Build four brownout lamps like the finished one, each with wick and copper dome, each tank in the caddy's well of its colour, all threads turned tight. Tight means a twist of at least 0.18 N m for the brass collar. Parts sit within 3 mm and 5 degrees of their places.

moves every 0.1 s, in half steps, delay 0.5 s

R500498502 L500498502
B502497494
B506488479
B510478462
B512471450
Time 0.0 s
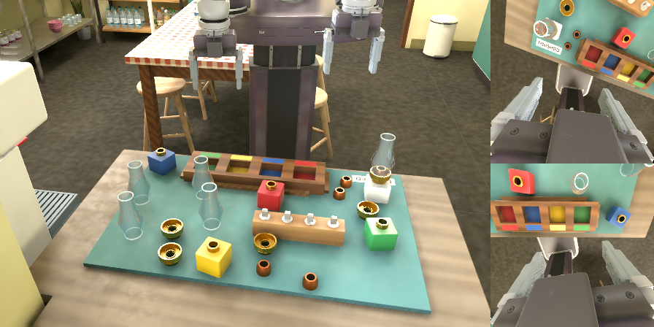C534 R481601485500600499400500499094e483482518 L557588476500600501400500498094e570481522

B513470448
B512474455
B508483470
hold
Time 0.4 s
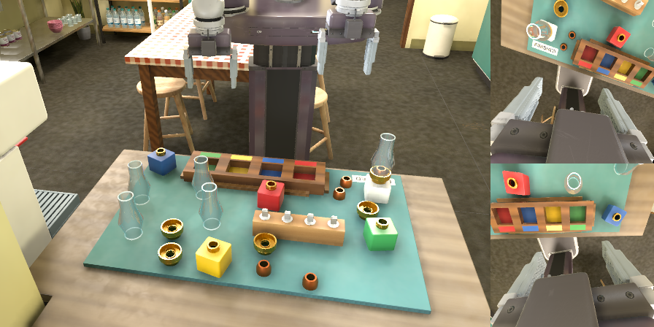C534 R475601486499600499400499503094e479482518 L551588474499600501400499503094e566481520

hold
hold
hold
hold
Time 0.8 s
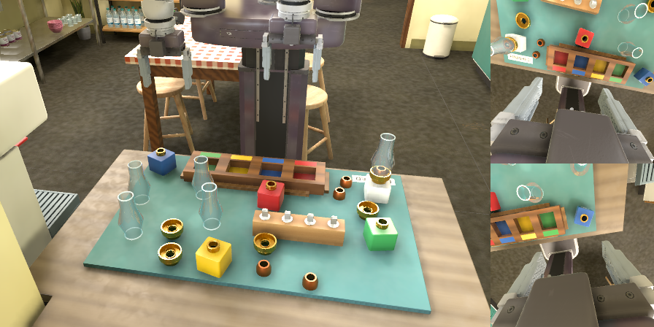C534 R448602489501600499402501517094e459482521 L521588466501600501401501517094e545481510

hold
hold
hold
hold
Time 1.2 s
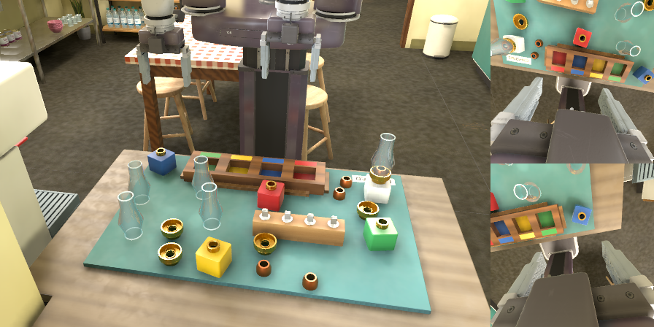C534 R450601491500600499402500518094e457482522 L522588467500600501402500518094e543481509

hold
hold
L500504500
R501496502e502504510 L501510502e500512500
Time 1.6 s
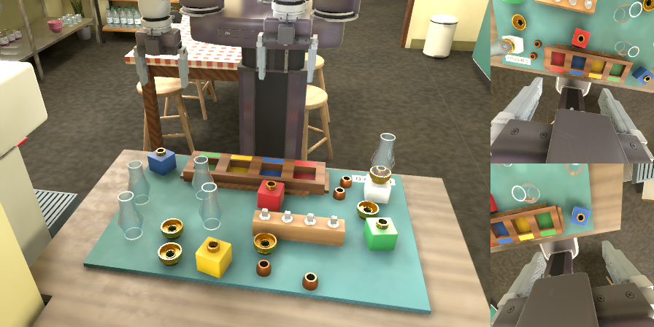C534 R448601490500600499402500518094e456482522 L520588467500600501402500518094e542481509

R501496502e505508517 L502516504e501520502
Re505512522 L502522504e501526502
Re506514524 L501526502e500530500
Re507518525 L501532502e500534500
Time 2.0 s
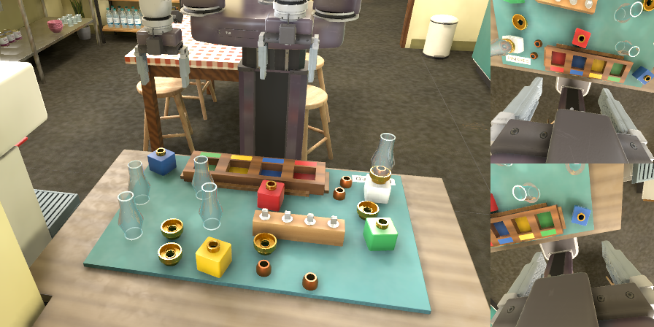C534 R448601490500600499402500518094e456482522 L521588467500600501402500518094e542481509

Re507520527 L501536502e500538500
Re507522527 L501538502e500540500
Re507524527 L501538502e499540498
Re507524525 L501536502e499538498
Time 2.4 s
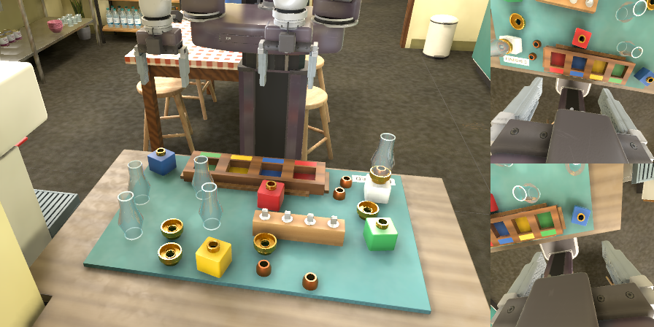C534 R448601490500600499402500518094e457484525 L521592467500600501402500518094e542485509

Re506524524 L501536502e499538498
R500500500e506524524 L501534502e500536500
Re505526522 L501530502e501534502
Re505522517 L501522502e501526502
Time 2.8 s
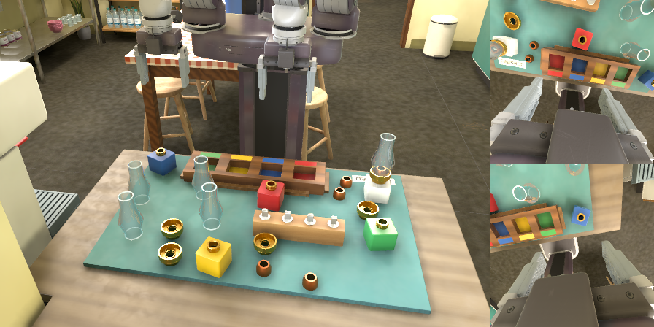C534 R448601490500600499402500518094e459488531 L521601467500600501402500518094e542493509

Re503514512 L501516502e500520500
R501500502 L501512502e500514500
hold
hold
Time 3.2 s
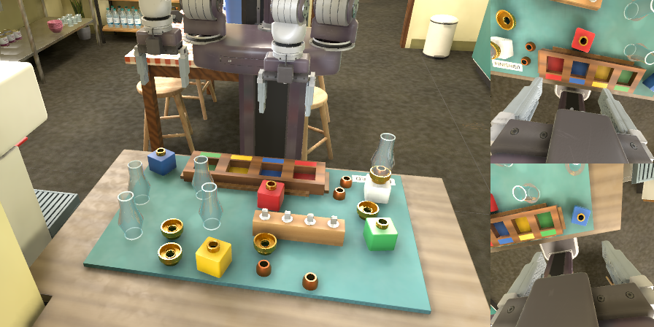C534 R448601490500600499402500518094e460493537 L521610467500600501402500518094e542502509

hold
hold
R487490499500502500478 L522492501
R472490497500506500500 L548486499
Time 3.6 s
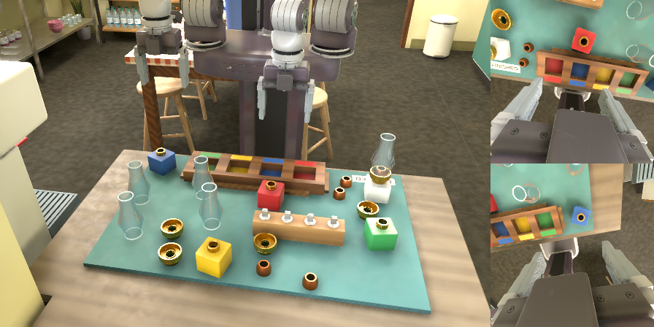C534 R448601490500600499402500518094e461497540 L521613467500600501402500518094e542506509

R476520500500512500500 L574488499
R484558498501518502500 L592492497
R491588500501524502500 L602496495
R493604499498528501500 L605498496
R492608501498530501500 L603498497
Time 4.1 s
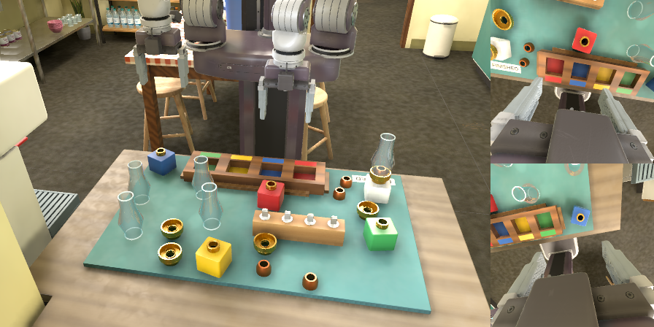C534 R447601490500600499402500519094e461497540 L522612467500600501402500518094e543506510

R493608503498530501500 L603498497498498496500
R494598502498526501500 L603500497
R496588502499522503500 L601502498499500498500
R498566501499514503500 L592502497
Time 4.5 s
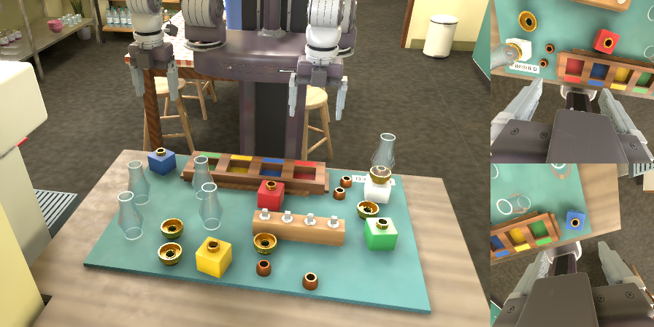C534 R443612489500600501405500532072e457502531 L541611466499600501402499518094e552504511

R499542503 L580502498
R499520503 L559500501
L538500501
L519500503
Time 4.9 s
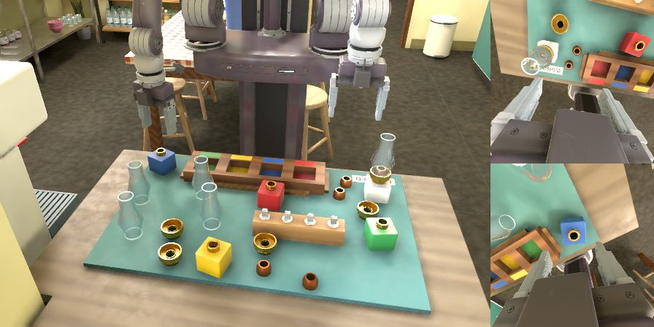C534 R441635489501600500414500551072e450514515 L563611464499600500401499517094e562503512

L507498501
hold
hold
hold
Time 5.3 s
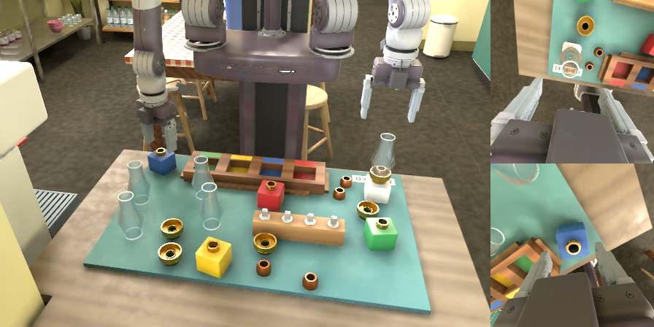C534 R440646489500600501418499557072e447522509 L578611463499600500401499517094e569504510

hold
L499498503
R500498504
L500498504
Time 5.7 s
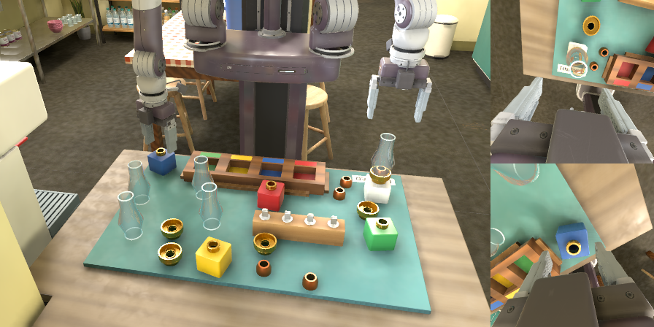C534 R440646489499600500417499556072e448522509 L582611463500600500401500517094e570505510

hold
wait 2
R498514501499502498500
R496530500
R496538500500502500500
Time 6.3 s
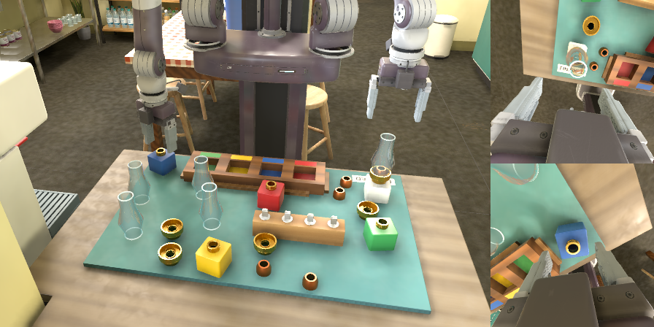C534 R440646489499600500417499556072e448522509 L582611464500600500401500517094e570504510

R498540501
R501532502
R501522502
hold
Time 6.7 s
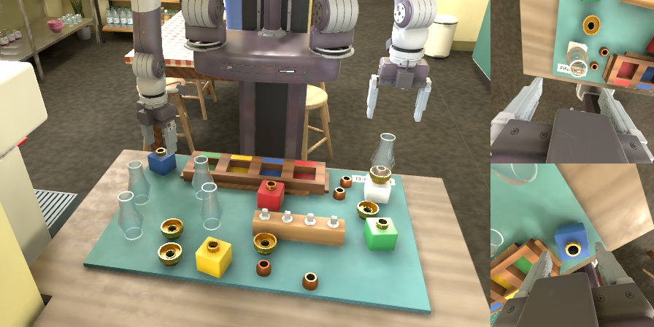C534 R440647489500600500418500557072e447523508 L582611464500600500401500517094e570504510

R501502502
hold
hold
R501498502498500501479
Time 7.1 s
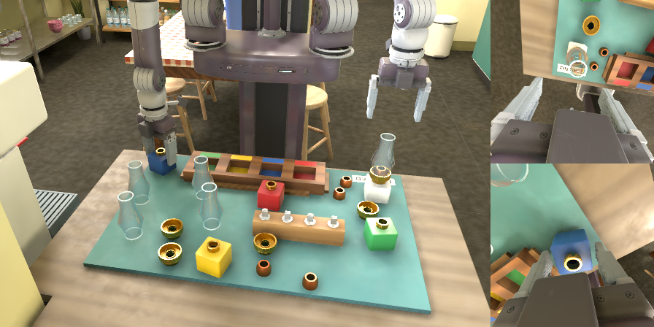C534 R439656489500600500418500558072e445530504 L582611464500600500401500517094e570504510

hold
hold
hold
R498494501
R501476502500500500493
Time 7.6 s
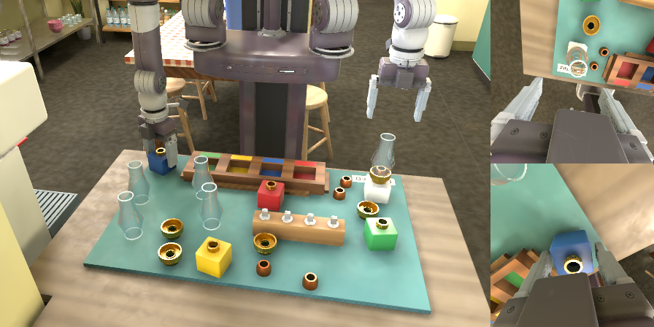C534 R440657489500600500418500558072e445532503 L582611464500600500401500517094e570504510

R509456500500498500504
R533442495500494500500
R557438491502488499500 L501498502
R577450486502484499500
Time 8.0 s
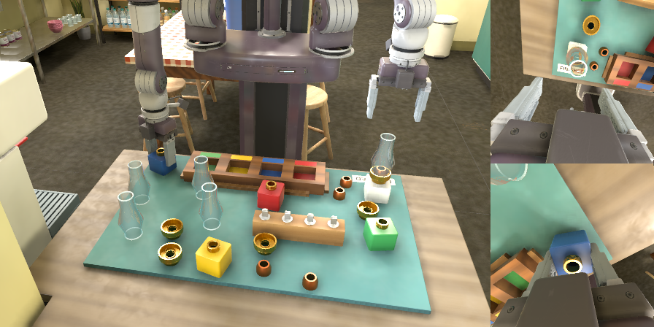C534 R440657489500600499418500558056e445532503 L582611464500600500401500517094e570504510

R590466481499484498500
R596478480499482498500
R597488482501482497500
R599494481499482498500
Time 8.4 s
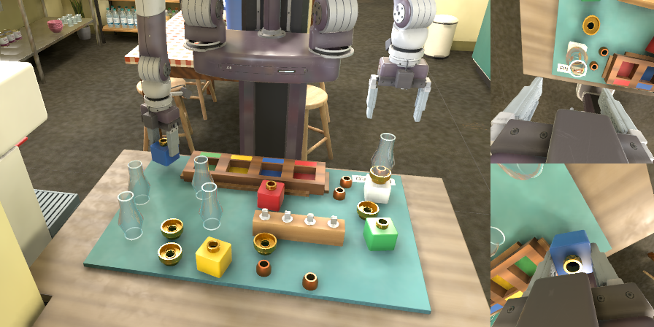C534 R444647488499600499417500555056e449525507 L582611464500600500401500517094e570504510

R599498483499482498500
R599502481499482498500
R599508481499482498500
R599514481499484498500
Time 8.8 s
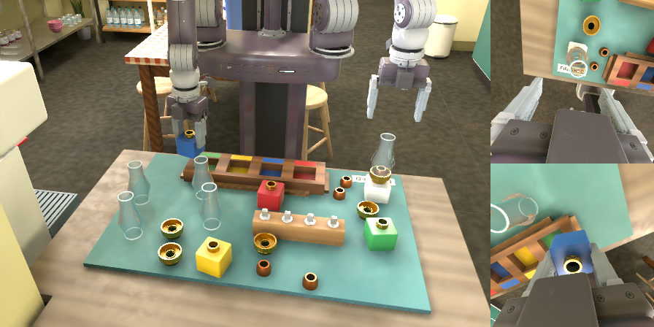C534 R464640484499600500410499544056e463518509 L582611464500600500401500517094e570504510

R597516482501484497500
R592518482501484497500
R584518483499488498500
R562514488499492498500
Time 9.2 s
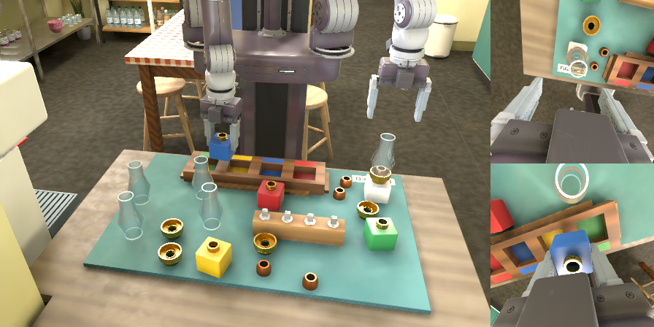C534 R486640480499600499405499531056e478519508 L582611464500600500401500517094e570504510

R541508493
R519504498
R506500499
hold
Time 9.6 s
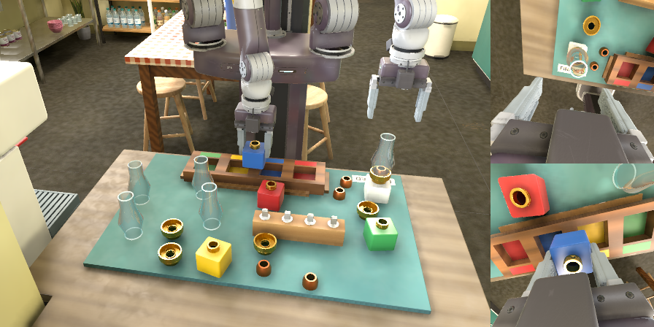C534 R507644476499600500402499520056e491525506 L582611464500600500401500517094e570504510

hold
hold
R501502506
R504506509
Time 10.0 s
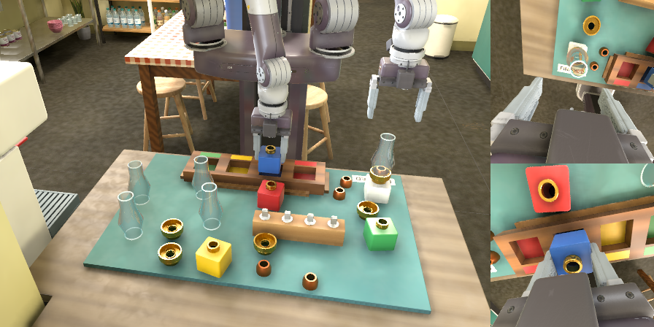C534 R514646474500600500402500518056e497529506 L582611464500600500401500517094e570504510

R502510506498500501500
R499516503
R499520503
R499520503
R499518503
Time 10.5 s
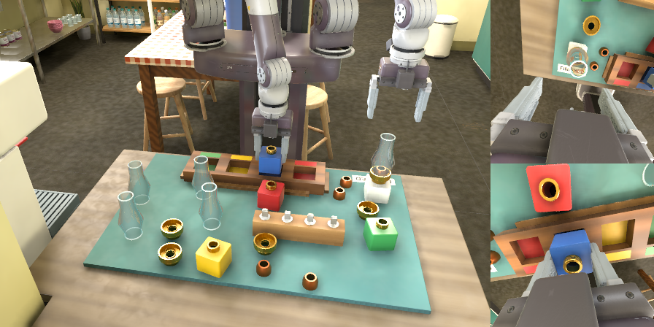C534 R515647474500600500402500518056e497530506 L582611464500600500401500517094e570504510

R498514501
R498508501
R499504503
hold
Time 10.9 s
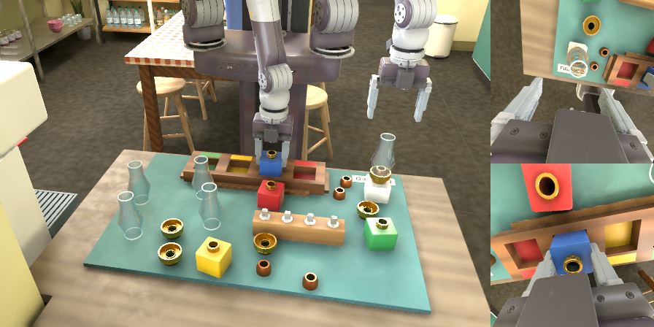C534 R515651475499600500402500518056e499532505 L582611464500600500401500517094e570504510

hold
R499500503500500500516
hold
hold
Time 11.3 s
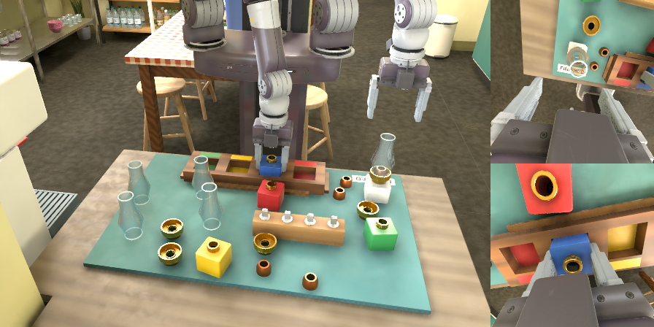C534 R515654475500600500402500518056e499535504 L582611464500600500401500517094e570504510

R498498501
R498494501
R498480501
R497464499500502500500
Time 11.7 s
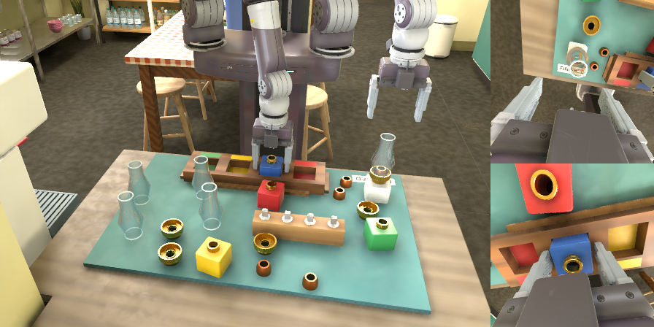C534 R515654475500600500402500518072e500535503 L582611464500600500401500517094e570504510

R497458484500504500500
R497464464500506500500
R495476439500510500500
R494490422500514500500
R493504424500514500500
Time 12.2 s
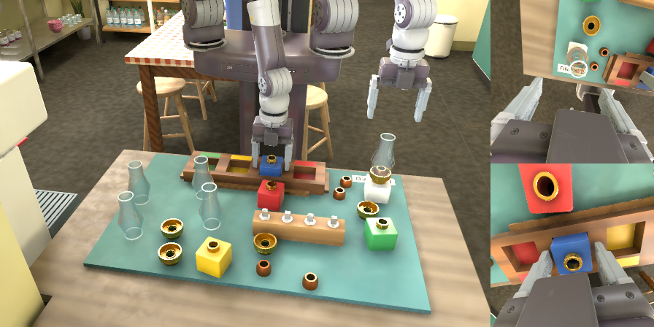C534 R515651475500600500402500518072e499534504 L582611464500600500401500517094e570504510

R495512437498510501500
R496512456497506499500
R497506473
R497502488
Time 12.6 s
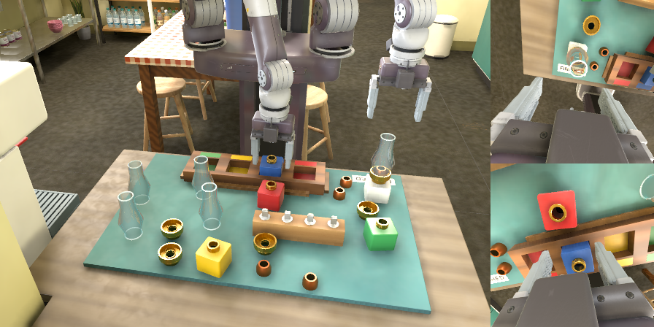C534 R515645464500600500403500524072e497532503 L582611464500600500401500517094e570504510

hold
hold
hold
R498512501500500500500
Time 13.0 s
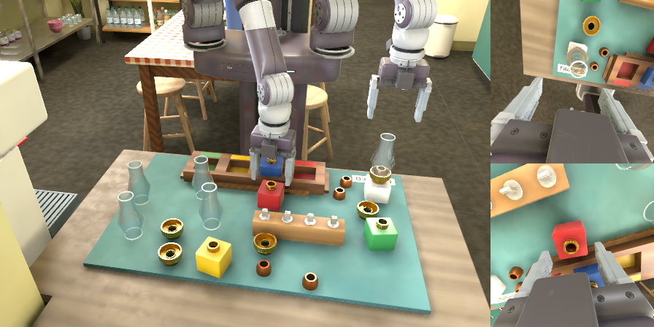C534 R514647451500600500405500530072e495540497 L582611464500600500401500517094e570504510

R500526500
R501532502
R499532503
R497526503
R499518503
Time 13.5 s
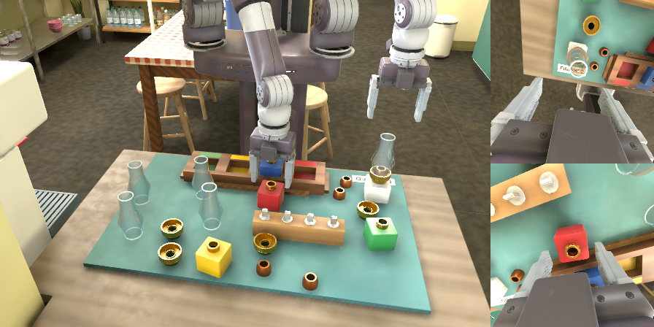C534 R514647450500600500405500530072e495541496 L582611464500600500401500517094e570504510

R499510503
hold
hold
hold
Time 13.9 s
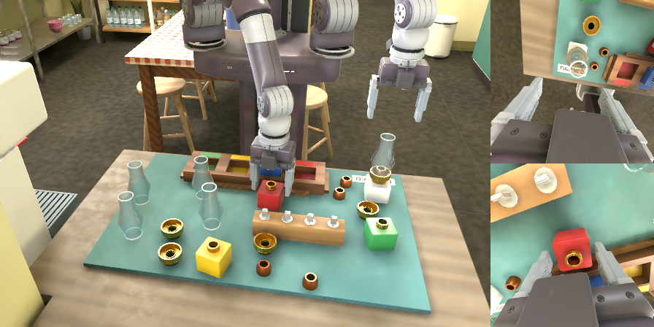C534 R514654450500600500405500530072e496546494 L582611464500600500401500517094e570504510

hold
R499498503500500500480
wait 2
R499498503500500500494
R501484502500500500493
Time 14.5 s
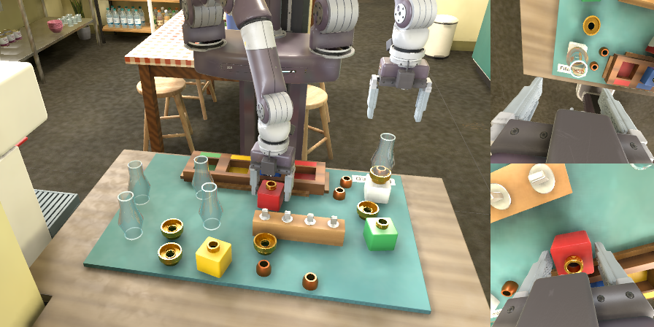C534 R514657450500600500405500530072e496548494 L582611464500600500401500517094e570504510

R504460500500498500504
R521444504500496500500
R549440507500494500500
R569454518500490500500
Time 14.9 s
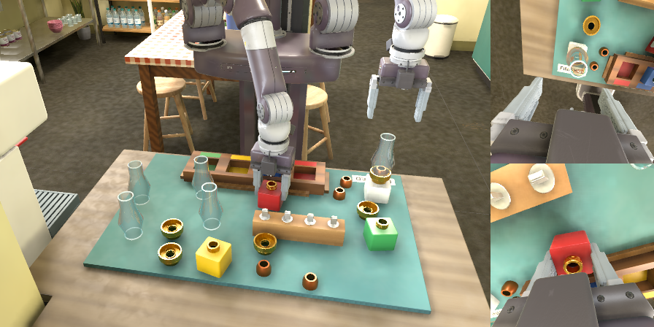C534 R514657450500600500405500530056e496548494 L582611464500600500401500517094e570504510

R578472534500490500500
R568490556500490500500
R552500575500490500500
R533508575501492497500
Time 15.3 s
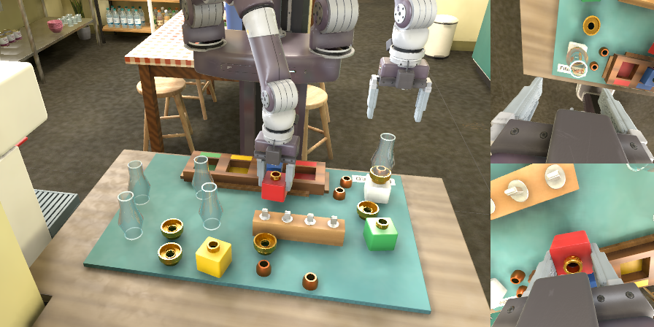C534 R516650450500600500404500529056e496544496 L582611464500600500401500517094e570504510

R514512557501494497500
R502512534
R498506516
hold
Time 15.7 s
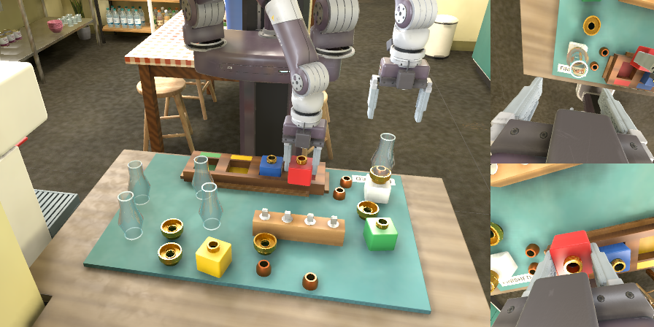C534 R534644460499600499402499521056e505540502 L582611464500600500401500517094e570504510

R499498503
hold
hold
hold
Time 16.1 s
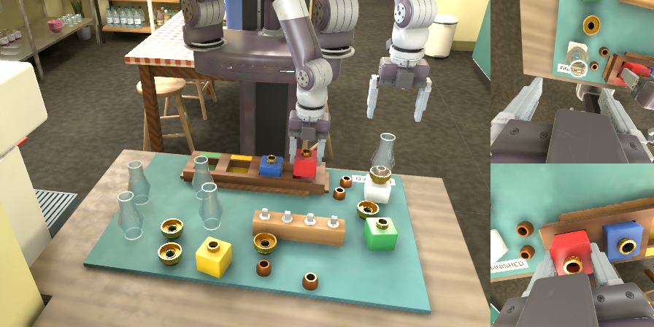C534 R537646470500600500402500517056e509537507 L582611464500600500401500517094e570504510

R500500504
R500504504
R500510504500502500500
R499516503
R497520503
R498520501
R498516501
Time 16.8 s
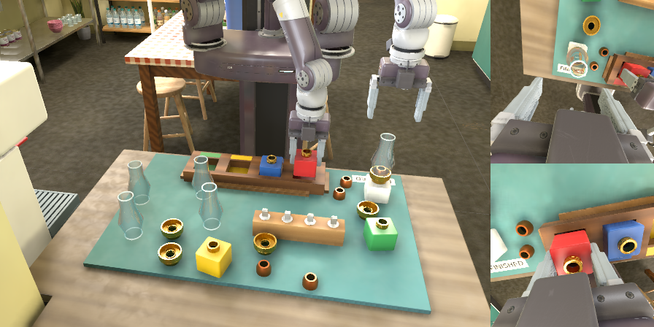C534 R537647471500600500402500518056e509537507 L582611464500600500401500517094e570504510

R499514503
R499508503
R499504503
hold
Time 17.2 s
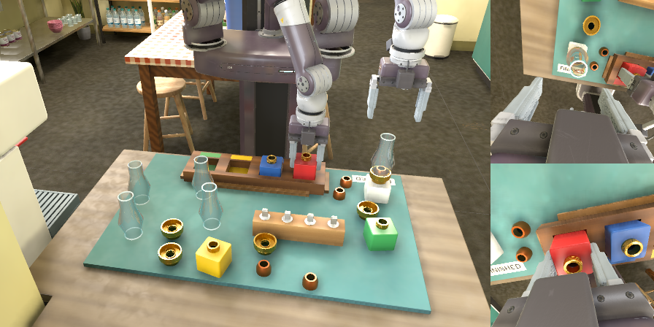C534 R537650471500600500402500518056e510540506 L582611464500600500401500517094e570504510

hold
R499500503500500500511 L499498503500500500478
hold
hold
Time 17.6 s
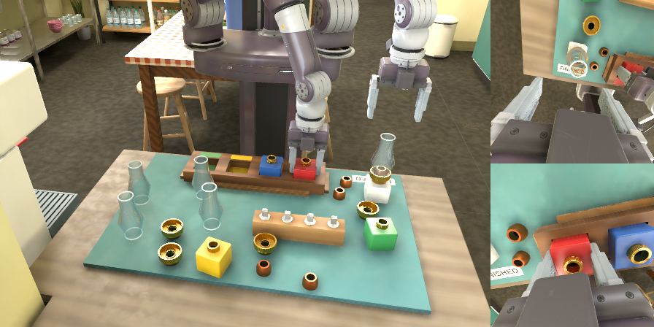C534 R537654471500600500402500518056e511542505 L582611464500600500401500517094e570504510

hold
R496494502 L497496499
R496470502 L492490482
R496442502 L487486460499498498500
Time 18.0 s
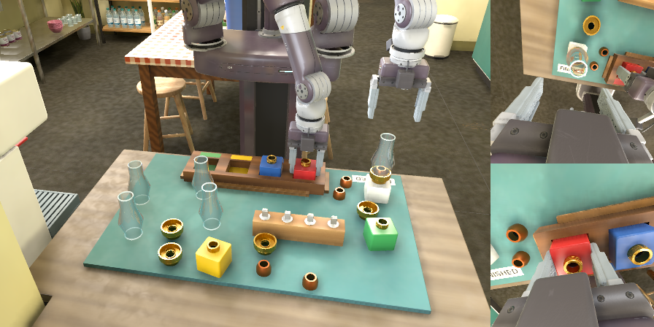C534 R537654471500600500402500518064e511543505 L582611464500600500401500517077e570504510

R488416503 L482486434497494499500
R476402506 L479492416498492501500
R460398509 L479496416500492500500
R444406511 L480502428500492500500
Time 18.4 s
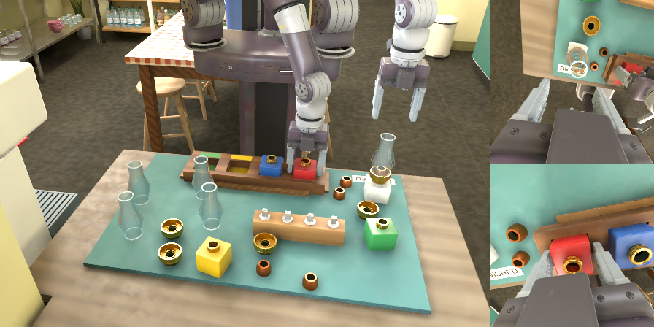C534 R537653471500600500402500518067e511542505 L582611463500600501401499517072e570504510

R426418515 L481522436498492501500
R412432518 L483548442496492500500
R402446521501498502500 L485570445497492499500
R398460520 L487582451498492501500
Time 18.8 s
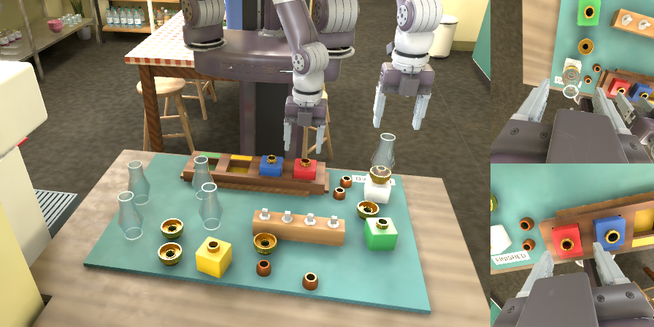C534 R533635472500600500402501518067e506530510 L578609447500600501401500513072e569508502

R394470522 L489588455498490501500
R390476524 L490588456497490499500
R390484524 L490580463497492499500
R388490524 L492570471
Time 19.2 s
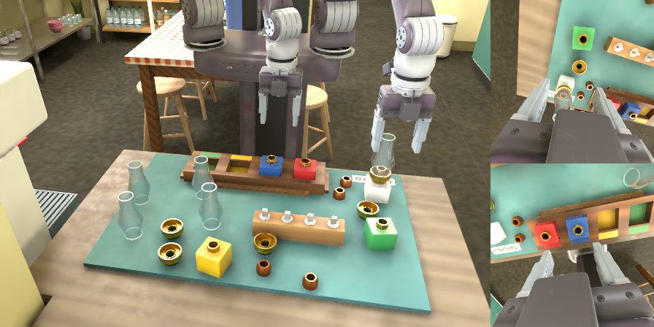C534 R516618474501600499402501518067e493514518 L575616433500600500400500507072e568518490

R388494522 L493552479496498502500
R388496522 L496534486
R388498522501500502500 L498514494
R390498522 L500502500
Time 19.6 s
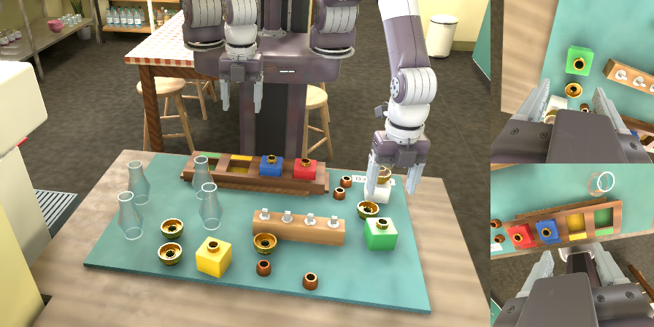C534 R493612478501600499402501517067e480506525 L572635422500600501400500499072e567534478

R388498522
R388500522
R388500522 L499498503
R390500522
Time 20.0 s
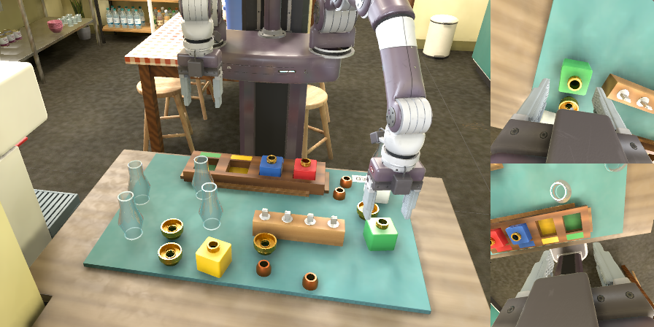C534 R469611483501600499402501517067e469503529 L571646418500600500400500498072e567546472

R396500521501500502500
R410498519
R432498514
R454500509
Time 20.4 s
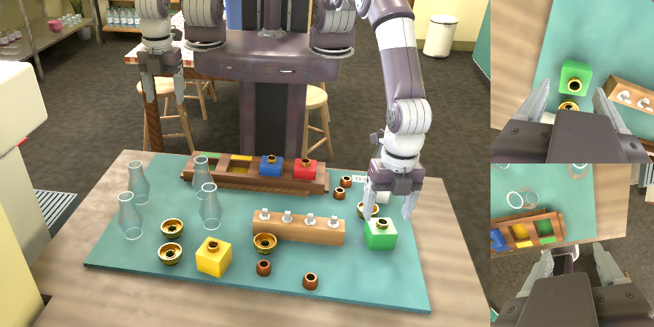C534 R445611487501600499402501517067e459502532 L571646418500600500400500498072e567546472

R476500506
R493498503
hold
hold
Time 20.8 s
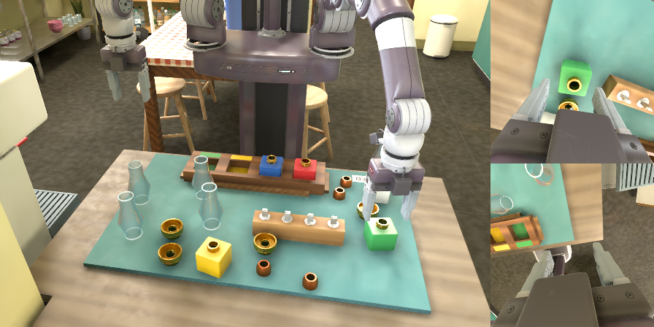C534 R424611491501600500402501517067e449503532 L571646418500600500400500498072e567546472

L496514500
L493530499
L496538500
L500538500
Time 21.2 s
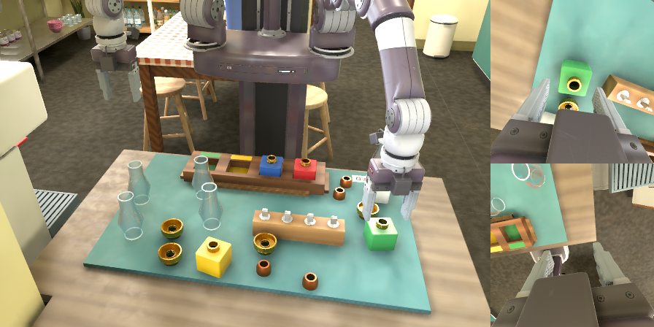C534 R420611492500600500402500517067e447504532 L571646418500600500400500498072e567546472

L501534502
L499524503
L499510503
hold
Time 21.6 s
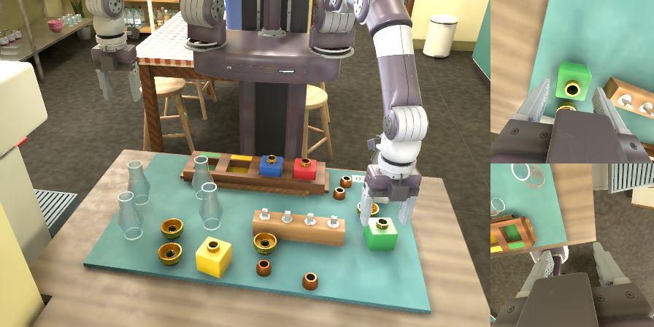C534 R420611492500600500402500517067e447504532 L570650417500600500400500498072e567549471

L501498502
hold
L501498502500500500479
hold
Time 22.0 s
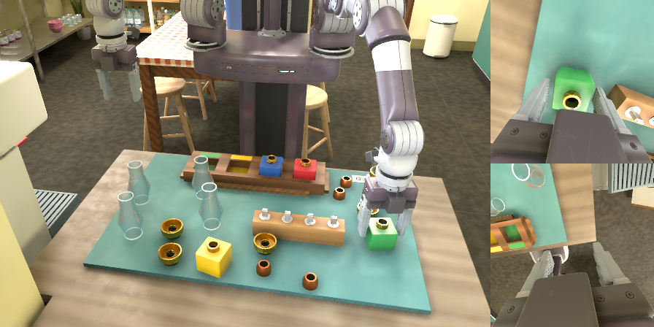C534 R420611492500600500402500517067e447504532 L570657417500600500400500498072e567554470

hold
hold
L499494503
L497472503500500500493
L492444506500500500504
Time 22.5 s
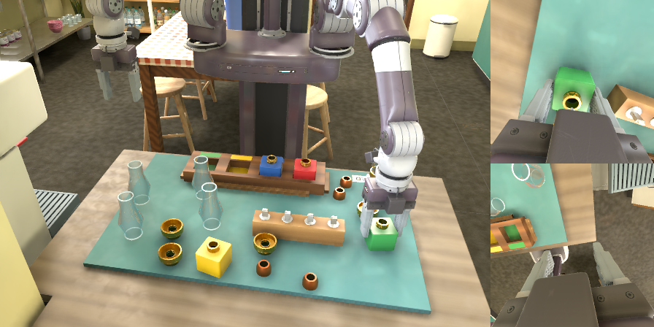C534 R420611492500600500402500517067e447504532 L570657417500600500400500498055e567555470

L471424519500502500500
L449422537502504499500
L430434550502504499500
L417448555500506500500
L411464560503506501500
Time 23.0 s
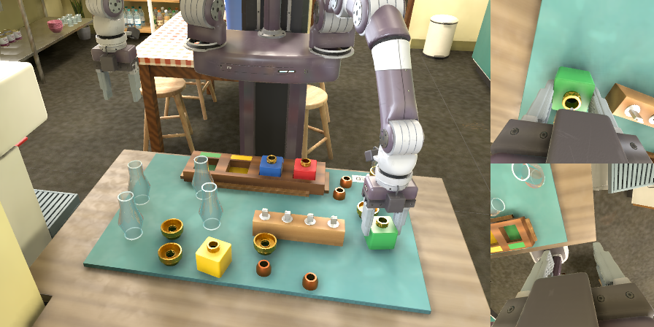C534 R420611492500600500402500517067e447504532 L570655417500600500400500498056e566553470

L410474563503506501500
L408482564501506502500
L408486564501506502500
L406490565503506501500
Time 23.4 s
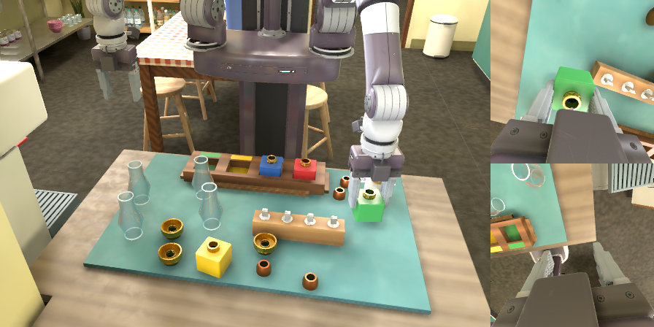C534 R420611492500600500402500517067e447504532 L560640424500600499400500500056e560537476

L406494565503506501500
L408500564501506502500
L407504567501506502500
L406510565501506502500
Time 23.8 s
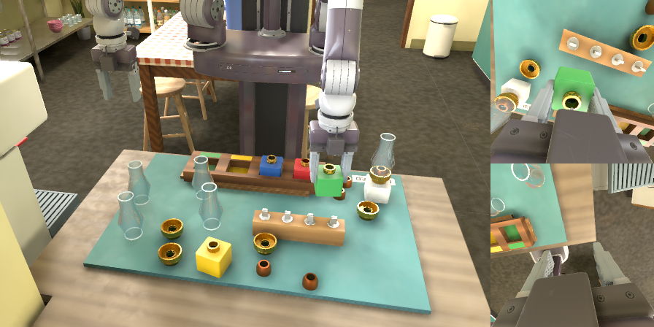C534 R420611492500600500402500517067e447504532 L540634437501600499400501504056e549526485

L408516564501506502500
L410522563
L410524563501504502500
L410528563501506502500
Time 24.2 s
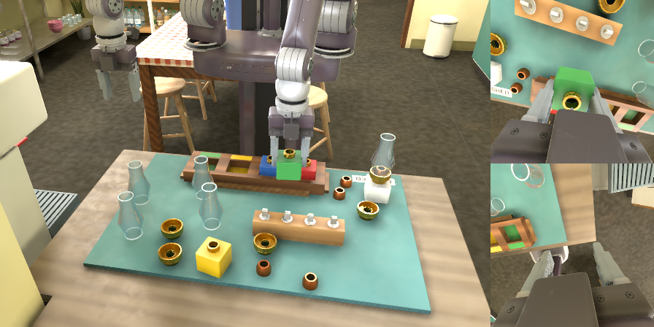C534 R420611492500600500402500517067e447504532 L520633451501600500400501509056e537523492

L411528562501506502500
L415530561502506504500
L420528557
L438522544501502502500
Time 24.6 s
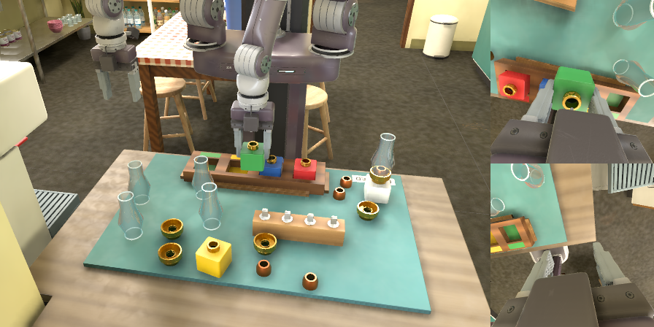C534 R420611492500600500402500517067e447504532 L500636464501600499401501512056e525524498

L461514530
L481508517
hold
L501498502
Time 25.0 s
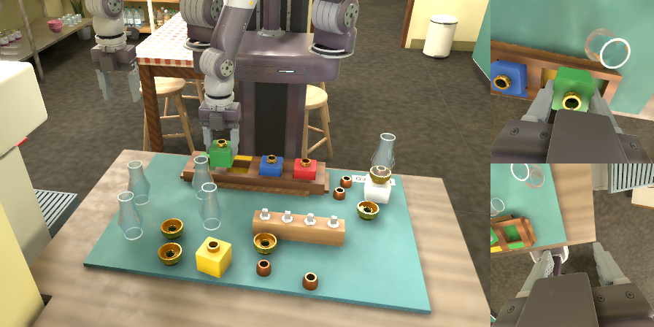C534 R419611492500600500402500517067e447504532 L481643478501600500401501517056e512530504

hold
hold
hold
hold
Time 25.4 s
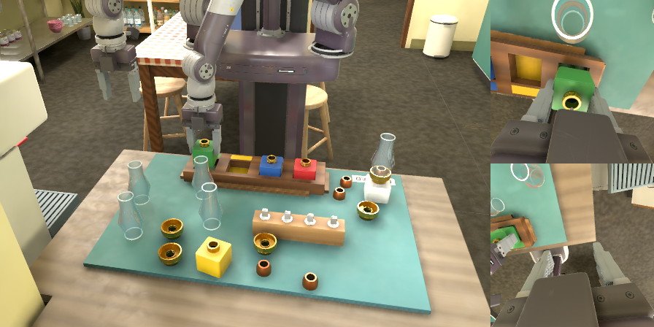C534 R419611492500600500402500517067e447504532 L471646484500600500402500517056e506534508

L504498500
hold
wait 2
L504502500
L506506499
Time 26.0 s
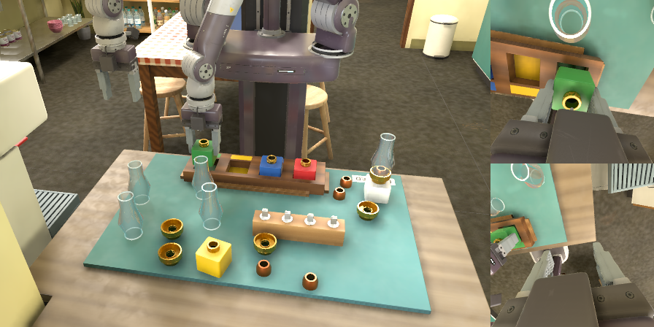C534 R419611492500600500402500517067e447504532 L471647484500600500402500518056e506534508

L506510499
L503514501
L501518502
L503520501
L503518501
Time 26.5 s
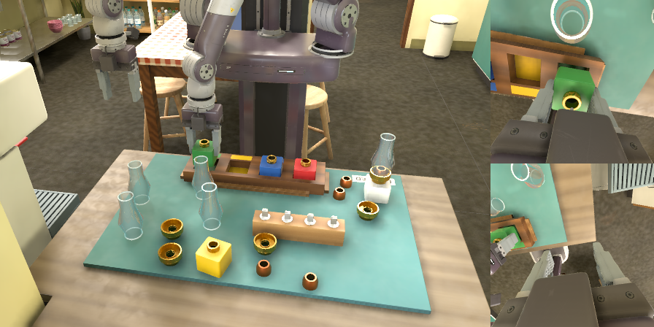C534 R419611492500600500402500517067e447504532 L471647484500600500402500518056e506534508

L501514502
L501508502
L503504501
hold
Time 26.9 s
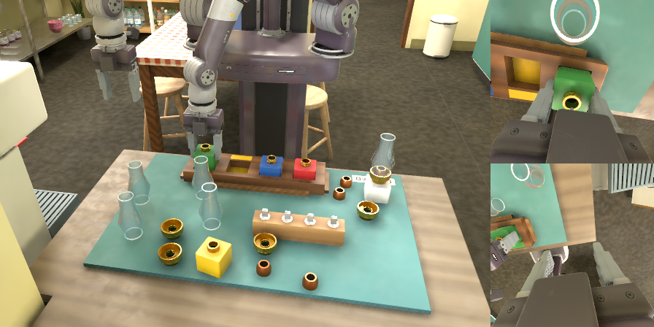C534 R420611492500600500402500517067e447504532 L472650484500600500402500518056e505537507

hold
L503500501500500500516
hold
hold
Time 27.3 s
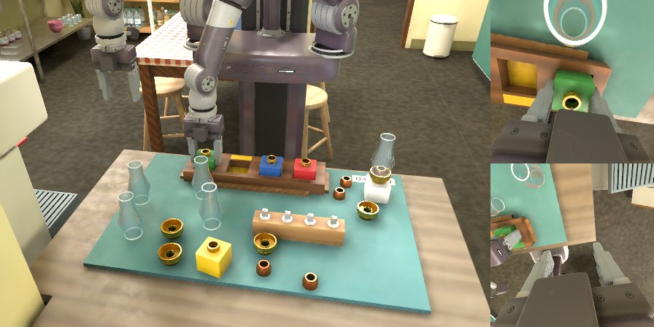C534 R419611492500600500402500517067e447504532 L472654484500600500402500518056e504540506

hold
L501494502
L501474502
L503450497
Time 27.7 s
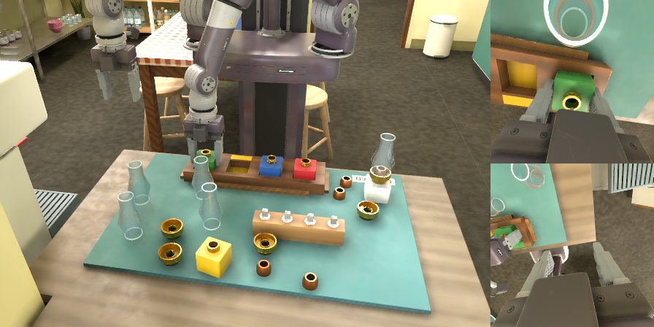C534 R419611492500600500402500517067e447504532 L472654484500600500402500518071e504540506

L505428476494502502500
L508420453490506502500
L512432427487508501500
L513448409486508502500
L515466400484508503500
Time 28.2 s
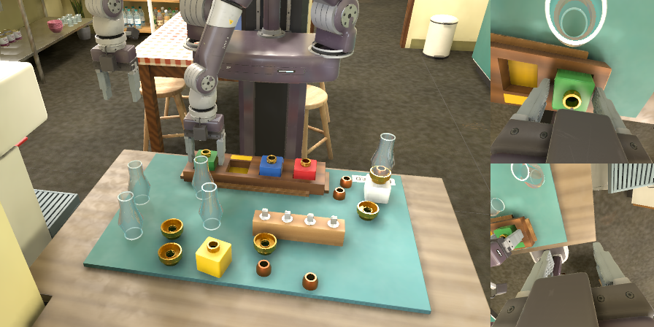C534 R419611492500600500402500517067e447504532 L472652484500600500402500518072e504538507

L516476395482510503500
L516486395483510505500
L515492393483510505500
L517496393483510505500
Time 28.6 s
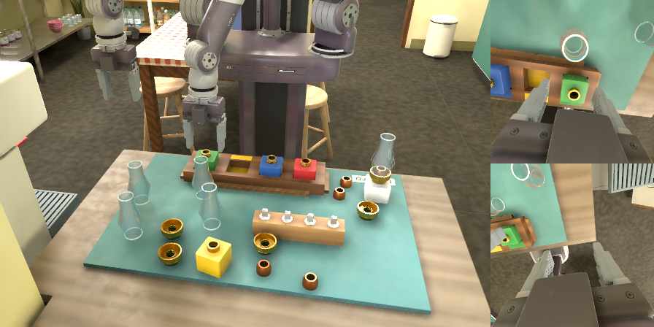C534 R420611492500600500402500517067e447504532 L473637474498600494402500521072e511529506

L517500393483508505500
L515504393483508505500
L515508393481510506500
L514514396481510506500
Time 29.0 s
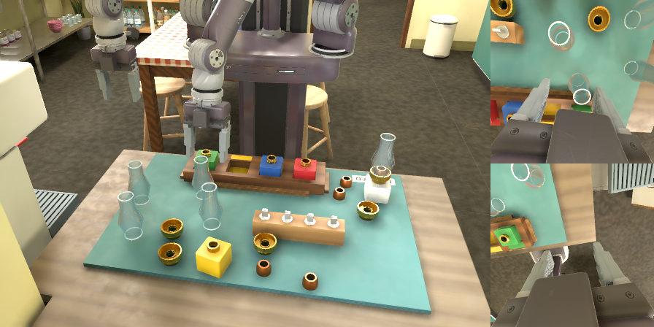C534 R419611492500600500402500517067e447504532 L476632451494598483404500528072e515530499

L514524400483508507500
L514536416487506506500
L512544436489506505500
L507542462
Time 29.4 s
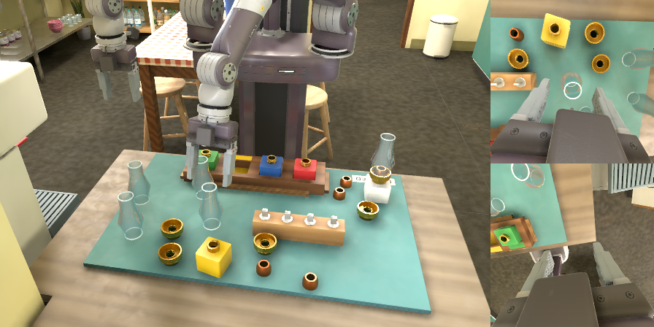C534 R420611492500600500402500517067e447504532 L479632428489595472406500535072e519537489

L503534486
L502518499
L503506501
L503500501498500501500
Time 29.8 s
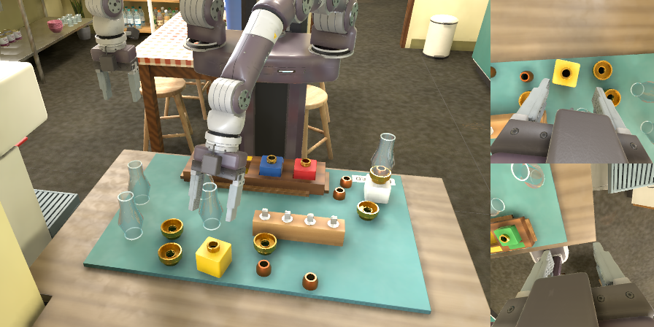C534 R420611492500600500402500517067e447504532 L481637406483591463409500541072e522551480

hold
hold
L499514503
L499530503
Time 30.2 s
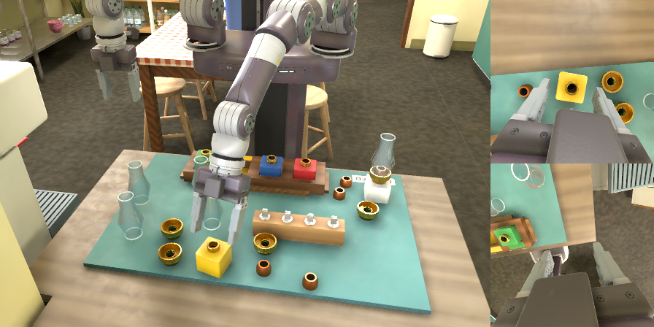C534 R420611492500600500402500517067e447504532 L482644401481590461409500542072e522560477

L501538502
L501538502
L501532502
L502522504
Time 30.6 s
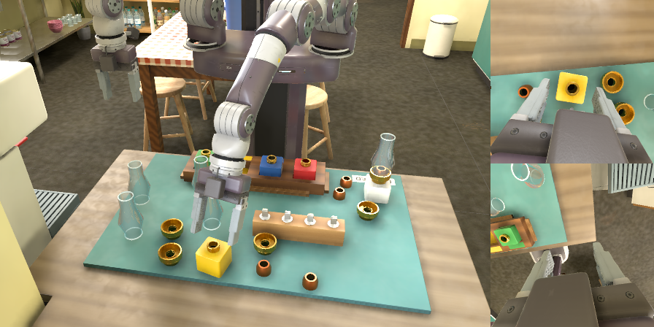C534 R420611492500600500402500517067e447504532 L482644401481590460409500543072e522560477

L503510501
L503502501
hold
hold
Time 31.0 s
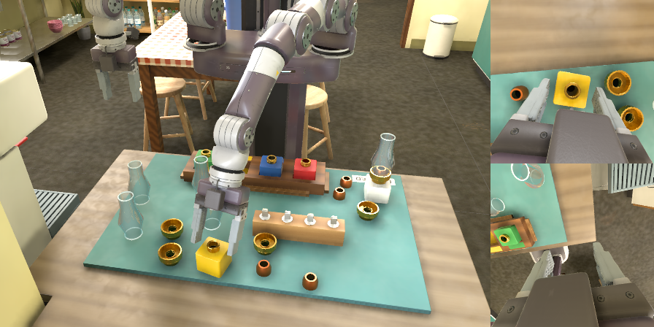C534 R419611492500600500402500517067e447504532 L481653401481590461409500542072e522567477

L502500499
L500500496
hold
hold
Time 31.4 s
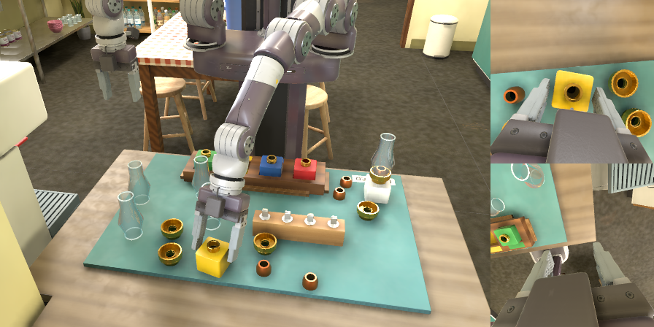C534 R420611492500600500402500517067e447504532 L481656401481590460409500542072e522570476

hold
hold
L503498501500500500480
hold
hold
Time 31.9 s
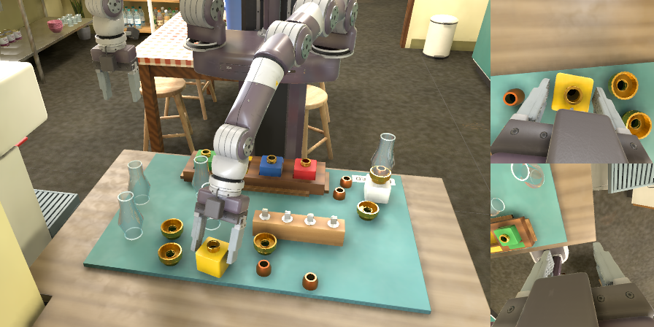C534 R420611492500600500402500517067e447504532 L481656400481590460409500542072e522572476

L501498502500500500494
L501484502
L502460504498498501500
L504432509498486501500
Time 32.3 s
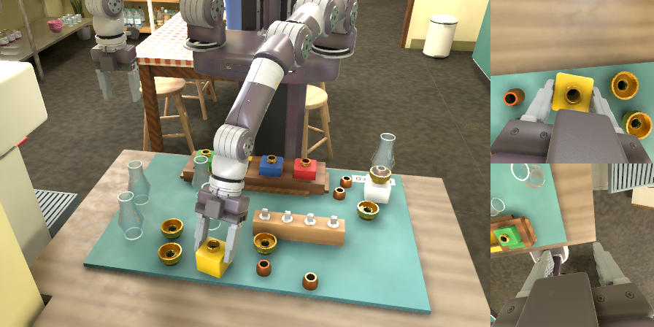C534 R420611492500600500402500517067e447504532 L481656400481590460409500543056e522572476

L507408521500466500500
L510400537502450499500
L513406555502442499500
L515422574500438500500
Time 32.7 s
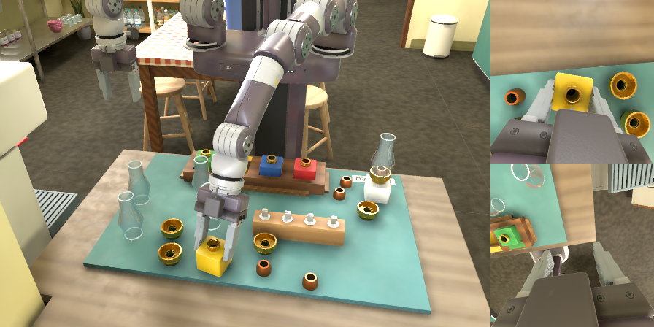C534 R420611492500600500402500517067e447504532 L481654400481590460409500542056e522571476

L517440589502436499500
L519456599503434501500
L518472608503434501500
L518486612502436499500
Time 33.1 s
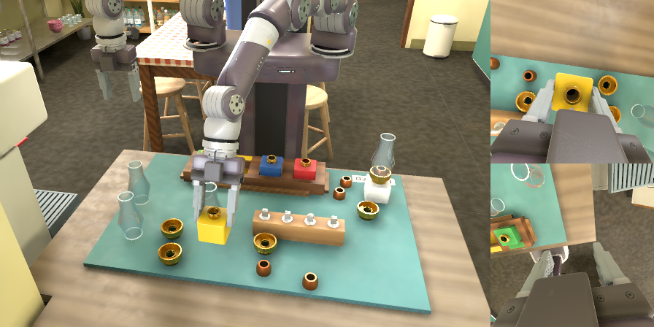C534 R420611492500600500402500517067e447504532 L482635406493590456401500515056e520553481

L518498612502436499500
L519516609502436499500
L518534608502436499500
Re500502500 L516548602502436499500e467508514
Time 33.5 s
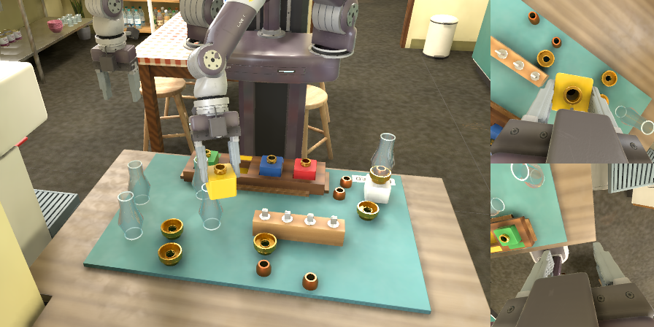C534 R419611492500600500402500517067e447504532 L486624425513590458405499468056e517537493

Re500504500 L515556600503434501500e463510505
Re500504500 L513560597501440502500e467518505
L511560591500450500500
L509552577502464499500
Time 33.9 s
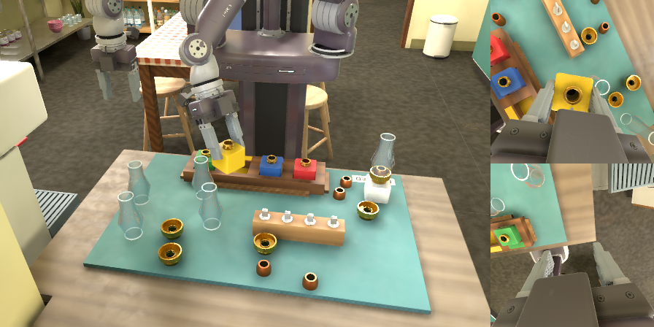C534 R419611492500600500402500517067e447504532 L490625449532590469431499428056e513532502

L507536551503482501500
L506522530
L504508514
hold
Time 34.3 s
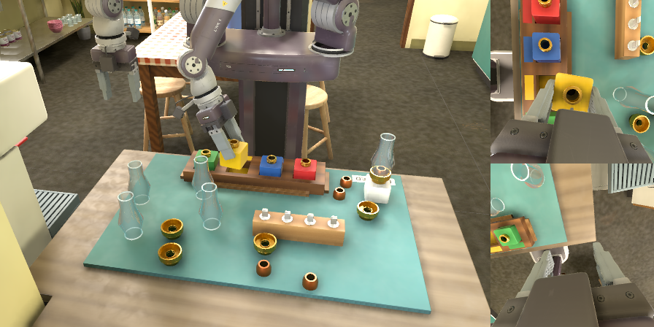C534 R419611492500600500402500517067e447505532 L492636468541590484466499406056e506534505

L501498502
hold
hold
L503502501
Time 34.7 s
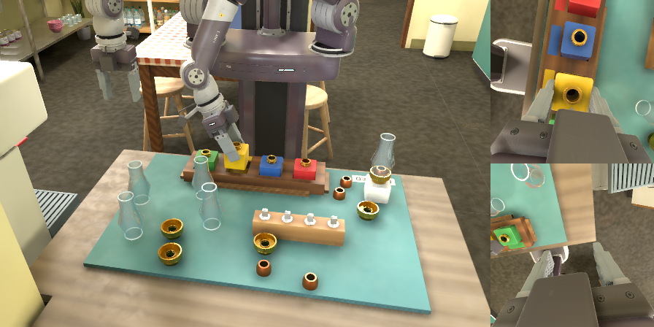C534 R420611492500600500402500517067e447505532 L493645480543590492482500402056e503538507

L504504500498498501500
L504510500
L503516501
L503520501
L503522501500500500500
L502526504
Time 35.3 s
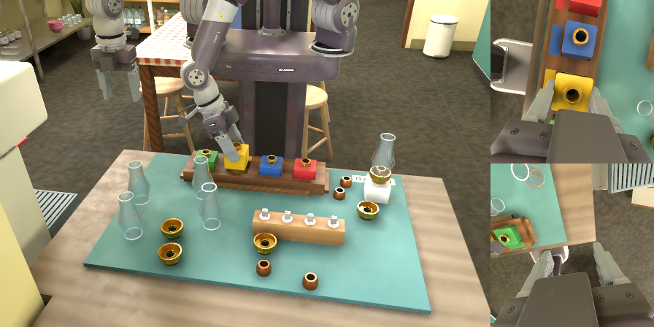C534 R419611492500600500402500517067e447505532 L493646480543590492482500402056e503538507

L502530504
L502532504
L502534504
L497500499500500500500
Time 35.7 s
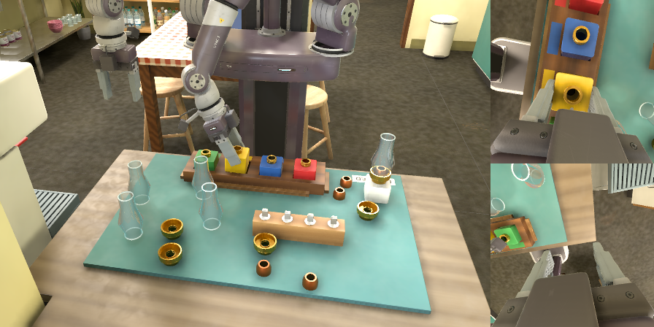C534 R420611492500600500402500517067e447505532 L494648480543590492483500402056e502540506

hold
hold
hold
hold
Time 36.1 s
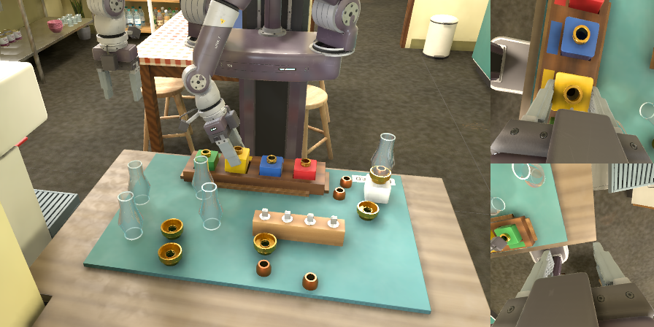C534 R420611492500600500402500517067e447505532 L494648480542590492483500402056e502541506

L502498499
L502494499
L502490499
L502488499
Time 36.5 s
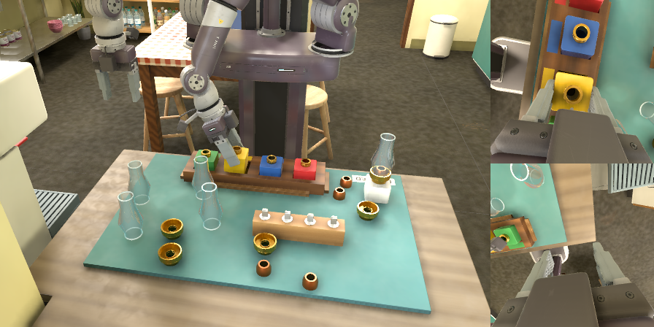C534 R419611492500600500402500517067e447505532 L493648480543590493483500401056e502541506

hold
L503496503
hold
hold
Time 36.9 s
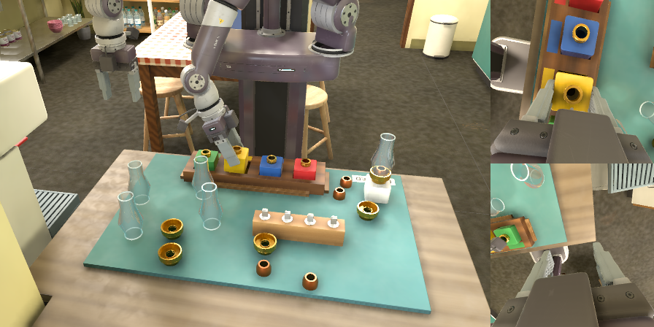C534 R419611492500600500402500517067e447505532 L493648479543590493483500402056e502541506

hold
L505500502499500494500
L509502505498500490500
L508506503
L503508501499500498500
L503510501
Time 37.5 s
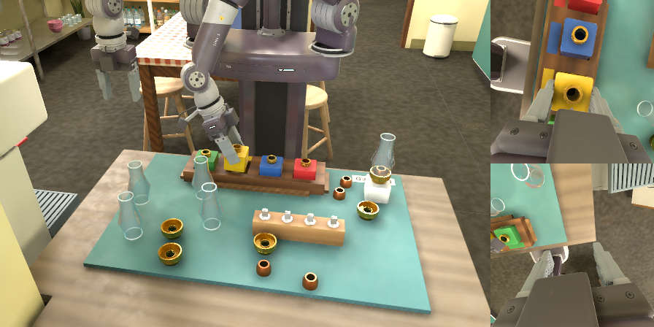C534 R419611492500600500402500517067e447505532 L493647479542590492483500402056e503539507

L503510501
L501510502
L501510502
L503510501
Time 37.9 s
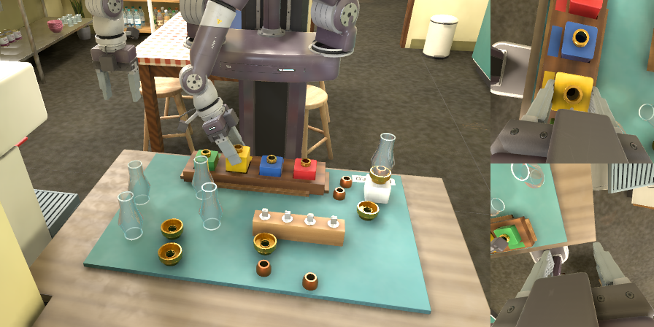C534 R419611492500600500402500517067e447505532 L494647480547588492483500402056e501541507

L503510501
L501508502
L501506502
L503504501
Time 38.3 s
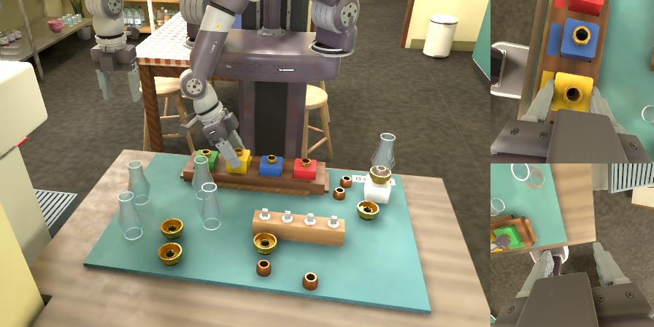C534 R420611492500600500402500517067e447505532 L494650480547588492483500402056e501544506

L503502501
hold
hold
L503502503498500501511
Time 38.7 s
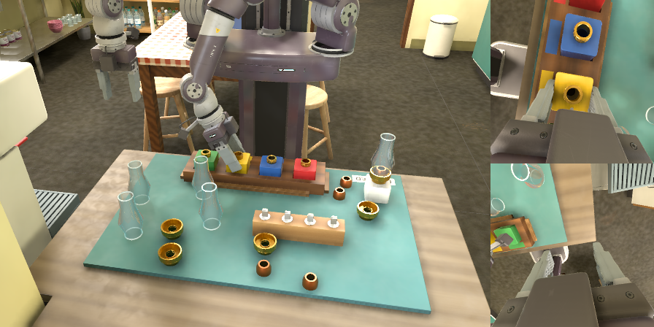C534 R420611492500600500402500517067e447505532 L494653480547588492483500402056e500546506

hold
hold
hold
L502490499
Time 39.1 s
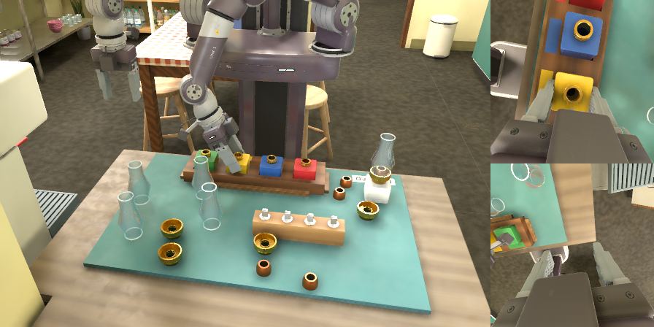C534 R419611492500600500402500517067e447505532 L494653480547588492483500402056e500546506

L502468499
L505446491502510504500
L516438467504532509500
L527444441506550515500
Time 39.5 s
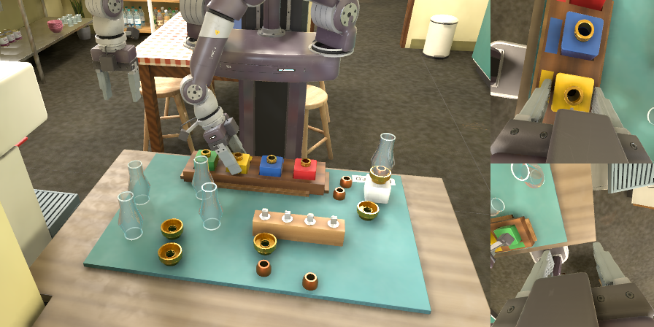C534 R420611492500600500402500517067e447505532 L494653480547588491483499402067e500546506

L535460424508564518500
L540474415511572519500
L541484413513574516500
L541492414514574513500
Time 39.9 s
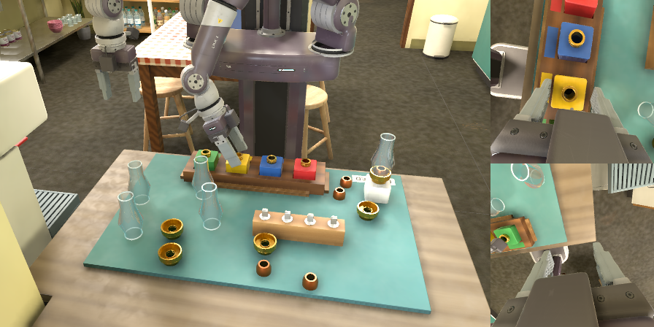C534 R419611492500600500402500517067e447505532 L495646478544589489476500403067e502541507

L542500416518574512500
L543506418519572509500
L546514419520574506500
L547518423521574504500
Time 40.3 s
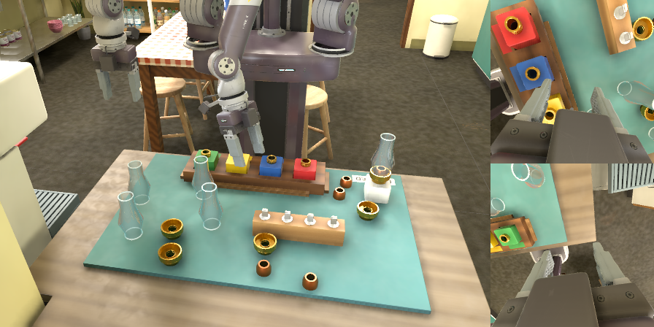C534 R420611492500600500402500517067e447505532 L502638461523595480433500426067e515528502

L545518428518564501500
L538518438513550501500
L528514455506528499500
L519508472501512497500
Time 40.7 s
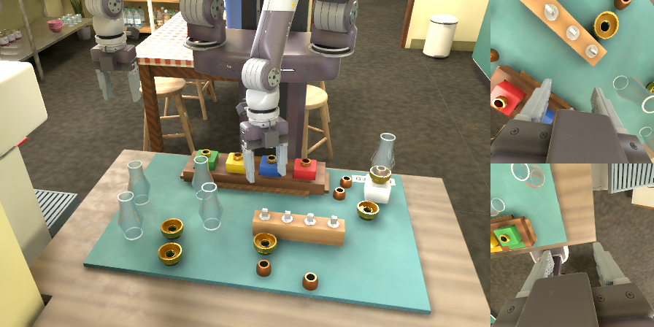C534 R420611492500600500402500517067e447505532 L511639442504599487404501472067e528528490

L510502487499504498500
hold
L501498502
hold
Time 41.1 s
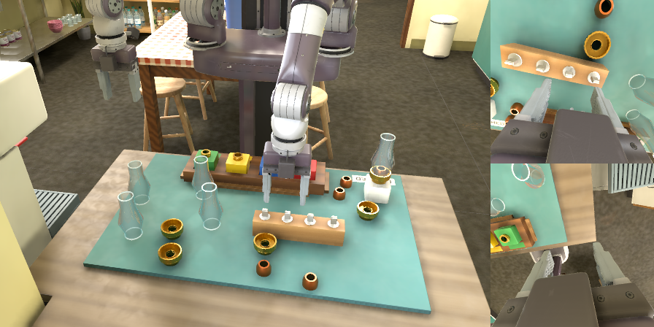C534 R420611492500600500402500517067e447505533 L520643427499600500401499515067e537540477

L501504502500500500461
L497518503
L497530503
L499532503
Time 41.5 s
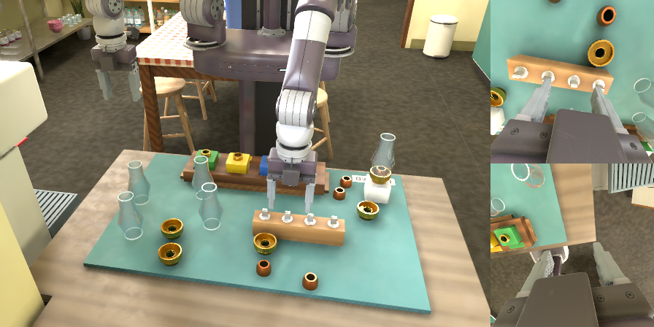C534 R420611492500600500402500517067e447505533 L521644424500600500402500518067e538543475

L501524502
L502514504
hold
hold
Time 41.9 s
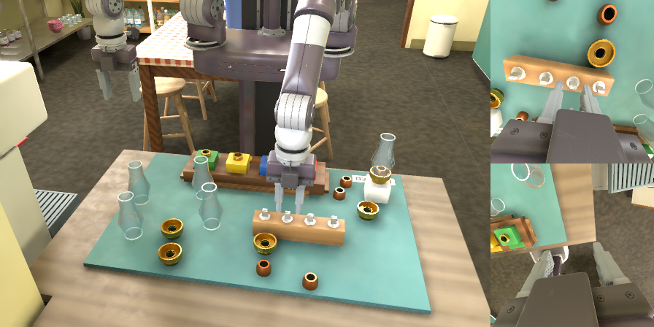C534 R420611492500600500402500517067e447505532 L521647424500600500402500518028e537545475

hold
L501498502500500500483
hold
hold
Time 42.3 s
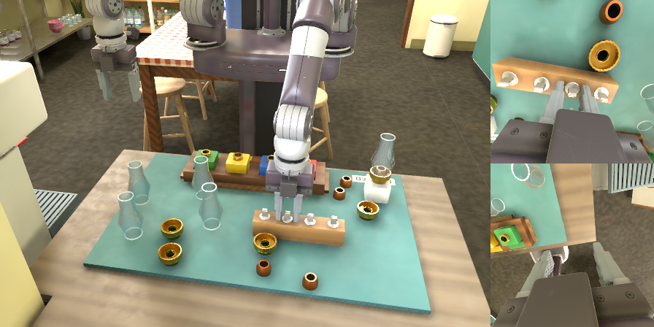C534 R420611492500600500402500517067e447505533 L520652424500600500402500518028e537549474

L501498502498500501496
L501492502
L503474501500500500500
L503456501
L501444502
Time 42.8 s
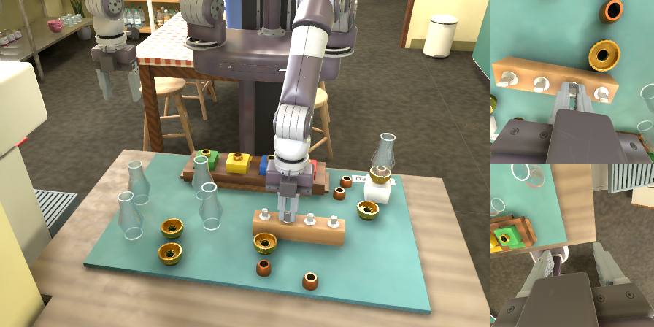C534 R420611492500600500402500517067e447505533 L520652424500600500402500518013e537549474

L500440509
L499438529
L496440552
L491454576
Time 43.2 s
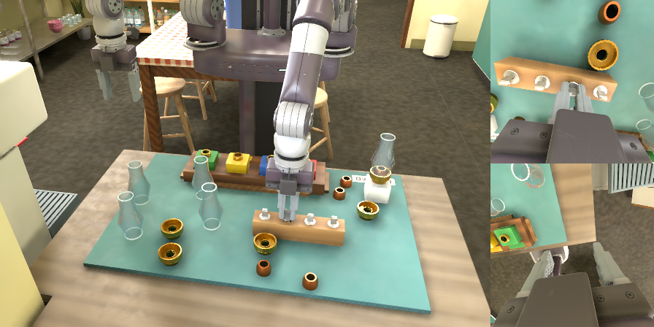C534 R420611492500600500402500517067e447505533 L520649424500600500402500518013e537547474

L490470592
L491484600
L490494602
L490502602
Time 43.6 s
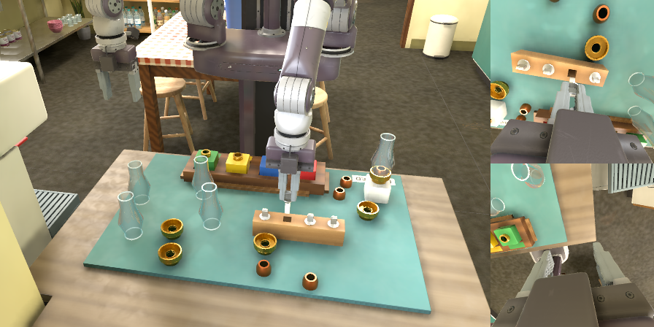C534 R420611492500600500402500517067e447505532 L520637427500600499402500518013e538536478

L490508602
L490510598
L492510586
L494508561
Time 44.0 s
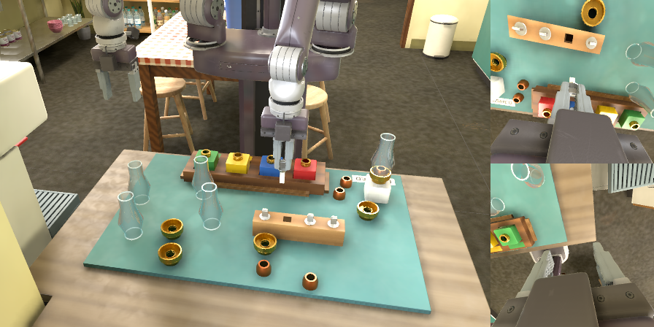C534 R420611492500600500402500517067e447505532 L518630445500600499402500518013e537522489

L497506538
L500504520
L501500508
hold
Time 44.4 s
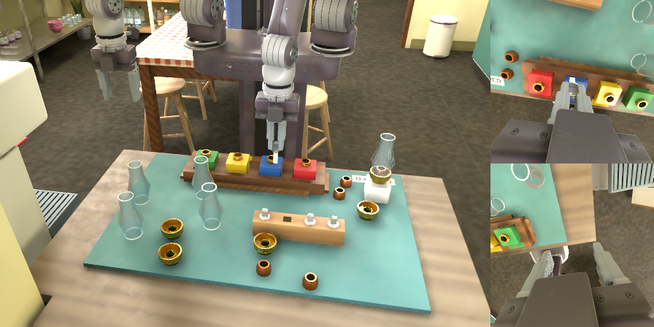C534 R420611492500600500402500517067e447505532 L516631467500600499402501518013e534515500

hold
L502504504501496502500
L501512506501490502500
L502524504
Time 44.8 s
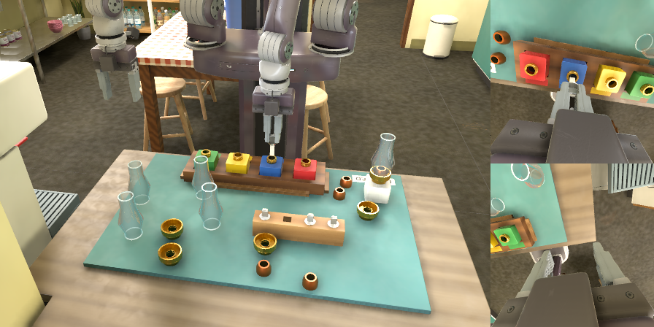C534 R420611492500600500402500517067e447505532 L515633476500600500402501518013e533514503

L501534502
L501536502
L501534502
L503526501498500501500
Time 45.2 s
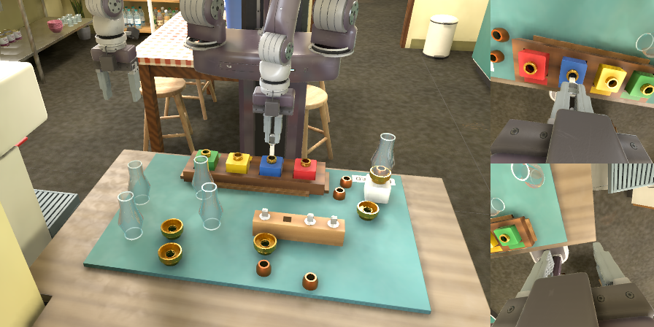C534 R420611492500600500402500517067e447505532 L515633476500600500401500515013e533514503

L503518503
L501510502
L501506502
hold
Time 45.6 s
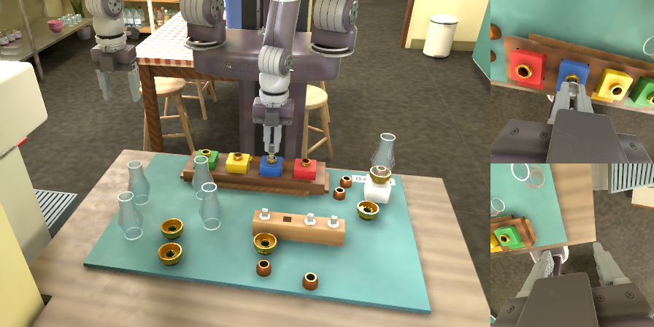C534 R420611492500600500402500517067e447505532 L515641477500600500401500513013e530519499

hold
L503498501
hold
hold
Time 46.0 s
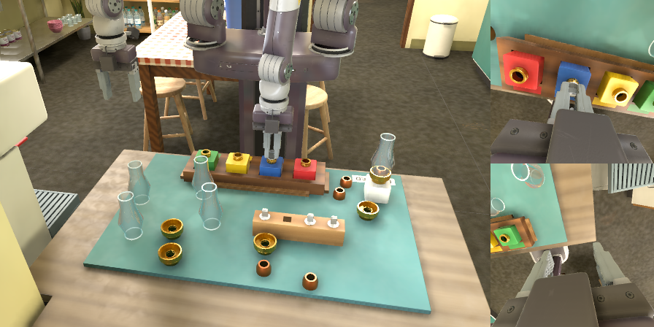C534 R420611492500600500402500517067e447505532 L515645477500600500401500513013e529522497

L501498502
L501498502500500500515
hold
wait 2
L503492501
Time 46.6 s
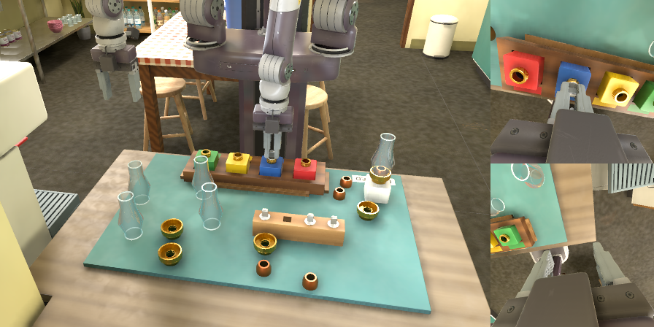C534 R420611492500600500402500517067e447505532 L515645477500600500401500513013e529523497

L503472501
L509458490
L522454466
L535458441
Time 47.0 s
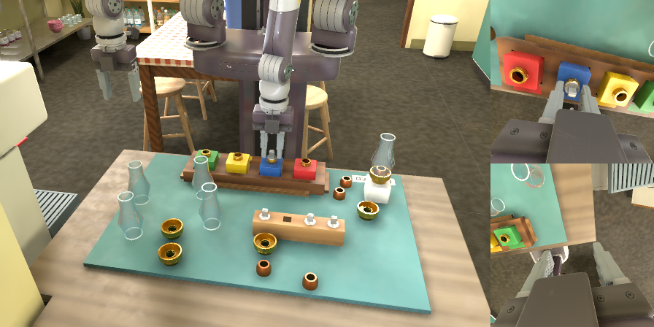C534 R420611492500600500402500517067e447505532 L515645477500600500401500513028e529522497

L545470424500502500500
L551482411
L552490408499502498500
L552498410499504498500
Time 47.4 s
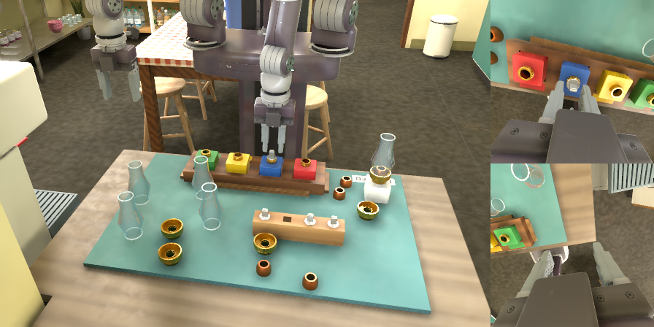C534 R419611492500600500402500517067e447505532 L516638475500600500401500513028e531519499

L552508410
L551522412497502499500
L550534413497502499500
L547540417
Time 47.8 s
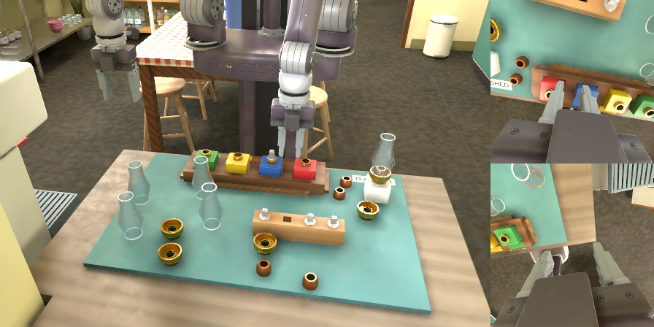C534 R420611492500600500402500517067e447505532 L525633457499600500401499514028e539518494

L541542428497502499500
L534538442
L524526459
L514516477
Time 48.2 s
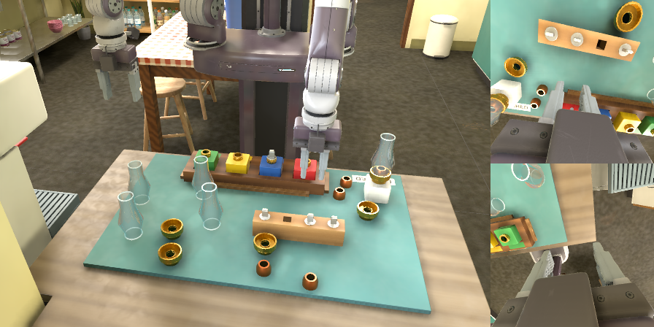C534 R420611492500600500402500517067e447505532 L535635440499600501401499516028e546526484

L507508491
L502502499
hold
hold
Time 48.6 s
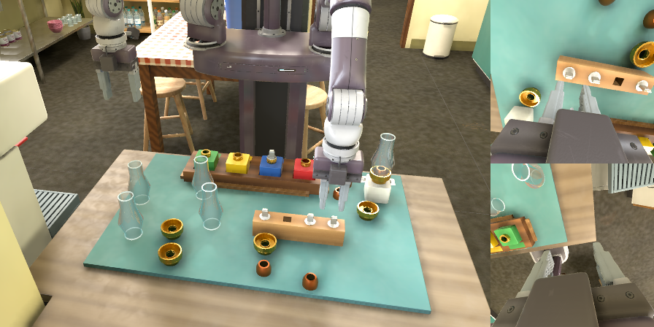C534 R420611492500600500402500517067e447505533 L544644422499600501402499517028e551540474

hold
hold
hold
L499498503
hold
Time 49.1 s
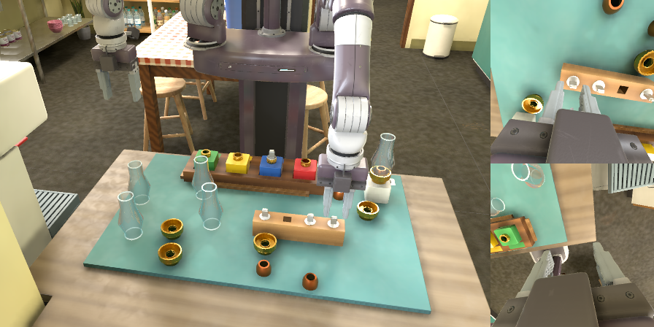C534 R420611492500600500402500517067e447505533 L545646420499600500402499517028e552544472

hold
L500512500
L500524500
L500526500
L501520502
L500510504
L501502502
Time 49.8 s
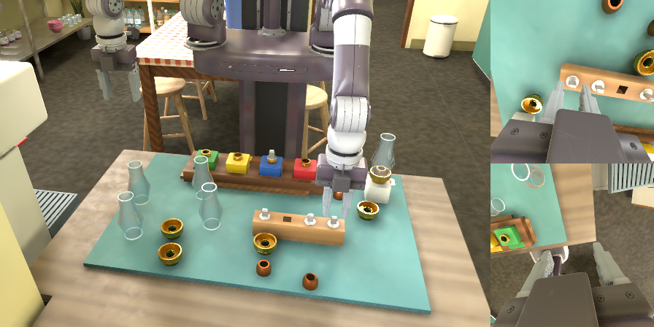C534 R420611492500600500402500517067e447505532 L545646420499600500402499517028e552543472

L501498502
hold
L501498502499500498482
hold
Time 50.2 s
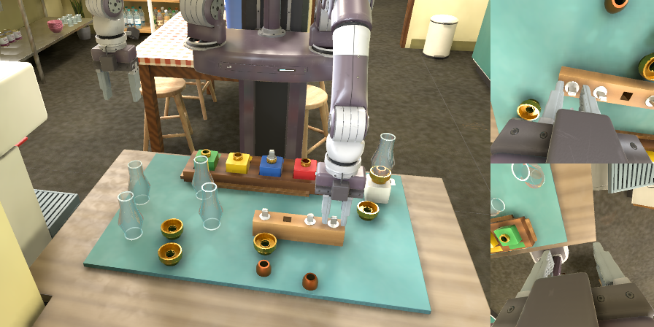C534 R420611492500600500402500517067e447505532 L545651420499600500402499517028e552548471

hold
hold
L501494502500502500496
L501478502
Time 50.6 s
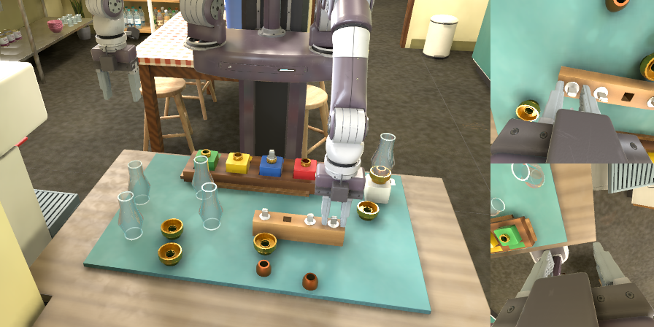C534 R420611492500600500402500517067e447505533 L545651420500600500402500517026e552548471

L501460502
L501446502
L501438506
L498434525
L492438547
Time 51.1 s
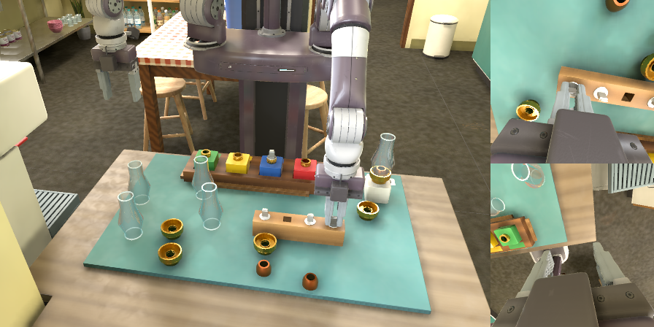C534 R420611492500600500402500517067e447505532 L545651420500600500402500518013e551548471

L488452573
L485468591
L485482600
L484492603
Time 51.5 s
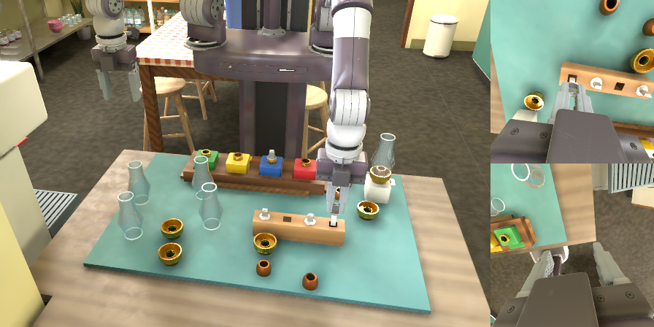C534 R420611492500600500402500517067e447505533 L545641420500600499402500518013e552540474

L484502603
L485506602
L486510598503500501500
L486512589
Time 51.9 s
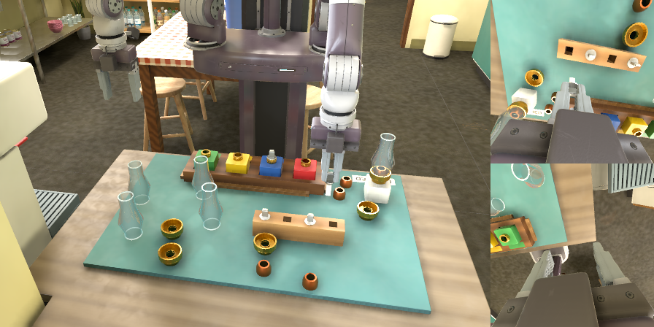C534 R420611492500600500402500517067e447505532 L542630434500600498402501518013e550524484

L489508566
L493506544
L497504523
L500500509
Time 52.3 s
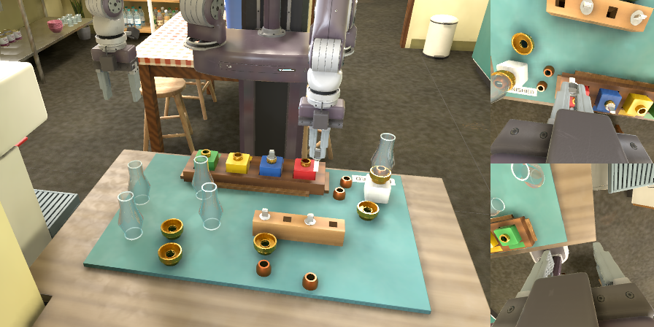C534 R420611492500600500402500517067e447505532 L539630454501600499402501518013e548515495

hold
L502498504
hold
hold
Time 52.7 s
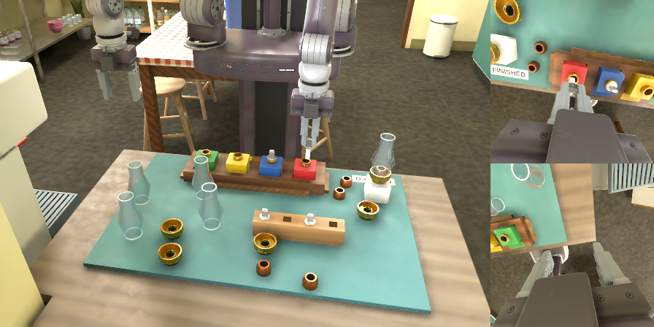C534 R420611492500600500402500517067e447505532 L537632470500600499402501518013e546513500

L501506502500494500500
L502514504500490500500
L502524504
L501532502
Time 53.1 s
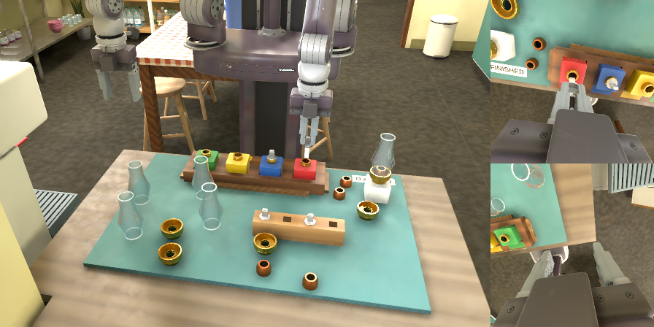C534 R420611492500600500402500517067e447505532 L536632472500600500402500518013e546512501

L501536502
L501534502
L501526502
L501518502
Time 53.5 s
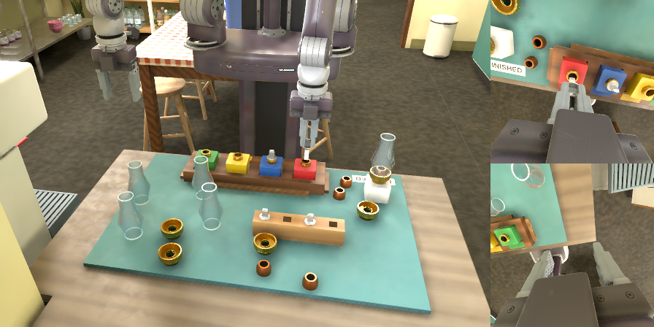C534 R420611492500600500402500517067e447505532 L536635473501600500401500514013e545513500

L501512502
L501506502
hold
L503502501501498502500
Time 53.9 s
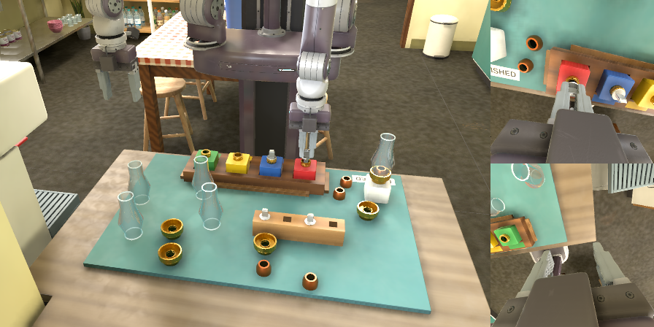C534 R420611492500600500402500517067e447505532 L536642473501600500401501514013e544519495

hold
L501502502500500500500
hold
hold
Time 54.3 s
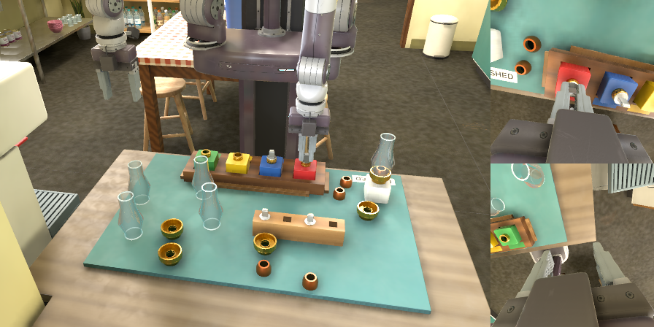C534 R420611492500600500402500517067e447505532 L536645473500600500401500514013e543521493

L501498502
hold
hold
hold
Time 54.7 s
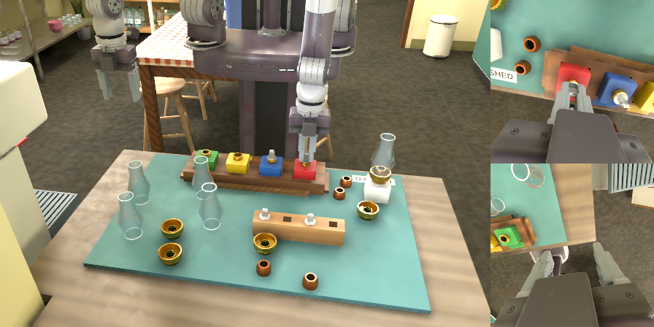C534 R420611492500600500402500517067e447505532 L536645472500600500401500513013e543521493

L501498502500500500515
hold
hold
L503486501
L502468499
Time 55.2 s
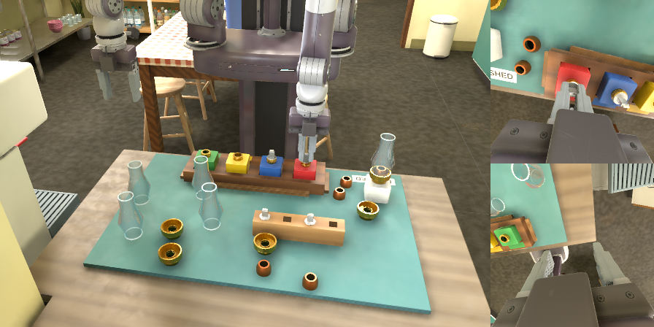C534 R420611492500600500402500517067e447505532 L536644472500600500401500513013e543521493

L500462480
L500466454
L497476427500502500500
L495484408
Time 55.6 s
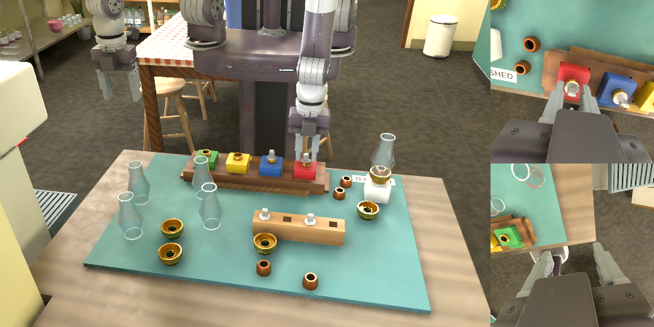C534 R420611492500600500402500517067e447505532 L536644473500600500401500513028e543521493

L494492400500502500500
L495500402500504500500
L495514404
L496528406497502499500
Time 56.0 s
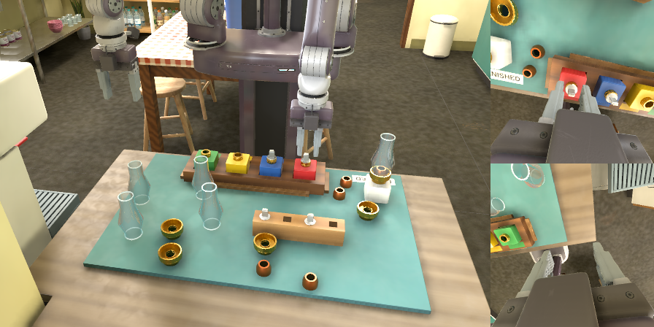C534 R420611492500600500402500517067e447505532 L536637467500600500401500513028e545517495

L495536417
L495536428498502501500
L498528444496502502500
L499520463
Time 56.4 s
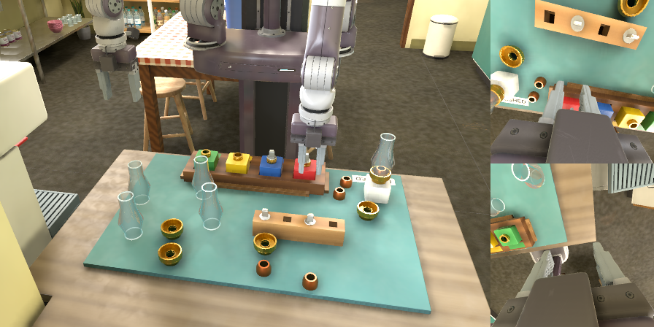C534 R420611492500600500402500517067e447505532 L534636443500600501401500516028e545524487

L499510483
hold
hold
L499512503
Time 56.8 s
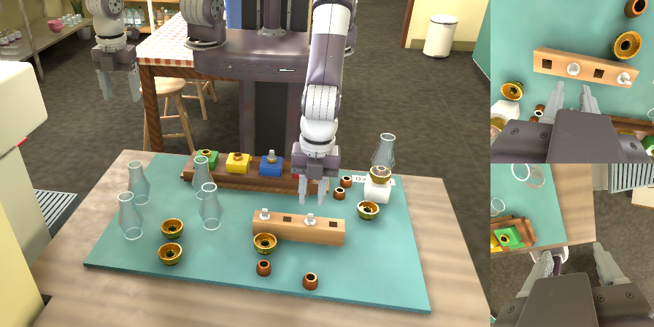C534 R420611492500600500402500517067e447505532 L533643426500600502401500517028e545539476

L499526503
L501528502
L501520502
L501510502
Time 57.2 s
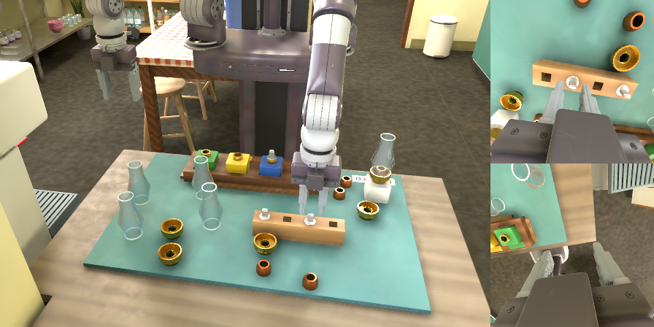C534 R420611492500600500402500517067e447505533 L533646422500600500402500517028e545544474

hold
hold
hold
L501498502500500500482
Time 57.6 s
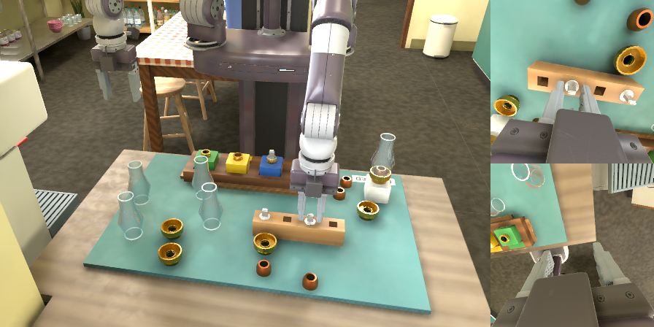C534 R420611492500600500402500517067e447505532 L533651422500600500402500517028e544547473

hold
hold
hold
L503488501
L503466501500500500496
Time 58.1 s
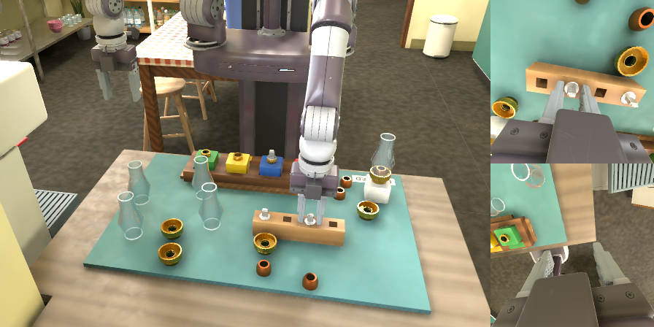C534 R420611492500600500402500517067e447505533 L532652422500600500402500517028e544548472

L501448502
L500438504
L490436517
L474438540
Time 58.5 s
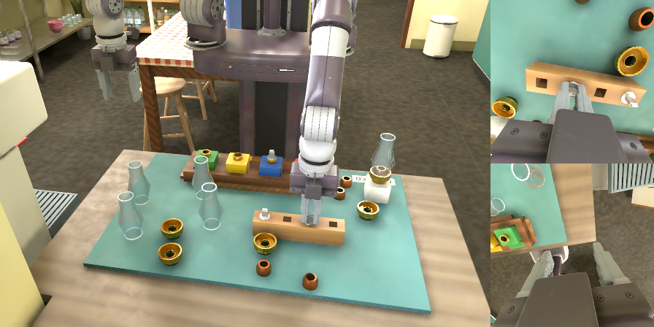C534 R420611492500600500402500517067e447505533 L532651422500600500402500517014e544548472

L459448561
L448464577
L442478586
L439488592
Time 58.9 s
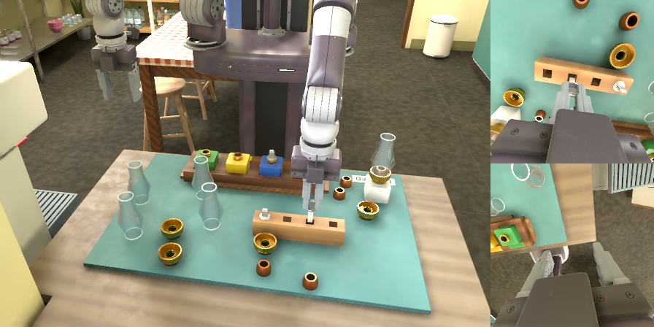C534 R420611492500600500402500517067e447505533 L532640423500600499402500517013e545541475

L439494592
L439498592
L439502592
L439506592
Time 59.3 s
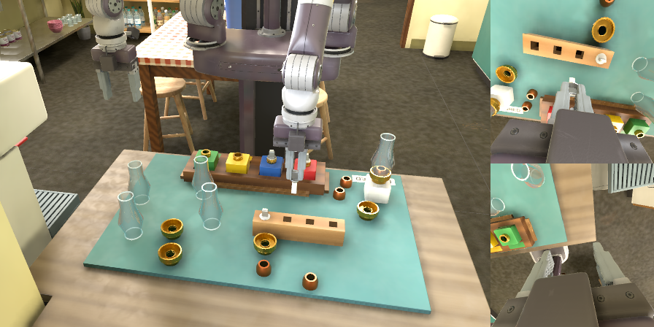C534 R420611492500600500402500517067e447505532 L523631436500600499402500517013e540528484

L441510591
L444510587
L453510573
L466506552
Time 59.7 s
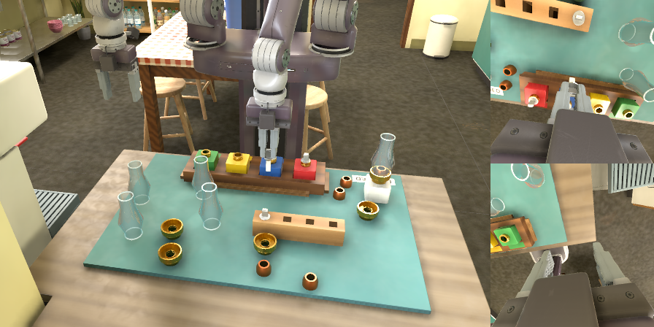C534 R420611492500600500402500517067e447505532 L510630456501600499402501517013e533521494

L481504532
L493502514
L500500504
hold
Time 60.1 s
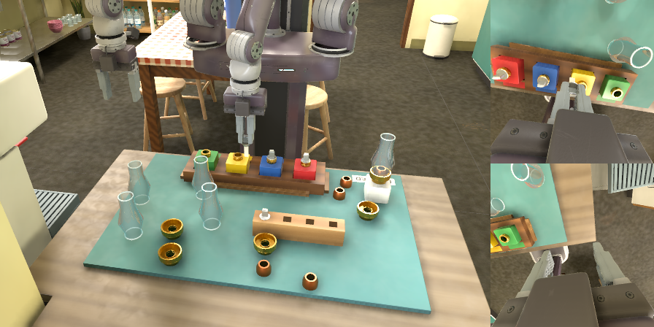C534 R419611492500600500402500517067e447505532 L497632474501600499402501517013e525518504

hold
hold
hold
hold
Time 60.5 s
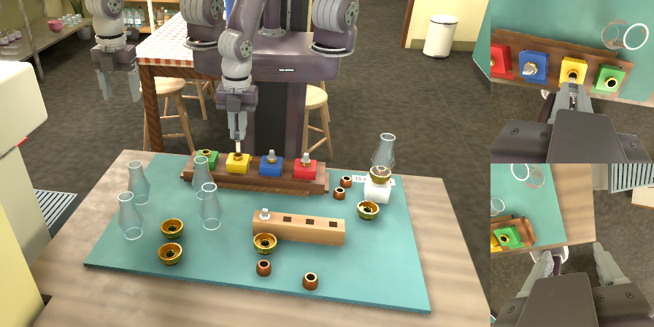C534 R419611492500600500402500517067e447505532 L493633480501600500402501517013e521518507

hold
L503504503501496502500
L503512503501492502500
L502522504500494500500
L501532502
L501536502
L503534501
L503526501
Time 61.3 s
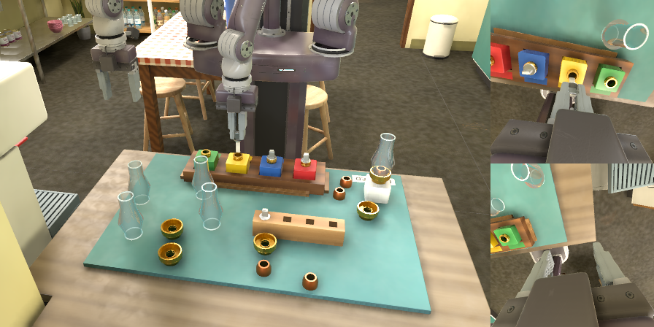C534 R419611492500600500402500517067e447505532 L493633480500600500401500516013e521518507

L503518501
L503510501
L503506503
hold
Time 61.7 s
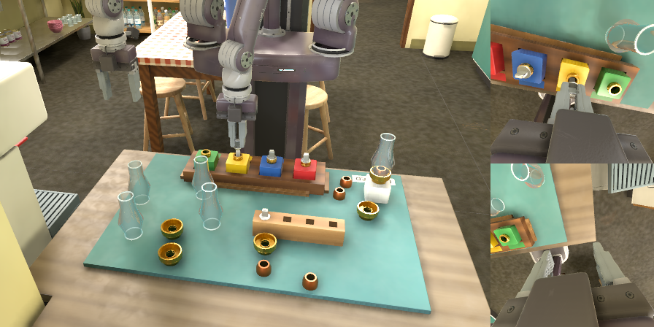C534 R419611492500600500402500517067e447505532 L493640480500600500401500514013e519523505

hold
L501500502500500500515
hold
hold
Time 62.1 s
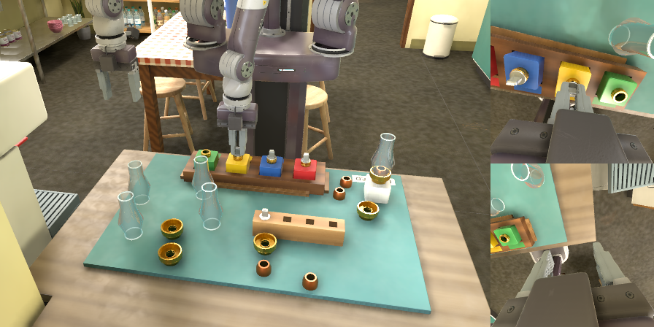C534 R420611492500600500402500517067e447505532 L493644480500600500401500514013e517526503

hold
L503488501
L504470500
L508460483
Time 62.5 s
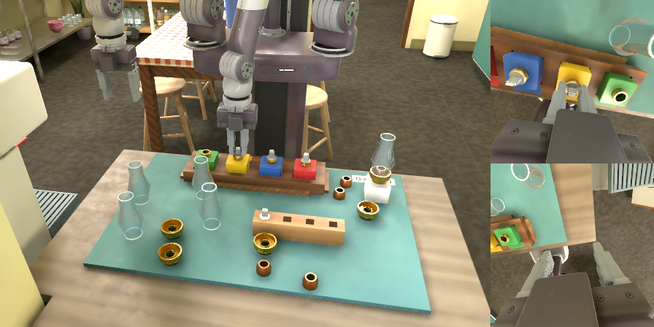C534 R420611492500600500402500517067e447505532 L493645480500600500401500513028e517526503

L515462454
L523472427
L529482407500502500500
L532492399500504500500
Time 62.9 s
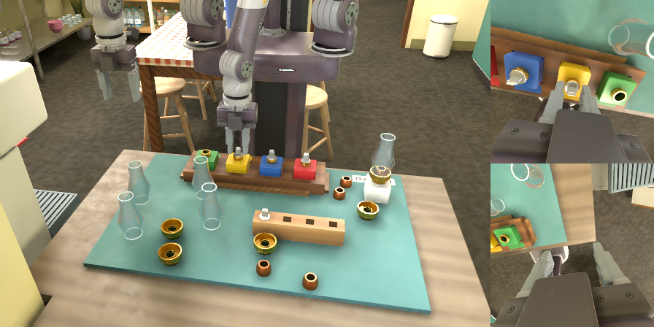C534 R419611492500600500402500517067e447505532 L493643480500600500401500514028e517526503

L533498396
L532510399497502499500
L531524401497504499500
L529532407
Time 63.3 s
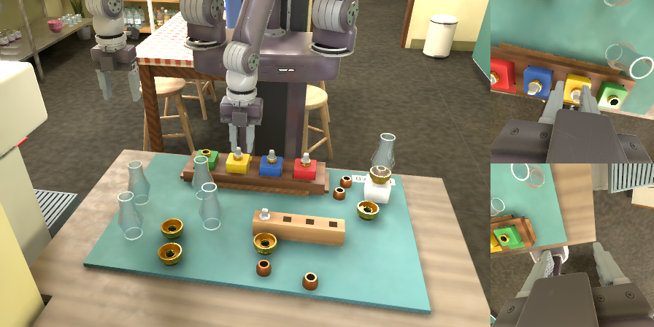C534 R419611492500600500402500517067e447505532 L497636468500600500401500514028e522523501

L527536416
L522532434
L516524456497502499500
L509514476
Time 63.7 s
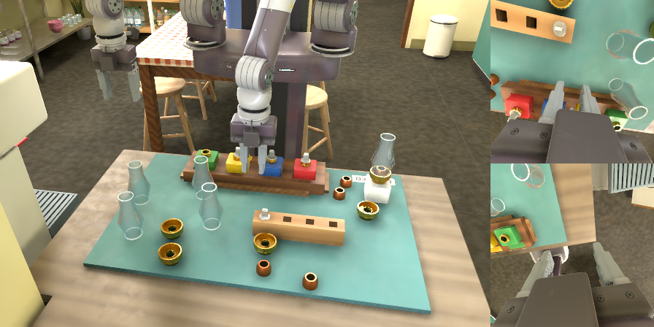C534 R420611492500600500402500517067e447505532 L503637446500600501401500516028e527530489

hold
hold
hold
L500512500
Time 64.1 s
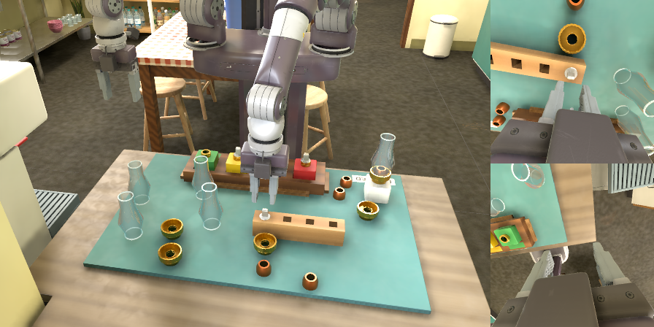C534 R420611491500600500402500517067e447505533 L508644429500600501402500517028e530544479

L500524500
L501526502
L501520502
L501510502
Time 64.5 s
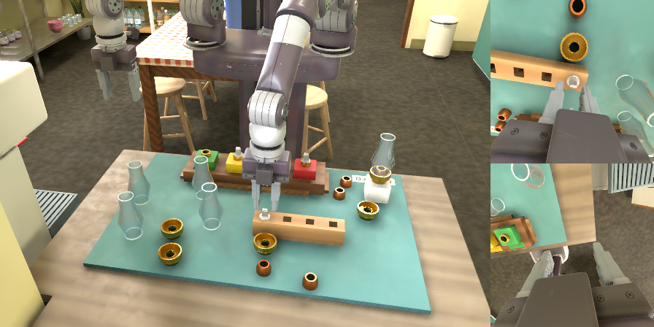C534 R420611492500600500402500517067e447505533 L509646427500600500402500518028e531547477

hold
hold
L501498502499500503482
hold
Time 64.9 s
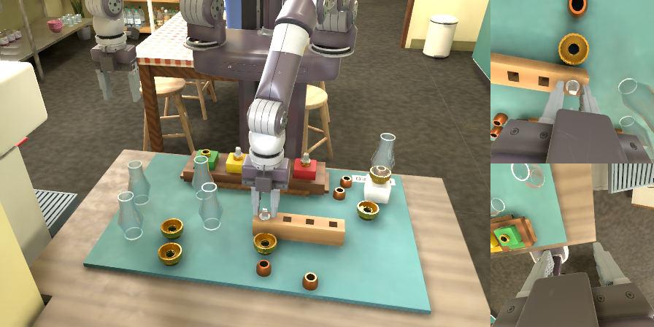C534 R420611492500600500402500517067e447505532 L508650426500600500402500518028e530550476

hold
hold
L503496501
L503478501500500500496
L501456502
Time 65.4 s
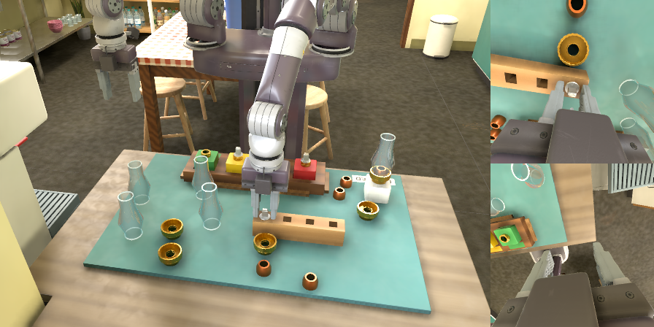C534 R420611492500600500402500517067e447505533 L508651426500600500402500518028e530551476

L501442502
L500438509
L485438526
L471442549
L459454570
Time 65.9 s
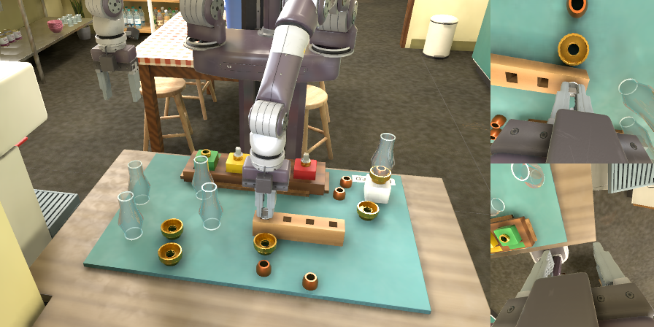C534 R420611492500600500402500517067e447505532 L508650426499600500402499518013e531549476

L449470583
L444484587
L443490590
L444496592
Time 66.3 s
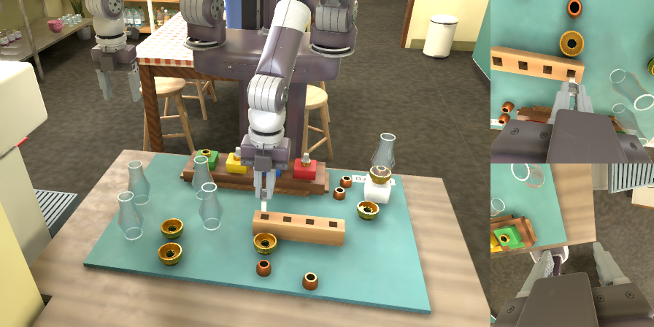C534 R420611492500600500402500517067e447505532 L507637429499600499402499518013e531539480

L442500593
L442504593
L444508592
L447510588
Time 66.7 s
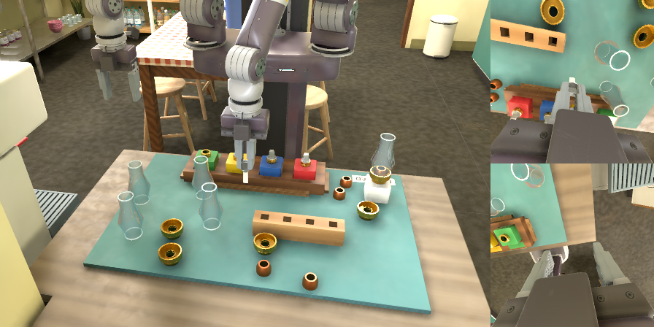C534 R420611492500600500402500517067e447505532 L496630445500600499402500518013e525529491

L452510580
L463508562
L476506541
L490502522
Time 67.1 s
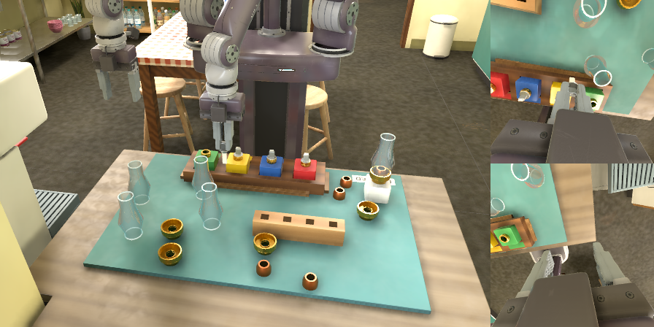C534 R420611492500600500402500517067e447505532 L485629462500600499402500518013e518524501

L498500510
hold
hold
hold
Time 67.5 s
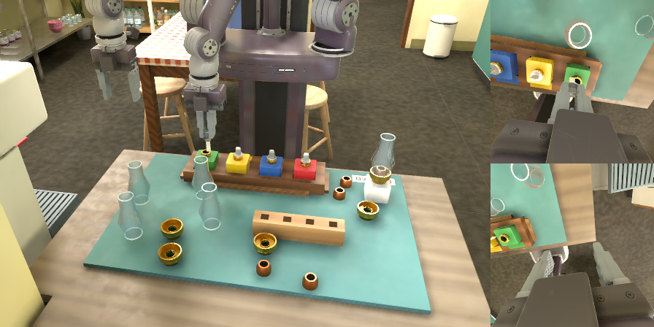C534 R419611492500600500402500517067e447505532 L473632481500600499402500518013e512524509

L503504501500494500500
L503512503500490500500
L503524503501492502500
L501532502
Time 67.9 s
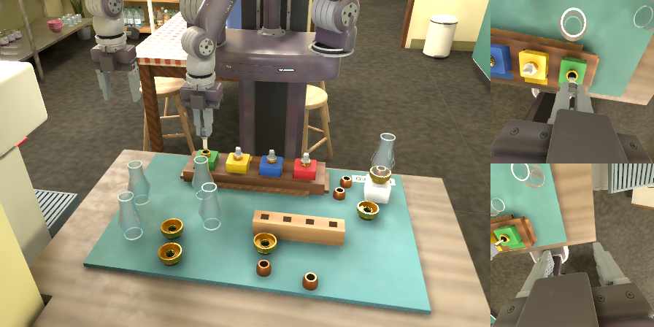C534 R420611492500600500402500517067e447505532 L472632484500600500402500518013e510524511

L501536502
L503534501
L503526501
L503518501
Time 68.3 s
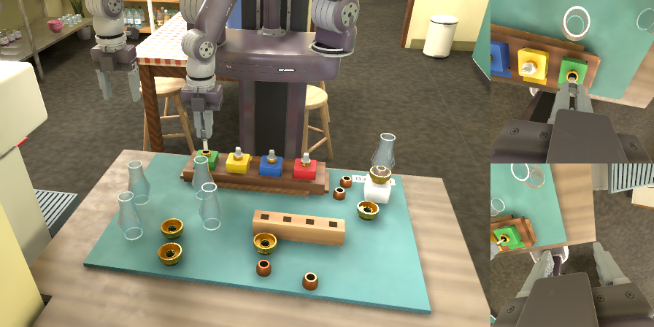C534 R420611492500600500402500517067e447505532 L472634484500600500401500513013e510525510

L501510502
L501506502
hold
hold
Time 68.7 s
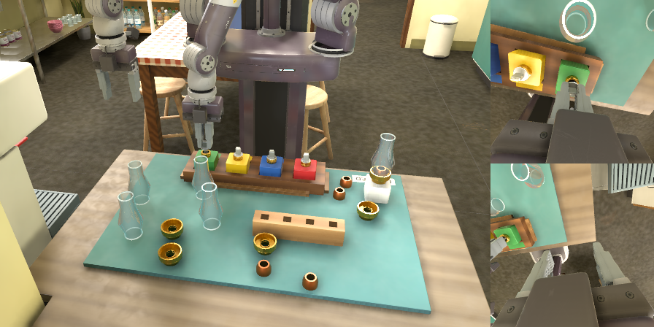C534 R419611492500600500402500517067e447505532 L472642484500600500401500513013e508530509

L503498501
hold
hold
hold
L501498502500500500540
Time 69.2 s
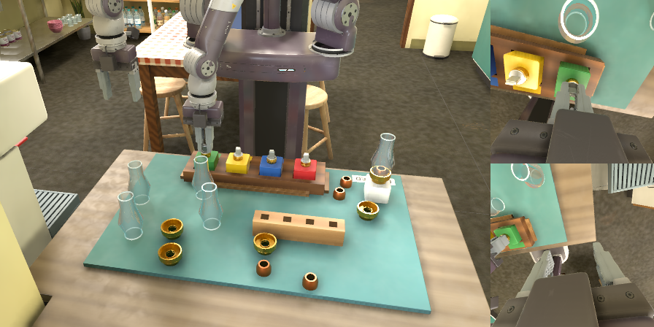C534 R419611492500600500402500517067e447505532 L472644484499600500401499513013e506532508

L501498502500500500540
L503498501500500500540
L503498501500500500540
L503498501500500500540
L501498502500500500515
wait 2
L503492501
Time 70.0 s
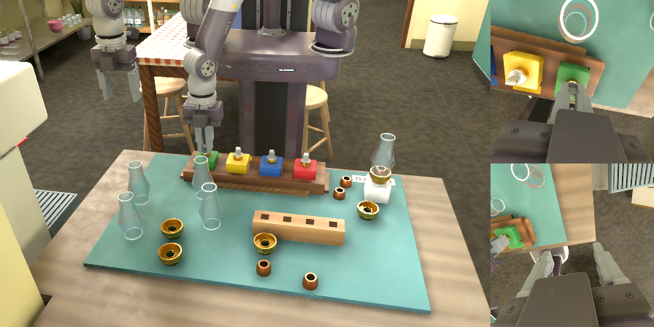C534 R419611492500600500402500517067e447505532 L472644484500600500401500513018e507532508

L504474500498500501500
L510458489
L522452464
L535458439497500499500
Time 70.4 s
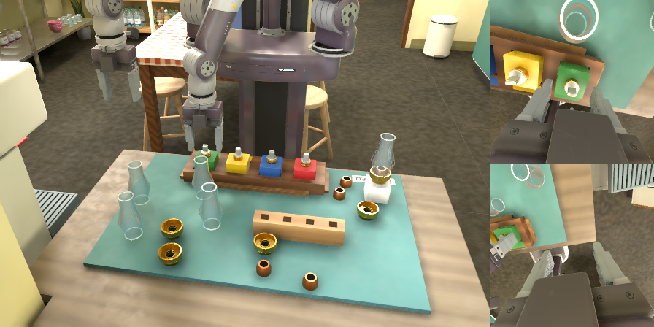C534 R420611492500600500402500517067e447505532 L472644484500600500401500513064e506532508

L544472420496502500500
L550482409494502501500
L551488406494500501500
L551492406494500501500
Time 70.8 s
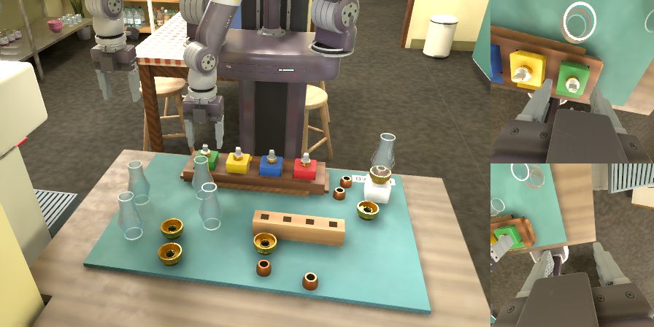C534 R419611492500600500402500517067e447505532 L472640483499600500401499513064e509529509

L553496405493502499500
L552500403493502499500
L553504405494500501500
L551510406494500501500
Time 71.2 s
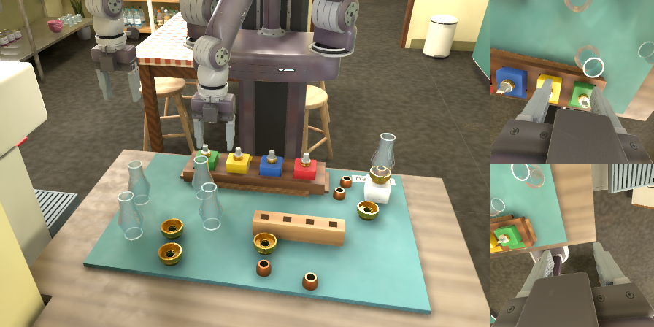C534 R420611492500600500402500517067e447505532 L479633469499600498401499513064e516526502

L550518409494500501500
L548530409491500500500
L546546415491502500500
L539560429494502501500
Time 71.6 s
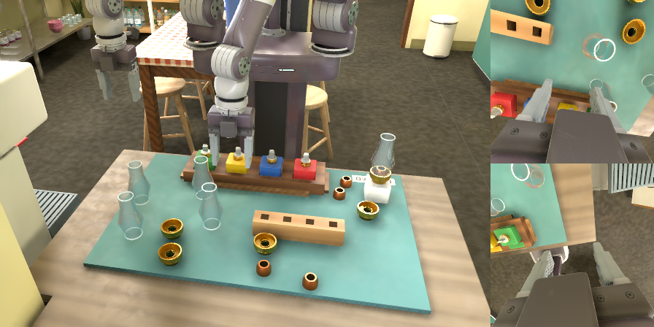C534 R420611492500600500402500517067e447505532 L491632445499600494401500515064e523530492

L529570451494500501500
L519568472
L508550488
L501532497
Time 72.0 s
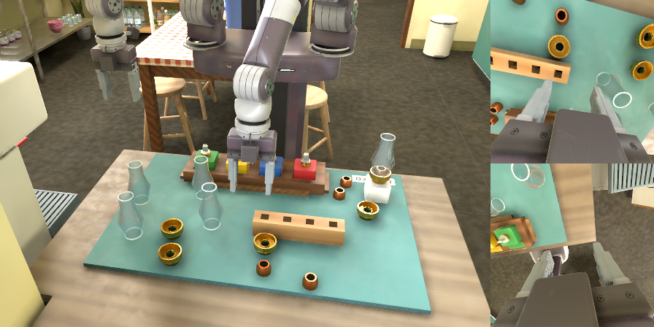C534 R420611492500600500402500517067e447505532 L500635427498600491401499514064e528540481

L501516502
hold
hold
L500512500
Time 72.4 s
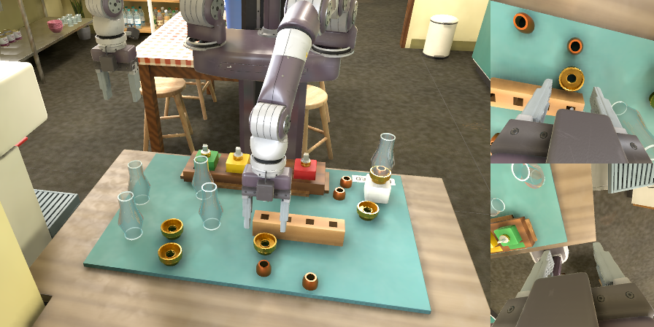C534 R420611492500600500402500517067e447505533 L508649413498599487401500515064e531556474

L500526500
L500530500
L501526502
L501514502
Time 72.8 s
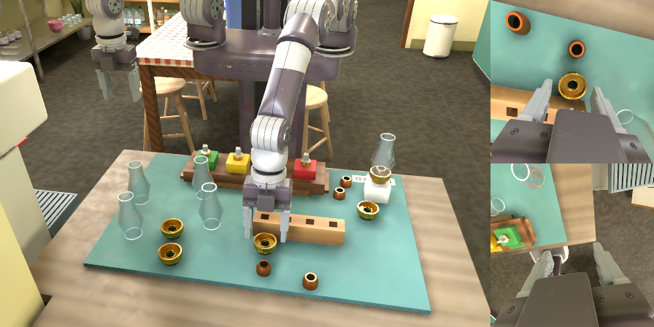C534 R420611492500600500402500517067e447505533 L508655412498599486401500515064e531559473

hold
hold
L501498502498500501481
hold
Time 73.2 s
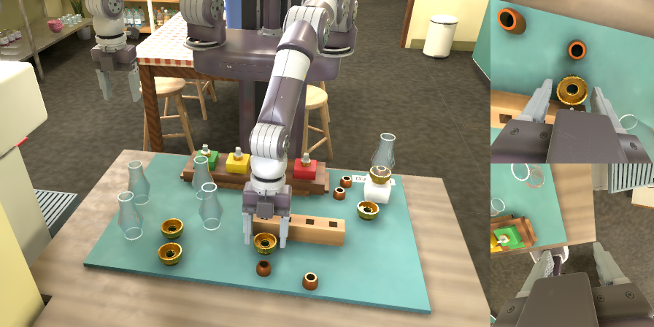C534 R420611492500600500402500517067e447505533 L508660412498599486401500515064e531564473

hold
L502498504500500500494
L502492504
L503470503500496500500
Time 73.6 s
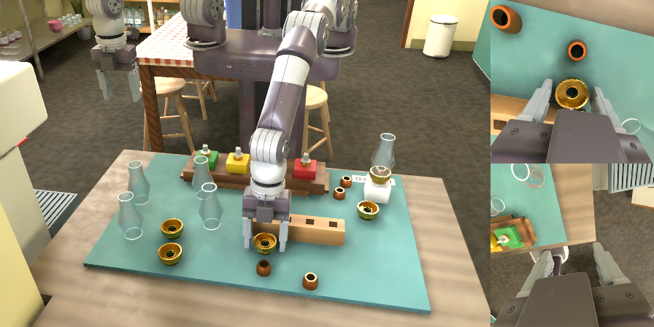C534 R420611492500600500402500517067e447505533 L508662412498599486401500515064e531566473

L503442503500488500500
L507416510501464502500
L511402519501440502500
L520404535503428501500
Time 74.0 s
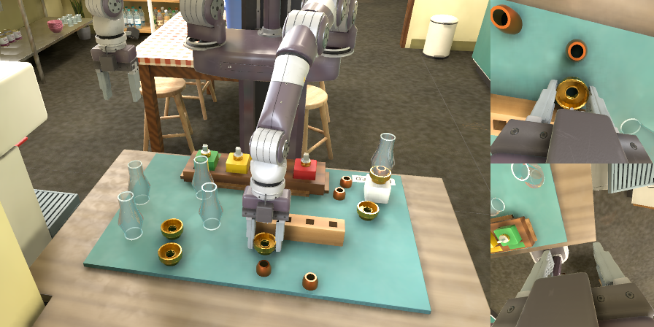C534 R420611492500600500402500517067e447505533 L508662412498599486401500515049e531565473

L525412548503424501500
L531426563502422499500
L538442577502420499500
L543460588503420501500
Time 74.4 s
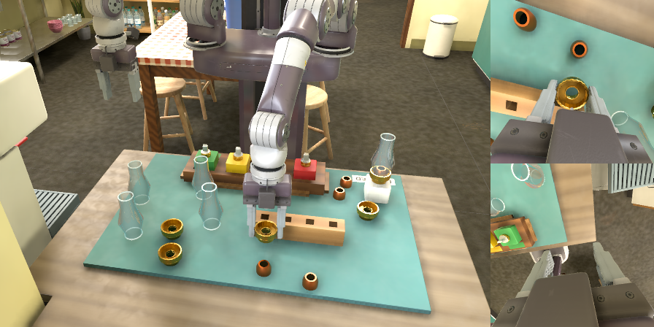C534 R420611492500600500402500517067e447505533 L508651413499599485400499502049e531555475

L544476592503420501500
L545490594503420501500
L546504596503420501500
L545516594503420501500
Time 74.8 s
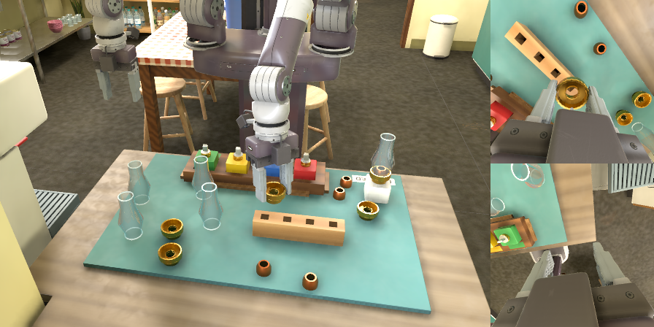C534 R420611492500600500402500517067e447505532 L513632423506599487414499448049e532536482

L542524593503422501500
L542530591503428501500
L540534587502436499500
L531528567502460499500
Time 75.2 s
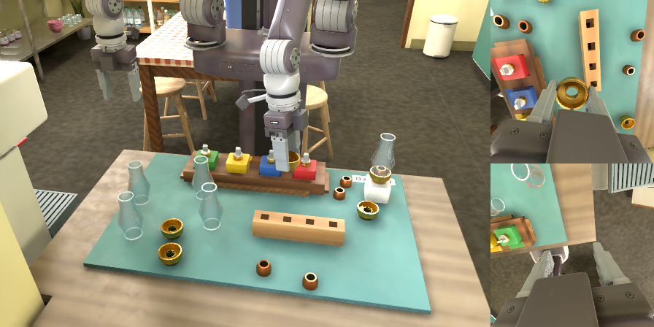C534 R420611492500600500402500517067e447505532 L522626442512599493459498409049e536522492

L519518544502484499500
L510508524
L505502511
hold
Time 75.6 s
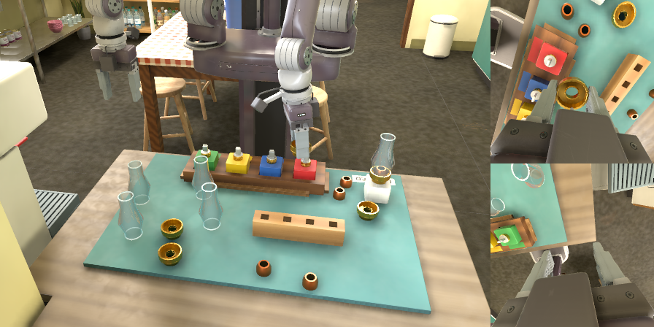C534 R420611492500600500402500517067e447505532 L532631462513599501516499401049e540518498

hold
hold
L503502501
L503506501
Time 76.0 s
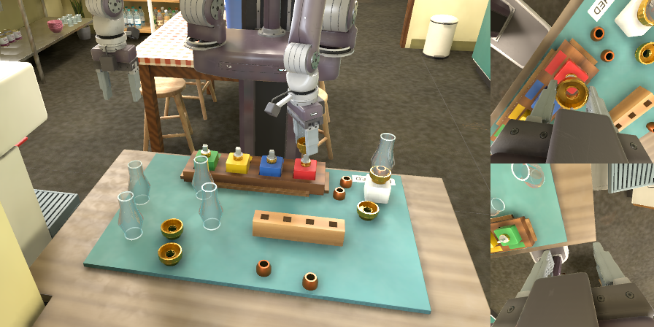C534 R420611492500600500402500517067e447505532 L536636472513599504534500406049e541518500

L503514501
L501522502
L501524502
L501522502
L501518502
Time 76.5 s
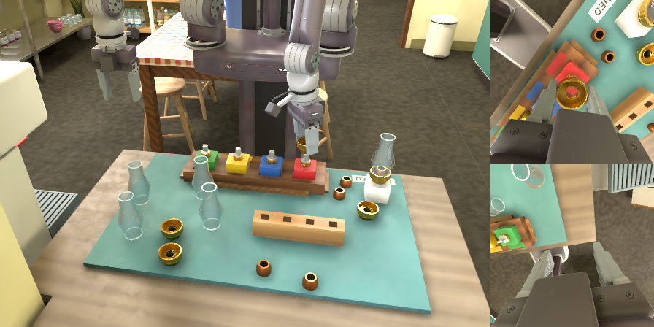C534 R420611492500600500402500517067e447505532 L536636473513599505534500406049e541518499

L503514501
L503510501
L501506502
hold
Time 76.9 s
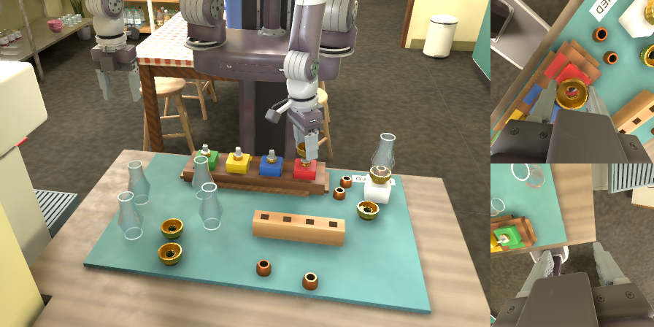C534 R420611492500600500402500517067e447505532 L537640473513599505534500406049e540521497

hold
L501502502501500502510
hold
L503500501
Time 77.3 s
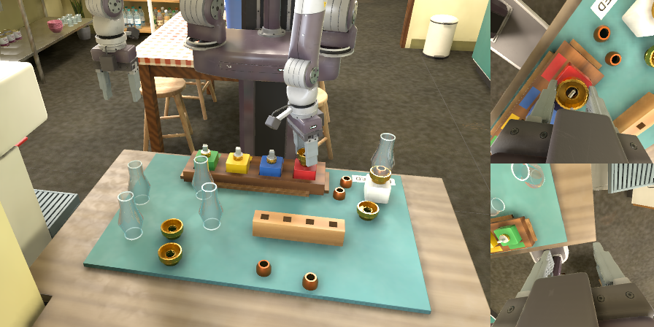C534 R420611492500600500402500517067e447505532 L537645473513599505534500406049e540524495

hold
L501498502498494501500
L501498502494462507500
L503498501493430514500
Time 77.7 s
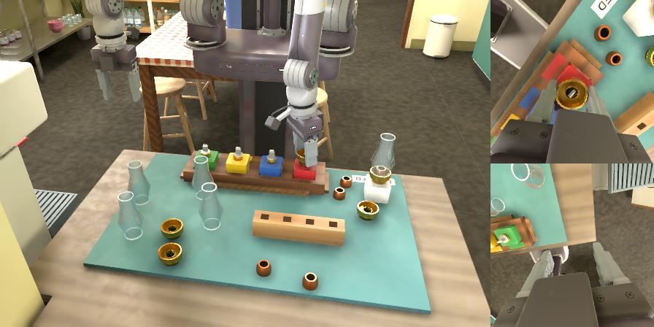C534 R420611492500600500402500517067e447505532 L536645473513599505534500406057e539524495

L503498501489416516500
L503498501488418514500
L501498502492450508500
hold
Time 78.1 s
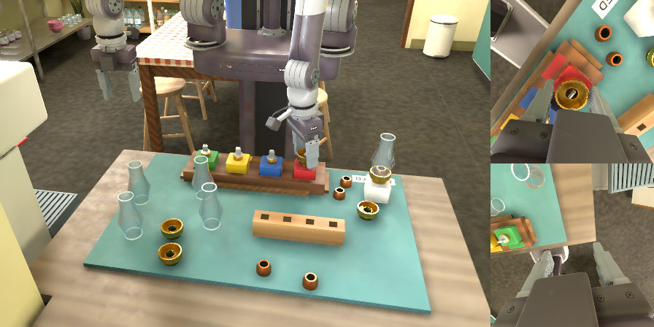C534 R420611492500600500402500517067e447505532 L537645472512599505536500407059e540524495

L501500502500498500500
L501500502500500500500
hold
L501498502500502500484
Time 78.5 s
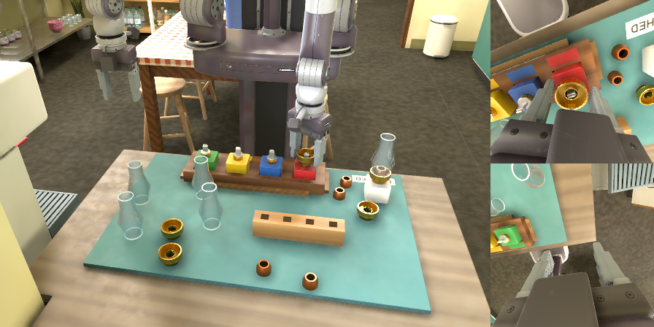C534 R420611492500600500402500517067e447505532 L537645472502600502576500435059e544523496

hold
hold
hold
L503498501500508500500
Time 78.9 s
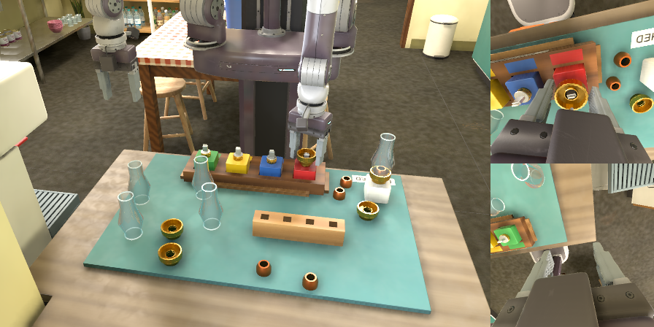C534 R420611492500600500402500517067e447505532 L537645473500600500585500448059e544523496

L500500500500548500492
L500500500499594498500
L500500500497614499500
L500500500500616500500
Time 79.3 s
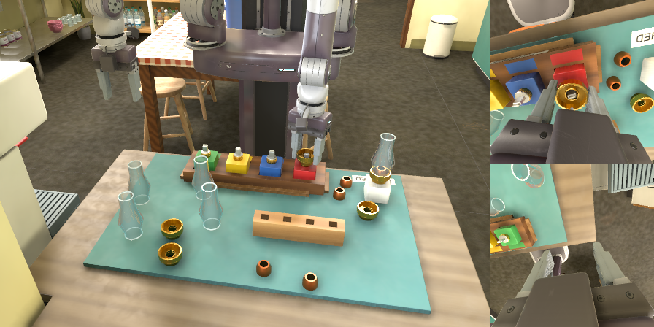C534 R420611492500600500402500517067e447505532 L537645473500600500585500447048e544523496

L501500502500616500500
L501500502499616498500
L501500502499618498500
L501500502499616498500
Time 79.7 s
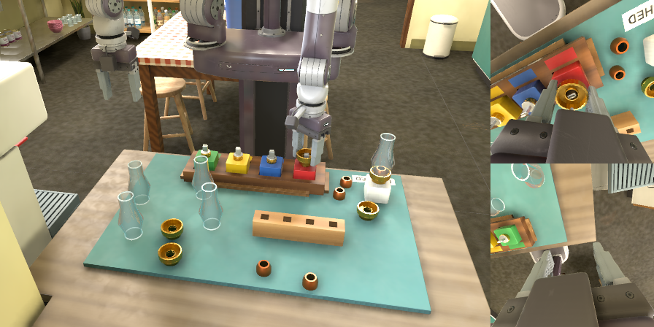C534 R420611492500600500402500517067e447505532 L536645472500600500560500420048e544523496

L503500501500616500500
L503500501500616500500
L503500501499618498500
L501500502499618498500
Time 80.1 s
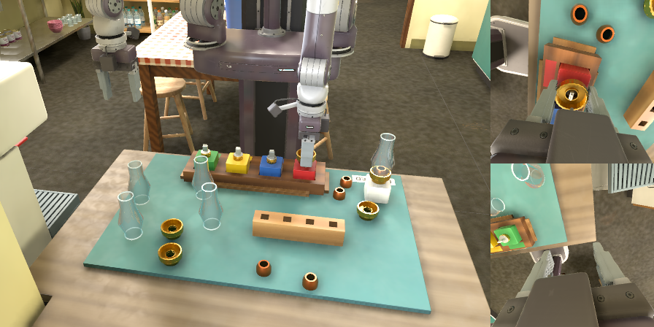C534 R420611492500600500402500517067e447505532 L536645472500600500476500403048e544523496

L502500504499616498500
L503500503499616498500
L503500501499616498500
L503500501499616498500
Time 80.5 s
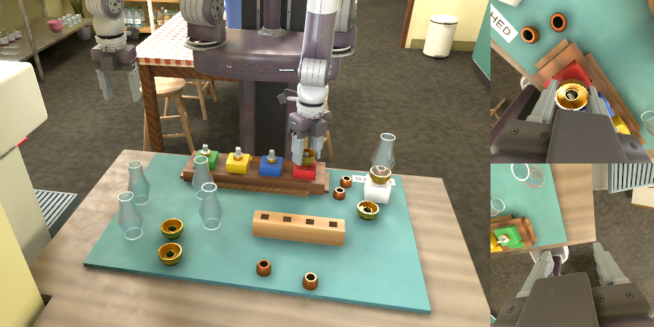C534 R420611492500600500402500517067e447505532 L536645472499600500409499458048e544523495

L503500503499616498500
L503500503499618498500
L503500501499618498500
L503500501500616500500
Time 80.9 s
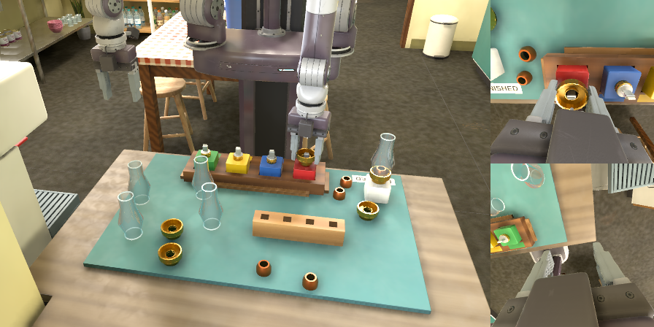C534 R420611492500600500402500517067e447505532 L536645472500600500410500544048e544523496

L503500501500616500500
L503500501497616499500
L503500501497616499500
L503500501499616498500
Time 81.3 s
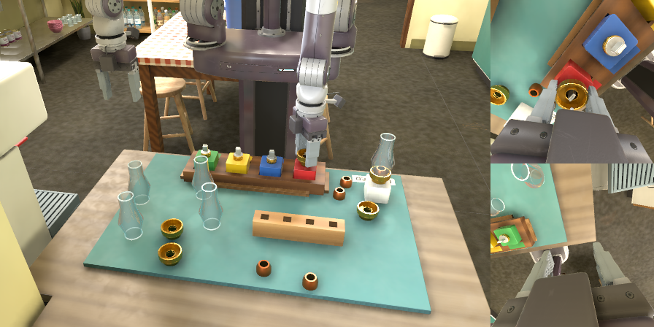C534 R420611492500600500402500517067e447505532 L536645472500600500479500598048e544523496

L503500501499616498500
L503500501498610501500
L502498499498568501500
hold
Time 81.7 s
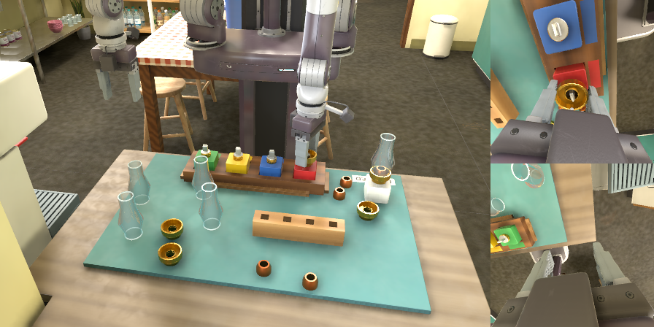C534 R420611492500600500402500517067e447505532 L536645472500600500562500578048e544523495

hold
L501498502500500500500
hold
hold
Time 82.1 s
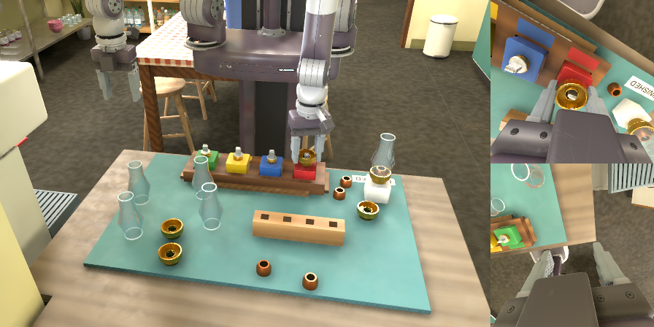C534 R420611492500600500402500517067e447505532 L536646473500600500600500503048e544523495

L501498502500500500511
hold
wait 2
L503500501498492501500
L503498501498450501500
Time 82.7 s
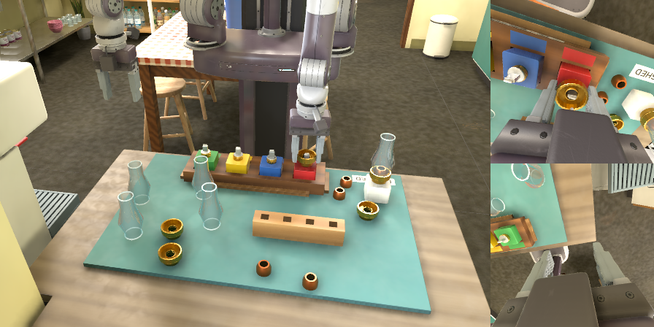C534 R420611492500600500402500517067e447505532 L536646472500600500600500493048e544523495

L501498502500406500500
L501498502501388502500
L501498502501384502500
L501498502501382502500
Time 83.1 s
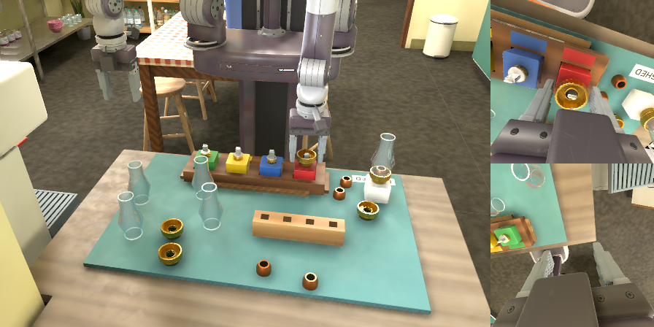C534 R420611492500600500402500517067e447505532 L536645472500600500600500493059e544523495

L501498502501382502500
L501498502501384502500
L501500502501384502500
L501500502501384502500
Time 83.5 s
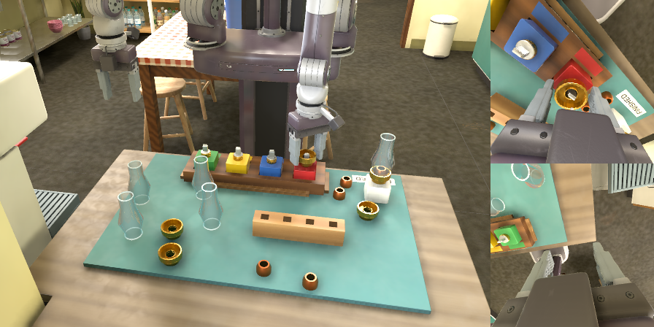C534 R420611492500600500402500517067e447505532 L536645472500600500592500540059e544523495

L501498502501384502500
L501498502501384502500
L501498502503384501500
L503498501503382501500
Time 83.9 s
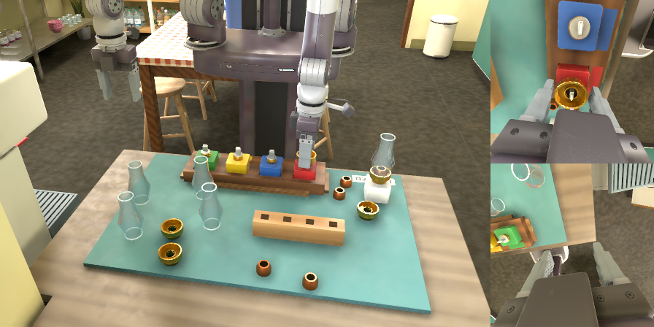C534 R420611492500600500402500517067e447505532 L536645472499600500515500599059e544523495

L503500501500384500500
L501500502500384500500
L501498502501382502500
L501498502499382503500
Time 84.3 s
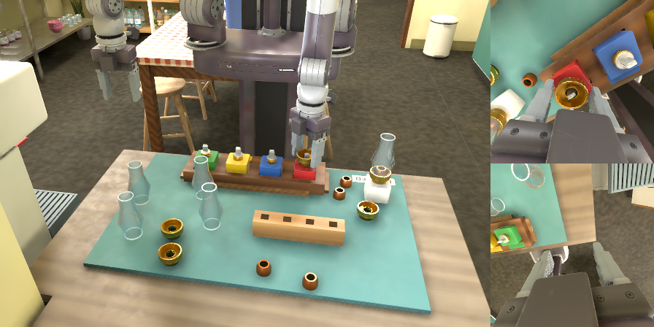C534 R420611492500600500402500517067e447505532 L536645472499600499433500574059e544523495

L501500502499384503500
L501500502501386502500
L501498502501384502500
L501498502501384502500
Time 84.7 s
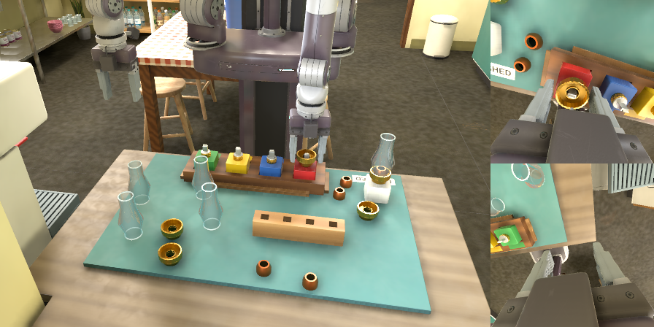C534 R420611492500600500402500517067e447505532 L536645472500600500400500495059e544523495

L501498502501382502500
L501498502500382500500
L500498500500382500500
L501498502501384502500
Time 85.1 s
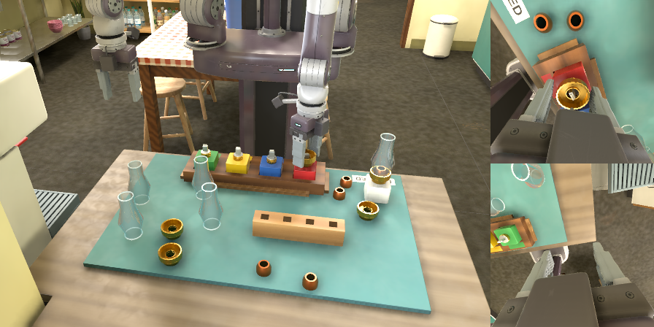C534 R420611492500600500402500517067e447505532 L536645472500600500433499426059e544523495

L503498501501392502500
L503500501500434500500
L501500502500478500500
hold
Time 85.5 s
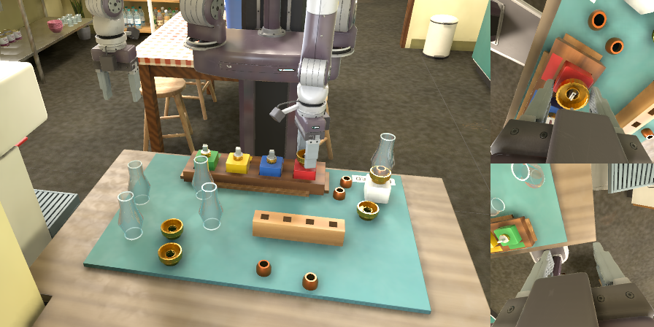C534 R420611492500600500402500517067e447505532 L536645472500600500526500404059e544523495

hold
L501498502500500500484
hold
hold
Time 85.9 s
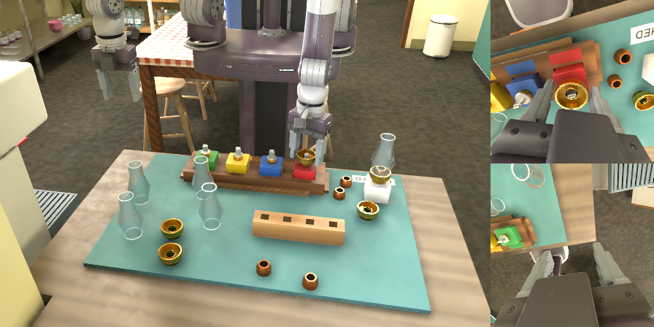C534 R420611492500600500402500517067e447505532 L536645472500600500584500446059e544523494

hold
L503498501498508501500
L503500501497550499492
L501500502499594498500
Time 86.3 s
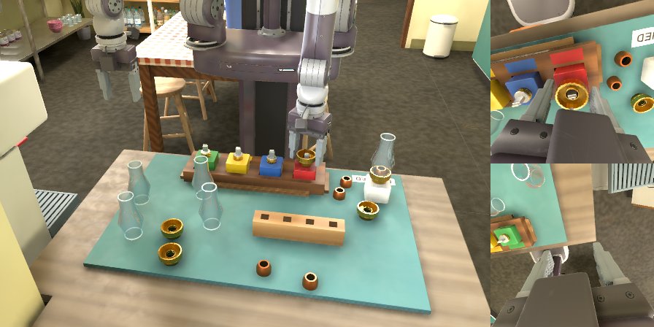C534 R420611492500600500402500517067e447505532 L536645472500600500585500447058e544523494

L501500502499612498500
L501502502499616498500
L501502502499616498500
L501502502499616498500
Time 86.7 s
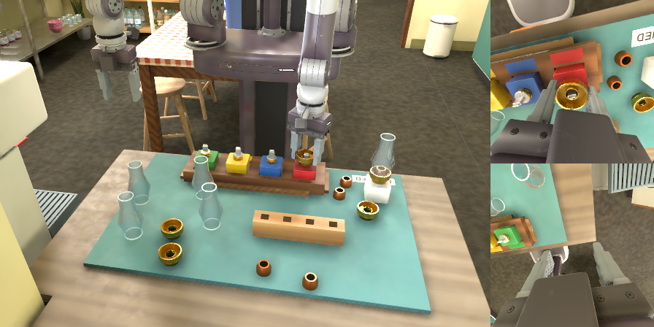C534 R420611492500600500402500517067e447505532 L536645472499600500584501445049e544523495

L501502502500616500500
L501502502500618500500
L503502501499616498500
L501502502499616498500
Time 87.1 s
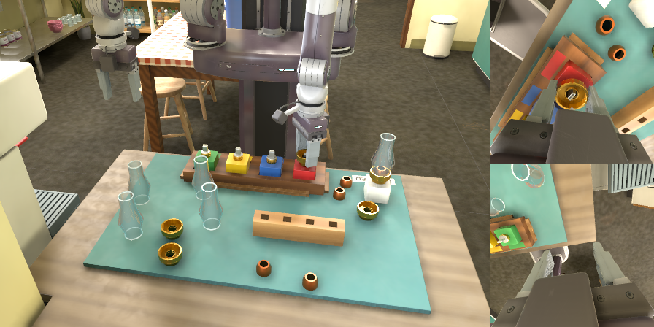C534 R420611492500600500402500517067e447505532 L536645472500600500530500405049e544523495

L501500502499616498500
L502500504500618500500
L503500503500618500500
L503502501499616498500
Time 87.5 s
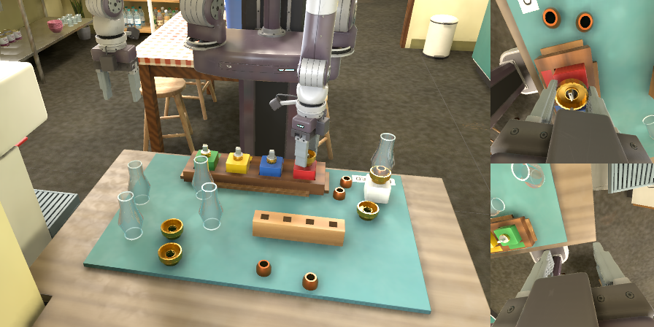C534 R420611492500600500402500517067e447505532 L536645472500600500446500416049e544523494

L503502501499616498500
L503500503499618498500
L503500503499616498500
L503500503499616498500
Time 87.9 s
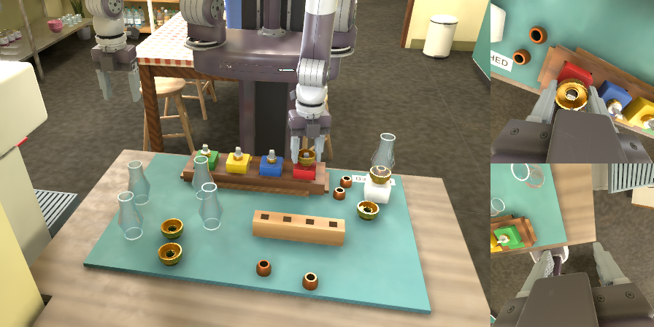C534 R420611492500600500402500517067e447505532 L536645472500600500401500490049e544523494

L503500503499618498500
L503500501499616498500
L503500501501616497500
L503500501499616498500
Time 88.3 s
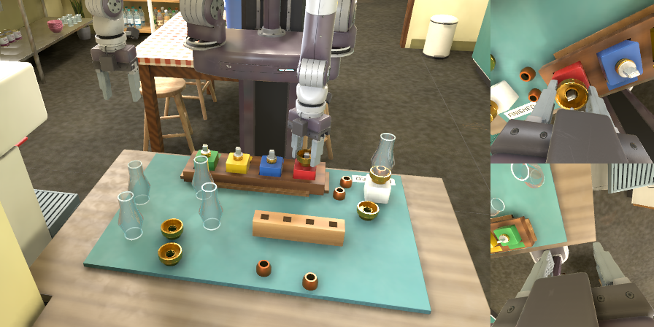C534 R419611492500600500402500517067e447505532 L536646472500600499438500579049e544523494

L503500501499616498500
L503500501499616498500
L503500501497618499500
L503500501497608499500
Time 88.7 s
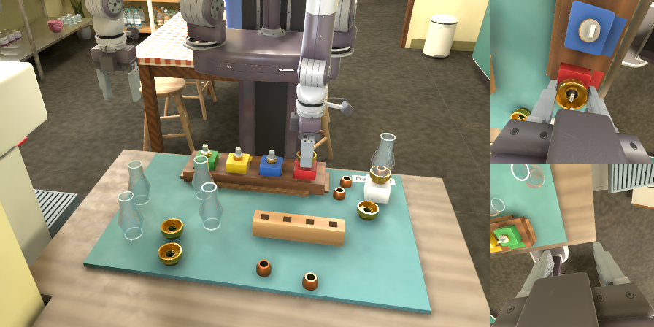C534 R420611492500600500402500517067e447505532 L536646472499600499522501597049e544523494

L503500501499566498500
L502500499500524500500
hold
hold
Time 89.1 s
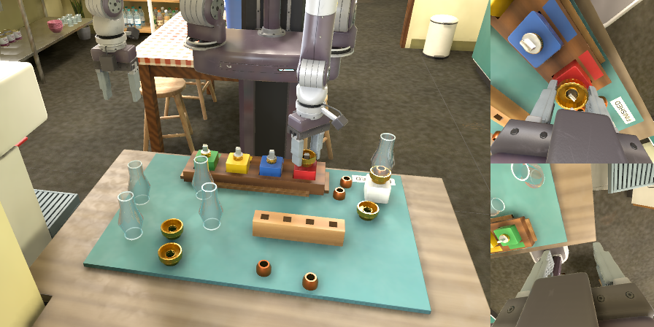C534 R420611492500600500402500517067e447505532 L536646472500600500590500544049e544523494

hold
L501500502500500500511
hold
hold
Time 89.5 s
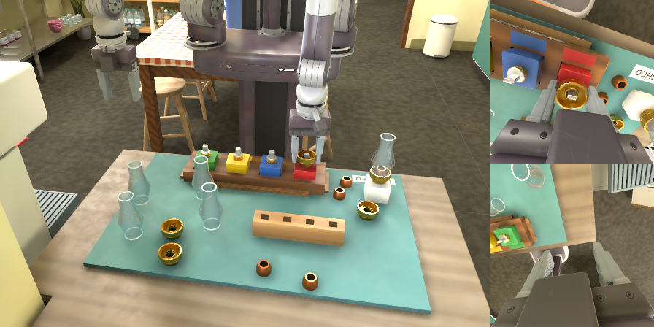C534 R420611492500600500402500517067e447505532 L536646472500600500600500493049e544523494

hold
L503498501498478501500
L503496501498430501500
L501496502500396500500
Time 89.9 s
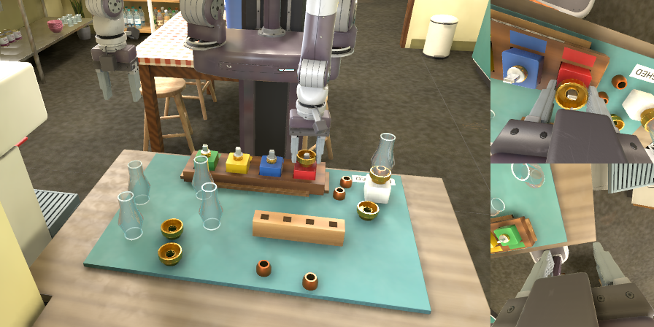C534 R420611492500600500402500517067e447505532 L536646472500600500600500493060e544523494

L501498502501386502500
L501500502501382502500
L501500502501382502500
L501498502501384502500
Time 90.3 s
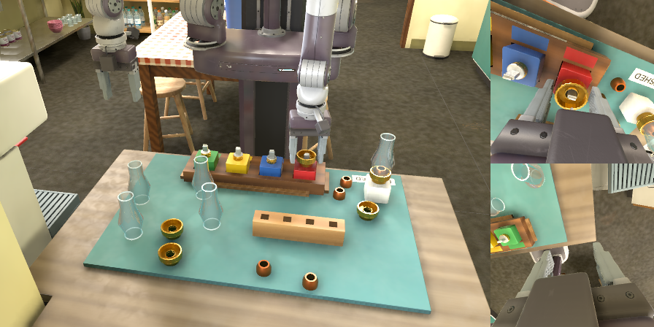C534 R420611492500600500402500517067e447505532 L536646472500600500600500500060e544523494

L501498502501384502500
L501498502500384500500
L503498501500382500500
L503500501501384502500
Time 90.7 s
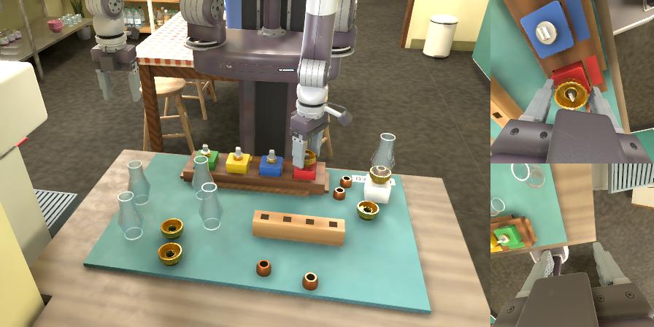C534 R420611492500600500402500517067e447505532 L536646472500600500558500581060e544523494

L501500502501384502500
L501498502501382502500
L500498500499384503500
L501498502501384502500
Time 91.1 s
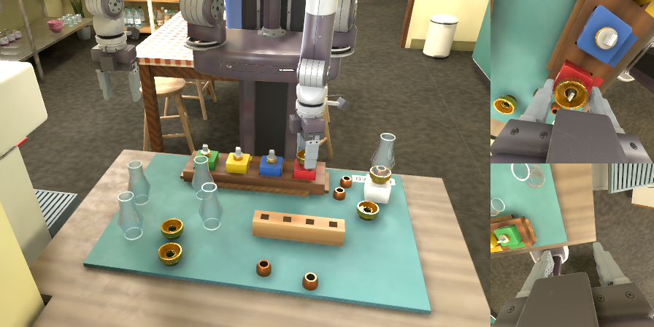C534 R420611492500600500402500517067e447505532 L536646472500600500473501596060e543523494

L501498502501382502500
L501500502500384500500
L501500502501384502500
L501498502499384503500
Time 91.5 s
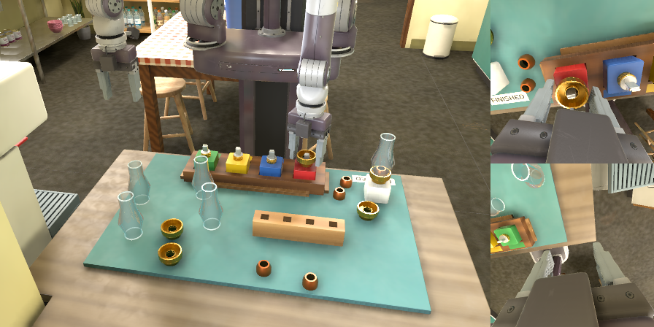C534 R420611492500600500402500517067e447505532 L536646472500600500408500540060e544523494

L501498502499382503500
L501498502501382502500
L503498501501384502500
L502498499500384500500
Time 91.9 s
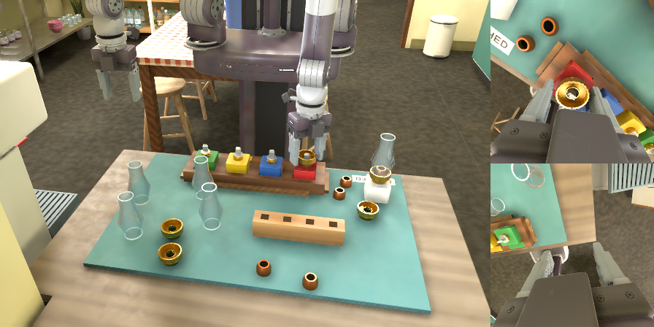C534 R420611492500600500402500517067e447505532 L536646472500600500411500454060e543523494

L501500502500384500500
L501500502501382502500
L501498502499384503500
L501498502498408501500
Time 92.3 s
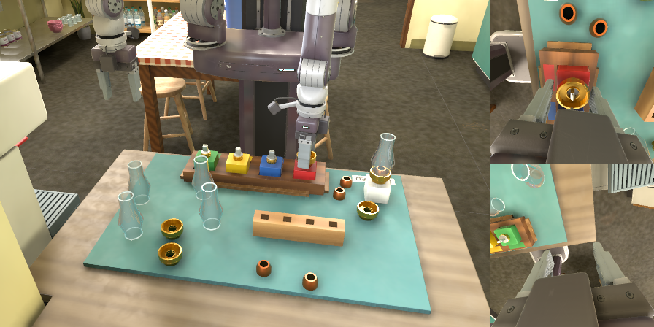C534 R420611492500600500402500517067e447505532 L536646472500600500480500402060e544523494

L501498502500452500500
hold
hold
L501500502500502500484
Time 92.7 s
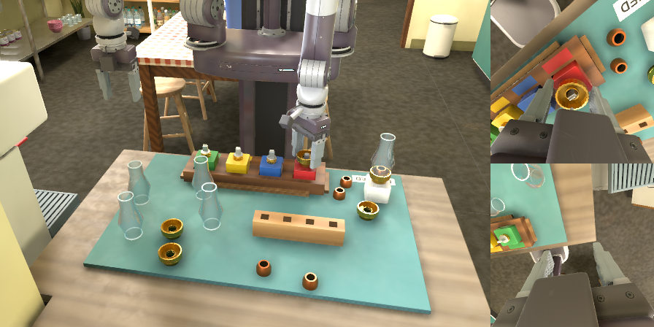C534 R420611492500600500402500517067e447505532 L536646472500600500564500423060e544523494

hold
hold
hold
hold
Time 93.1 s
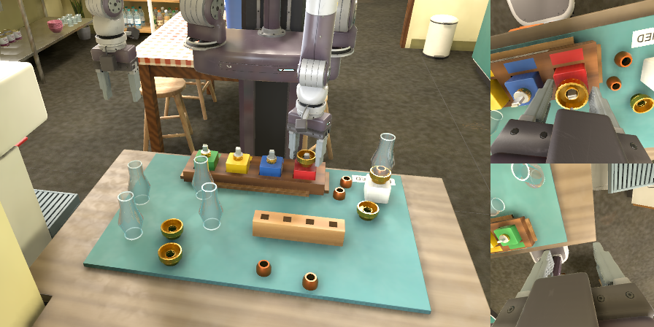C534 R420611492500600500402500517067e447505532 L536646472500600500585500447060e544523494

L503498501500500500491
L503498501500504500500
L501500502500544500500
L501500502499590498500
L501500502499612498500
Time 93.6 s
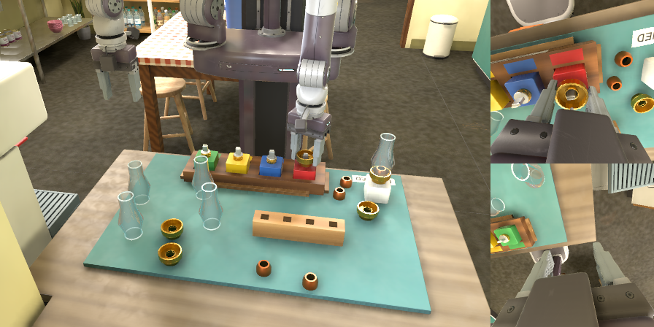C534 R420611492500600500402500517067e447505532 L536646472500600500585500447049e543523494

L501500502500616500500
L501502502500616500500
L501502502499618498500
L501500502499618498500
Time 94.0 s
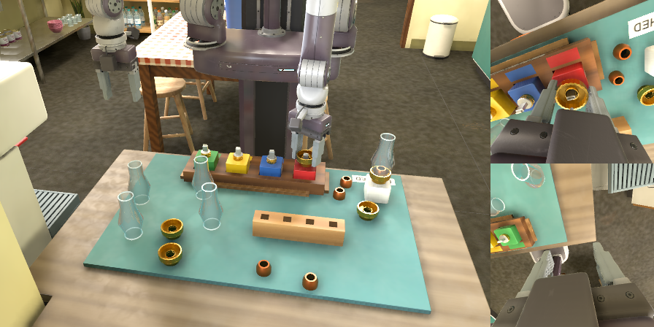C534 R420611492500600500402500517067e447505532 L536646472500600500570500428049e544523494

Re500498500 L501502502499616498500e502504506
L503502501500616500500
L503502501500618500500
L501500502499618498500
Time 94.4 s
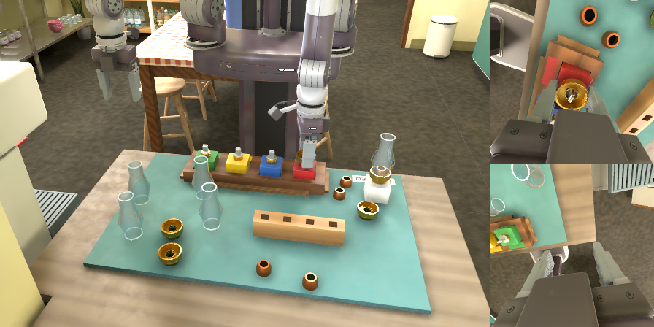C534 R420611492500600500402500517067e447505532 L536646472500600500500500400049e544523494

L501500502499616498500
L501500502499616498500
L503500503499616498500
L503500503499618498500
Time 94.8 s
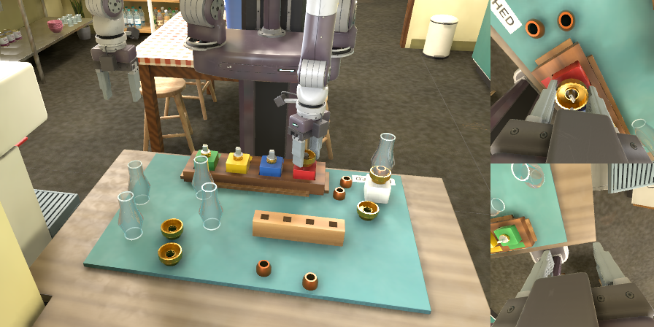C534 R420611492500600500402500517067e447505532 L536646472499600500416500446049e544523494

L503500501499616498500
L503500501499616498500
L503500501499616498500
L503500503499618498500
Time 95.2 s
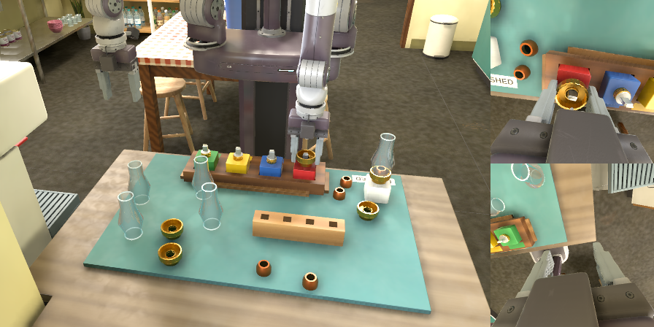C534 R420611492500600500402500517067e447505532 L536646472500600500405500532049e544523494

L503500501499616498500
L503500501499616498500
L503500501499616498500
L503500501500618500500
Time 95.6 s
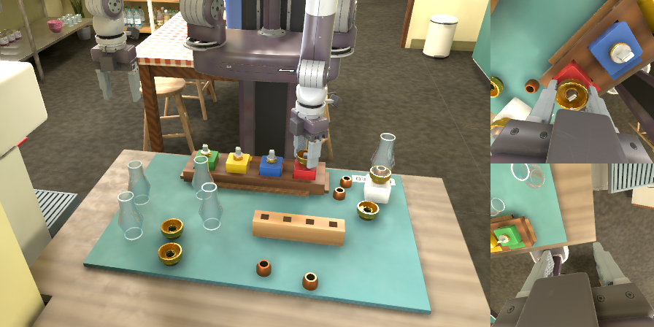C534 R420611492500600500402500517067e447505532 L536646472500600500455500589049e544523494

L503500501500616500500
L503500501497616499500
L503500501497612499500
L501500502500572500500
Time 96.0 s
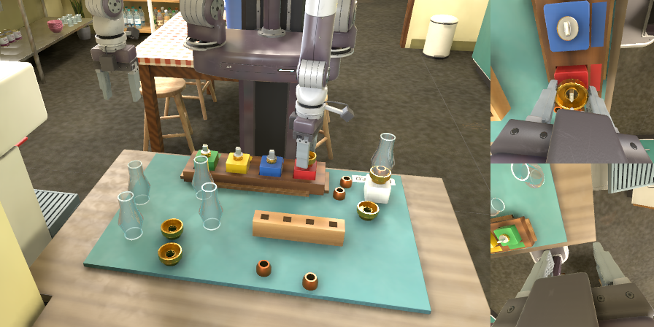C534 R420611492500600500402500517067e447505532 L536646472500600500551500586049e543523494

L501500502500526500500
hold
hold
L502500499498500501510
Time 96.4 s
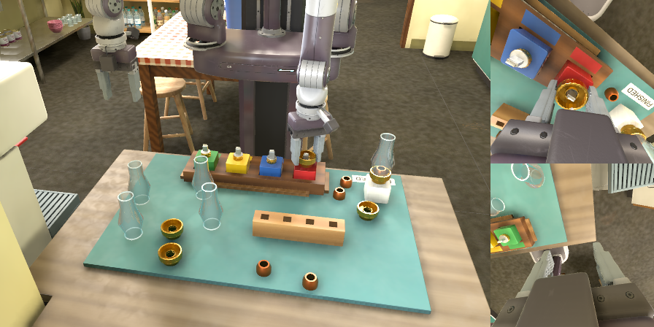C534 R420611492500600500402500517067e447505532 L536646472500600500599500515049e544523494

hold
hold
L501498502
L502498504500494500500
L501498502500460500500
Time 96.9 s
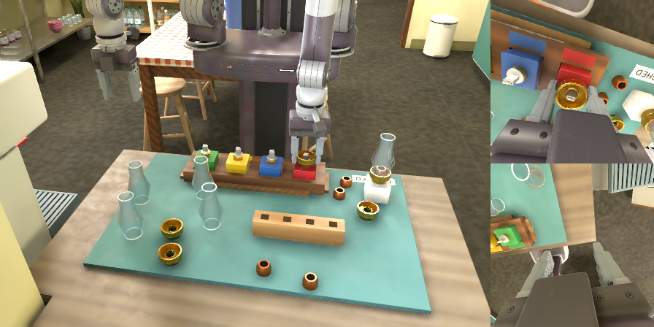C534 R420611492500600500402500517067e447505532 L536646473500600500600500493049e543523494

L501498502501422502500
L501498502501402502500
L501498502501396502500
L501498502500398500500
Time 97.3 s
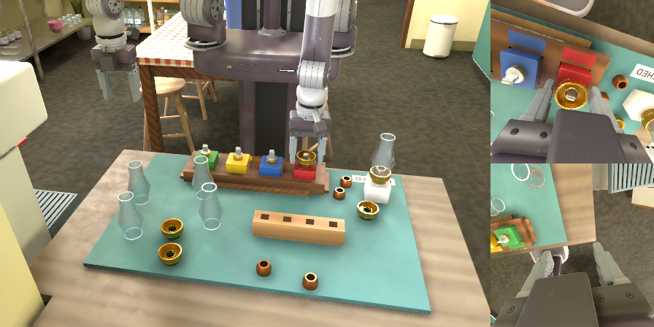C534 R420611492500600500402500517067e447505532 L536646472500600499600500493059e544523494

L503498501500398500500
L501498502501398502500
L501498502501398502500
L501500502500398500500
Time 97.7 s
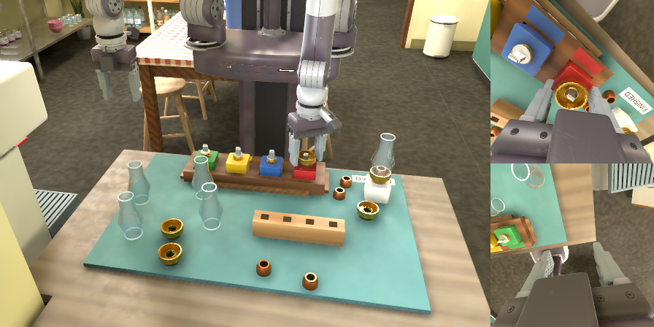C534 R420611492500600500402500517067e447505532 L536646472500600500591500542059e544523494

L501500502500398500500
L501498502501398502500
L503498501501402502500
L503500501500436500500
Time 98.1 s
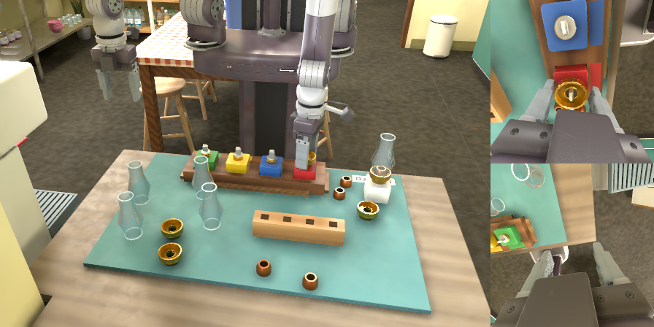C534 R420611492500600500402500517067e447505532 L536646472500600500535500594059e544523494

L501500502500476500500
hold
L501498502
L501498502498502501482
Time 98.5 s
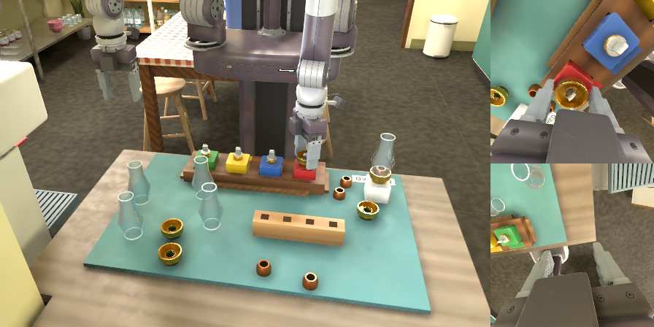C534 R420611492500600500402500517067e447505532 L536646472500600500459500591059e544523494

hold
L501498502500500500500
hold
L500498500500504500500
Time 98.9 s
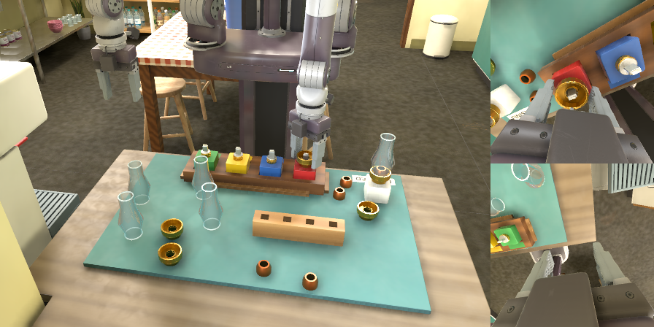C534 R420611492500600500402500517067e447505532 L536646472500600500434500575059e544523494

L503500501500534500500
L503500501500570500490
L501500502499586498500
L501500502499588498500
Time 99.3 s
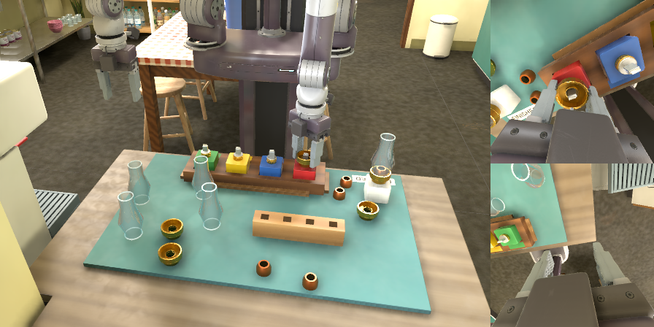C534 R420611492500600500402500517067e447505532 L536646472500600500435500576049e544523494

L501500502500588500500
L503500501500588500500
L503500501499590498500
L501500502497588499500
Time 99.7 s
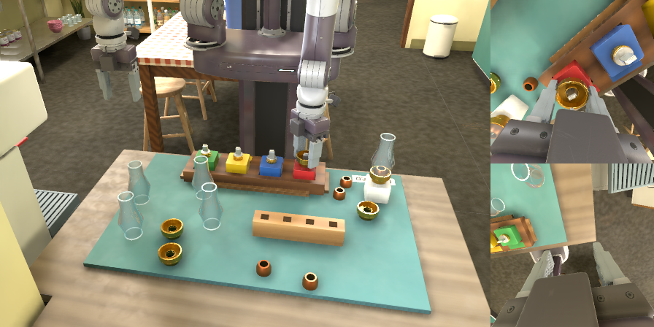C534 R420611492500600500402500517067e447505532 L536646472499600500457500590049e544523494

L501500502497576499500
L501500502499560498500
L503500501499544498500
L503500501500532500500
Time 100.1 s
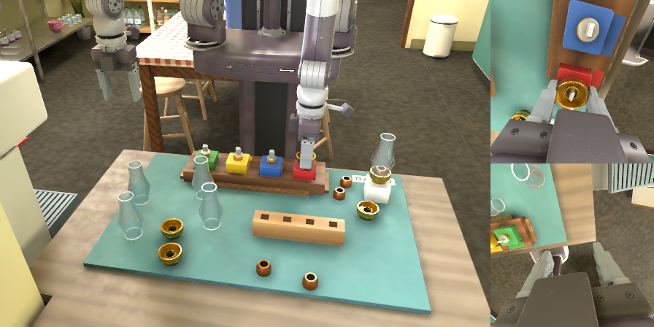C534 R420611492500600500402500517067e447505532 L536646472499600500514500599049e544524494

L501500502500524500500
L501500502500518500500
L501500502500512500500
hold
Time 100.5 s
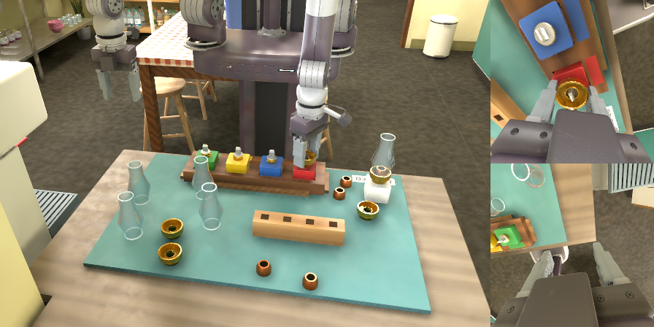C534 R420611492500600500402500517067e447505532 L536646472500600500572500569049e544524494

hold
L503500501498514501500
L503500501498528501500
L502500504500540500500
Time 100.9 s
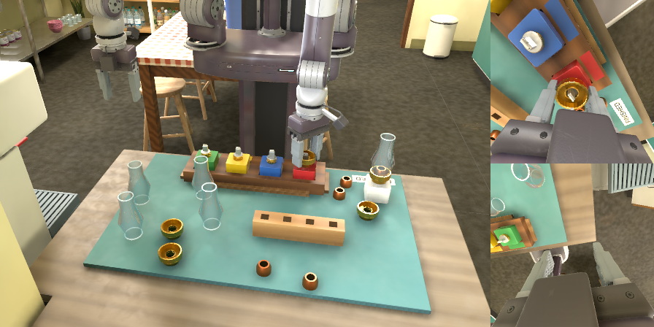C534 R420611492500600500402500517067e447505532 L536646472500600500584500555049e544524494

L502498504499550498500
L502498504500546500500
L502500506500536500500
L502500504500526500500
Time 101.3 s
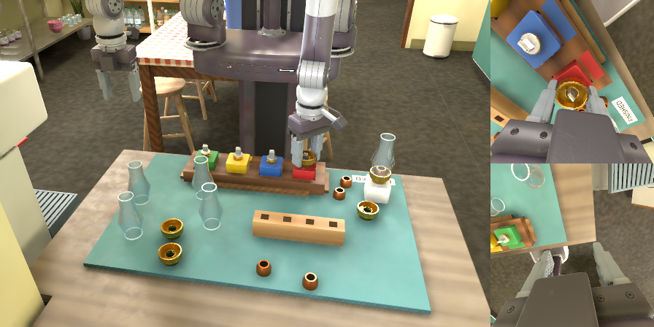C534 R420611492500600500402500517067e447505532 L536646472500600500587500550049e544524494

L502500504500520500500
hold
hold
L503498501500502500516
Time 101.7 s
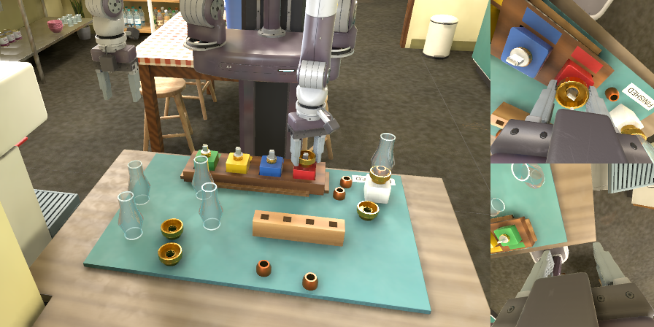C534 R420611492500600500402500517067e447505532 L536646472500600500597500523049e544524494

hold
hold
hold
L501496502
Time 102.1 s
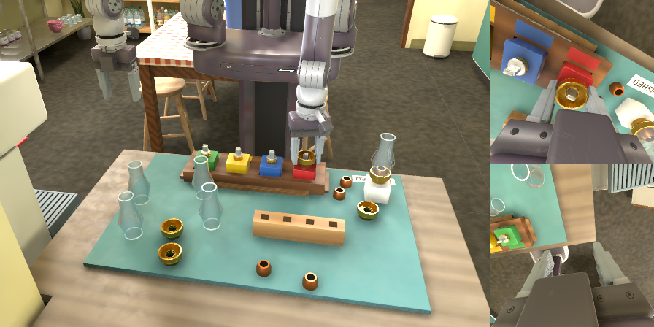C534 R420611492500600500402500517067e447505532 L536646472500600500600500509049e544524494

L503478501
L506462498500494500500
L519460483500466500500
L532470469500434500500
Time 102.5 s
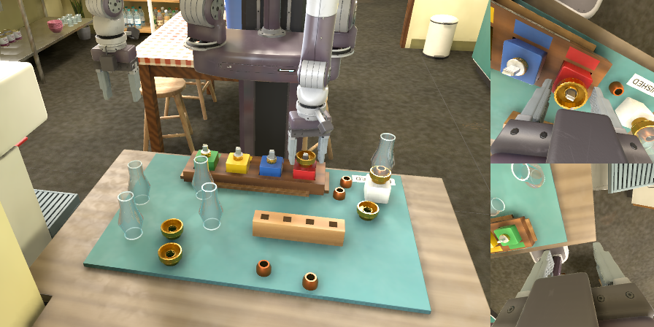C534 R420611492500600500402500517067e447505532 L536646472500600500600500508065e544524494

L541480463501412502500
L542488460501402502500
L542494462500398500500
L541496463500396500500
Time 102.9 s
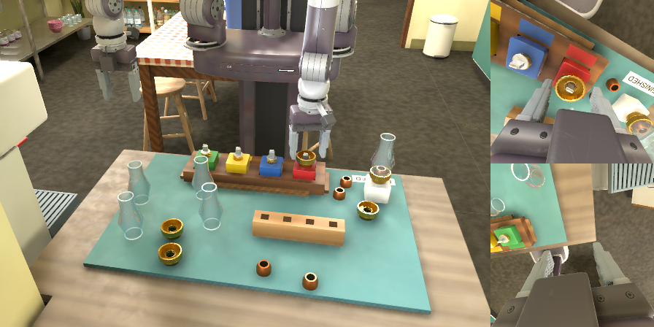C534 R420611492500600500402500517067e447505532 L537641472500600499599500514065e545520496

L541496463500396500500
L541500463500396500500
L541510463500396500500
L537520464500396500500
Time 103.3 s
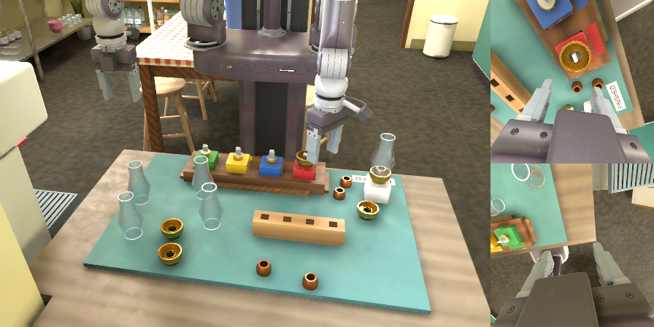C534 R420611492500600500402500517067e447505532 L546637463499600500568501573065e551519495

L534526468500398500500
L533530470500396500500
L531534471498396501500
L529536472498398501500
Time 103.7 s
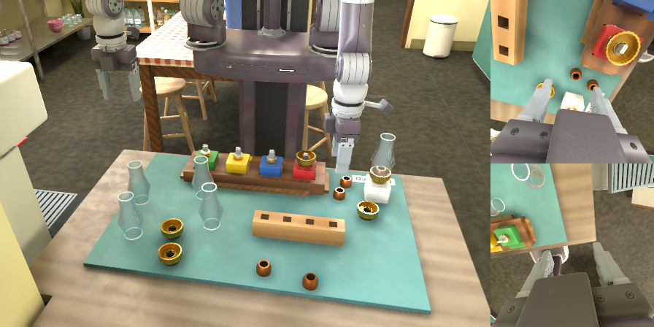C534 R420611492500600500402500517067e447505532 L554638454499600500495500600065e556521491

L528536475500404500500
L526536475500416500500
L524532479498446501500
L520526485497474499500
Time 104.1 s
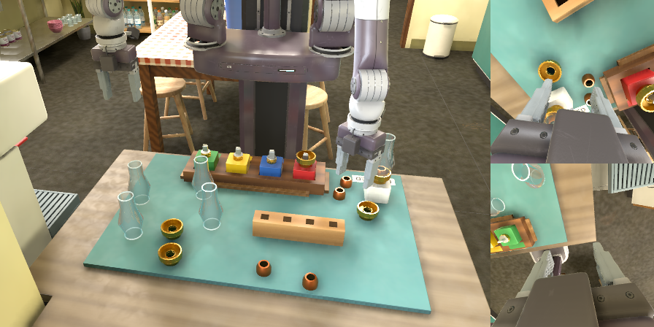C534 R420611492500600500402500517067e447505532 L561643448500600500433499574065e561528485

L510514493
hold
L500498500500500500500
hold
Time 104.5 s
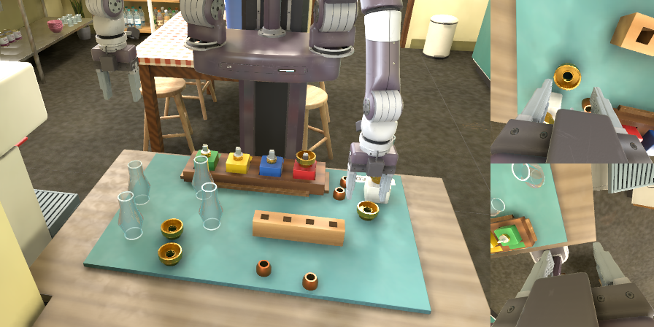C534 R420611492500600500402500517067e447505532 L568652441499600501400499506065e565536479

hold
hold
hold
L499498503
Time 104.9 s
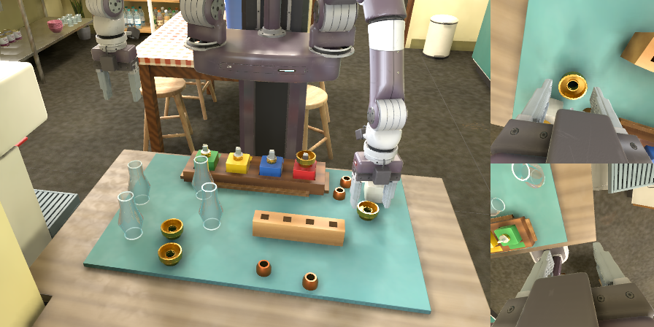C534 R420611492500600500402500517067e447505532 L570655439500600500400500499065e566540477

hold
L499498503
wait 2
L501512502
L498528501
L498532501
L501526502
L501514502
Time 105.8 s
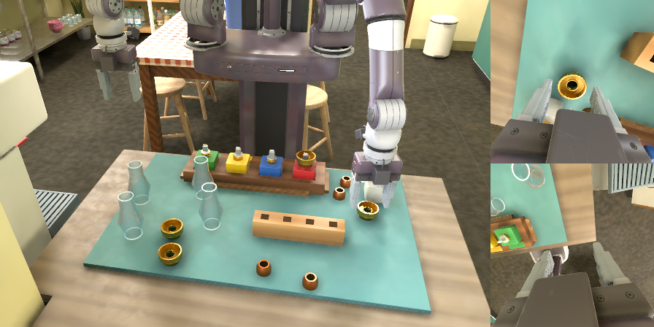C534 R420611492500600500402500517067e447505532 L569655439500600500400500499065e566540477

hold
hold
L501498502498498501480
L501498502
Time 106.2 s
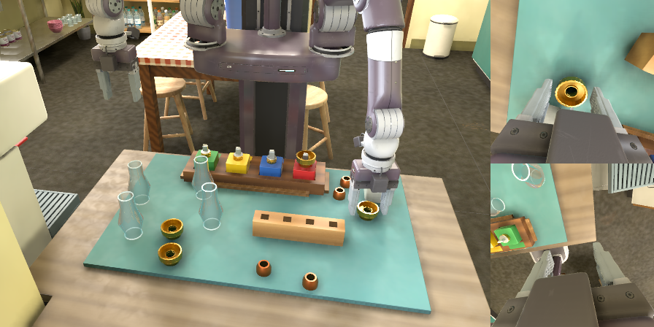C534 R420611492500600500402500517067e447505532 L569661439500600500400500499065e566544476

L501498502500500500500
hold
L499494503
L499470503500496500495
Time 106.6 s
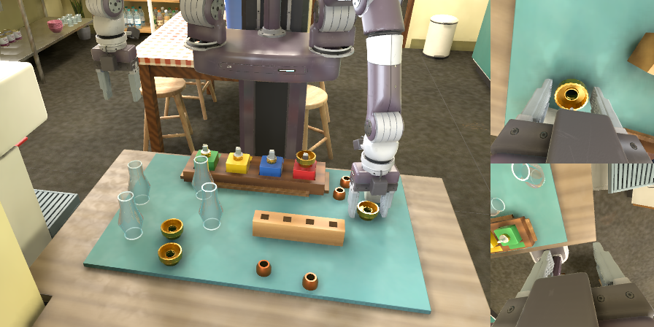C534 R420611492500600500402500517067e447505532 L569662439500600500400500499065e566546475

L497442503500486500500
L486418513500456500500
L470406522501424502500
L450410535501406502500
L433426546501400502500
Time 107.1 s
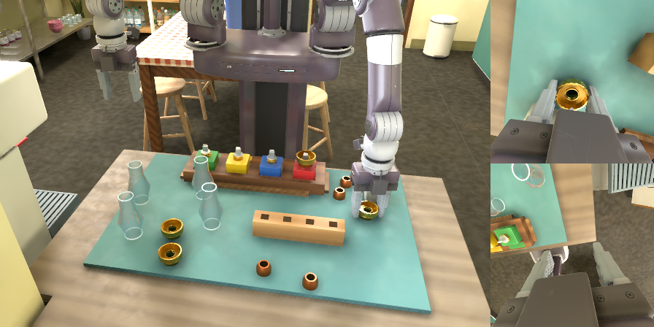C534 R420611492500600500402500517067e447505532 L569662439500600500400500498049e566546475

L421448554502400504500
L413468562502400504500
L408482564502398504500
L406492565502398504500
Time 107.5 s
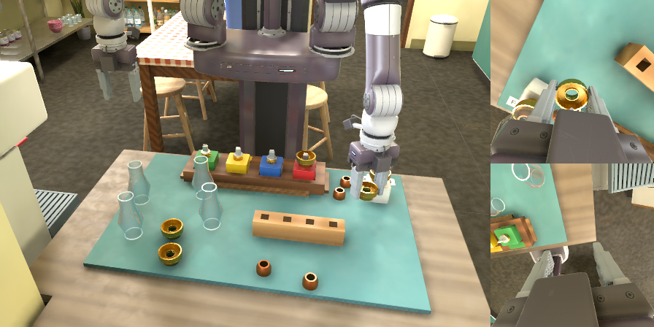C534 R420611492500600500402500517067e447505532 L566646441500600499406500466049e564532482

L407498567502398504500
L409502566502400504500
L410504563502408504500
L415508561502422504500
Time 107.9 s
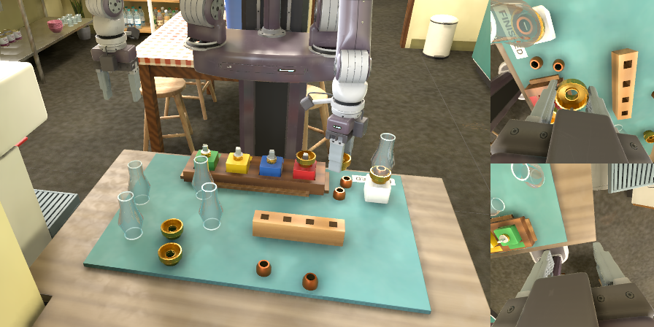C534 R420611492500600500402500517067e447505532 L552635451500600499447499415049e554520492

L437510545501452502500
L462512527501482502500
L482510514501494502500
L494504507
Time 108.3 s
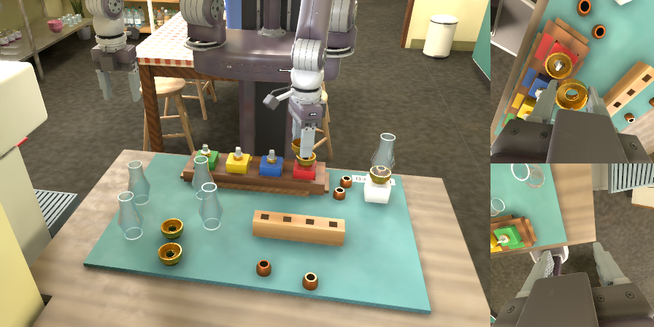C534 R420611492500600500402500517067e447505532 L532633464501600499521499402049e542516500

hold
hold
hold
hold
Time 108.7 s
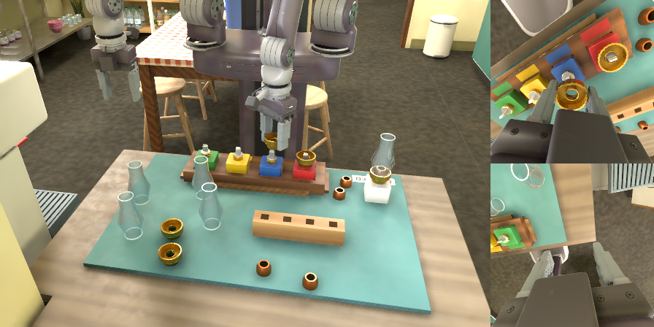C534 R419611492500600500402500517067e447505532 L515635475500600499563499423049e533517504

hold
L503500501
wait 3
L503502503
L504506505
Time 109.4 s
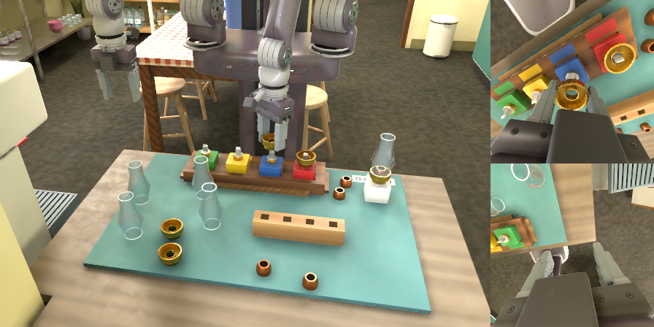C534 R420611492500600500402500517067e447505532 L515636476500600500564500423049e533518504

L504514505
L503522503
L501524502
L500522500
L501518502
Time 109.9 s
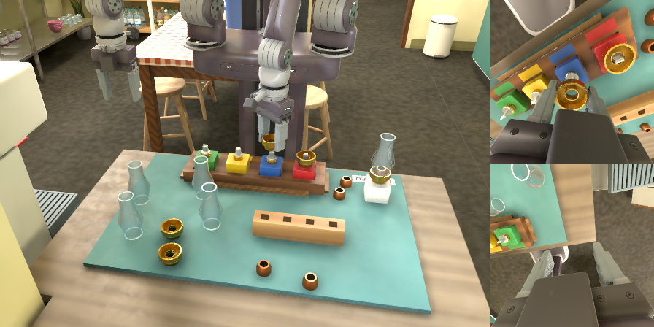C534 R420611492500600500402500517067e447505532 L515637476500600500564500423049e533518503

L503516501
L503510501
L501506502
L501502502
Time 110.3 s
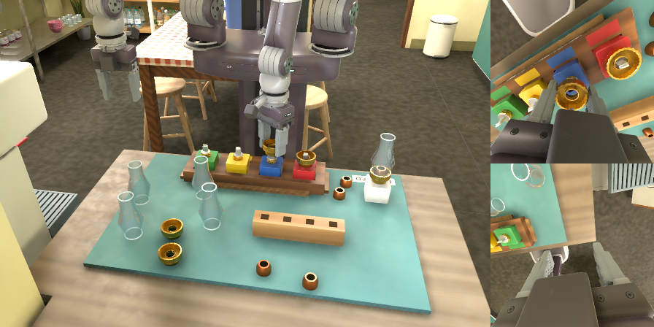C534 R420611492500600500402500517067e447505532 L515641477500600500564500423049e531521501

hold
hold
L503500501500550500500
L501498502500598500500
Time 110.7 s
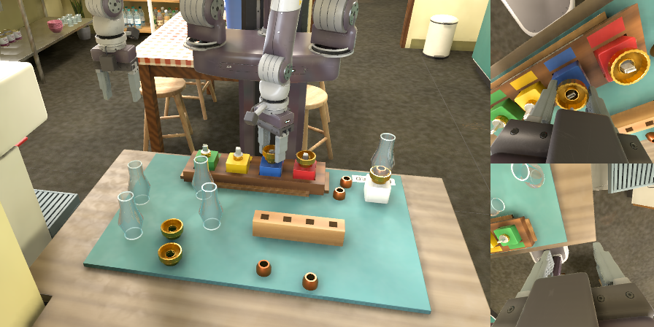C534 R420611492500600500402500517067e447505532 L515645476500600500564500423049e530524499

L501498502498612501500
L503498501500616500500
L503498501499616498500
L501498502499614498500
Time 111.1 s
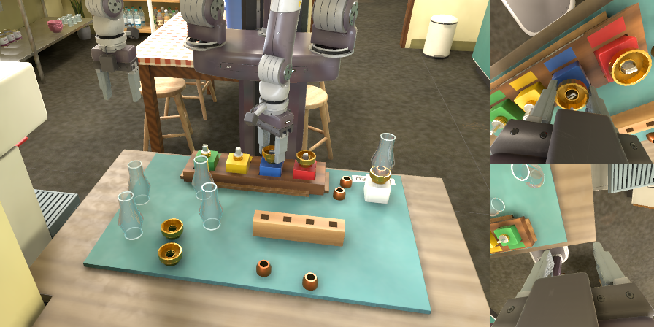C534 R420611492500600500402500517067e447505532 L515645476500600500560500420049e530524499

L501498502499616498500
L501500502500614500500
L503498503500616500500
L503498503499616498500
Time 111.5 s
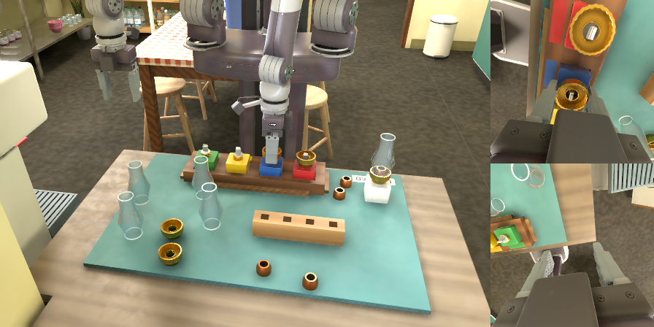C534 R420611492500600500402500517067e447505532 L515645476500600500478500402049e530524499

L501500502499616498500
L501500502499616498500
L501498502500614500500
L501498502500616500500
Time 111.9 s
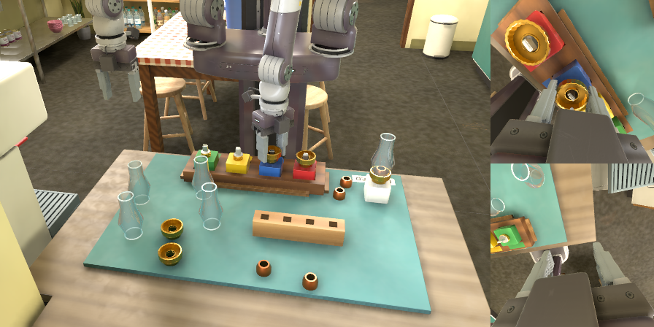C534 R420611492500600500402500517067e447505532 L515645476500600500411499454049e530524499

L503498501499616498500
L503498501499616498500
L502498504499614498500
L503498501499614498500
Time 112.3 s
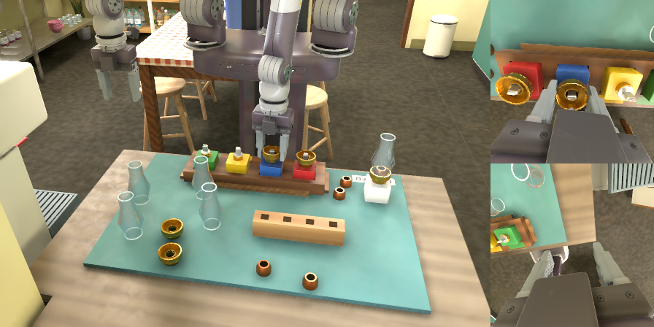C534 R420611492500600500402500517067e447505532 L515646476500600500408500540049e530524499

L503498501500616500500
L503498501500616500500
L503498501497616499500
L503498501497616499500
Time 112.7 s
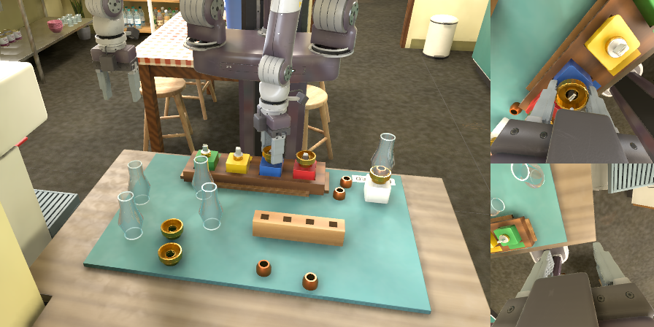C534 R419611492500600500402500517067e447505532 L515646476500600500472500596049e530524499

L501498502499616498500
L501498502499616498500
L503498501500616500500
L503498501500608500500
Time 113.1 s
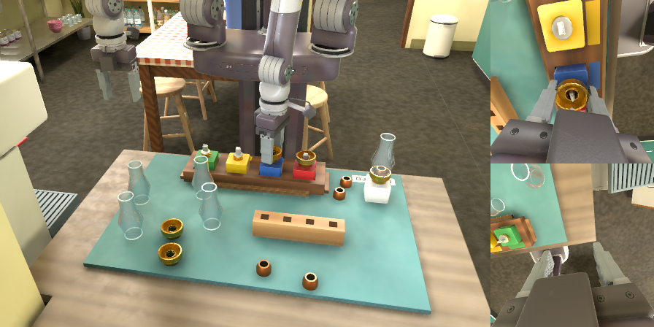C534 R420611492500600500402500517067e447505532 L515646476500600500557500582049e530524499

L503498503500566500500
L503498503500522500500
hold
L501498502
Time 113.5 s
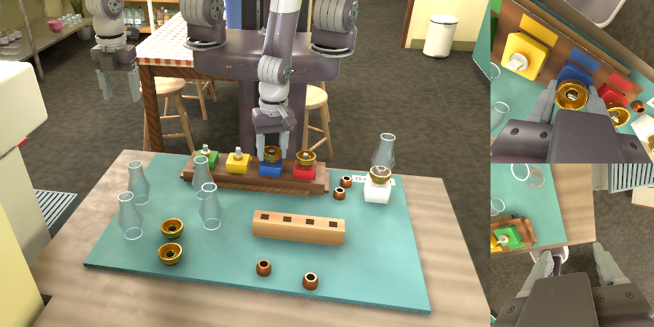C534 R420611492500600500402500517067e447505532 L515646476500600500600500508049e530524499

L501498502498502501511
hold
L503498501500500500500
hold
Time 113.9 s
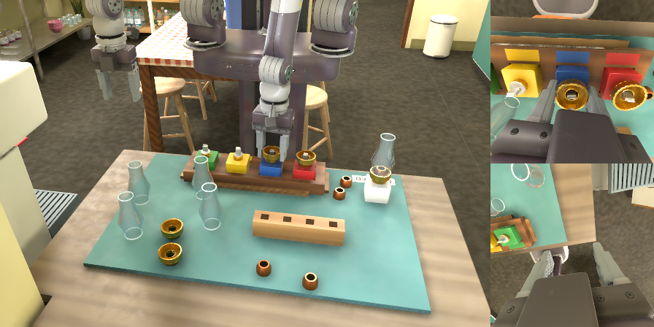C534 R420611492500600500402500517067e447505532 L515646476500600500595500468049e530524499

L500498500500492500500
L501498502500450500500
L501496502501406502500
L501496502501388502500
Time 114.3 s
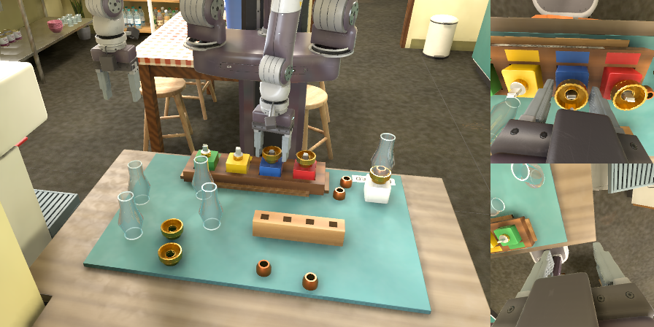C534 R420611492500600500402500517067e447505532 L515646477499600499594500467060e530524499

L503498501501384502500
L503500501501382502500
L503500501500384500500
L501498502500384500500
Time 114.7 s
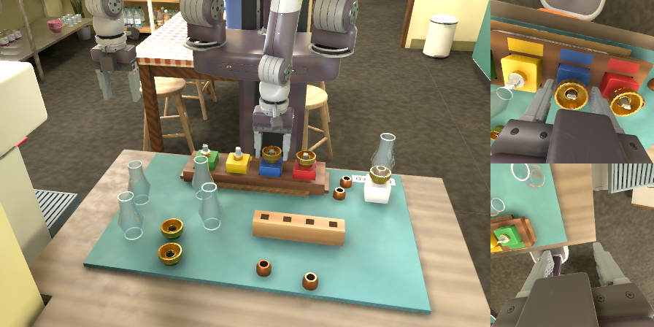C534 R420611492500600500402500517067e447505532 L515646477500600500600500493060e530524499

L501498502501382502500
L501498502501382502500
L503498501501382502500
L501498502501384502500
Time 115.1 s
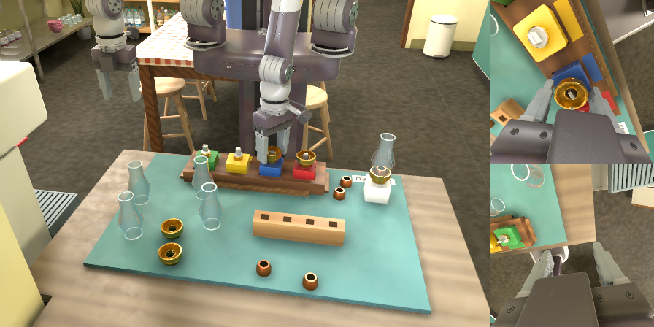C534 R420611492500600500402500517067e447505532 L515645476499600500568501573060e530524499

L501498502501384502500
L501498502501382502500
L503500501501382502500
L503500501501384502500
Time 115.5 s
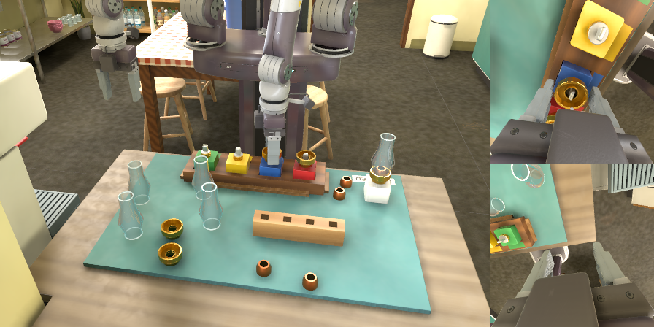C534 R420611492500600500402500517067e447505532 L515645476500600499486501599060e530524499

L501498502501384502500
L501498502501384502500
L501498502501384502500
L503498501501384502500
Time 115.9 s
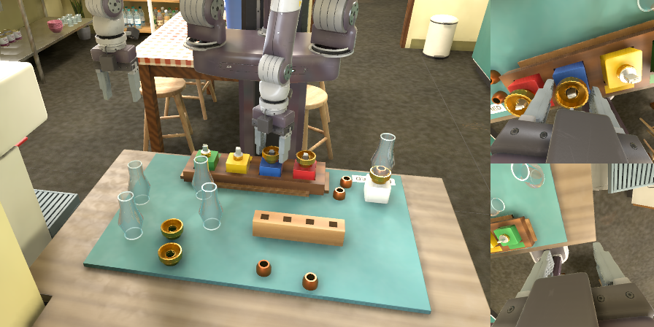C534 R420611492500600500402500517067e447505532 L515645477500600499414500551060e530524499

L503498501501384502500
L501500502501382502500
L501500502501382502500
L503498501501384502500
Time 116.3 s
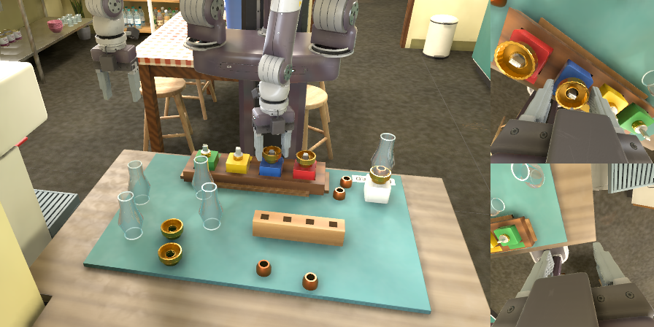C534 R420611492500600500402500517067e447505532 L515645476500600500406500466060e530524499

L503498501500384500500
L501498502500384500500
L501498502501392502500
L501498502501432502500
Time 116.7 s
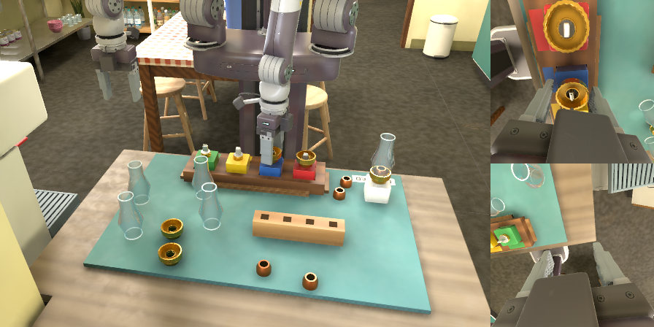C534 R420611492500600500402500517067e447505532 L515645476500600500468500405060e530524499

L503498501500476500500
hold
hold
L501500502498500501484
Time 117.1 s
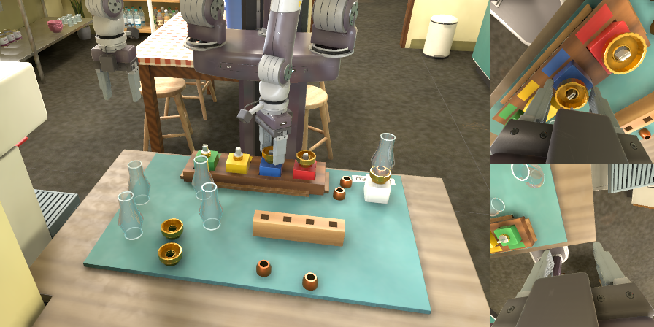C534 R420611492500600500402500517067e447505532 L515645476500600500552500415060e530524499

hold
hold
L501498502500502500492
L501498502500510500500
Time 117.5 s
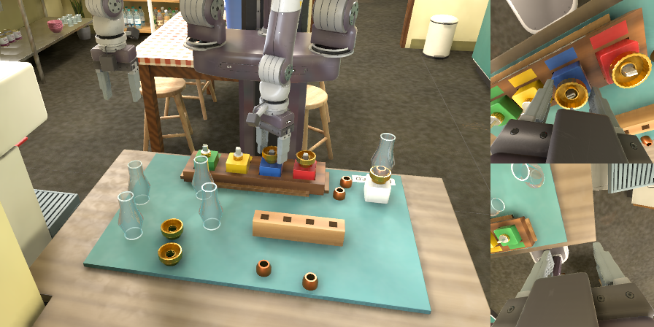C534 R420611492500600500402500517067e447505532 L515645476500600500569500427060e530524499

L501500502500550500500
L502502504499594498500
L503502503499612498500
L503502503499616498500
L503502503499616498500
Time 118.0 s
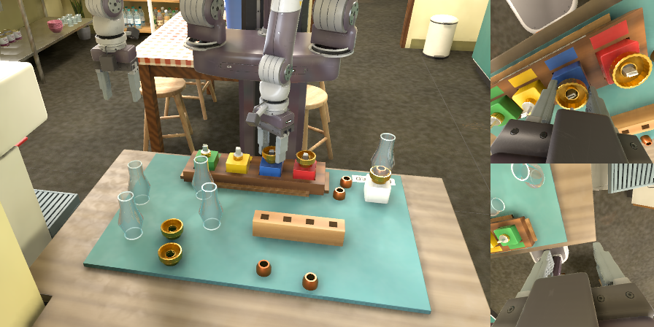C534 R420611492500600500402500517067e447505532 L515645476500600499569500427049e530524499

L502502504499618498500
L502502504499618498500
L502502504499618498500
L502502504499616498500
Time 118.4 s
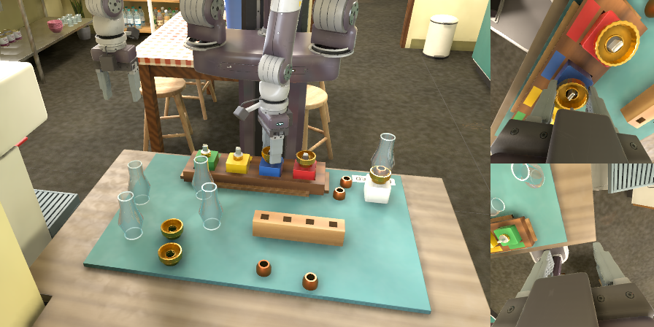C534 R420611492500600500402500517067e447505532 L515645476500600499516499401049e530524499

L502502504499616498500
L503502503499618498500
L503502503499618498500
L503502503499616498500
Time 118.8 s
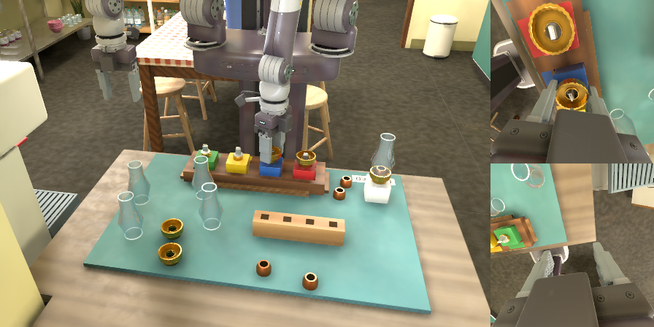C534 R420611492500600500402500517067e447505532 L515645476500600499433499426049e530524499

L503502503499618498500
L503502503499616498500
L503502501499616498500
L503502501499618498500
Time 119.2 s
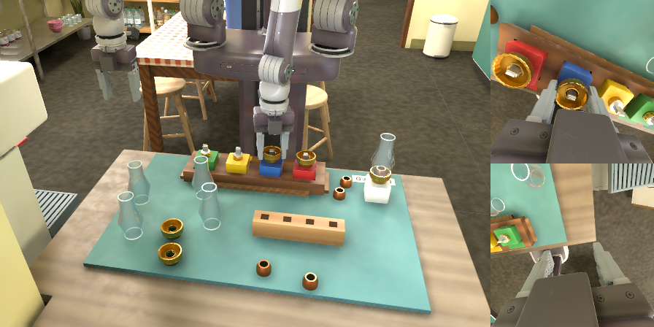C534 R420611492500600500402500517067e447505532 L515645476499600499400499505049e530524499

L503502501499618498500
L503502503499616498500
L503502503499616498500
L503502503497618499500
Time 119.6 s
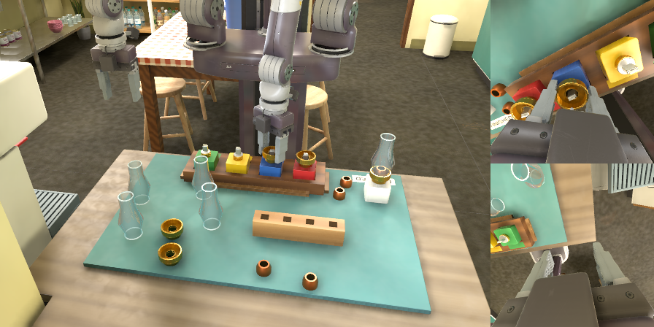C534 R419611492500600500402500517067e447505532 L515645476499600499441500581049e530524499

L503502501498618501500
L503502501500618500500
L503502501499616498500
L503502501497616499500
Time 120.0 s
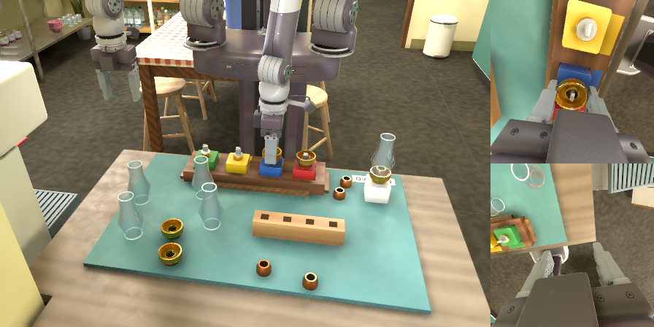C534 R419611492500600500402500517067e447505532 L515646476500600500526500597049e530525499

L501500502498610501500
L503500501500568500500
L503500501500524500500
hold
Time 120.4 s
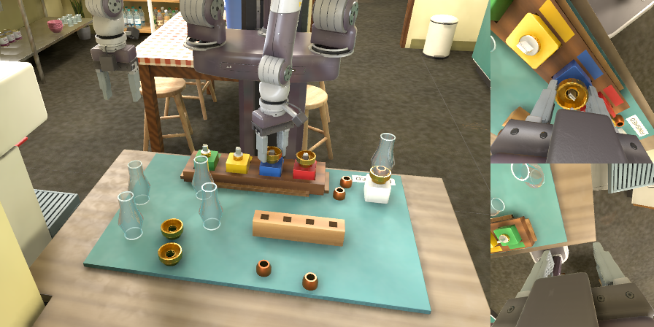C534 R420611492500600500402500517067e447505532 L515646476500600500592500540049e530525499

hold
L502500504500500500511
hold
L503500501500490500500
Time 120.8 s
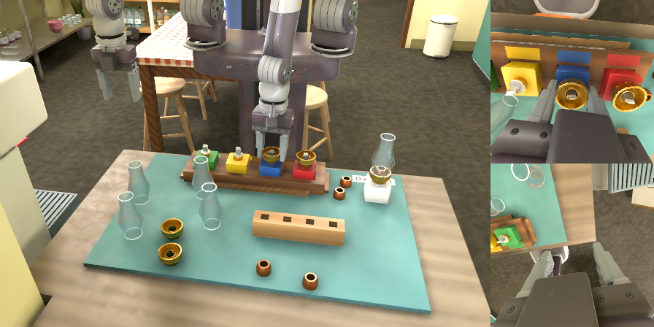C534 R420611492500600500402500517067e447505532 L515646476500600500595500469049e530525499

L502498499501450502500
L500496500499406503500
L501498502498386501500
L501498502501384502500
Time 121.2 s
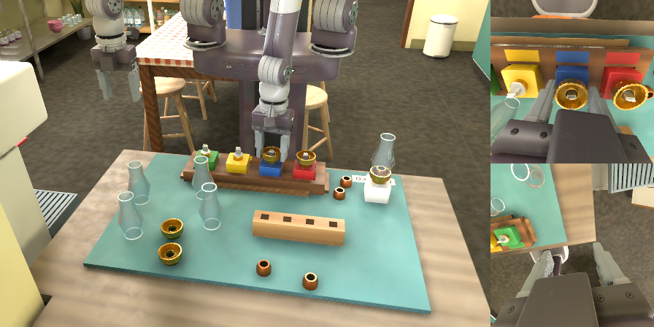C534 R420611492500600500402500517067e447505532 L515646477500600500594500467060e530525499

L503498501501384502500
L503498501501384502500
L501500502501382502500
L501500502501384502500
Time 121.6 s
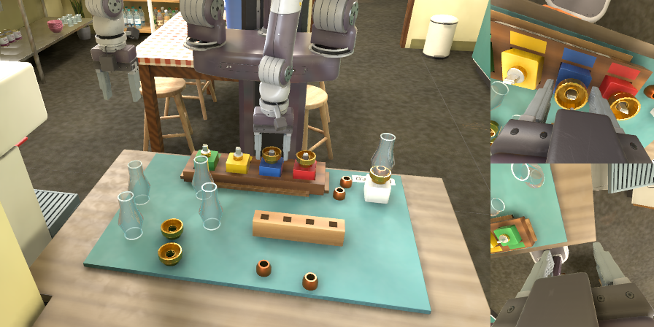C534 R420611492500600500402500517067e447505532 L515646476500600500600500504060e530525499

L501498502501386502500
L503498501501384502500
L503498501503382501500
L501498502503384501500
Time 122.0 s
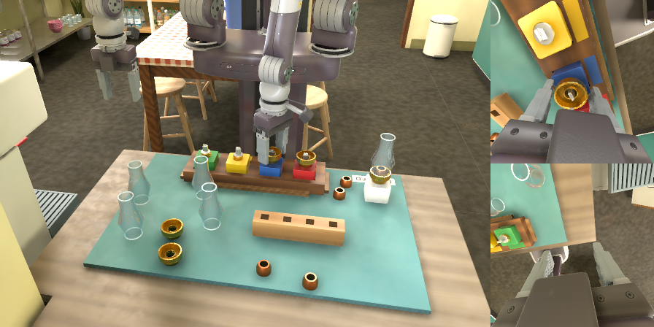C534 R420611492500600500402500517067e447505532 L515646476500600499560501580060e530524499

L501498502501384502500
L501500502501382502500
L503500501501384502500
L503498501500384500500
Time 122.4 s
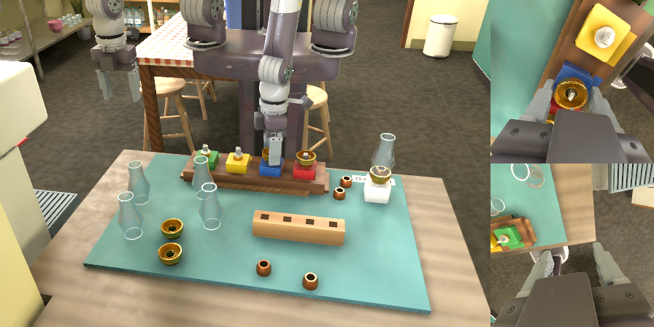C534 R420611492500600500402500517067e447505532 L515646476500600499476501597060e530524499

L501498502500384500500
L501498502501384502500
L501498502501382502500
L503498501501382502500
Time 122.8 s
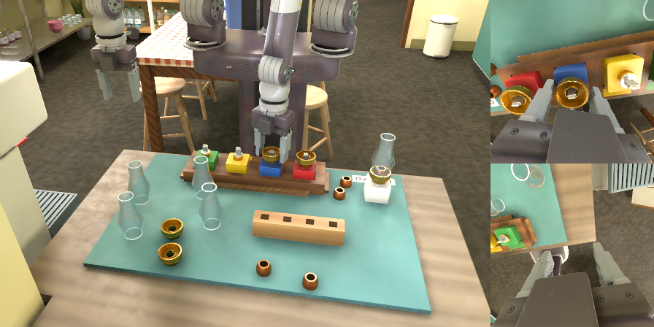C534 R420611492500600500402500517067e447505532 L515646477500600500409500542060e530525499

L503500501499384503500
L501500502499384503500
L501498502501382502500
L501498502501384502500
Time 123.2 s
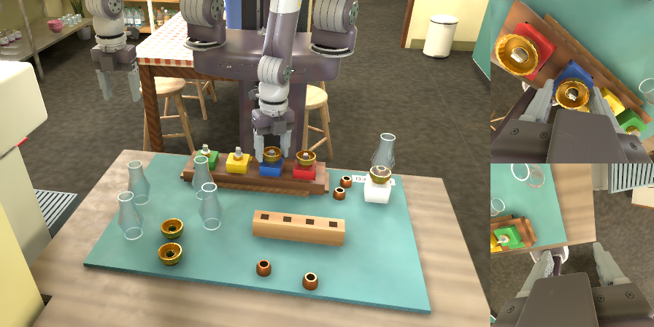C534 R420611492500600500402500517067e447505532 L515646477500600500410500456060e530525499

L503498501501384502500
L503498501500392500500
L501498502500434500500
L501500502500476500500
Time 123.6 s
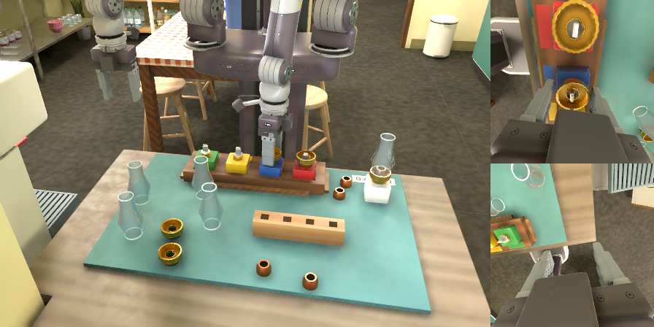C534 R420611492500600500402500517067e447505532 L515646476500600500478499402060e530525499

hold
hold
L501498502500502500484
hold
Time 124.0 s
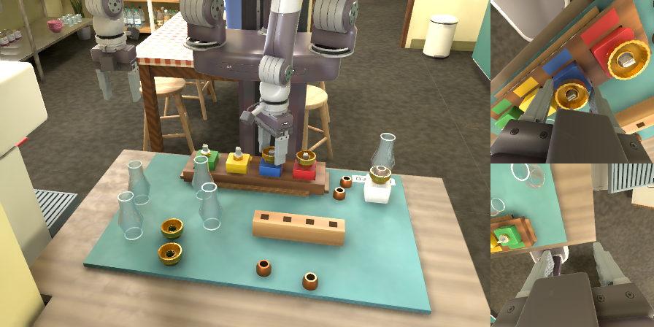C534 R420611492500600500402500517067e447505532 L515646476500600500560500420060e530525499

hold
L503498501500500500491
L503498501500508500500
L501500502498550501500
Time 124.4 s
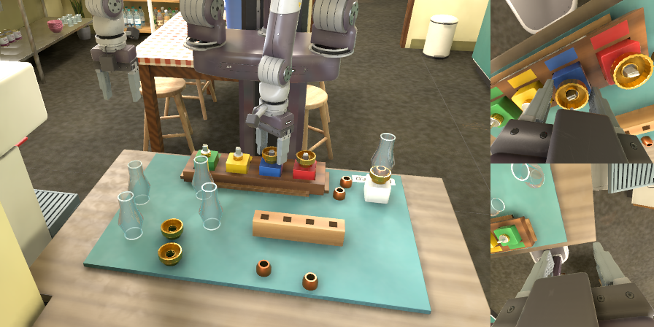C534 R420611492500600500402500517067e447505532 L515646476500600500569500427060e530525499

L501500502498594501500
L501500502500612500500
L501500502499616498500
L501500502499616498500
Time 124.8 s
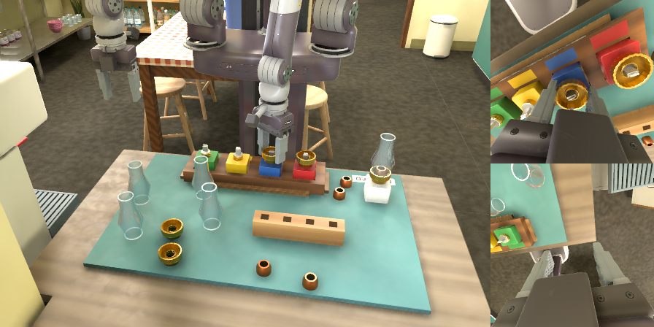C534 R420611492500600500402500517067e447505532 L515646476500600500568500426049e530525499

L502500504499618498500
L502500504500618500500
L502500504500616500500
L502502504499616498500
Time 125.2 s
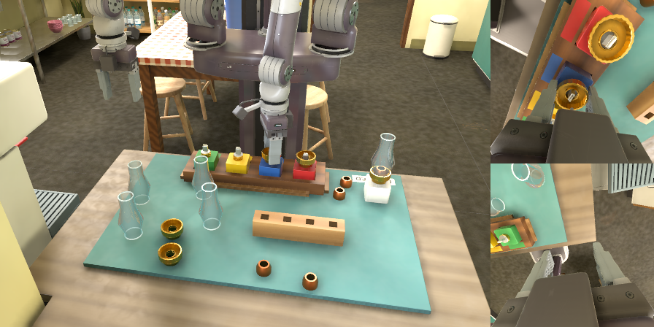C534 R420611492500600500402500517067e447505532 L515646476500600500505500400049e530525499

L502500504499618498500
L502500504499618498500
L502502504499616498500
L503502503501616497500
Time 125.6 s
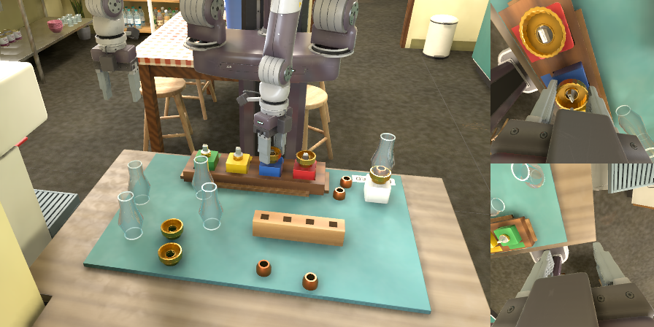C534 R420611492500600500402500517067e447505532 L515646476500600499433499426049e530525499

L503500503501618497500
L503500503500616500500
L502500504500616500500
L501500502499616498500
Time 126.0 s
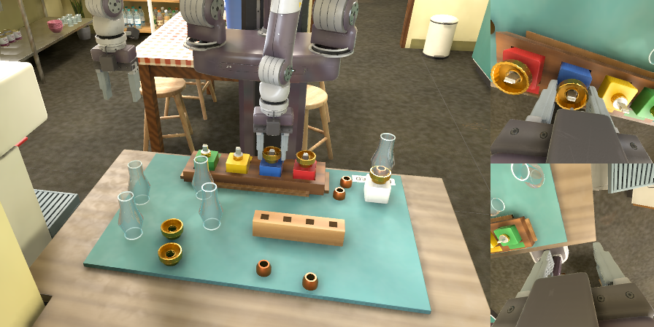C534 R420611492500600500402500517067e447505532 L515646476500600499401500517049e530525499

L503500501499618498500
L503500501500616500500
L503500501498616501500
L503500501497618499500
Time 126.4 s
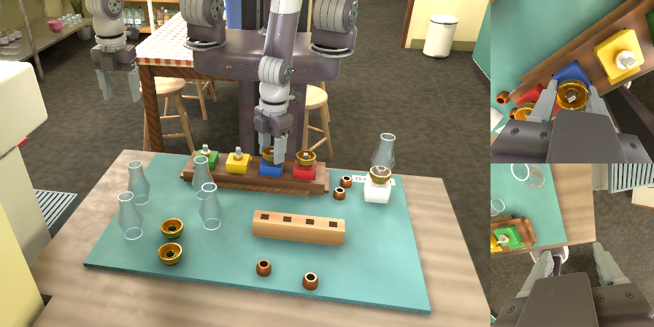C534 R419611492500600500402500517067e447505532 L515646476499600500451500587049e530525499

L503500501497616499500
L503500501497616499500
L503500501500616500500
L500500500500618500500
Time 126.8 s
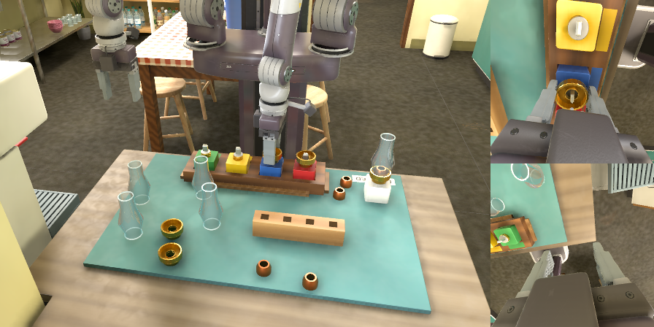C534 R419611492500600500402500517067e447505532 L515646476500600500526500597049e530525499

L500500500497608499500
L501500502498568501500
hold
hold
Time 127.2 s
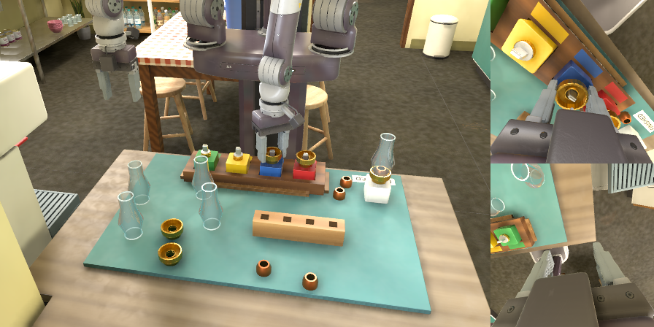C534 R419611492500600500402500517067e447505532 L515646477500600500595500530049e530525499

L503498501500500500500
hold
hold
L501500502500500500510
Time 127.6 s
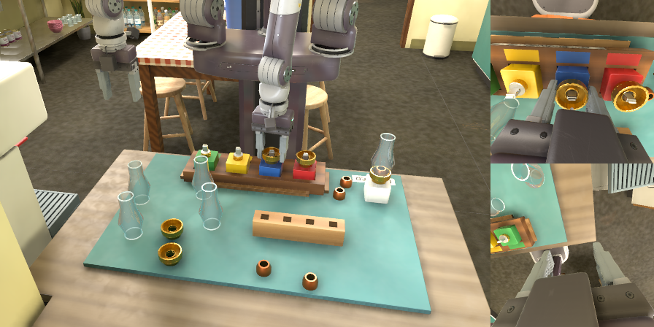C534 R420611492500600500402500517067e447505532 L515646476500600500594500467049e530525499

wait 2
L503498501
L503498501500492500500
L501498502500456500500
L501496502501418502500
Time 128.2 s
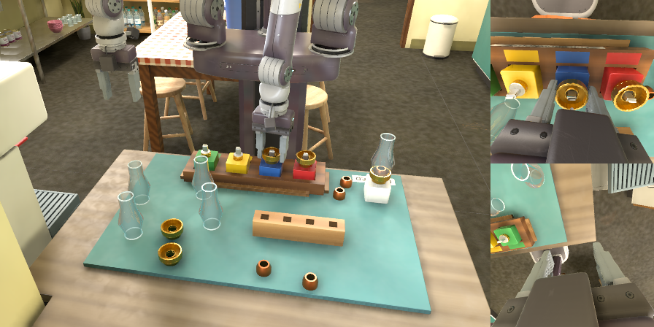C534 R420611492500600500402500517067e447505532 L515646476500600500594500467054e530525499

L503496501501402502500
L503498501500398500500
L501500502500398500500
L501500502501398502500
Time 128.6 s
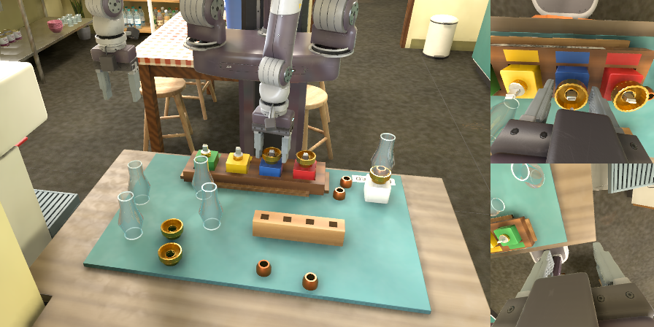C534 R420611492500600500402500517067e447505532 L515646476500600500595500469059e530525499

L501498502501398502500
L503498501500398500500
L503498501500398500500
L501500502501398502500
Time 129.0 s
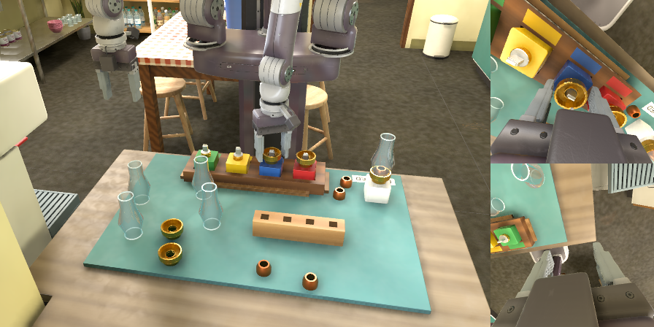C534 R420611492500600500402500517067e447505532 L515646476500600500593500537059e530525499

L501500502501398502500
L503498501501398502500
L503498501501398502500
L501498502501406502500
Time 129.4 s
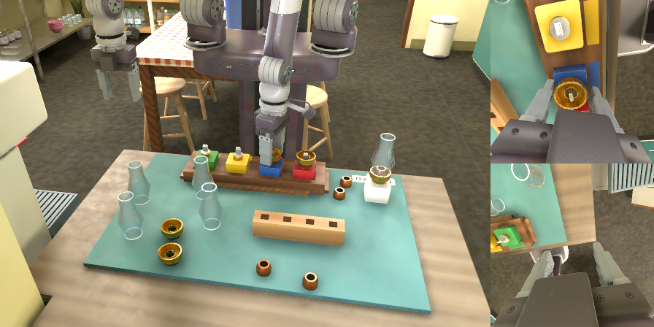C534 R420611492500600500402500517067e447505532 L515646476500600500540500592059e530525499

L501498502500442500500
L501498502500480500500
hold
hold
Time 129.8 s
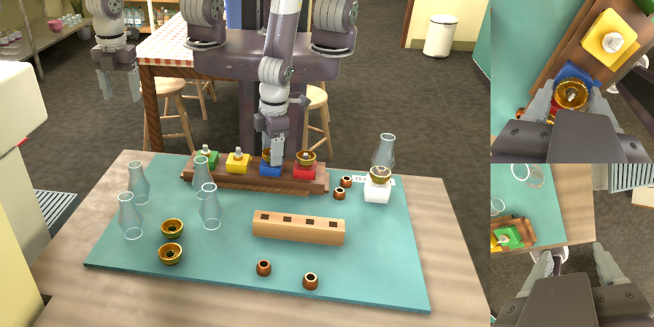C534 R420611492500600500402500517067e447505532 L515646477500600500473500596059e530525499

L503500501500500500482
hold
hold
hold
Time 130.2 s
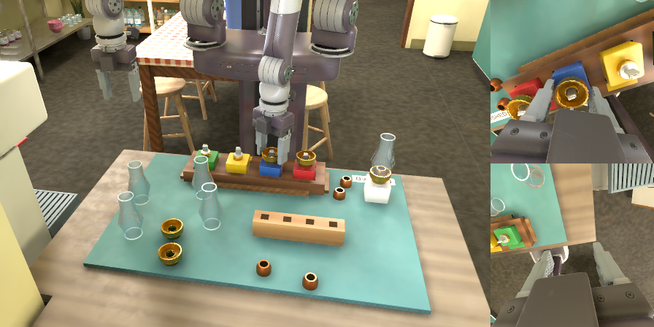C534 R420611492500600500402500517067e447505532 L515646477500600500427500568059e530525499

L501498502500508500500
L501500502500548500500
L503500501499592498500
L503502501499610498500
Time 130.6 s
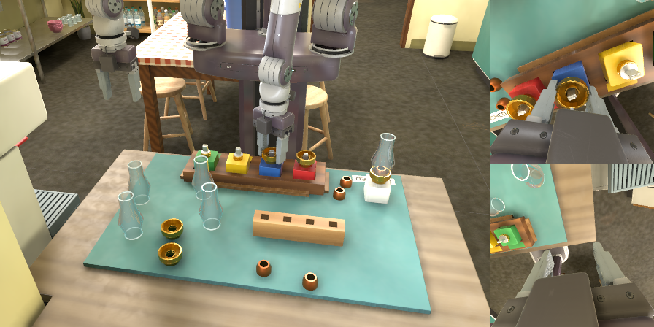C534 R420611492500600500402500517067e447505532 L515646477500600500426500568049e530525499

L503502501499612498500
L501502502499612498500
L501502502497614499500
L502502504497614499500
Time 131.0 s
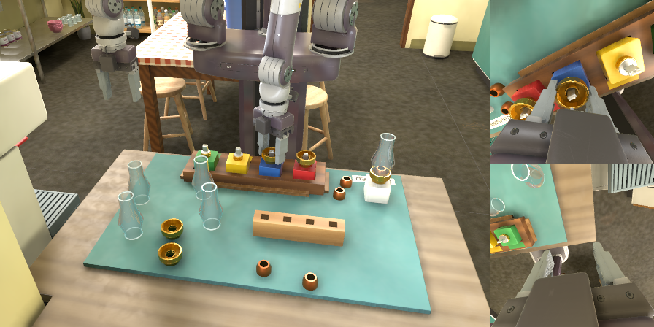C534 R420611492500600500402500517067e447505532 L515646476500600500432500573049e530525499

L502502504497610499500
L502502504499590498500
L502502504500566500500
L503500503500548500500
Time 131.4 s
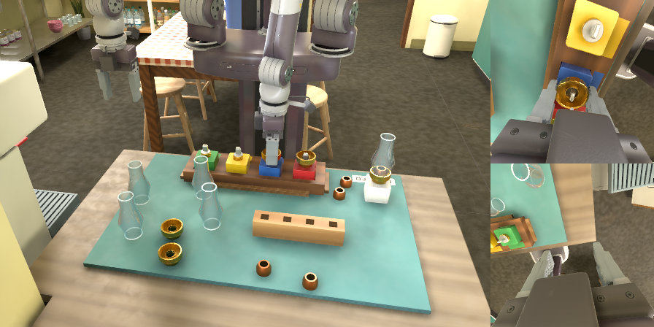C534 R420611492500600500402500517067e447505532 L515646476500600500518500598049e530525499

L503500503500534500500
L503500503500526500500
L503500503500518500500
L503500503500510500500
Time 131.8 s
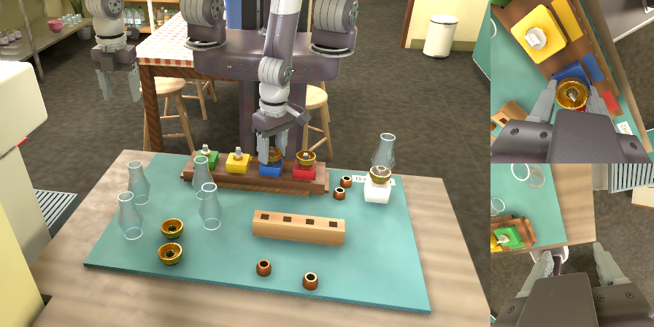C534 R420611492500600500402500517067e447505532 L515646476500600500582500557049e530525499

hold
hold
R503498501500500500497 L503500503500502500510
hold
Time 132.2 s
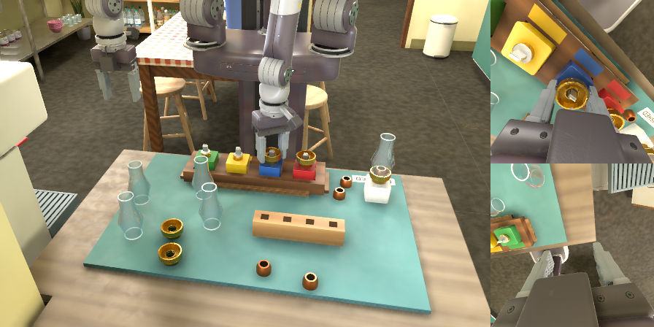C534 R419611492500600500402500517067e447505532 L515646476500600500594500535049e530525499

hold
hold
R507496491500498500500 L501484502
R519490468498496501500 L501462502
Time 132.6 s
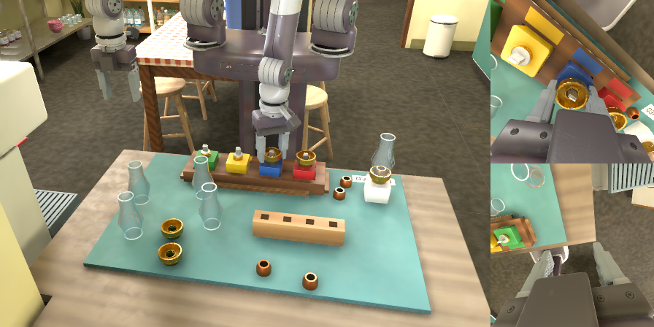C534 R419611492500600500402500517067e447505532 L515647476500600500595500530049e530525499

R532486443498488501500 L506438499500482500500
R543488423496476502500 L513416499500454500500
R549492411496468500500 L524408496500428500500
R550496409495464498500 L537412495503414501500
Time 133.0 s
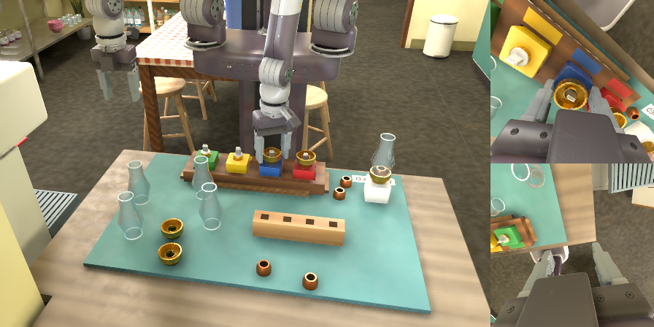C534 R420611491500600500402500517064e447505532 L515646476500600500596500529059e530525498

R550498409493464499500 L551422491503406501500
R549498411493464499500 L565434489502404499500
R547510417493464499500 L580448487502404499500
R545532422493464499500 L587462484502402499500
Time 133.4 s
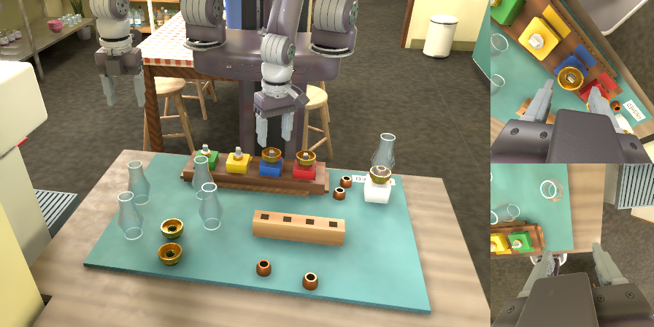C534 R427609477499600499400499504064e449506527 L517631476500600499586501551059e534516505

R541552428495464498500 L589476483502404499500
R536568432495464498500 L593486484502404499500
R532576438492464497500 L595494483501404497500
R531578445492464497500 L595498483499404498500
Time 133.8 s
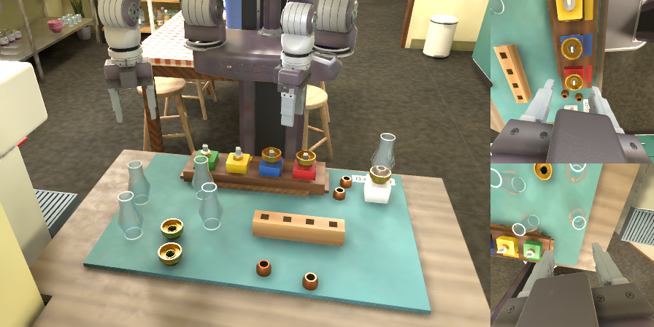C534 R438609457501600495403500477064e453511516 L528616474499600499533501594059e545506513

R530582448494464496500 L596500485499404498500
R528584449494462496500 L596500485502404499500
R527582451494466496500 L593500484502412499500
R525576457495474498500 L585500485499430498500
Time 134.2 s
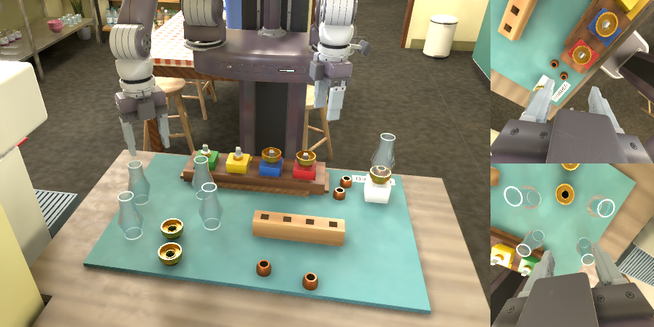C534 R446622442504600493412500452064e455523503 L548611470499600500462499592059e555503516

R518564466497482499500 L570498489499454498500
R512546477497492499500 L550498494501478497500
R505526487 L530500498
L512500502
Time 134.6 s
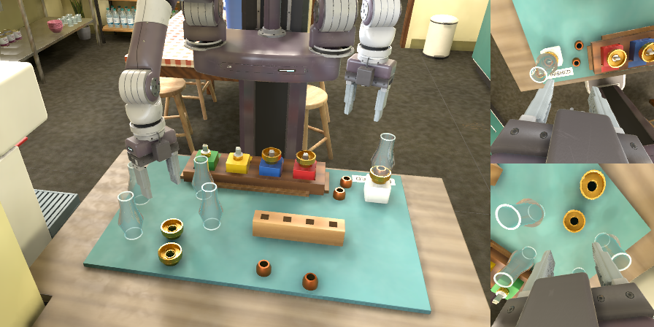C534 R453640430509599492429500430064e456541492 L568611466498600500411499545059e563503513

R500500500 L503498501
hold
hold
R499498503
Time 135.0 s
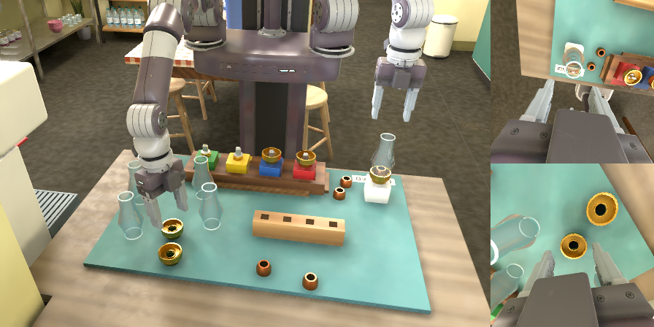C534 R457651423510599492437500422064e457557486 L580611463499600500402499518059e569505511

hold
L497498503
hold
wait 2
R498510501
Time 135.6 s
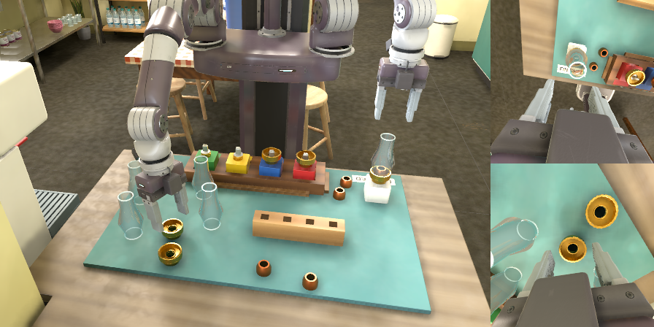C534 R457653422510599491437500423064e458559486 L582611463500600500402500518059e570505510

R498520501
R501526502
R501528502
R499524503
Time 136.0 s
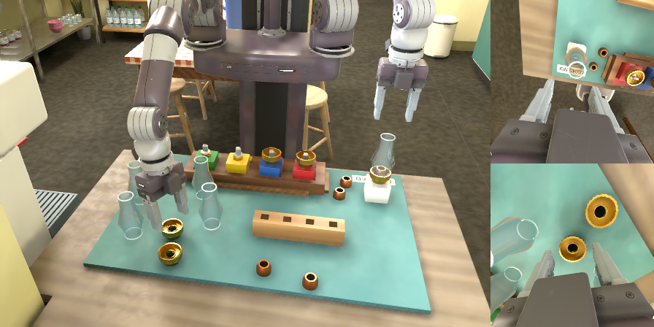C534 R457653422510599491437500423064e458559486 L581611463500600500402500518059e569505511

R499516503
hold
hold
hold
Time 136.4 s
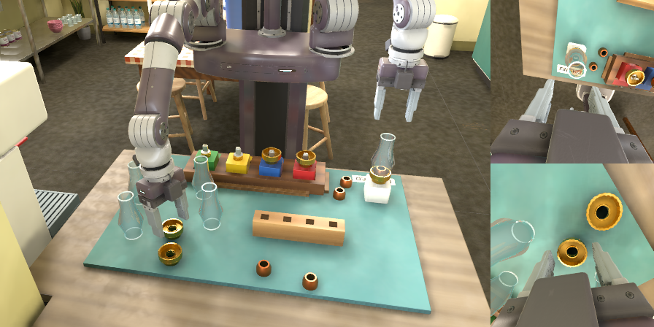C534 R457658422511599491437500423064e457562485 L581611463500600500402500518059e569505511

hold
R500498500500500500481
hold
R499498503
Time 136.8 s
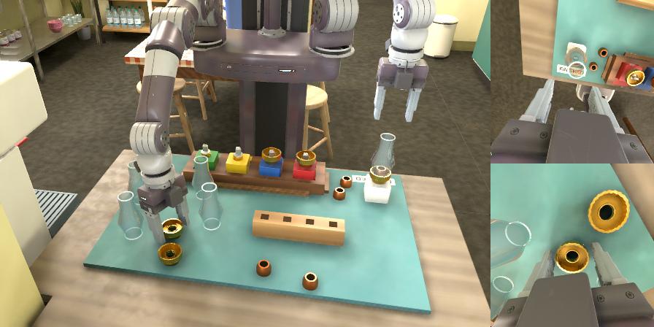C534 R457661422511599491437500423064e457566485 L581611463500600500402500518059e569505511

hold
R499484503500498500495
R501462502500494500500
R501436508500480500500
R504418520500456500500
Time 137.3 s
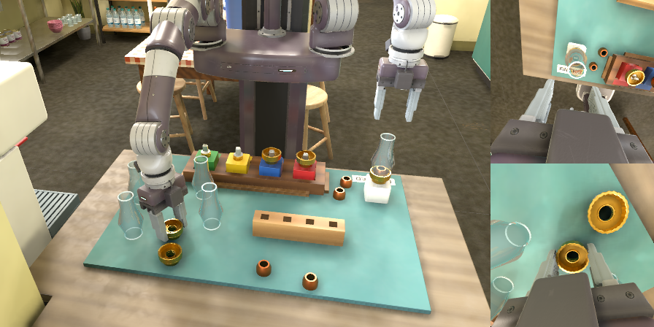C534 R457661422510599491437500423048e457566485 L581611463500600500402500518059e569505511

R507410532502438499500
R512414547502430499500
R515428561502426499500
R518442577502426499500
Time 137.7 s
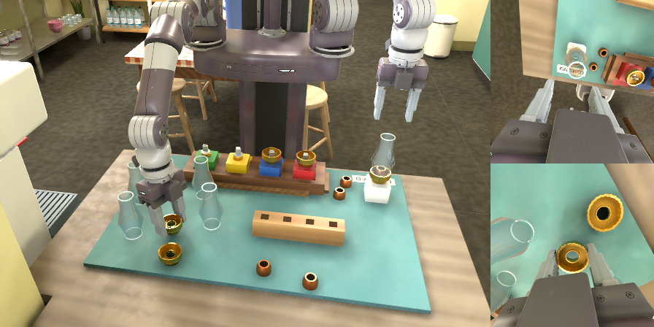C534 R457656422511599492440500420048e457563485 L581611463500600500402500518059e569505511

R519458585502426499500
R522472591504426498500
R523486594504426498500
R522494597502426499500
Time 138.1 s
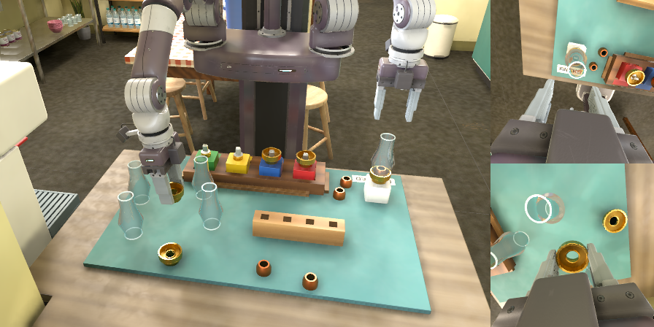C534 R459638430513599496482499402048e458546489 L581611463500600500402500518059e569505511

R522498595502426499500
R522502595502426499500
R522508595502430499500
R520514592503436501500
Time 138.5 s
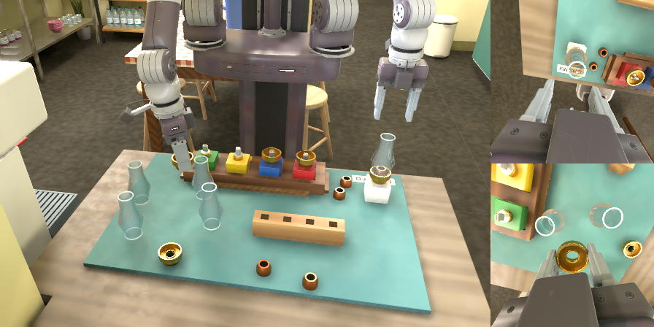C534 R463630448513599504537499407048e460530498 L581611463500600500402500518059e569505510

R515520574503454501500
R510522548502478499500
R506518524
R502510510500498500500 L498498501
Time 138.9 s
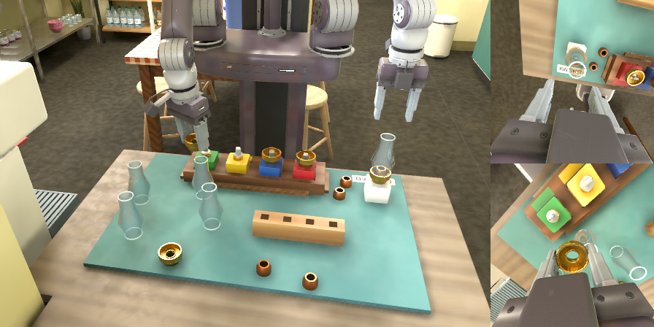C534 R468630468508599510580499441048e464521506 L581611463500600500402500518059e569505510

hold
hold
hold
R499502503
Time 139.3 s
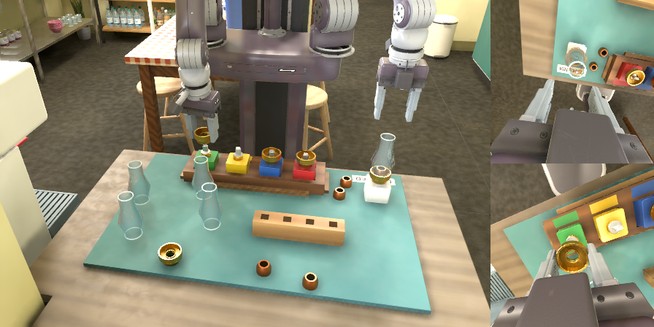C534 R471635482505599513594500465048e468519511 L582611463500600500402500518059e569505510

R499508503
R499516503
R501522502499500498500
R502524504
R499522503
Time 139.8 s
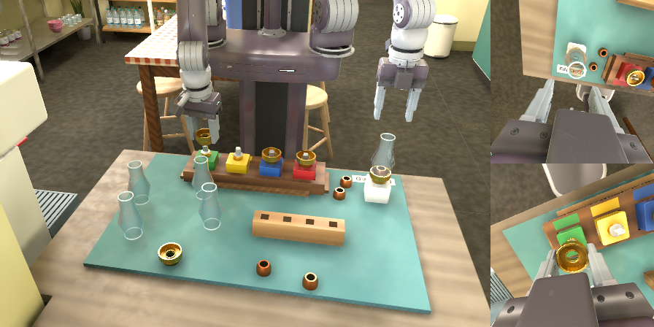C534 R472636482504599513594500466048e468520510 L581611463500600500402500518059e569505510

R499518503
R499514503
R500510500
R499506503
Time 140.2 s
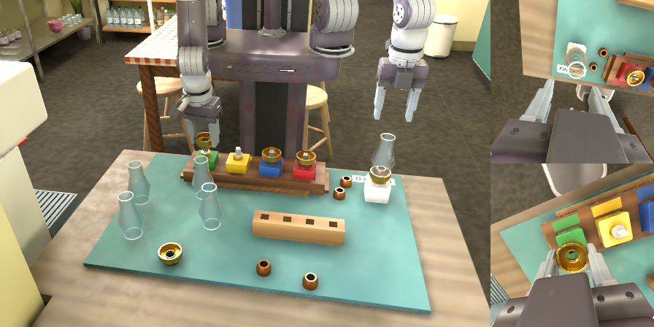C534 R472639482505599513594500466048e468522508 L581611463500600500402500518059e569505510

R499502503
hold
hold
R498498501
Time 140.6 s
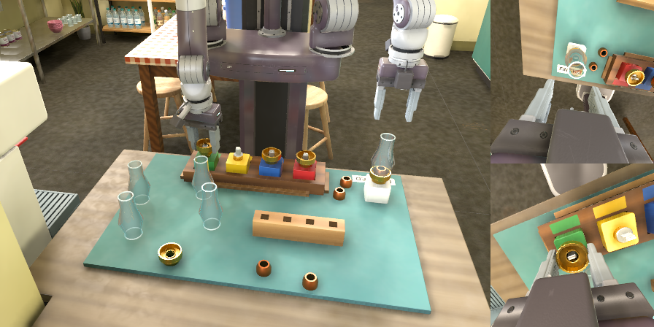C534 R472644482505599513594500465048e468525506 L581611463500600500402500518059e569505510

hold
hold
hold
R500500504500500500511
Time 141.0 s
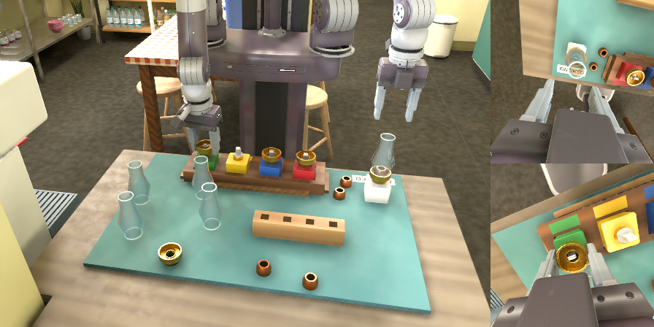C534 R472645482505599513594500465048e468526506 L581611463500600500402500518059e569505510

hold
hold
R500498500494494502500
R500498500486484504500
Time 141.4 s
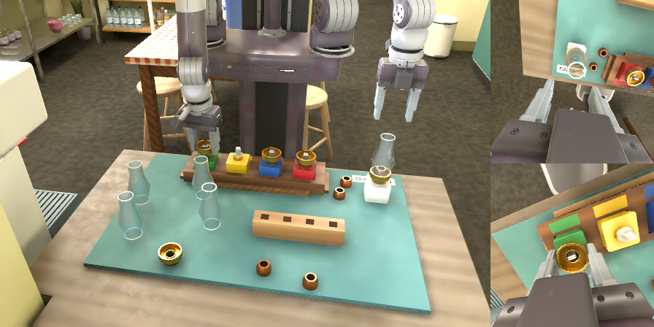C534 R472644482505599513594500465048e468526506 L581611463500600500402500518059e569505510

R500498500483480505500
R499500503483480505500
R499500503488486503500
R498498501496494500500
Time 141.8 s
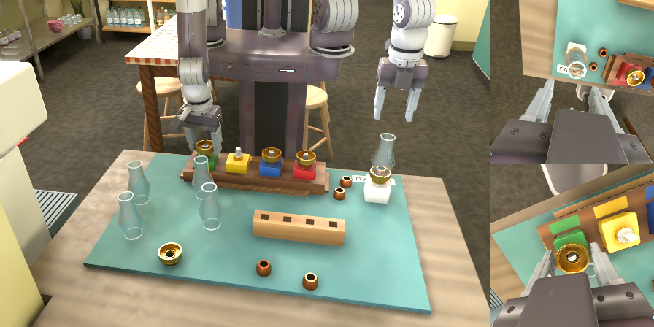C534 R472645482505599513594500465059e468526506 L581611463500600500402500518059e569505510

hold
hold
R501498502500500500484
hold
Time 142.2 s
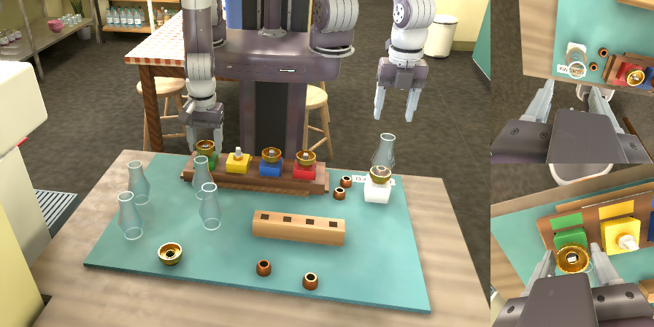C534 R472645482500600502598500478059e470524509 L581611463500600500402500518059e569505510

hold
hold
R499500503500502500491
R499500503500536500500
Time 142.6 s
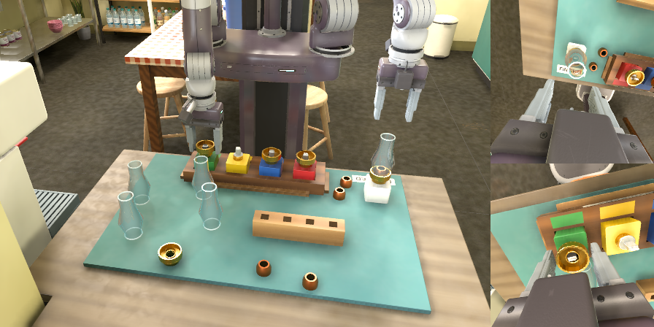C534 R472645482500600500598500481057e470523509 L581611463500600500402500518059e569505510

R499500503498584501500
R498502501498610501500
R498502501501616502500
R498502501501616502500
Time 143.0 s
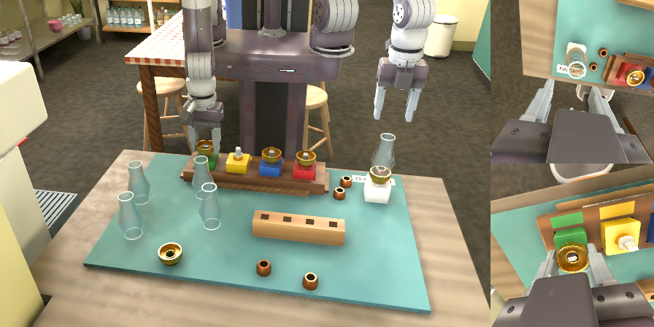C534 R472645482500600500598500481049e470523509 L581611463500600500402500518059e569505510

R499502503501614502500
R499502503501616502500
R499502503501618502500
R499502503500616500500
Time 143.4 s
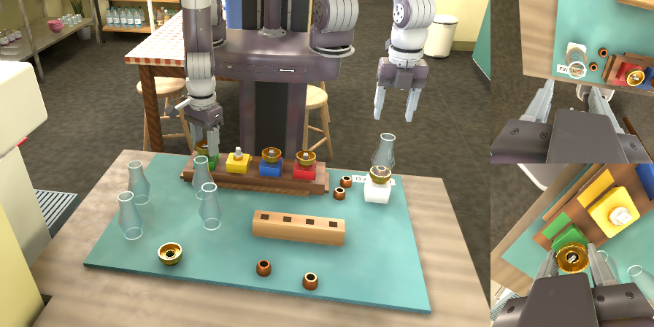C534 R472645482500600500567499426049e470523509 L581611463500600500402500518059e569505510

R499500503500616500500
R499500503501616502500
R499500503500618500500
R499500503500616500500
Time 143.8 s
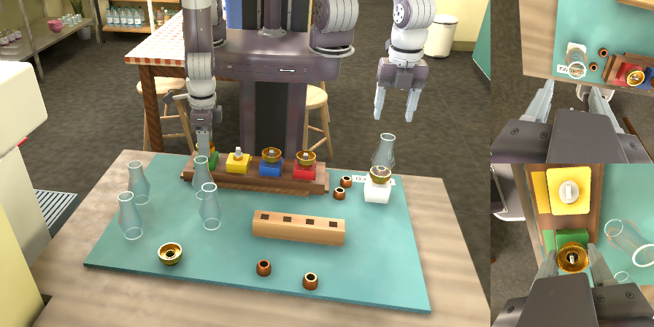C534 R472645482500600500496500400049e470524509 L581611463500600500402500518059e569505510

R499500503500616500500
R501500502500616500500
R501500502500618500500
R501500502500616500500
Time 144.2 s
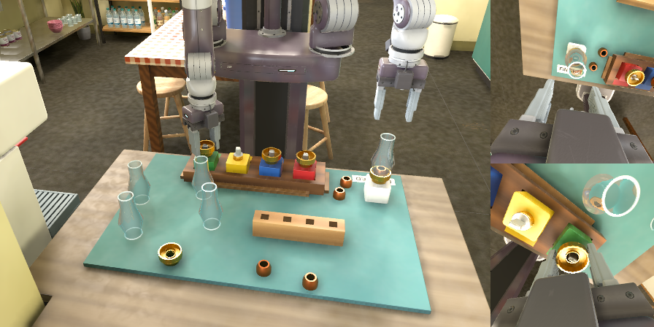C534 R472645482500600500414500450049e470524509 L581611463500600500402500518059e569505510

R501500502500616500500
R501500502500616500500
R501500502500616500500
R501500502500616500500
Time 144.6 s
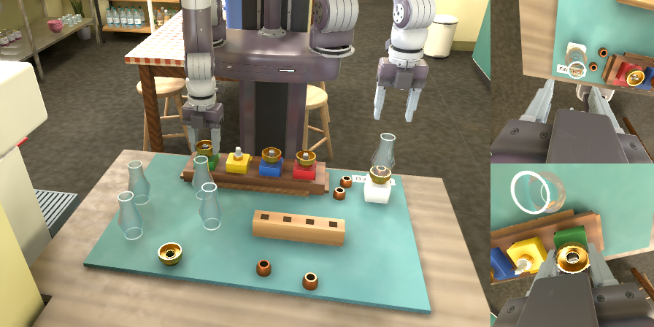C534 R471645482500600500407500536049e470524509 L581611463500600500402500518059e569505510

R499500503500618500500
R499500503500618500500
R501500502501616502500
R501500502501616502500
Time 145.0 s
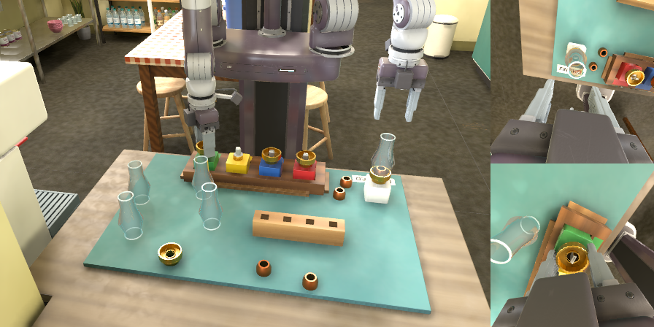C534 R471645482500600500468500595049e470524509 L581611463500600500402500518059e569505510

R501500502500616500500
R501500502500582500500
R501500502500534500500
hold
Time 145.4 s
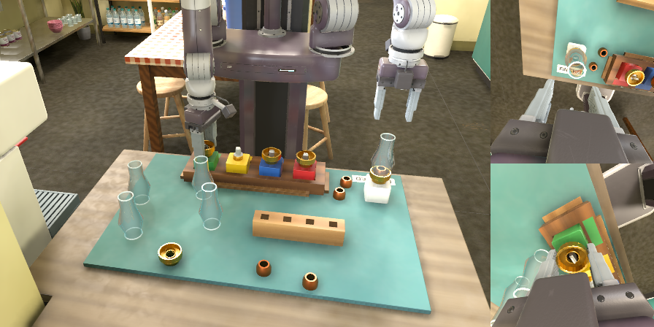C534 R471645482500600500554500584049e470524509 L581611463500600500402500518059e569505510

hold
R501500502500498500510
hold
hold
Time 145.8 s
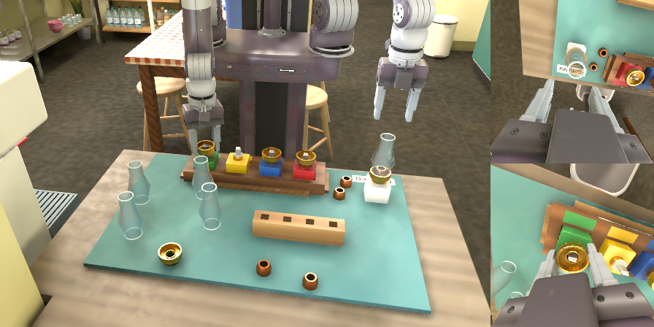C534 R472645482500600500596500529049e470524509 L581611463500600500402500518059e569505510

hold
R498498501500486500500
R499498503500442500500
R499498503499402498500
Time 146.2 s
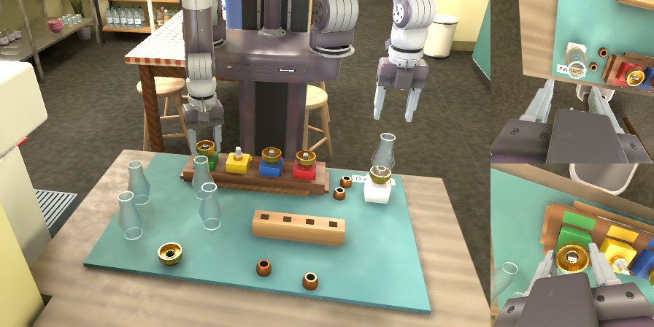C534 R472645482500600500596500529059e470524509 L581611463500600500402500518059e569505510

R499498503499386498500
R498498501500384500500
R498498501502382499500
R499498503502382499500
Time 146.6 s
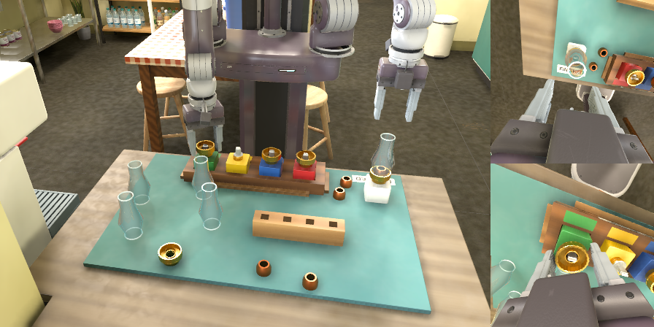C534 R472645482500600500592500539059e470524509 L581611463500600500402500518059e569505510

R499500503499384498500
R501500502499384498500
R501498502500384500500
R499498503500384500500
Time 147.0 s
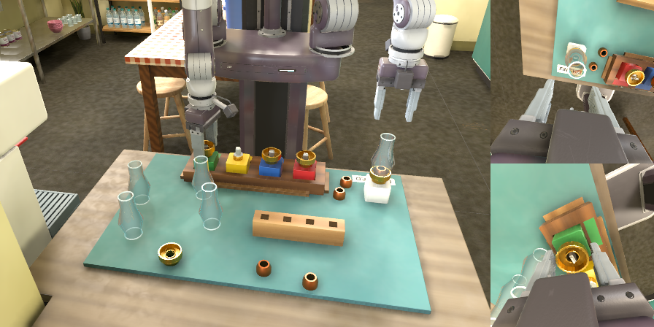C534 R472645482500600500530500595059e470524509 L581611463500600500402500518059e569505510

R498498501500382500500
R498500501500382500500
R501500502502384499500
R499498503502382499500
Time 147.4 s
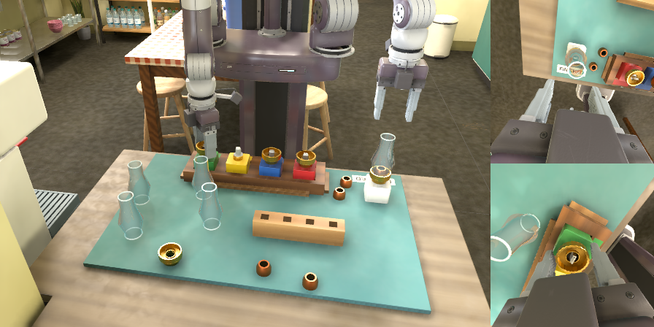C534 R472645482500600500445500583059e470524509 L581611463500600500402500518059e569505510

R498498501500382500500
R499498503499384498500
R501498502499384498500
R498498501500384500500
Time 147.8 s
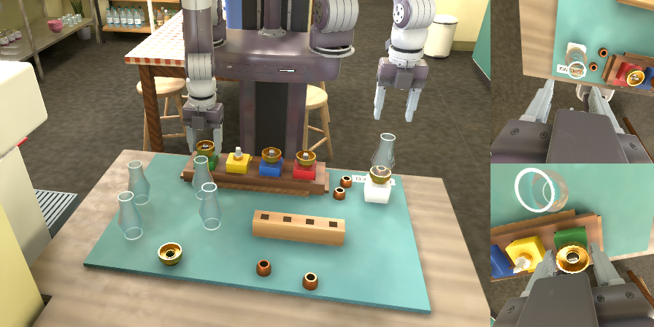C534 R472645482500600500400500509059e470524509 L581611463500600500402500518059e569505510

R498500501500382500500
R501500502500382500500
R501498502500384500500
R499498503500384500500
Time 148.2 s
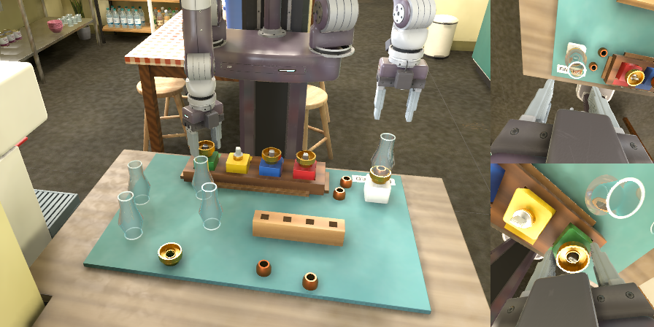C534 R472645482500600500430500429059e470524509 L581611463500600500402500518059e569505510

R499498503499382498500
R499498503499382498500
R498498501500384500500
R499500503500398500500
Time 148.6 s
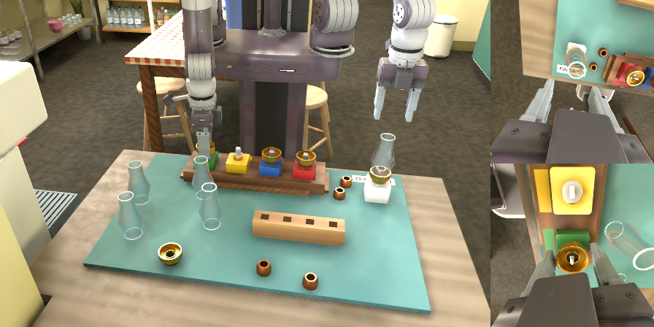C534 R472645482500600500501500400059e470524508 L581611463500600500402500518059e569505510

R499500503500442500500
R499498503500482500500
hold
hold
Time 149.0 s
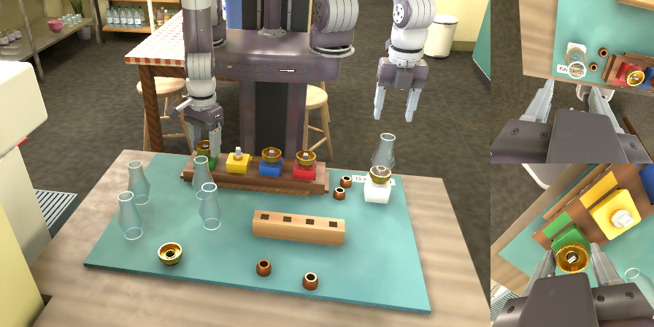C534 R472645482500600500585500447059e470523508 L581611463500600500402500518059e569505510

R499500503500502500485
hold
R500500500500500500492
hold
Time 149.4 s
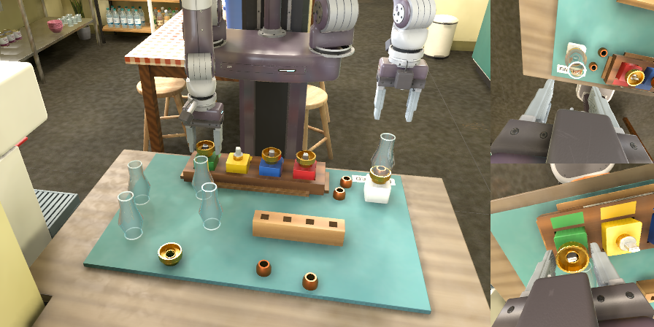C534 R472645482500600500598500481059e470523508 L581611463500600500402500518059e569505510

R501500502500516500500
R499500503500560500500
R498502501500600500500
R498502501500616500500
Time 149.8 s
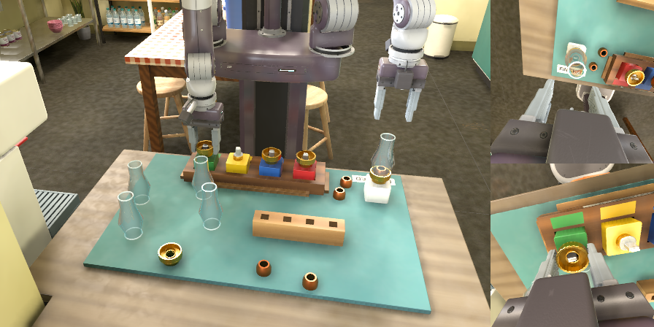C534 R472645482500600500598500481048e470523508 L581611463500600500402500518059e569505510

R499502503498616501500
R499502503501616502500
R499502503501616502500
R499502503500618500500
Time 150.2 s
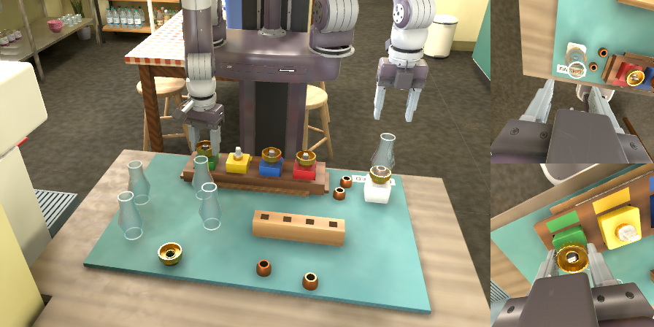C534 R472645482500600500588500452048e470523508 L581611463500600500402500518059e569505510

R499502503500618500500
R499502503501616502500
R499502503501616502500
R499502503500618500500
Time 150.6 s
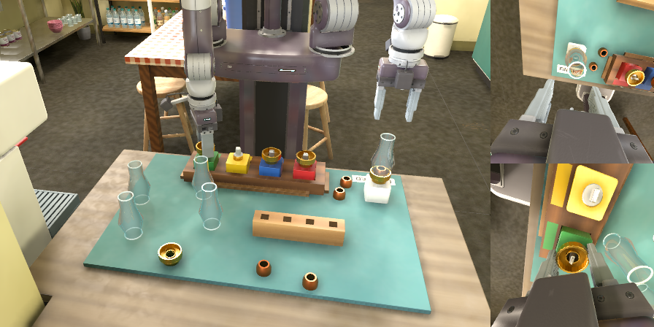C534 R472645482500600500519500402048e470524508 L581611463500600500402500518059e569505510

R499502503500616500500
R499502503501618502500
R499502503501616502500
R501502502500616500500
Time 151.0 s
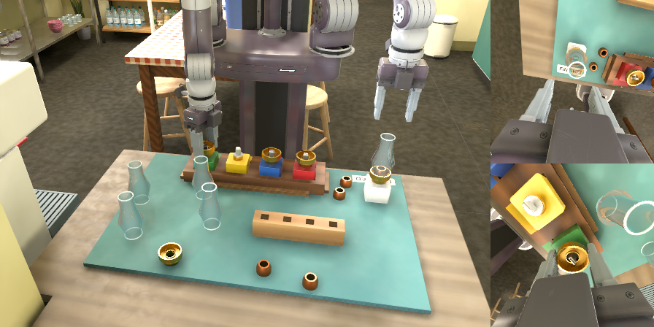C534 R472645482500600500435500424048e470524508 L581611463500600500402500518059e569505510

R499502503500618500500
R501502502500618500500
R501502502501616502500
R501502502501616502500
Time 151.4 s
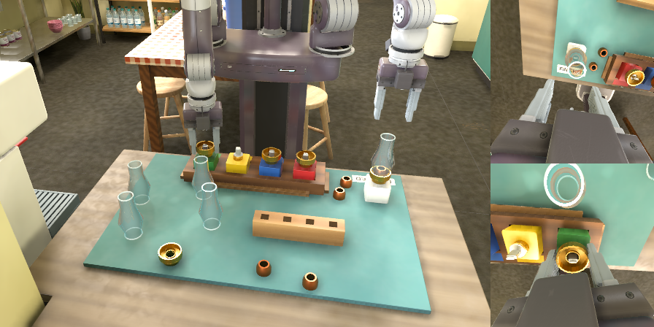C534 R471645482500600500400500503048e470524508 L581611463500600500402500518059e569505510

R501502502500618500500
R501502502500618500500
R501502502500618500500
R501502502500618500500
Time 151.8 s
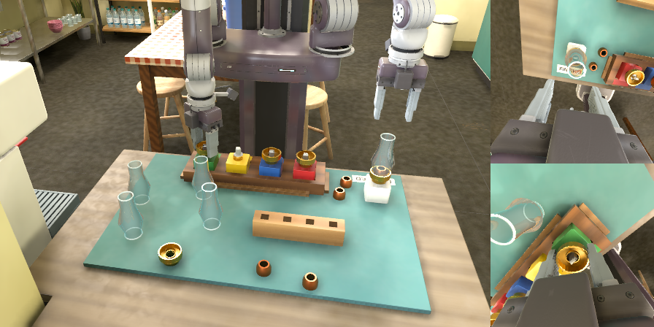C534 R471645482500600500439500580048e470524508 L581611463500600500402500518059e569505510

R501502502500616500500
R501502502500616500500
R501502502500602500500
R501500502500558500500
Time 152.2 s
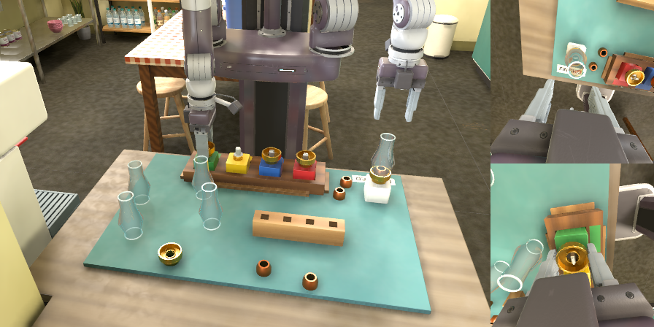C534 R471645482500600500524500597048e470524508 L581611463500600500402500518059e569505510

R501500502500518500500
hold
hold
R501500502502500499511
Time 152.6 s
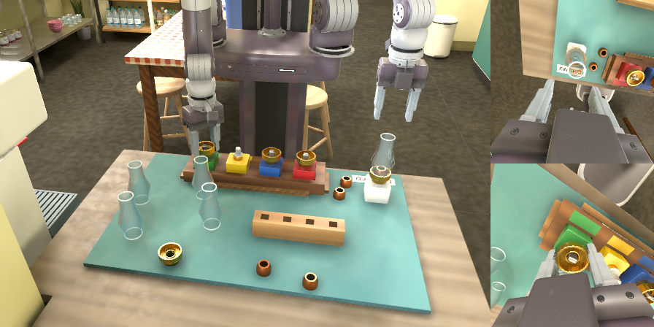C534 R471645482500600500590500544048e470524508 L581611463500600500402500518059e569505510

hold
hold
hold
R499498503500484500500
R499498503499440498500
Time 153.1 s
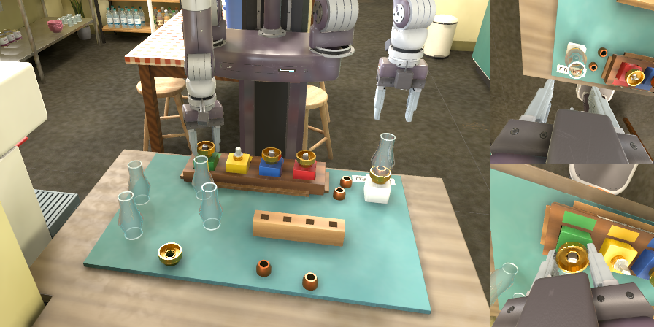C534 R471646482500600499596500529048e470524508 L581611463500600500402500518059e569505510

R498498501499402498500
R498498501500386500500
R501498502500382500500
R501498502499384498500
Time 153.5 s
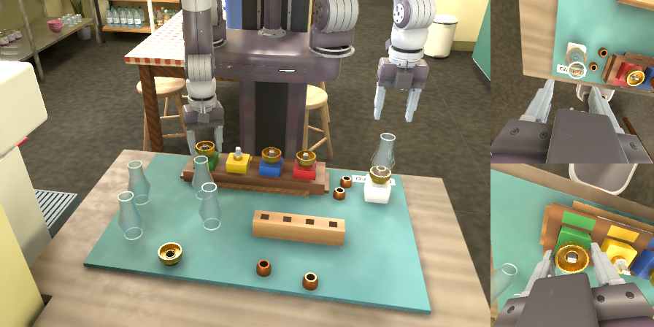C534 R472646482500600500596500529059e470524508 L581611463500600500402500518059e569505510

R499500503499384498500
R499500503500384500500
R499498503500384500500
R498498501502382499500
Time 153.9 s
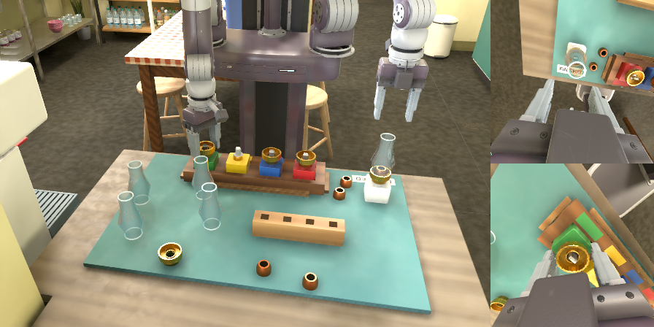C534 R471646482500600500560500580059e470524508 L581611463500600500402500518059e569505510

R498500501502382499500
R499500503499384498500
R501498502499384498500
R501498502500384500500
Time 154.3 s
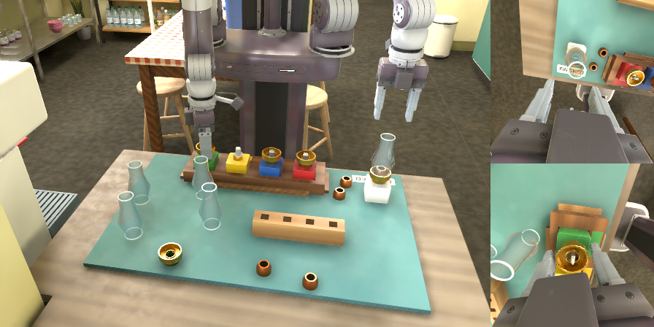C534 R472646482500600500476500597059e470524508 L581611463500600500402500518059e569505510

R499498503500384500500
R499498503502384499500
R498498501500384500500
R498500501499382498500
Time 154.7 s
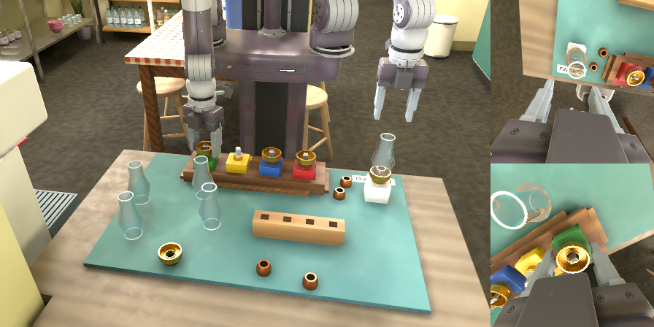C534 R472646482500600500409500542059e470524508 L581611463500600500402500518059e569505510

R499500503500382500500
R499498503500384500500
R501498502500384500500
R501498502500382500500
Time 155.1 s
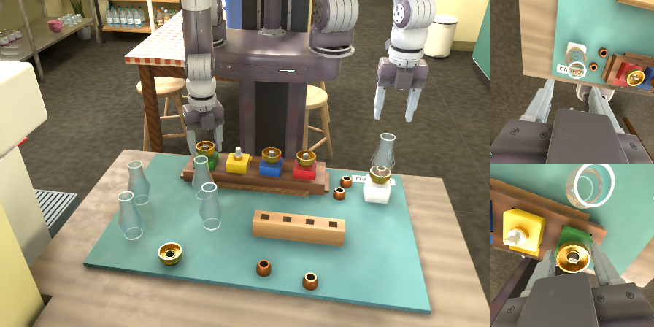C534 R472645482500600500410500456059e470524508 L581611463500600500402500518059e569505510

R499498503499382498500
R498498501499384498500
R498500501500386500500
R499500503500384500500
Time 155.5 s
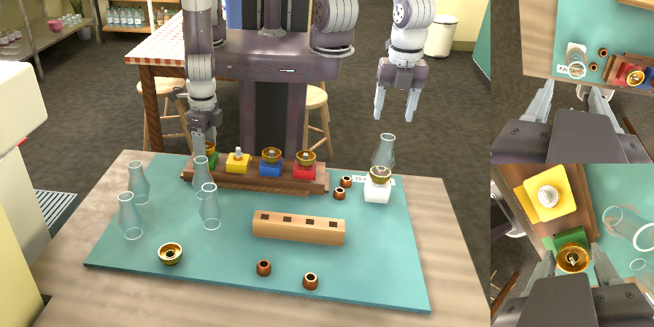C534 R472646482500600500478500402059e470524508 L581611463500600500402500518059e569505510

R499498503500398500500
R499498503500444500500
R501498502500482500500
hold
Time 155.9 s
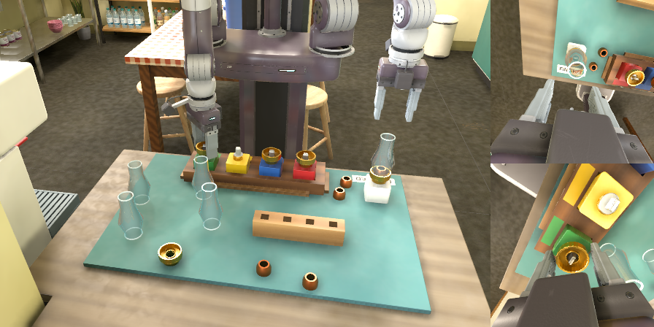C534 R472646482500600500562500422059e470524508 L581611463500600500402500518059e569505510

hold
R498500501499500498484
hold
R499498503
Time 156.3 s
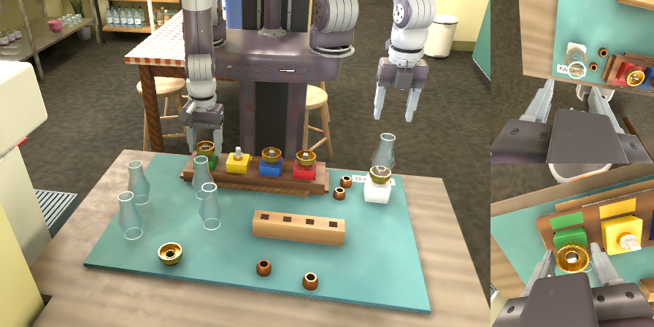C534 R472646482500600500598500480059e470524508 L581611463500600500402500518059e569505510

hold
R499498503501516502492
R499500503501560502500
R499500503500598500500
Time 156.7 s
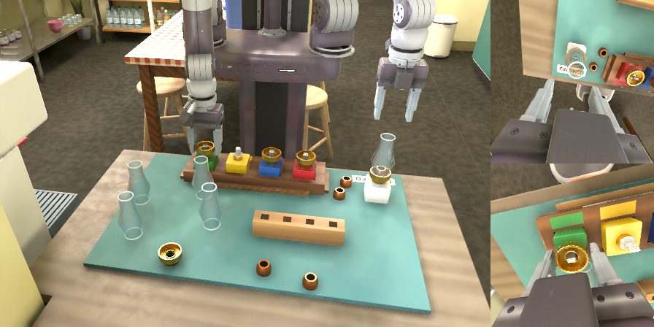C534 R472646482500600500598500481057e470524508 L581611463500600500402500518059e569505510

R499500503500614500500
R501500502500616500500
R501500502501618502500
R501500502501616502500
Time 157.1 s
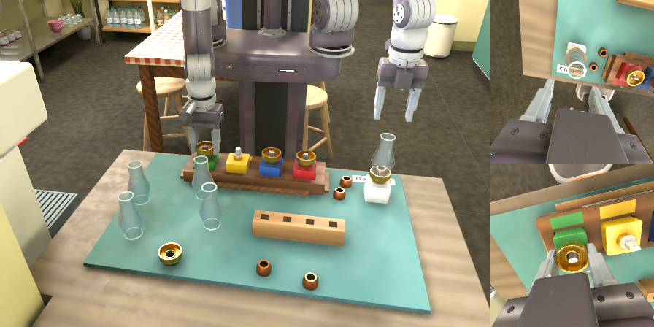C534 R472646482500600500597500476049e470524508 L581611463500600500402500518059e569505510

R499500503500616500500
R499502503500616500500
R499500503500618500500
R501500502500616500500
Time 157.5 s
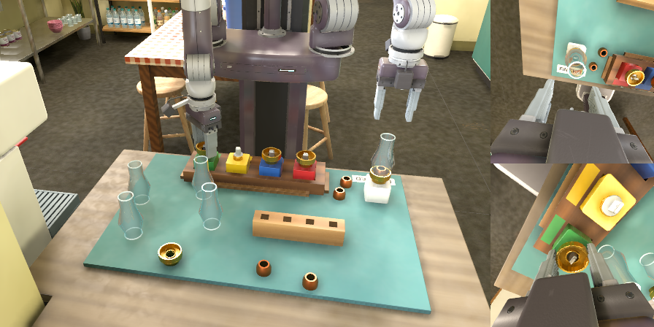C534 R471646482500600500549499413048e470524508 L581611463500600500402500518059e569505510

R501500502502616499500
R501500502502618499500
R501500502500616500500
R501500502500616500500
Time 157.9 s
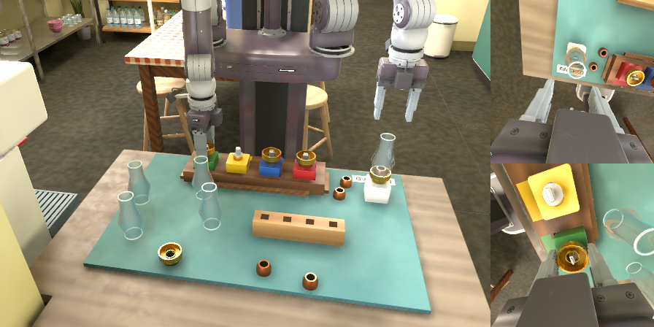C534 R471646482500600499463499407048e470524508 L581611463500600500402500518059e569505510

R501500502500618500500
R501500502500618500500
R501500502500616500500
R501500502500616500500
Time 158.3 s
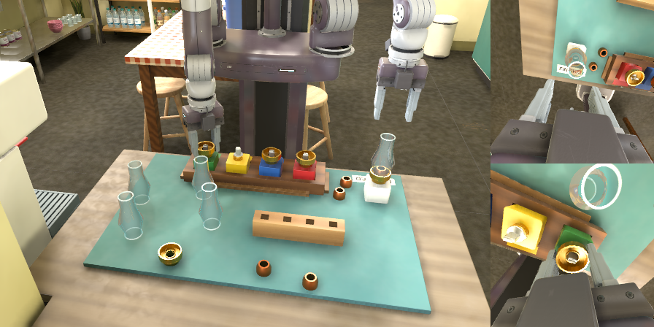C534 R471646482500600500405500470048e470524508 L581611463500600500402500518059e569505510

R499500503500618500500
R499500503500616500500
R501500502500616500500
R501500502501616502500
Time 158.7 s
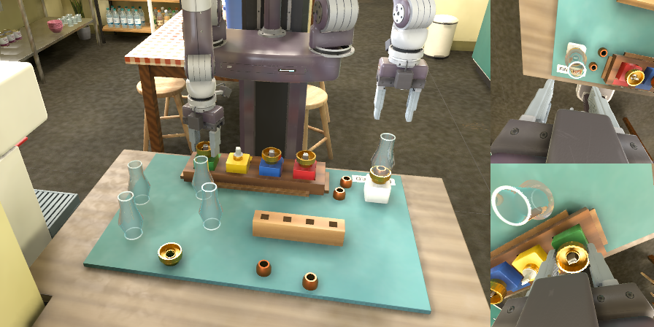C534 R471646482500600500417500556048e470524508 L581611463500600500402500518059e569505510

R501500502500616500500
R499500503500616500500
R499500503500618500500
R501500502501602502500
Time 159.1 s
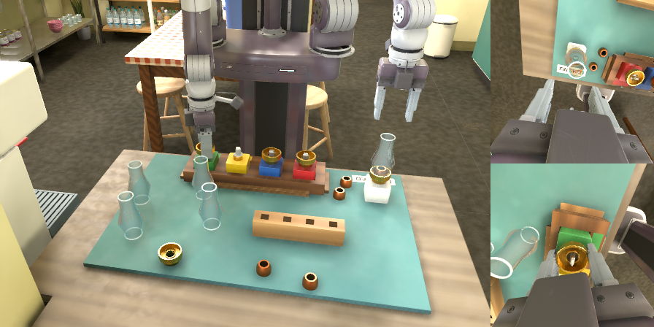C534 R471646482500600500491500600048e470524508 L581611463500600500402500518059e569505510

R501500502500556500500
R501500502500518500500
hold
hold
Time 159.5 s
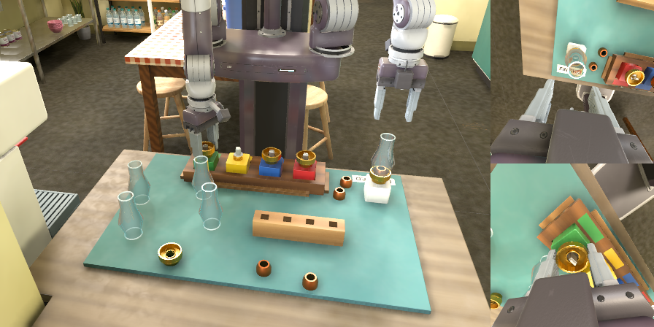C534 R471646482500600500563500577048e470524508 L581611463500600500402500518059e569505510

R499500503500498500511
hold
hold
hold
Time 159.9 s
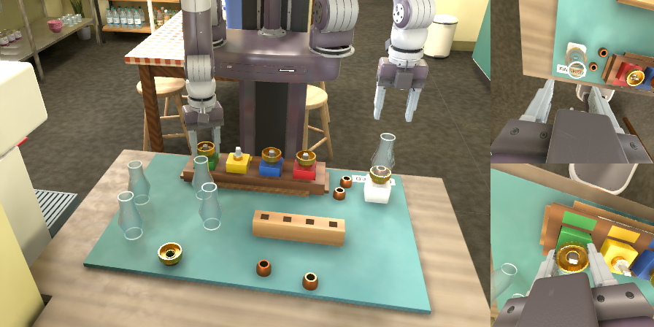C534 R471646482500600500596500528048e470524507 L581611463500600500402500518059e569505510

R500498500499486498500
R500498500499442498500
R499498503500402500500
R499498503500386500500
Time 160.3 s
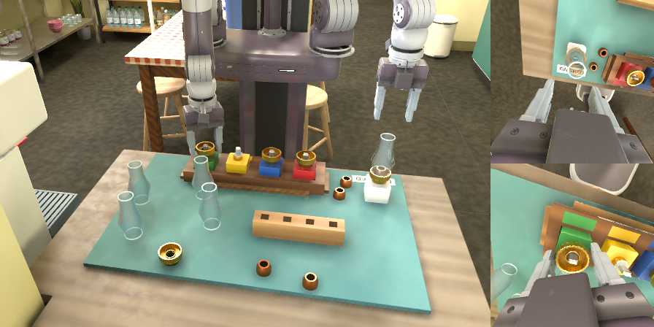C534 R471646482500600500596500529059e470524507 L581611463500600500402500518059e569505510

R499498503502384499500
R499498503501384497500
R500498500499384498500
R500498500499384498500
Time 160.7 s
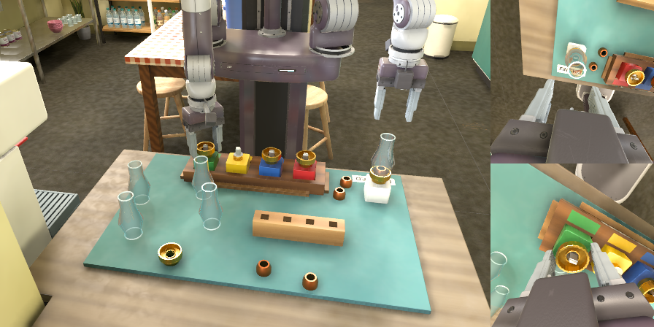C534 R472646482500600500583500556059e470524507 L581611463500600500402500518059e569505510

R499498503500384500500
R499498503500384500500
R499498503499382498500
R499500503499384498500
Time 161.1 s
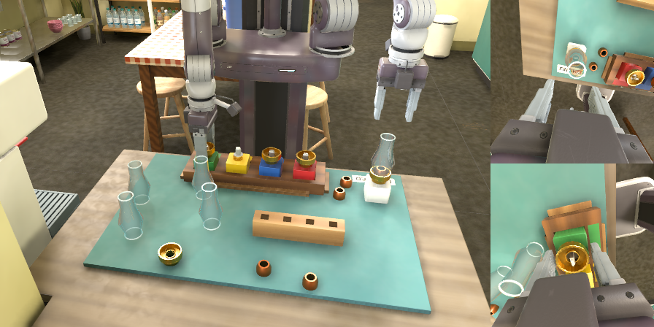C534 R471646482500600500509500600059e470524507 L581611463500600500402500518059e569505510

R499500503500400500500
R501498502500444500500
R501498502500482500500
hold
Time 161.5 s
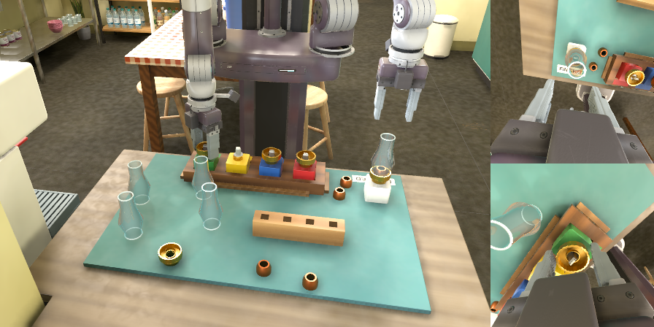C534 R472646482500600500428500570059e470524508 L581611463500600500402500518059e569505510

hold
R498498501500500500481
hold
hold
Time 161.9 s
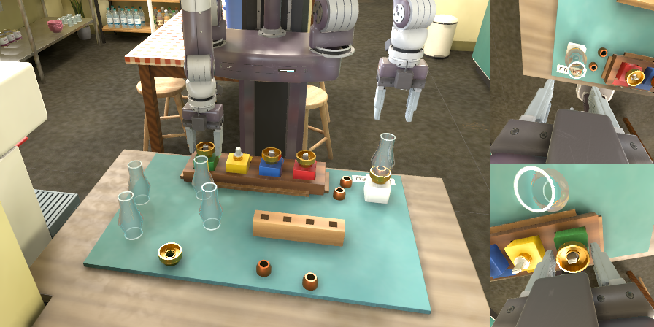C534 R472646482500600500402500519059e470524508 L581611463500600500402500518059e569505510

hold
R499500503500514500500
R499500503500556500500
R499502503501594502500
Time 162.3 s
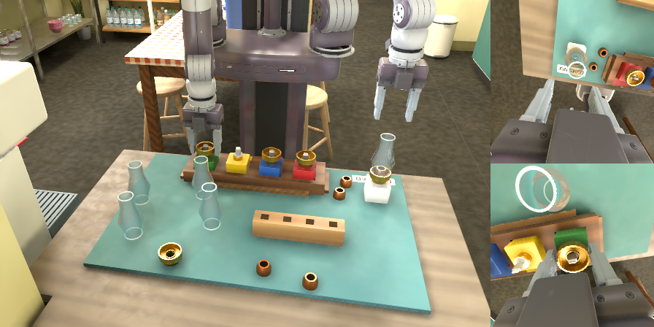C534 R472646482500600500402500518049e470524508 L581611463500600500402500518059e569505510

R499502503501608502500
R499502503501610502500
R499502503500608500500
R499502503500608500500
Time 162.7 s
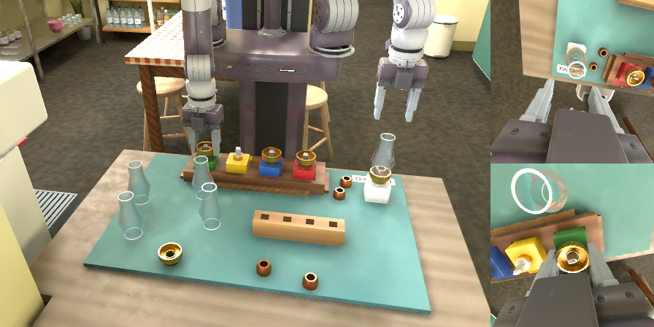C534 R472646482500600500404500528049e470524508 L581611463500600500402500518059e569505510

R499502503501610502500
R499502503501604502500
R499502503501580502500
R501502502500560500500
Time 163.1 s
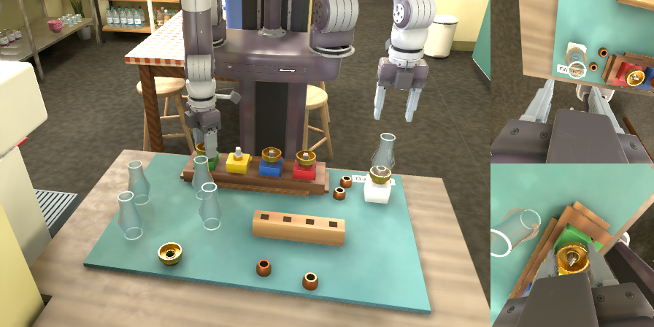C534 R472646482500600500454500589049e470524508 L581611463500600500402500518059e569505510

R501500502500544500500
R499500503500532500500
R499500503500522500500
R499500503500518500500
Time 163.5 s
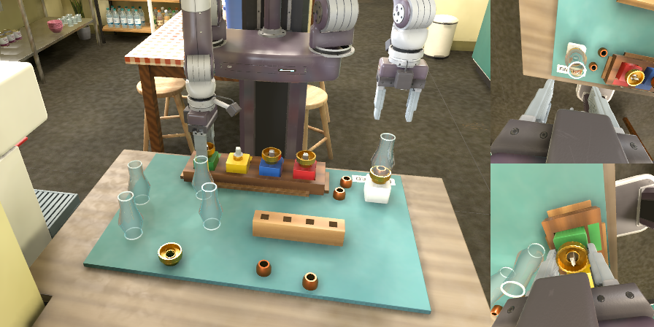C534 R471646482500600500530500595049e470524508 L581611463500600500402500518059e569505510

R499500503500512500490
hold
hold
hold
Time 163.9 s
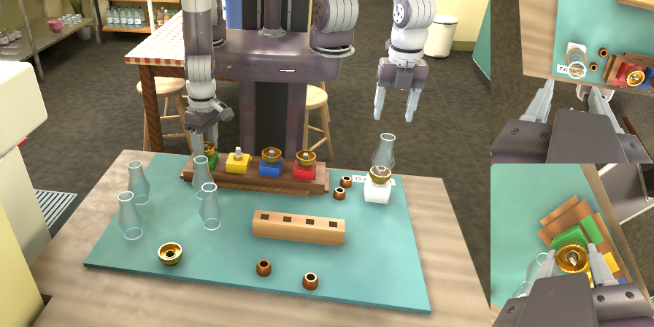C534 R472646482500600500555500583048e470524507 L581611463500600500402500518059e569505510

hold
R499500503500504500516
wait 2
R500498500
R500490500500500500500
R498468501
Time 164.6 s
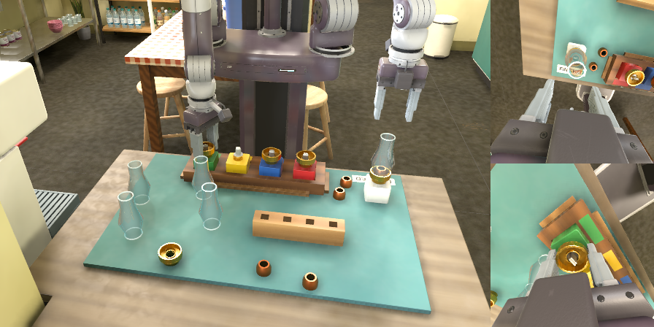C534 R471646482500600500559500580048e470524507 L581611463500600500402500518059e569505510

R497446493500492500500
R492432471502470504500
R487434449505448507500
R484448433504436509500
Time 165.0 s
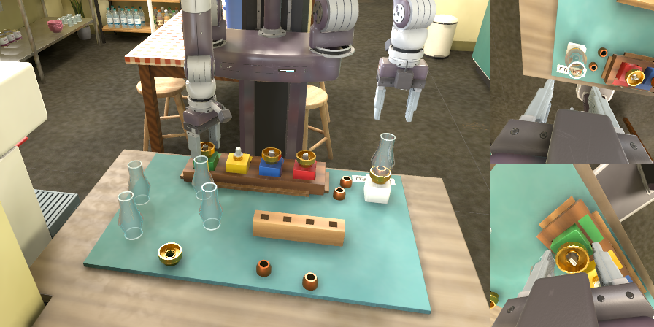C534 R471646482500600500561500580064e470524507 L581611463500600500402500518059e569505510

R483466420502428510500
R481478415502426510500
R480484413500426511500
R480488413498426512500
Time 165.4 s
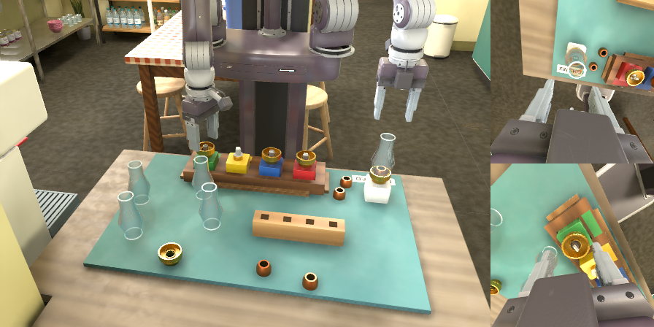C534 R471638480500600500556500583064e470518512 L581611463500600500402500518059e569505510

R482494412496424511500
R483504411493426509500
R484514413491426508500
R486528417490426507500
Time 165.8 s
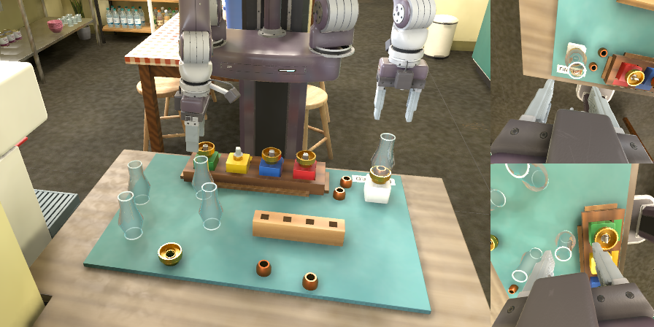C534 R467628462491600501502500600064e470519508 L581611463500600500402500518059e569505510

R487540420490424507500
R487550425489424505500
R491552428488426503500
R492556431487426501500
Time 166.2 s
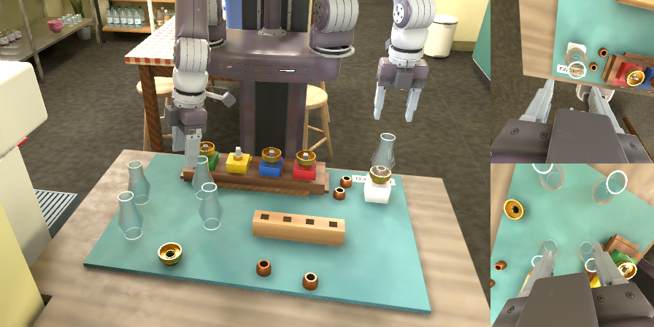C534 R463627442485599492448499585064e470526500 L581611463500600500402500518059e569505510

R493558433487428499500
R493558438487442499500
R492552447489458500500
R494540461493476499500
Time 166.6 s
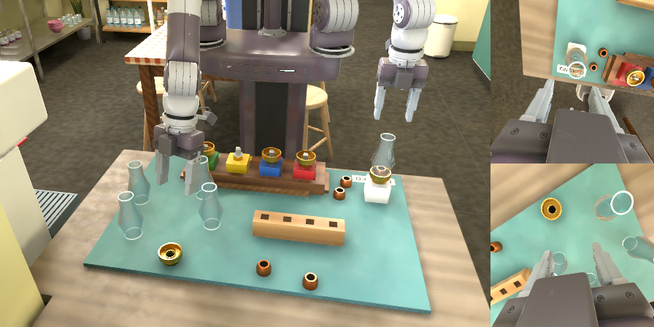C534 R461633426488597480413500549064e467538493 L581611463500600500402500518059e569505510

R496526476
R498512490497498499500
hold
hold
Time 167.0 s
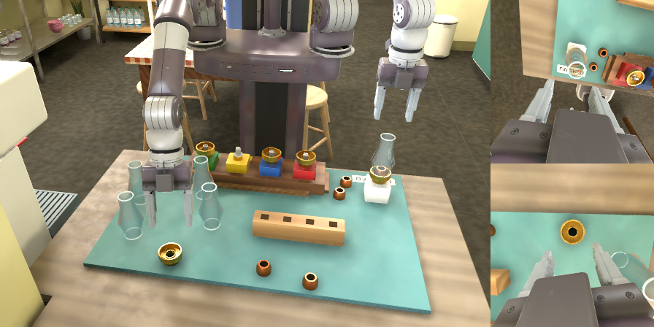C534 R459647409503595469400500492064e462555486 L581611463500600500402500518059e569505511

R501512502
R503526501
R502530504
R501524502
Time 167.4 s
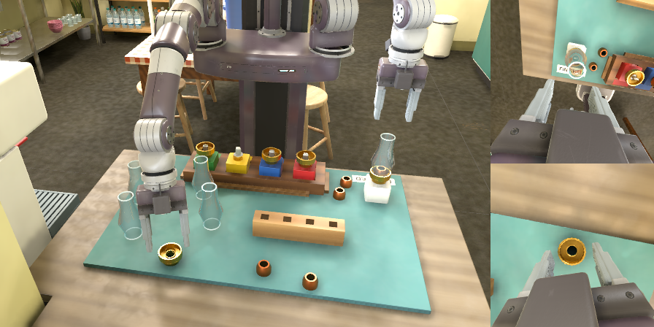C534 R458654403507594467402500481064e460568484 L581611463500600500402500518059e569505511

R499512503
R500504504
hold
hold
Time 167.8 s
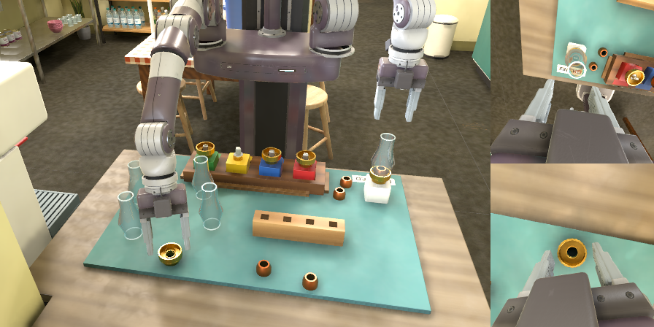C534 R458657403507594467402500481064e460571484 L581611463500600500402500518059e569505511

R499496503500500500481
hold
hold
R501498502500500500494
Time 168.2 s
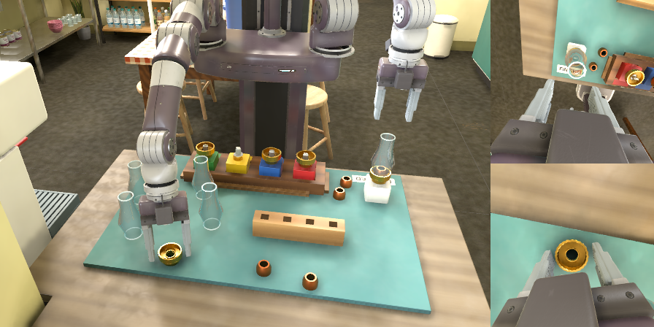C534 R458660403507594466402500481064e460574484 L581611463500600500402500518059e569505511

R501494502
R501474502500498500500
R502448504500492500500
R506424513500470500500
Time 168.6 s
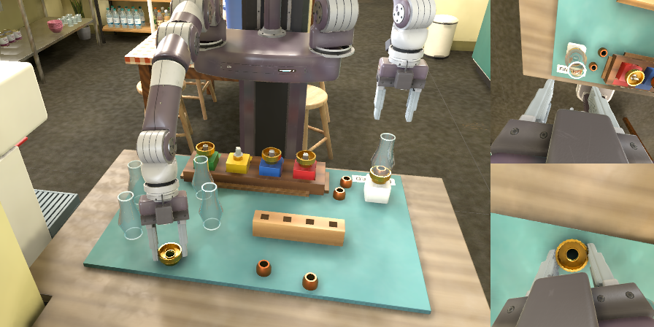C534 R459660403507594466402500481049e460573484 L581611463500600500402500518059e569505511

R512410523500448500500
R518412536502434499500
R523420549502428499500
R531432561502426499500
R537442571502426499500
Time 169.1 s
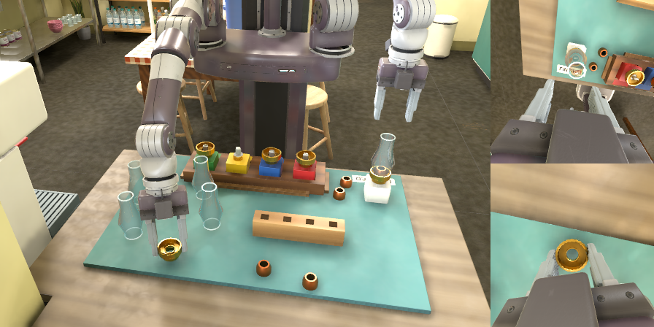C534 R459657403507594466402500480049e460568484 L581611463500600500402500518059e569505511

R539456579504426498500
R539468585504426498500
R541478589501424497500
R542484591502424499500
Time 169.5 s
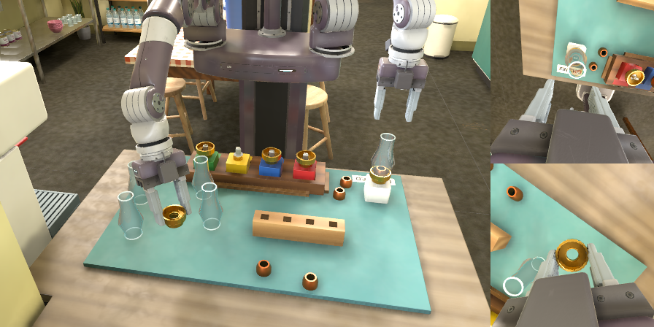C534 R463637410521594473422499437049e458551487 L581611463500600500402500518059e569505511

R539494590502426499500
R537502591502426499500e521470508 Le499502498
R537508591502426499500
R536514589502426499500
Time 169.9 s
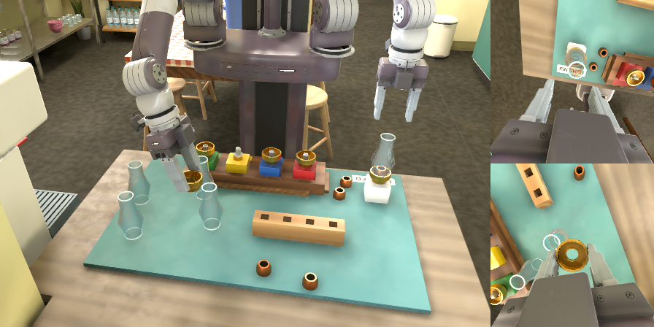C534 R470628424531594486460499408049e459538493 L581611463500600500402500518059e569505510

R534520590502424499500
R534522588502426499500
R533524586502436499500
R531526582502448499500
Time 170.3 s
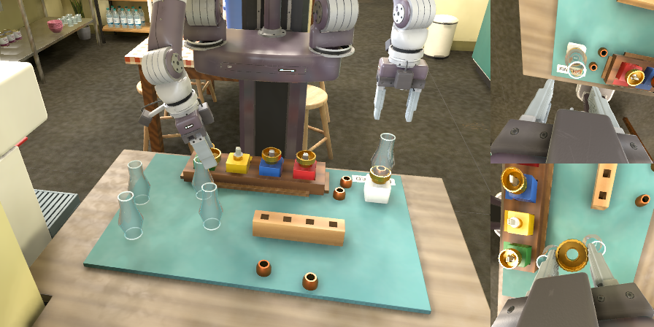C534 R480626445533594507522499402049e463530497 L581611463500600500402500518059e569505511

R524520561502468499500
R515512539
R507506521500498500500
hold
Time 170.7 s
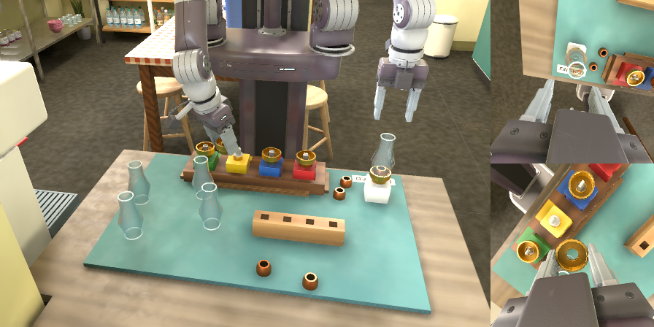C534 R487630464524594523570499429049e470527499 L581611463500600500402500518059e569505510

R501498502
hold
R499498503
hold
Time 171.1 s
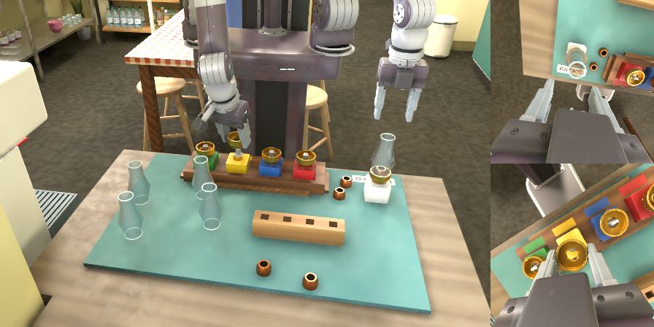C534 R493635477517594529586500449049e476526502 L582611463500600500402500518059e569505510

hold
R499502503
R499508503
R499516503500498500500
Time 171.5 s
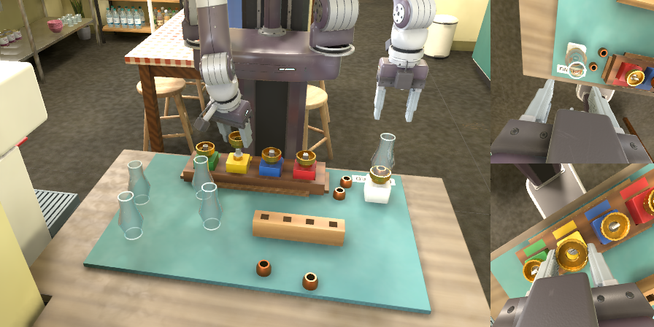C534 R494635478517594529586500449049e477526502 L581611463500600500402500518059e569505510

R499522503
R499524503
R499522503
R499518503
R499516503
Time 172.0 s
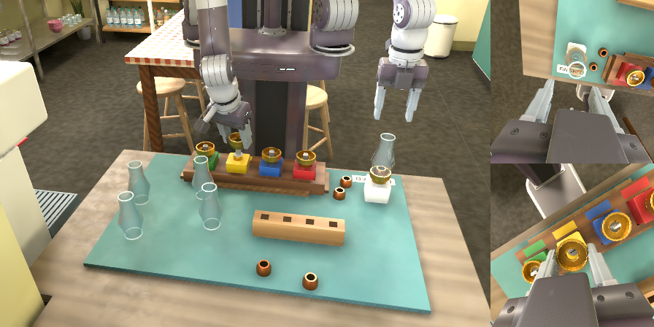C534 R494637478517594529586500450049e477527502 L581611463500600500402500518059e569505510

R499510503
R498510501
hold
hold
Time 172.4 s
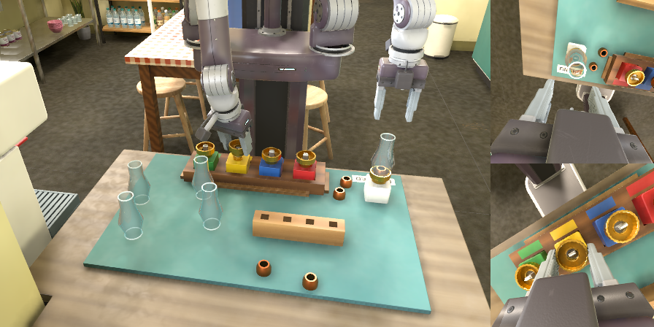C534 R494642478517594530587500450049e477530500 L581611463500600500402500518059e569505510

hold
hold
R499498503500500500500
hold
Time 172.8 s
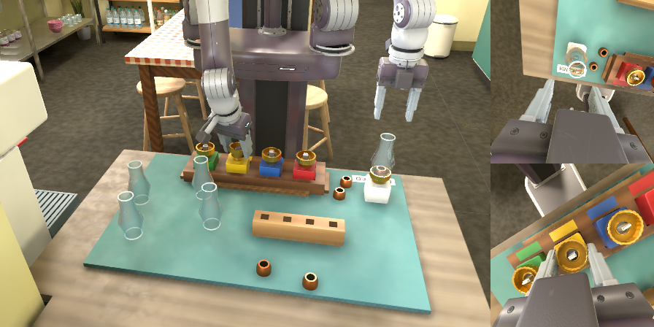C534 R494644479517594530587500450049e477532499 L582611463500600500402500518059e569505510

hold
hold
R499498503500500500511
hold
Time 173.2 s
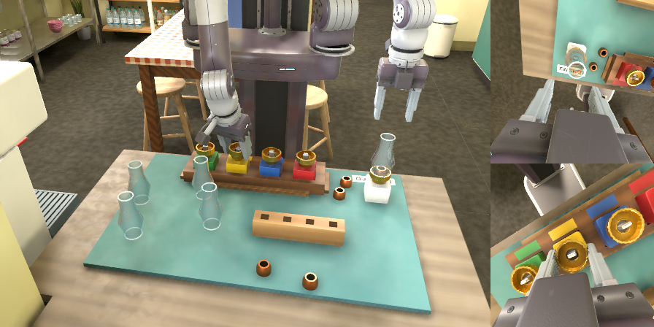C534 R493644478517594530587500450049e477532499 L581611463500600500402500518059e569505510

hold
R498498501493488503500
R498498501485472506500
R499498503483464507500
R499500503483462507500
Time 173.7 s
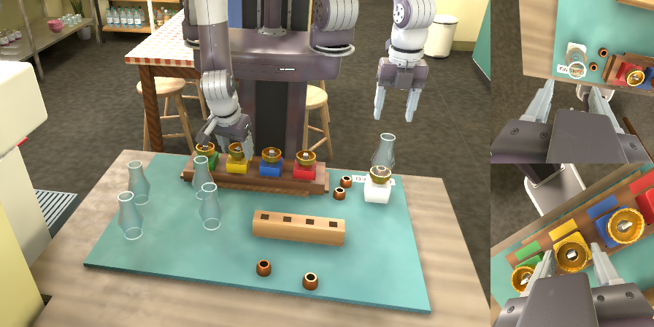C534 R493644478517594530587500450059e477533499 L581611463500600500402500518059e569505510

R499500503483462505500
R499500503482462503500
R499500503483462501500
R500498500483464501500
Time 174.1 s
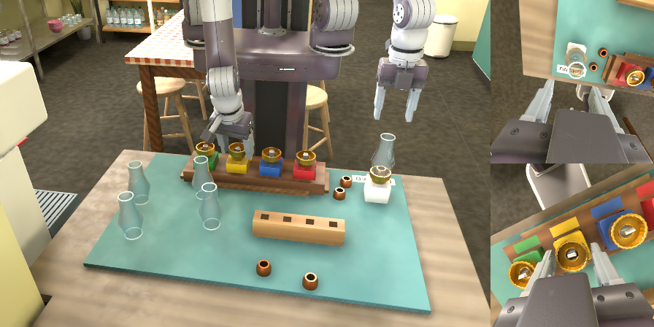C534 R493644478511596525593500462060e479531500 L581611463500600500402500518059e569505510

R498498501487476501500
R499498503496490500500
hold
hold
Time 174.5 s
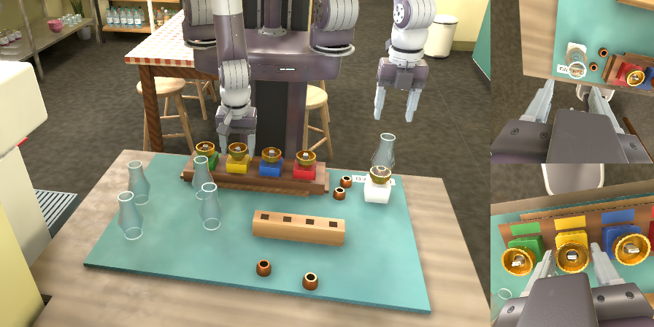C534 R493645478501599514600500491060e483528504 L581611463500600500402500518059e569505510

R498500501500500500484
hold
R499498503500500500492
hold
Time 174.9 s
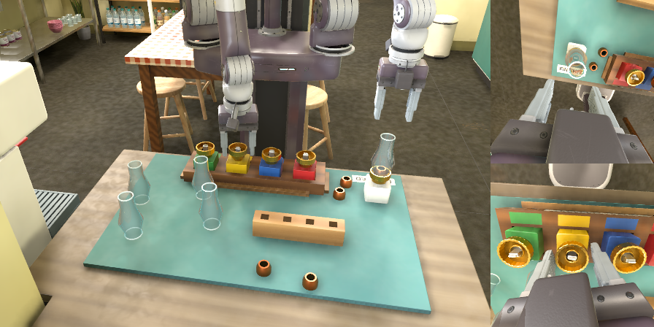C534 R493644478499600507600500506060e484526506 L581611463500600500402500518059e569505510

R499498503498502501500
R499500503496520500500
R499500503492544501500
R497502503490556502500
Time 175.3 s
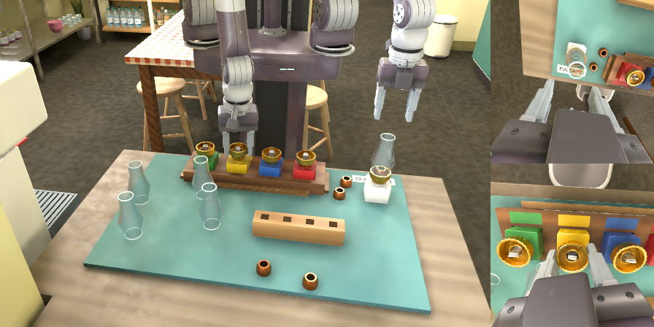C534 R493645478499600507600500506049e484527506 L581611463500600500402500518059e569505510

R497502503490560502500
R497502503494578502500
R499502503498602501500
R499502503500614500500
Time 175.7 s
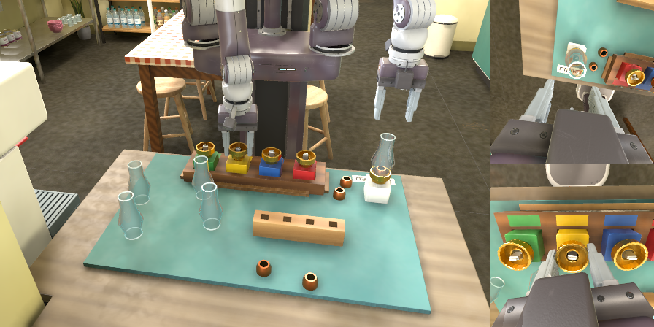C534 R493645478500600505600500495049e484526506 L581611463500600500402500518059e569505510

R499502503500618500500
R499502503498616501500
R499502503499618503500
R501502502500618500500
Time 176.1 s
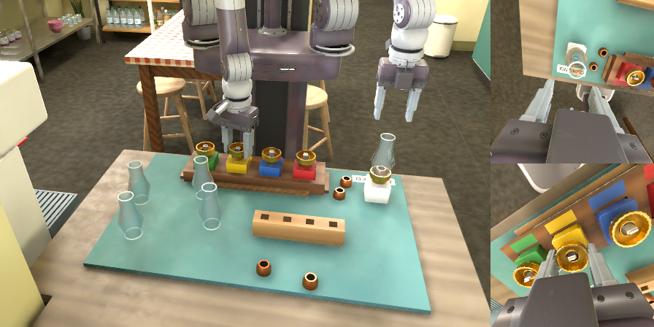C534 R493645478500600500582500443048e484525508 L581611463500600500402500518059e569505510

R501502502500616500500
R499502503500618500500
R499502503498618501500
R498502501499618503500
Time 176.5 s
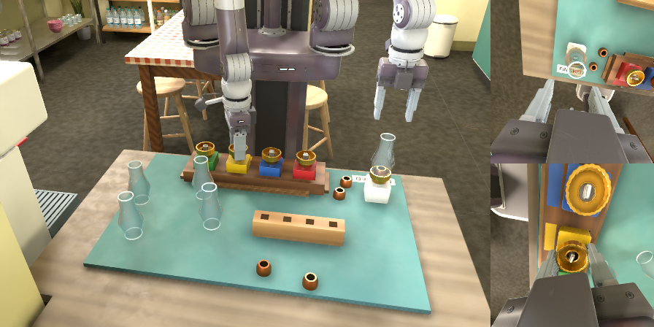C534 R493645478500600500508500400048e484525508 L581611463500600500402500518059e569505510

R498502501499616503500
R498502501498616501500
R496502502498618501500
R496502502500618500500
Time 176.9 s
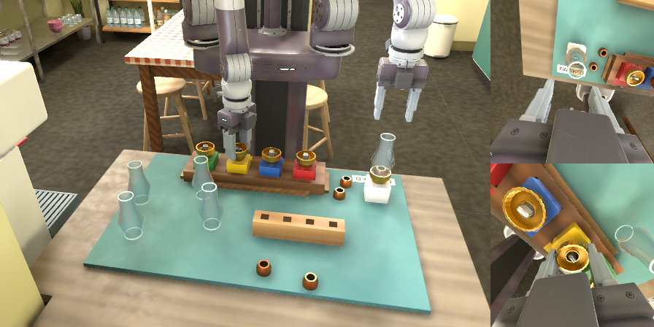C534 R493645478501600500427500431048e484525508 L581611463500600500402500518059e569505510

R497502503501618502500
R497502503501618502500
R497502503501618502500
R497502503501618502500
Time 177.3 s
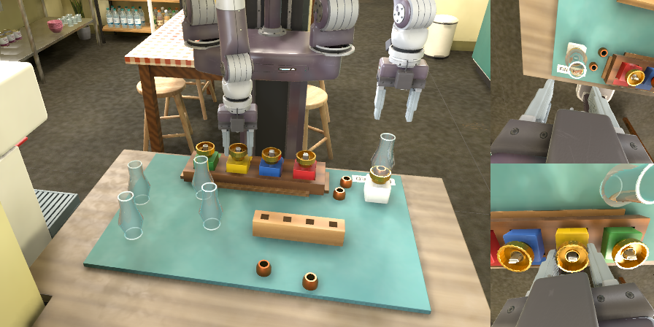C534 R493645478500600500401500513048e484525508 L582611463500600500402500518059e569505510

R497502503501616502500
R497500503500616500500
R497500503500618500500
R497500503501618502500
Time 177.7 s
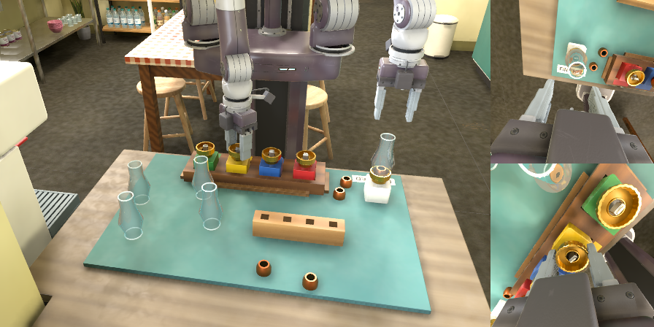C534 R494645478500600500448501586048e484525508 L582611463500600500402500518059e569505510

R497500503501614502500
R497500503500576500500
R499500503500530500500
hold
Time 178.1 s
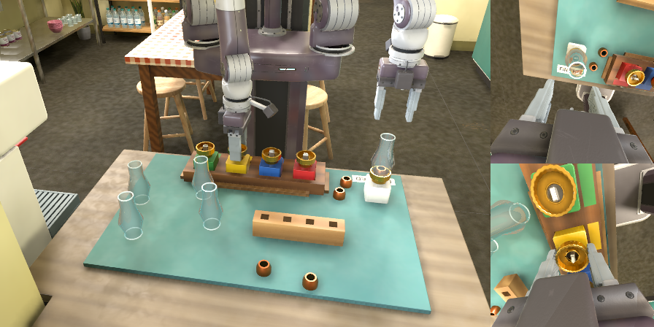C534 R493645478500600499534500594048e484525508 L582611463500600500402500518059e569505510

hold
R499500503500500500511
hold
R499500503
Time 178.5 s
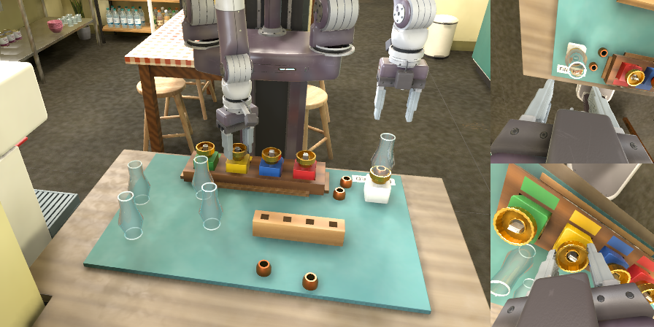C534 R493645478500600500584500554048e484526508 L582611463500600500402500518059e569505510

hold
R498498501500496500500
R498498501500458500500
R499498503499412498500
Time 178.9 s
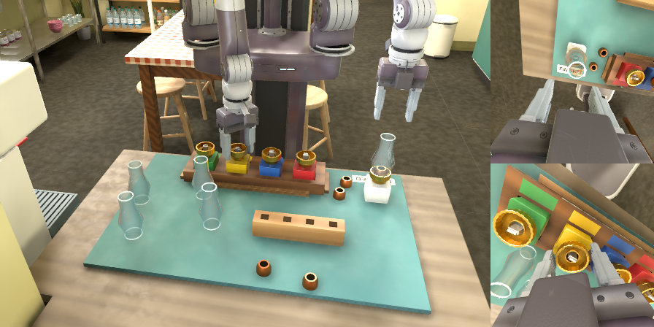C534 R493645478500600500586500551059e484526508 L581611463500600500402500518059e569505510

R499498503499390498500
R499498503500384500500
R499498503500382500500
R498498501502382499500
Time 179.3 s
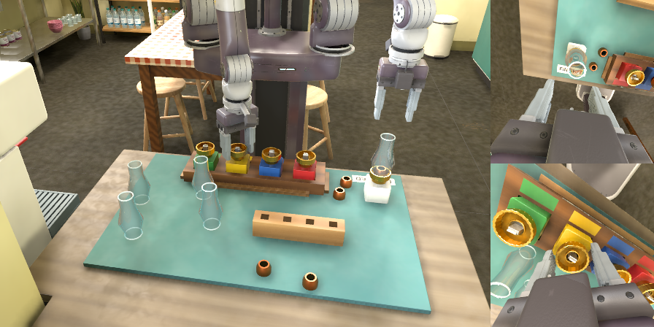C534 R493645478500600500583500556059e484526508 L581611463500600500402500518059e569505510

R498498501502384499500
R499498503500384500500
R499498503499384498500
R499500503502384499500
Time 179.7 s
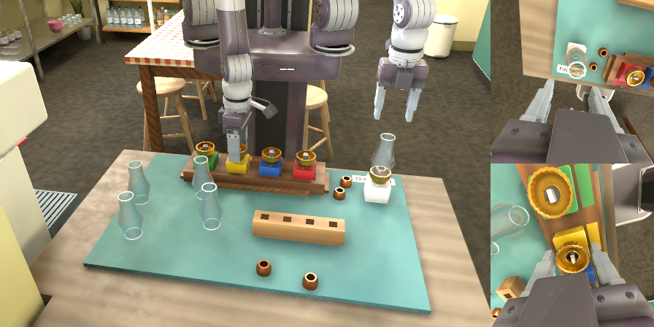C534 R493645478500600500515500599059e484526508 L581611463500600500402500518059e569505510

R498500501502384499500
R498498501500382500500
R499498503500384500500
R499498503502384499500
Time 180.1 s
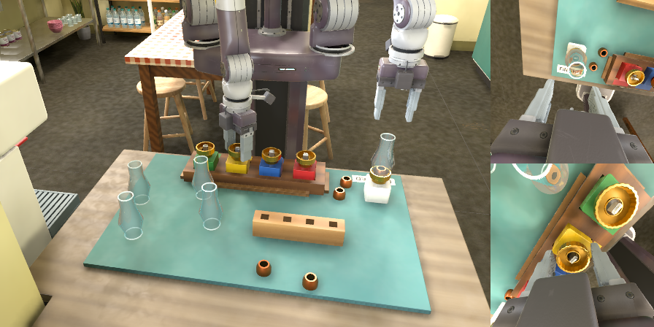C534 R493645478500600500432500573059e484525508 L581611463500600500402500518059e569505510

R499498503502382499500
R499500503499384498500
R499500503499384498500
R498498501500384500500
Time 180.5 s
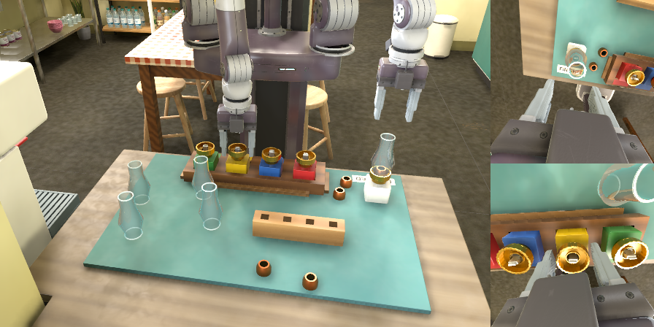C534 R493645478500600500400500494059e484526508 L581611463500600500402500518059e569505510

R498498501500382500500
R499498503500382500500
R499498503500384500500
R501498502500384500500
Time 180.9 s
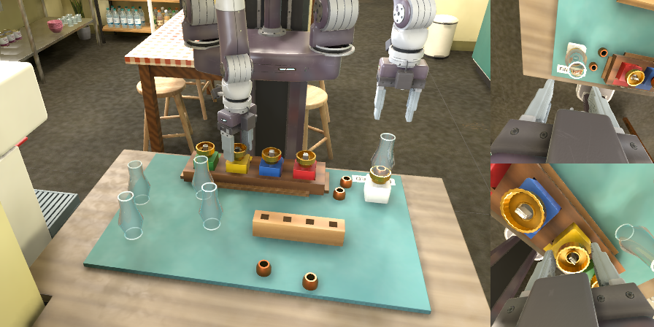C534 R493645479500600500442500418059e484525508 L581611463500600500402500518059e569505510

R499500503500382500500
R498498501502382499500
R498498501502384499500
R498498501499386498500
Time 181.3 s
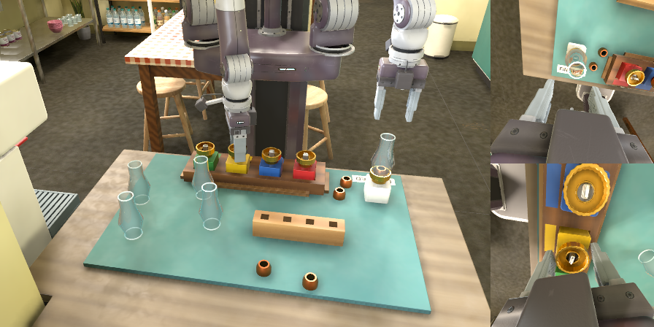C534 R493645478500600500527500404059e484525508 L581611463500600500402500518059e569505510

R499500503499424498500
R499498503500470500500
hold
hold
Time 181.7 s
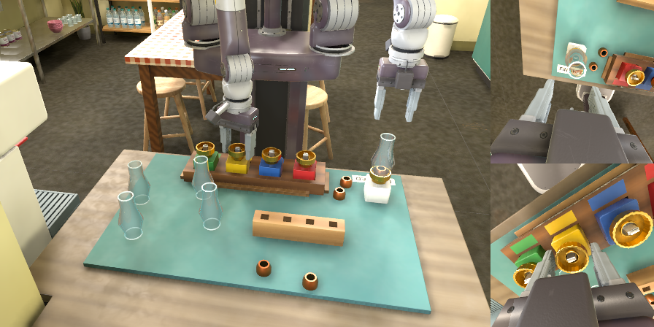C534 R493645478500600500587500451059e484525508 L581611463500600500402500518059e569505510

R498500501500502500484
hold
R499498503
hold
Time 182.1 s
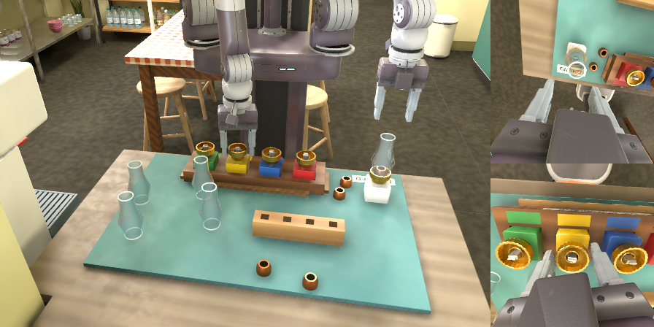C534 R493645478500600500600500506059e484525508 L581611463500600500402500518059e569505510

R499498503500502500500
R499498503500540500491
R499500503500588500500
R499500503498612501500
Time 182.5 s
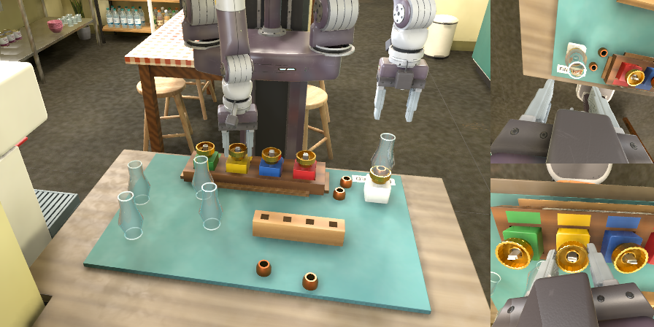C534 R493645478500600500600500505049e484526507 L581611463500600500402500518059e569505510

R499500503498616501500
R499500503500616500500
R498500501500618500500
R501500502498616501500
R501500502498616501500
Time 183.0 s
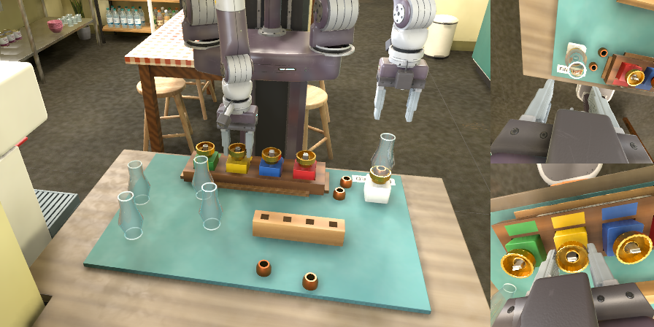C534 R493645478500600500596500473049e484526507 L581611463500600500402500518059e569505510

R499500503500618500500
R498500501500616500500
R498500501501616502500
R499500503501618502500
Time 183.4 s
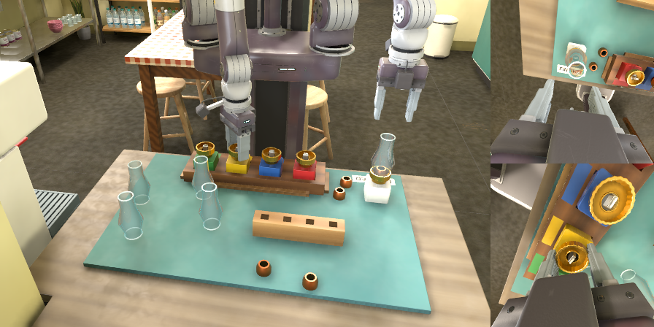C534 R493645478500600500540500408049e484526507 L581611463500600500402500518059e569505510

R499500503498618501500
R499500503498616501500
R498500501500616500500
R498500501500616500500
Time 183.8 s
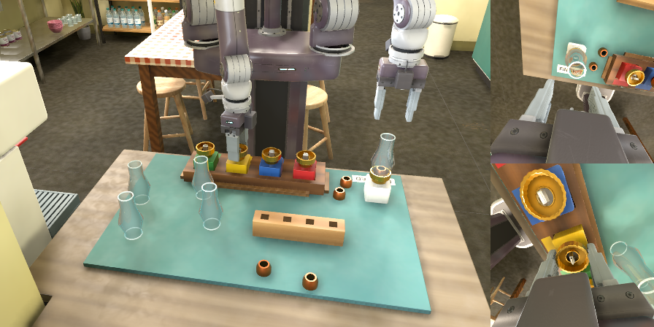C534 R493645478500600500454500411049e484526508 L581611463500600500402500518059e569505510

R498500501500618500500
R499500503501618502500
R499500503501618502500
R499500503498616501500
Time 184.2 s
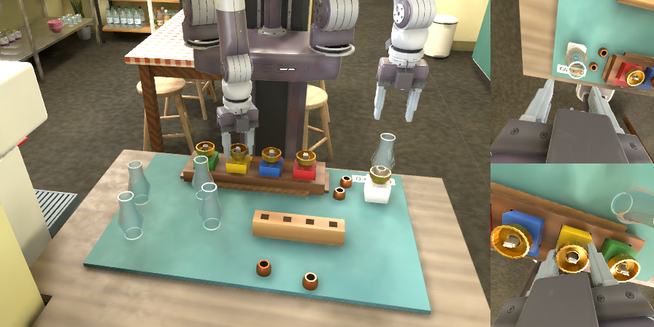C534 R493645478500600500402500481049e484526508 L582611463500600500402500518059e569505510

R497500503498616501500
R497500503501616502500
R497500503503616501500
R499500503500616500500
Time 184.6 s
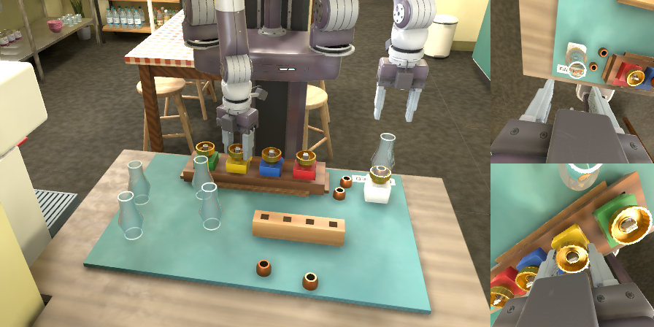C534 R493646478500600500423500564049e484526507 L581611463500600500402500518059e569505510

R499500503500618500500
R499500503500614500500
R499500503500576500500
R499498503500530500500
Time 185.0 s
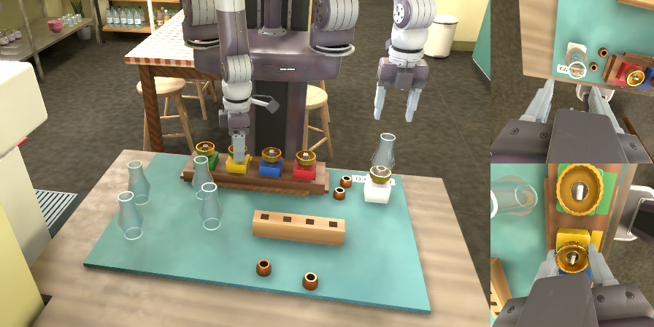C534 R493646478500600499502501600049e484526508 L582611463500600500402500518059e569505510

hold
hold
R499498503500500500510
hold
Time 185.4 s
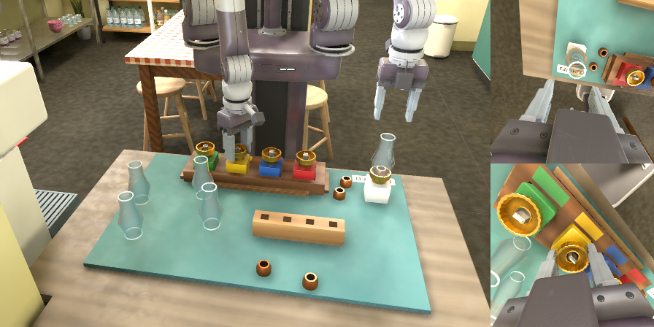C534 R493646478500600500578500563049e484526508 L581611463500600500402500518059e569505510

hold
hold
R498500501500498500500
R498498501500460500500
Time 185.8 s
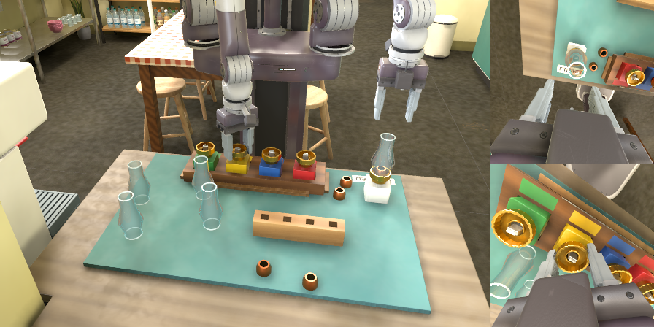C534 R493646478500600500586500552049e484526508 L581611463500600500402500518059e569505510

R499498503500412500500
R499498503501390497500
R499498503501384497500
R498498501500382500500
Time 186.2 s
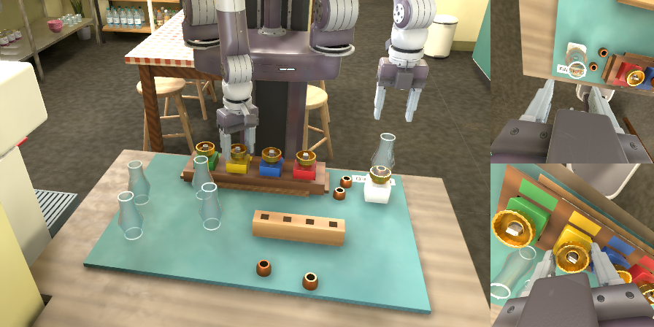C534 R493646478500600500586500552059e484526508 L581611463500600500402500518059e569505510

R499498503500384500500
R499498503502384499500
R499498503500384500500
R498500501499384498500
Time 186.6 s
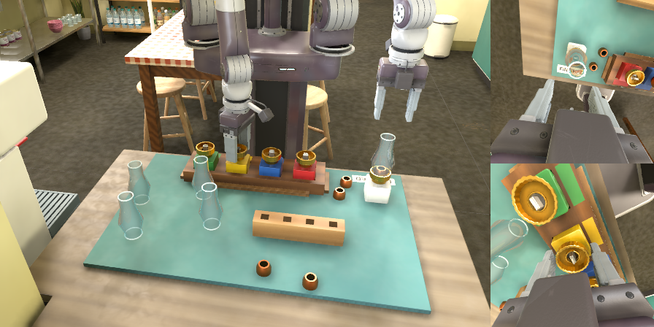C534 R493646478500600500537500593059e484526508 L581611463500600500402500518059e569505510

R498500501502384499500
R499498503502384499500
R501498502500382500500
R499498503500384500500
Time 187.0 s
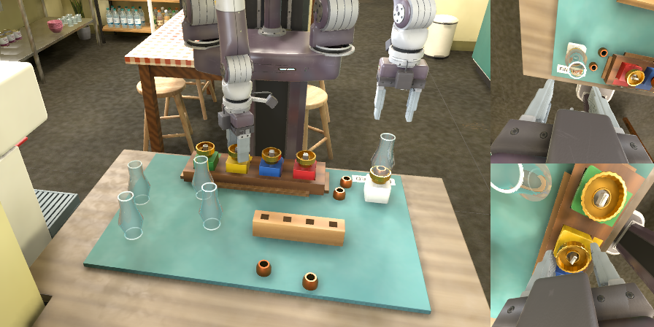C534 R493646478500600500450500587059e484526508 L581611463500600500402500518059e569505510

R499498503500384500500
R498498501499384498500
R498500501502382499500
R499500503500384500500
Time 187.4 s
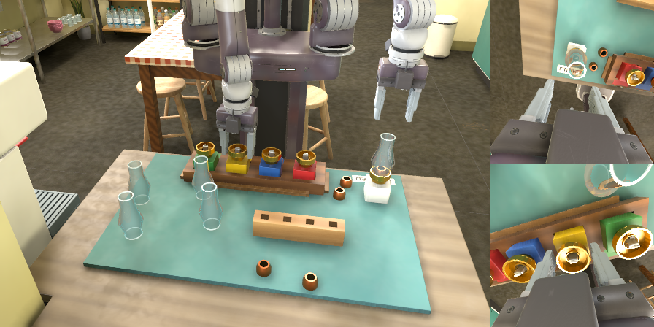C534 R493646478500600500404500527059e484526507 L581611463500600500402500518059e569505510

R499498503500384500500
R499498503500384500500
R499498503500384500500
R499498503500384500500
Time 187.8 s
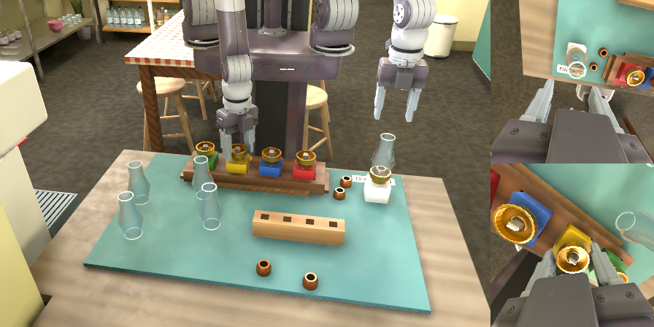C534 R493646478500600499419500442059e484526508 L581611463500600500402500518059e569505510

R498498501502384499500
R498500501502384499500
R498500501499384498500
R499498503499382498500
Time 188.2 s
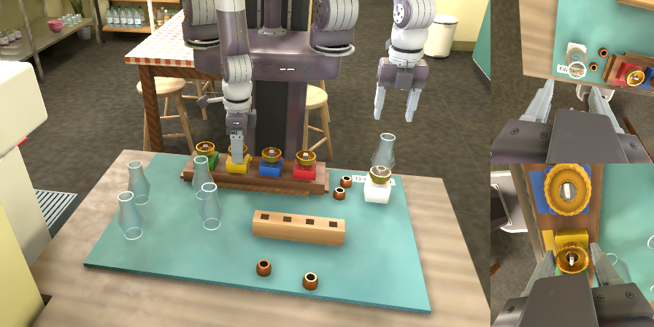C534 R493646478500600500505500400059e484526507 L581611463500600500402500518059e569505510

R499498503500386500500
R499498503500424500500
R498498501499472498500
hold
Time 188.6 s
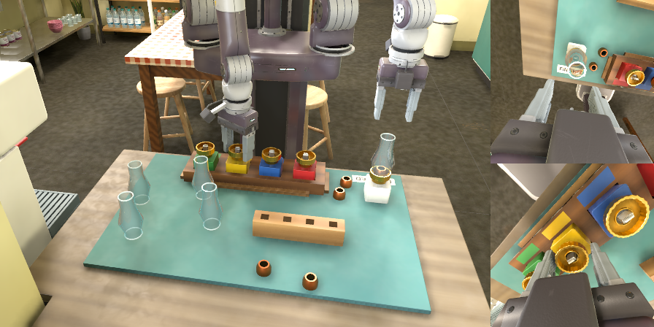C534 R493646478500600500581500441059e484526507 L581611463500600500402500518059e569505510

R499498503500500500500
hold
hold
R500500500500500500484
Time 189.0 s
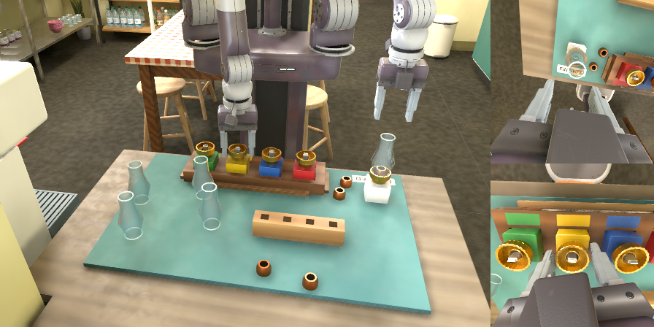C534 R493646478500600500600500503059e484526507 L581611463500600500402500518059e569505510

hold
R499498503
hold
R499498503500504500492
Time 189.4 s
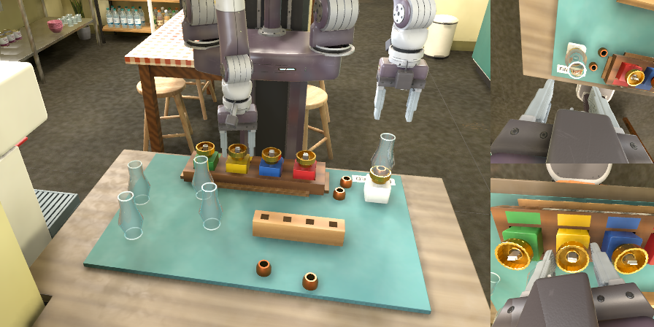C534 R493646478500600500600500506059e484526507 L581611463500600500402500518059e569505510

R498500501500542500500
R498500501500588500500
R499502503498610501500
R499500503499616503500
R499500503501616502500
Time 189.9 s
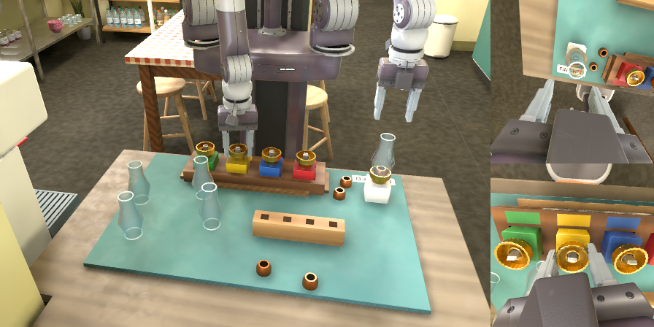C534 R493646478500600500600500505048e484526507 L581611463500600500402500518059e569505510

R499502503500618500500
R499502503500616500500
R499502503500616500500
R499500503500616500500
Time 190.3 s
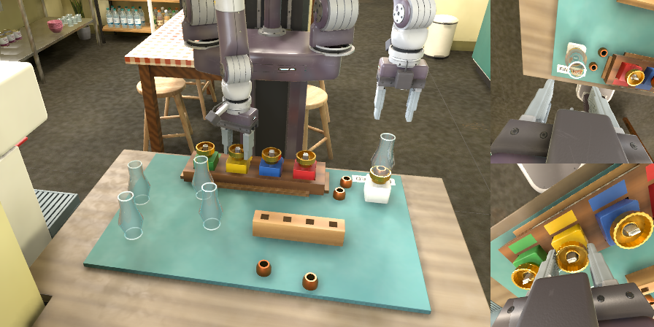C534 R493646478500600499582500443048e484526507 L581611463500600500402500518059e569505510

R499500503501616502500
R499500503501616502500
R501500502500616500500
R501500502500618500500
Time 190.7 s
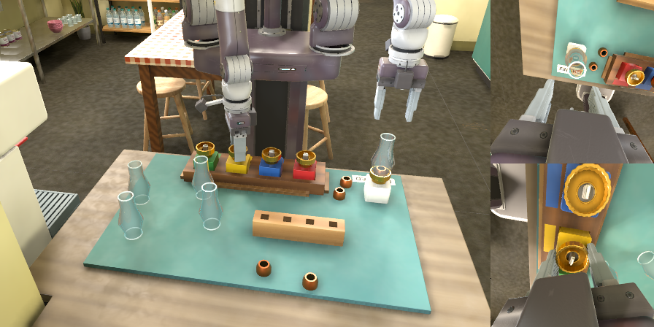C534 R493646478500600500507500400048e484526507 L581611463500600500402500518059e569505510

R499500503500618500500
R498500501498616501500
R498500501498618501500
R498500501498616501500
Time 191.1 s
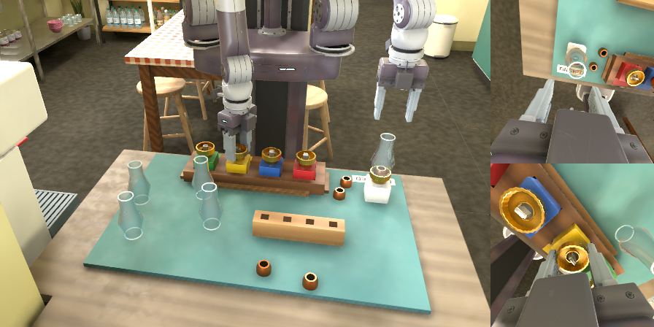C534 R493646478500600500427500431048e484526507 L581611463500600500402500518059e569505510

R499500503498616501500
R499500503500616500500
R499500503500616500500
R499500503500618500500
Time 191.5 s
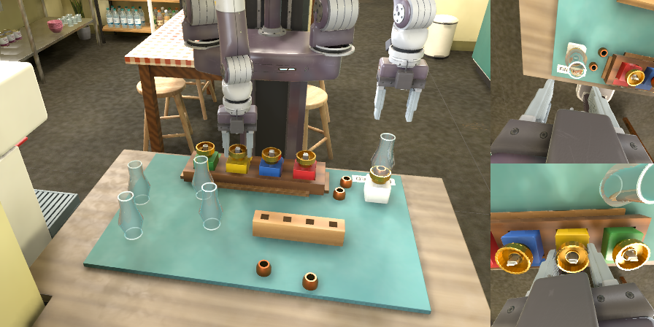C534 R493646478500600500401500514048e484526507 L582611463500600500402500518059e569505510

R499500503501616502500
R499500503501616502500
R499500503501618502500
R497500503500618500500
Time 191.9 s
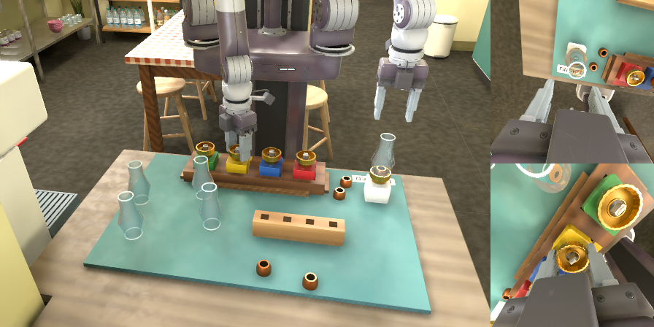C534 R493646478500600500448500586048e484526507 L581611463500600500402500518059e569505510

R497500503500614500500
R499500503501576502500
R499500503501530502500
hold
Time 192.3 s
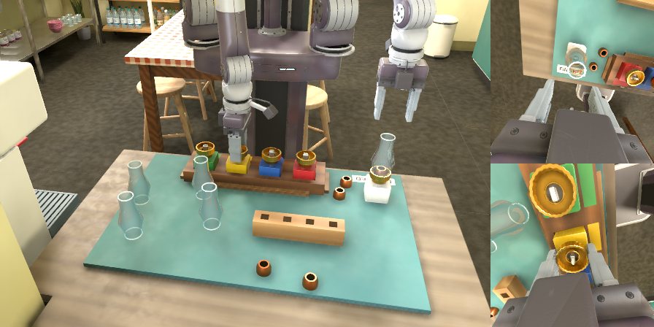C534 R493646478500600500534500594048e484526507 L581611463500600500402500518059e569505510

hold
R499500503500500500511
hold
R498498501500496500500
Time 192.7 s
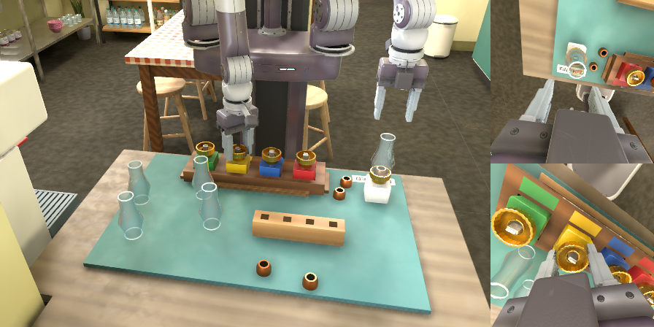C534 R493646478500600500584500553048e484526507 L582611463500600500402500518059e569505510

R498498501499460498500
R498498501499414498500
R499498503500388500500
R501498502500384500500
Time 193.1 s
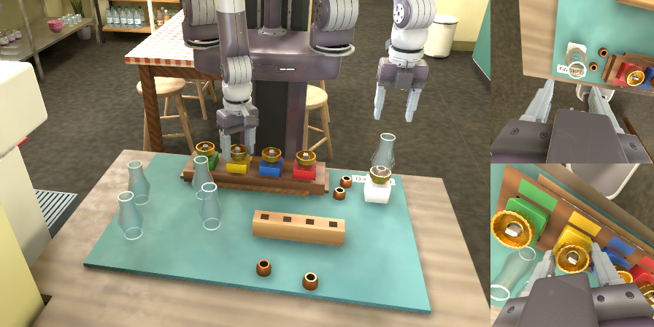C534 R493646478500600500586500551059e484526507 L581611463500600500402500518059e569505510

R501498502500384500500
R498498501501384497500
R498498501501384497500
R499498503500384500500
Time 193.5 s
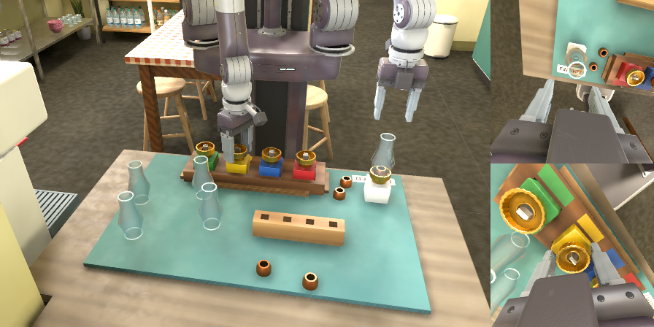C534 R493646478500600500556500583059e484526507 L581611463500600500402500518059e569505510

R499498503500384500500
R499498503500382500500
R499500503502382499500
R499500503502386499500
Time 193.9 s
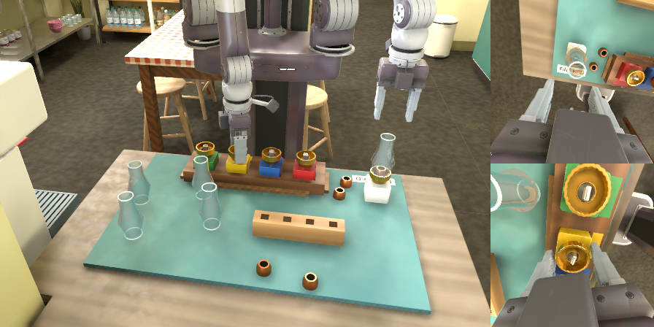C534 R493646478500600500482500598059e484526507 L582611463500600500402500518059e569505510

R498498501500424500500
R498498501500472500500
hold
hold
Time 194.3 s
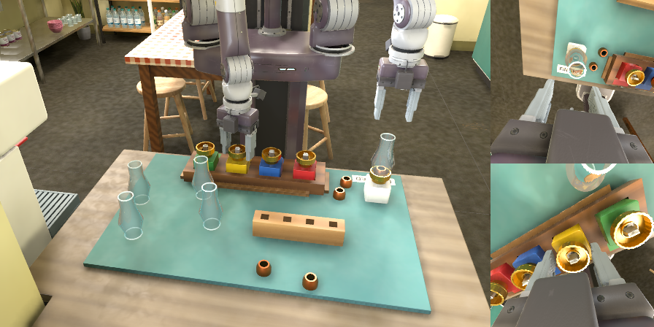C534 R493646478500600500412500548059e484526507 L581611463500600500402500518059e569505510

R499498503500500500481
hold
hold
hold
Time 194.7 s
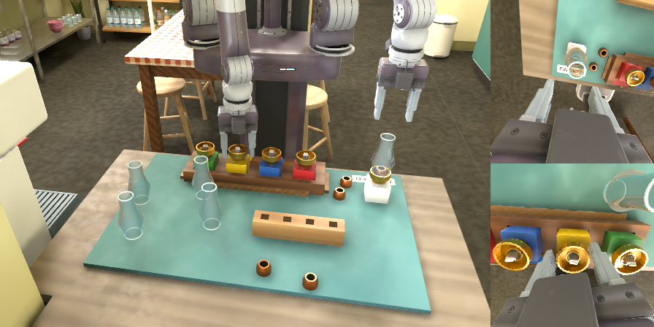C534 R493646478500600500400500493059e484526507 L581611463500600500402500518059e569505510

R499500503499504498500
R499500503500538500500
R499502503498582501490
R499502503498604501500
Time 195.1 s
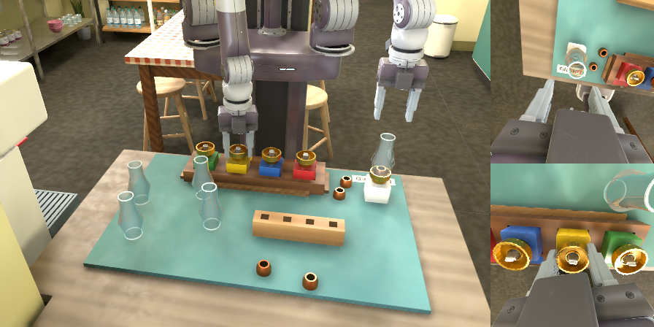C534 R493646478500600500400500493048e484526507 L581611463500600500402500518059e569505510

R499502503500608500500
R499502503500610500500
R499502503498612501500
R499502503498610501500
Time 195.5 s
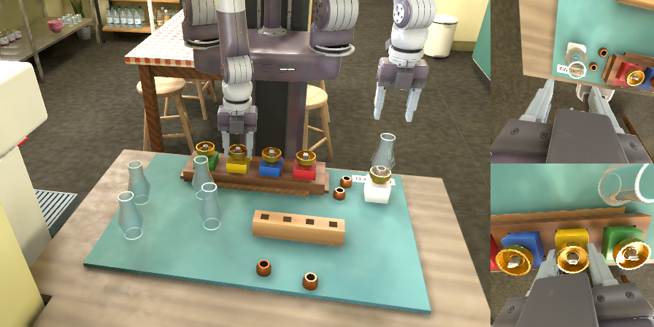C534 R493646478500600500400500505048e484526507 L581611463500600500402500518059e569505510

R499502503498608501500
R499502503500592500500
R499502503500570500500
R499502503501552502500
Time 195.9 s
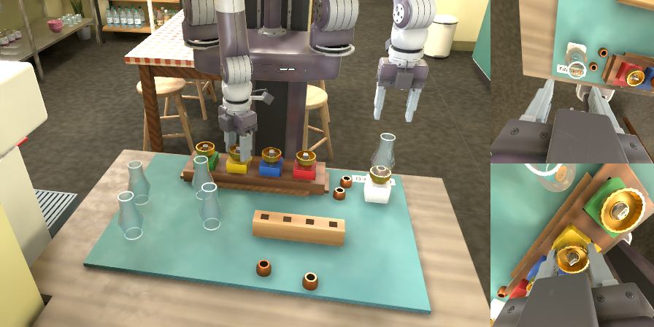C534 R493646478500600500443500582048e484526507 L581611463500600500402500518059e569505510

R499500503501540502500
R499500503500530500500
R499500503500520500500
R499500503500512500500
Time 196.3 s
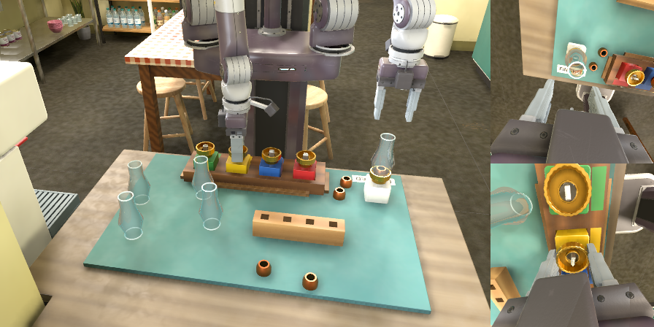C534 R493646478501600500511500599048e484526507 L581611463500600500402500518059e569505510

hold
hold
R497500503500502500510 L499498503498500501486
hold
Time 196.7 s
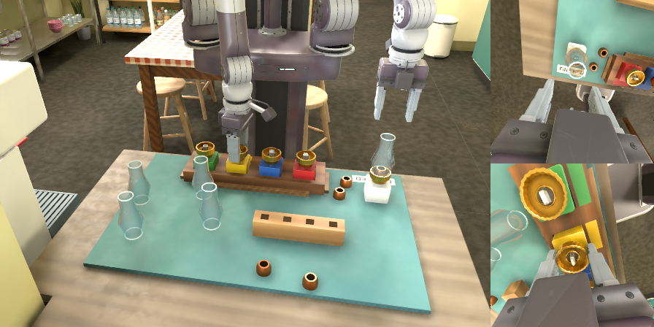C534 R493646478500600500536500593049e484526507 L582611463500600500402500518059e569505510

hold
hold
R500488500 L489494500500496500500
R498468501 L469486494500488500500
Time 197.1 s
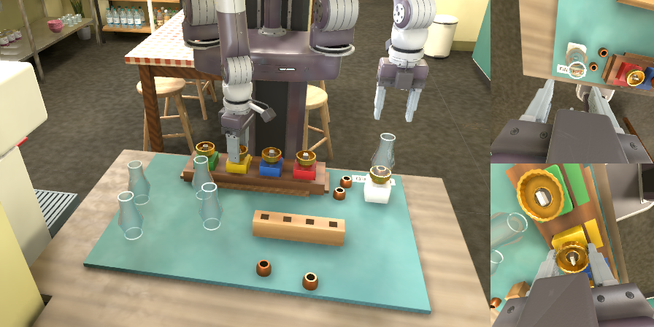C534 R493646478500600500538500593049e484526507 L581611463500600500402500518059e569505510

R494444502500494500500 L447484488497476499500
R487420506500476500500 L426492486496458500500
R476406506500458500500 L422512486494442501500
R460408509500444500500 L434548487492432501500
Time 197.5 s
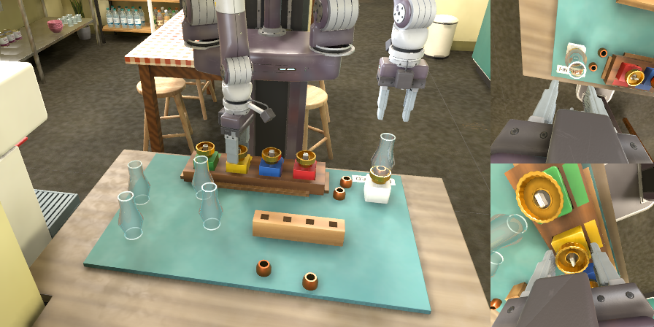C534 R493646478500600500539500592059e484526507 L582611463499600500402499518045e569505511

R444418511502436499500 L450578489492428501500
R428434514502434499500 L466594491493426499500
R414448518503434501500 L478604494492422497500
R406464519501434502500 L487608499492422497500
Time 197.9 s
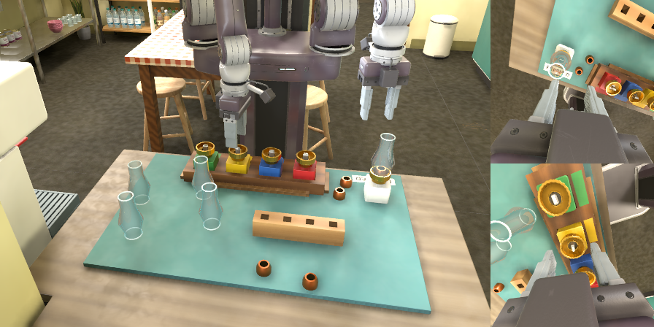C534 R492632479500600499527501596059e482518513 L569610460501600498400500493045e565504511

R402476521501434502500 L493604503492426497500
R400486521501434502500 L495596504494434496500
R398494522501434502500 L497584503497450497500
R398498522501434502500 L500562504497472499500
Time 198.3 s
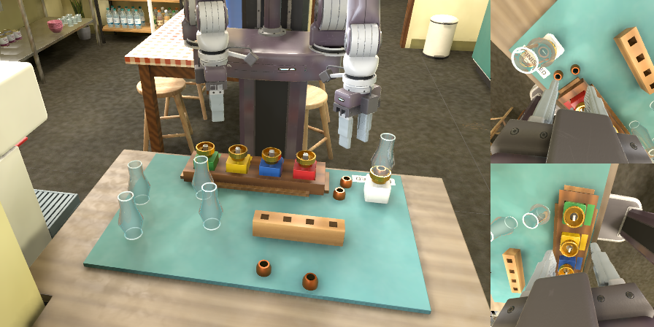C534 R478616481501600499480501598059e473506525 L560627457505600495419501441045e559512502

R398498520501434502500 L502536504497490499500
R398500520501434502500 L501514502
R402500521501440502500
R412500518501454502500
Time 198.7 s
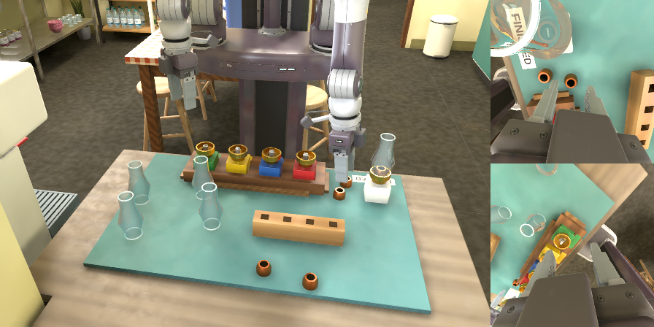C534 R457611485501600499436501576059e464503531 L558649457512599495460501409045e555528491

R428500516501468502500
R446498512
R466498508
R486500504499498503500
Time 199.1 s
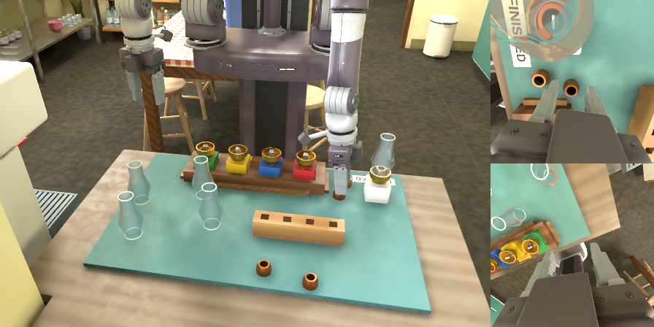C534 R437611489501600499409501542059e454503532 L558656457513599496467500405045e554536488

hold
R501498502501500502500
hold
hold
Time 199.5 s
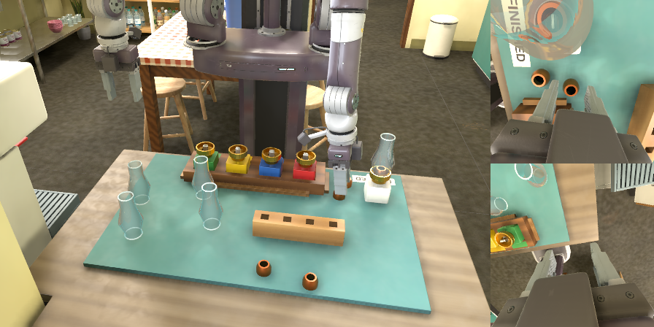C534 R420611492501600500402501518059e447505532 L558656457513599495467500406045e554536488

Re504508505 L501510502
L501520502
L501520502
L500516500
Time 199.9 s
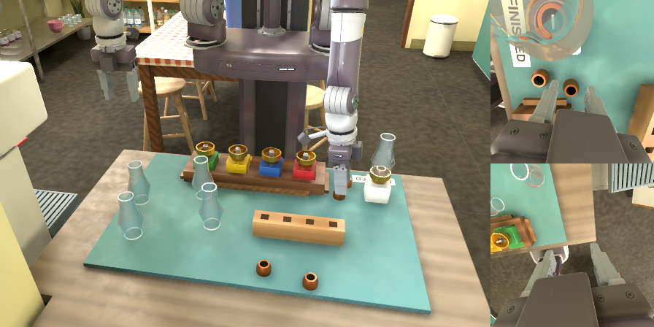C534 R419612492500600500402500518059e446505532 L558656457513599495467500406045e554536488

L501512502
hold
hold
hold
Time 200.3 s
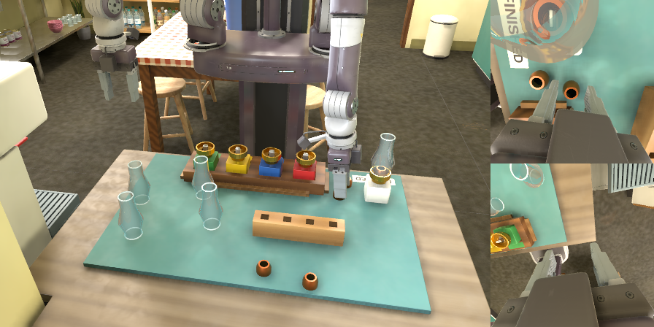C534 R419611492500600500402500518059e447506533 L558659457513599495467500406045e554538487

hold
L501498502500500500483
hold
hold
L501498502500500500496
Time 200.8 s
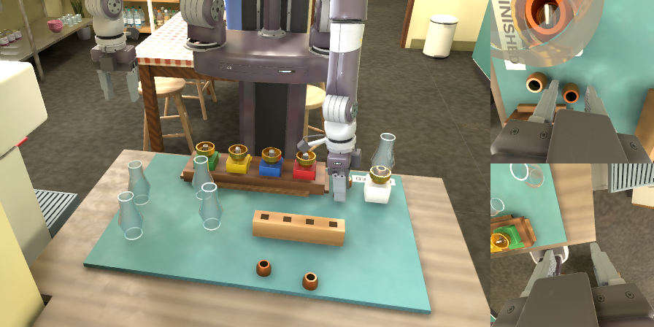C534 R419612492500600500402500518059e447506533 L558661457513599495467500406045e554541487

L501494502500498500500
L501476502
L501452502500494500500
L498428505500482500500
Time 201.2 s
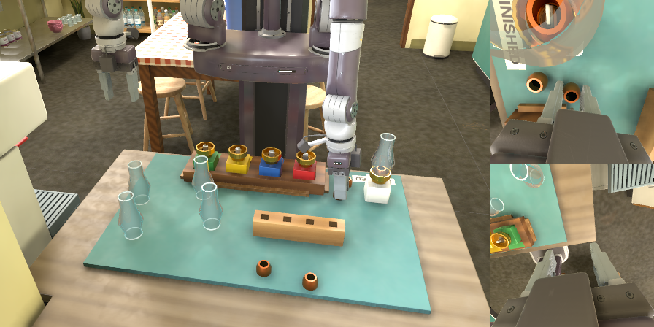C534 R419612492500600500402500518059e447506533 L558661457513599495467500406030e554541487

L492414508500472500500
L482412514502468499500
L475418522503466501500
L462438532501468502500
L449462539501470502500
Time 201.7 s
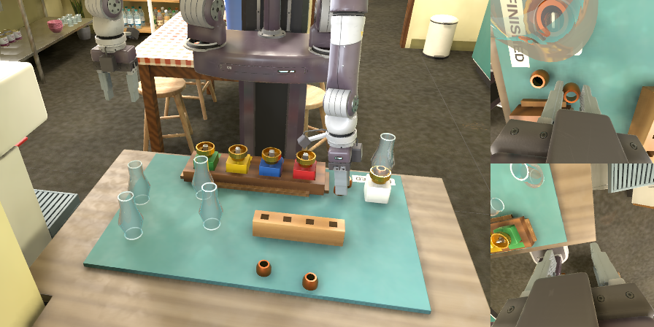C534 R419612492500600500402500518059e447506533 L558656457513599495470500405030e554536489

L441488545503472501500
L438506549503472501500
L451512539501482502500
L468510527501492502500
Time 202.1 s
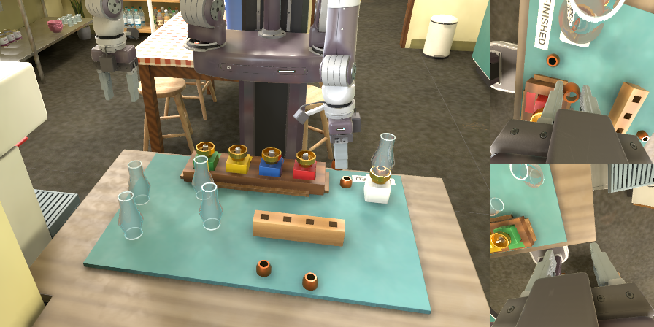C534 R419612492500600500402500518059e447506533 L554638460514599498492499400030e552522498

L485506515
L494502507
hold
hold
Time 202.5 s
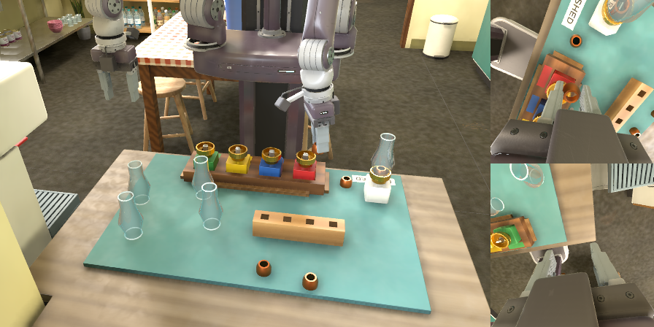C534 R419612492500600500402500518059e447506533 L542634469514599502514500401030e546519504

hold
hold
hold
L503500501
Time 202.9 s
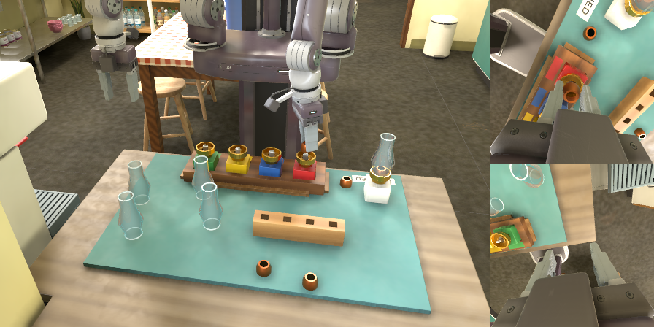C534 R419612492500600500402500518059e447506533 L538635473514599503517500401030e544520505

hold
L503498501
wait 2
L501502502
L501506502
L501510502
L501514502
L501516502
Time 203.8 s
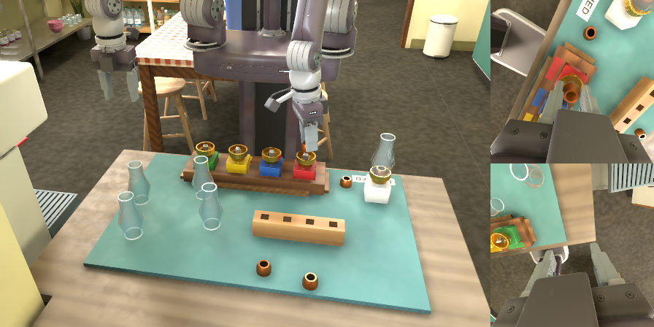C534 R419612492500600500402500518059e447506533 L538635473513599503517500401030e544520505

L501518502
L501514502
L501508502
hold
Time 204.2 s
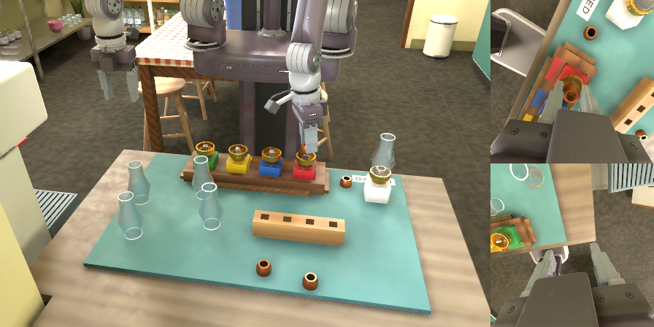C534 R419612492500600500402500518059e447506533 L538637473514599503517500401030e543521504

hold
hold
L503498501500500500513
hold
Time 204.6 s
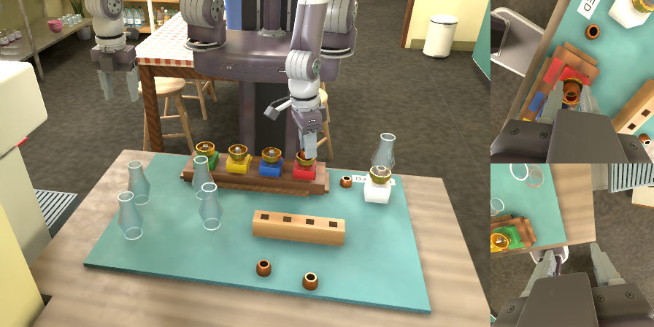C534 R419612492500600500402500518059e447506533 L538641473514599503517500401030e543523502

hold
hold
L501490502
L503472501
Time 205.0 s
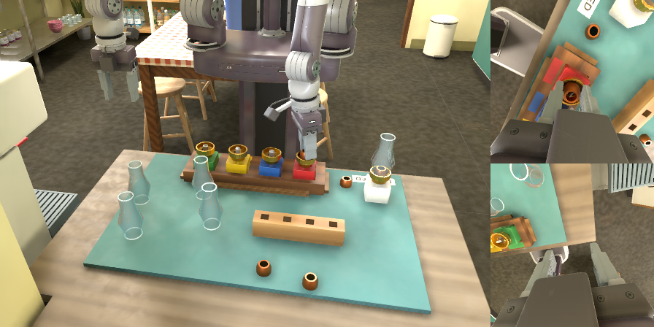C534 R419612492500600500402500518059e447506533 L538641473514599503517500401033e542523502

L515466500499512503500
L534474498498532505500
L547484497500550509500
L555492496502562510500
L552502495502568510500
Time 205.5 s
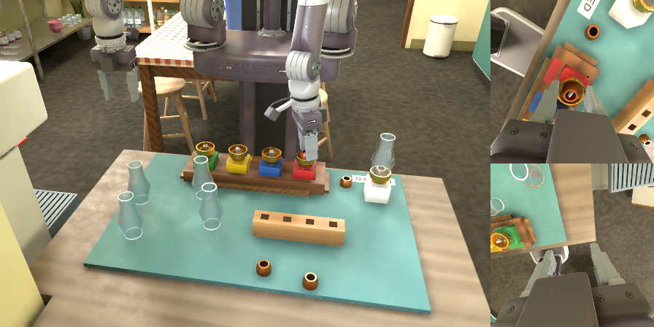C534 R419612492500600500402500518059e447506533 L538640473514599503517500401043e543523502

L545512498501568508500
L539526500502568506500
L535540500503572503500
L532548499503576501500
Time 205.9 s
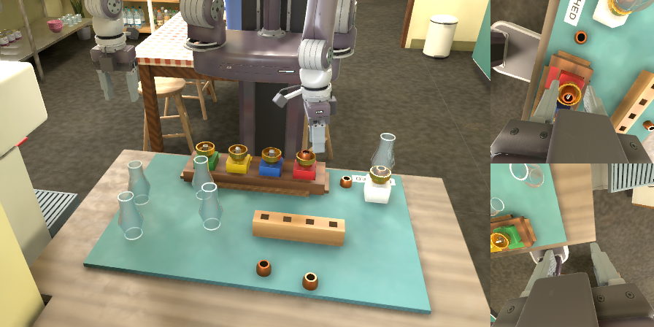C534 R419612492500600500402500518059e447506533 L544635472509600499495500400043e548518505

L530550500502576499500
L527548501499572498500
L522546501499566498500
L520540500499550498500
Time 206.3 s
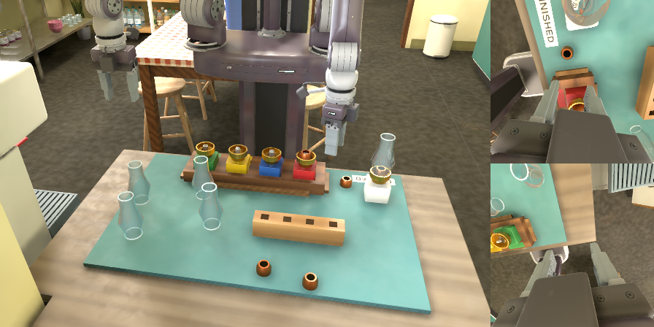C534 R419612492500600500402500518059e447506533 L554638471501600499447499415043e556518502

L518534501499528498500
L512522502498510501500
L505508502498504501500
L501500502
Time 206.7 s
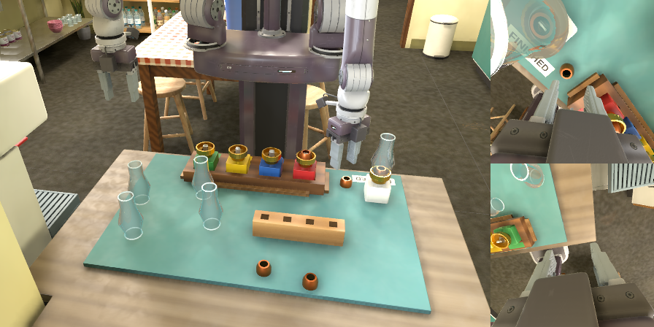C534 R419612492500600500402500518059e447506533 L560649471500600500410500457043e561526494

hold
hold
hold
L498508501
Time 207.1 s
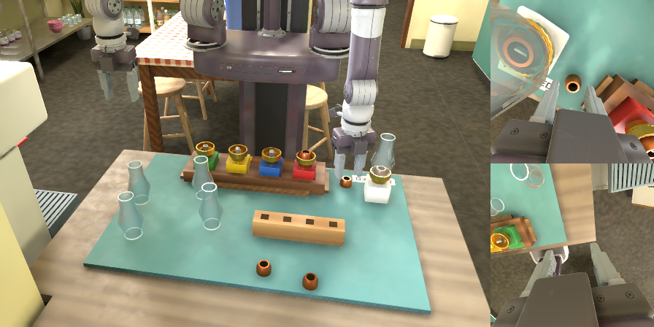C534 R419612492500600500402500518059e447506533 L564656471500600500402500480043e563533490

L496518502500498500500
L499520503
L501516502500500500500
hold
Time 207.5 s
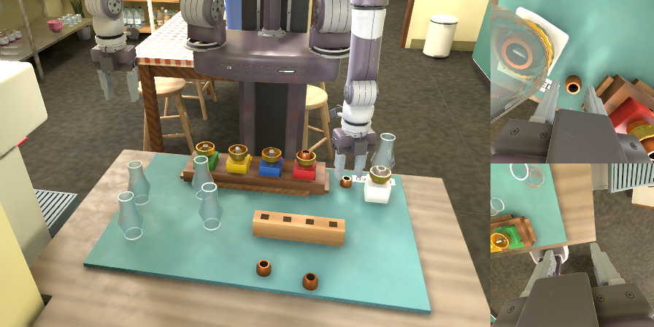C534 R419612492500600500402500518059e447506533 L564657470500600500402500481043e563533490

hold
hold
L501500502500500500485
hold
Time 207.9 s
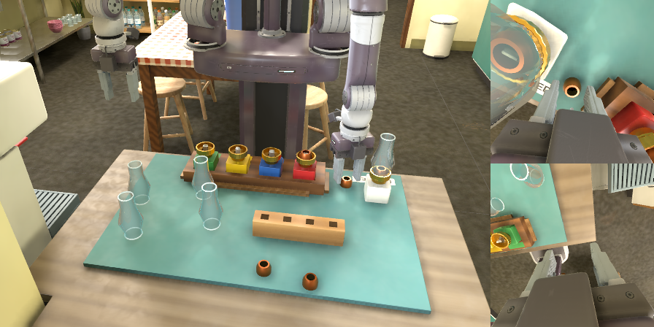C534 R419612492500600500402500518059e447506533 L563660470500600500402500480043e563536488

hold
L500498500500500500496
hold
hold
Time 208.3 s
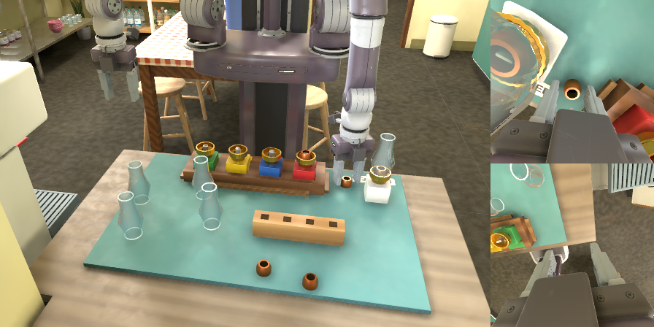C534 R419612492500600500402500518059e447506533 L563661470500600500402500481043e563537488

L499486503
L499460503
L494432502500504500500
L482412503500508500500
L463406505500508500500
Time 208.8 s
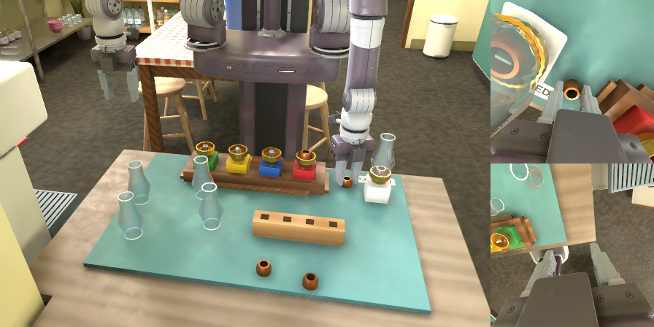C534 R419612492500600500402500518059e447506533 L563661470500600500402500481030e563537488

L445414509503510501500
L424434511503510501500
L406456510501510502500
L396476512501510502500
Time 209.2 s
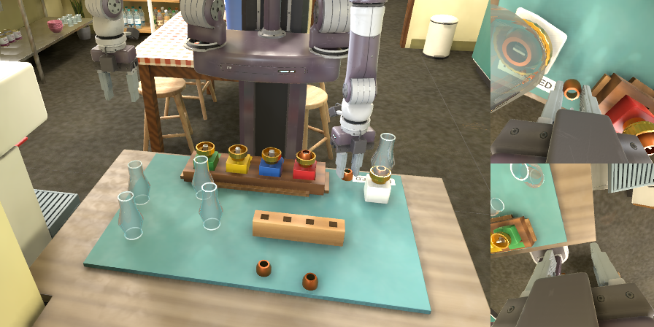C534 R419612492500600500402500518059e447506533 L563653470500600500402500482030e562530492

L391490515501512502500
L393500516501510502500
L397506514500508504500
L415510511500508504500
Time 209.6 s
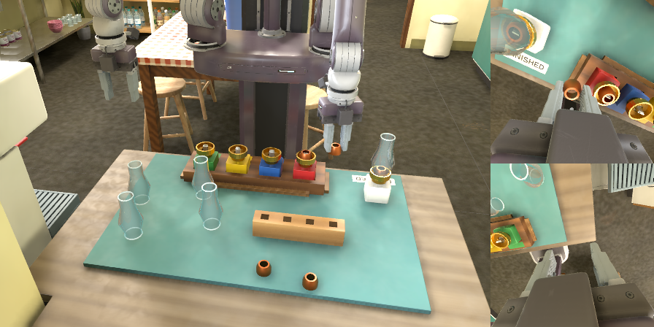C534 R419612492500600500402500518059e447506533 L554637472501600500401500488030e555516503

L445512509
L470510506
L486506504
hold
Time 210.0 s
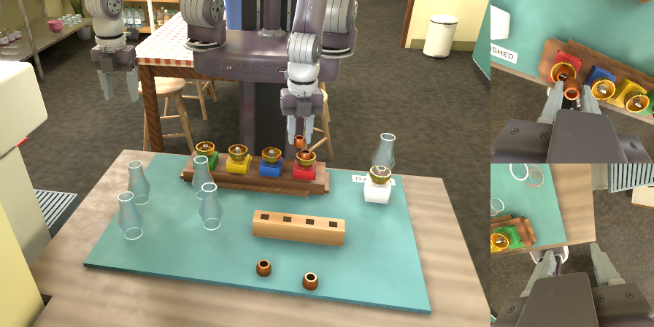C534 R419612492500600500402500518059e447506533 L529633474502600500400502496030e542516506

hold
hold
L501502502
L502506504
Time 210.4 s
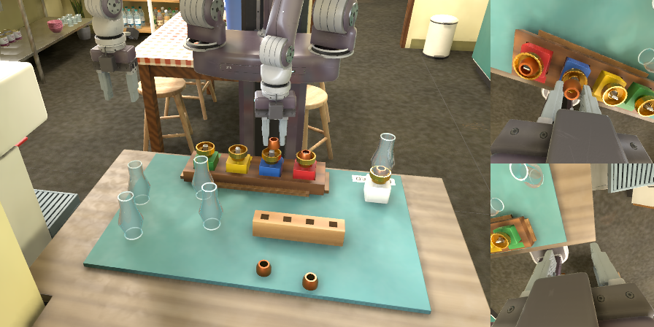C534 R419612492500600500402500518059e447506533 L515635476500600500400500500030e535518506

L502510504
L501516502
L501518502
L503518501
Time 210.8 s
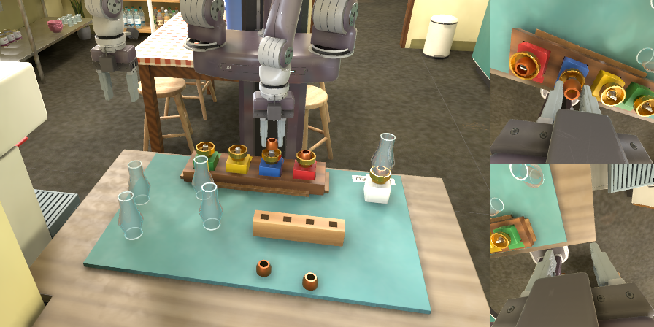C534 R419612492500600500402500518059e447506533 L515636476500600500400500500030e534519506

L503512501
L501508502
L501504502
hold
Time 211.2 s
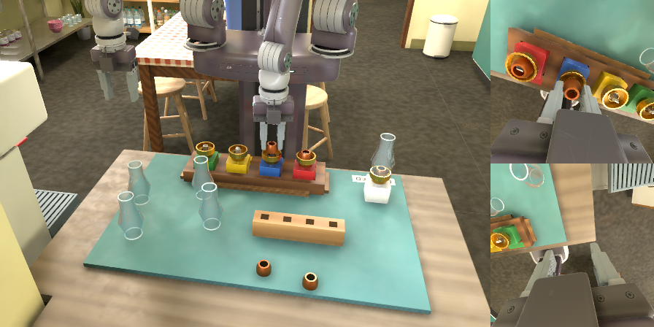C534 R419612492500600500402500518059e447506533 L515639476500600500400500500030e533521505

hold
L503498501500500500515
hold
hold
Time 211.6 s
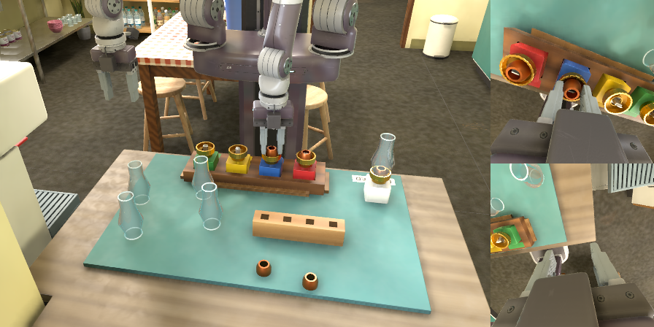C534 R419612492500600500402500518059e447506533 L515642476500600500400500500030e532523503

hold
L501496502
L502482499
L503468492
L508470464498502501500
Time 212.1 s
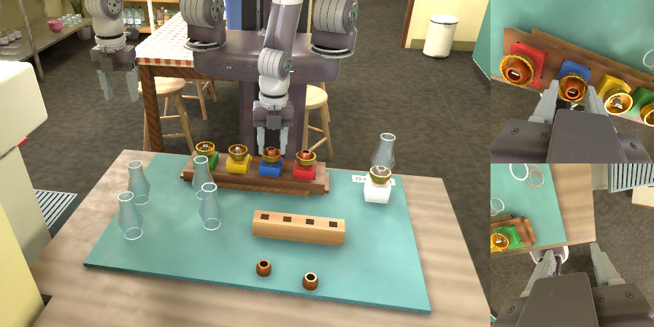C534 R419612492500600500402500518059e447506533 L515642476500600500400500500045e532523503

L514482431496502500500
L519490407491504500500
L520494395488506498500
L520494391487506499500
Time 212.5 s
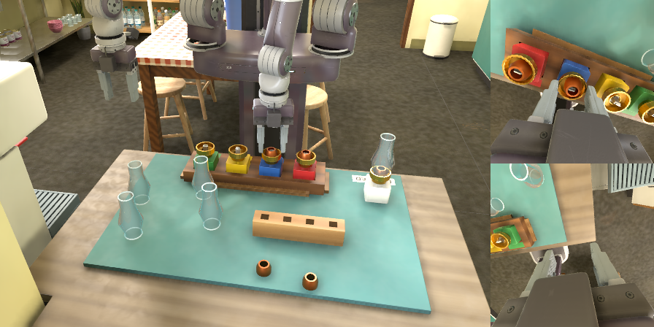C534 R419612492500600500402500518059e447506533 L515639476500600500400500500045e533522504

L521496393485506500500
L521496393485504500500
L520498391485504500500
L518508392483506501500
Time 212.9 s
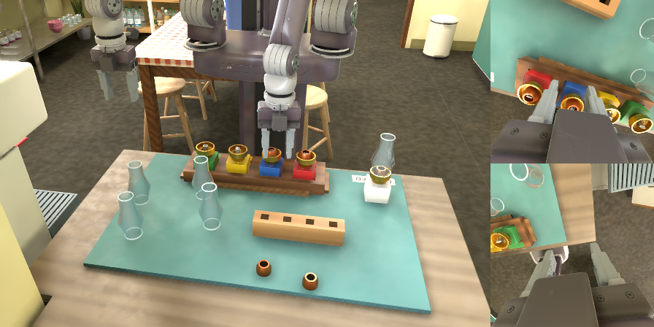C534 R419612492500600500402500518059e447506533 L517636460500600496400500503045e536522500

L519520394483506501500
L518532396484506503500
L518540401484506503500
L517546403485506500500
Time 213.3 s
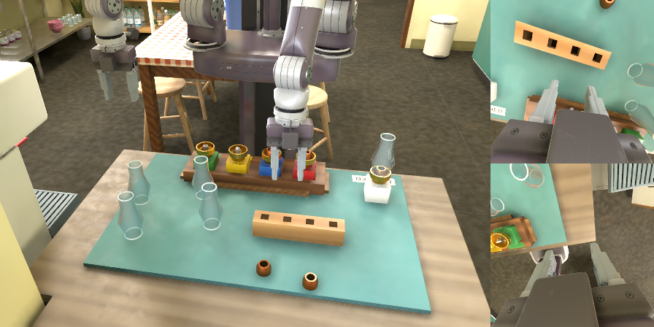C534 R419612492500600500402500518059e447506533 L521635436499599487400500506045e539528490

L516550406485506500500
L514548416486504502500
L512544427488504503500
L510534448
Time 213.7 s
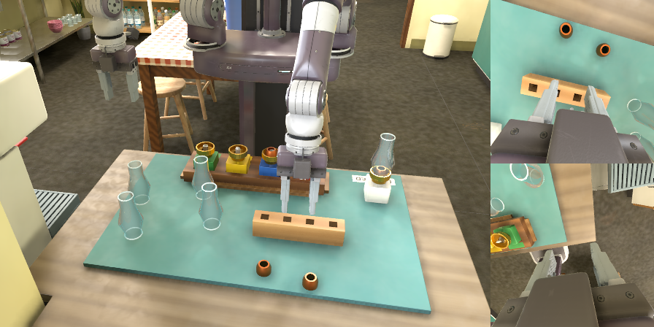C534 R419612492500600500402500518059e447506533 L525641412497597477401500511045e541540480

L505522467
L502510484
hold
L501498502
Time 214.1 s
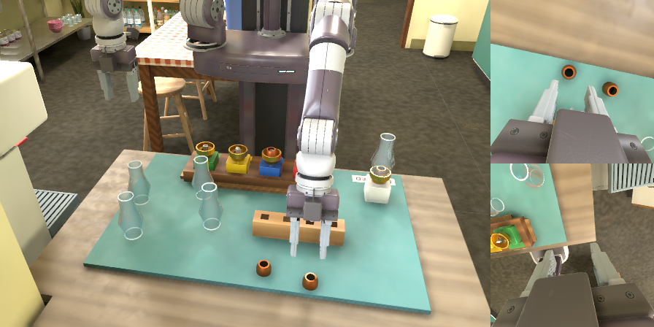C534 R419612492500600500402500518059e447506533 L528651392495595469401500515045e544561471

hold
L501500502
L498508501
L498518501
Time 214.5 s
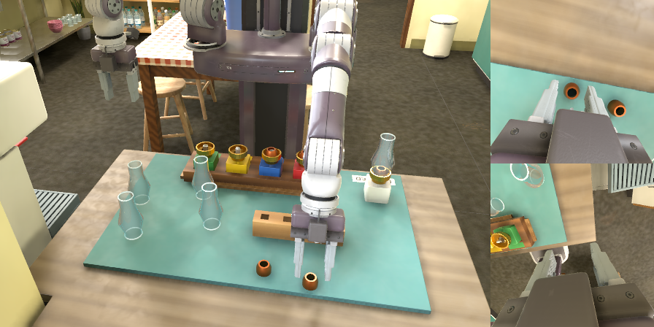C534 R419612492500600500402500518059e447506533 L529656386495594467401500516045e545576468

L499520503
L499516503
L501508502
hold
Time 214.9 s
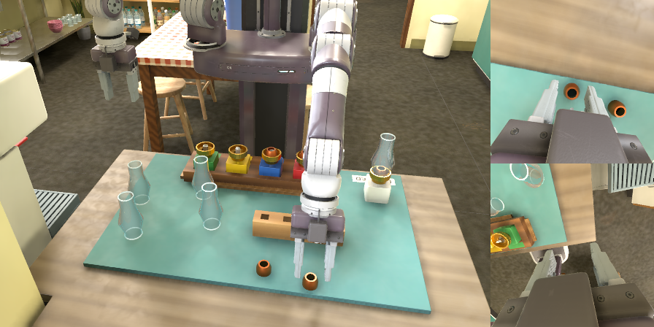C534 R419612492500600500402500518059e447506533 L529656386495594467401500516045e545576468

L501498502
hold
L501498502498500501482
hold
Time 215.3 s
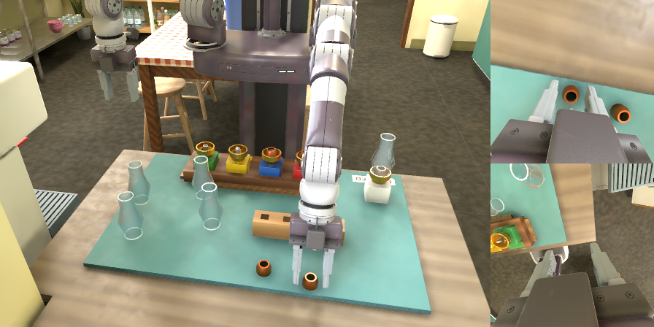C534 R419612492500600500402500518059e447506533 L528661386495594467401500516045e545581468

hold
hold
L502494504500500500496
L500472504
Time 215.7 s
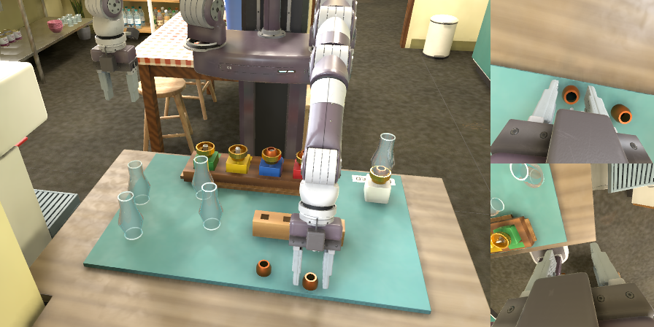C534 R419612492500600500402500518059e447506533 L528661385494594466401500516040e545582468

L500446509500498500500
L492422523500496500500
L485412541502494499500
L479418562502492499500
L472432577502490499500
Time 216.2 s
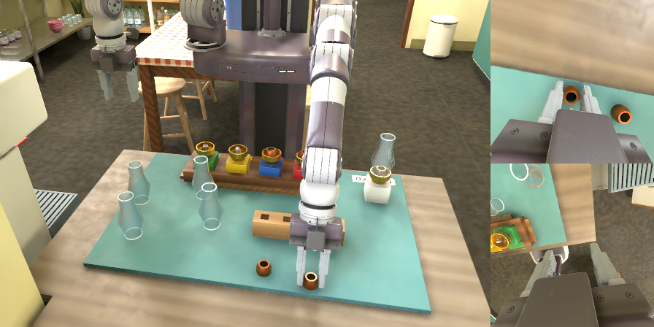C534 R419612492500600500402500518059e447506533 L529660385494594466401500516030e545581468

L466448589502490499500
L464464594503490501500
L464474598503490501500
L463482601503490501500
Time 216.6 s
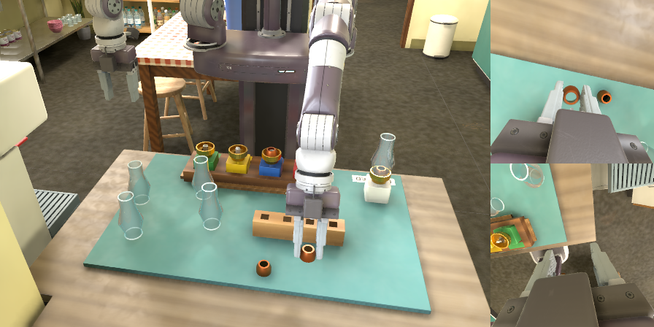C534 R419612492500600500402500518059e447506533 L526644391496594465401500512030e543561470

L461490602503488501500
L461494602502488499500
L461498602502490499500
L461500602503490501500
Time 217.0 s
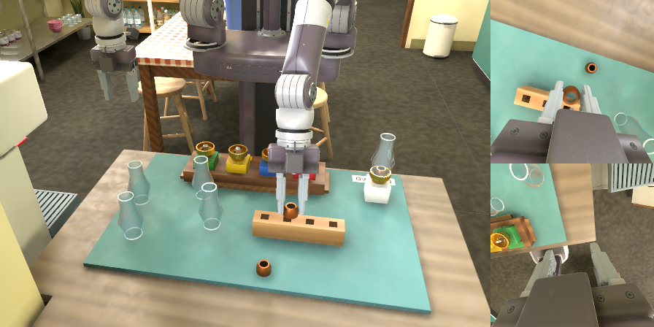C534 R419612492500600500402500518059e447506533 L520634408498593464400500506030e539540481

L461502602503490501500
L462502604503490501500
L464504603503490501500
L463504601502490499500
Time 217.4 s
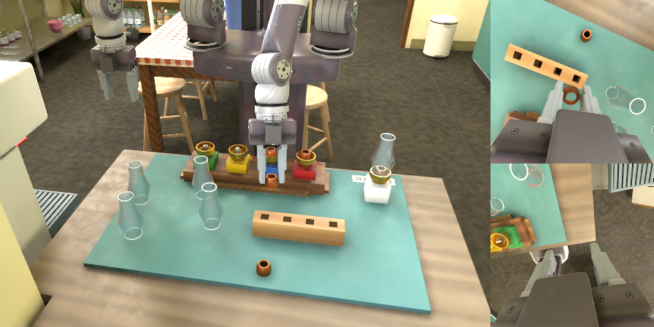C534 R419612492500600500402500518059e447506533 L512632430501594465400500497030e534530494

L464506598502492499500
L467508590501494502500
L475510568501496502500
L485512541
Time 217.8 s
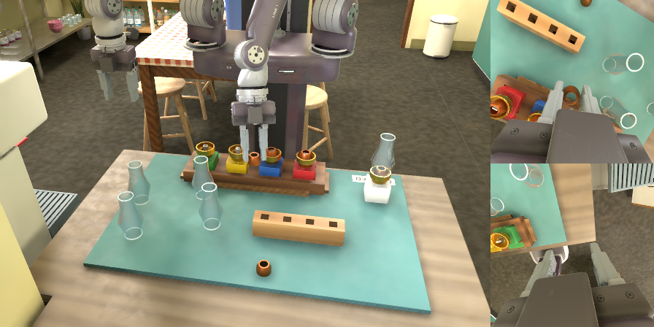C534 R419612492500600500402500518059e447506533 L502632454504594465401500489030e530526507

L494508520
L498502510
hold
hold
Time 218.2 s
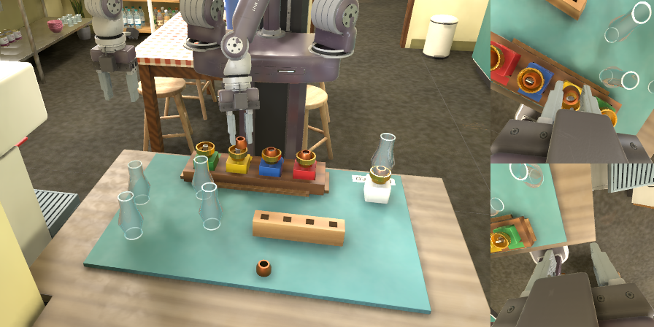C534 R419612492500600500402500518059e447506533 L495633474506593465401500483030e526525519

hold
L504502500
L506506499
L506510499
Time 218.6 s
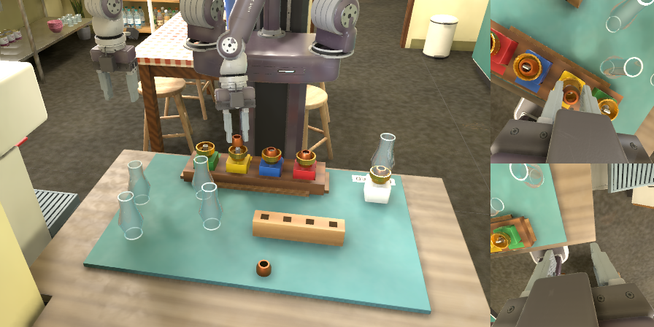C534 R419612492500600500402500518059e447506533 L493635478506594466401500483030e524526521

L503514501
L500516500
L503516501501500502500
L503512503
L501508502
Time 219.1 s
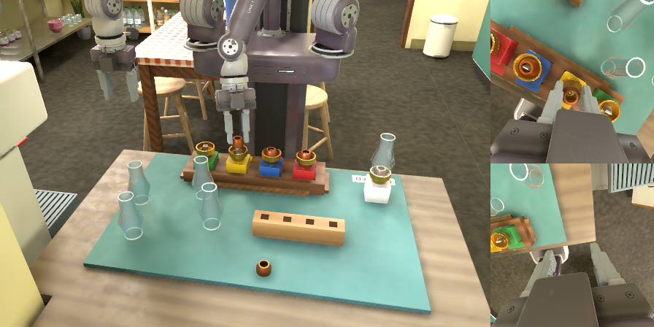C534 R419612492500600500402500518059e447506533 L494636478506594466401500483030e524526521

hold
hold
L503498501
hold
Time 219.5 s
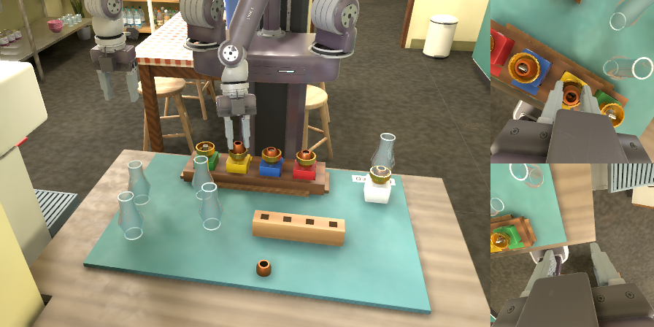C534 R419612492500600500402500518059e447506533 L494640478506594466401500483030e523529520

L503498501500500500515
hold
hold
hold
L503496501
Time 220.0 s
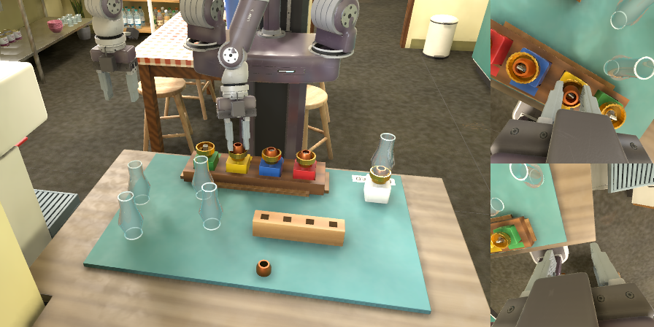C534 R419612492500600500402500518059e447506533 L494641478505594466401500483030e523530520

L503482501
L502468495
L506472469500502500500
L511482441500504500500
L516490417499506498500
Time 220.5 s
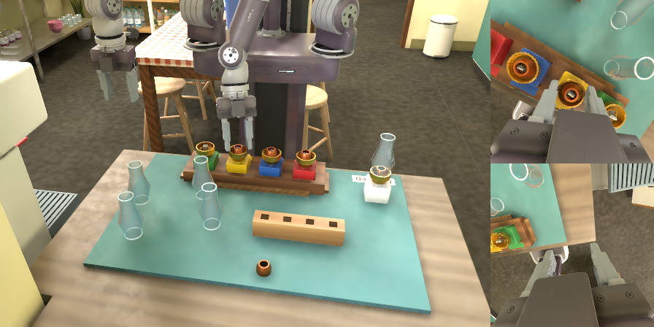C534 R419612492500600500402500518059e447506533 L494641477506594466401500483045e523530520

L519492402499510498500
L518494396498512501500
L518496396498514501500
L519496398497514499500
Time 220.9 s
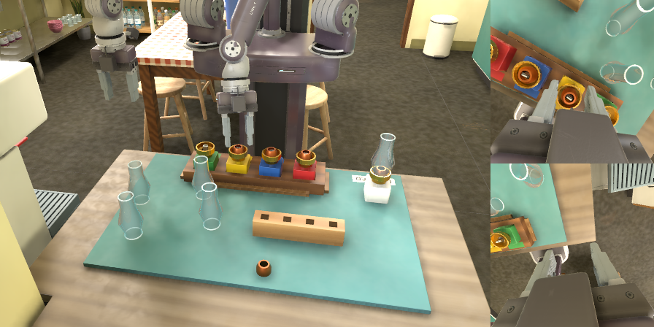C534 R419612492500600500402500518059e447506533 L495636473505594466401500484045e525527519

L521498397497512499500
L519508398498512501500
L518522401498512501500
L518534405497512499500
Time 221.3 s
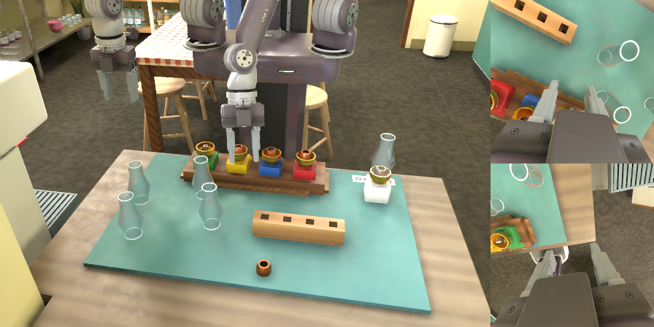C534 R419612492500600500402500518059e447506533 L498635451503594467400500491045e526528507

L517542408497514499500
L518550410496514502500
L517552414496512502500
L514550422498510501500
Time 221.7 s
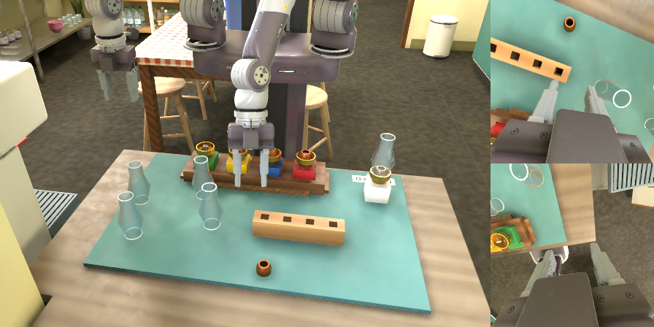C534 R419612492500600500402500518059e447506533 L501636429499594467400500501045e528534494

L512544436498508501500
L511534454
L507522471
L503510488
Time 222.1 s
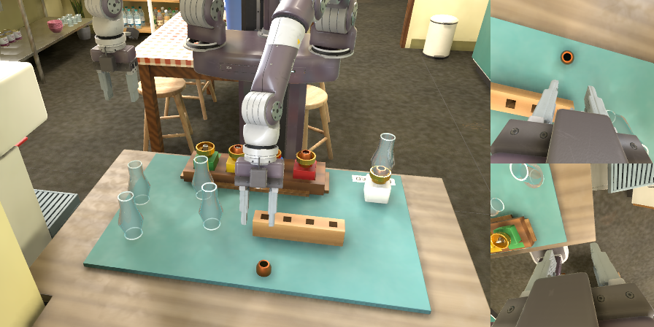C534 R419612492500600500402500518059e447506533 L504646409496594467401500511045e530549481

hold
hold
L501498502
L501500502
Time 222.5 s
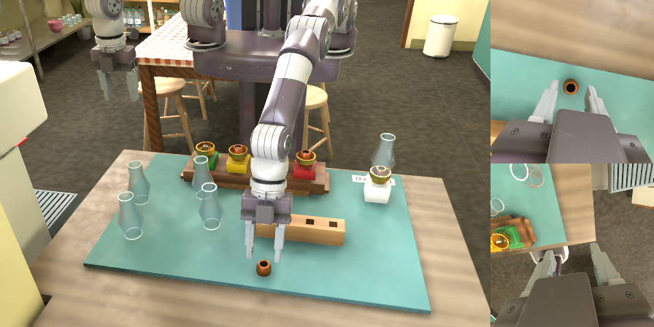C534 R419612492500600500402500518059e447506533 L506655396494594467401500516045e532568473

L500510500
L500518500
L500520500
L501518502
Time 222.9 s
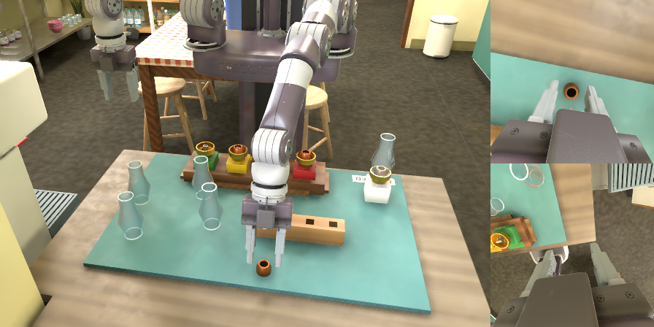C534 R419612492500600500402500518059e447506533 L506656395494594466401500516045e532571472

L501510502
hold
hold
L502498504500500500482
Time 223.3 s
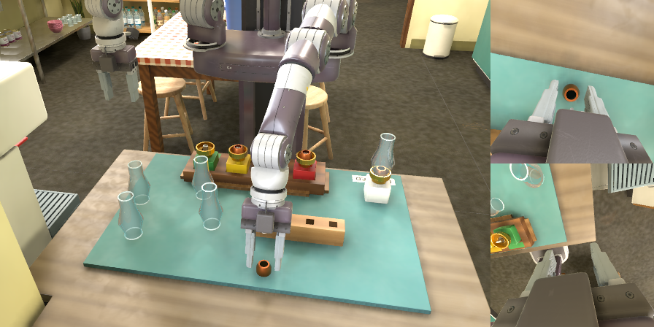C534 R419612492500600500402500518059e447506533 L506659394494594467401500516045e532574472

hold
hold
hold
L501494502498500501496
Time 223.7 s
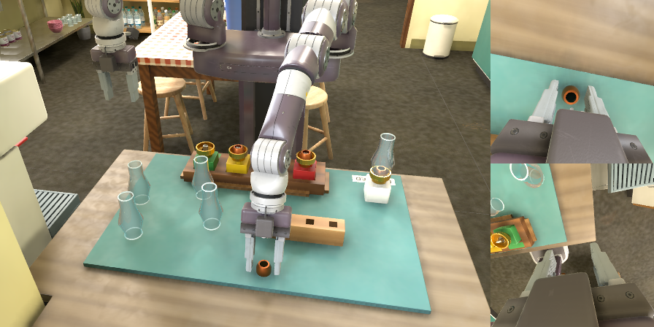C534 R419612492500600500402500518059e447506533 L506661394494594466401500516045e532577472

L502474504
L501448508
L501426522
L497414538502500499500
L495418559
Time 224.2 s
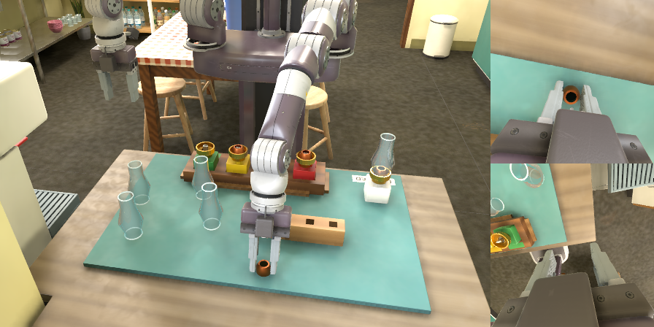C534 R419612492500600500402500518059e447506533 L506661394494594466401500516031e532577472

L492430578502502499500
L487448591
L483462597
L478472599
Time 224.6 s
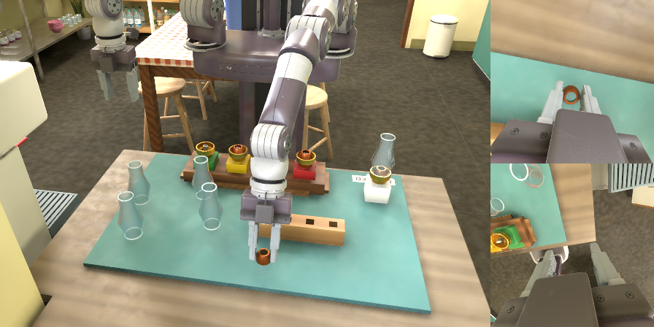C534 R419612492500600500402500518059e447506533 L506651396494594465401499516031e532565473

L476480600
L470488602
L466494602
L462498599
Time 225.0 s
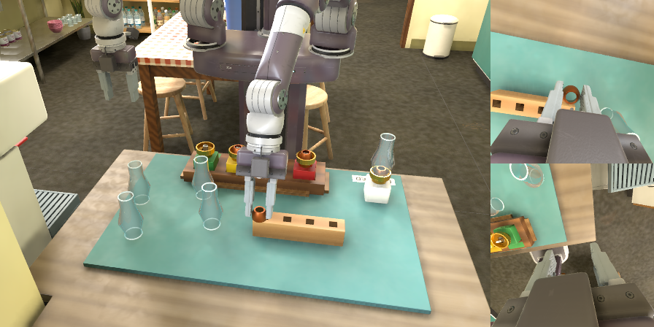C534 R419612492500600500402500518059e447506533 L504636412494593465401500516031e531542483

L460500598503502501500
L455502598
L452502595
L448502592
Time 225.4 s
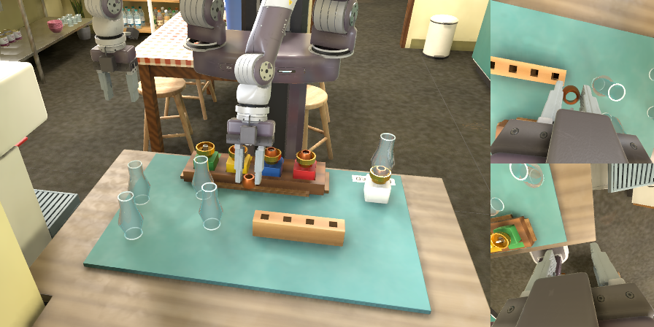C534 R419612492500600500402500518059e447506533 L499632430494594465401500516031e529531496

L446504591
L445506585
L450508576
L461508556
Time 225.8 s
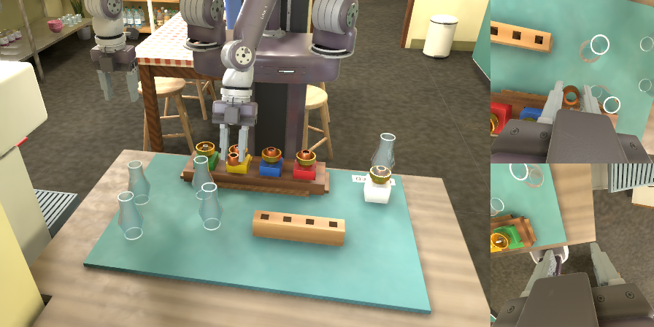C534 R419612492500600500402500518059e447506533 L489632454494594465401500517031e525527508

L476510534
L488508518
L497502508
hold
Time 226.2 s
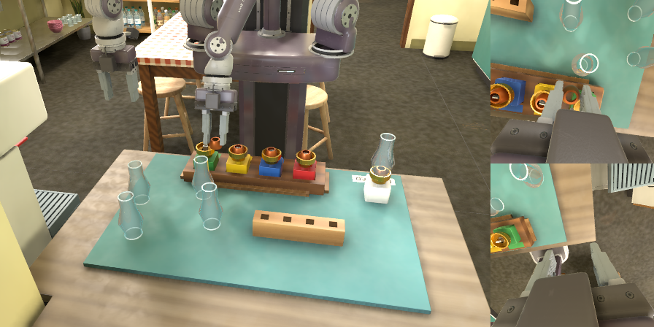C534 R419612492500600500402500518059e447506533 L478633473494594465401500517031e519527518

hold
L503500501500502500500
L503504501
L503510501
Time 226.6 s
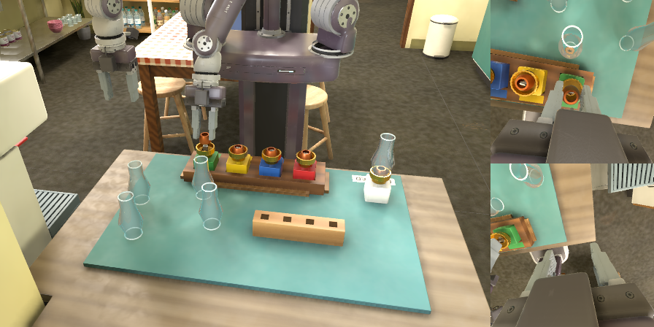C534 R419612492500600500402500518059e447506533 L471635481494594466401500517031e515529522

L503514501
L503516501
L503516501
L503512501
L501508502
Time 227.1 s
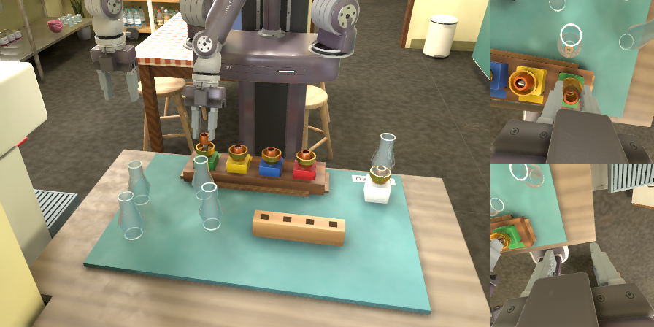C534 R419612492500600500402500518059e447506533 L471636482494594466402500518031e515530522

hold
hold
L503498501
hold
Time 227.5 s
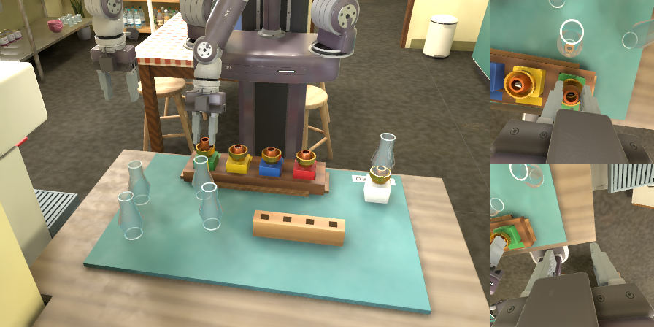C534 R419612492500600500402500518059e447506533 L472639482494594466402500518031e514532522

hold
hold
L503498501500500500519
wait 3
L501488502
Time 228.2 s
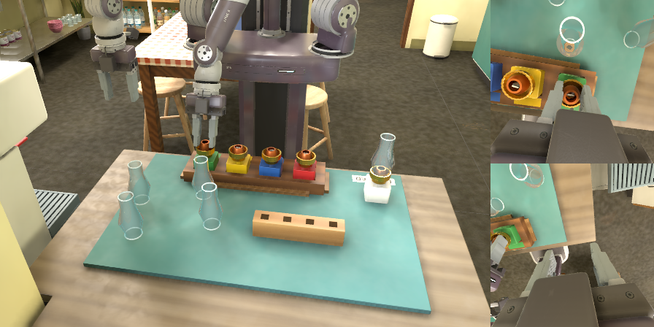C534 R419612492500600500402500518059e447506533 L471641481494594466402500518031e514533521

L500468500
L502458490506498499500
L503460472518498497500
L503474453526498495500
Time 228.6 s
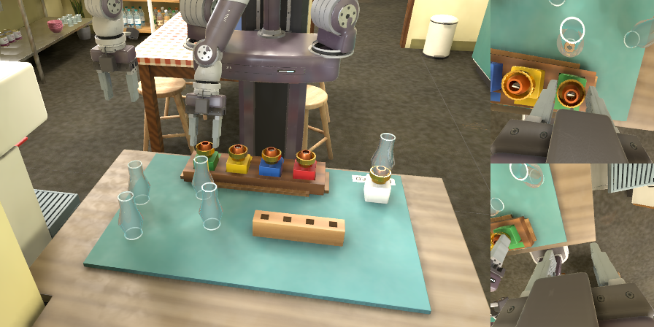C534 R419612492500600500402500518059e447506533 L472641481494594466402500518050e514533521

L502488438530498494500
L502500438531500495500
L503510446529500496500
L504512455521498498500
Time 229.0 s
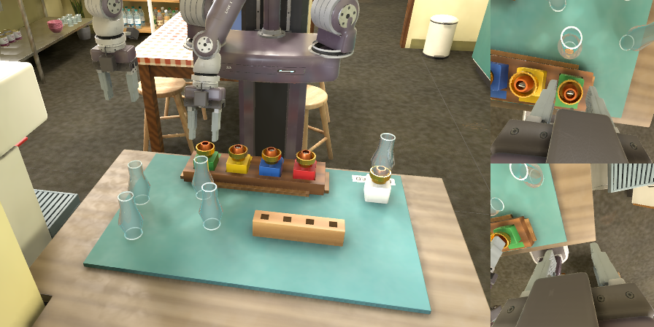C534 R419612492500600500402500518059e447506533 L471634480495595470402500517050e515529521

L503510466510500498500
L502506480502500499500
hold
hold
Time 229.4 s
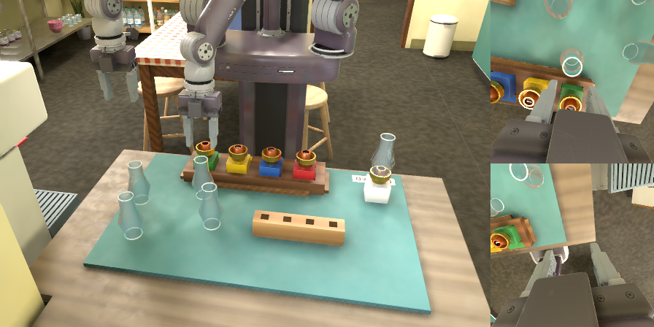C534 R419612492500600500402500518059e447506533 L471632467499600492401500516050e514531508

hold
L501510502
L501522502
L501526502
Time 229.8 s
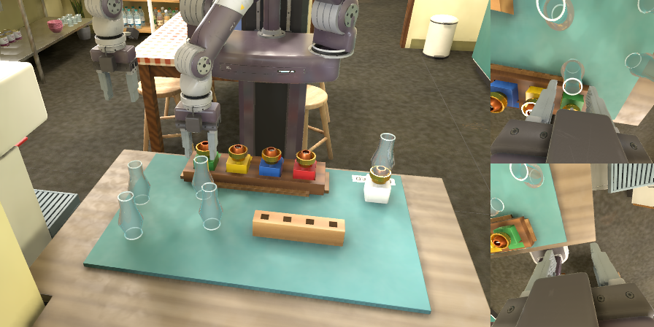C534 R419612492500600500402500518059e447506533 L471635460500600500401500516050e512538500

L501526502
L503522501
L503514501
L503508501
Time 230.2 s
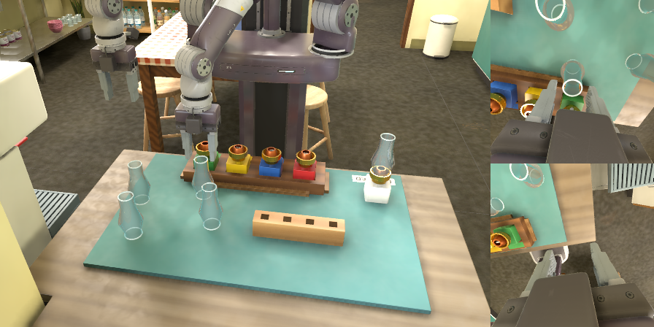C534 R419612492500600500402500518059e447506533 L471636461500600500401500516050e512539500

hold
hold
hold
L501498502501500502480
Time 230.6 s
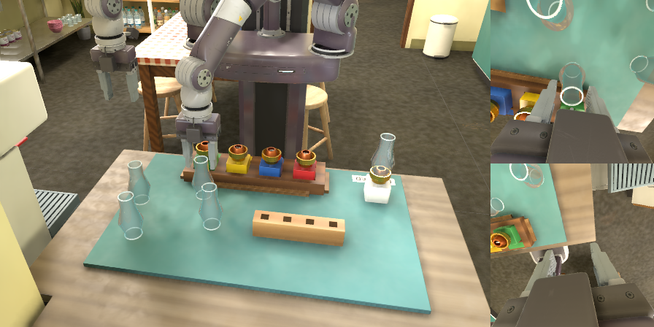C534 R419612492500600500402500518059e447506533 L471642460500600500401500516050e511542499

hold
L503498501500500500500
hold
L503482503
L503458503500500500495
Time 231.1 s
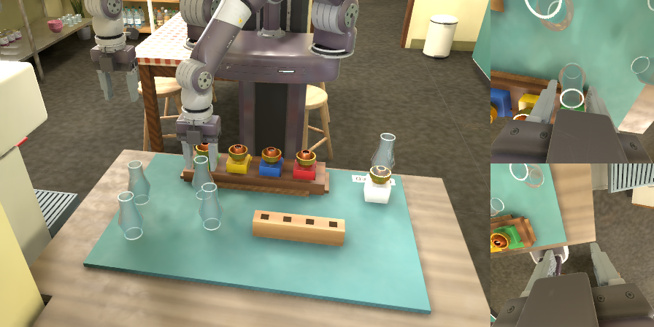C534 R419612492500600500402500518059e447506533 L471643460500600500401500516050e511543498

L512430503502500499500
L527408506504500500500
L547404508506502499500
L570416511507502497500
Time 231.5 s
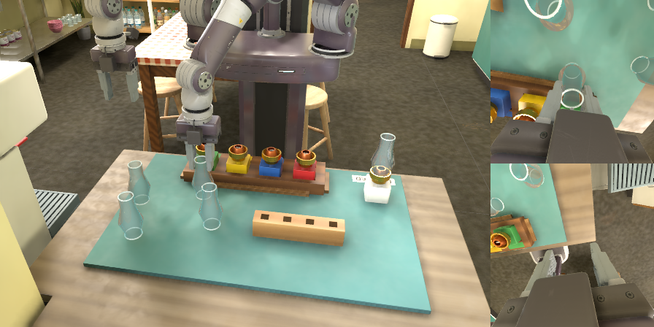C534 R419612492500600500402500518059e447506533 L471643460500600500401500516034e511543498

L589436514507500497500
L602456515507500497500
L609472516508500499500
L614486516509500496500
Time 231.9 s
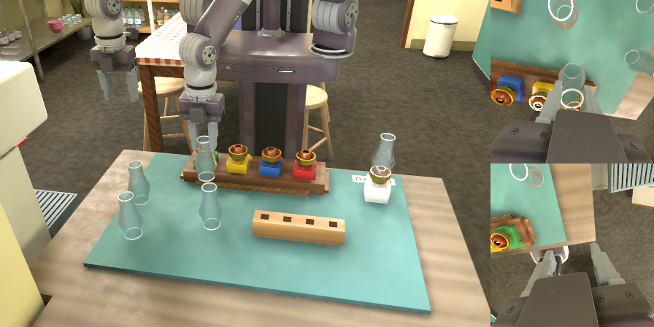C534 R419612492500600500402500518059e447506533 L475626461499600502401499516033e515533501

L614496516509502496500
L615500518507502497500
L612502517507500497500
L609506516507500497500
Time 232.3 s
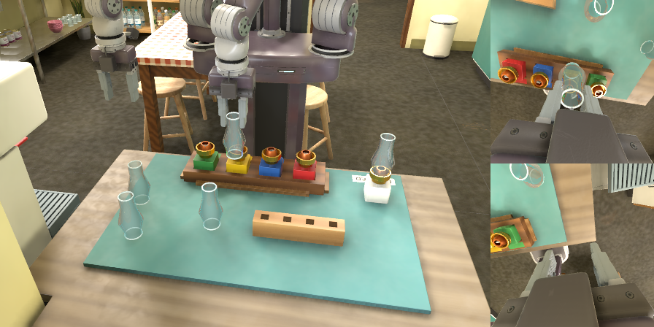C534 R419612492500600500402500518059e447506533 L494614464500600507401499517033e527520505

L591508513
L561512511
L535510506
L517504504
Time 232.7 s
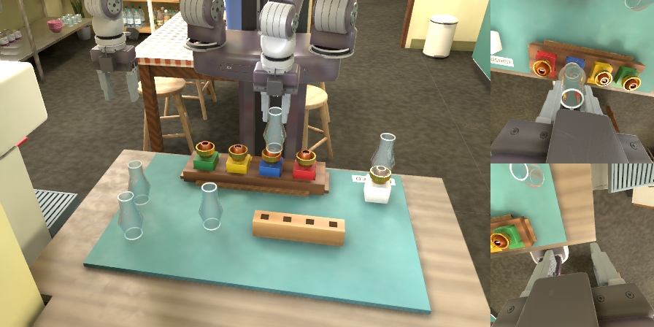C534 R419612492500600500402500518059e447506533 L518614467501599513402499517033e540513508

L507500501
hold
hold
hold
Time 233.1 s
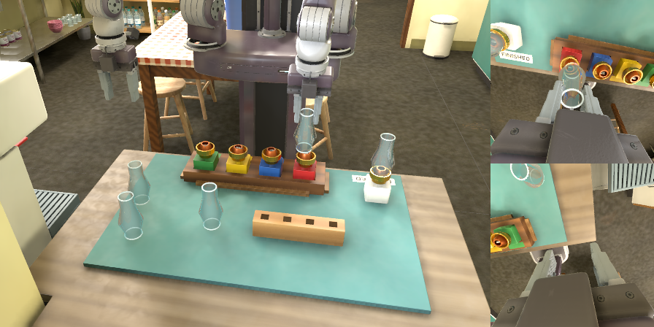C534 R419612492500600500402500518059e447506533 L535616470502599515402499517033e548512509

L501502502
L499506503
L497508503
L499508503
L499510503
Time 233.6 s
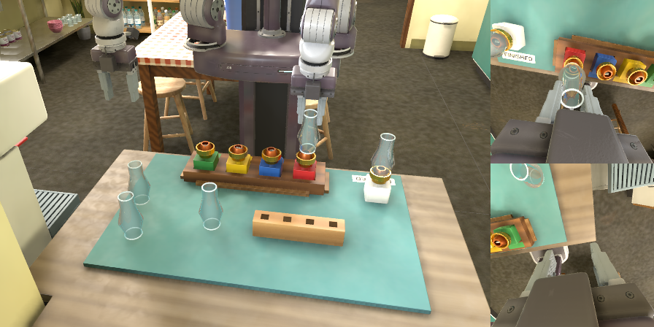C534 R419612492500600500402500518059e447506533 L536616470502599515402499517033e549512508

L501510502
L501508502
L500506500
L501502497
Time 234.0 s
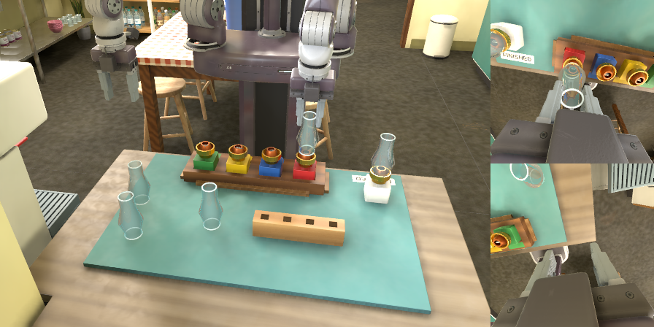C534 R419612492500600500402500518059e447506533 L536618470502599515402500517033e549512508

L502500499497500499500
L502502504494500501500
L502502510490502502500
L502502510490502502500
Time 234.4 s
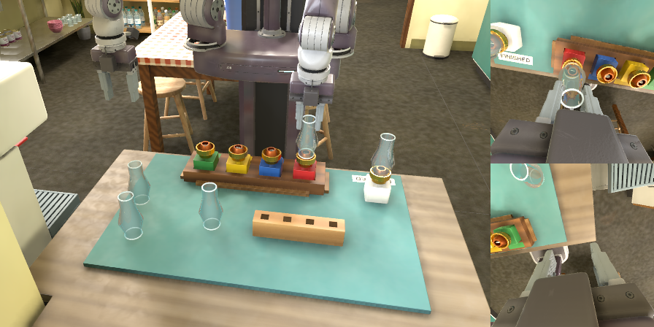C534 R419612492500600500402500518059e447506533 L535620470502599515402500517033e548514507

L501504508490500502500
L501506508492500501500
L503504507492500501500
L504504509492500501500
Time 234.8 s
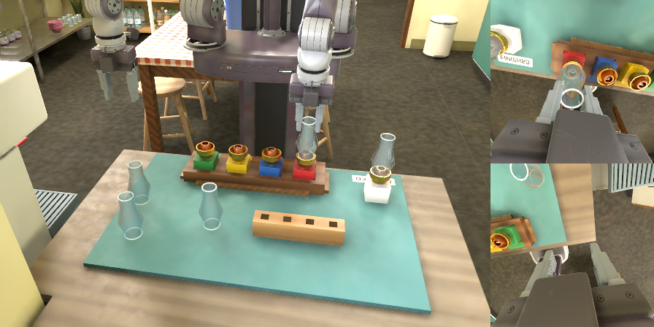C534 R419612492500600500402500518059e447506533 L535621470502599512402500517033e548514507

L502504510492500501500
L501502508
L502500504498500501500
hold
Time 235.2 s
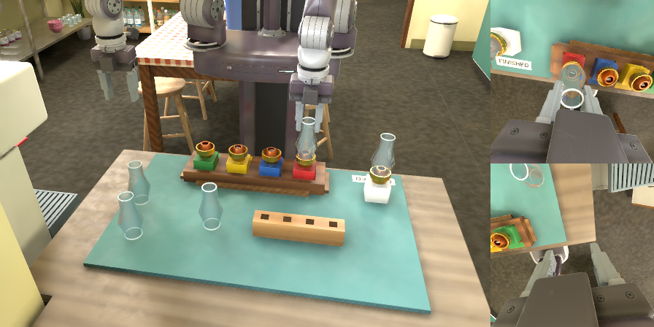C534 R419612492500600500402500518059e447506533 L536623471501600505402500518033e549512510

hold
R501498502500500500490 L501500502500500500513
hold
hold
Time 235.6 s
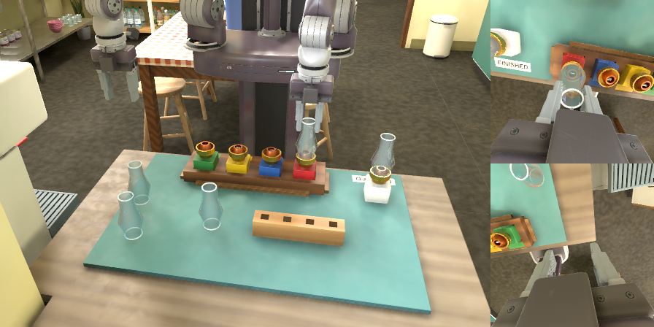C534 R419612492500600500402500518059e447506533 L536624473500600500402500518033e549512513

hold
R503496497 L503492501
R509490476 L504468500
R519484453 L511446500
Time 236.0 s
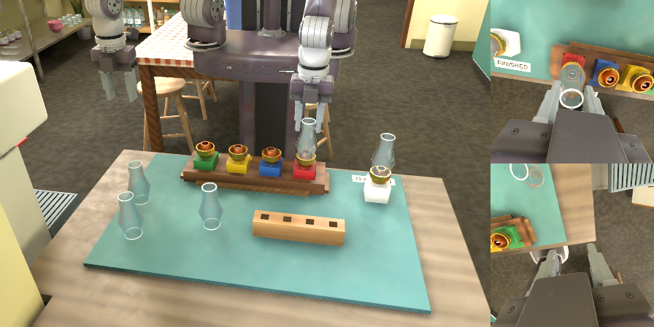C534 R419612492500600500402500518049e447506533 L536624473500600500402500518046e549512513

R525486428 L537438495500498500500
R529496416500498500500 L565442489
R529510420e502516469 L589460485e533474505
R524528431e501534447 L605480481e519486494
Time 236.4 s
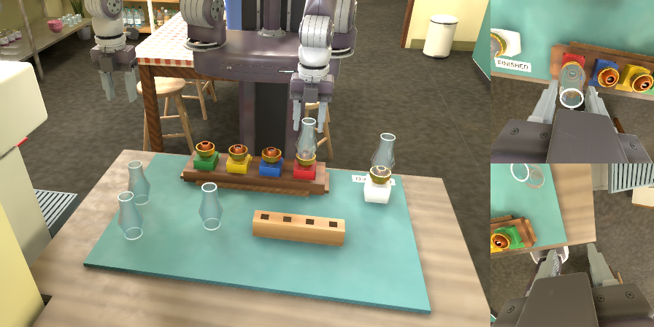C534 R420611491500600500402500518049e447506533 L536622473500600500402500518046e550511513

R522556436e498524466 L613494479e536498482
R521578438498498501500 L613504479
R519584444 L604510483
R516578456 L591512484
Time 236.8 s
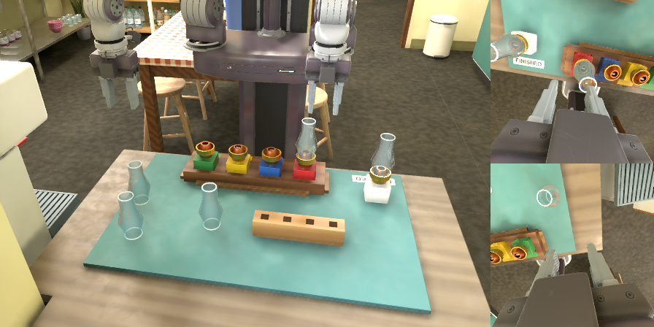C534 R425610475500600501401500517049e448509525 L546610471499600500402499517046e555506520

R511556471 L568510490
R505536482 L544506496
R502516495 L522502499
R500504500
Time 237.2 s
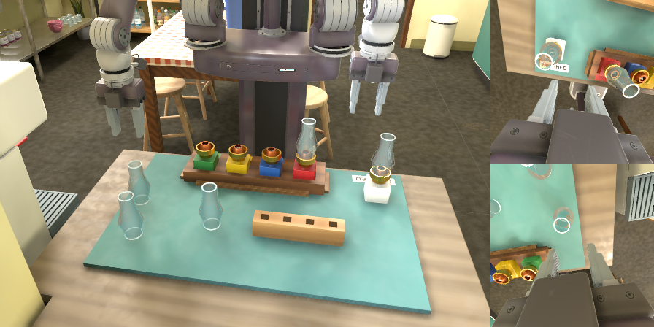C534 R430623460500600501401500516049e448519511 L569609466498600500402498517046e563504516

hold
L499500503499500498500
hold
L501498502
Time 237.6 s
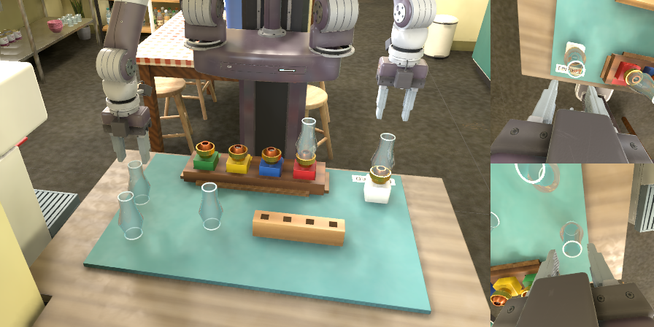C534 R432634454500600501401500516049e448529503 L582611463499600500402499517046e569507513

R501500502
R501510502
R498520501
R498526501
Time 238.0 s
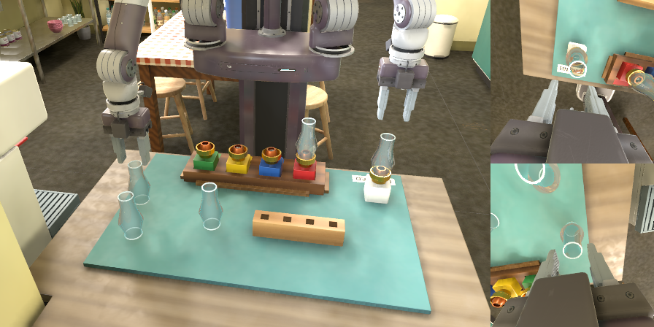C534 R432634454500600500401500516049e448530502 L582611463500600500402500517046e569507512

R501528502
R501522502
R501514502
R499506503
hold
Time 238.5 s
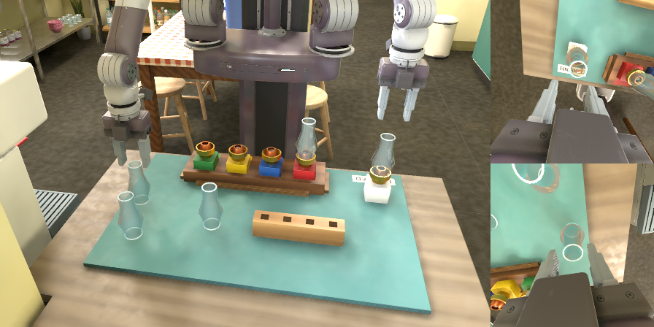C534 R432637454500600500401500516049e447531501 L582611463500600500402500517046e569507512

hold
R501498502500500500481
hold
hold
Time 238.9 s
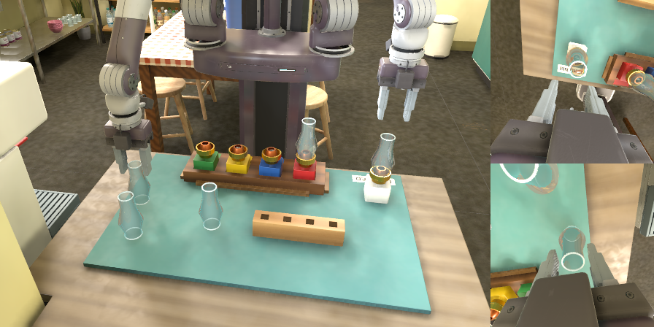C534 R432642454500600500401500516049e447535500 L582611463500600500402500517046e569507512

hold
hold
R501484502499500498495
R501460502
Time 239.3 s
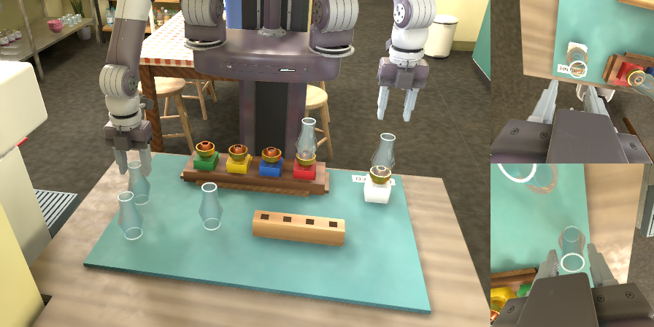C534 R432642454500600500401500516049e447535500 L582611463500600500402500517046e569507512

R505432507502500499500
R514410512506500499500
R528404520508500499500
R544414531510502498500
R560432542510502498500
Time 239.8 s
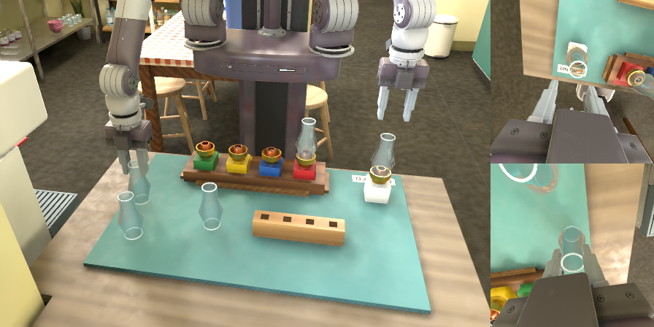C534 R432641454500600500401500516033e447534500 L582611463500600500402500517046e569507512

R574454551510500498500
R586472557510500498500
R589488560510502498500
R588498558510502498500
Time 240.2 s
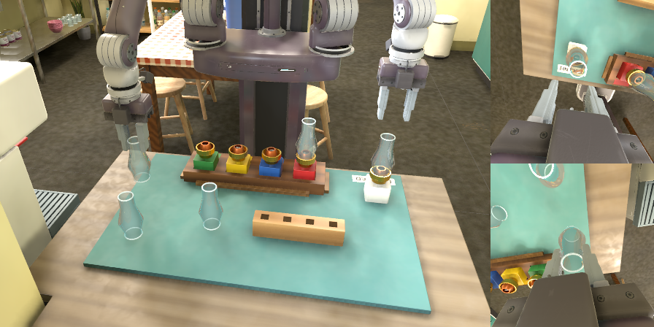C534 R435624456501600503401500516033e450523506 L582611463500600500402500517046e569507512

R583504556508500499500
R566510546506500498500
R544514531
R522510516
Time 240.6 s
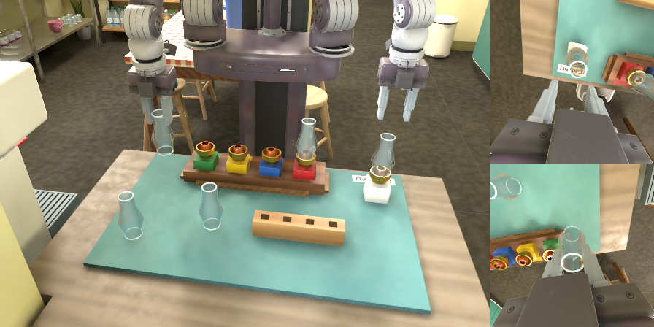C534 R451613466501600509401500517033e459513514 L582611463500600500402500517046e569507512

R510504509
hold
hold
hold
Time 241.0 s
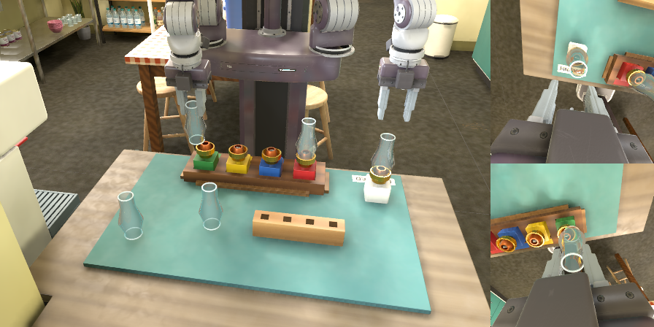C534 R468614477502599514401499517033e467510519 L582611463500600500402500517046e569507512

R499502503
R499506503
R499510503
R499510503
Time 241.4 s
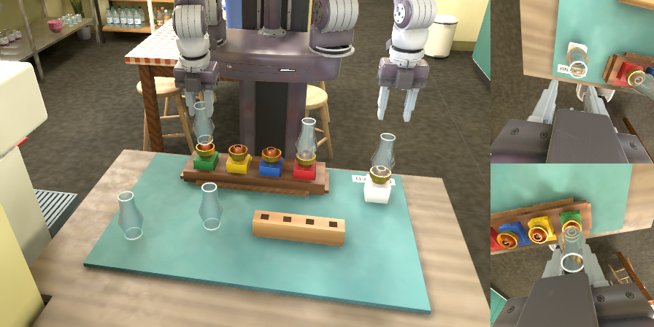C534 R471616479503599515402500517033e468510519 L582611463500600500402500517046e569507512

R499508503
R499508503
R499510503
R500506500
R498502496
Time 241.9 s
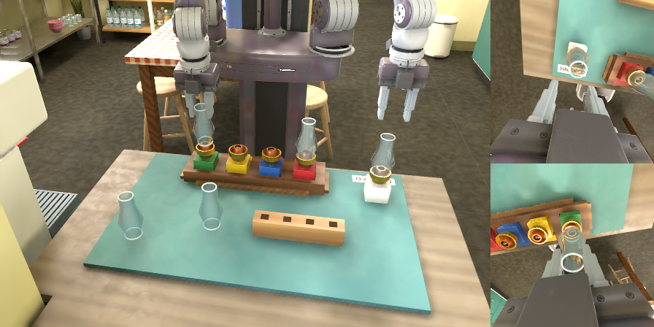C534 R471617479503599515402500517033e468511518 L582611463500600500402500517046e569507512

R498500501496500502500
R501502506492500501500
R502502510489500500500 L499498503
R500502511489500500500
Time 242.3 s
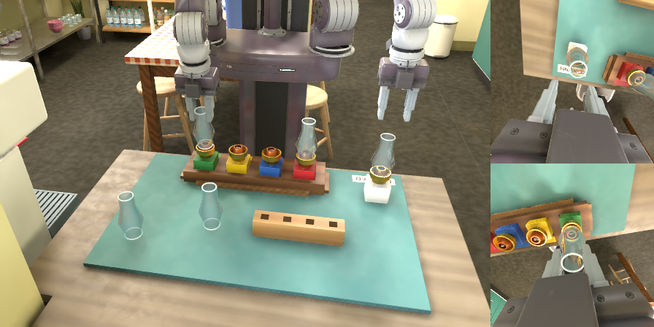C534 R471619479503599515402500517033e468512517 L582611463500600500402500517046e569507512

R501504508492500501500
R501506508492500501500
R500506509492500501500
R501504508492500501500
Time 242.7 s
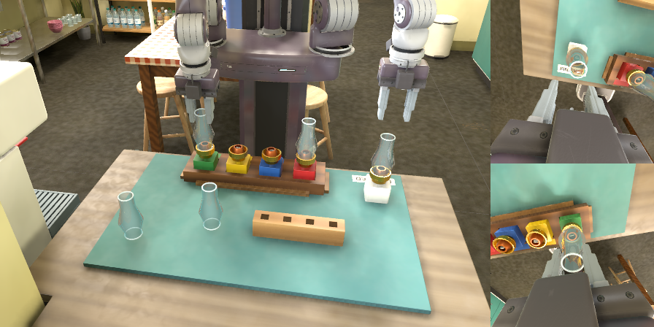C534 R471621479502599512402500517033e468512518 L582611463500600500402500517046e569507512

R502504510492500501500
hold
R500500504
hold
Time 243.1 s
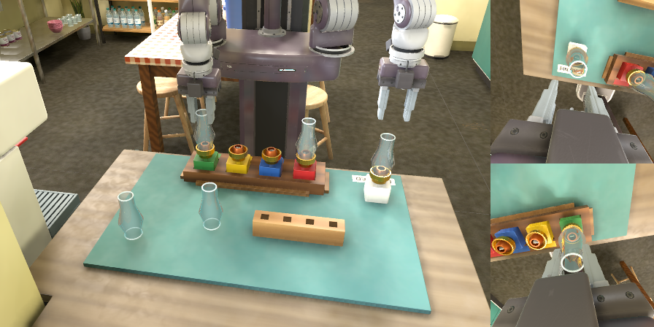C534 R471622481501600505402500517033e469510521 L582611463500600500402500517046e569507512

hold
R499498503500500500516
hold
hold
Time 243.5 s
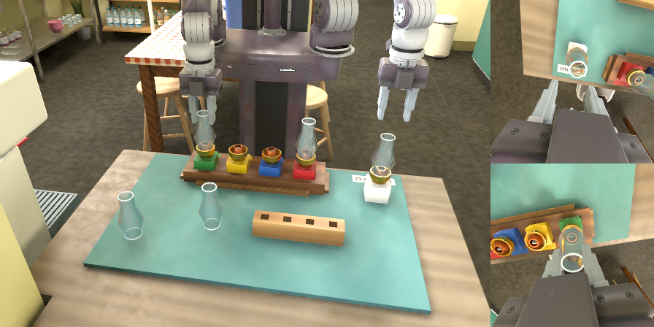C534 R472623482500600500402500517033e469510523 L582611463500600500402500517046e569507512

hold
hold
R498484501
R497464499
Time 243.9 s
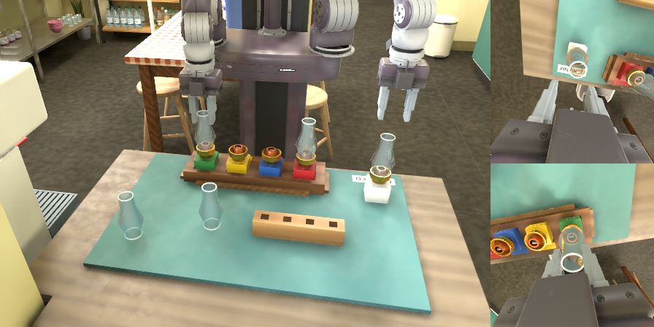C534 R472623482500600500402500517041e469510523 L582611463500600500402500517046e569507512

R496454480498500501500
R489454450
R479464426496500502500
R472478410494500501500
R464486402494500501500
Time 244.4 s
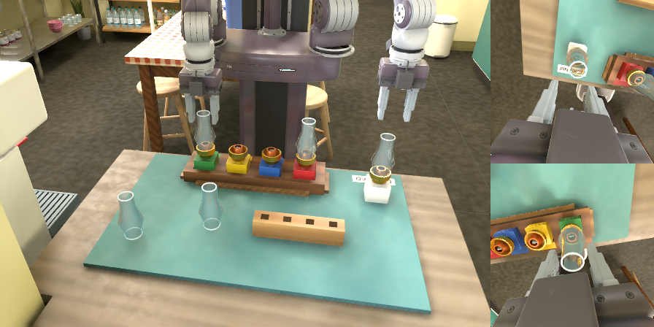C534 R472622482500600500402500517049e469509524 L582612463500600500402500517046e569507512

R457492405494498501500
R450500410492498501500
R446510415492500501500
R442526421492500501500
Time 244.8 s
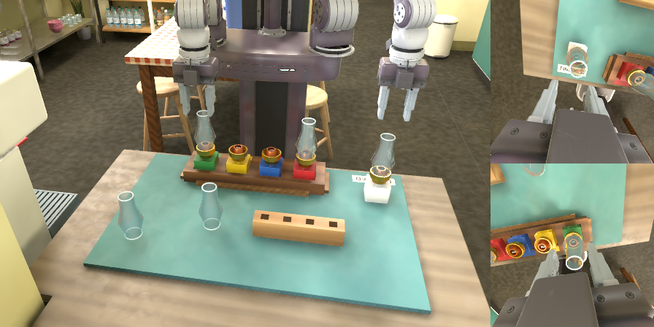C534 R469613472500600499402500517049e468508523 L582611464500600500402500517046e569507512

R440544426492500501500
R439556435493500503500
R438562442493498503500
R442560451492498501500
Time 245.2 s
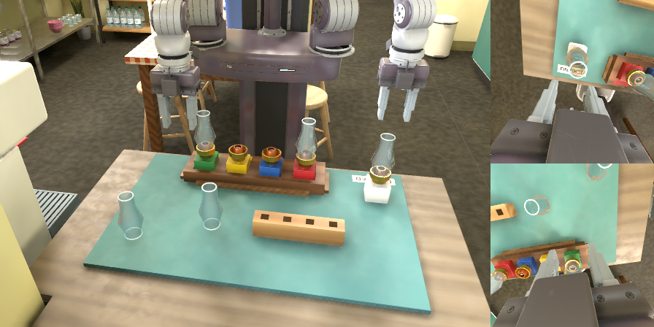C534 R460611451500600495401500517049e464515511 L582611463500600500402500517046e569507512

R446556460492500501500
R457544471
R472532481
R485516491
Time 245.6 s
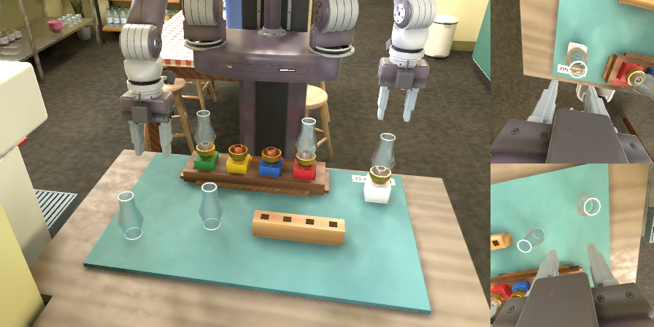C534 R447619434499600491401500516049e457528499 L582611463500600500402500517046e569507512

R495506498
hold
hold
R501510502
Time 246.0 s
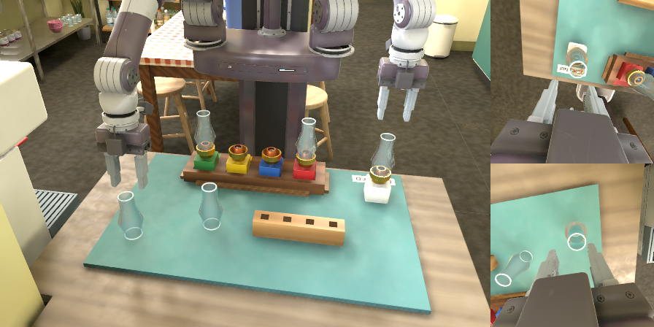C534 R436631425498599487401500516049e451542492 L582611463500600500402500517046e569507512

R501522502
R500530500
R498530501
R499524503
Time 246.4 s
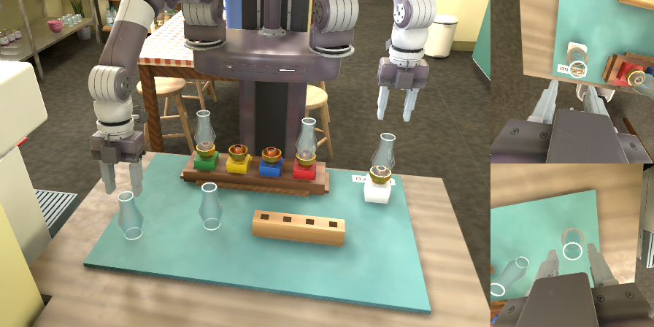C534 R434634423498599486401500516049e450545491 L582611463500600500402500517046e569507512

R501516502
R501508502
hold
hold
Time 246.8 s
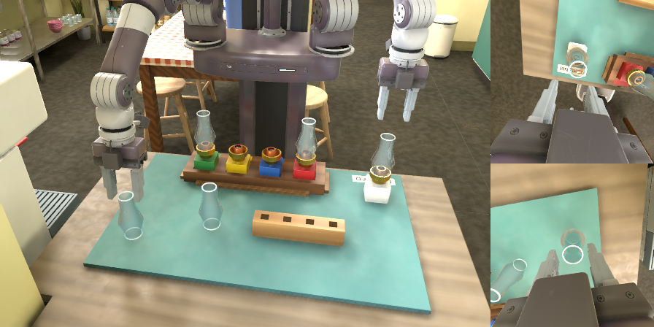C534 R434638423498599486401500516049e449548490 L582611463500600500402500517046e569507512

R499498503500500500481
hold
hold
R501498502
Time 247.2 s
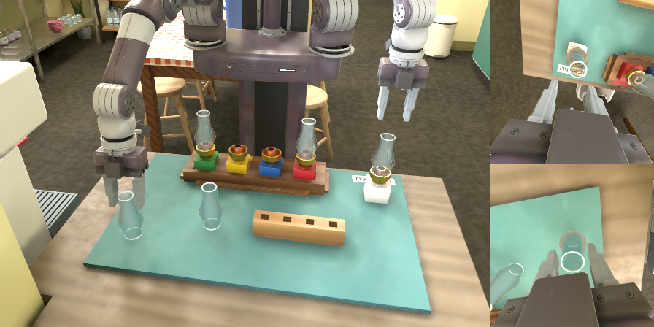C534 R434642423498599486401500516049e449551489 L582611463500600500402500517046e569507512

R501494502500500500495
R502472504
R504444505
R516418517502498499500
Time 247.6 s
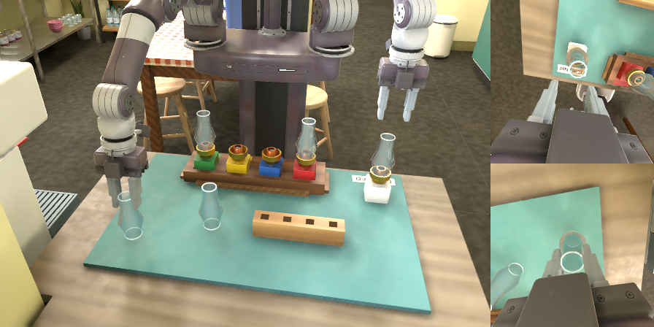C534 R434642423498599486401500516034e449551489 L582611463500600500402500517046e569507512

R530404529504494500500
R547412543506494499500
R561430556508494499500
R572448567508494499500
R579462572508494499500
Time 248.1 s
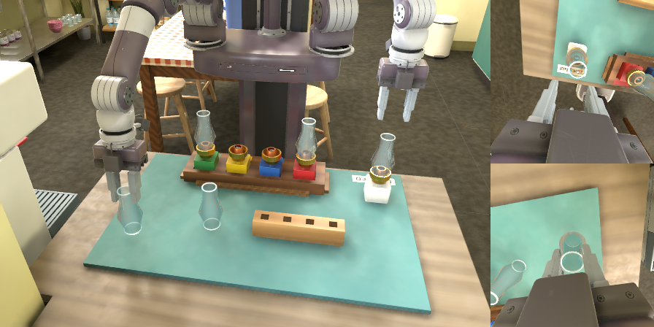C534 R434637423498599486401500516033e450547491 L582611463500600500402500517046e569507512

R583478575508494499500
R584488577508494499500
R583494575508494499500
R585498576507494497500
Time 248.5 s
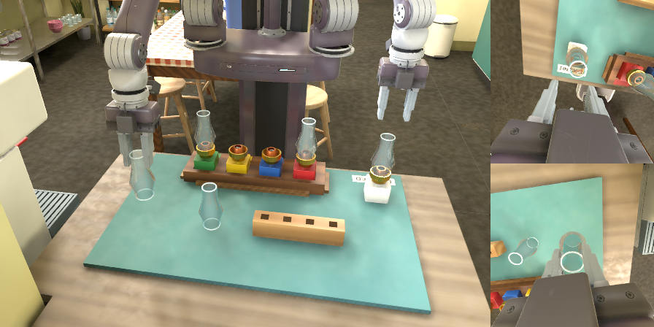C534 R444619432498599489401499512033e456530498 L582611463500600500402500517046e569507512

R585500576507494497500
R583502575508494499500
R580504574508494499500
R574506570506496499500
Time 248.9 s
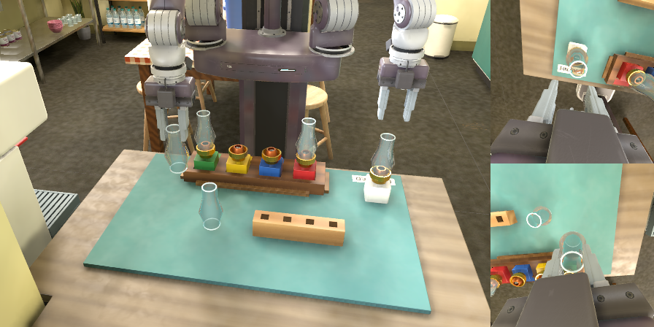C534 R462613447499600494400499507033e465518508 L582611463500600500402500517046e569507512

R555510552504498498500
R534512533
R516508517
R506502508
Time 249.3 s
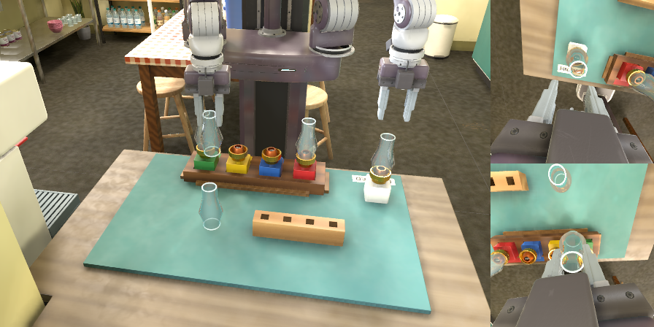C534 R480614463499600498400499503033e473512517 L582611463500600500402500517046e569507512

hold
hold
hold
R499500503
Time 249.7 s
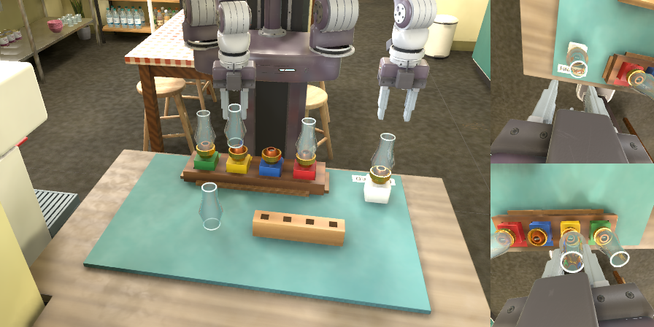C534 R493616475500600501400500501033e479510521 L582611463500600500402500517046e569507512

R499506503
R499510503
R500510504
R500508504
R499508503500498500500
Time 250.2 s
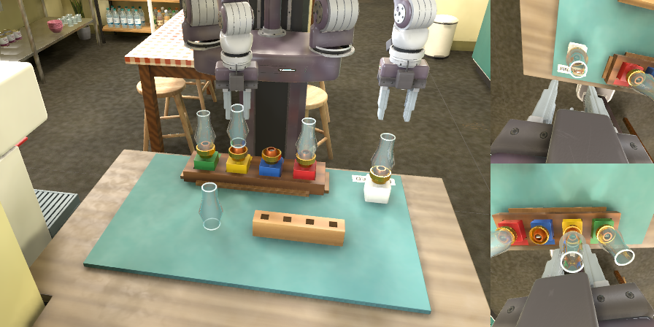C534 R494616475500600502400500501033e479510521 L582611463500600500402500517046e569507512

R498508501
R499506498
R499502498
R498500501496500500500
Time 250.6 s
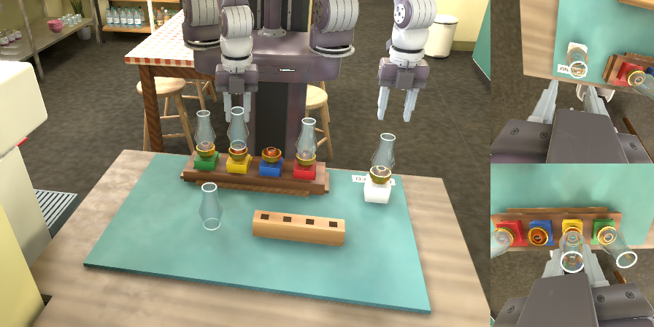C534 R494618476500600502400500501033e480511521 L582612463500600500402500517046e569507512

R499502507491500500500
R500502511489500500500
R500502509489500500500
R499504507491500500500
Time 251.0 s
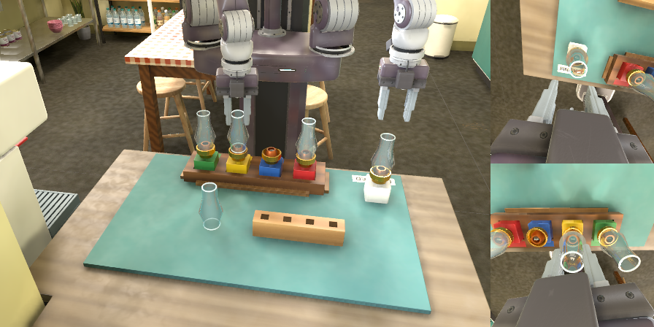C534 R494620475500600502400500500033e480512519 L582611463500600500402500517046e569507512

R498506510493500499500
R498504510493500499500
R500504509492500501500
R500504509492500501500
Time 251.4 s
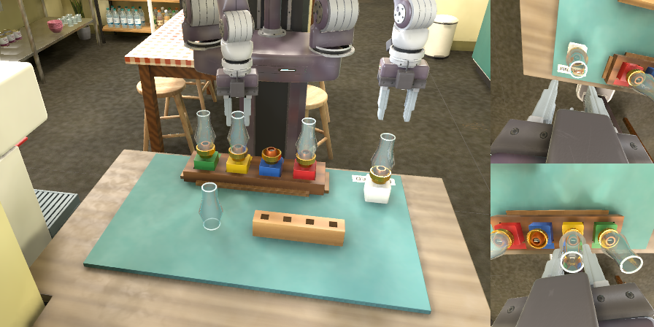C534 R494621476500600497400500500033e480511521 L582611463500600500402500517046e569507512

R499502507
R500500504497500499500
R499500503
hold
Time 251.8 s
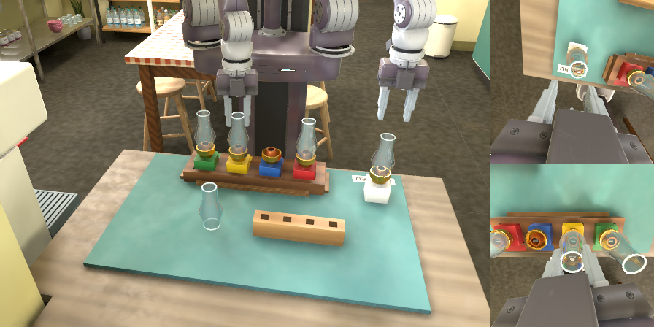C534 R494623477500600490400500500033e480511523 L582612463500600500402500517046e569507512

R499500503500500500516
hold
hold
R498482501
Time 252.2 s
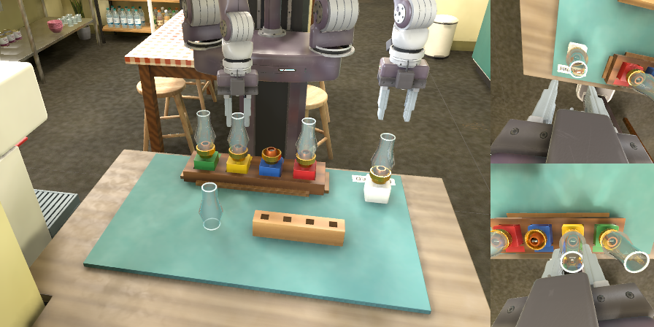C534 R494624478500599486400500500033e480511525 L582611463500600500402500517046e569507512

R498458501
R494442485502500499500
R486438463504500500500
R478446435504500500500
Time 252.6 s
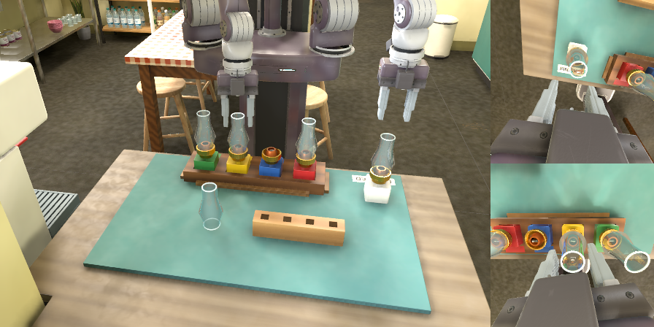C534 R494624478500599486400500500049e480511525 L582612463500600500402500517046e569507512

R471464419506500499500
R471482412507500501500
R472496416505498502500
R473516422504498500500
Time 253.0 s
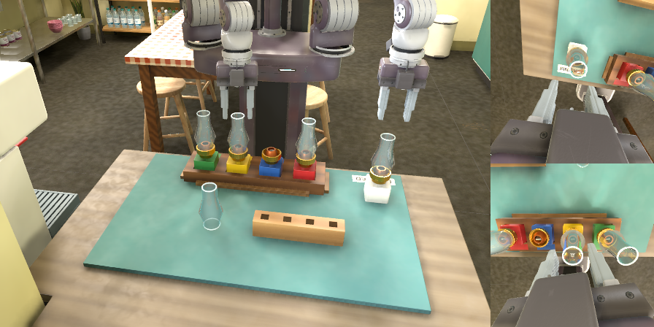C534 R493618478500599486400500500049e479507528 L582611463500600500402500517046e569507512

R473542429504500500500
R476566434504500500500
R477578436504500500500
R480578443504500500500
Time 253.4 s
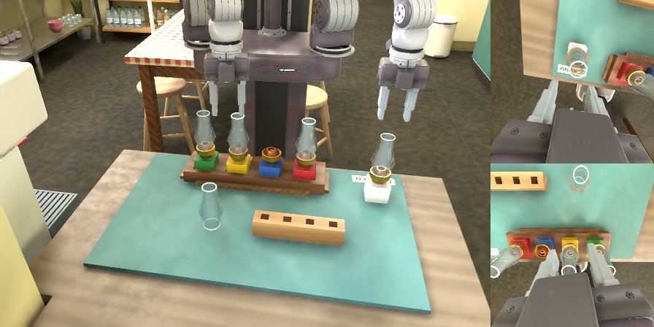C534 R489608463500600491400500500049e476510520 L582611463500600500402500517046e569507512

R484574453503498501500
R489558465
R492542477498500501500
R494522487
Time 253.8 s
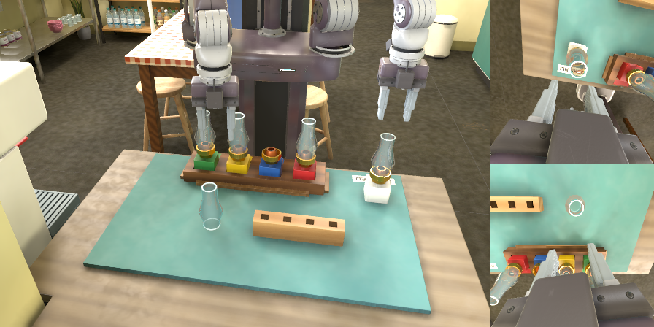C534 R483616444500600497400500499049e475522504 L582611463500600500402500517046e569507512

R497508497
hold
hold
R499510503
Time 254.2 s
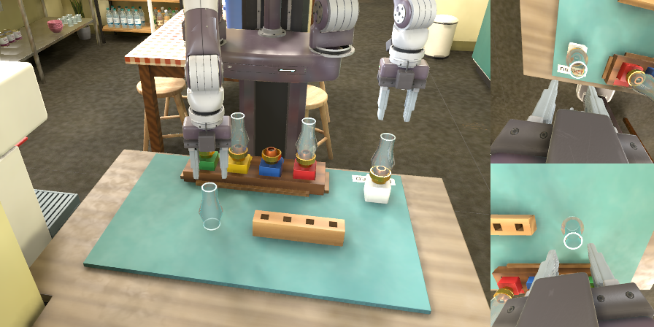C534 R479631433500600501400500498049e473539492 L582612463500600500402500517046e569507512

R500522504
R500528504
R499526503
R499522503
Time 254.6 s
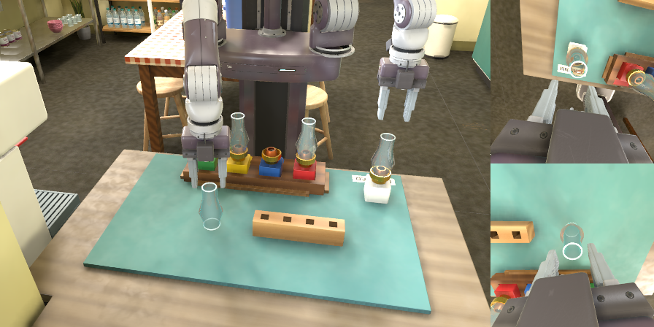C534 R478634431500600500400500498049e473542491 L582611463500600500402500517046e569507512

R499516503
hold
hold
hold
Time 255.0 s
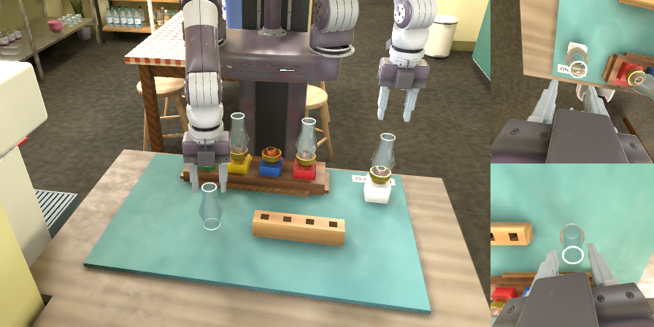C534 R479638431500600500400500498049e473545490 L582611463500600500402500517046e569507512

R499498503500500500480
hold
hold
hold
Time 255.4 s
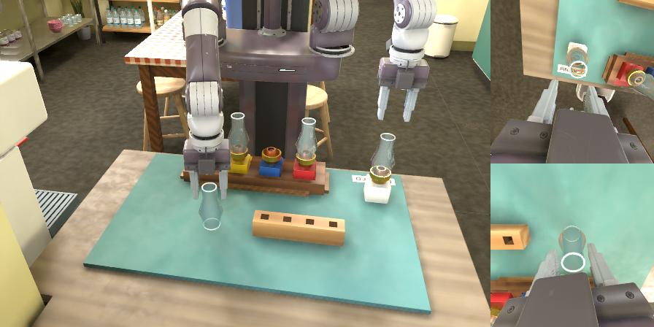C534 R479642431500600500400500498049e473547489 L582611463500600500402500517046e569507512

R498486501500500500495
R499460503
R503432507497498499500
R511408515496496500500
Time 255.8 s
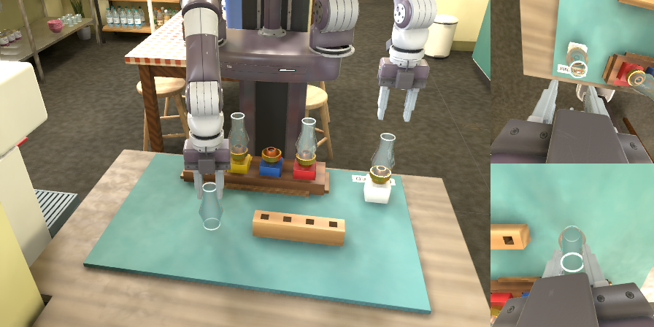C534 R479642431500600500400500498033e473547489 L582611463500600500402500517046e569507512

R520400526496494500500
R531406541496494500500
R542424558493494499500
R553444571493492499500
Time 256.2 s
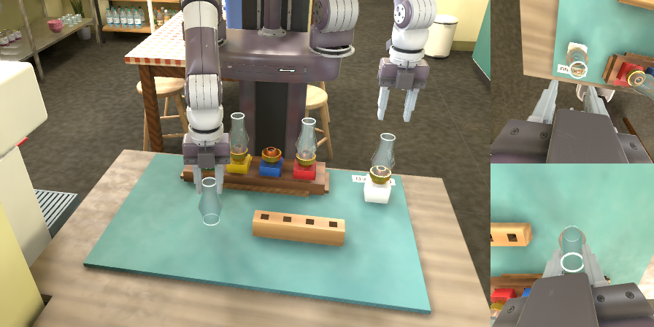C534 R479637431500600499400500498033e473545490 L582612463500600500402500517046e569507512

R559462581496492500500
R563480584496492500500
R565496585495494498500
R565508585495494498500
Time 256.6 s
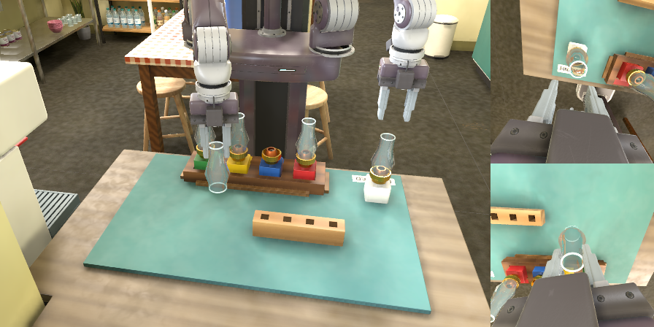C534 R484617438500600494400500494033e475528499 L582611463500600500402500517046e569507512

R563516584495492498500
R561522580497492497500
R549520568497496499500
R534514548499498498500
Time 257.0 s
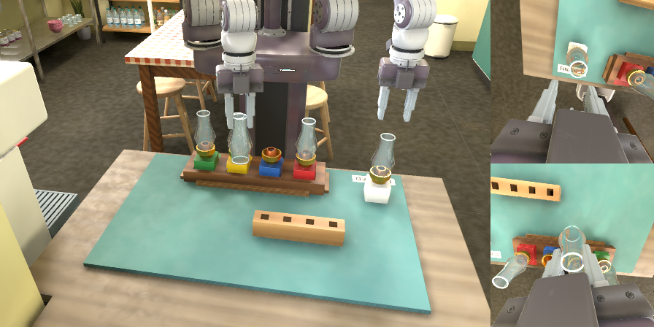C534 R497610455501599489401499488033e480514514 L582611463500600500402500517046e569507512

R520508531
R509504516
hold
hold
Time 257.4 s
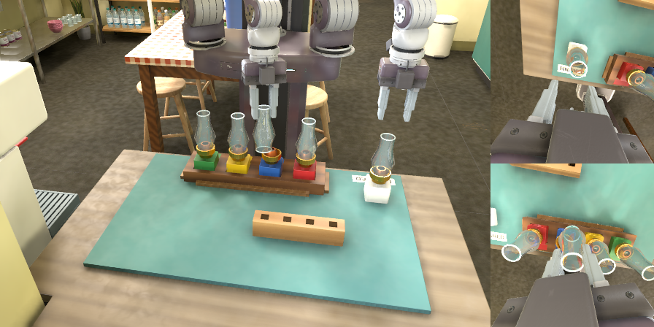C534 R511614472502599485401499483033e486510525 L582611463500600500402500517046e569507512

hold
R499500503
R500504504
R500508504
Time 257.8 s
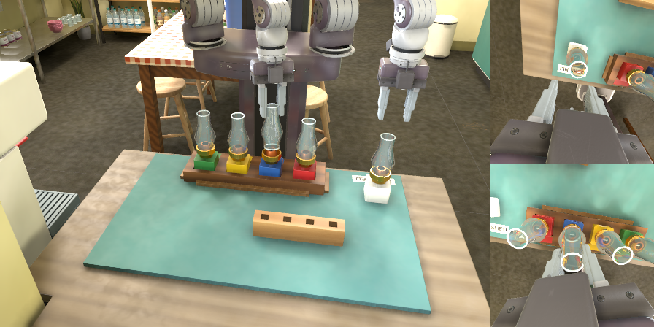C534 R515616477503599485401500483033e488510527 L582611463500600500402500517046e569507512

R498510505
R498508505
R499508503
R499510503
R498508505
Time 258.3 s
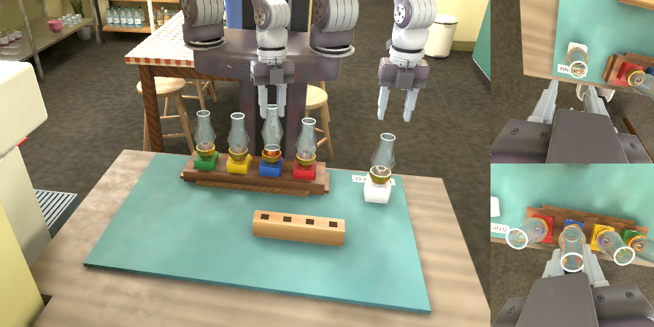C534 R515617477503599485401500483033e488510527 L582611463500600500402500517046e569507512

R497502508
R498500505503500501500
R500502500507500501500
R500504496509500500500
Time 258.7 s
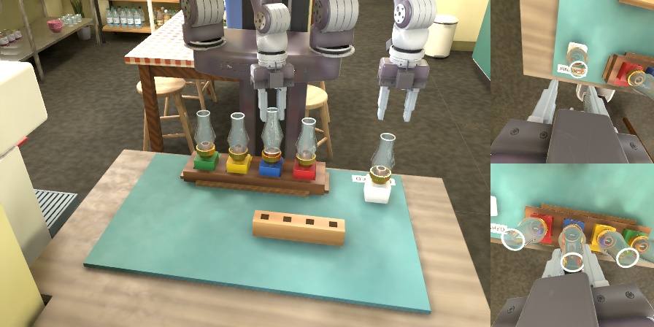C534 R515620478503599485401500483033e489511526 L582611463500600500402500517046e569507512

R499502494509500500500
R500502496509500500500
R500504496507500501500
R498506496507500501500
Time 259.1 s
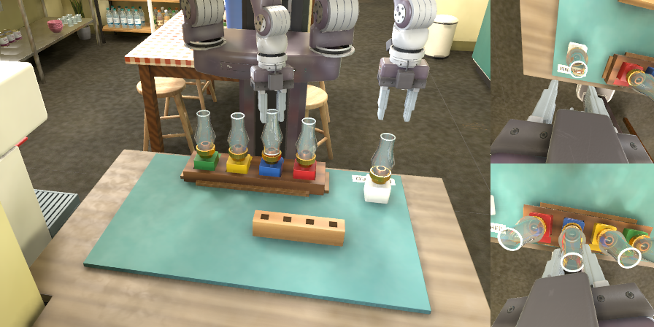C534 R515621478502599486401500483033e490512526 L582611463500600500402500517046e569507512

R498506496507500501500
R499504494507500501500
hold
R498502501502500499500
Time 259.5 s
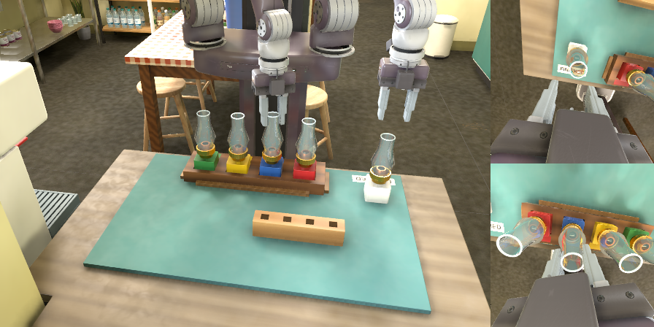C534 R515622477501600494401500483033e490514522 L582612463500600500402500517046e569507512

R499500503500500500500
hold
R499500503500500500513
hold
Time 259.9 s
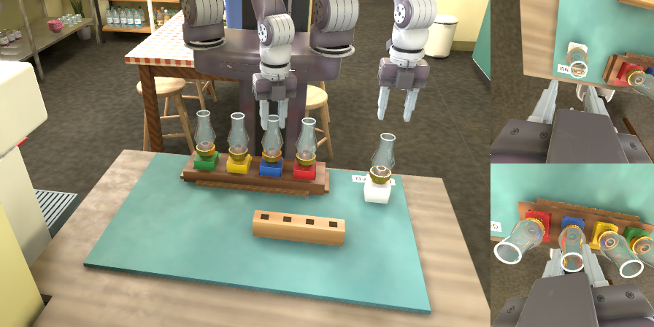C534 R515623475500600499401500483033e492516518 L582612463500600500402500517046e569507512

R497502503
hold
hold
R498484501
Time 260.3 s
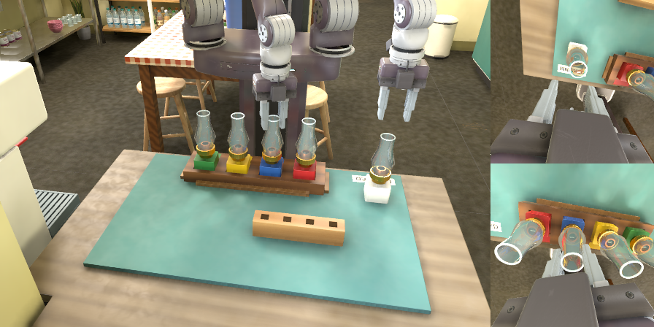C534 R515623475500600500402500483033e492517518 L582611463500600500402500517046e569507512

R496462502
R480446504500502500500
R458438509500504500500
R432446514501508502500
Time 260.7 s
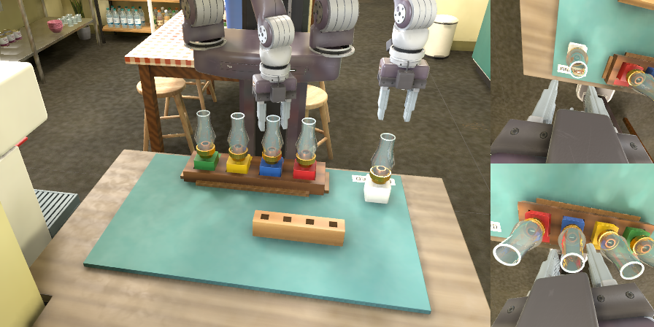C534 R515624475500600500401500483046e492517518 L582611463500600500402500517046e569507512

R414458518501510502500
R404472520500510500500
R398480520500512500500
R396486521501512502500
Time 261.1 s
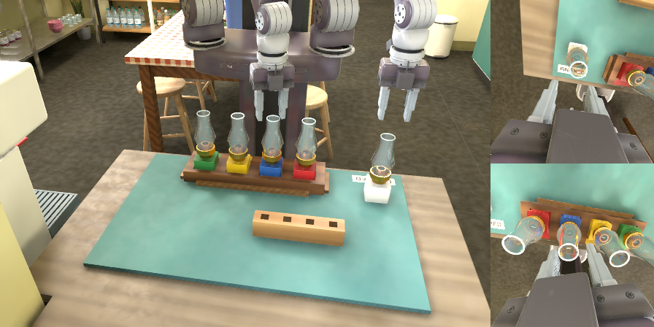C534 R513615475501600500401500484046e489513521 L582612463500600500402500517046e569507512

R396492521501512502500
R398496520501512502500
R398496520501512502500
R398500520501510502500
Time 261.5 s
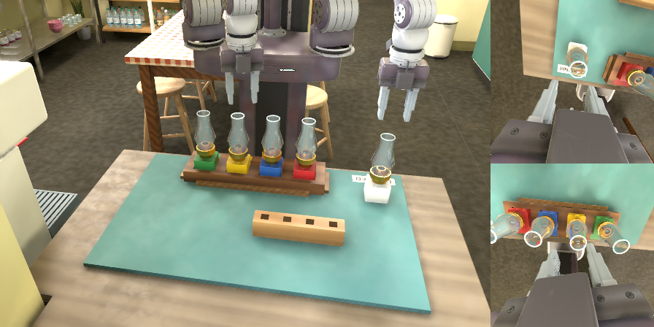C534 R494607479501600499400501491046e479505529 L582612463500600500402500517046e569507512

R398504520501510502500
R398508522502512504500
R398512522502512504500
R398514520499512503500
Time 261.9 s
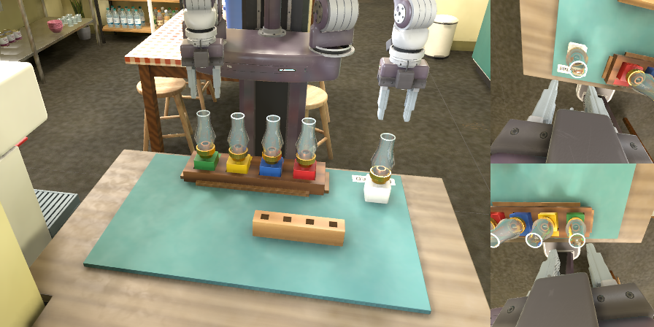C534 R471605483501600500400501500046e469502534 L582611463500600500402500517046e569507512

R398514520499512503500
R406516519501510502500
R414514518501506502500
R432512514
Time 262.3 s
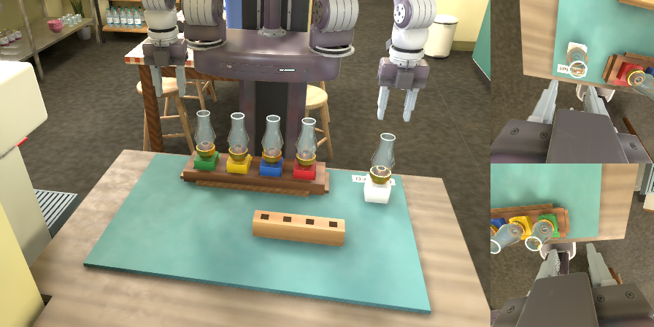C534 R449607487501600500400501508046e462502536 L582611463500600500402500517046e569507512

R455508511
R475504507501502502500
hold
hold
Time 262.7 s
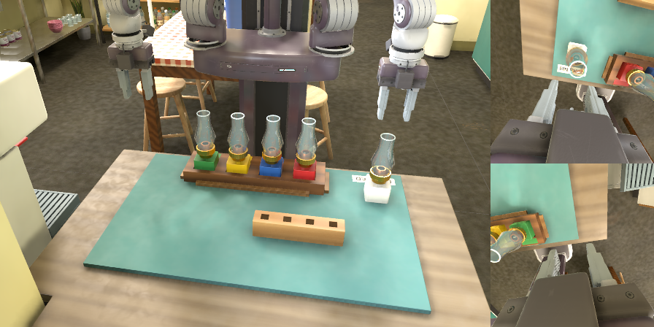C534 R431610490501600500401501516046e452504534 L582611463500600500402500517046e569507512

hold
hold
R499498503
hold
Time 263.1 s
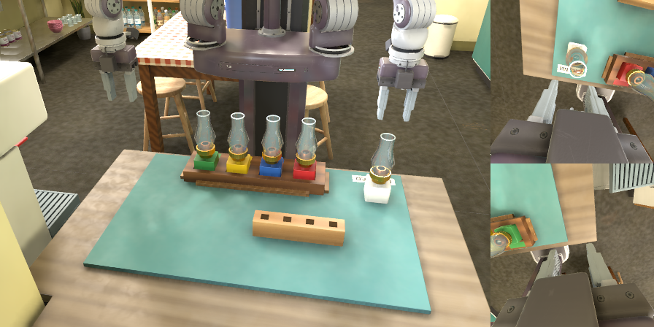C534 R420612492501600500402501517046e447506533 L582611463500600500402500517046e569507512

hold
hold
hold
hold
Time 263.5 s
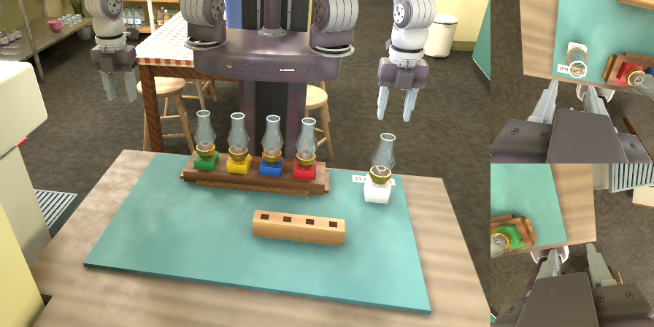C534 R420612492500600500402500517046e447506533 L582611463500600500402500517046e569507512

hold
hold
hold
hold
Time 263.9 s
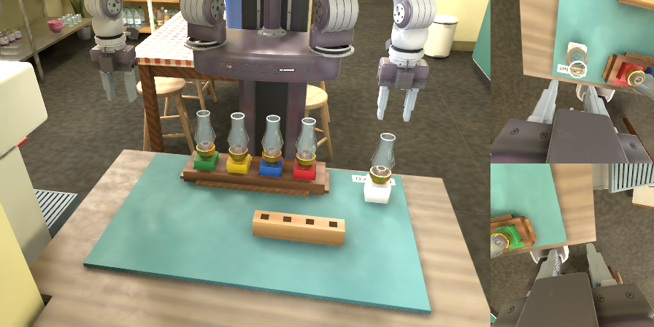C534 R419612492500600500402500517046e447506533 L582611463500600500402500517046e569507512

done
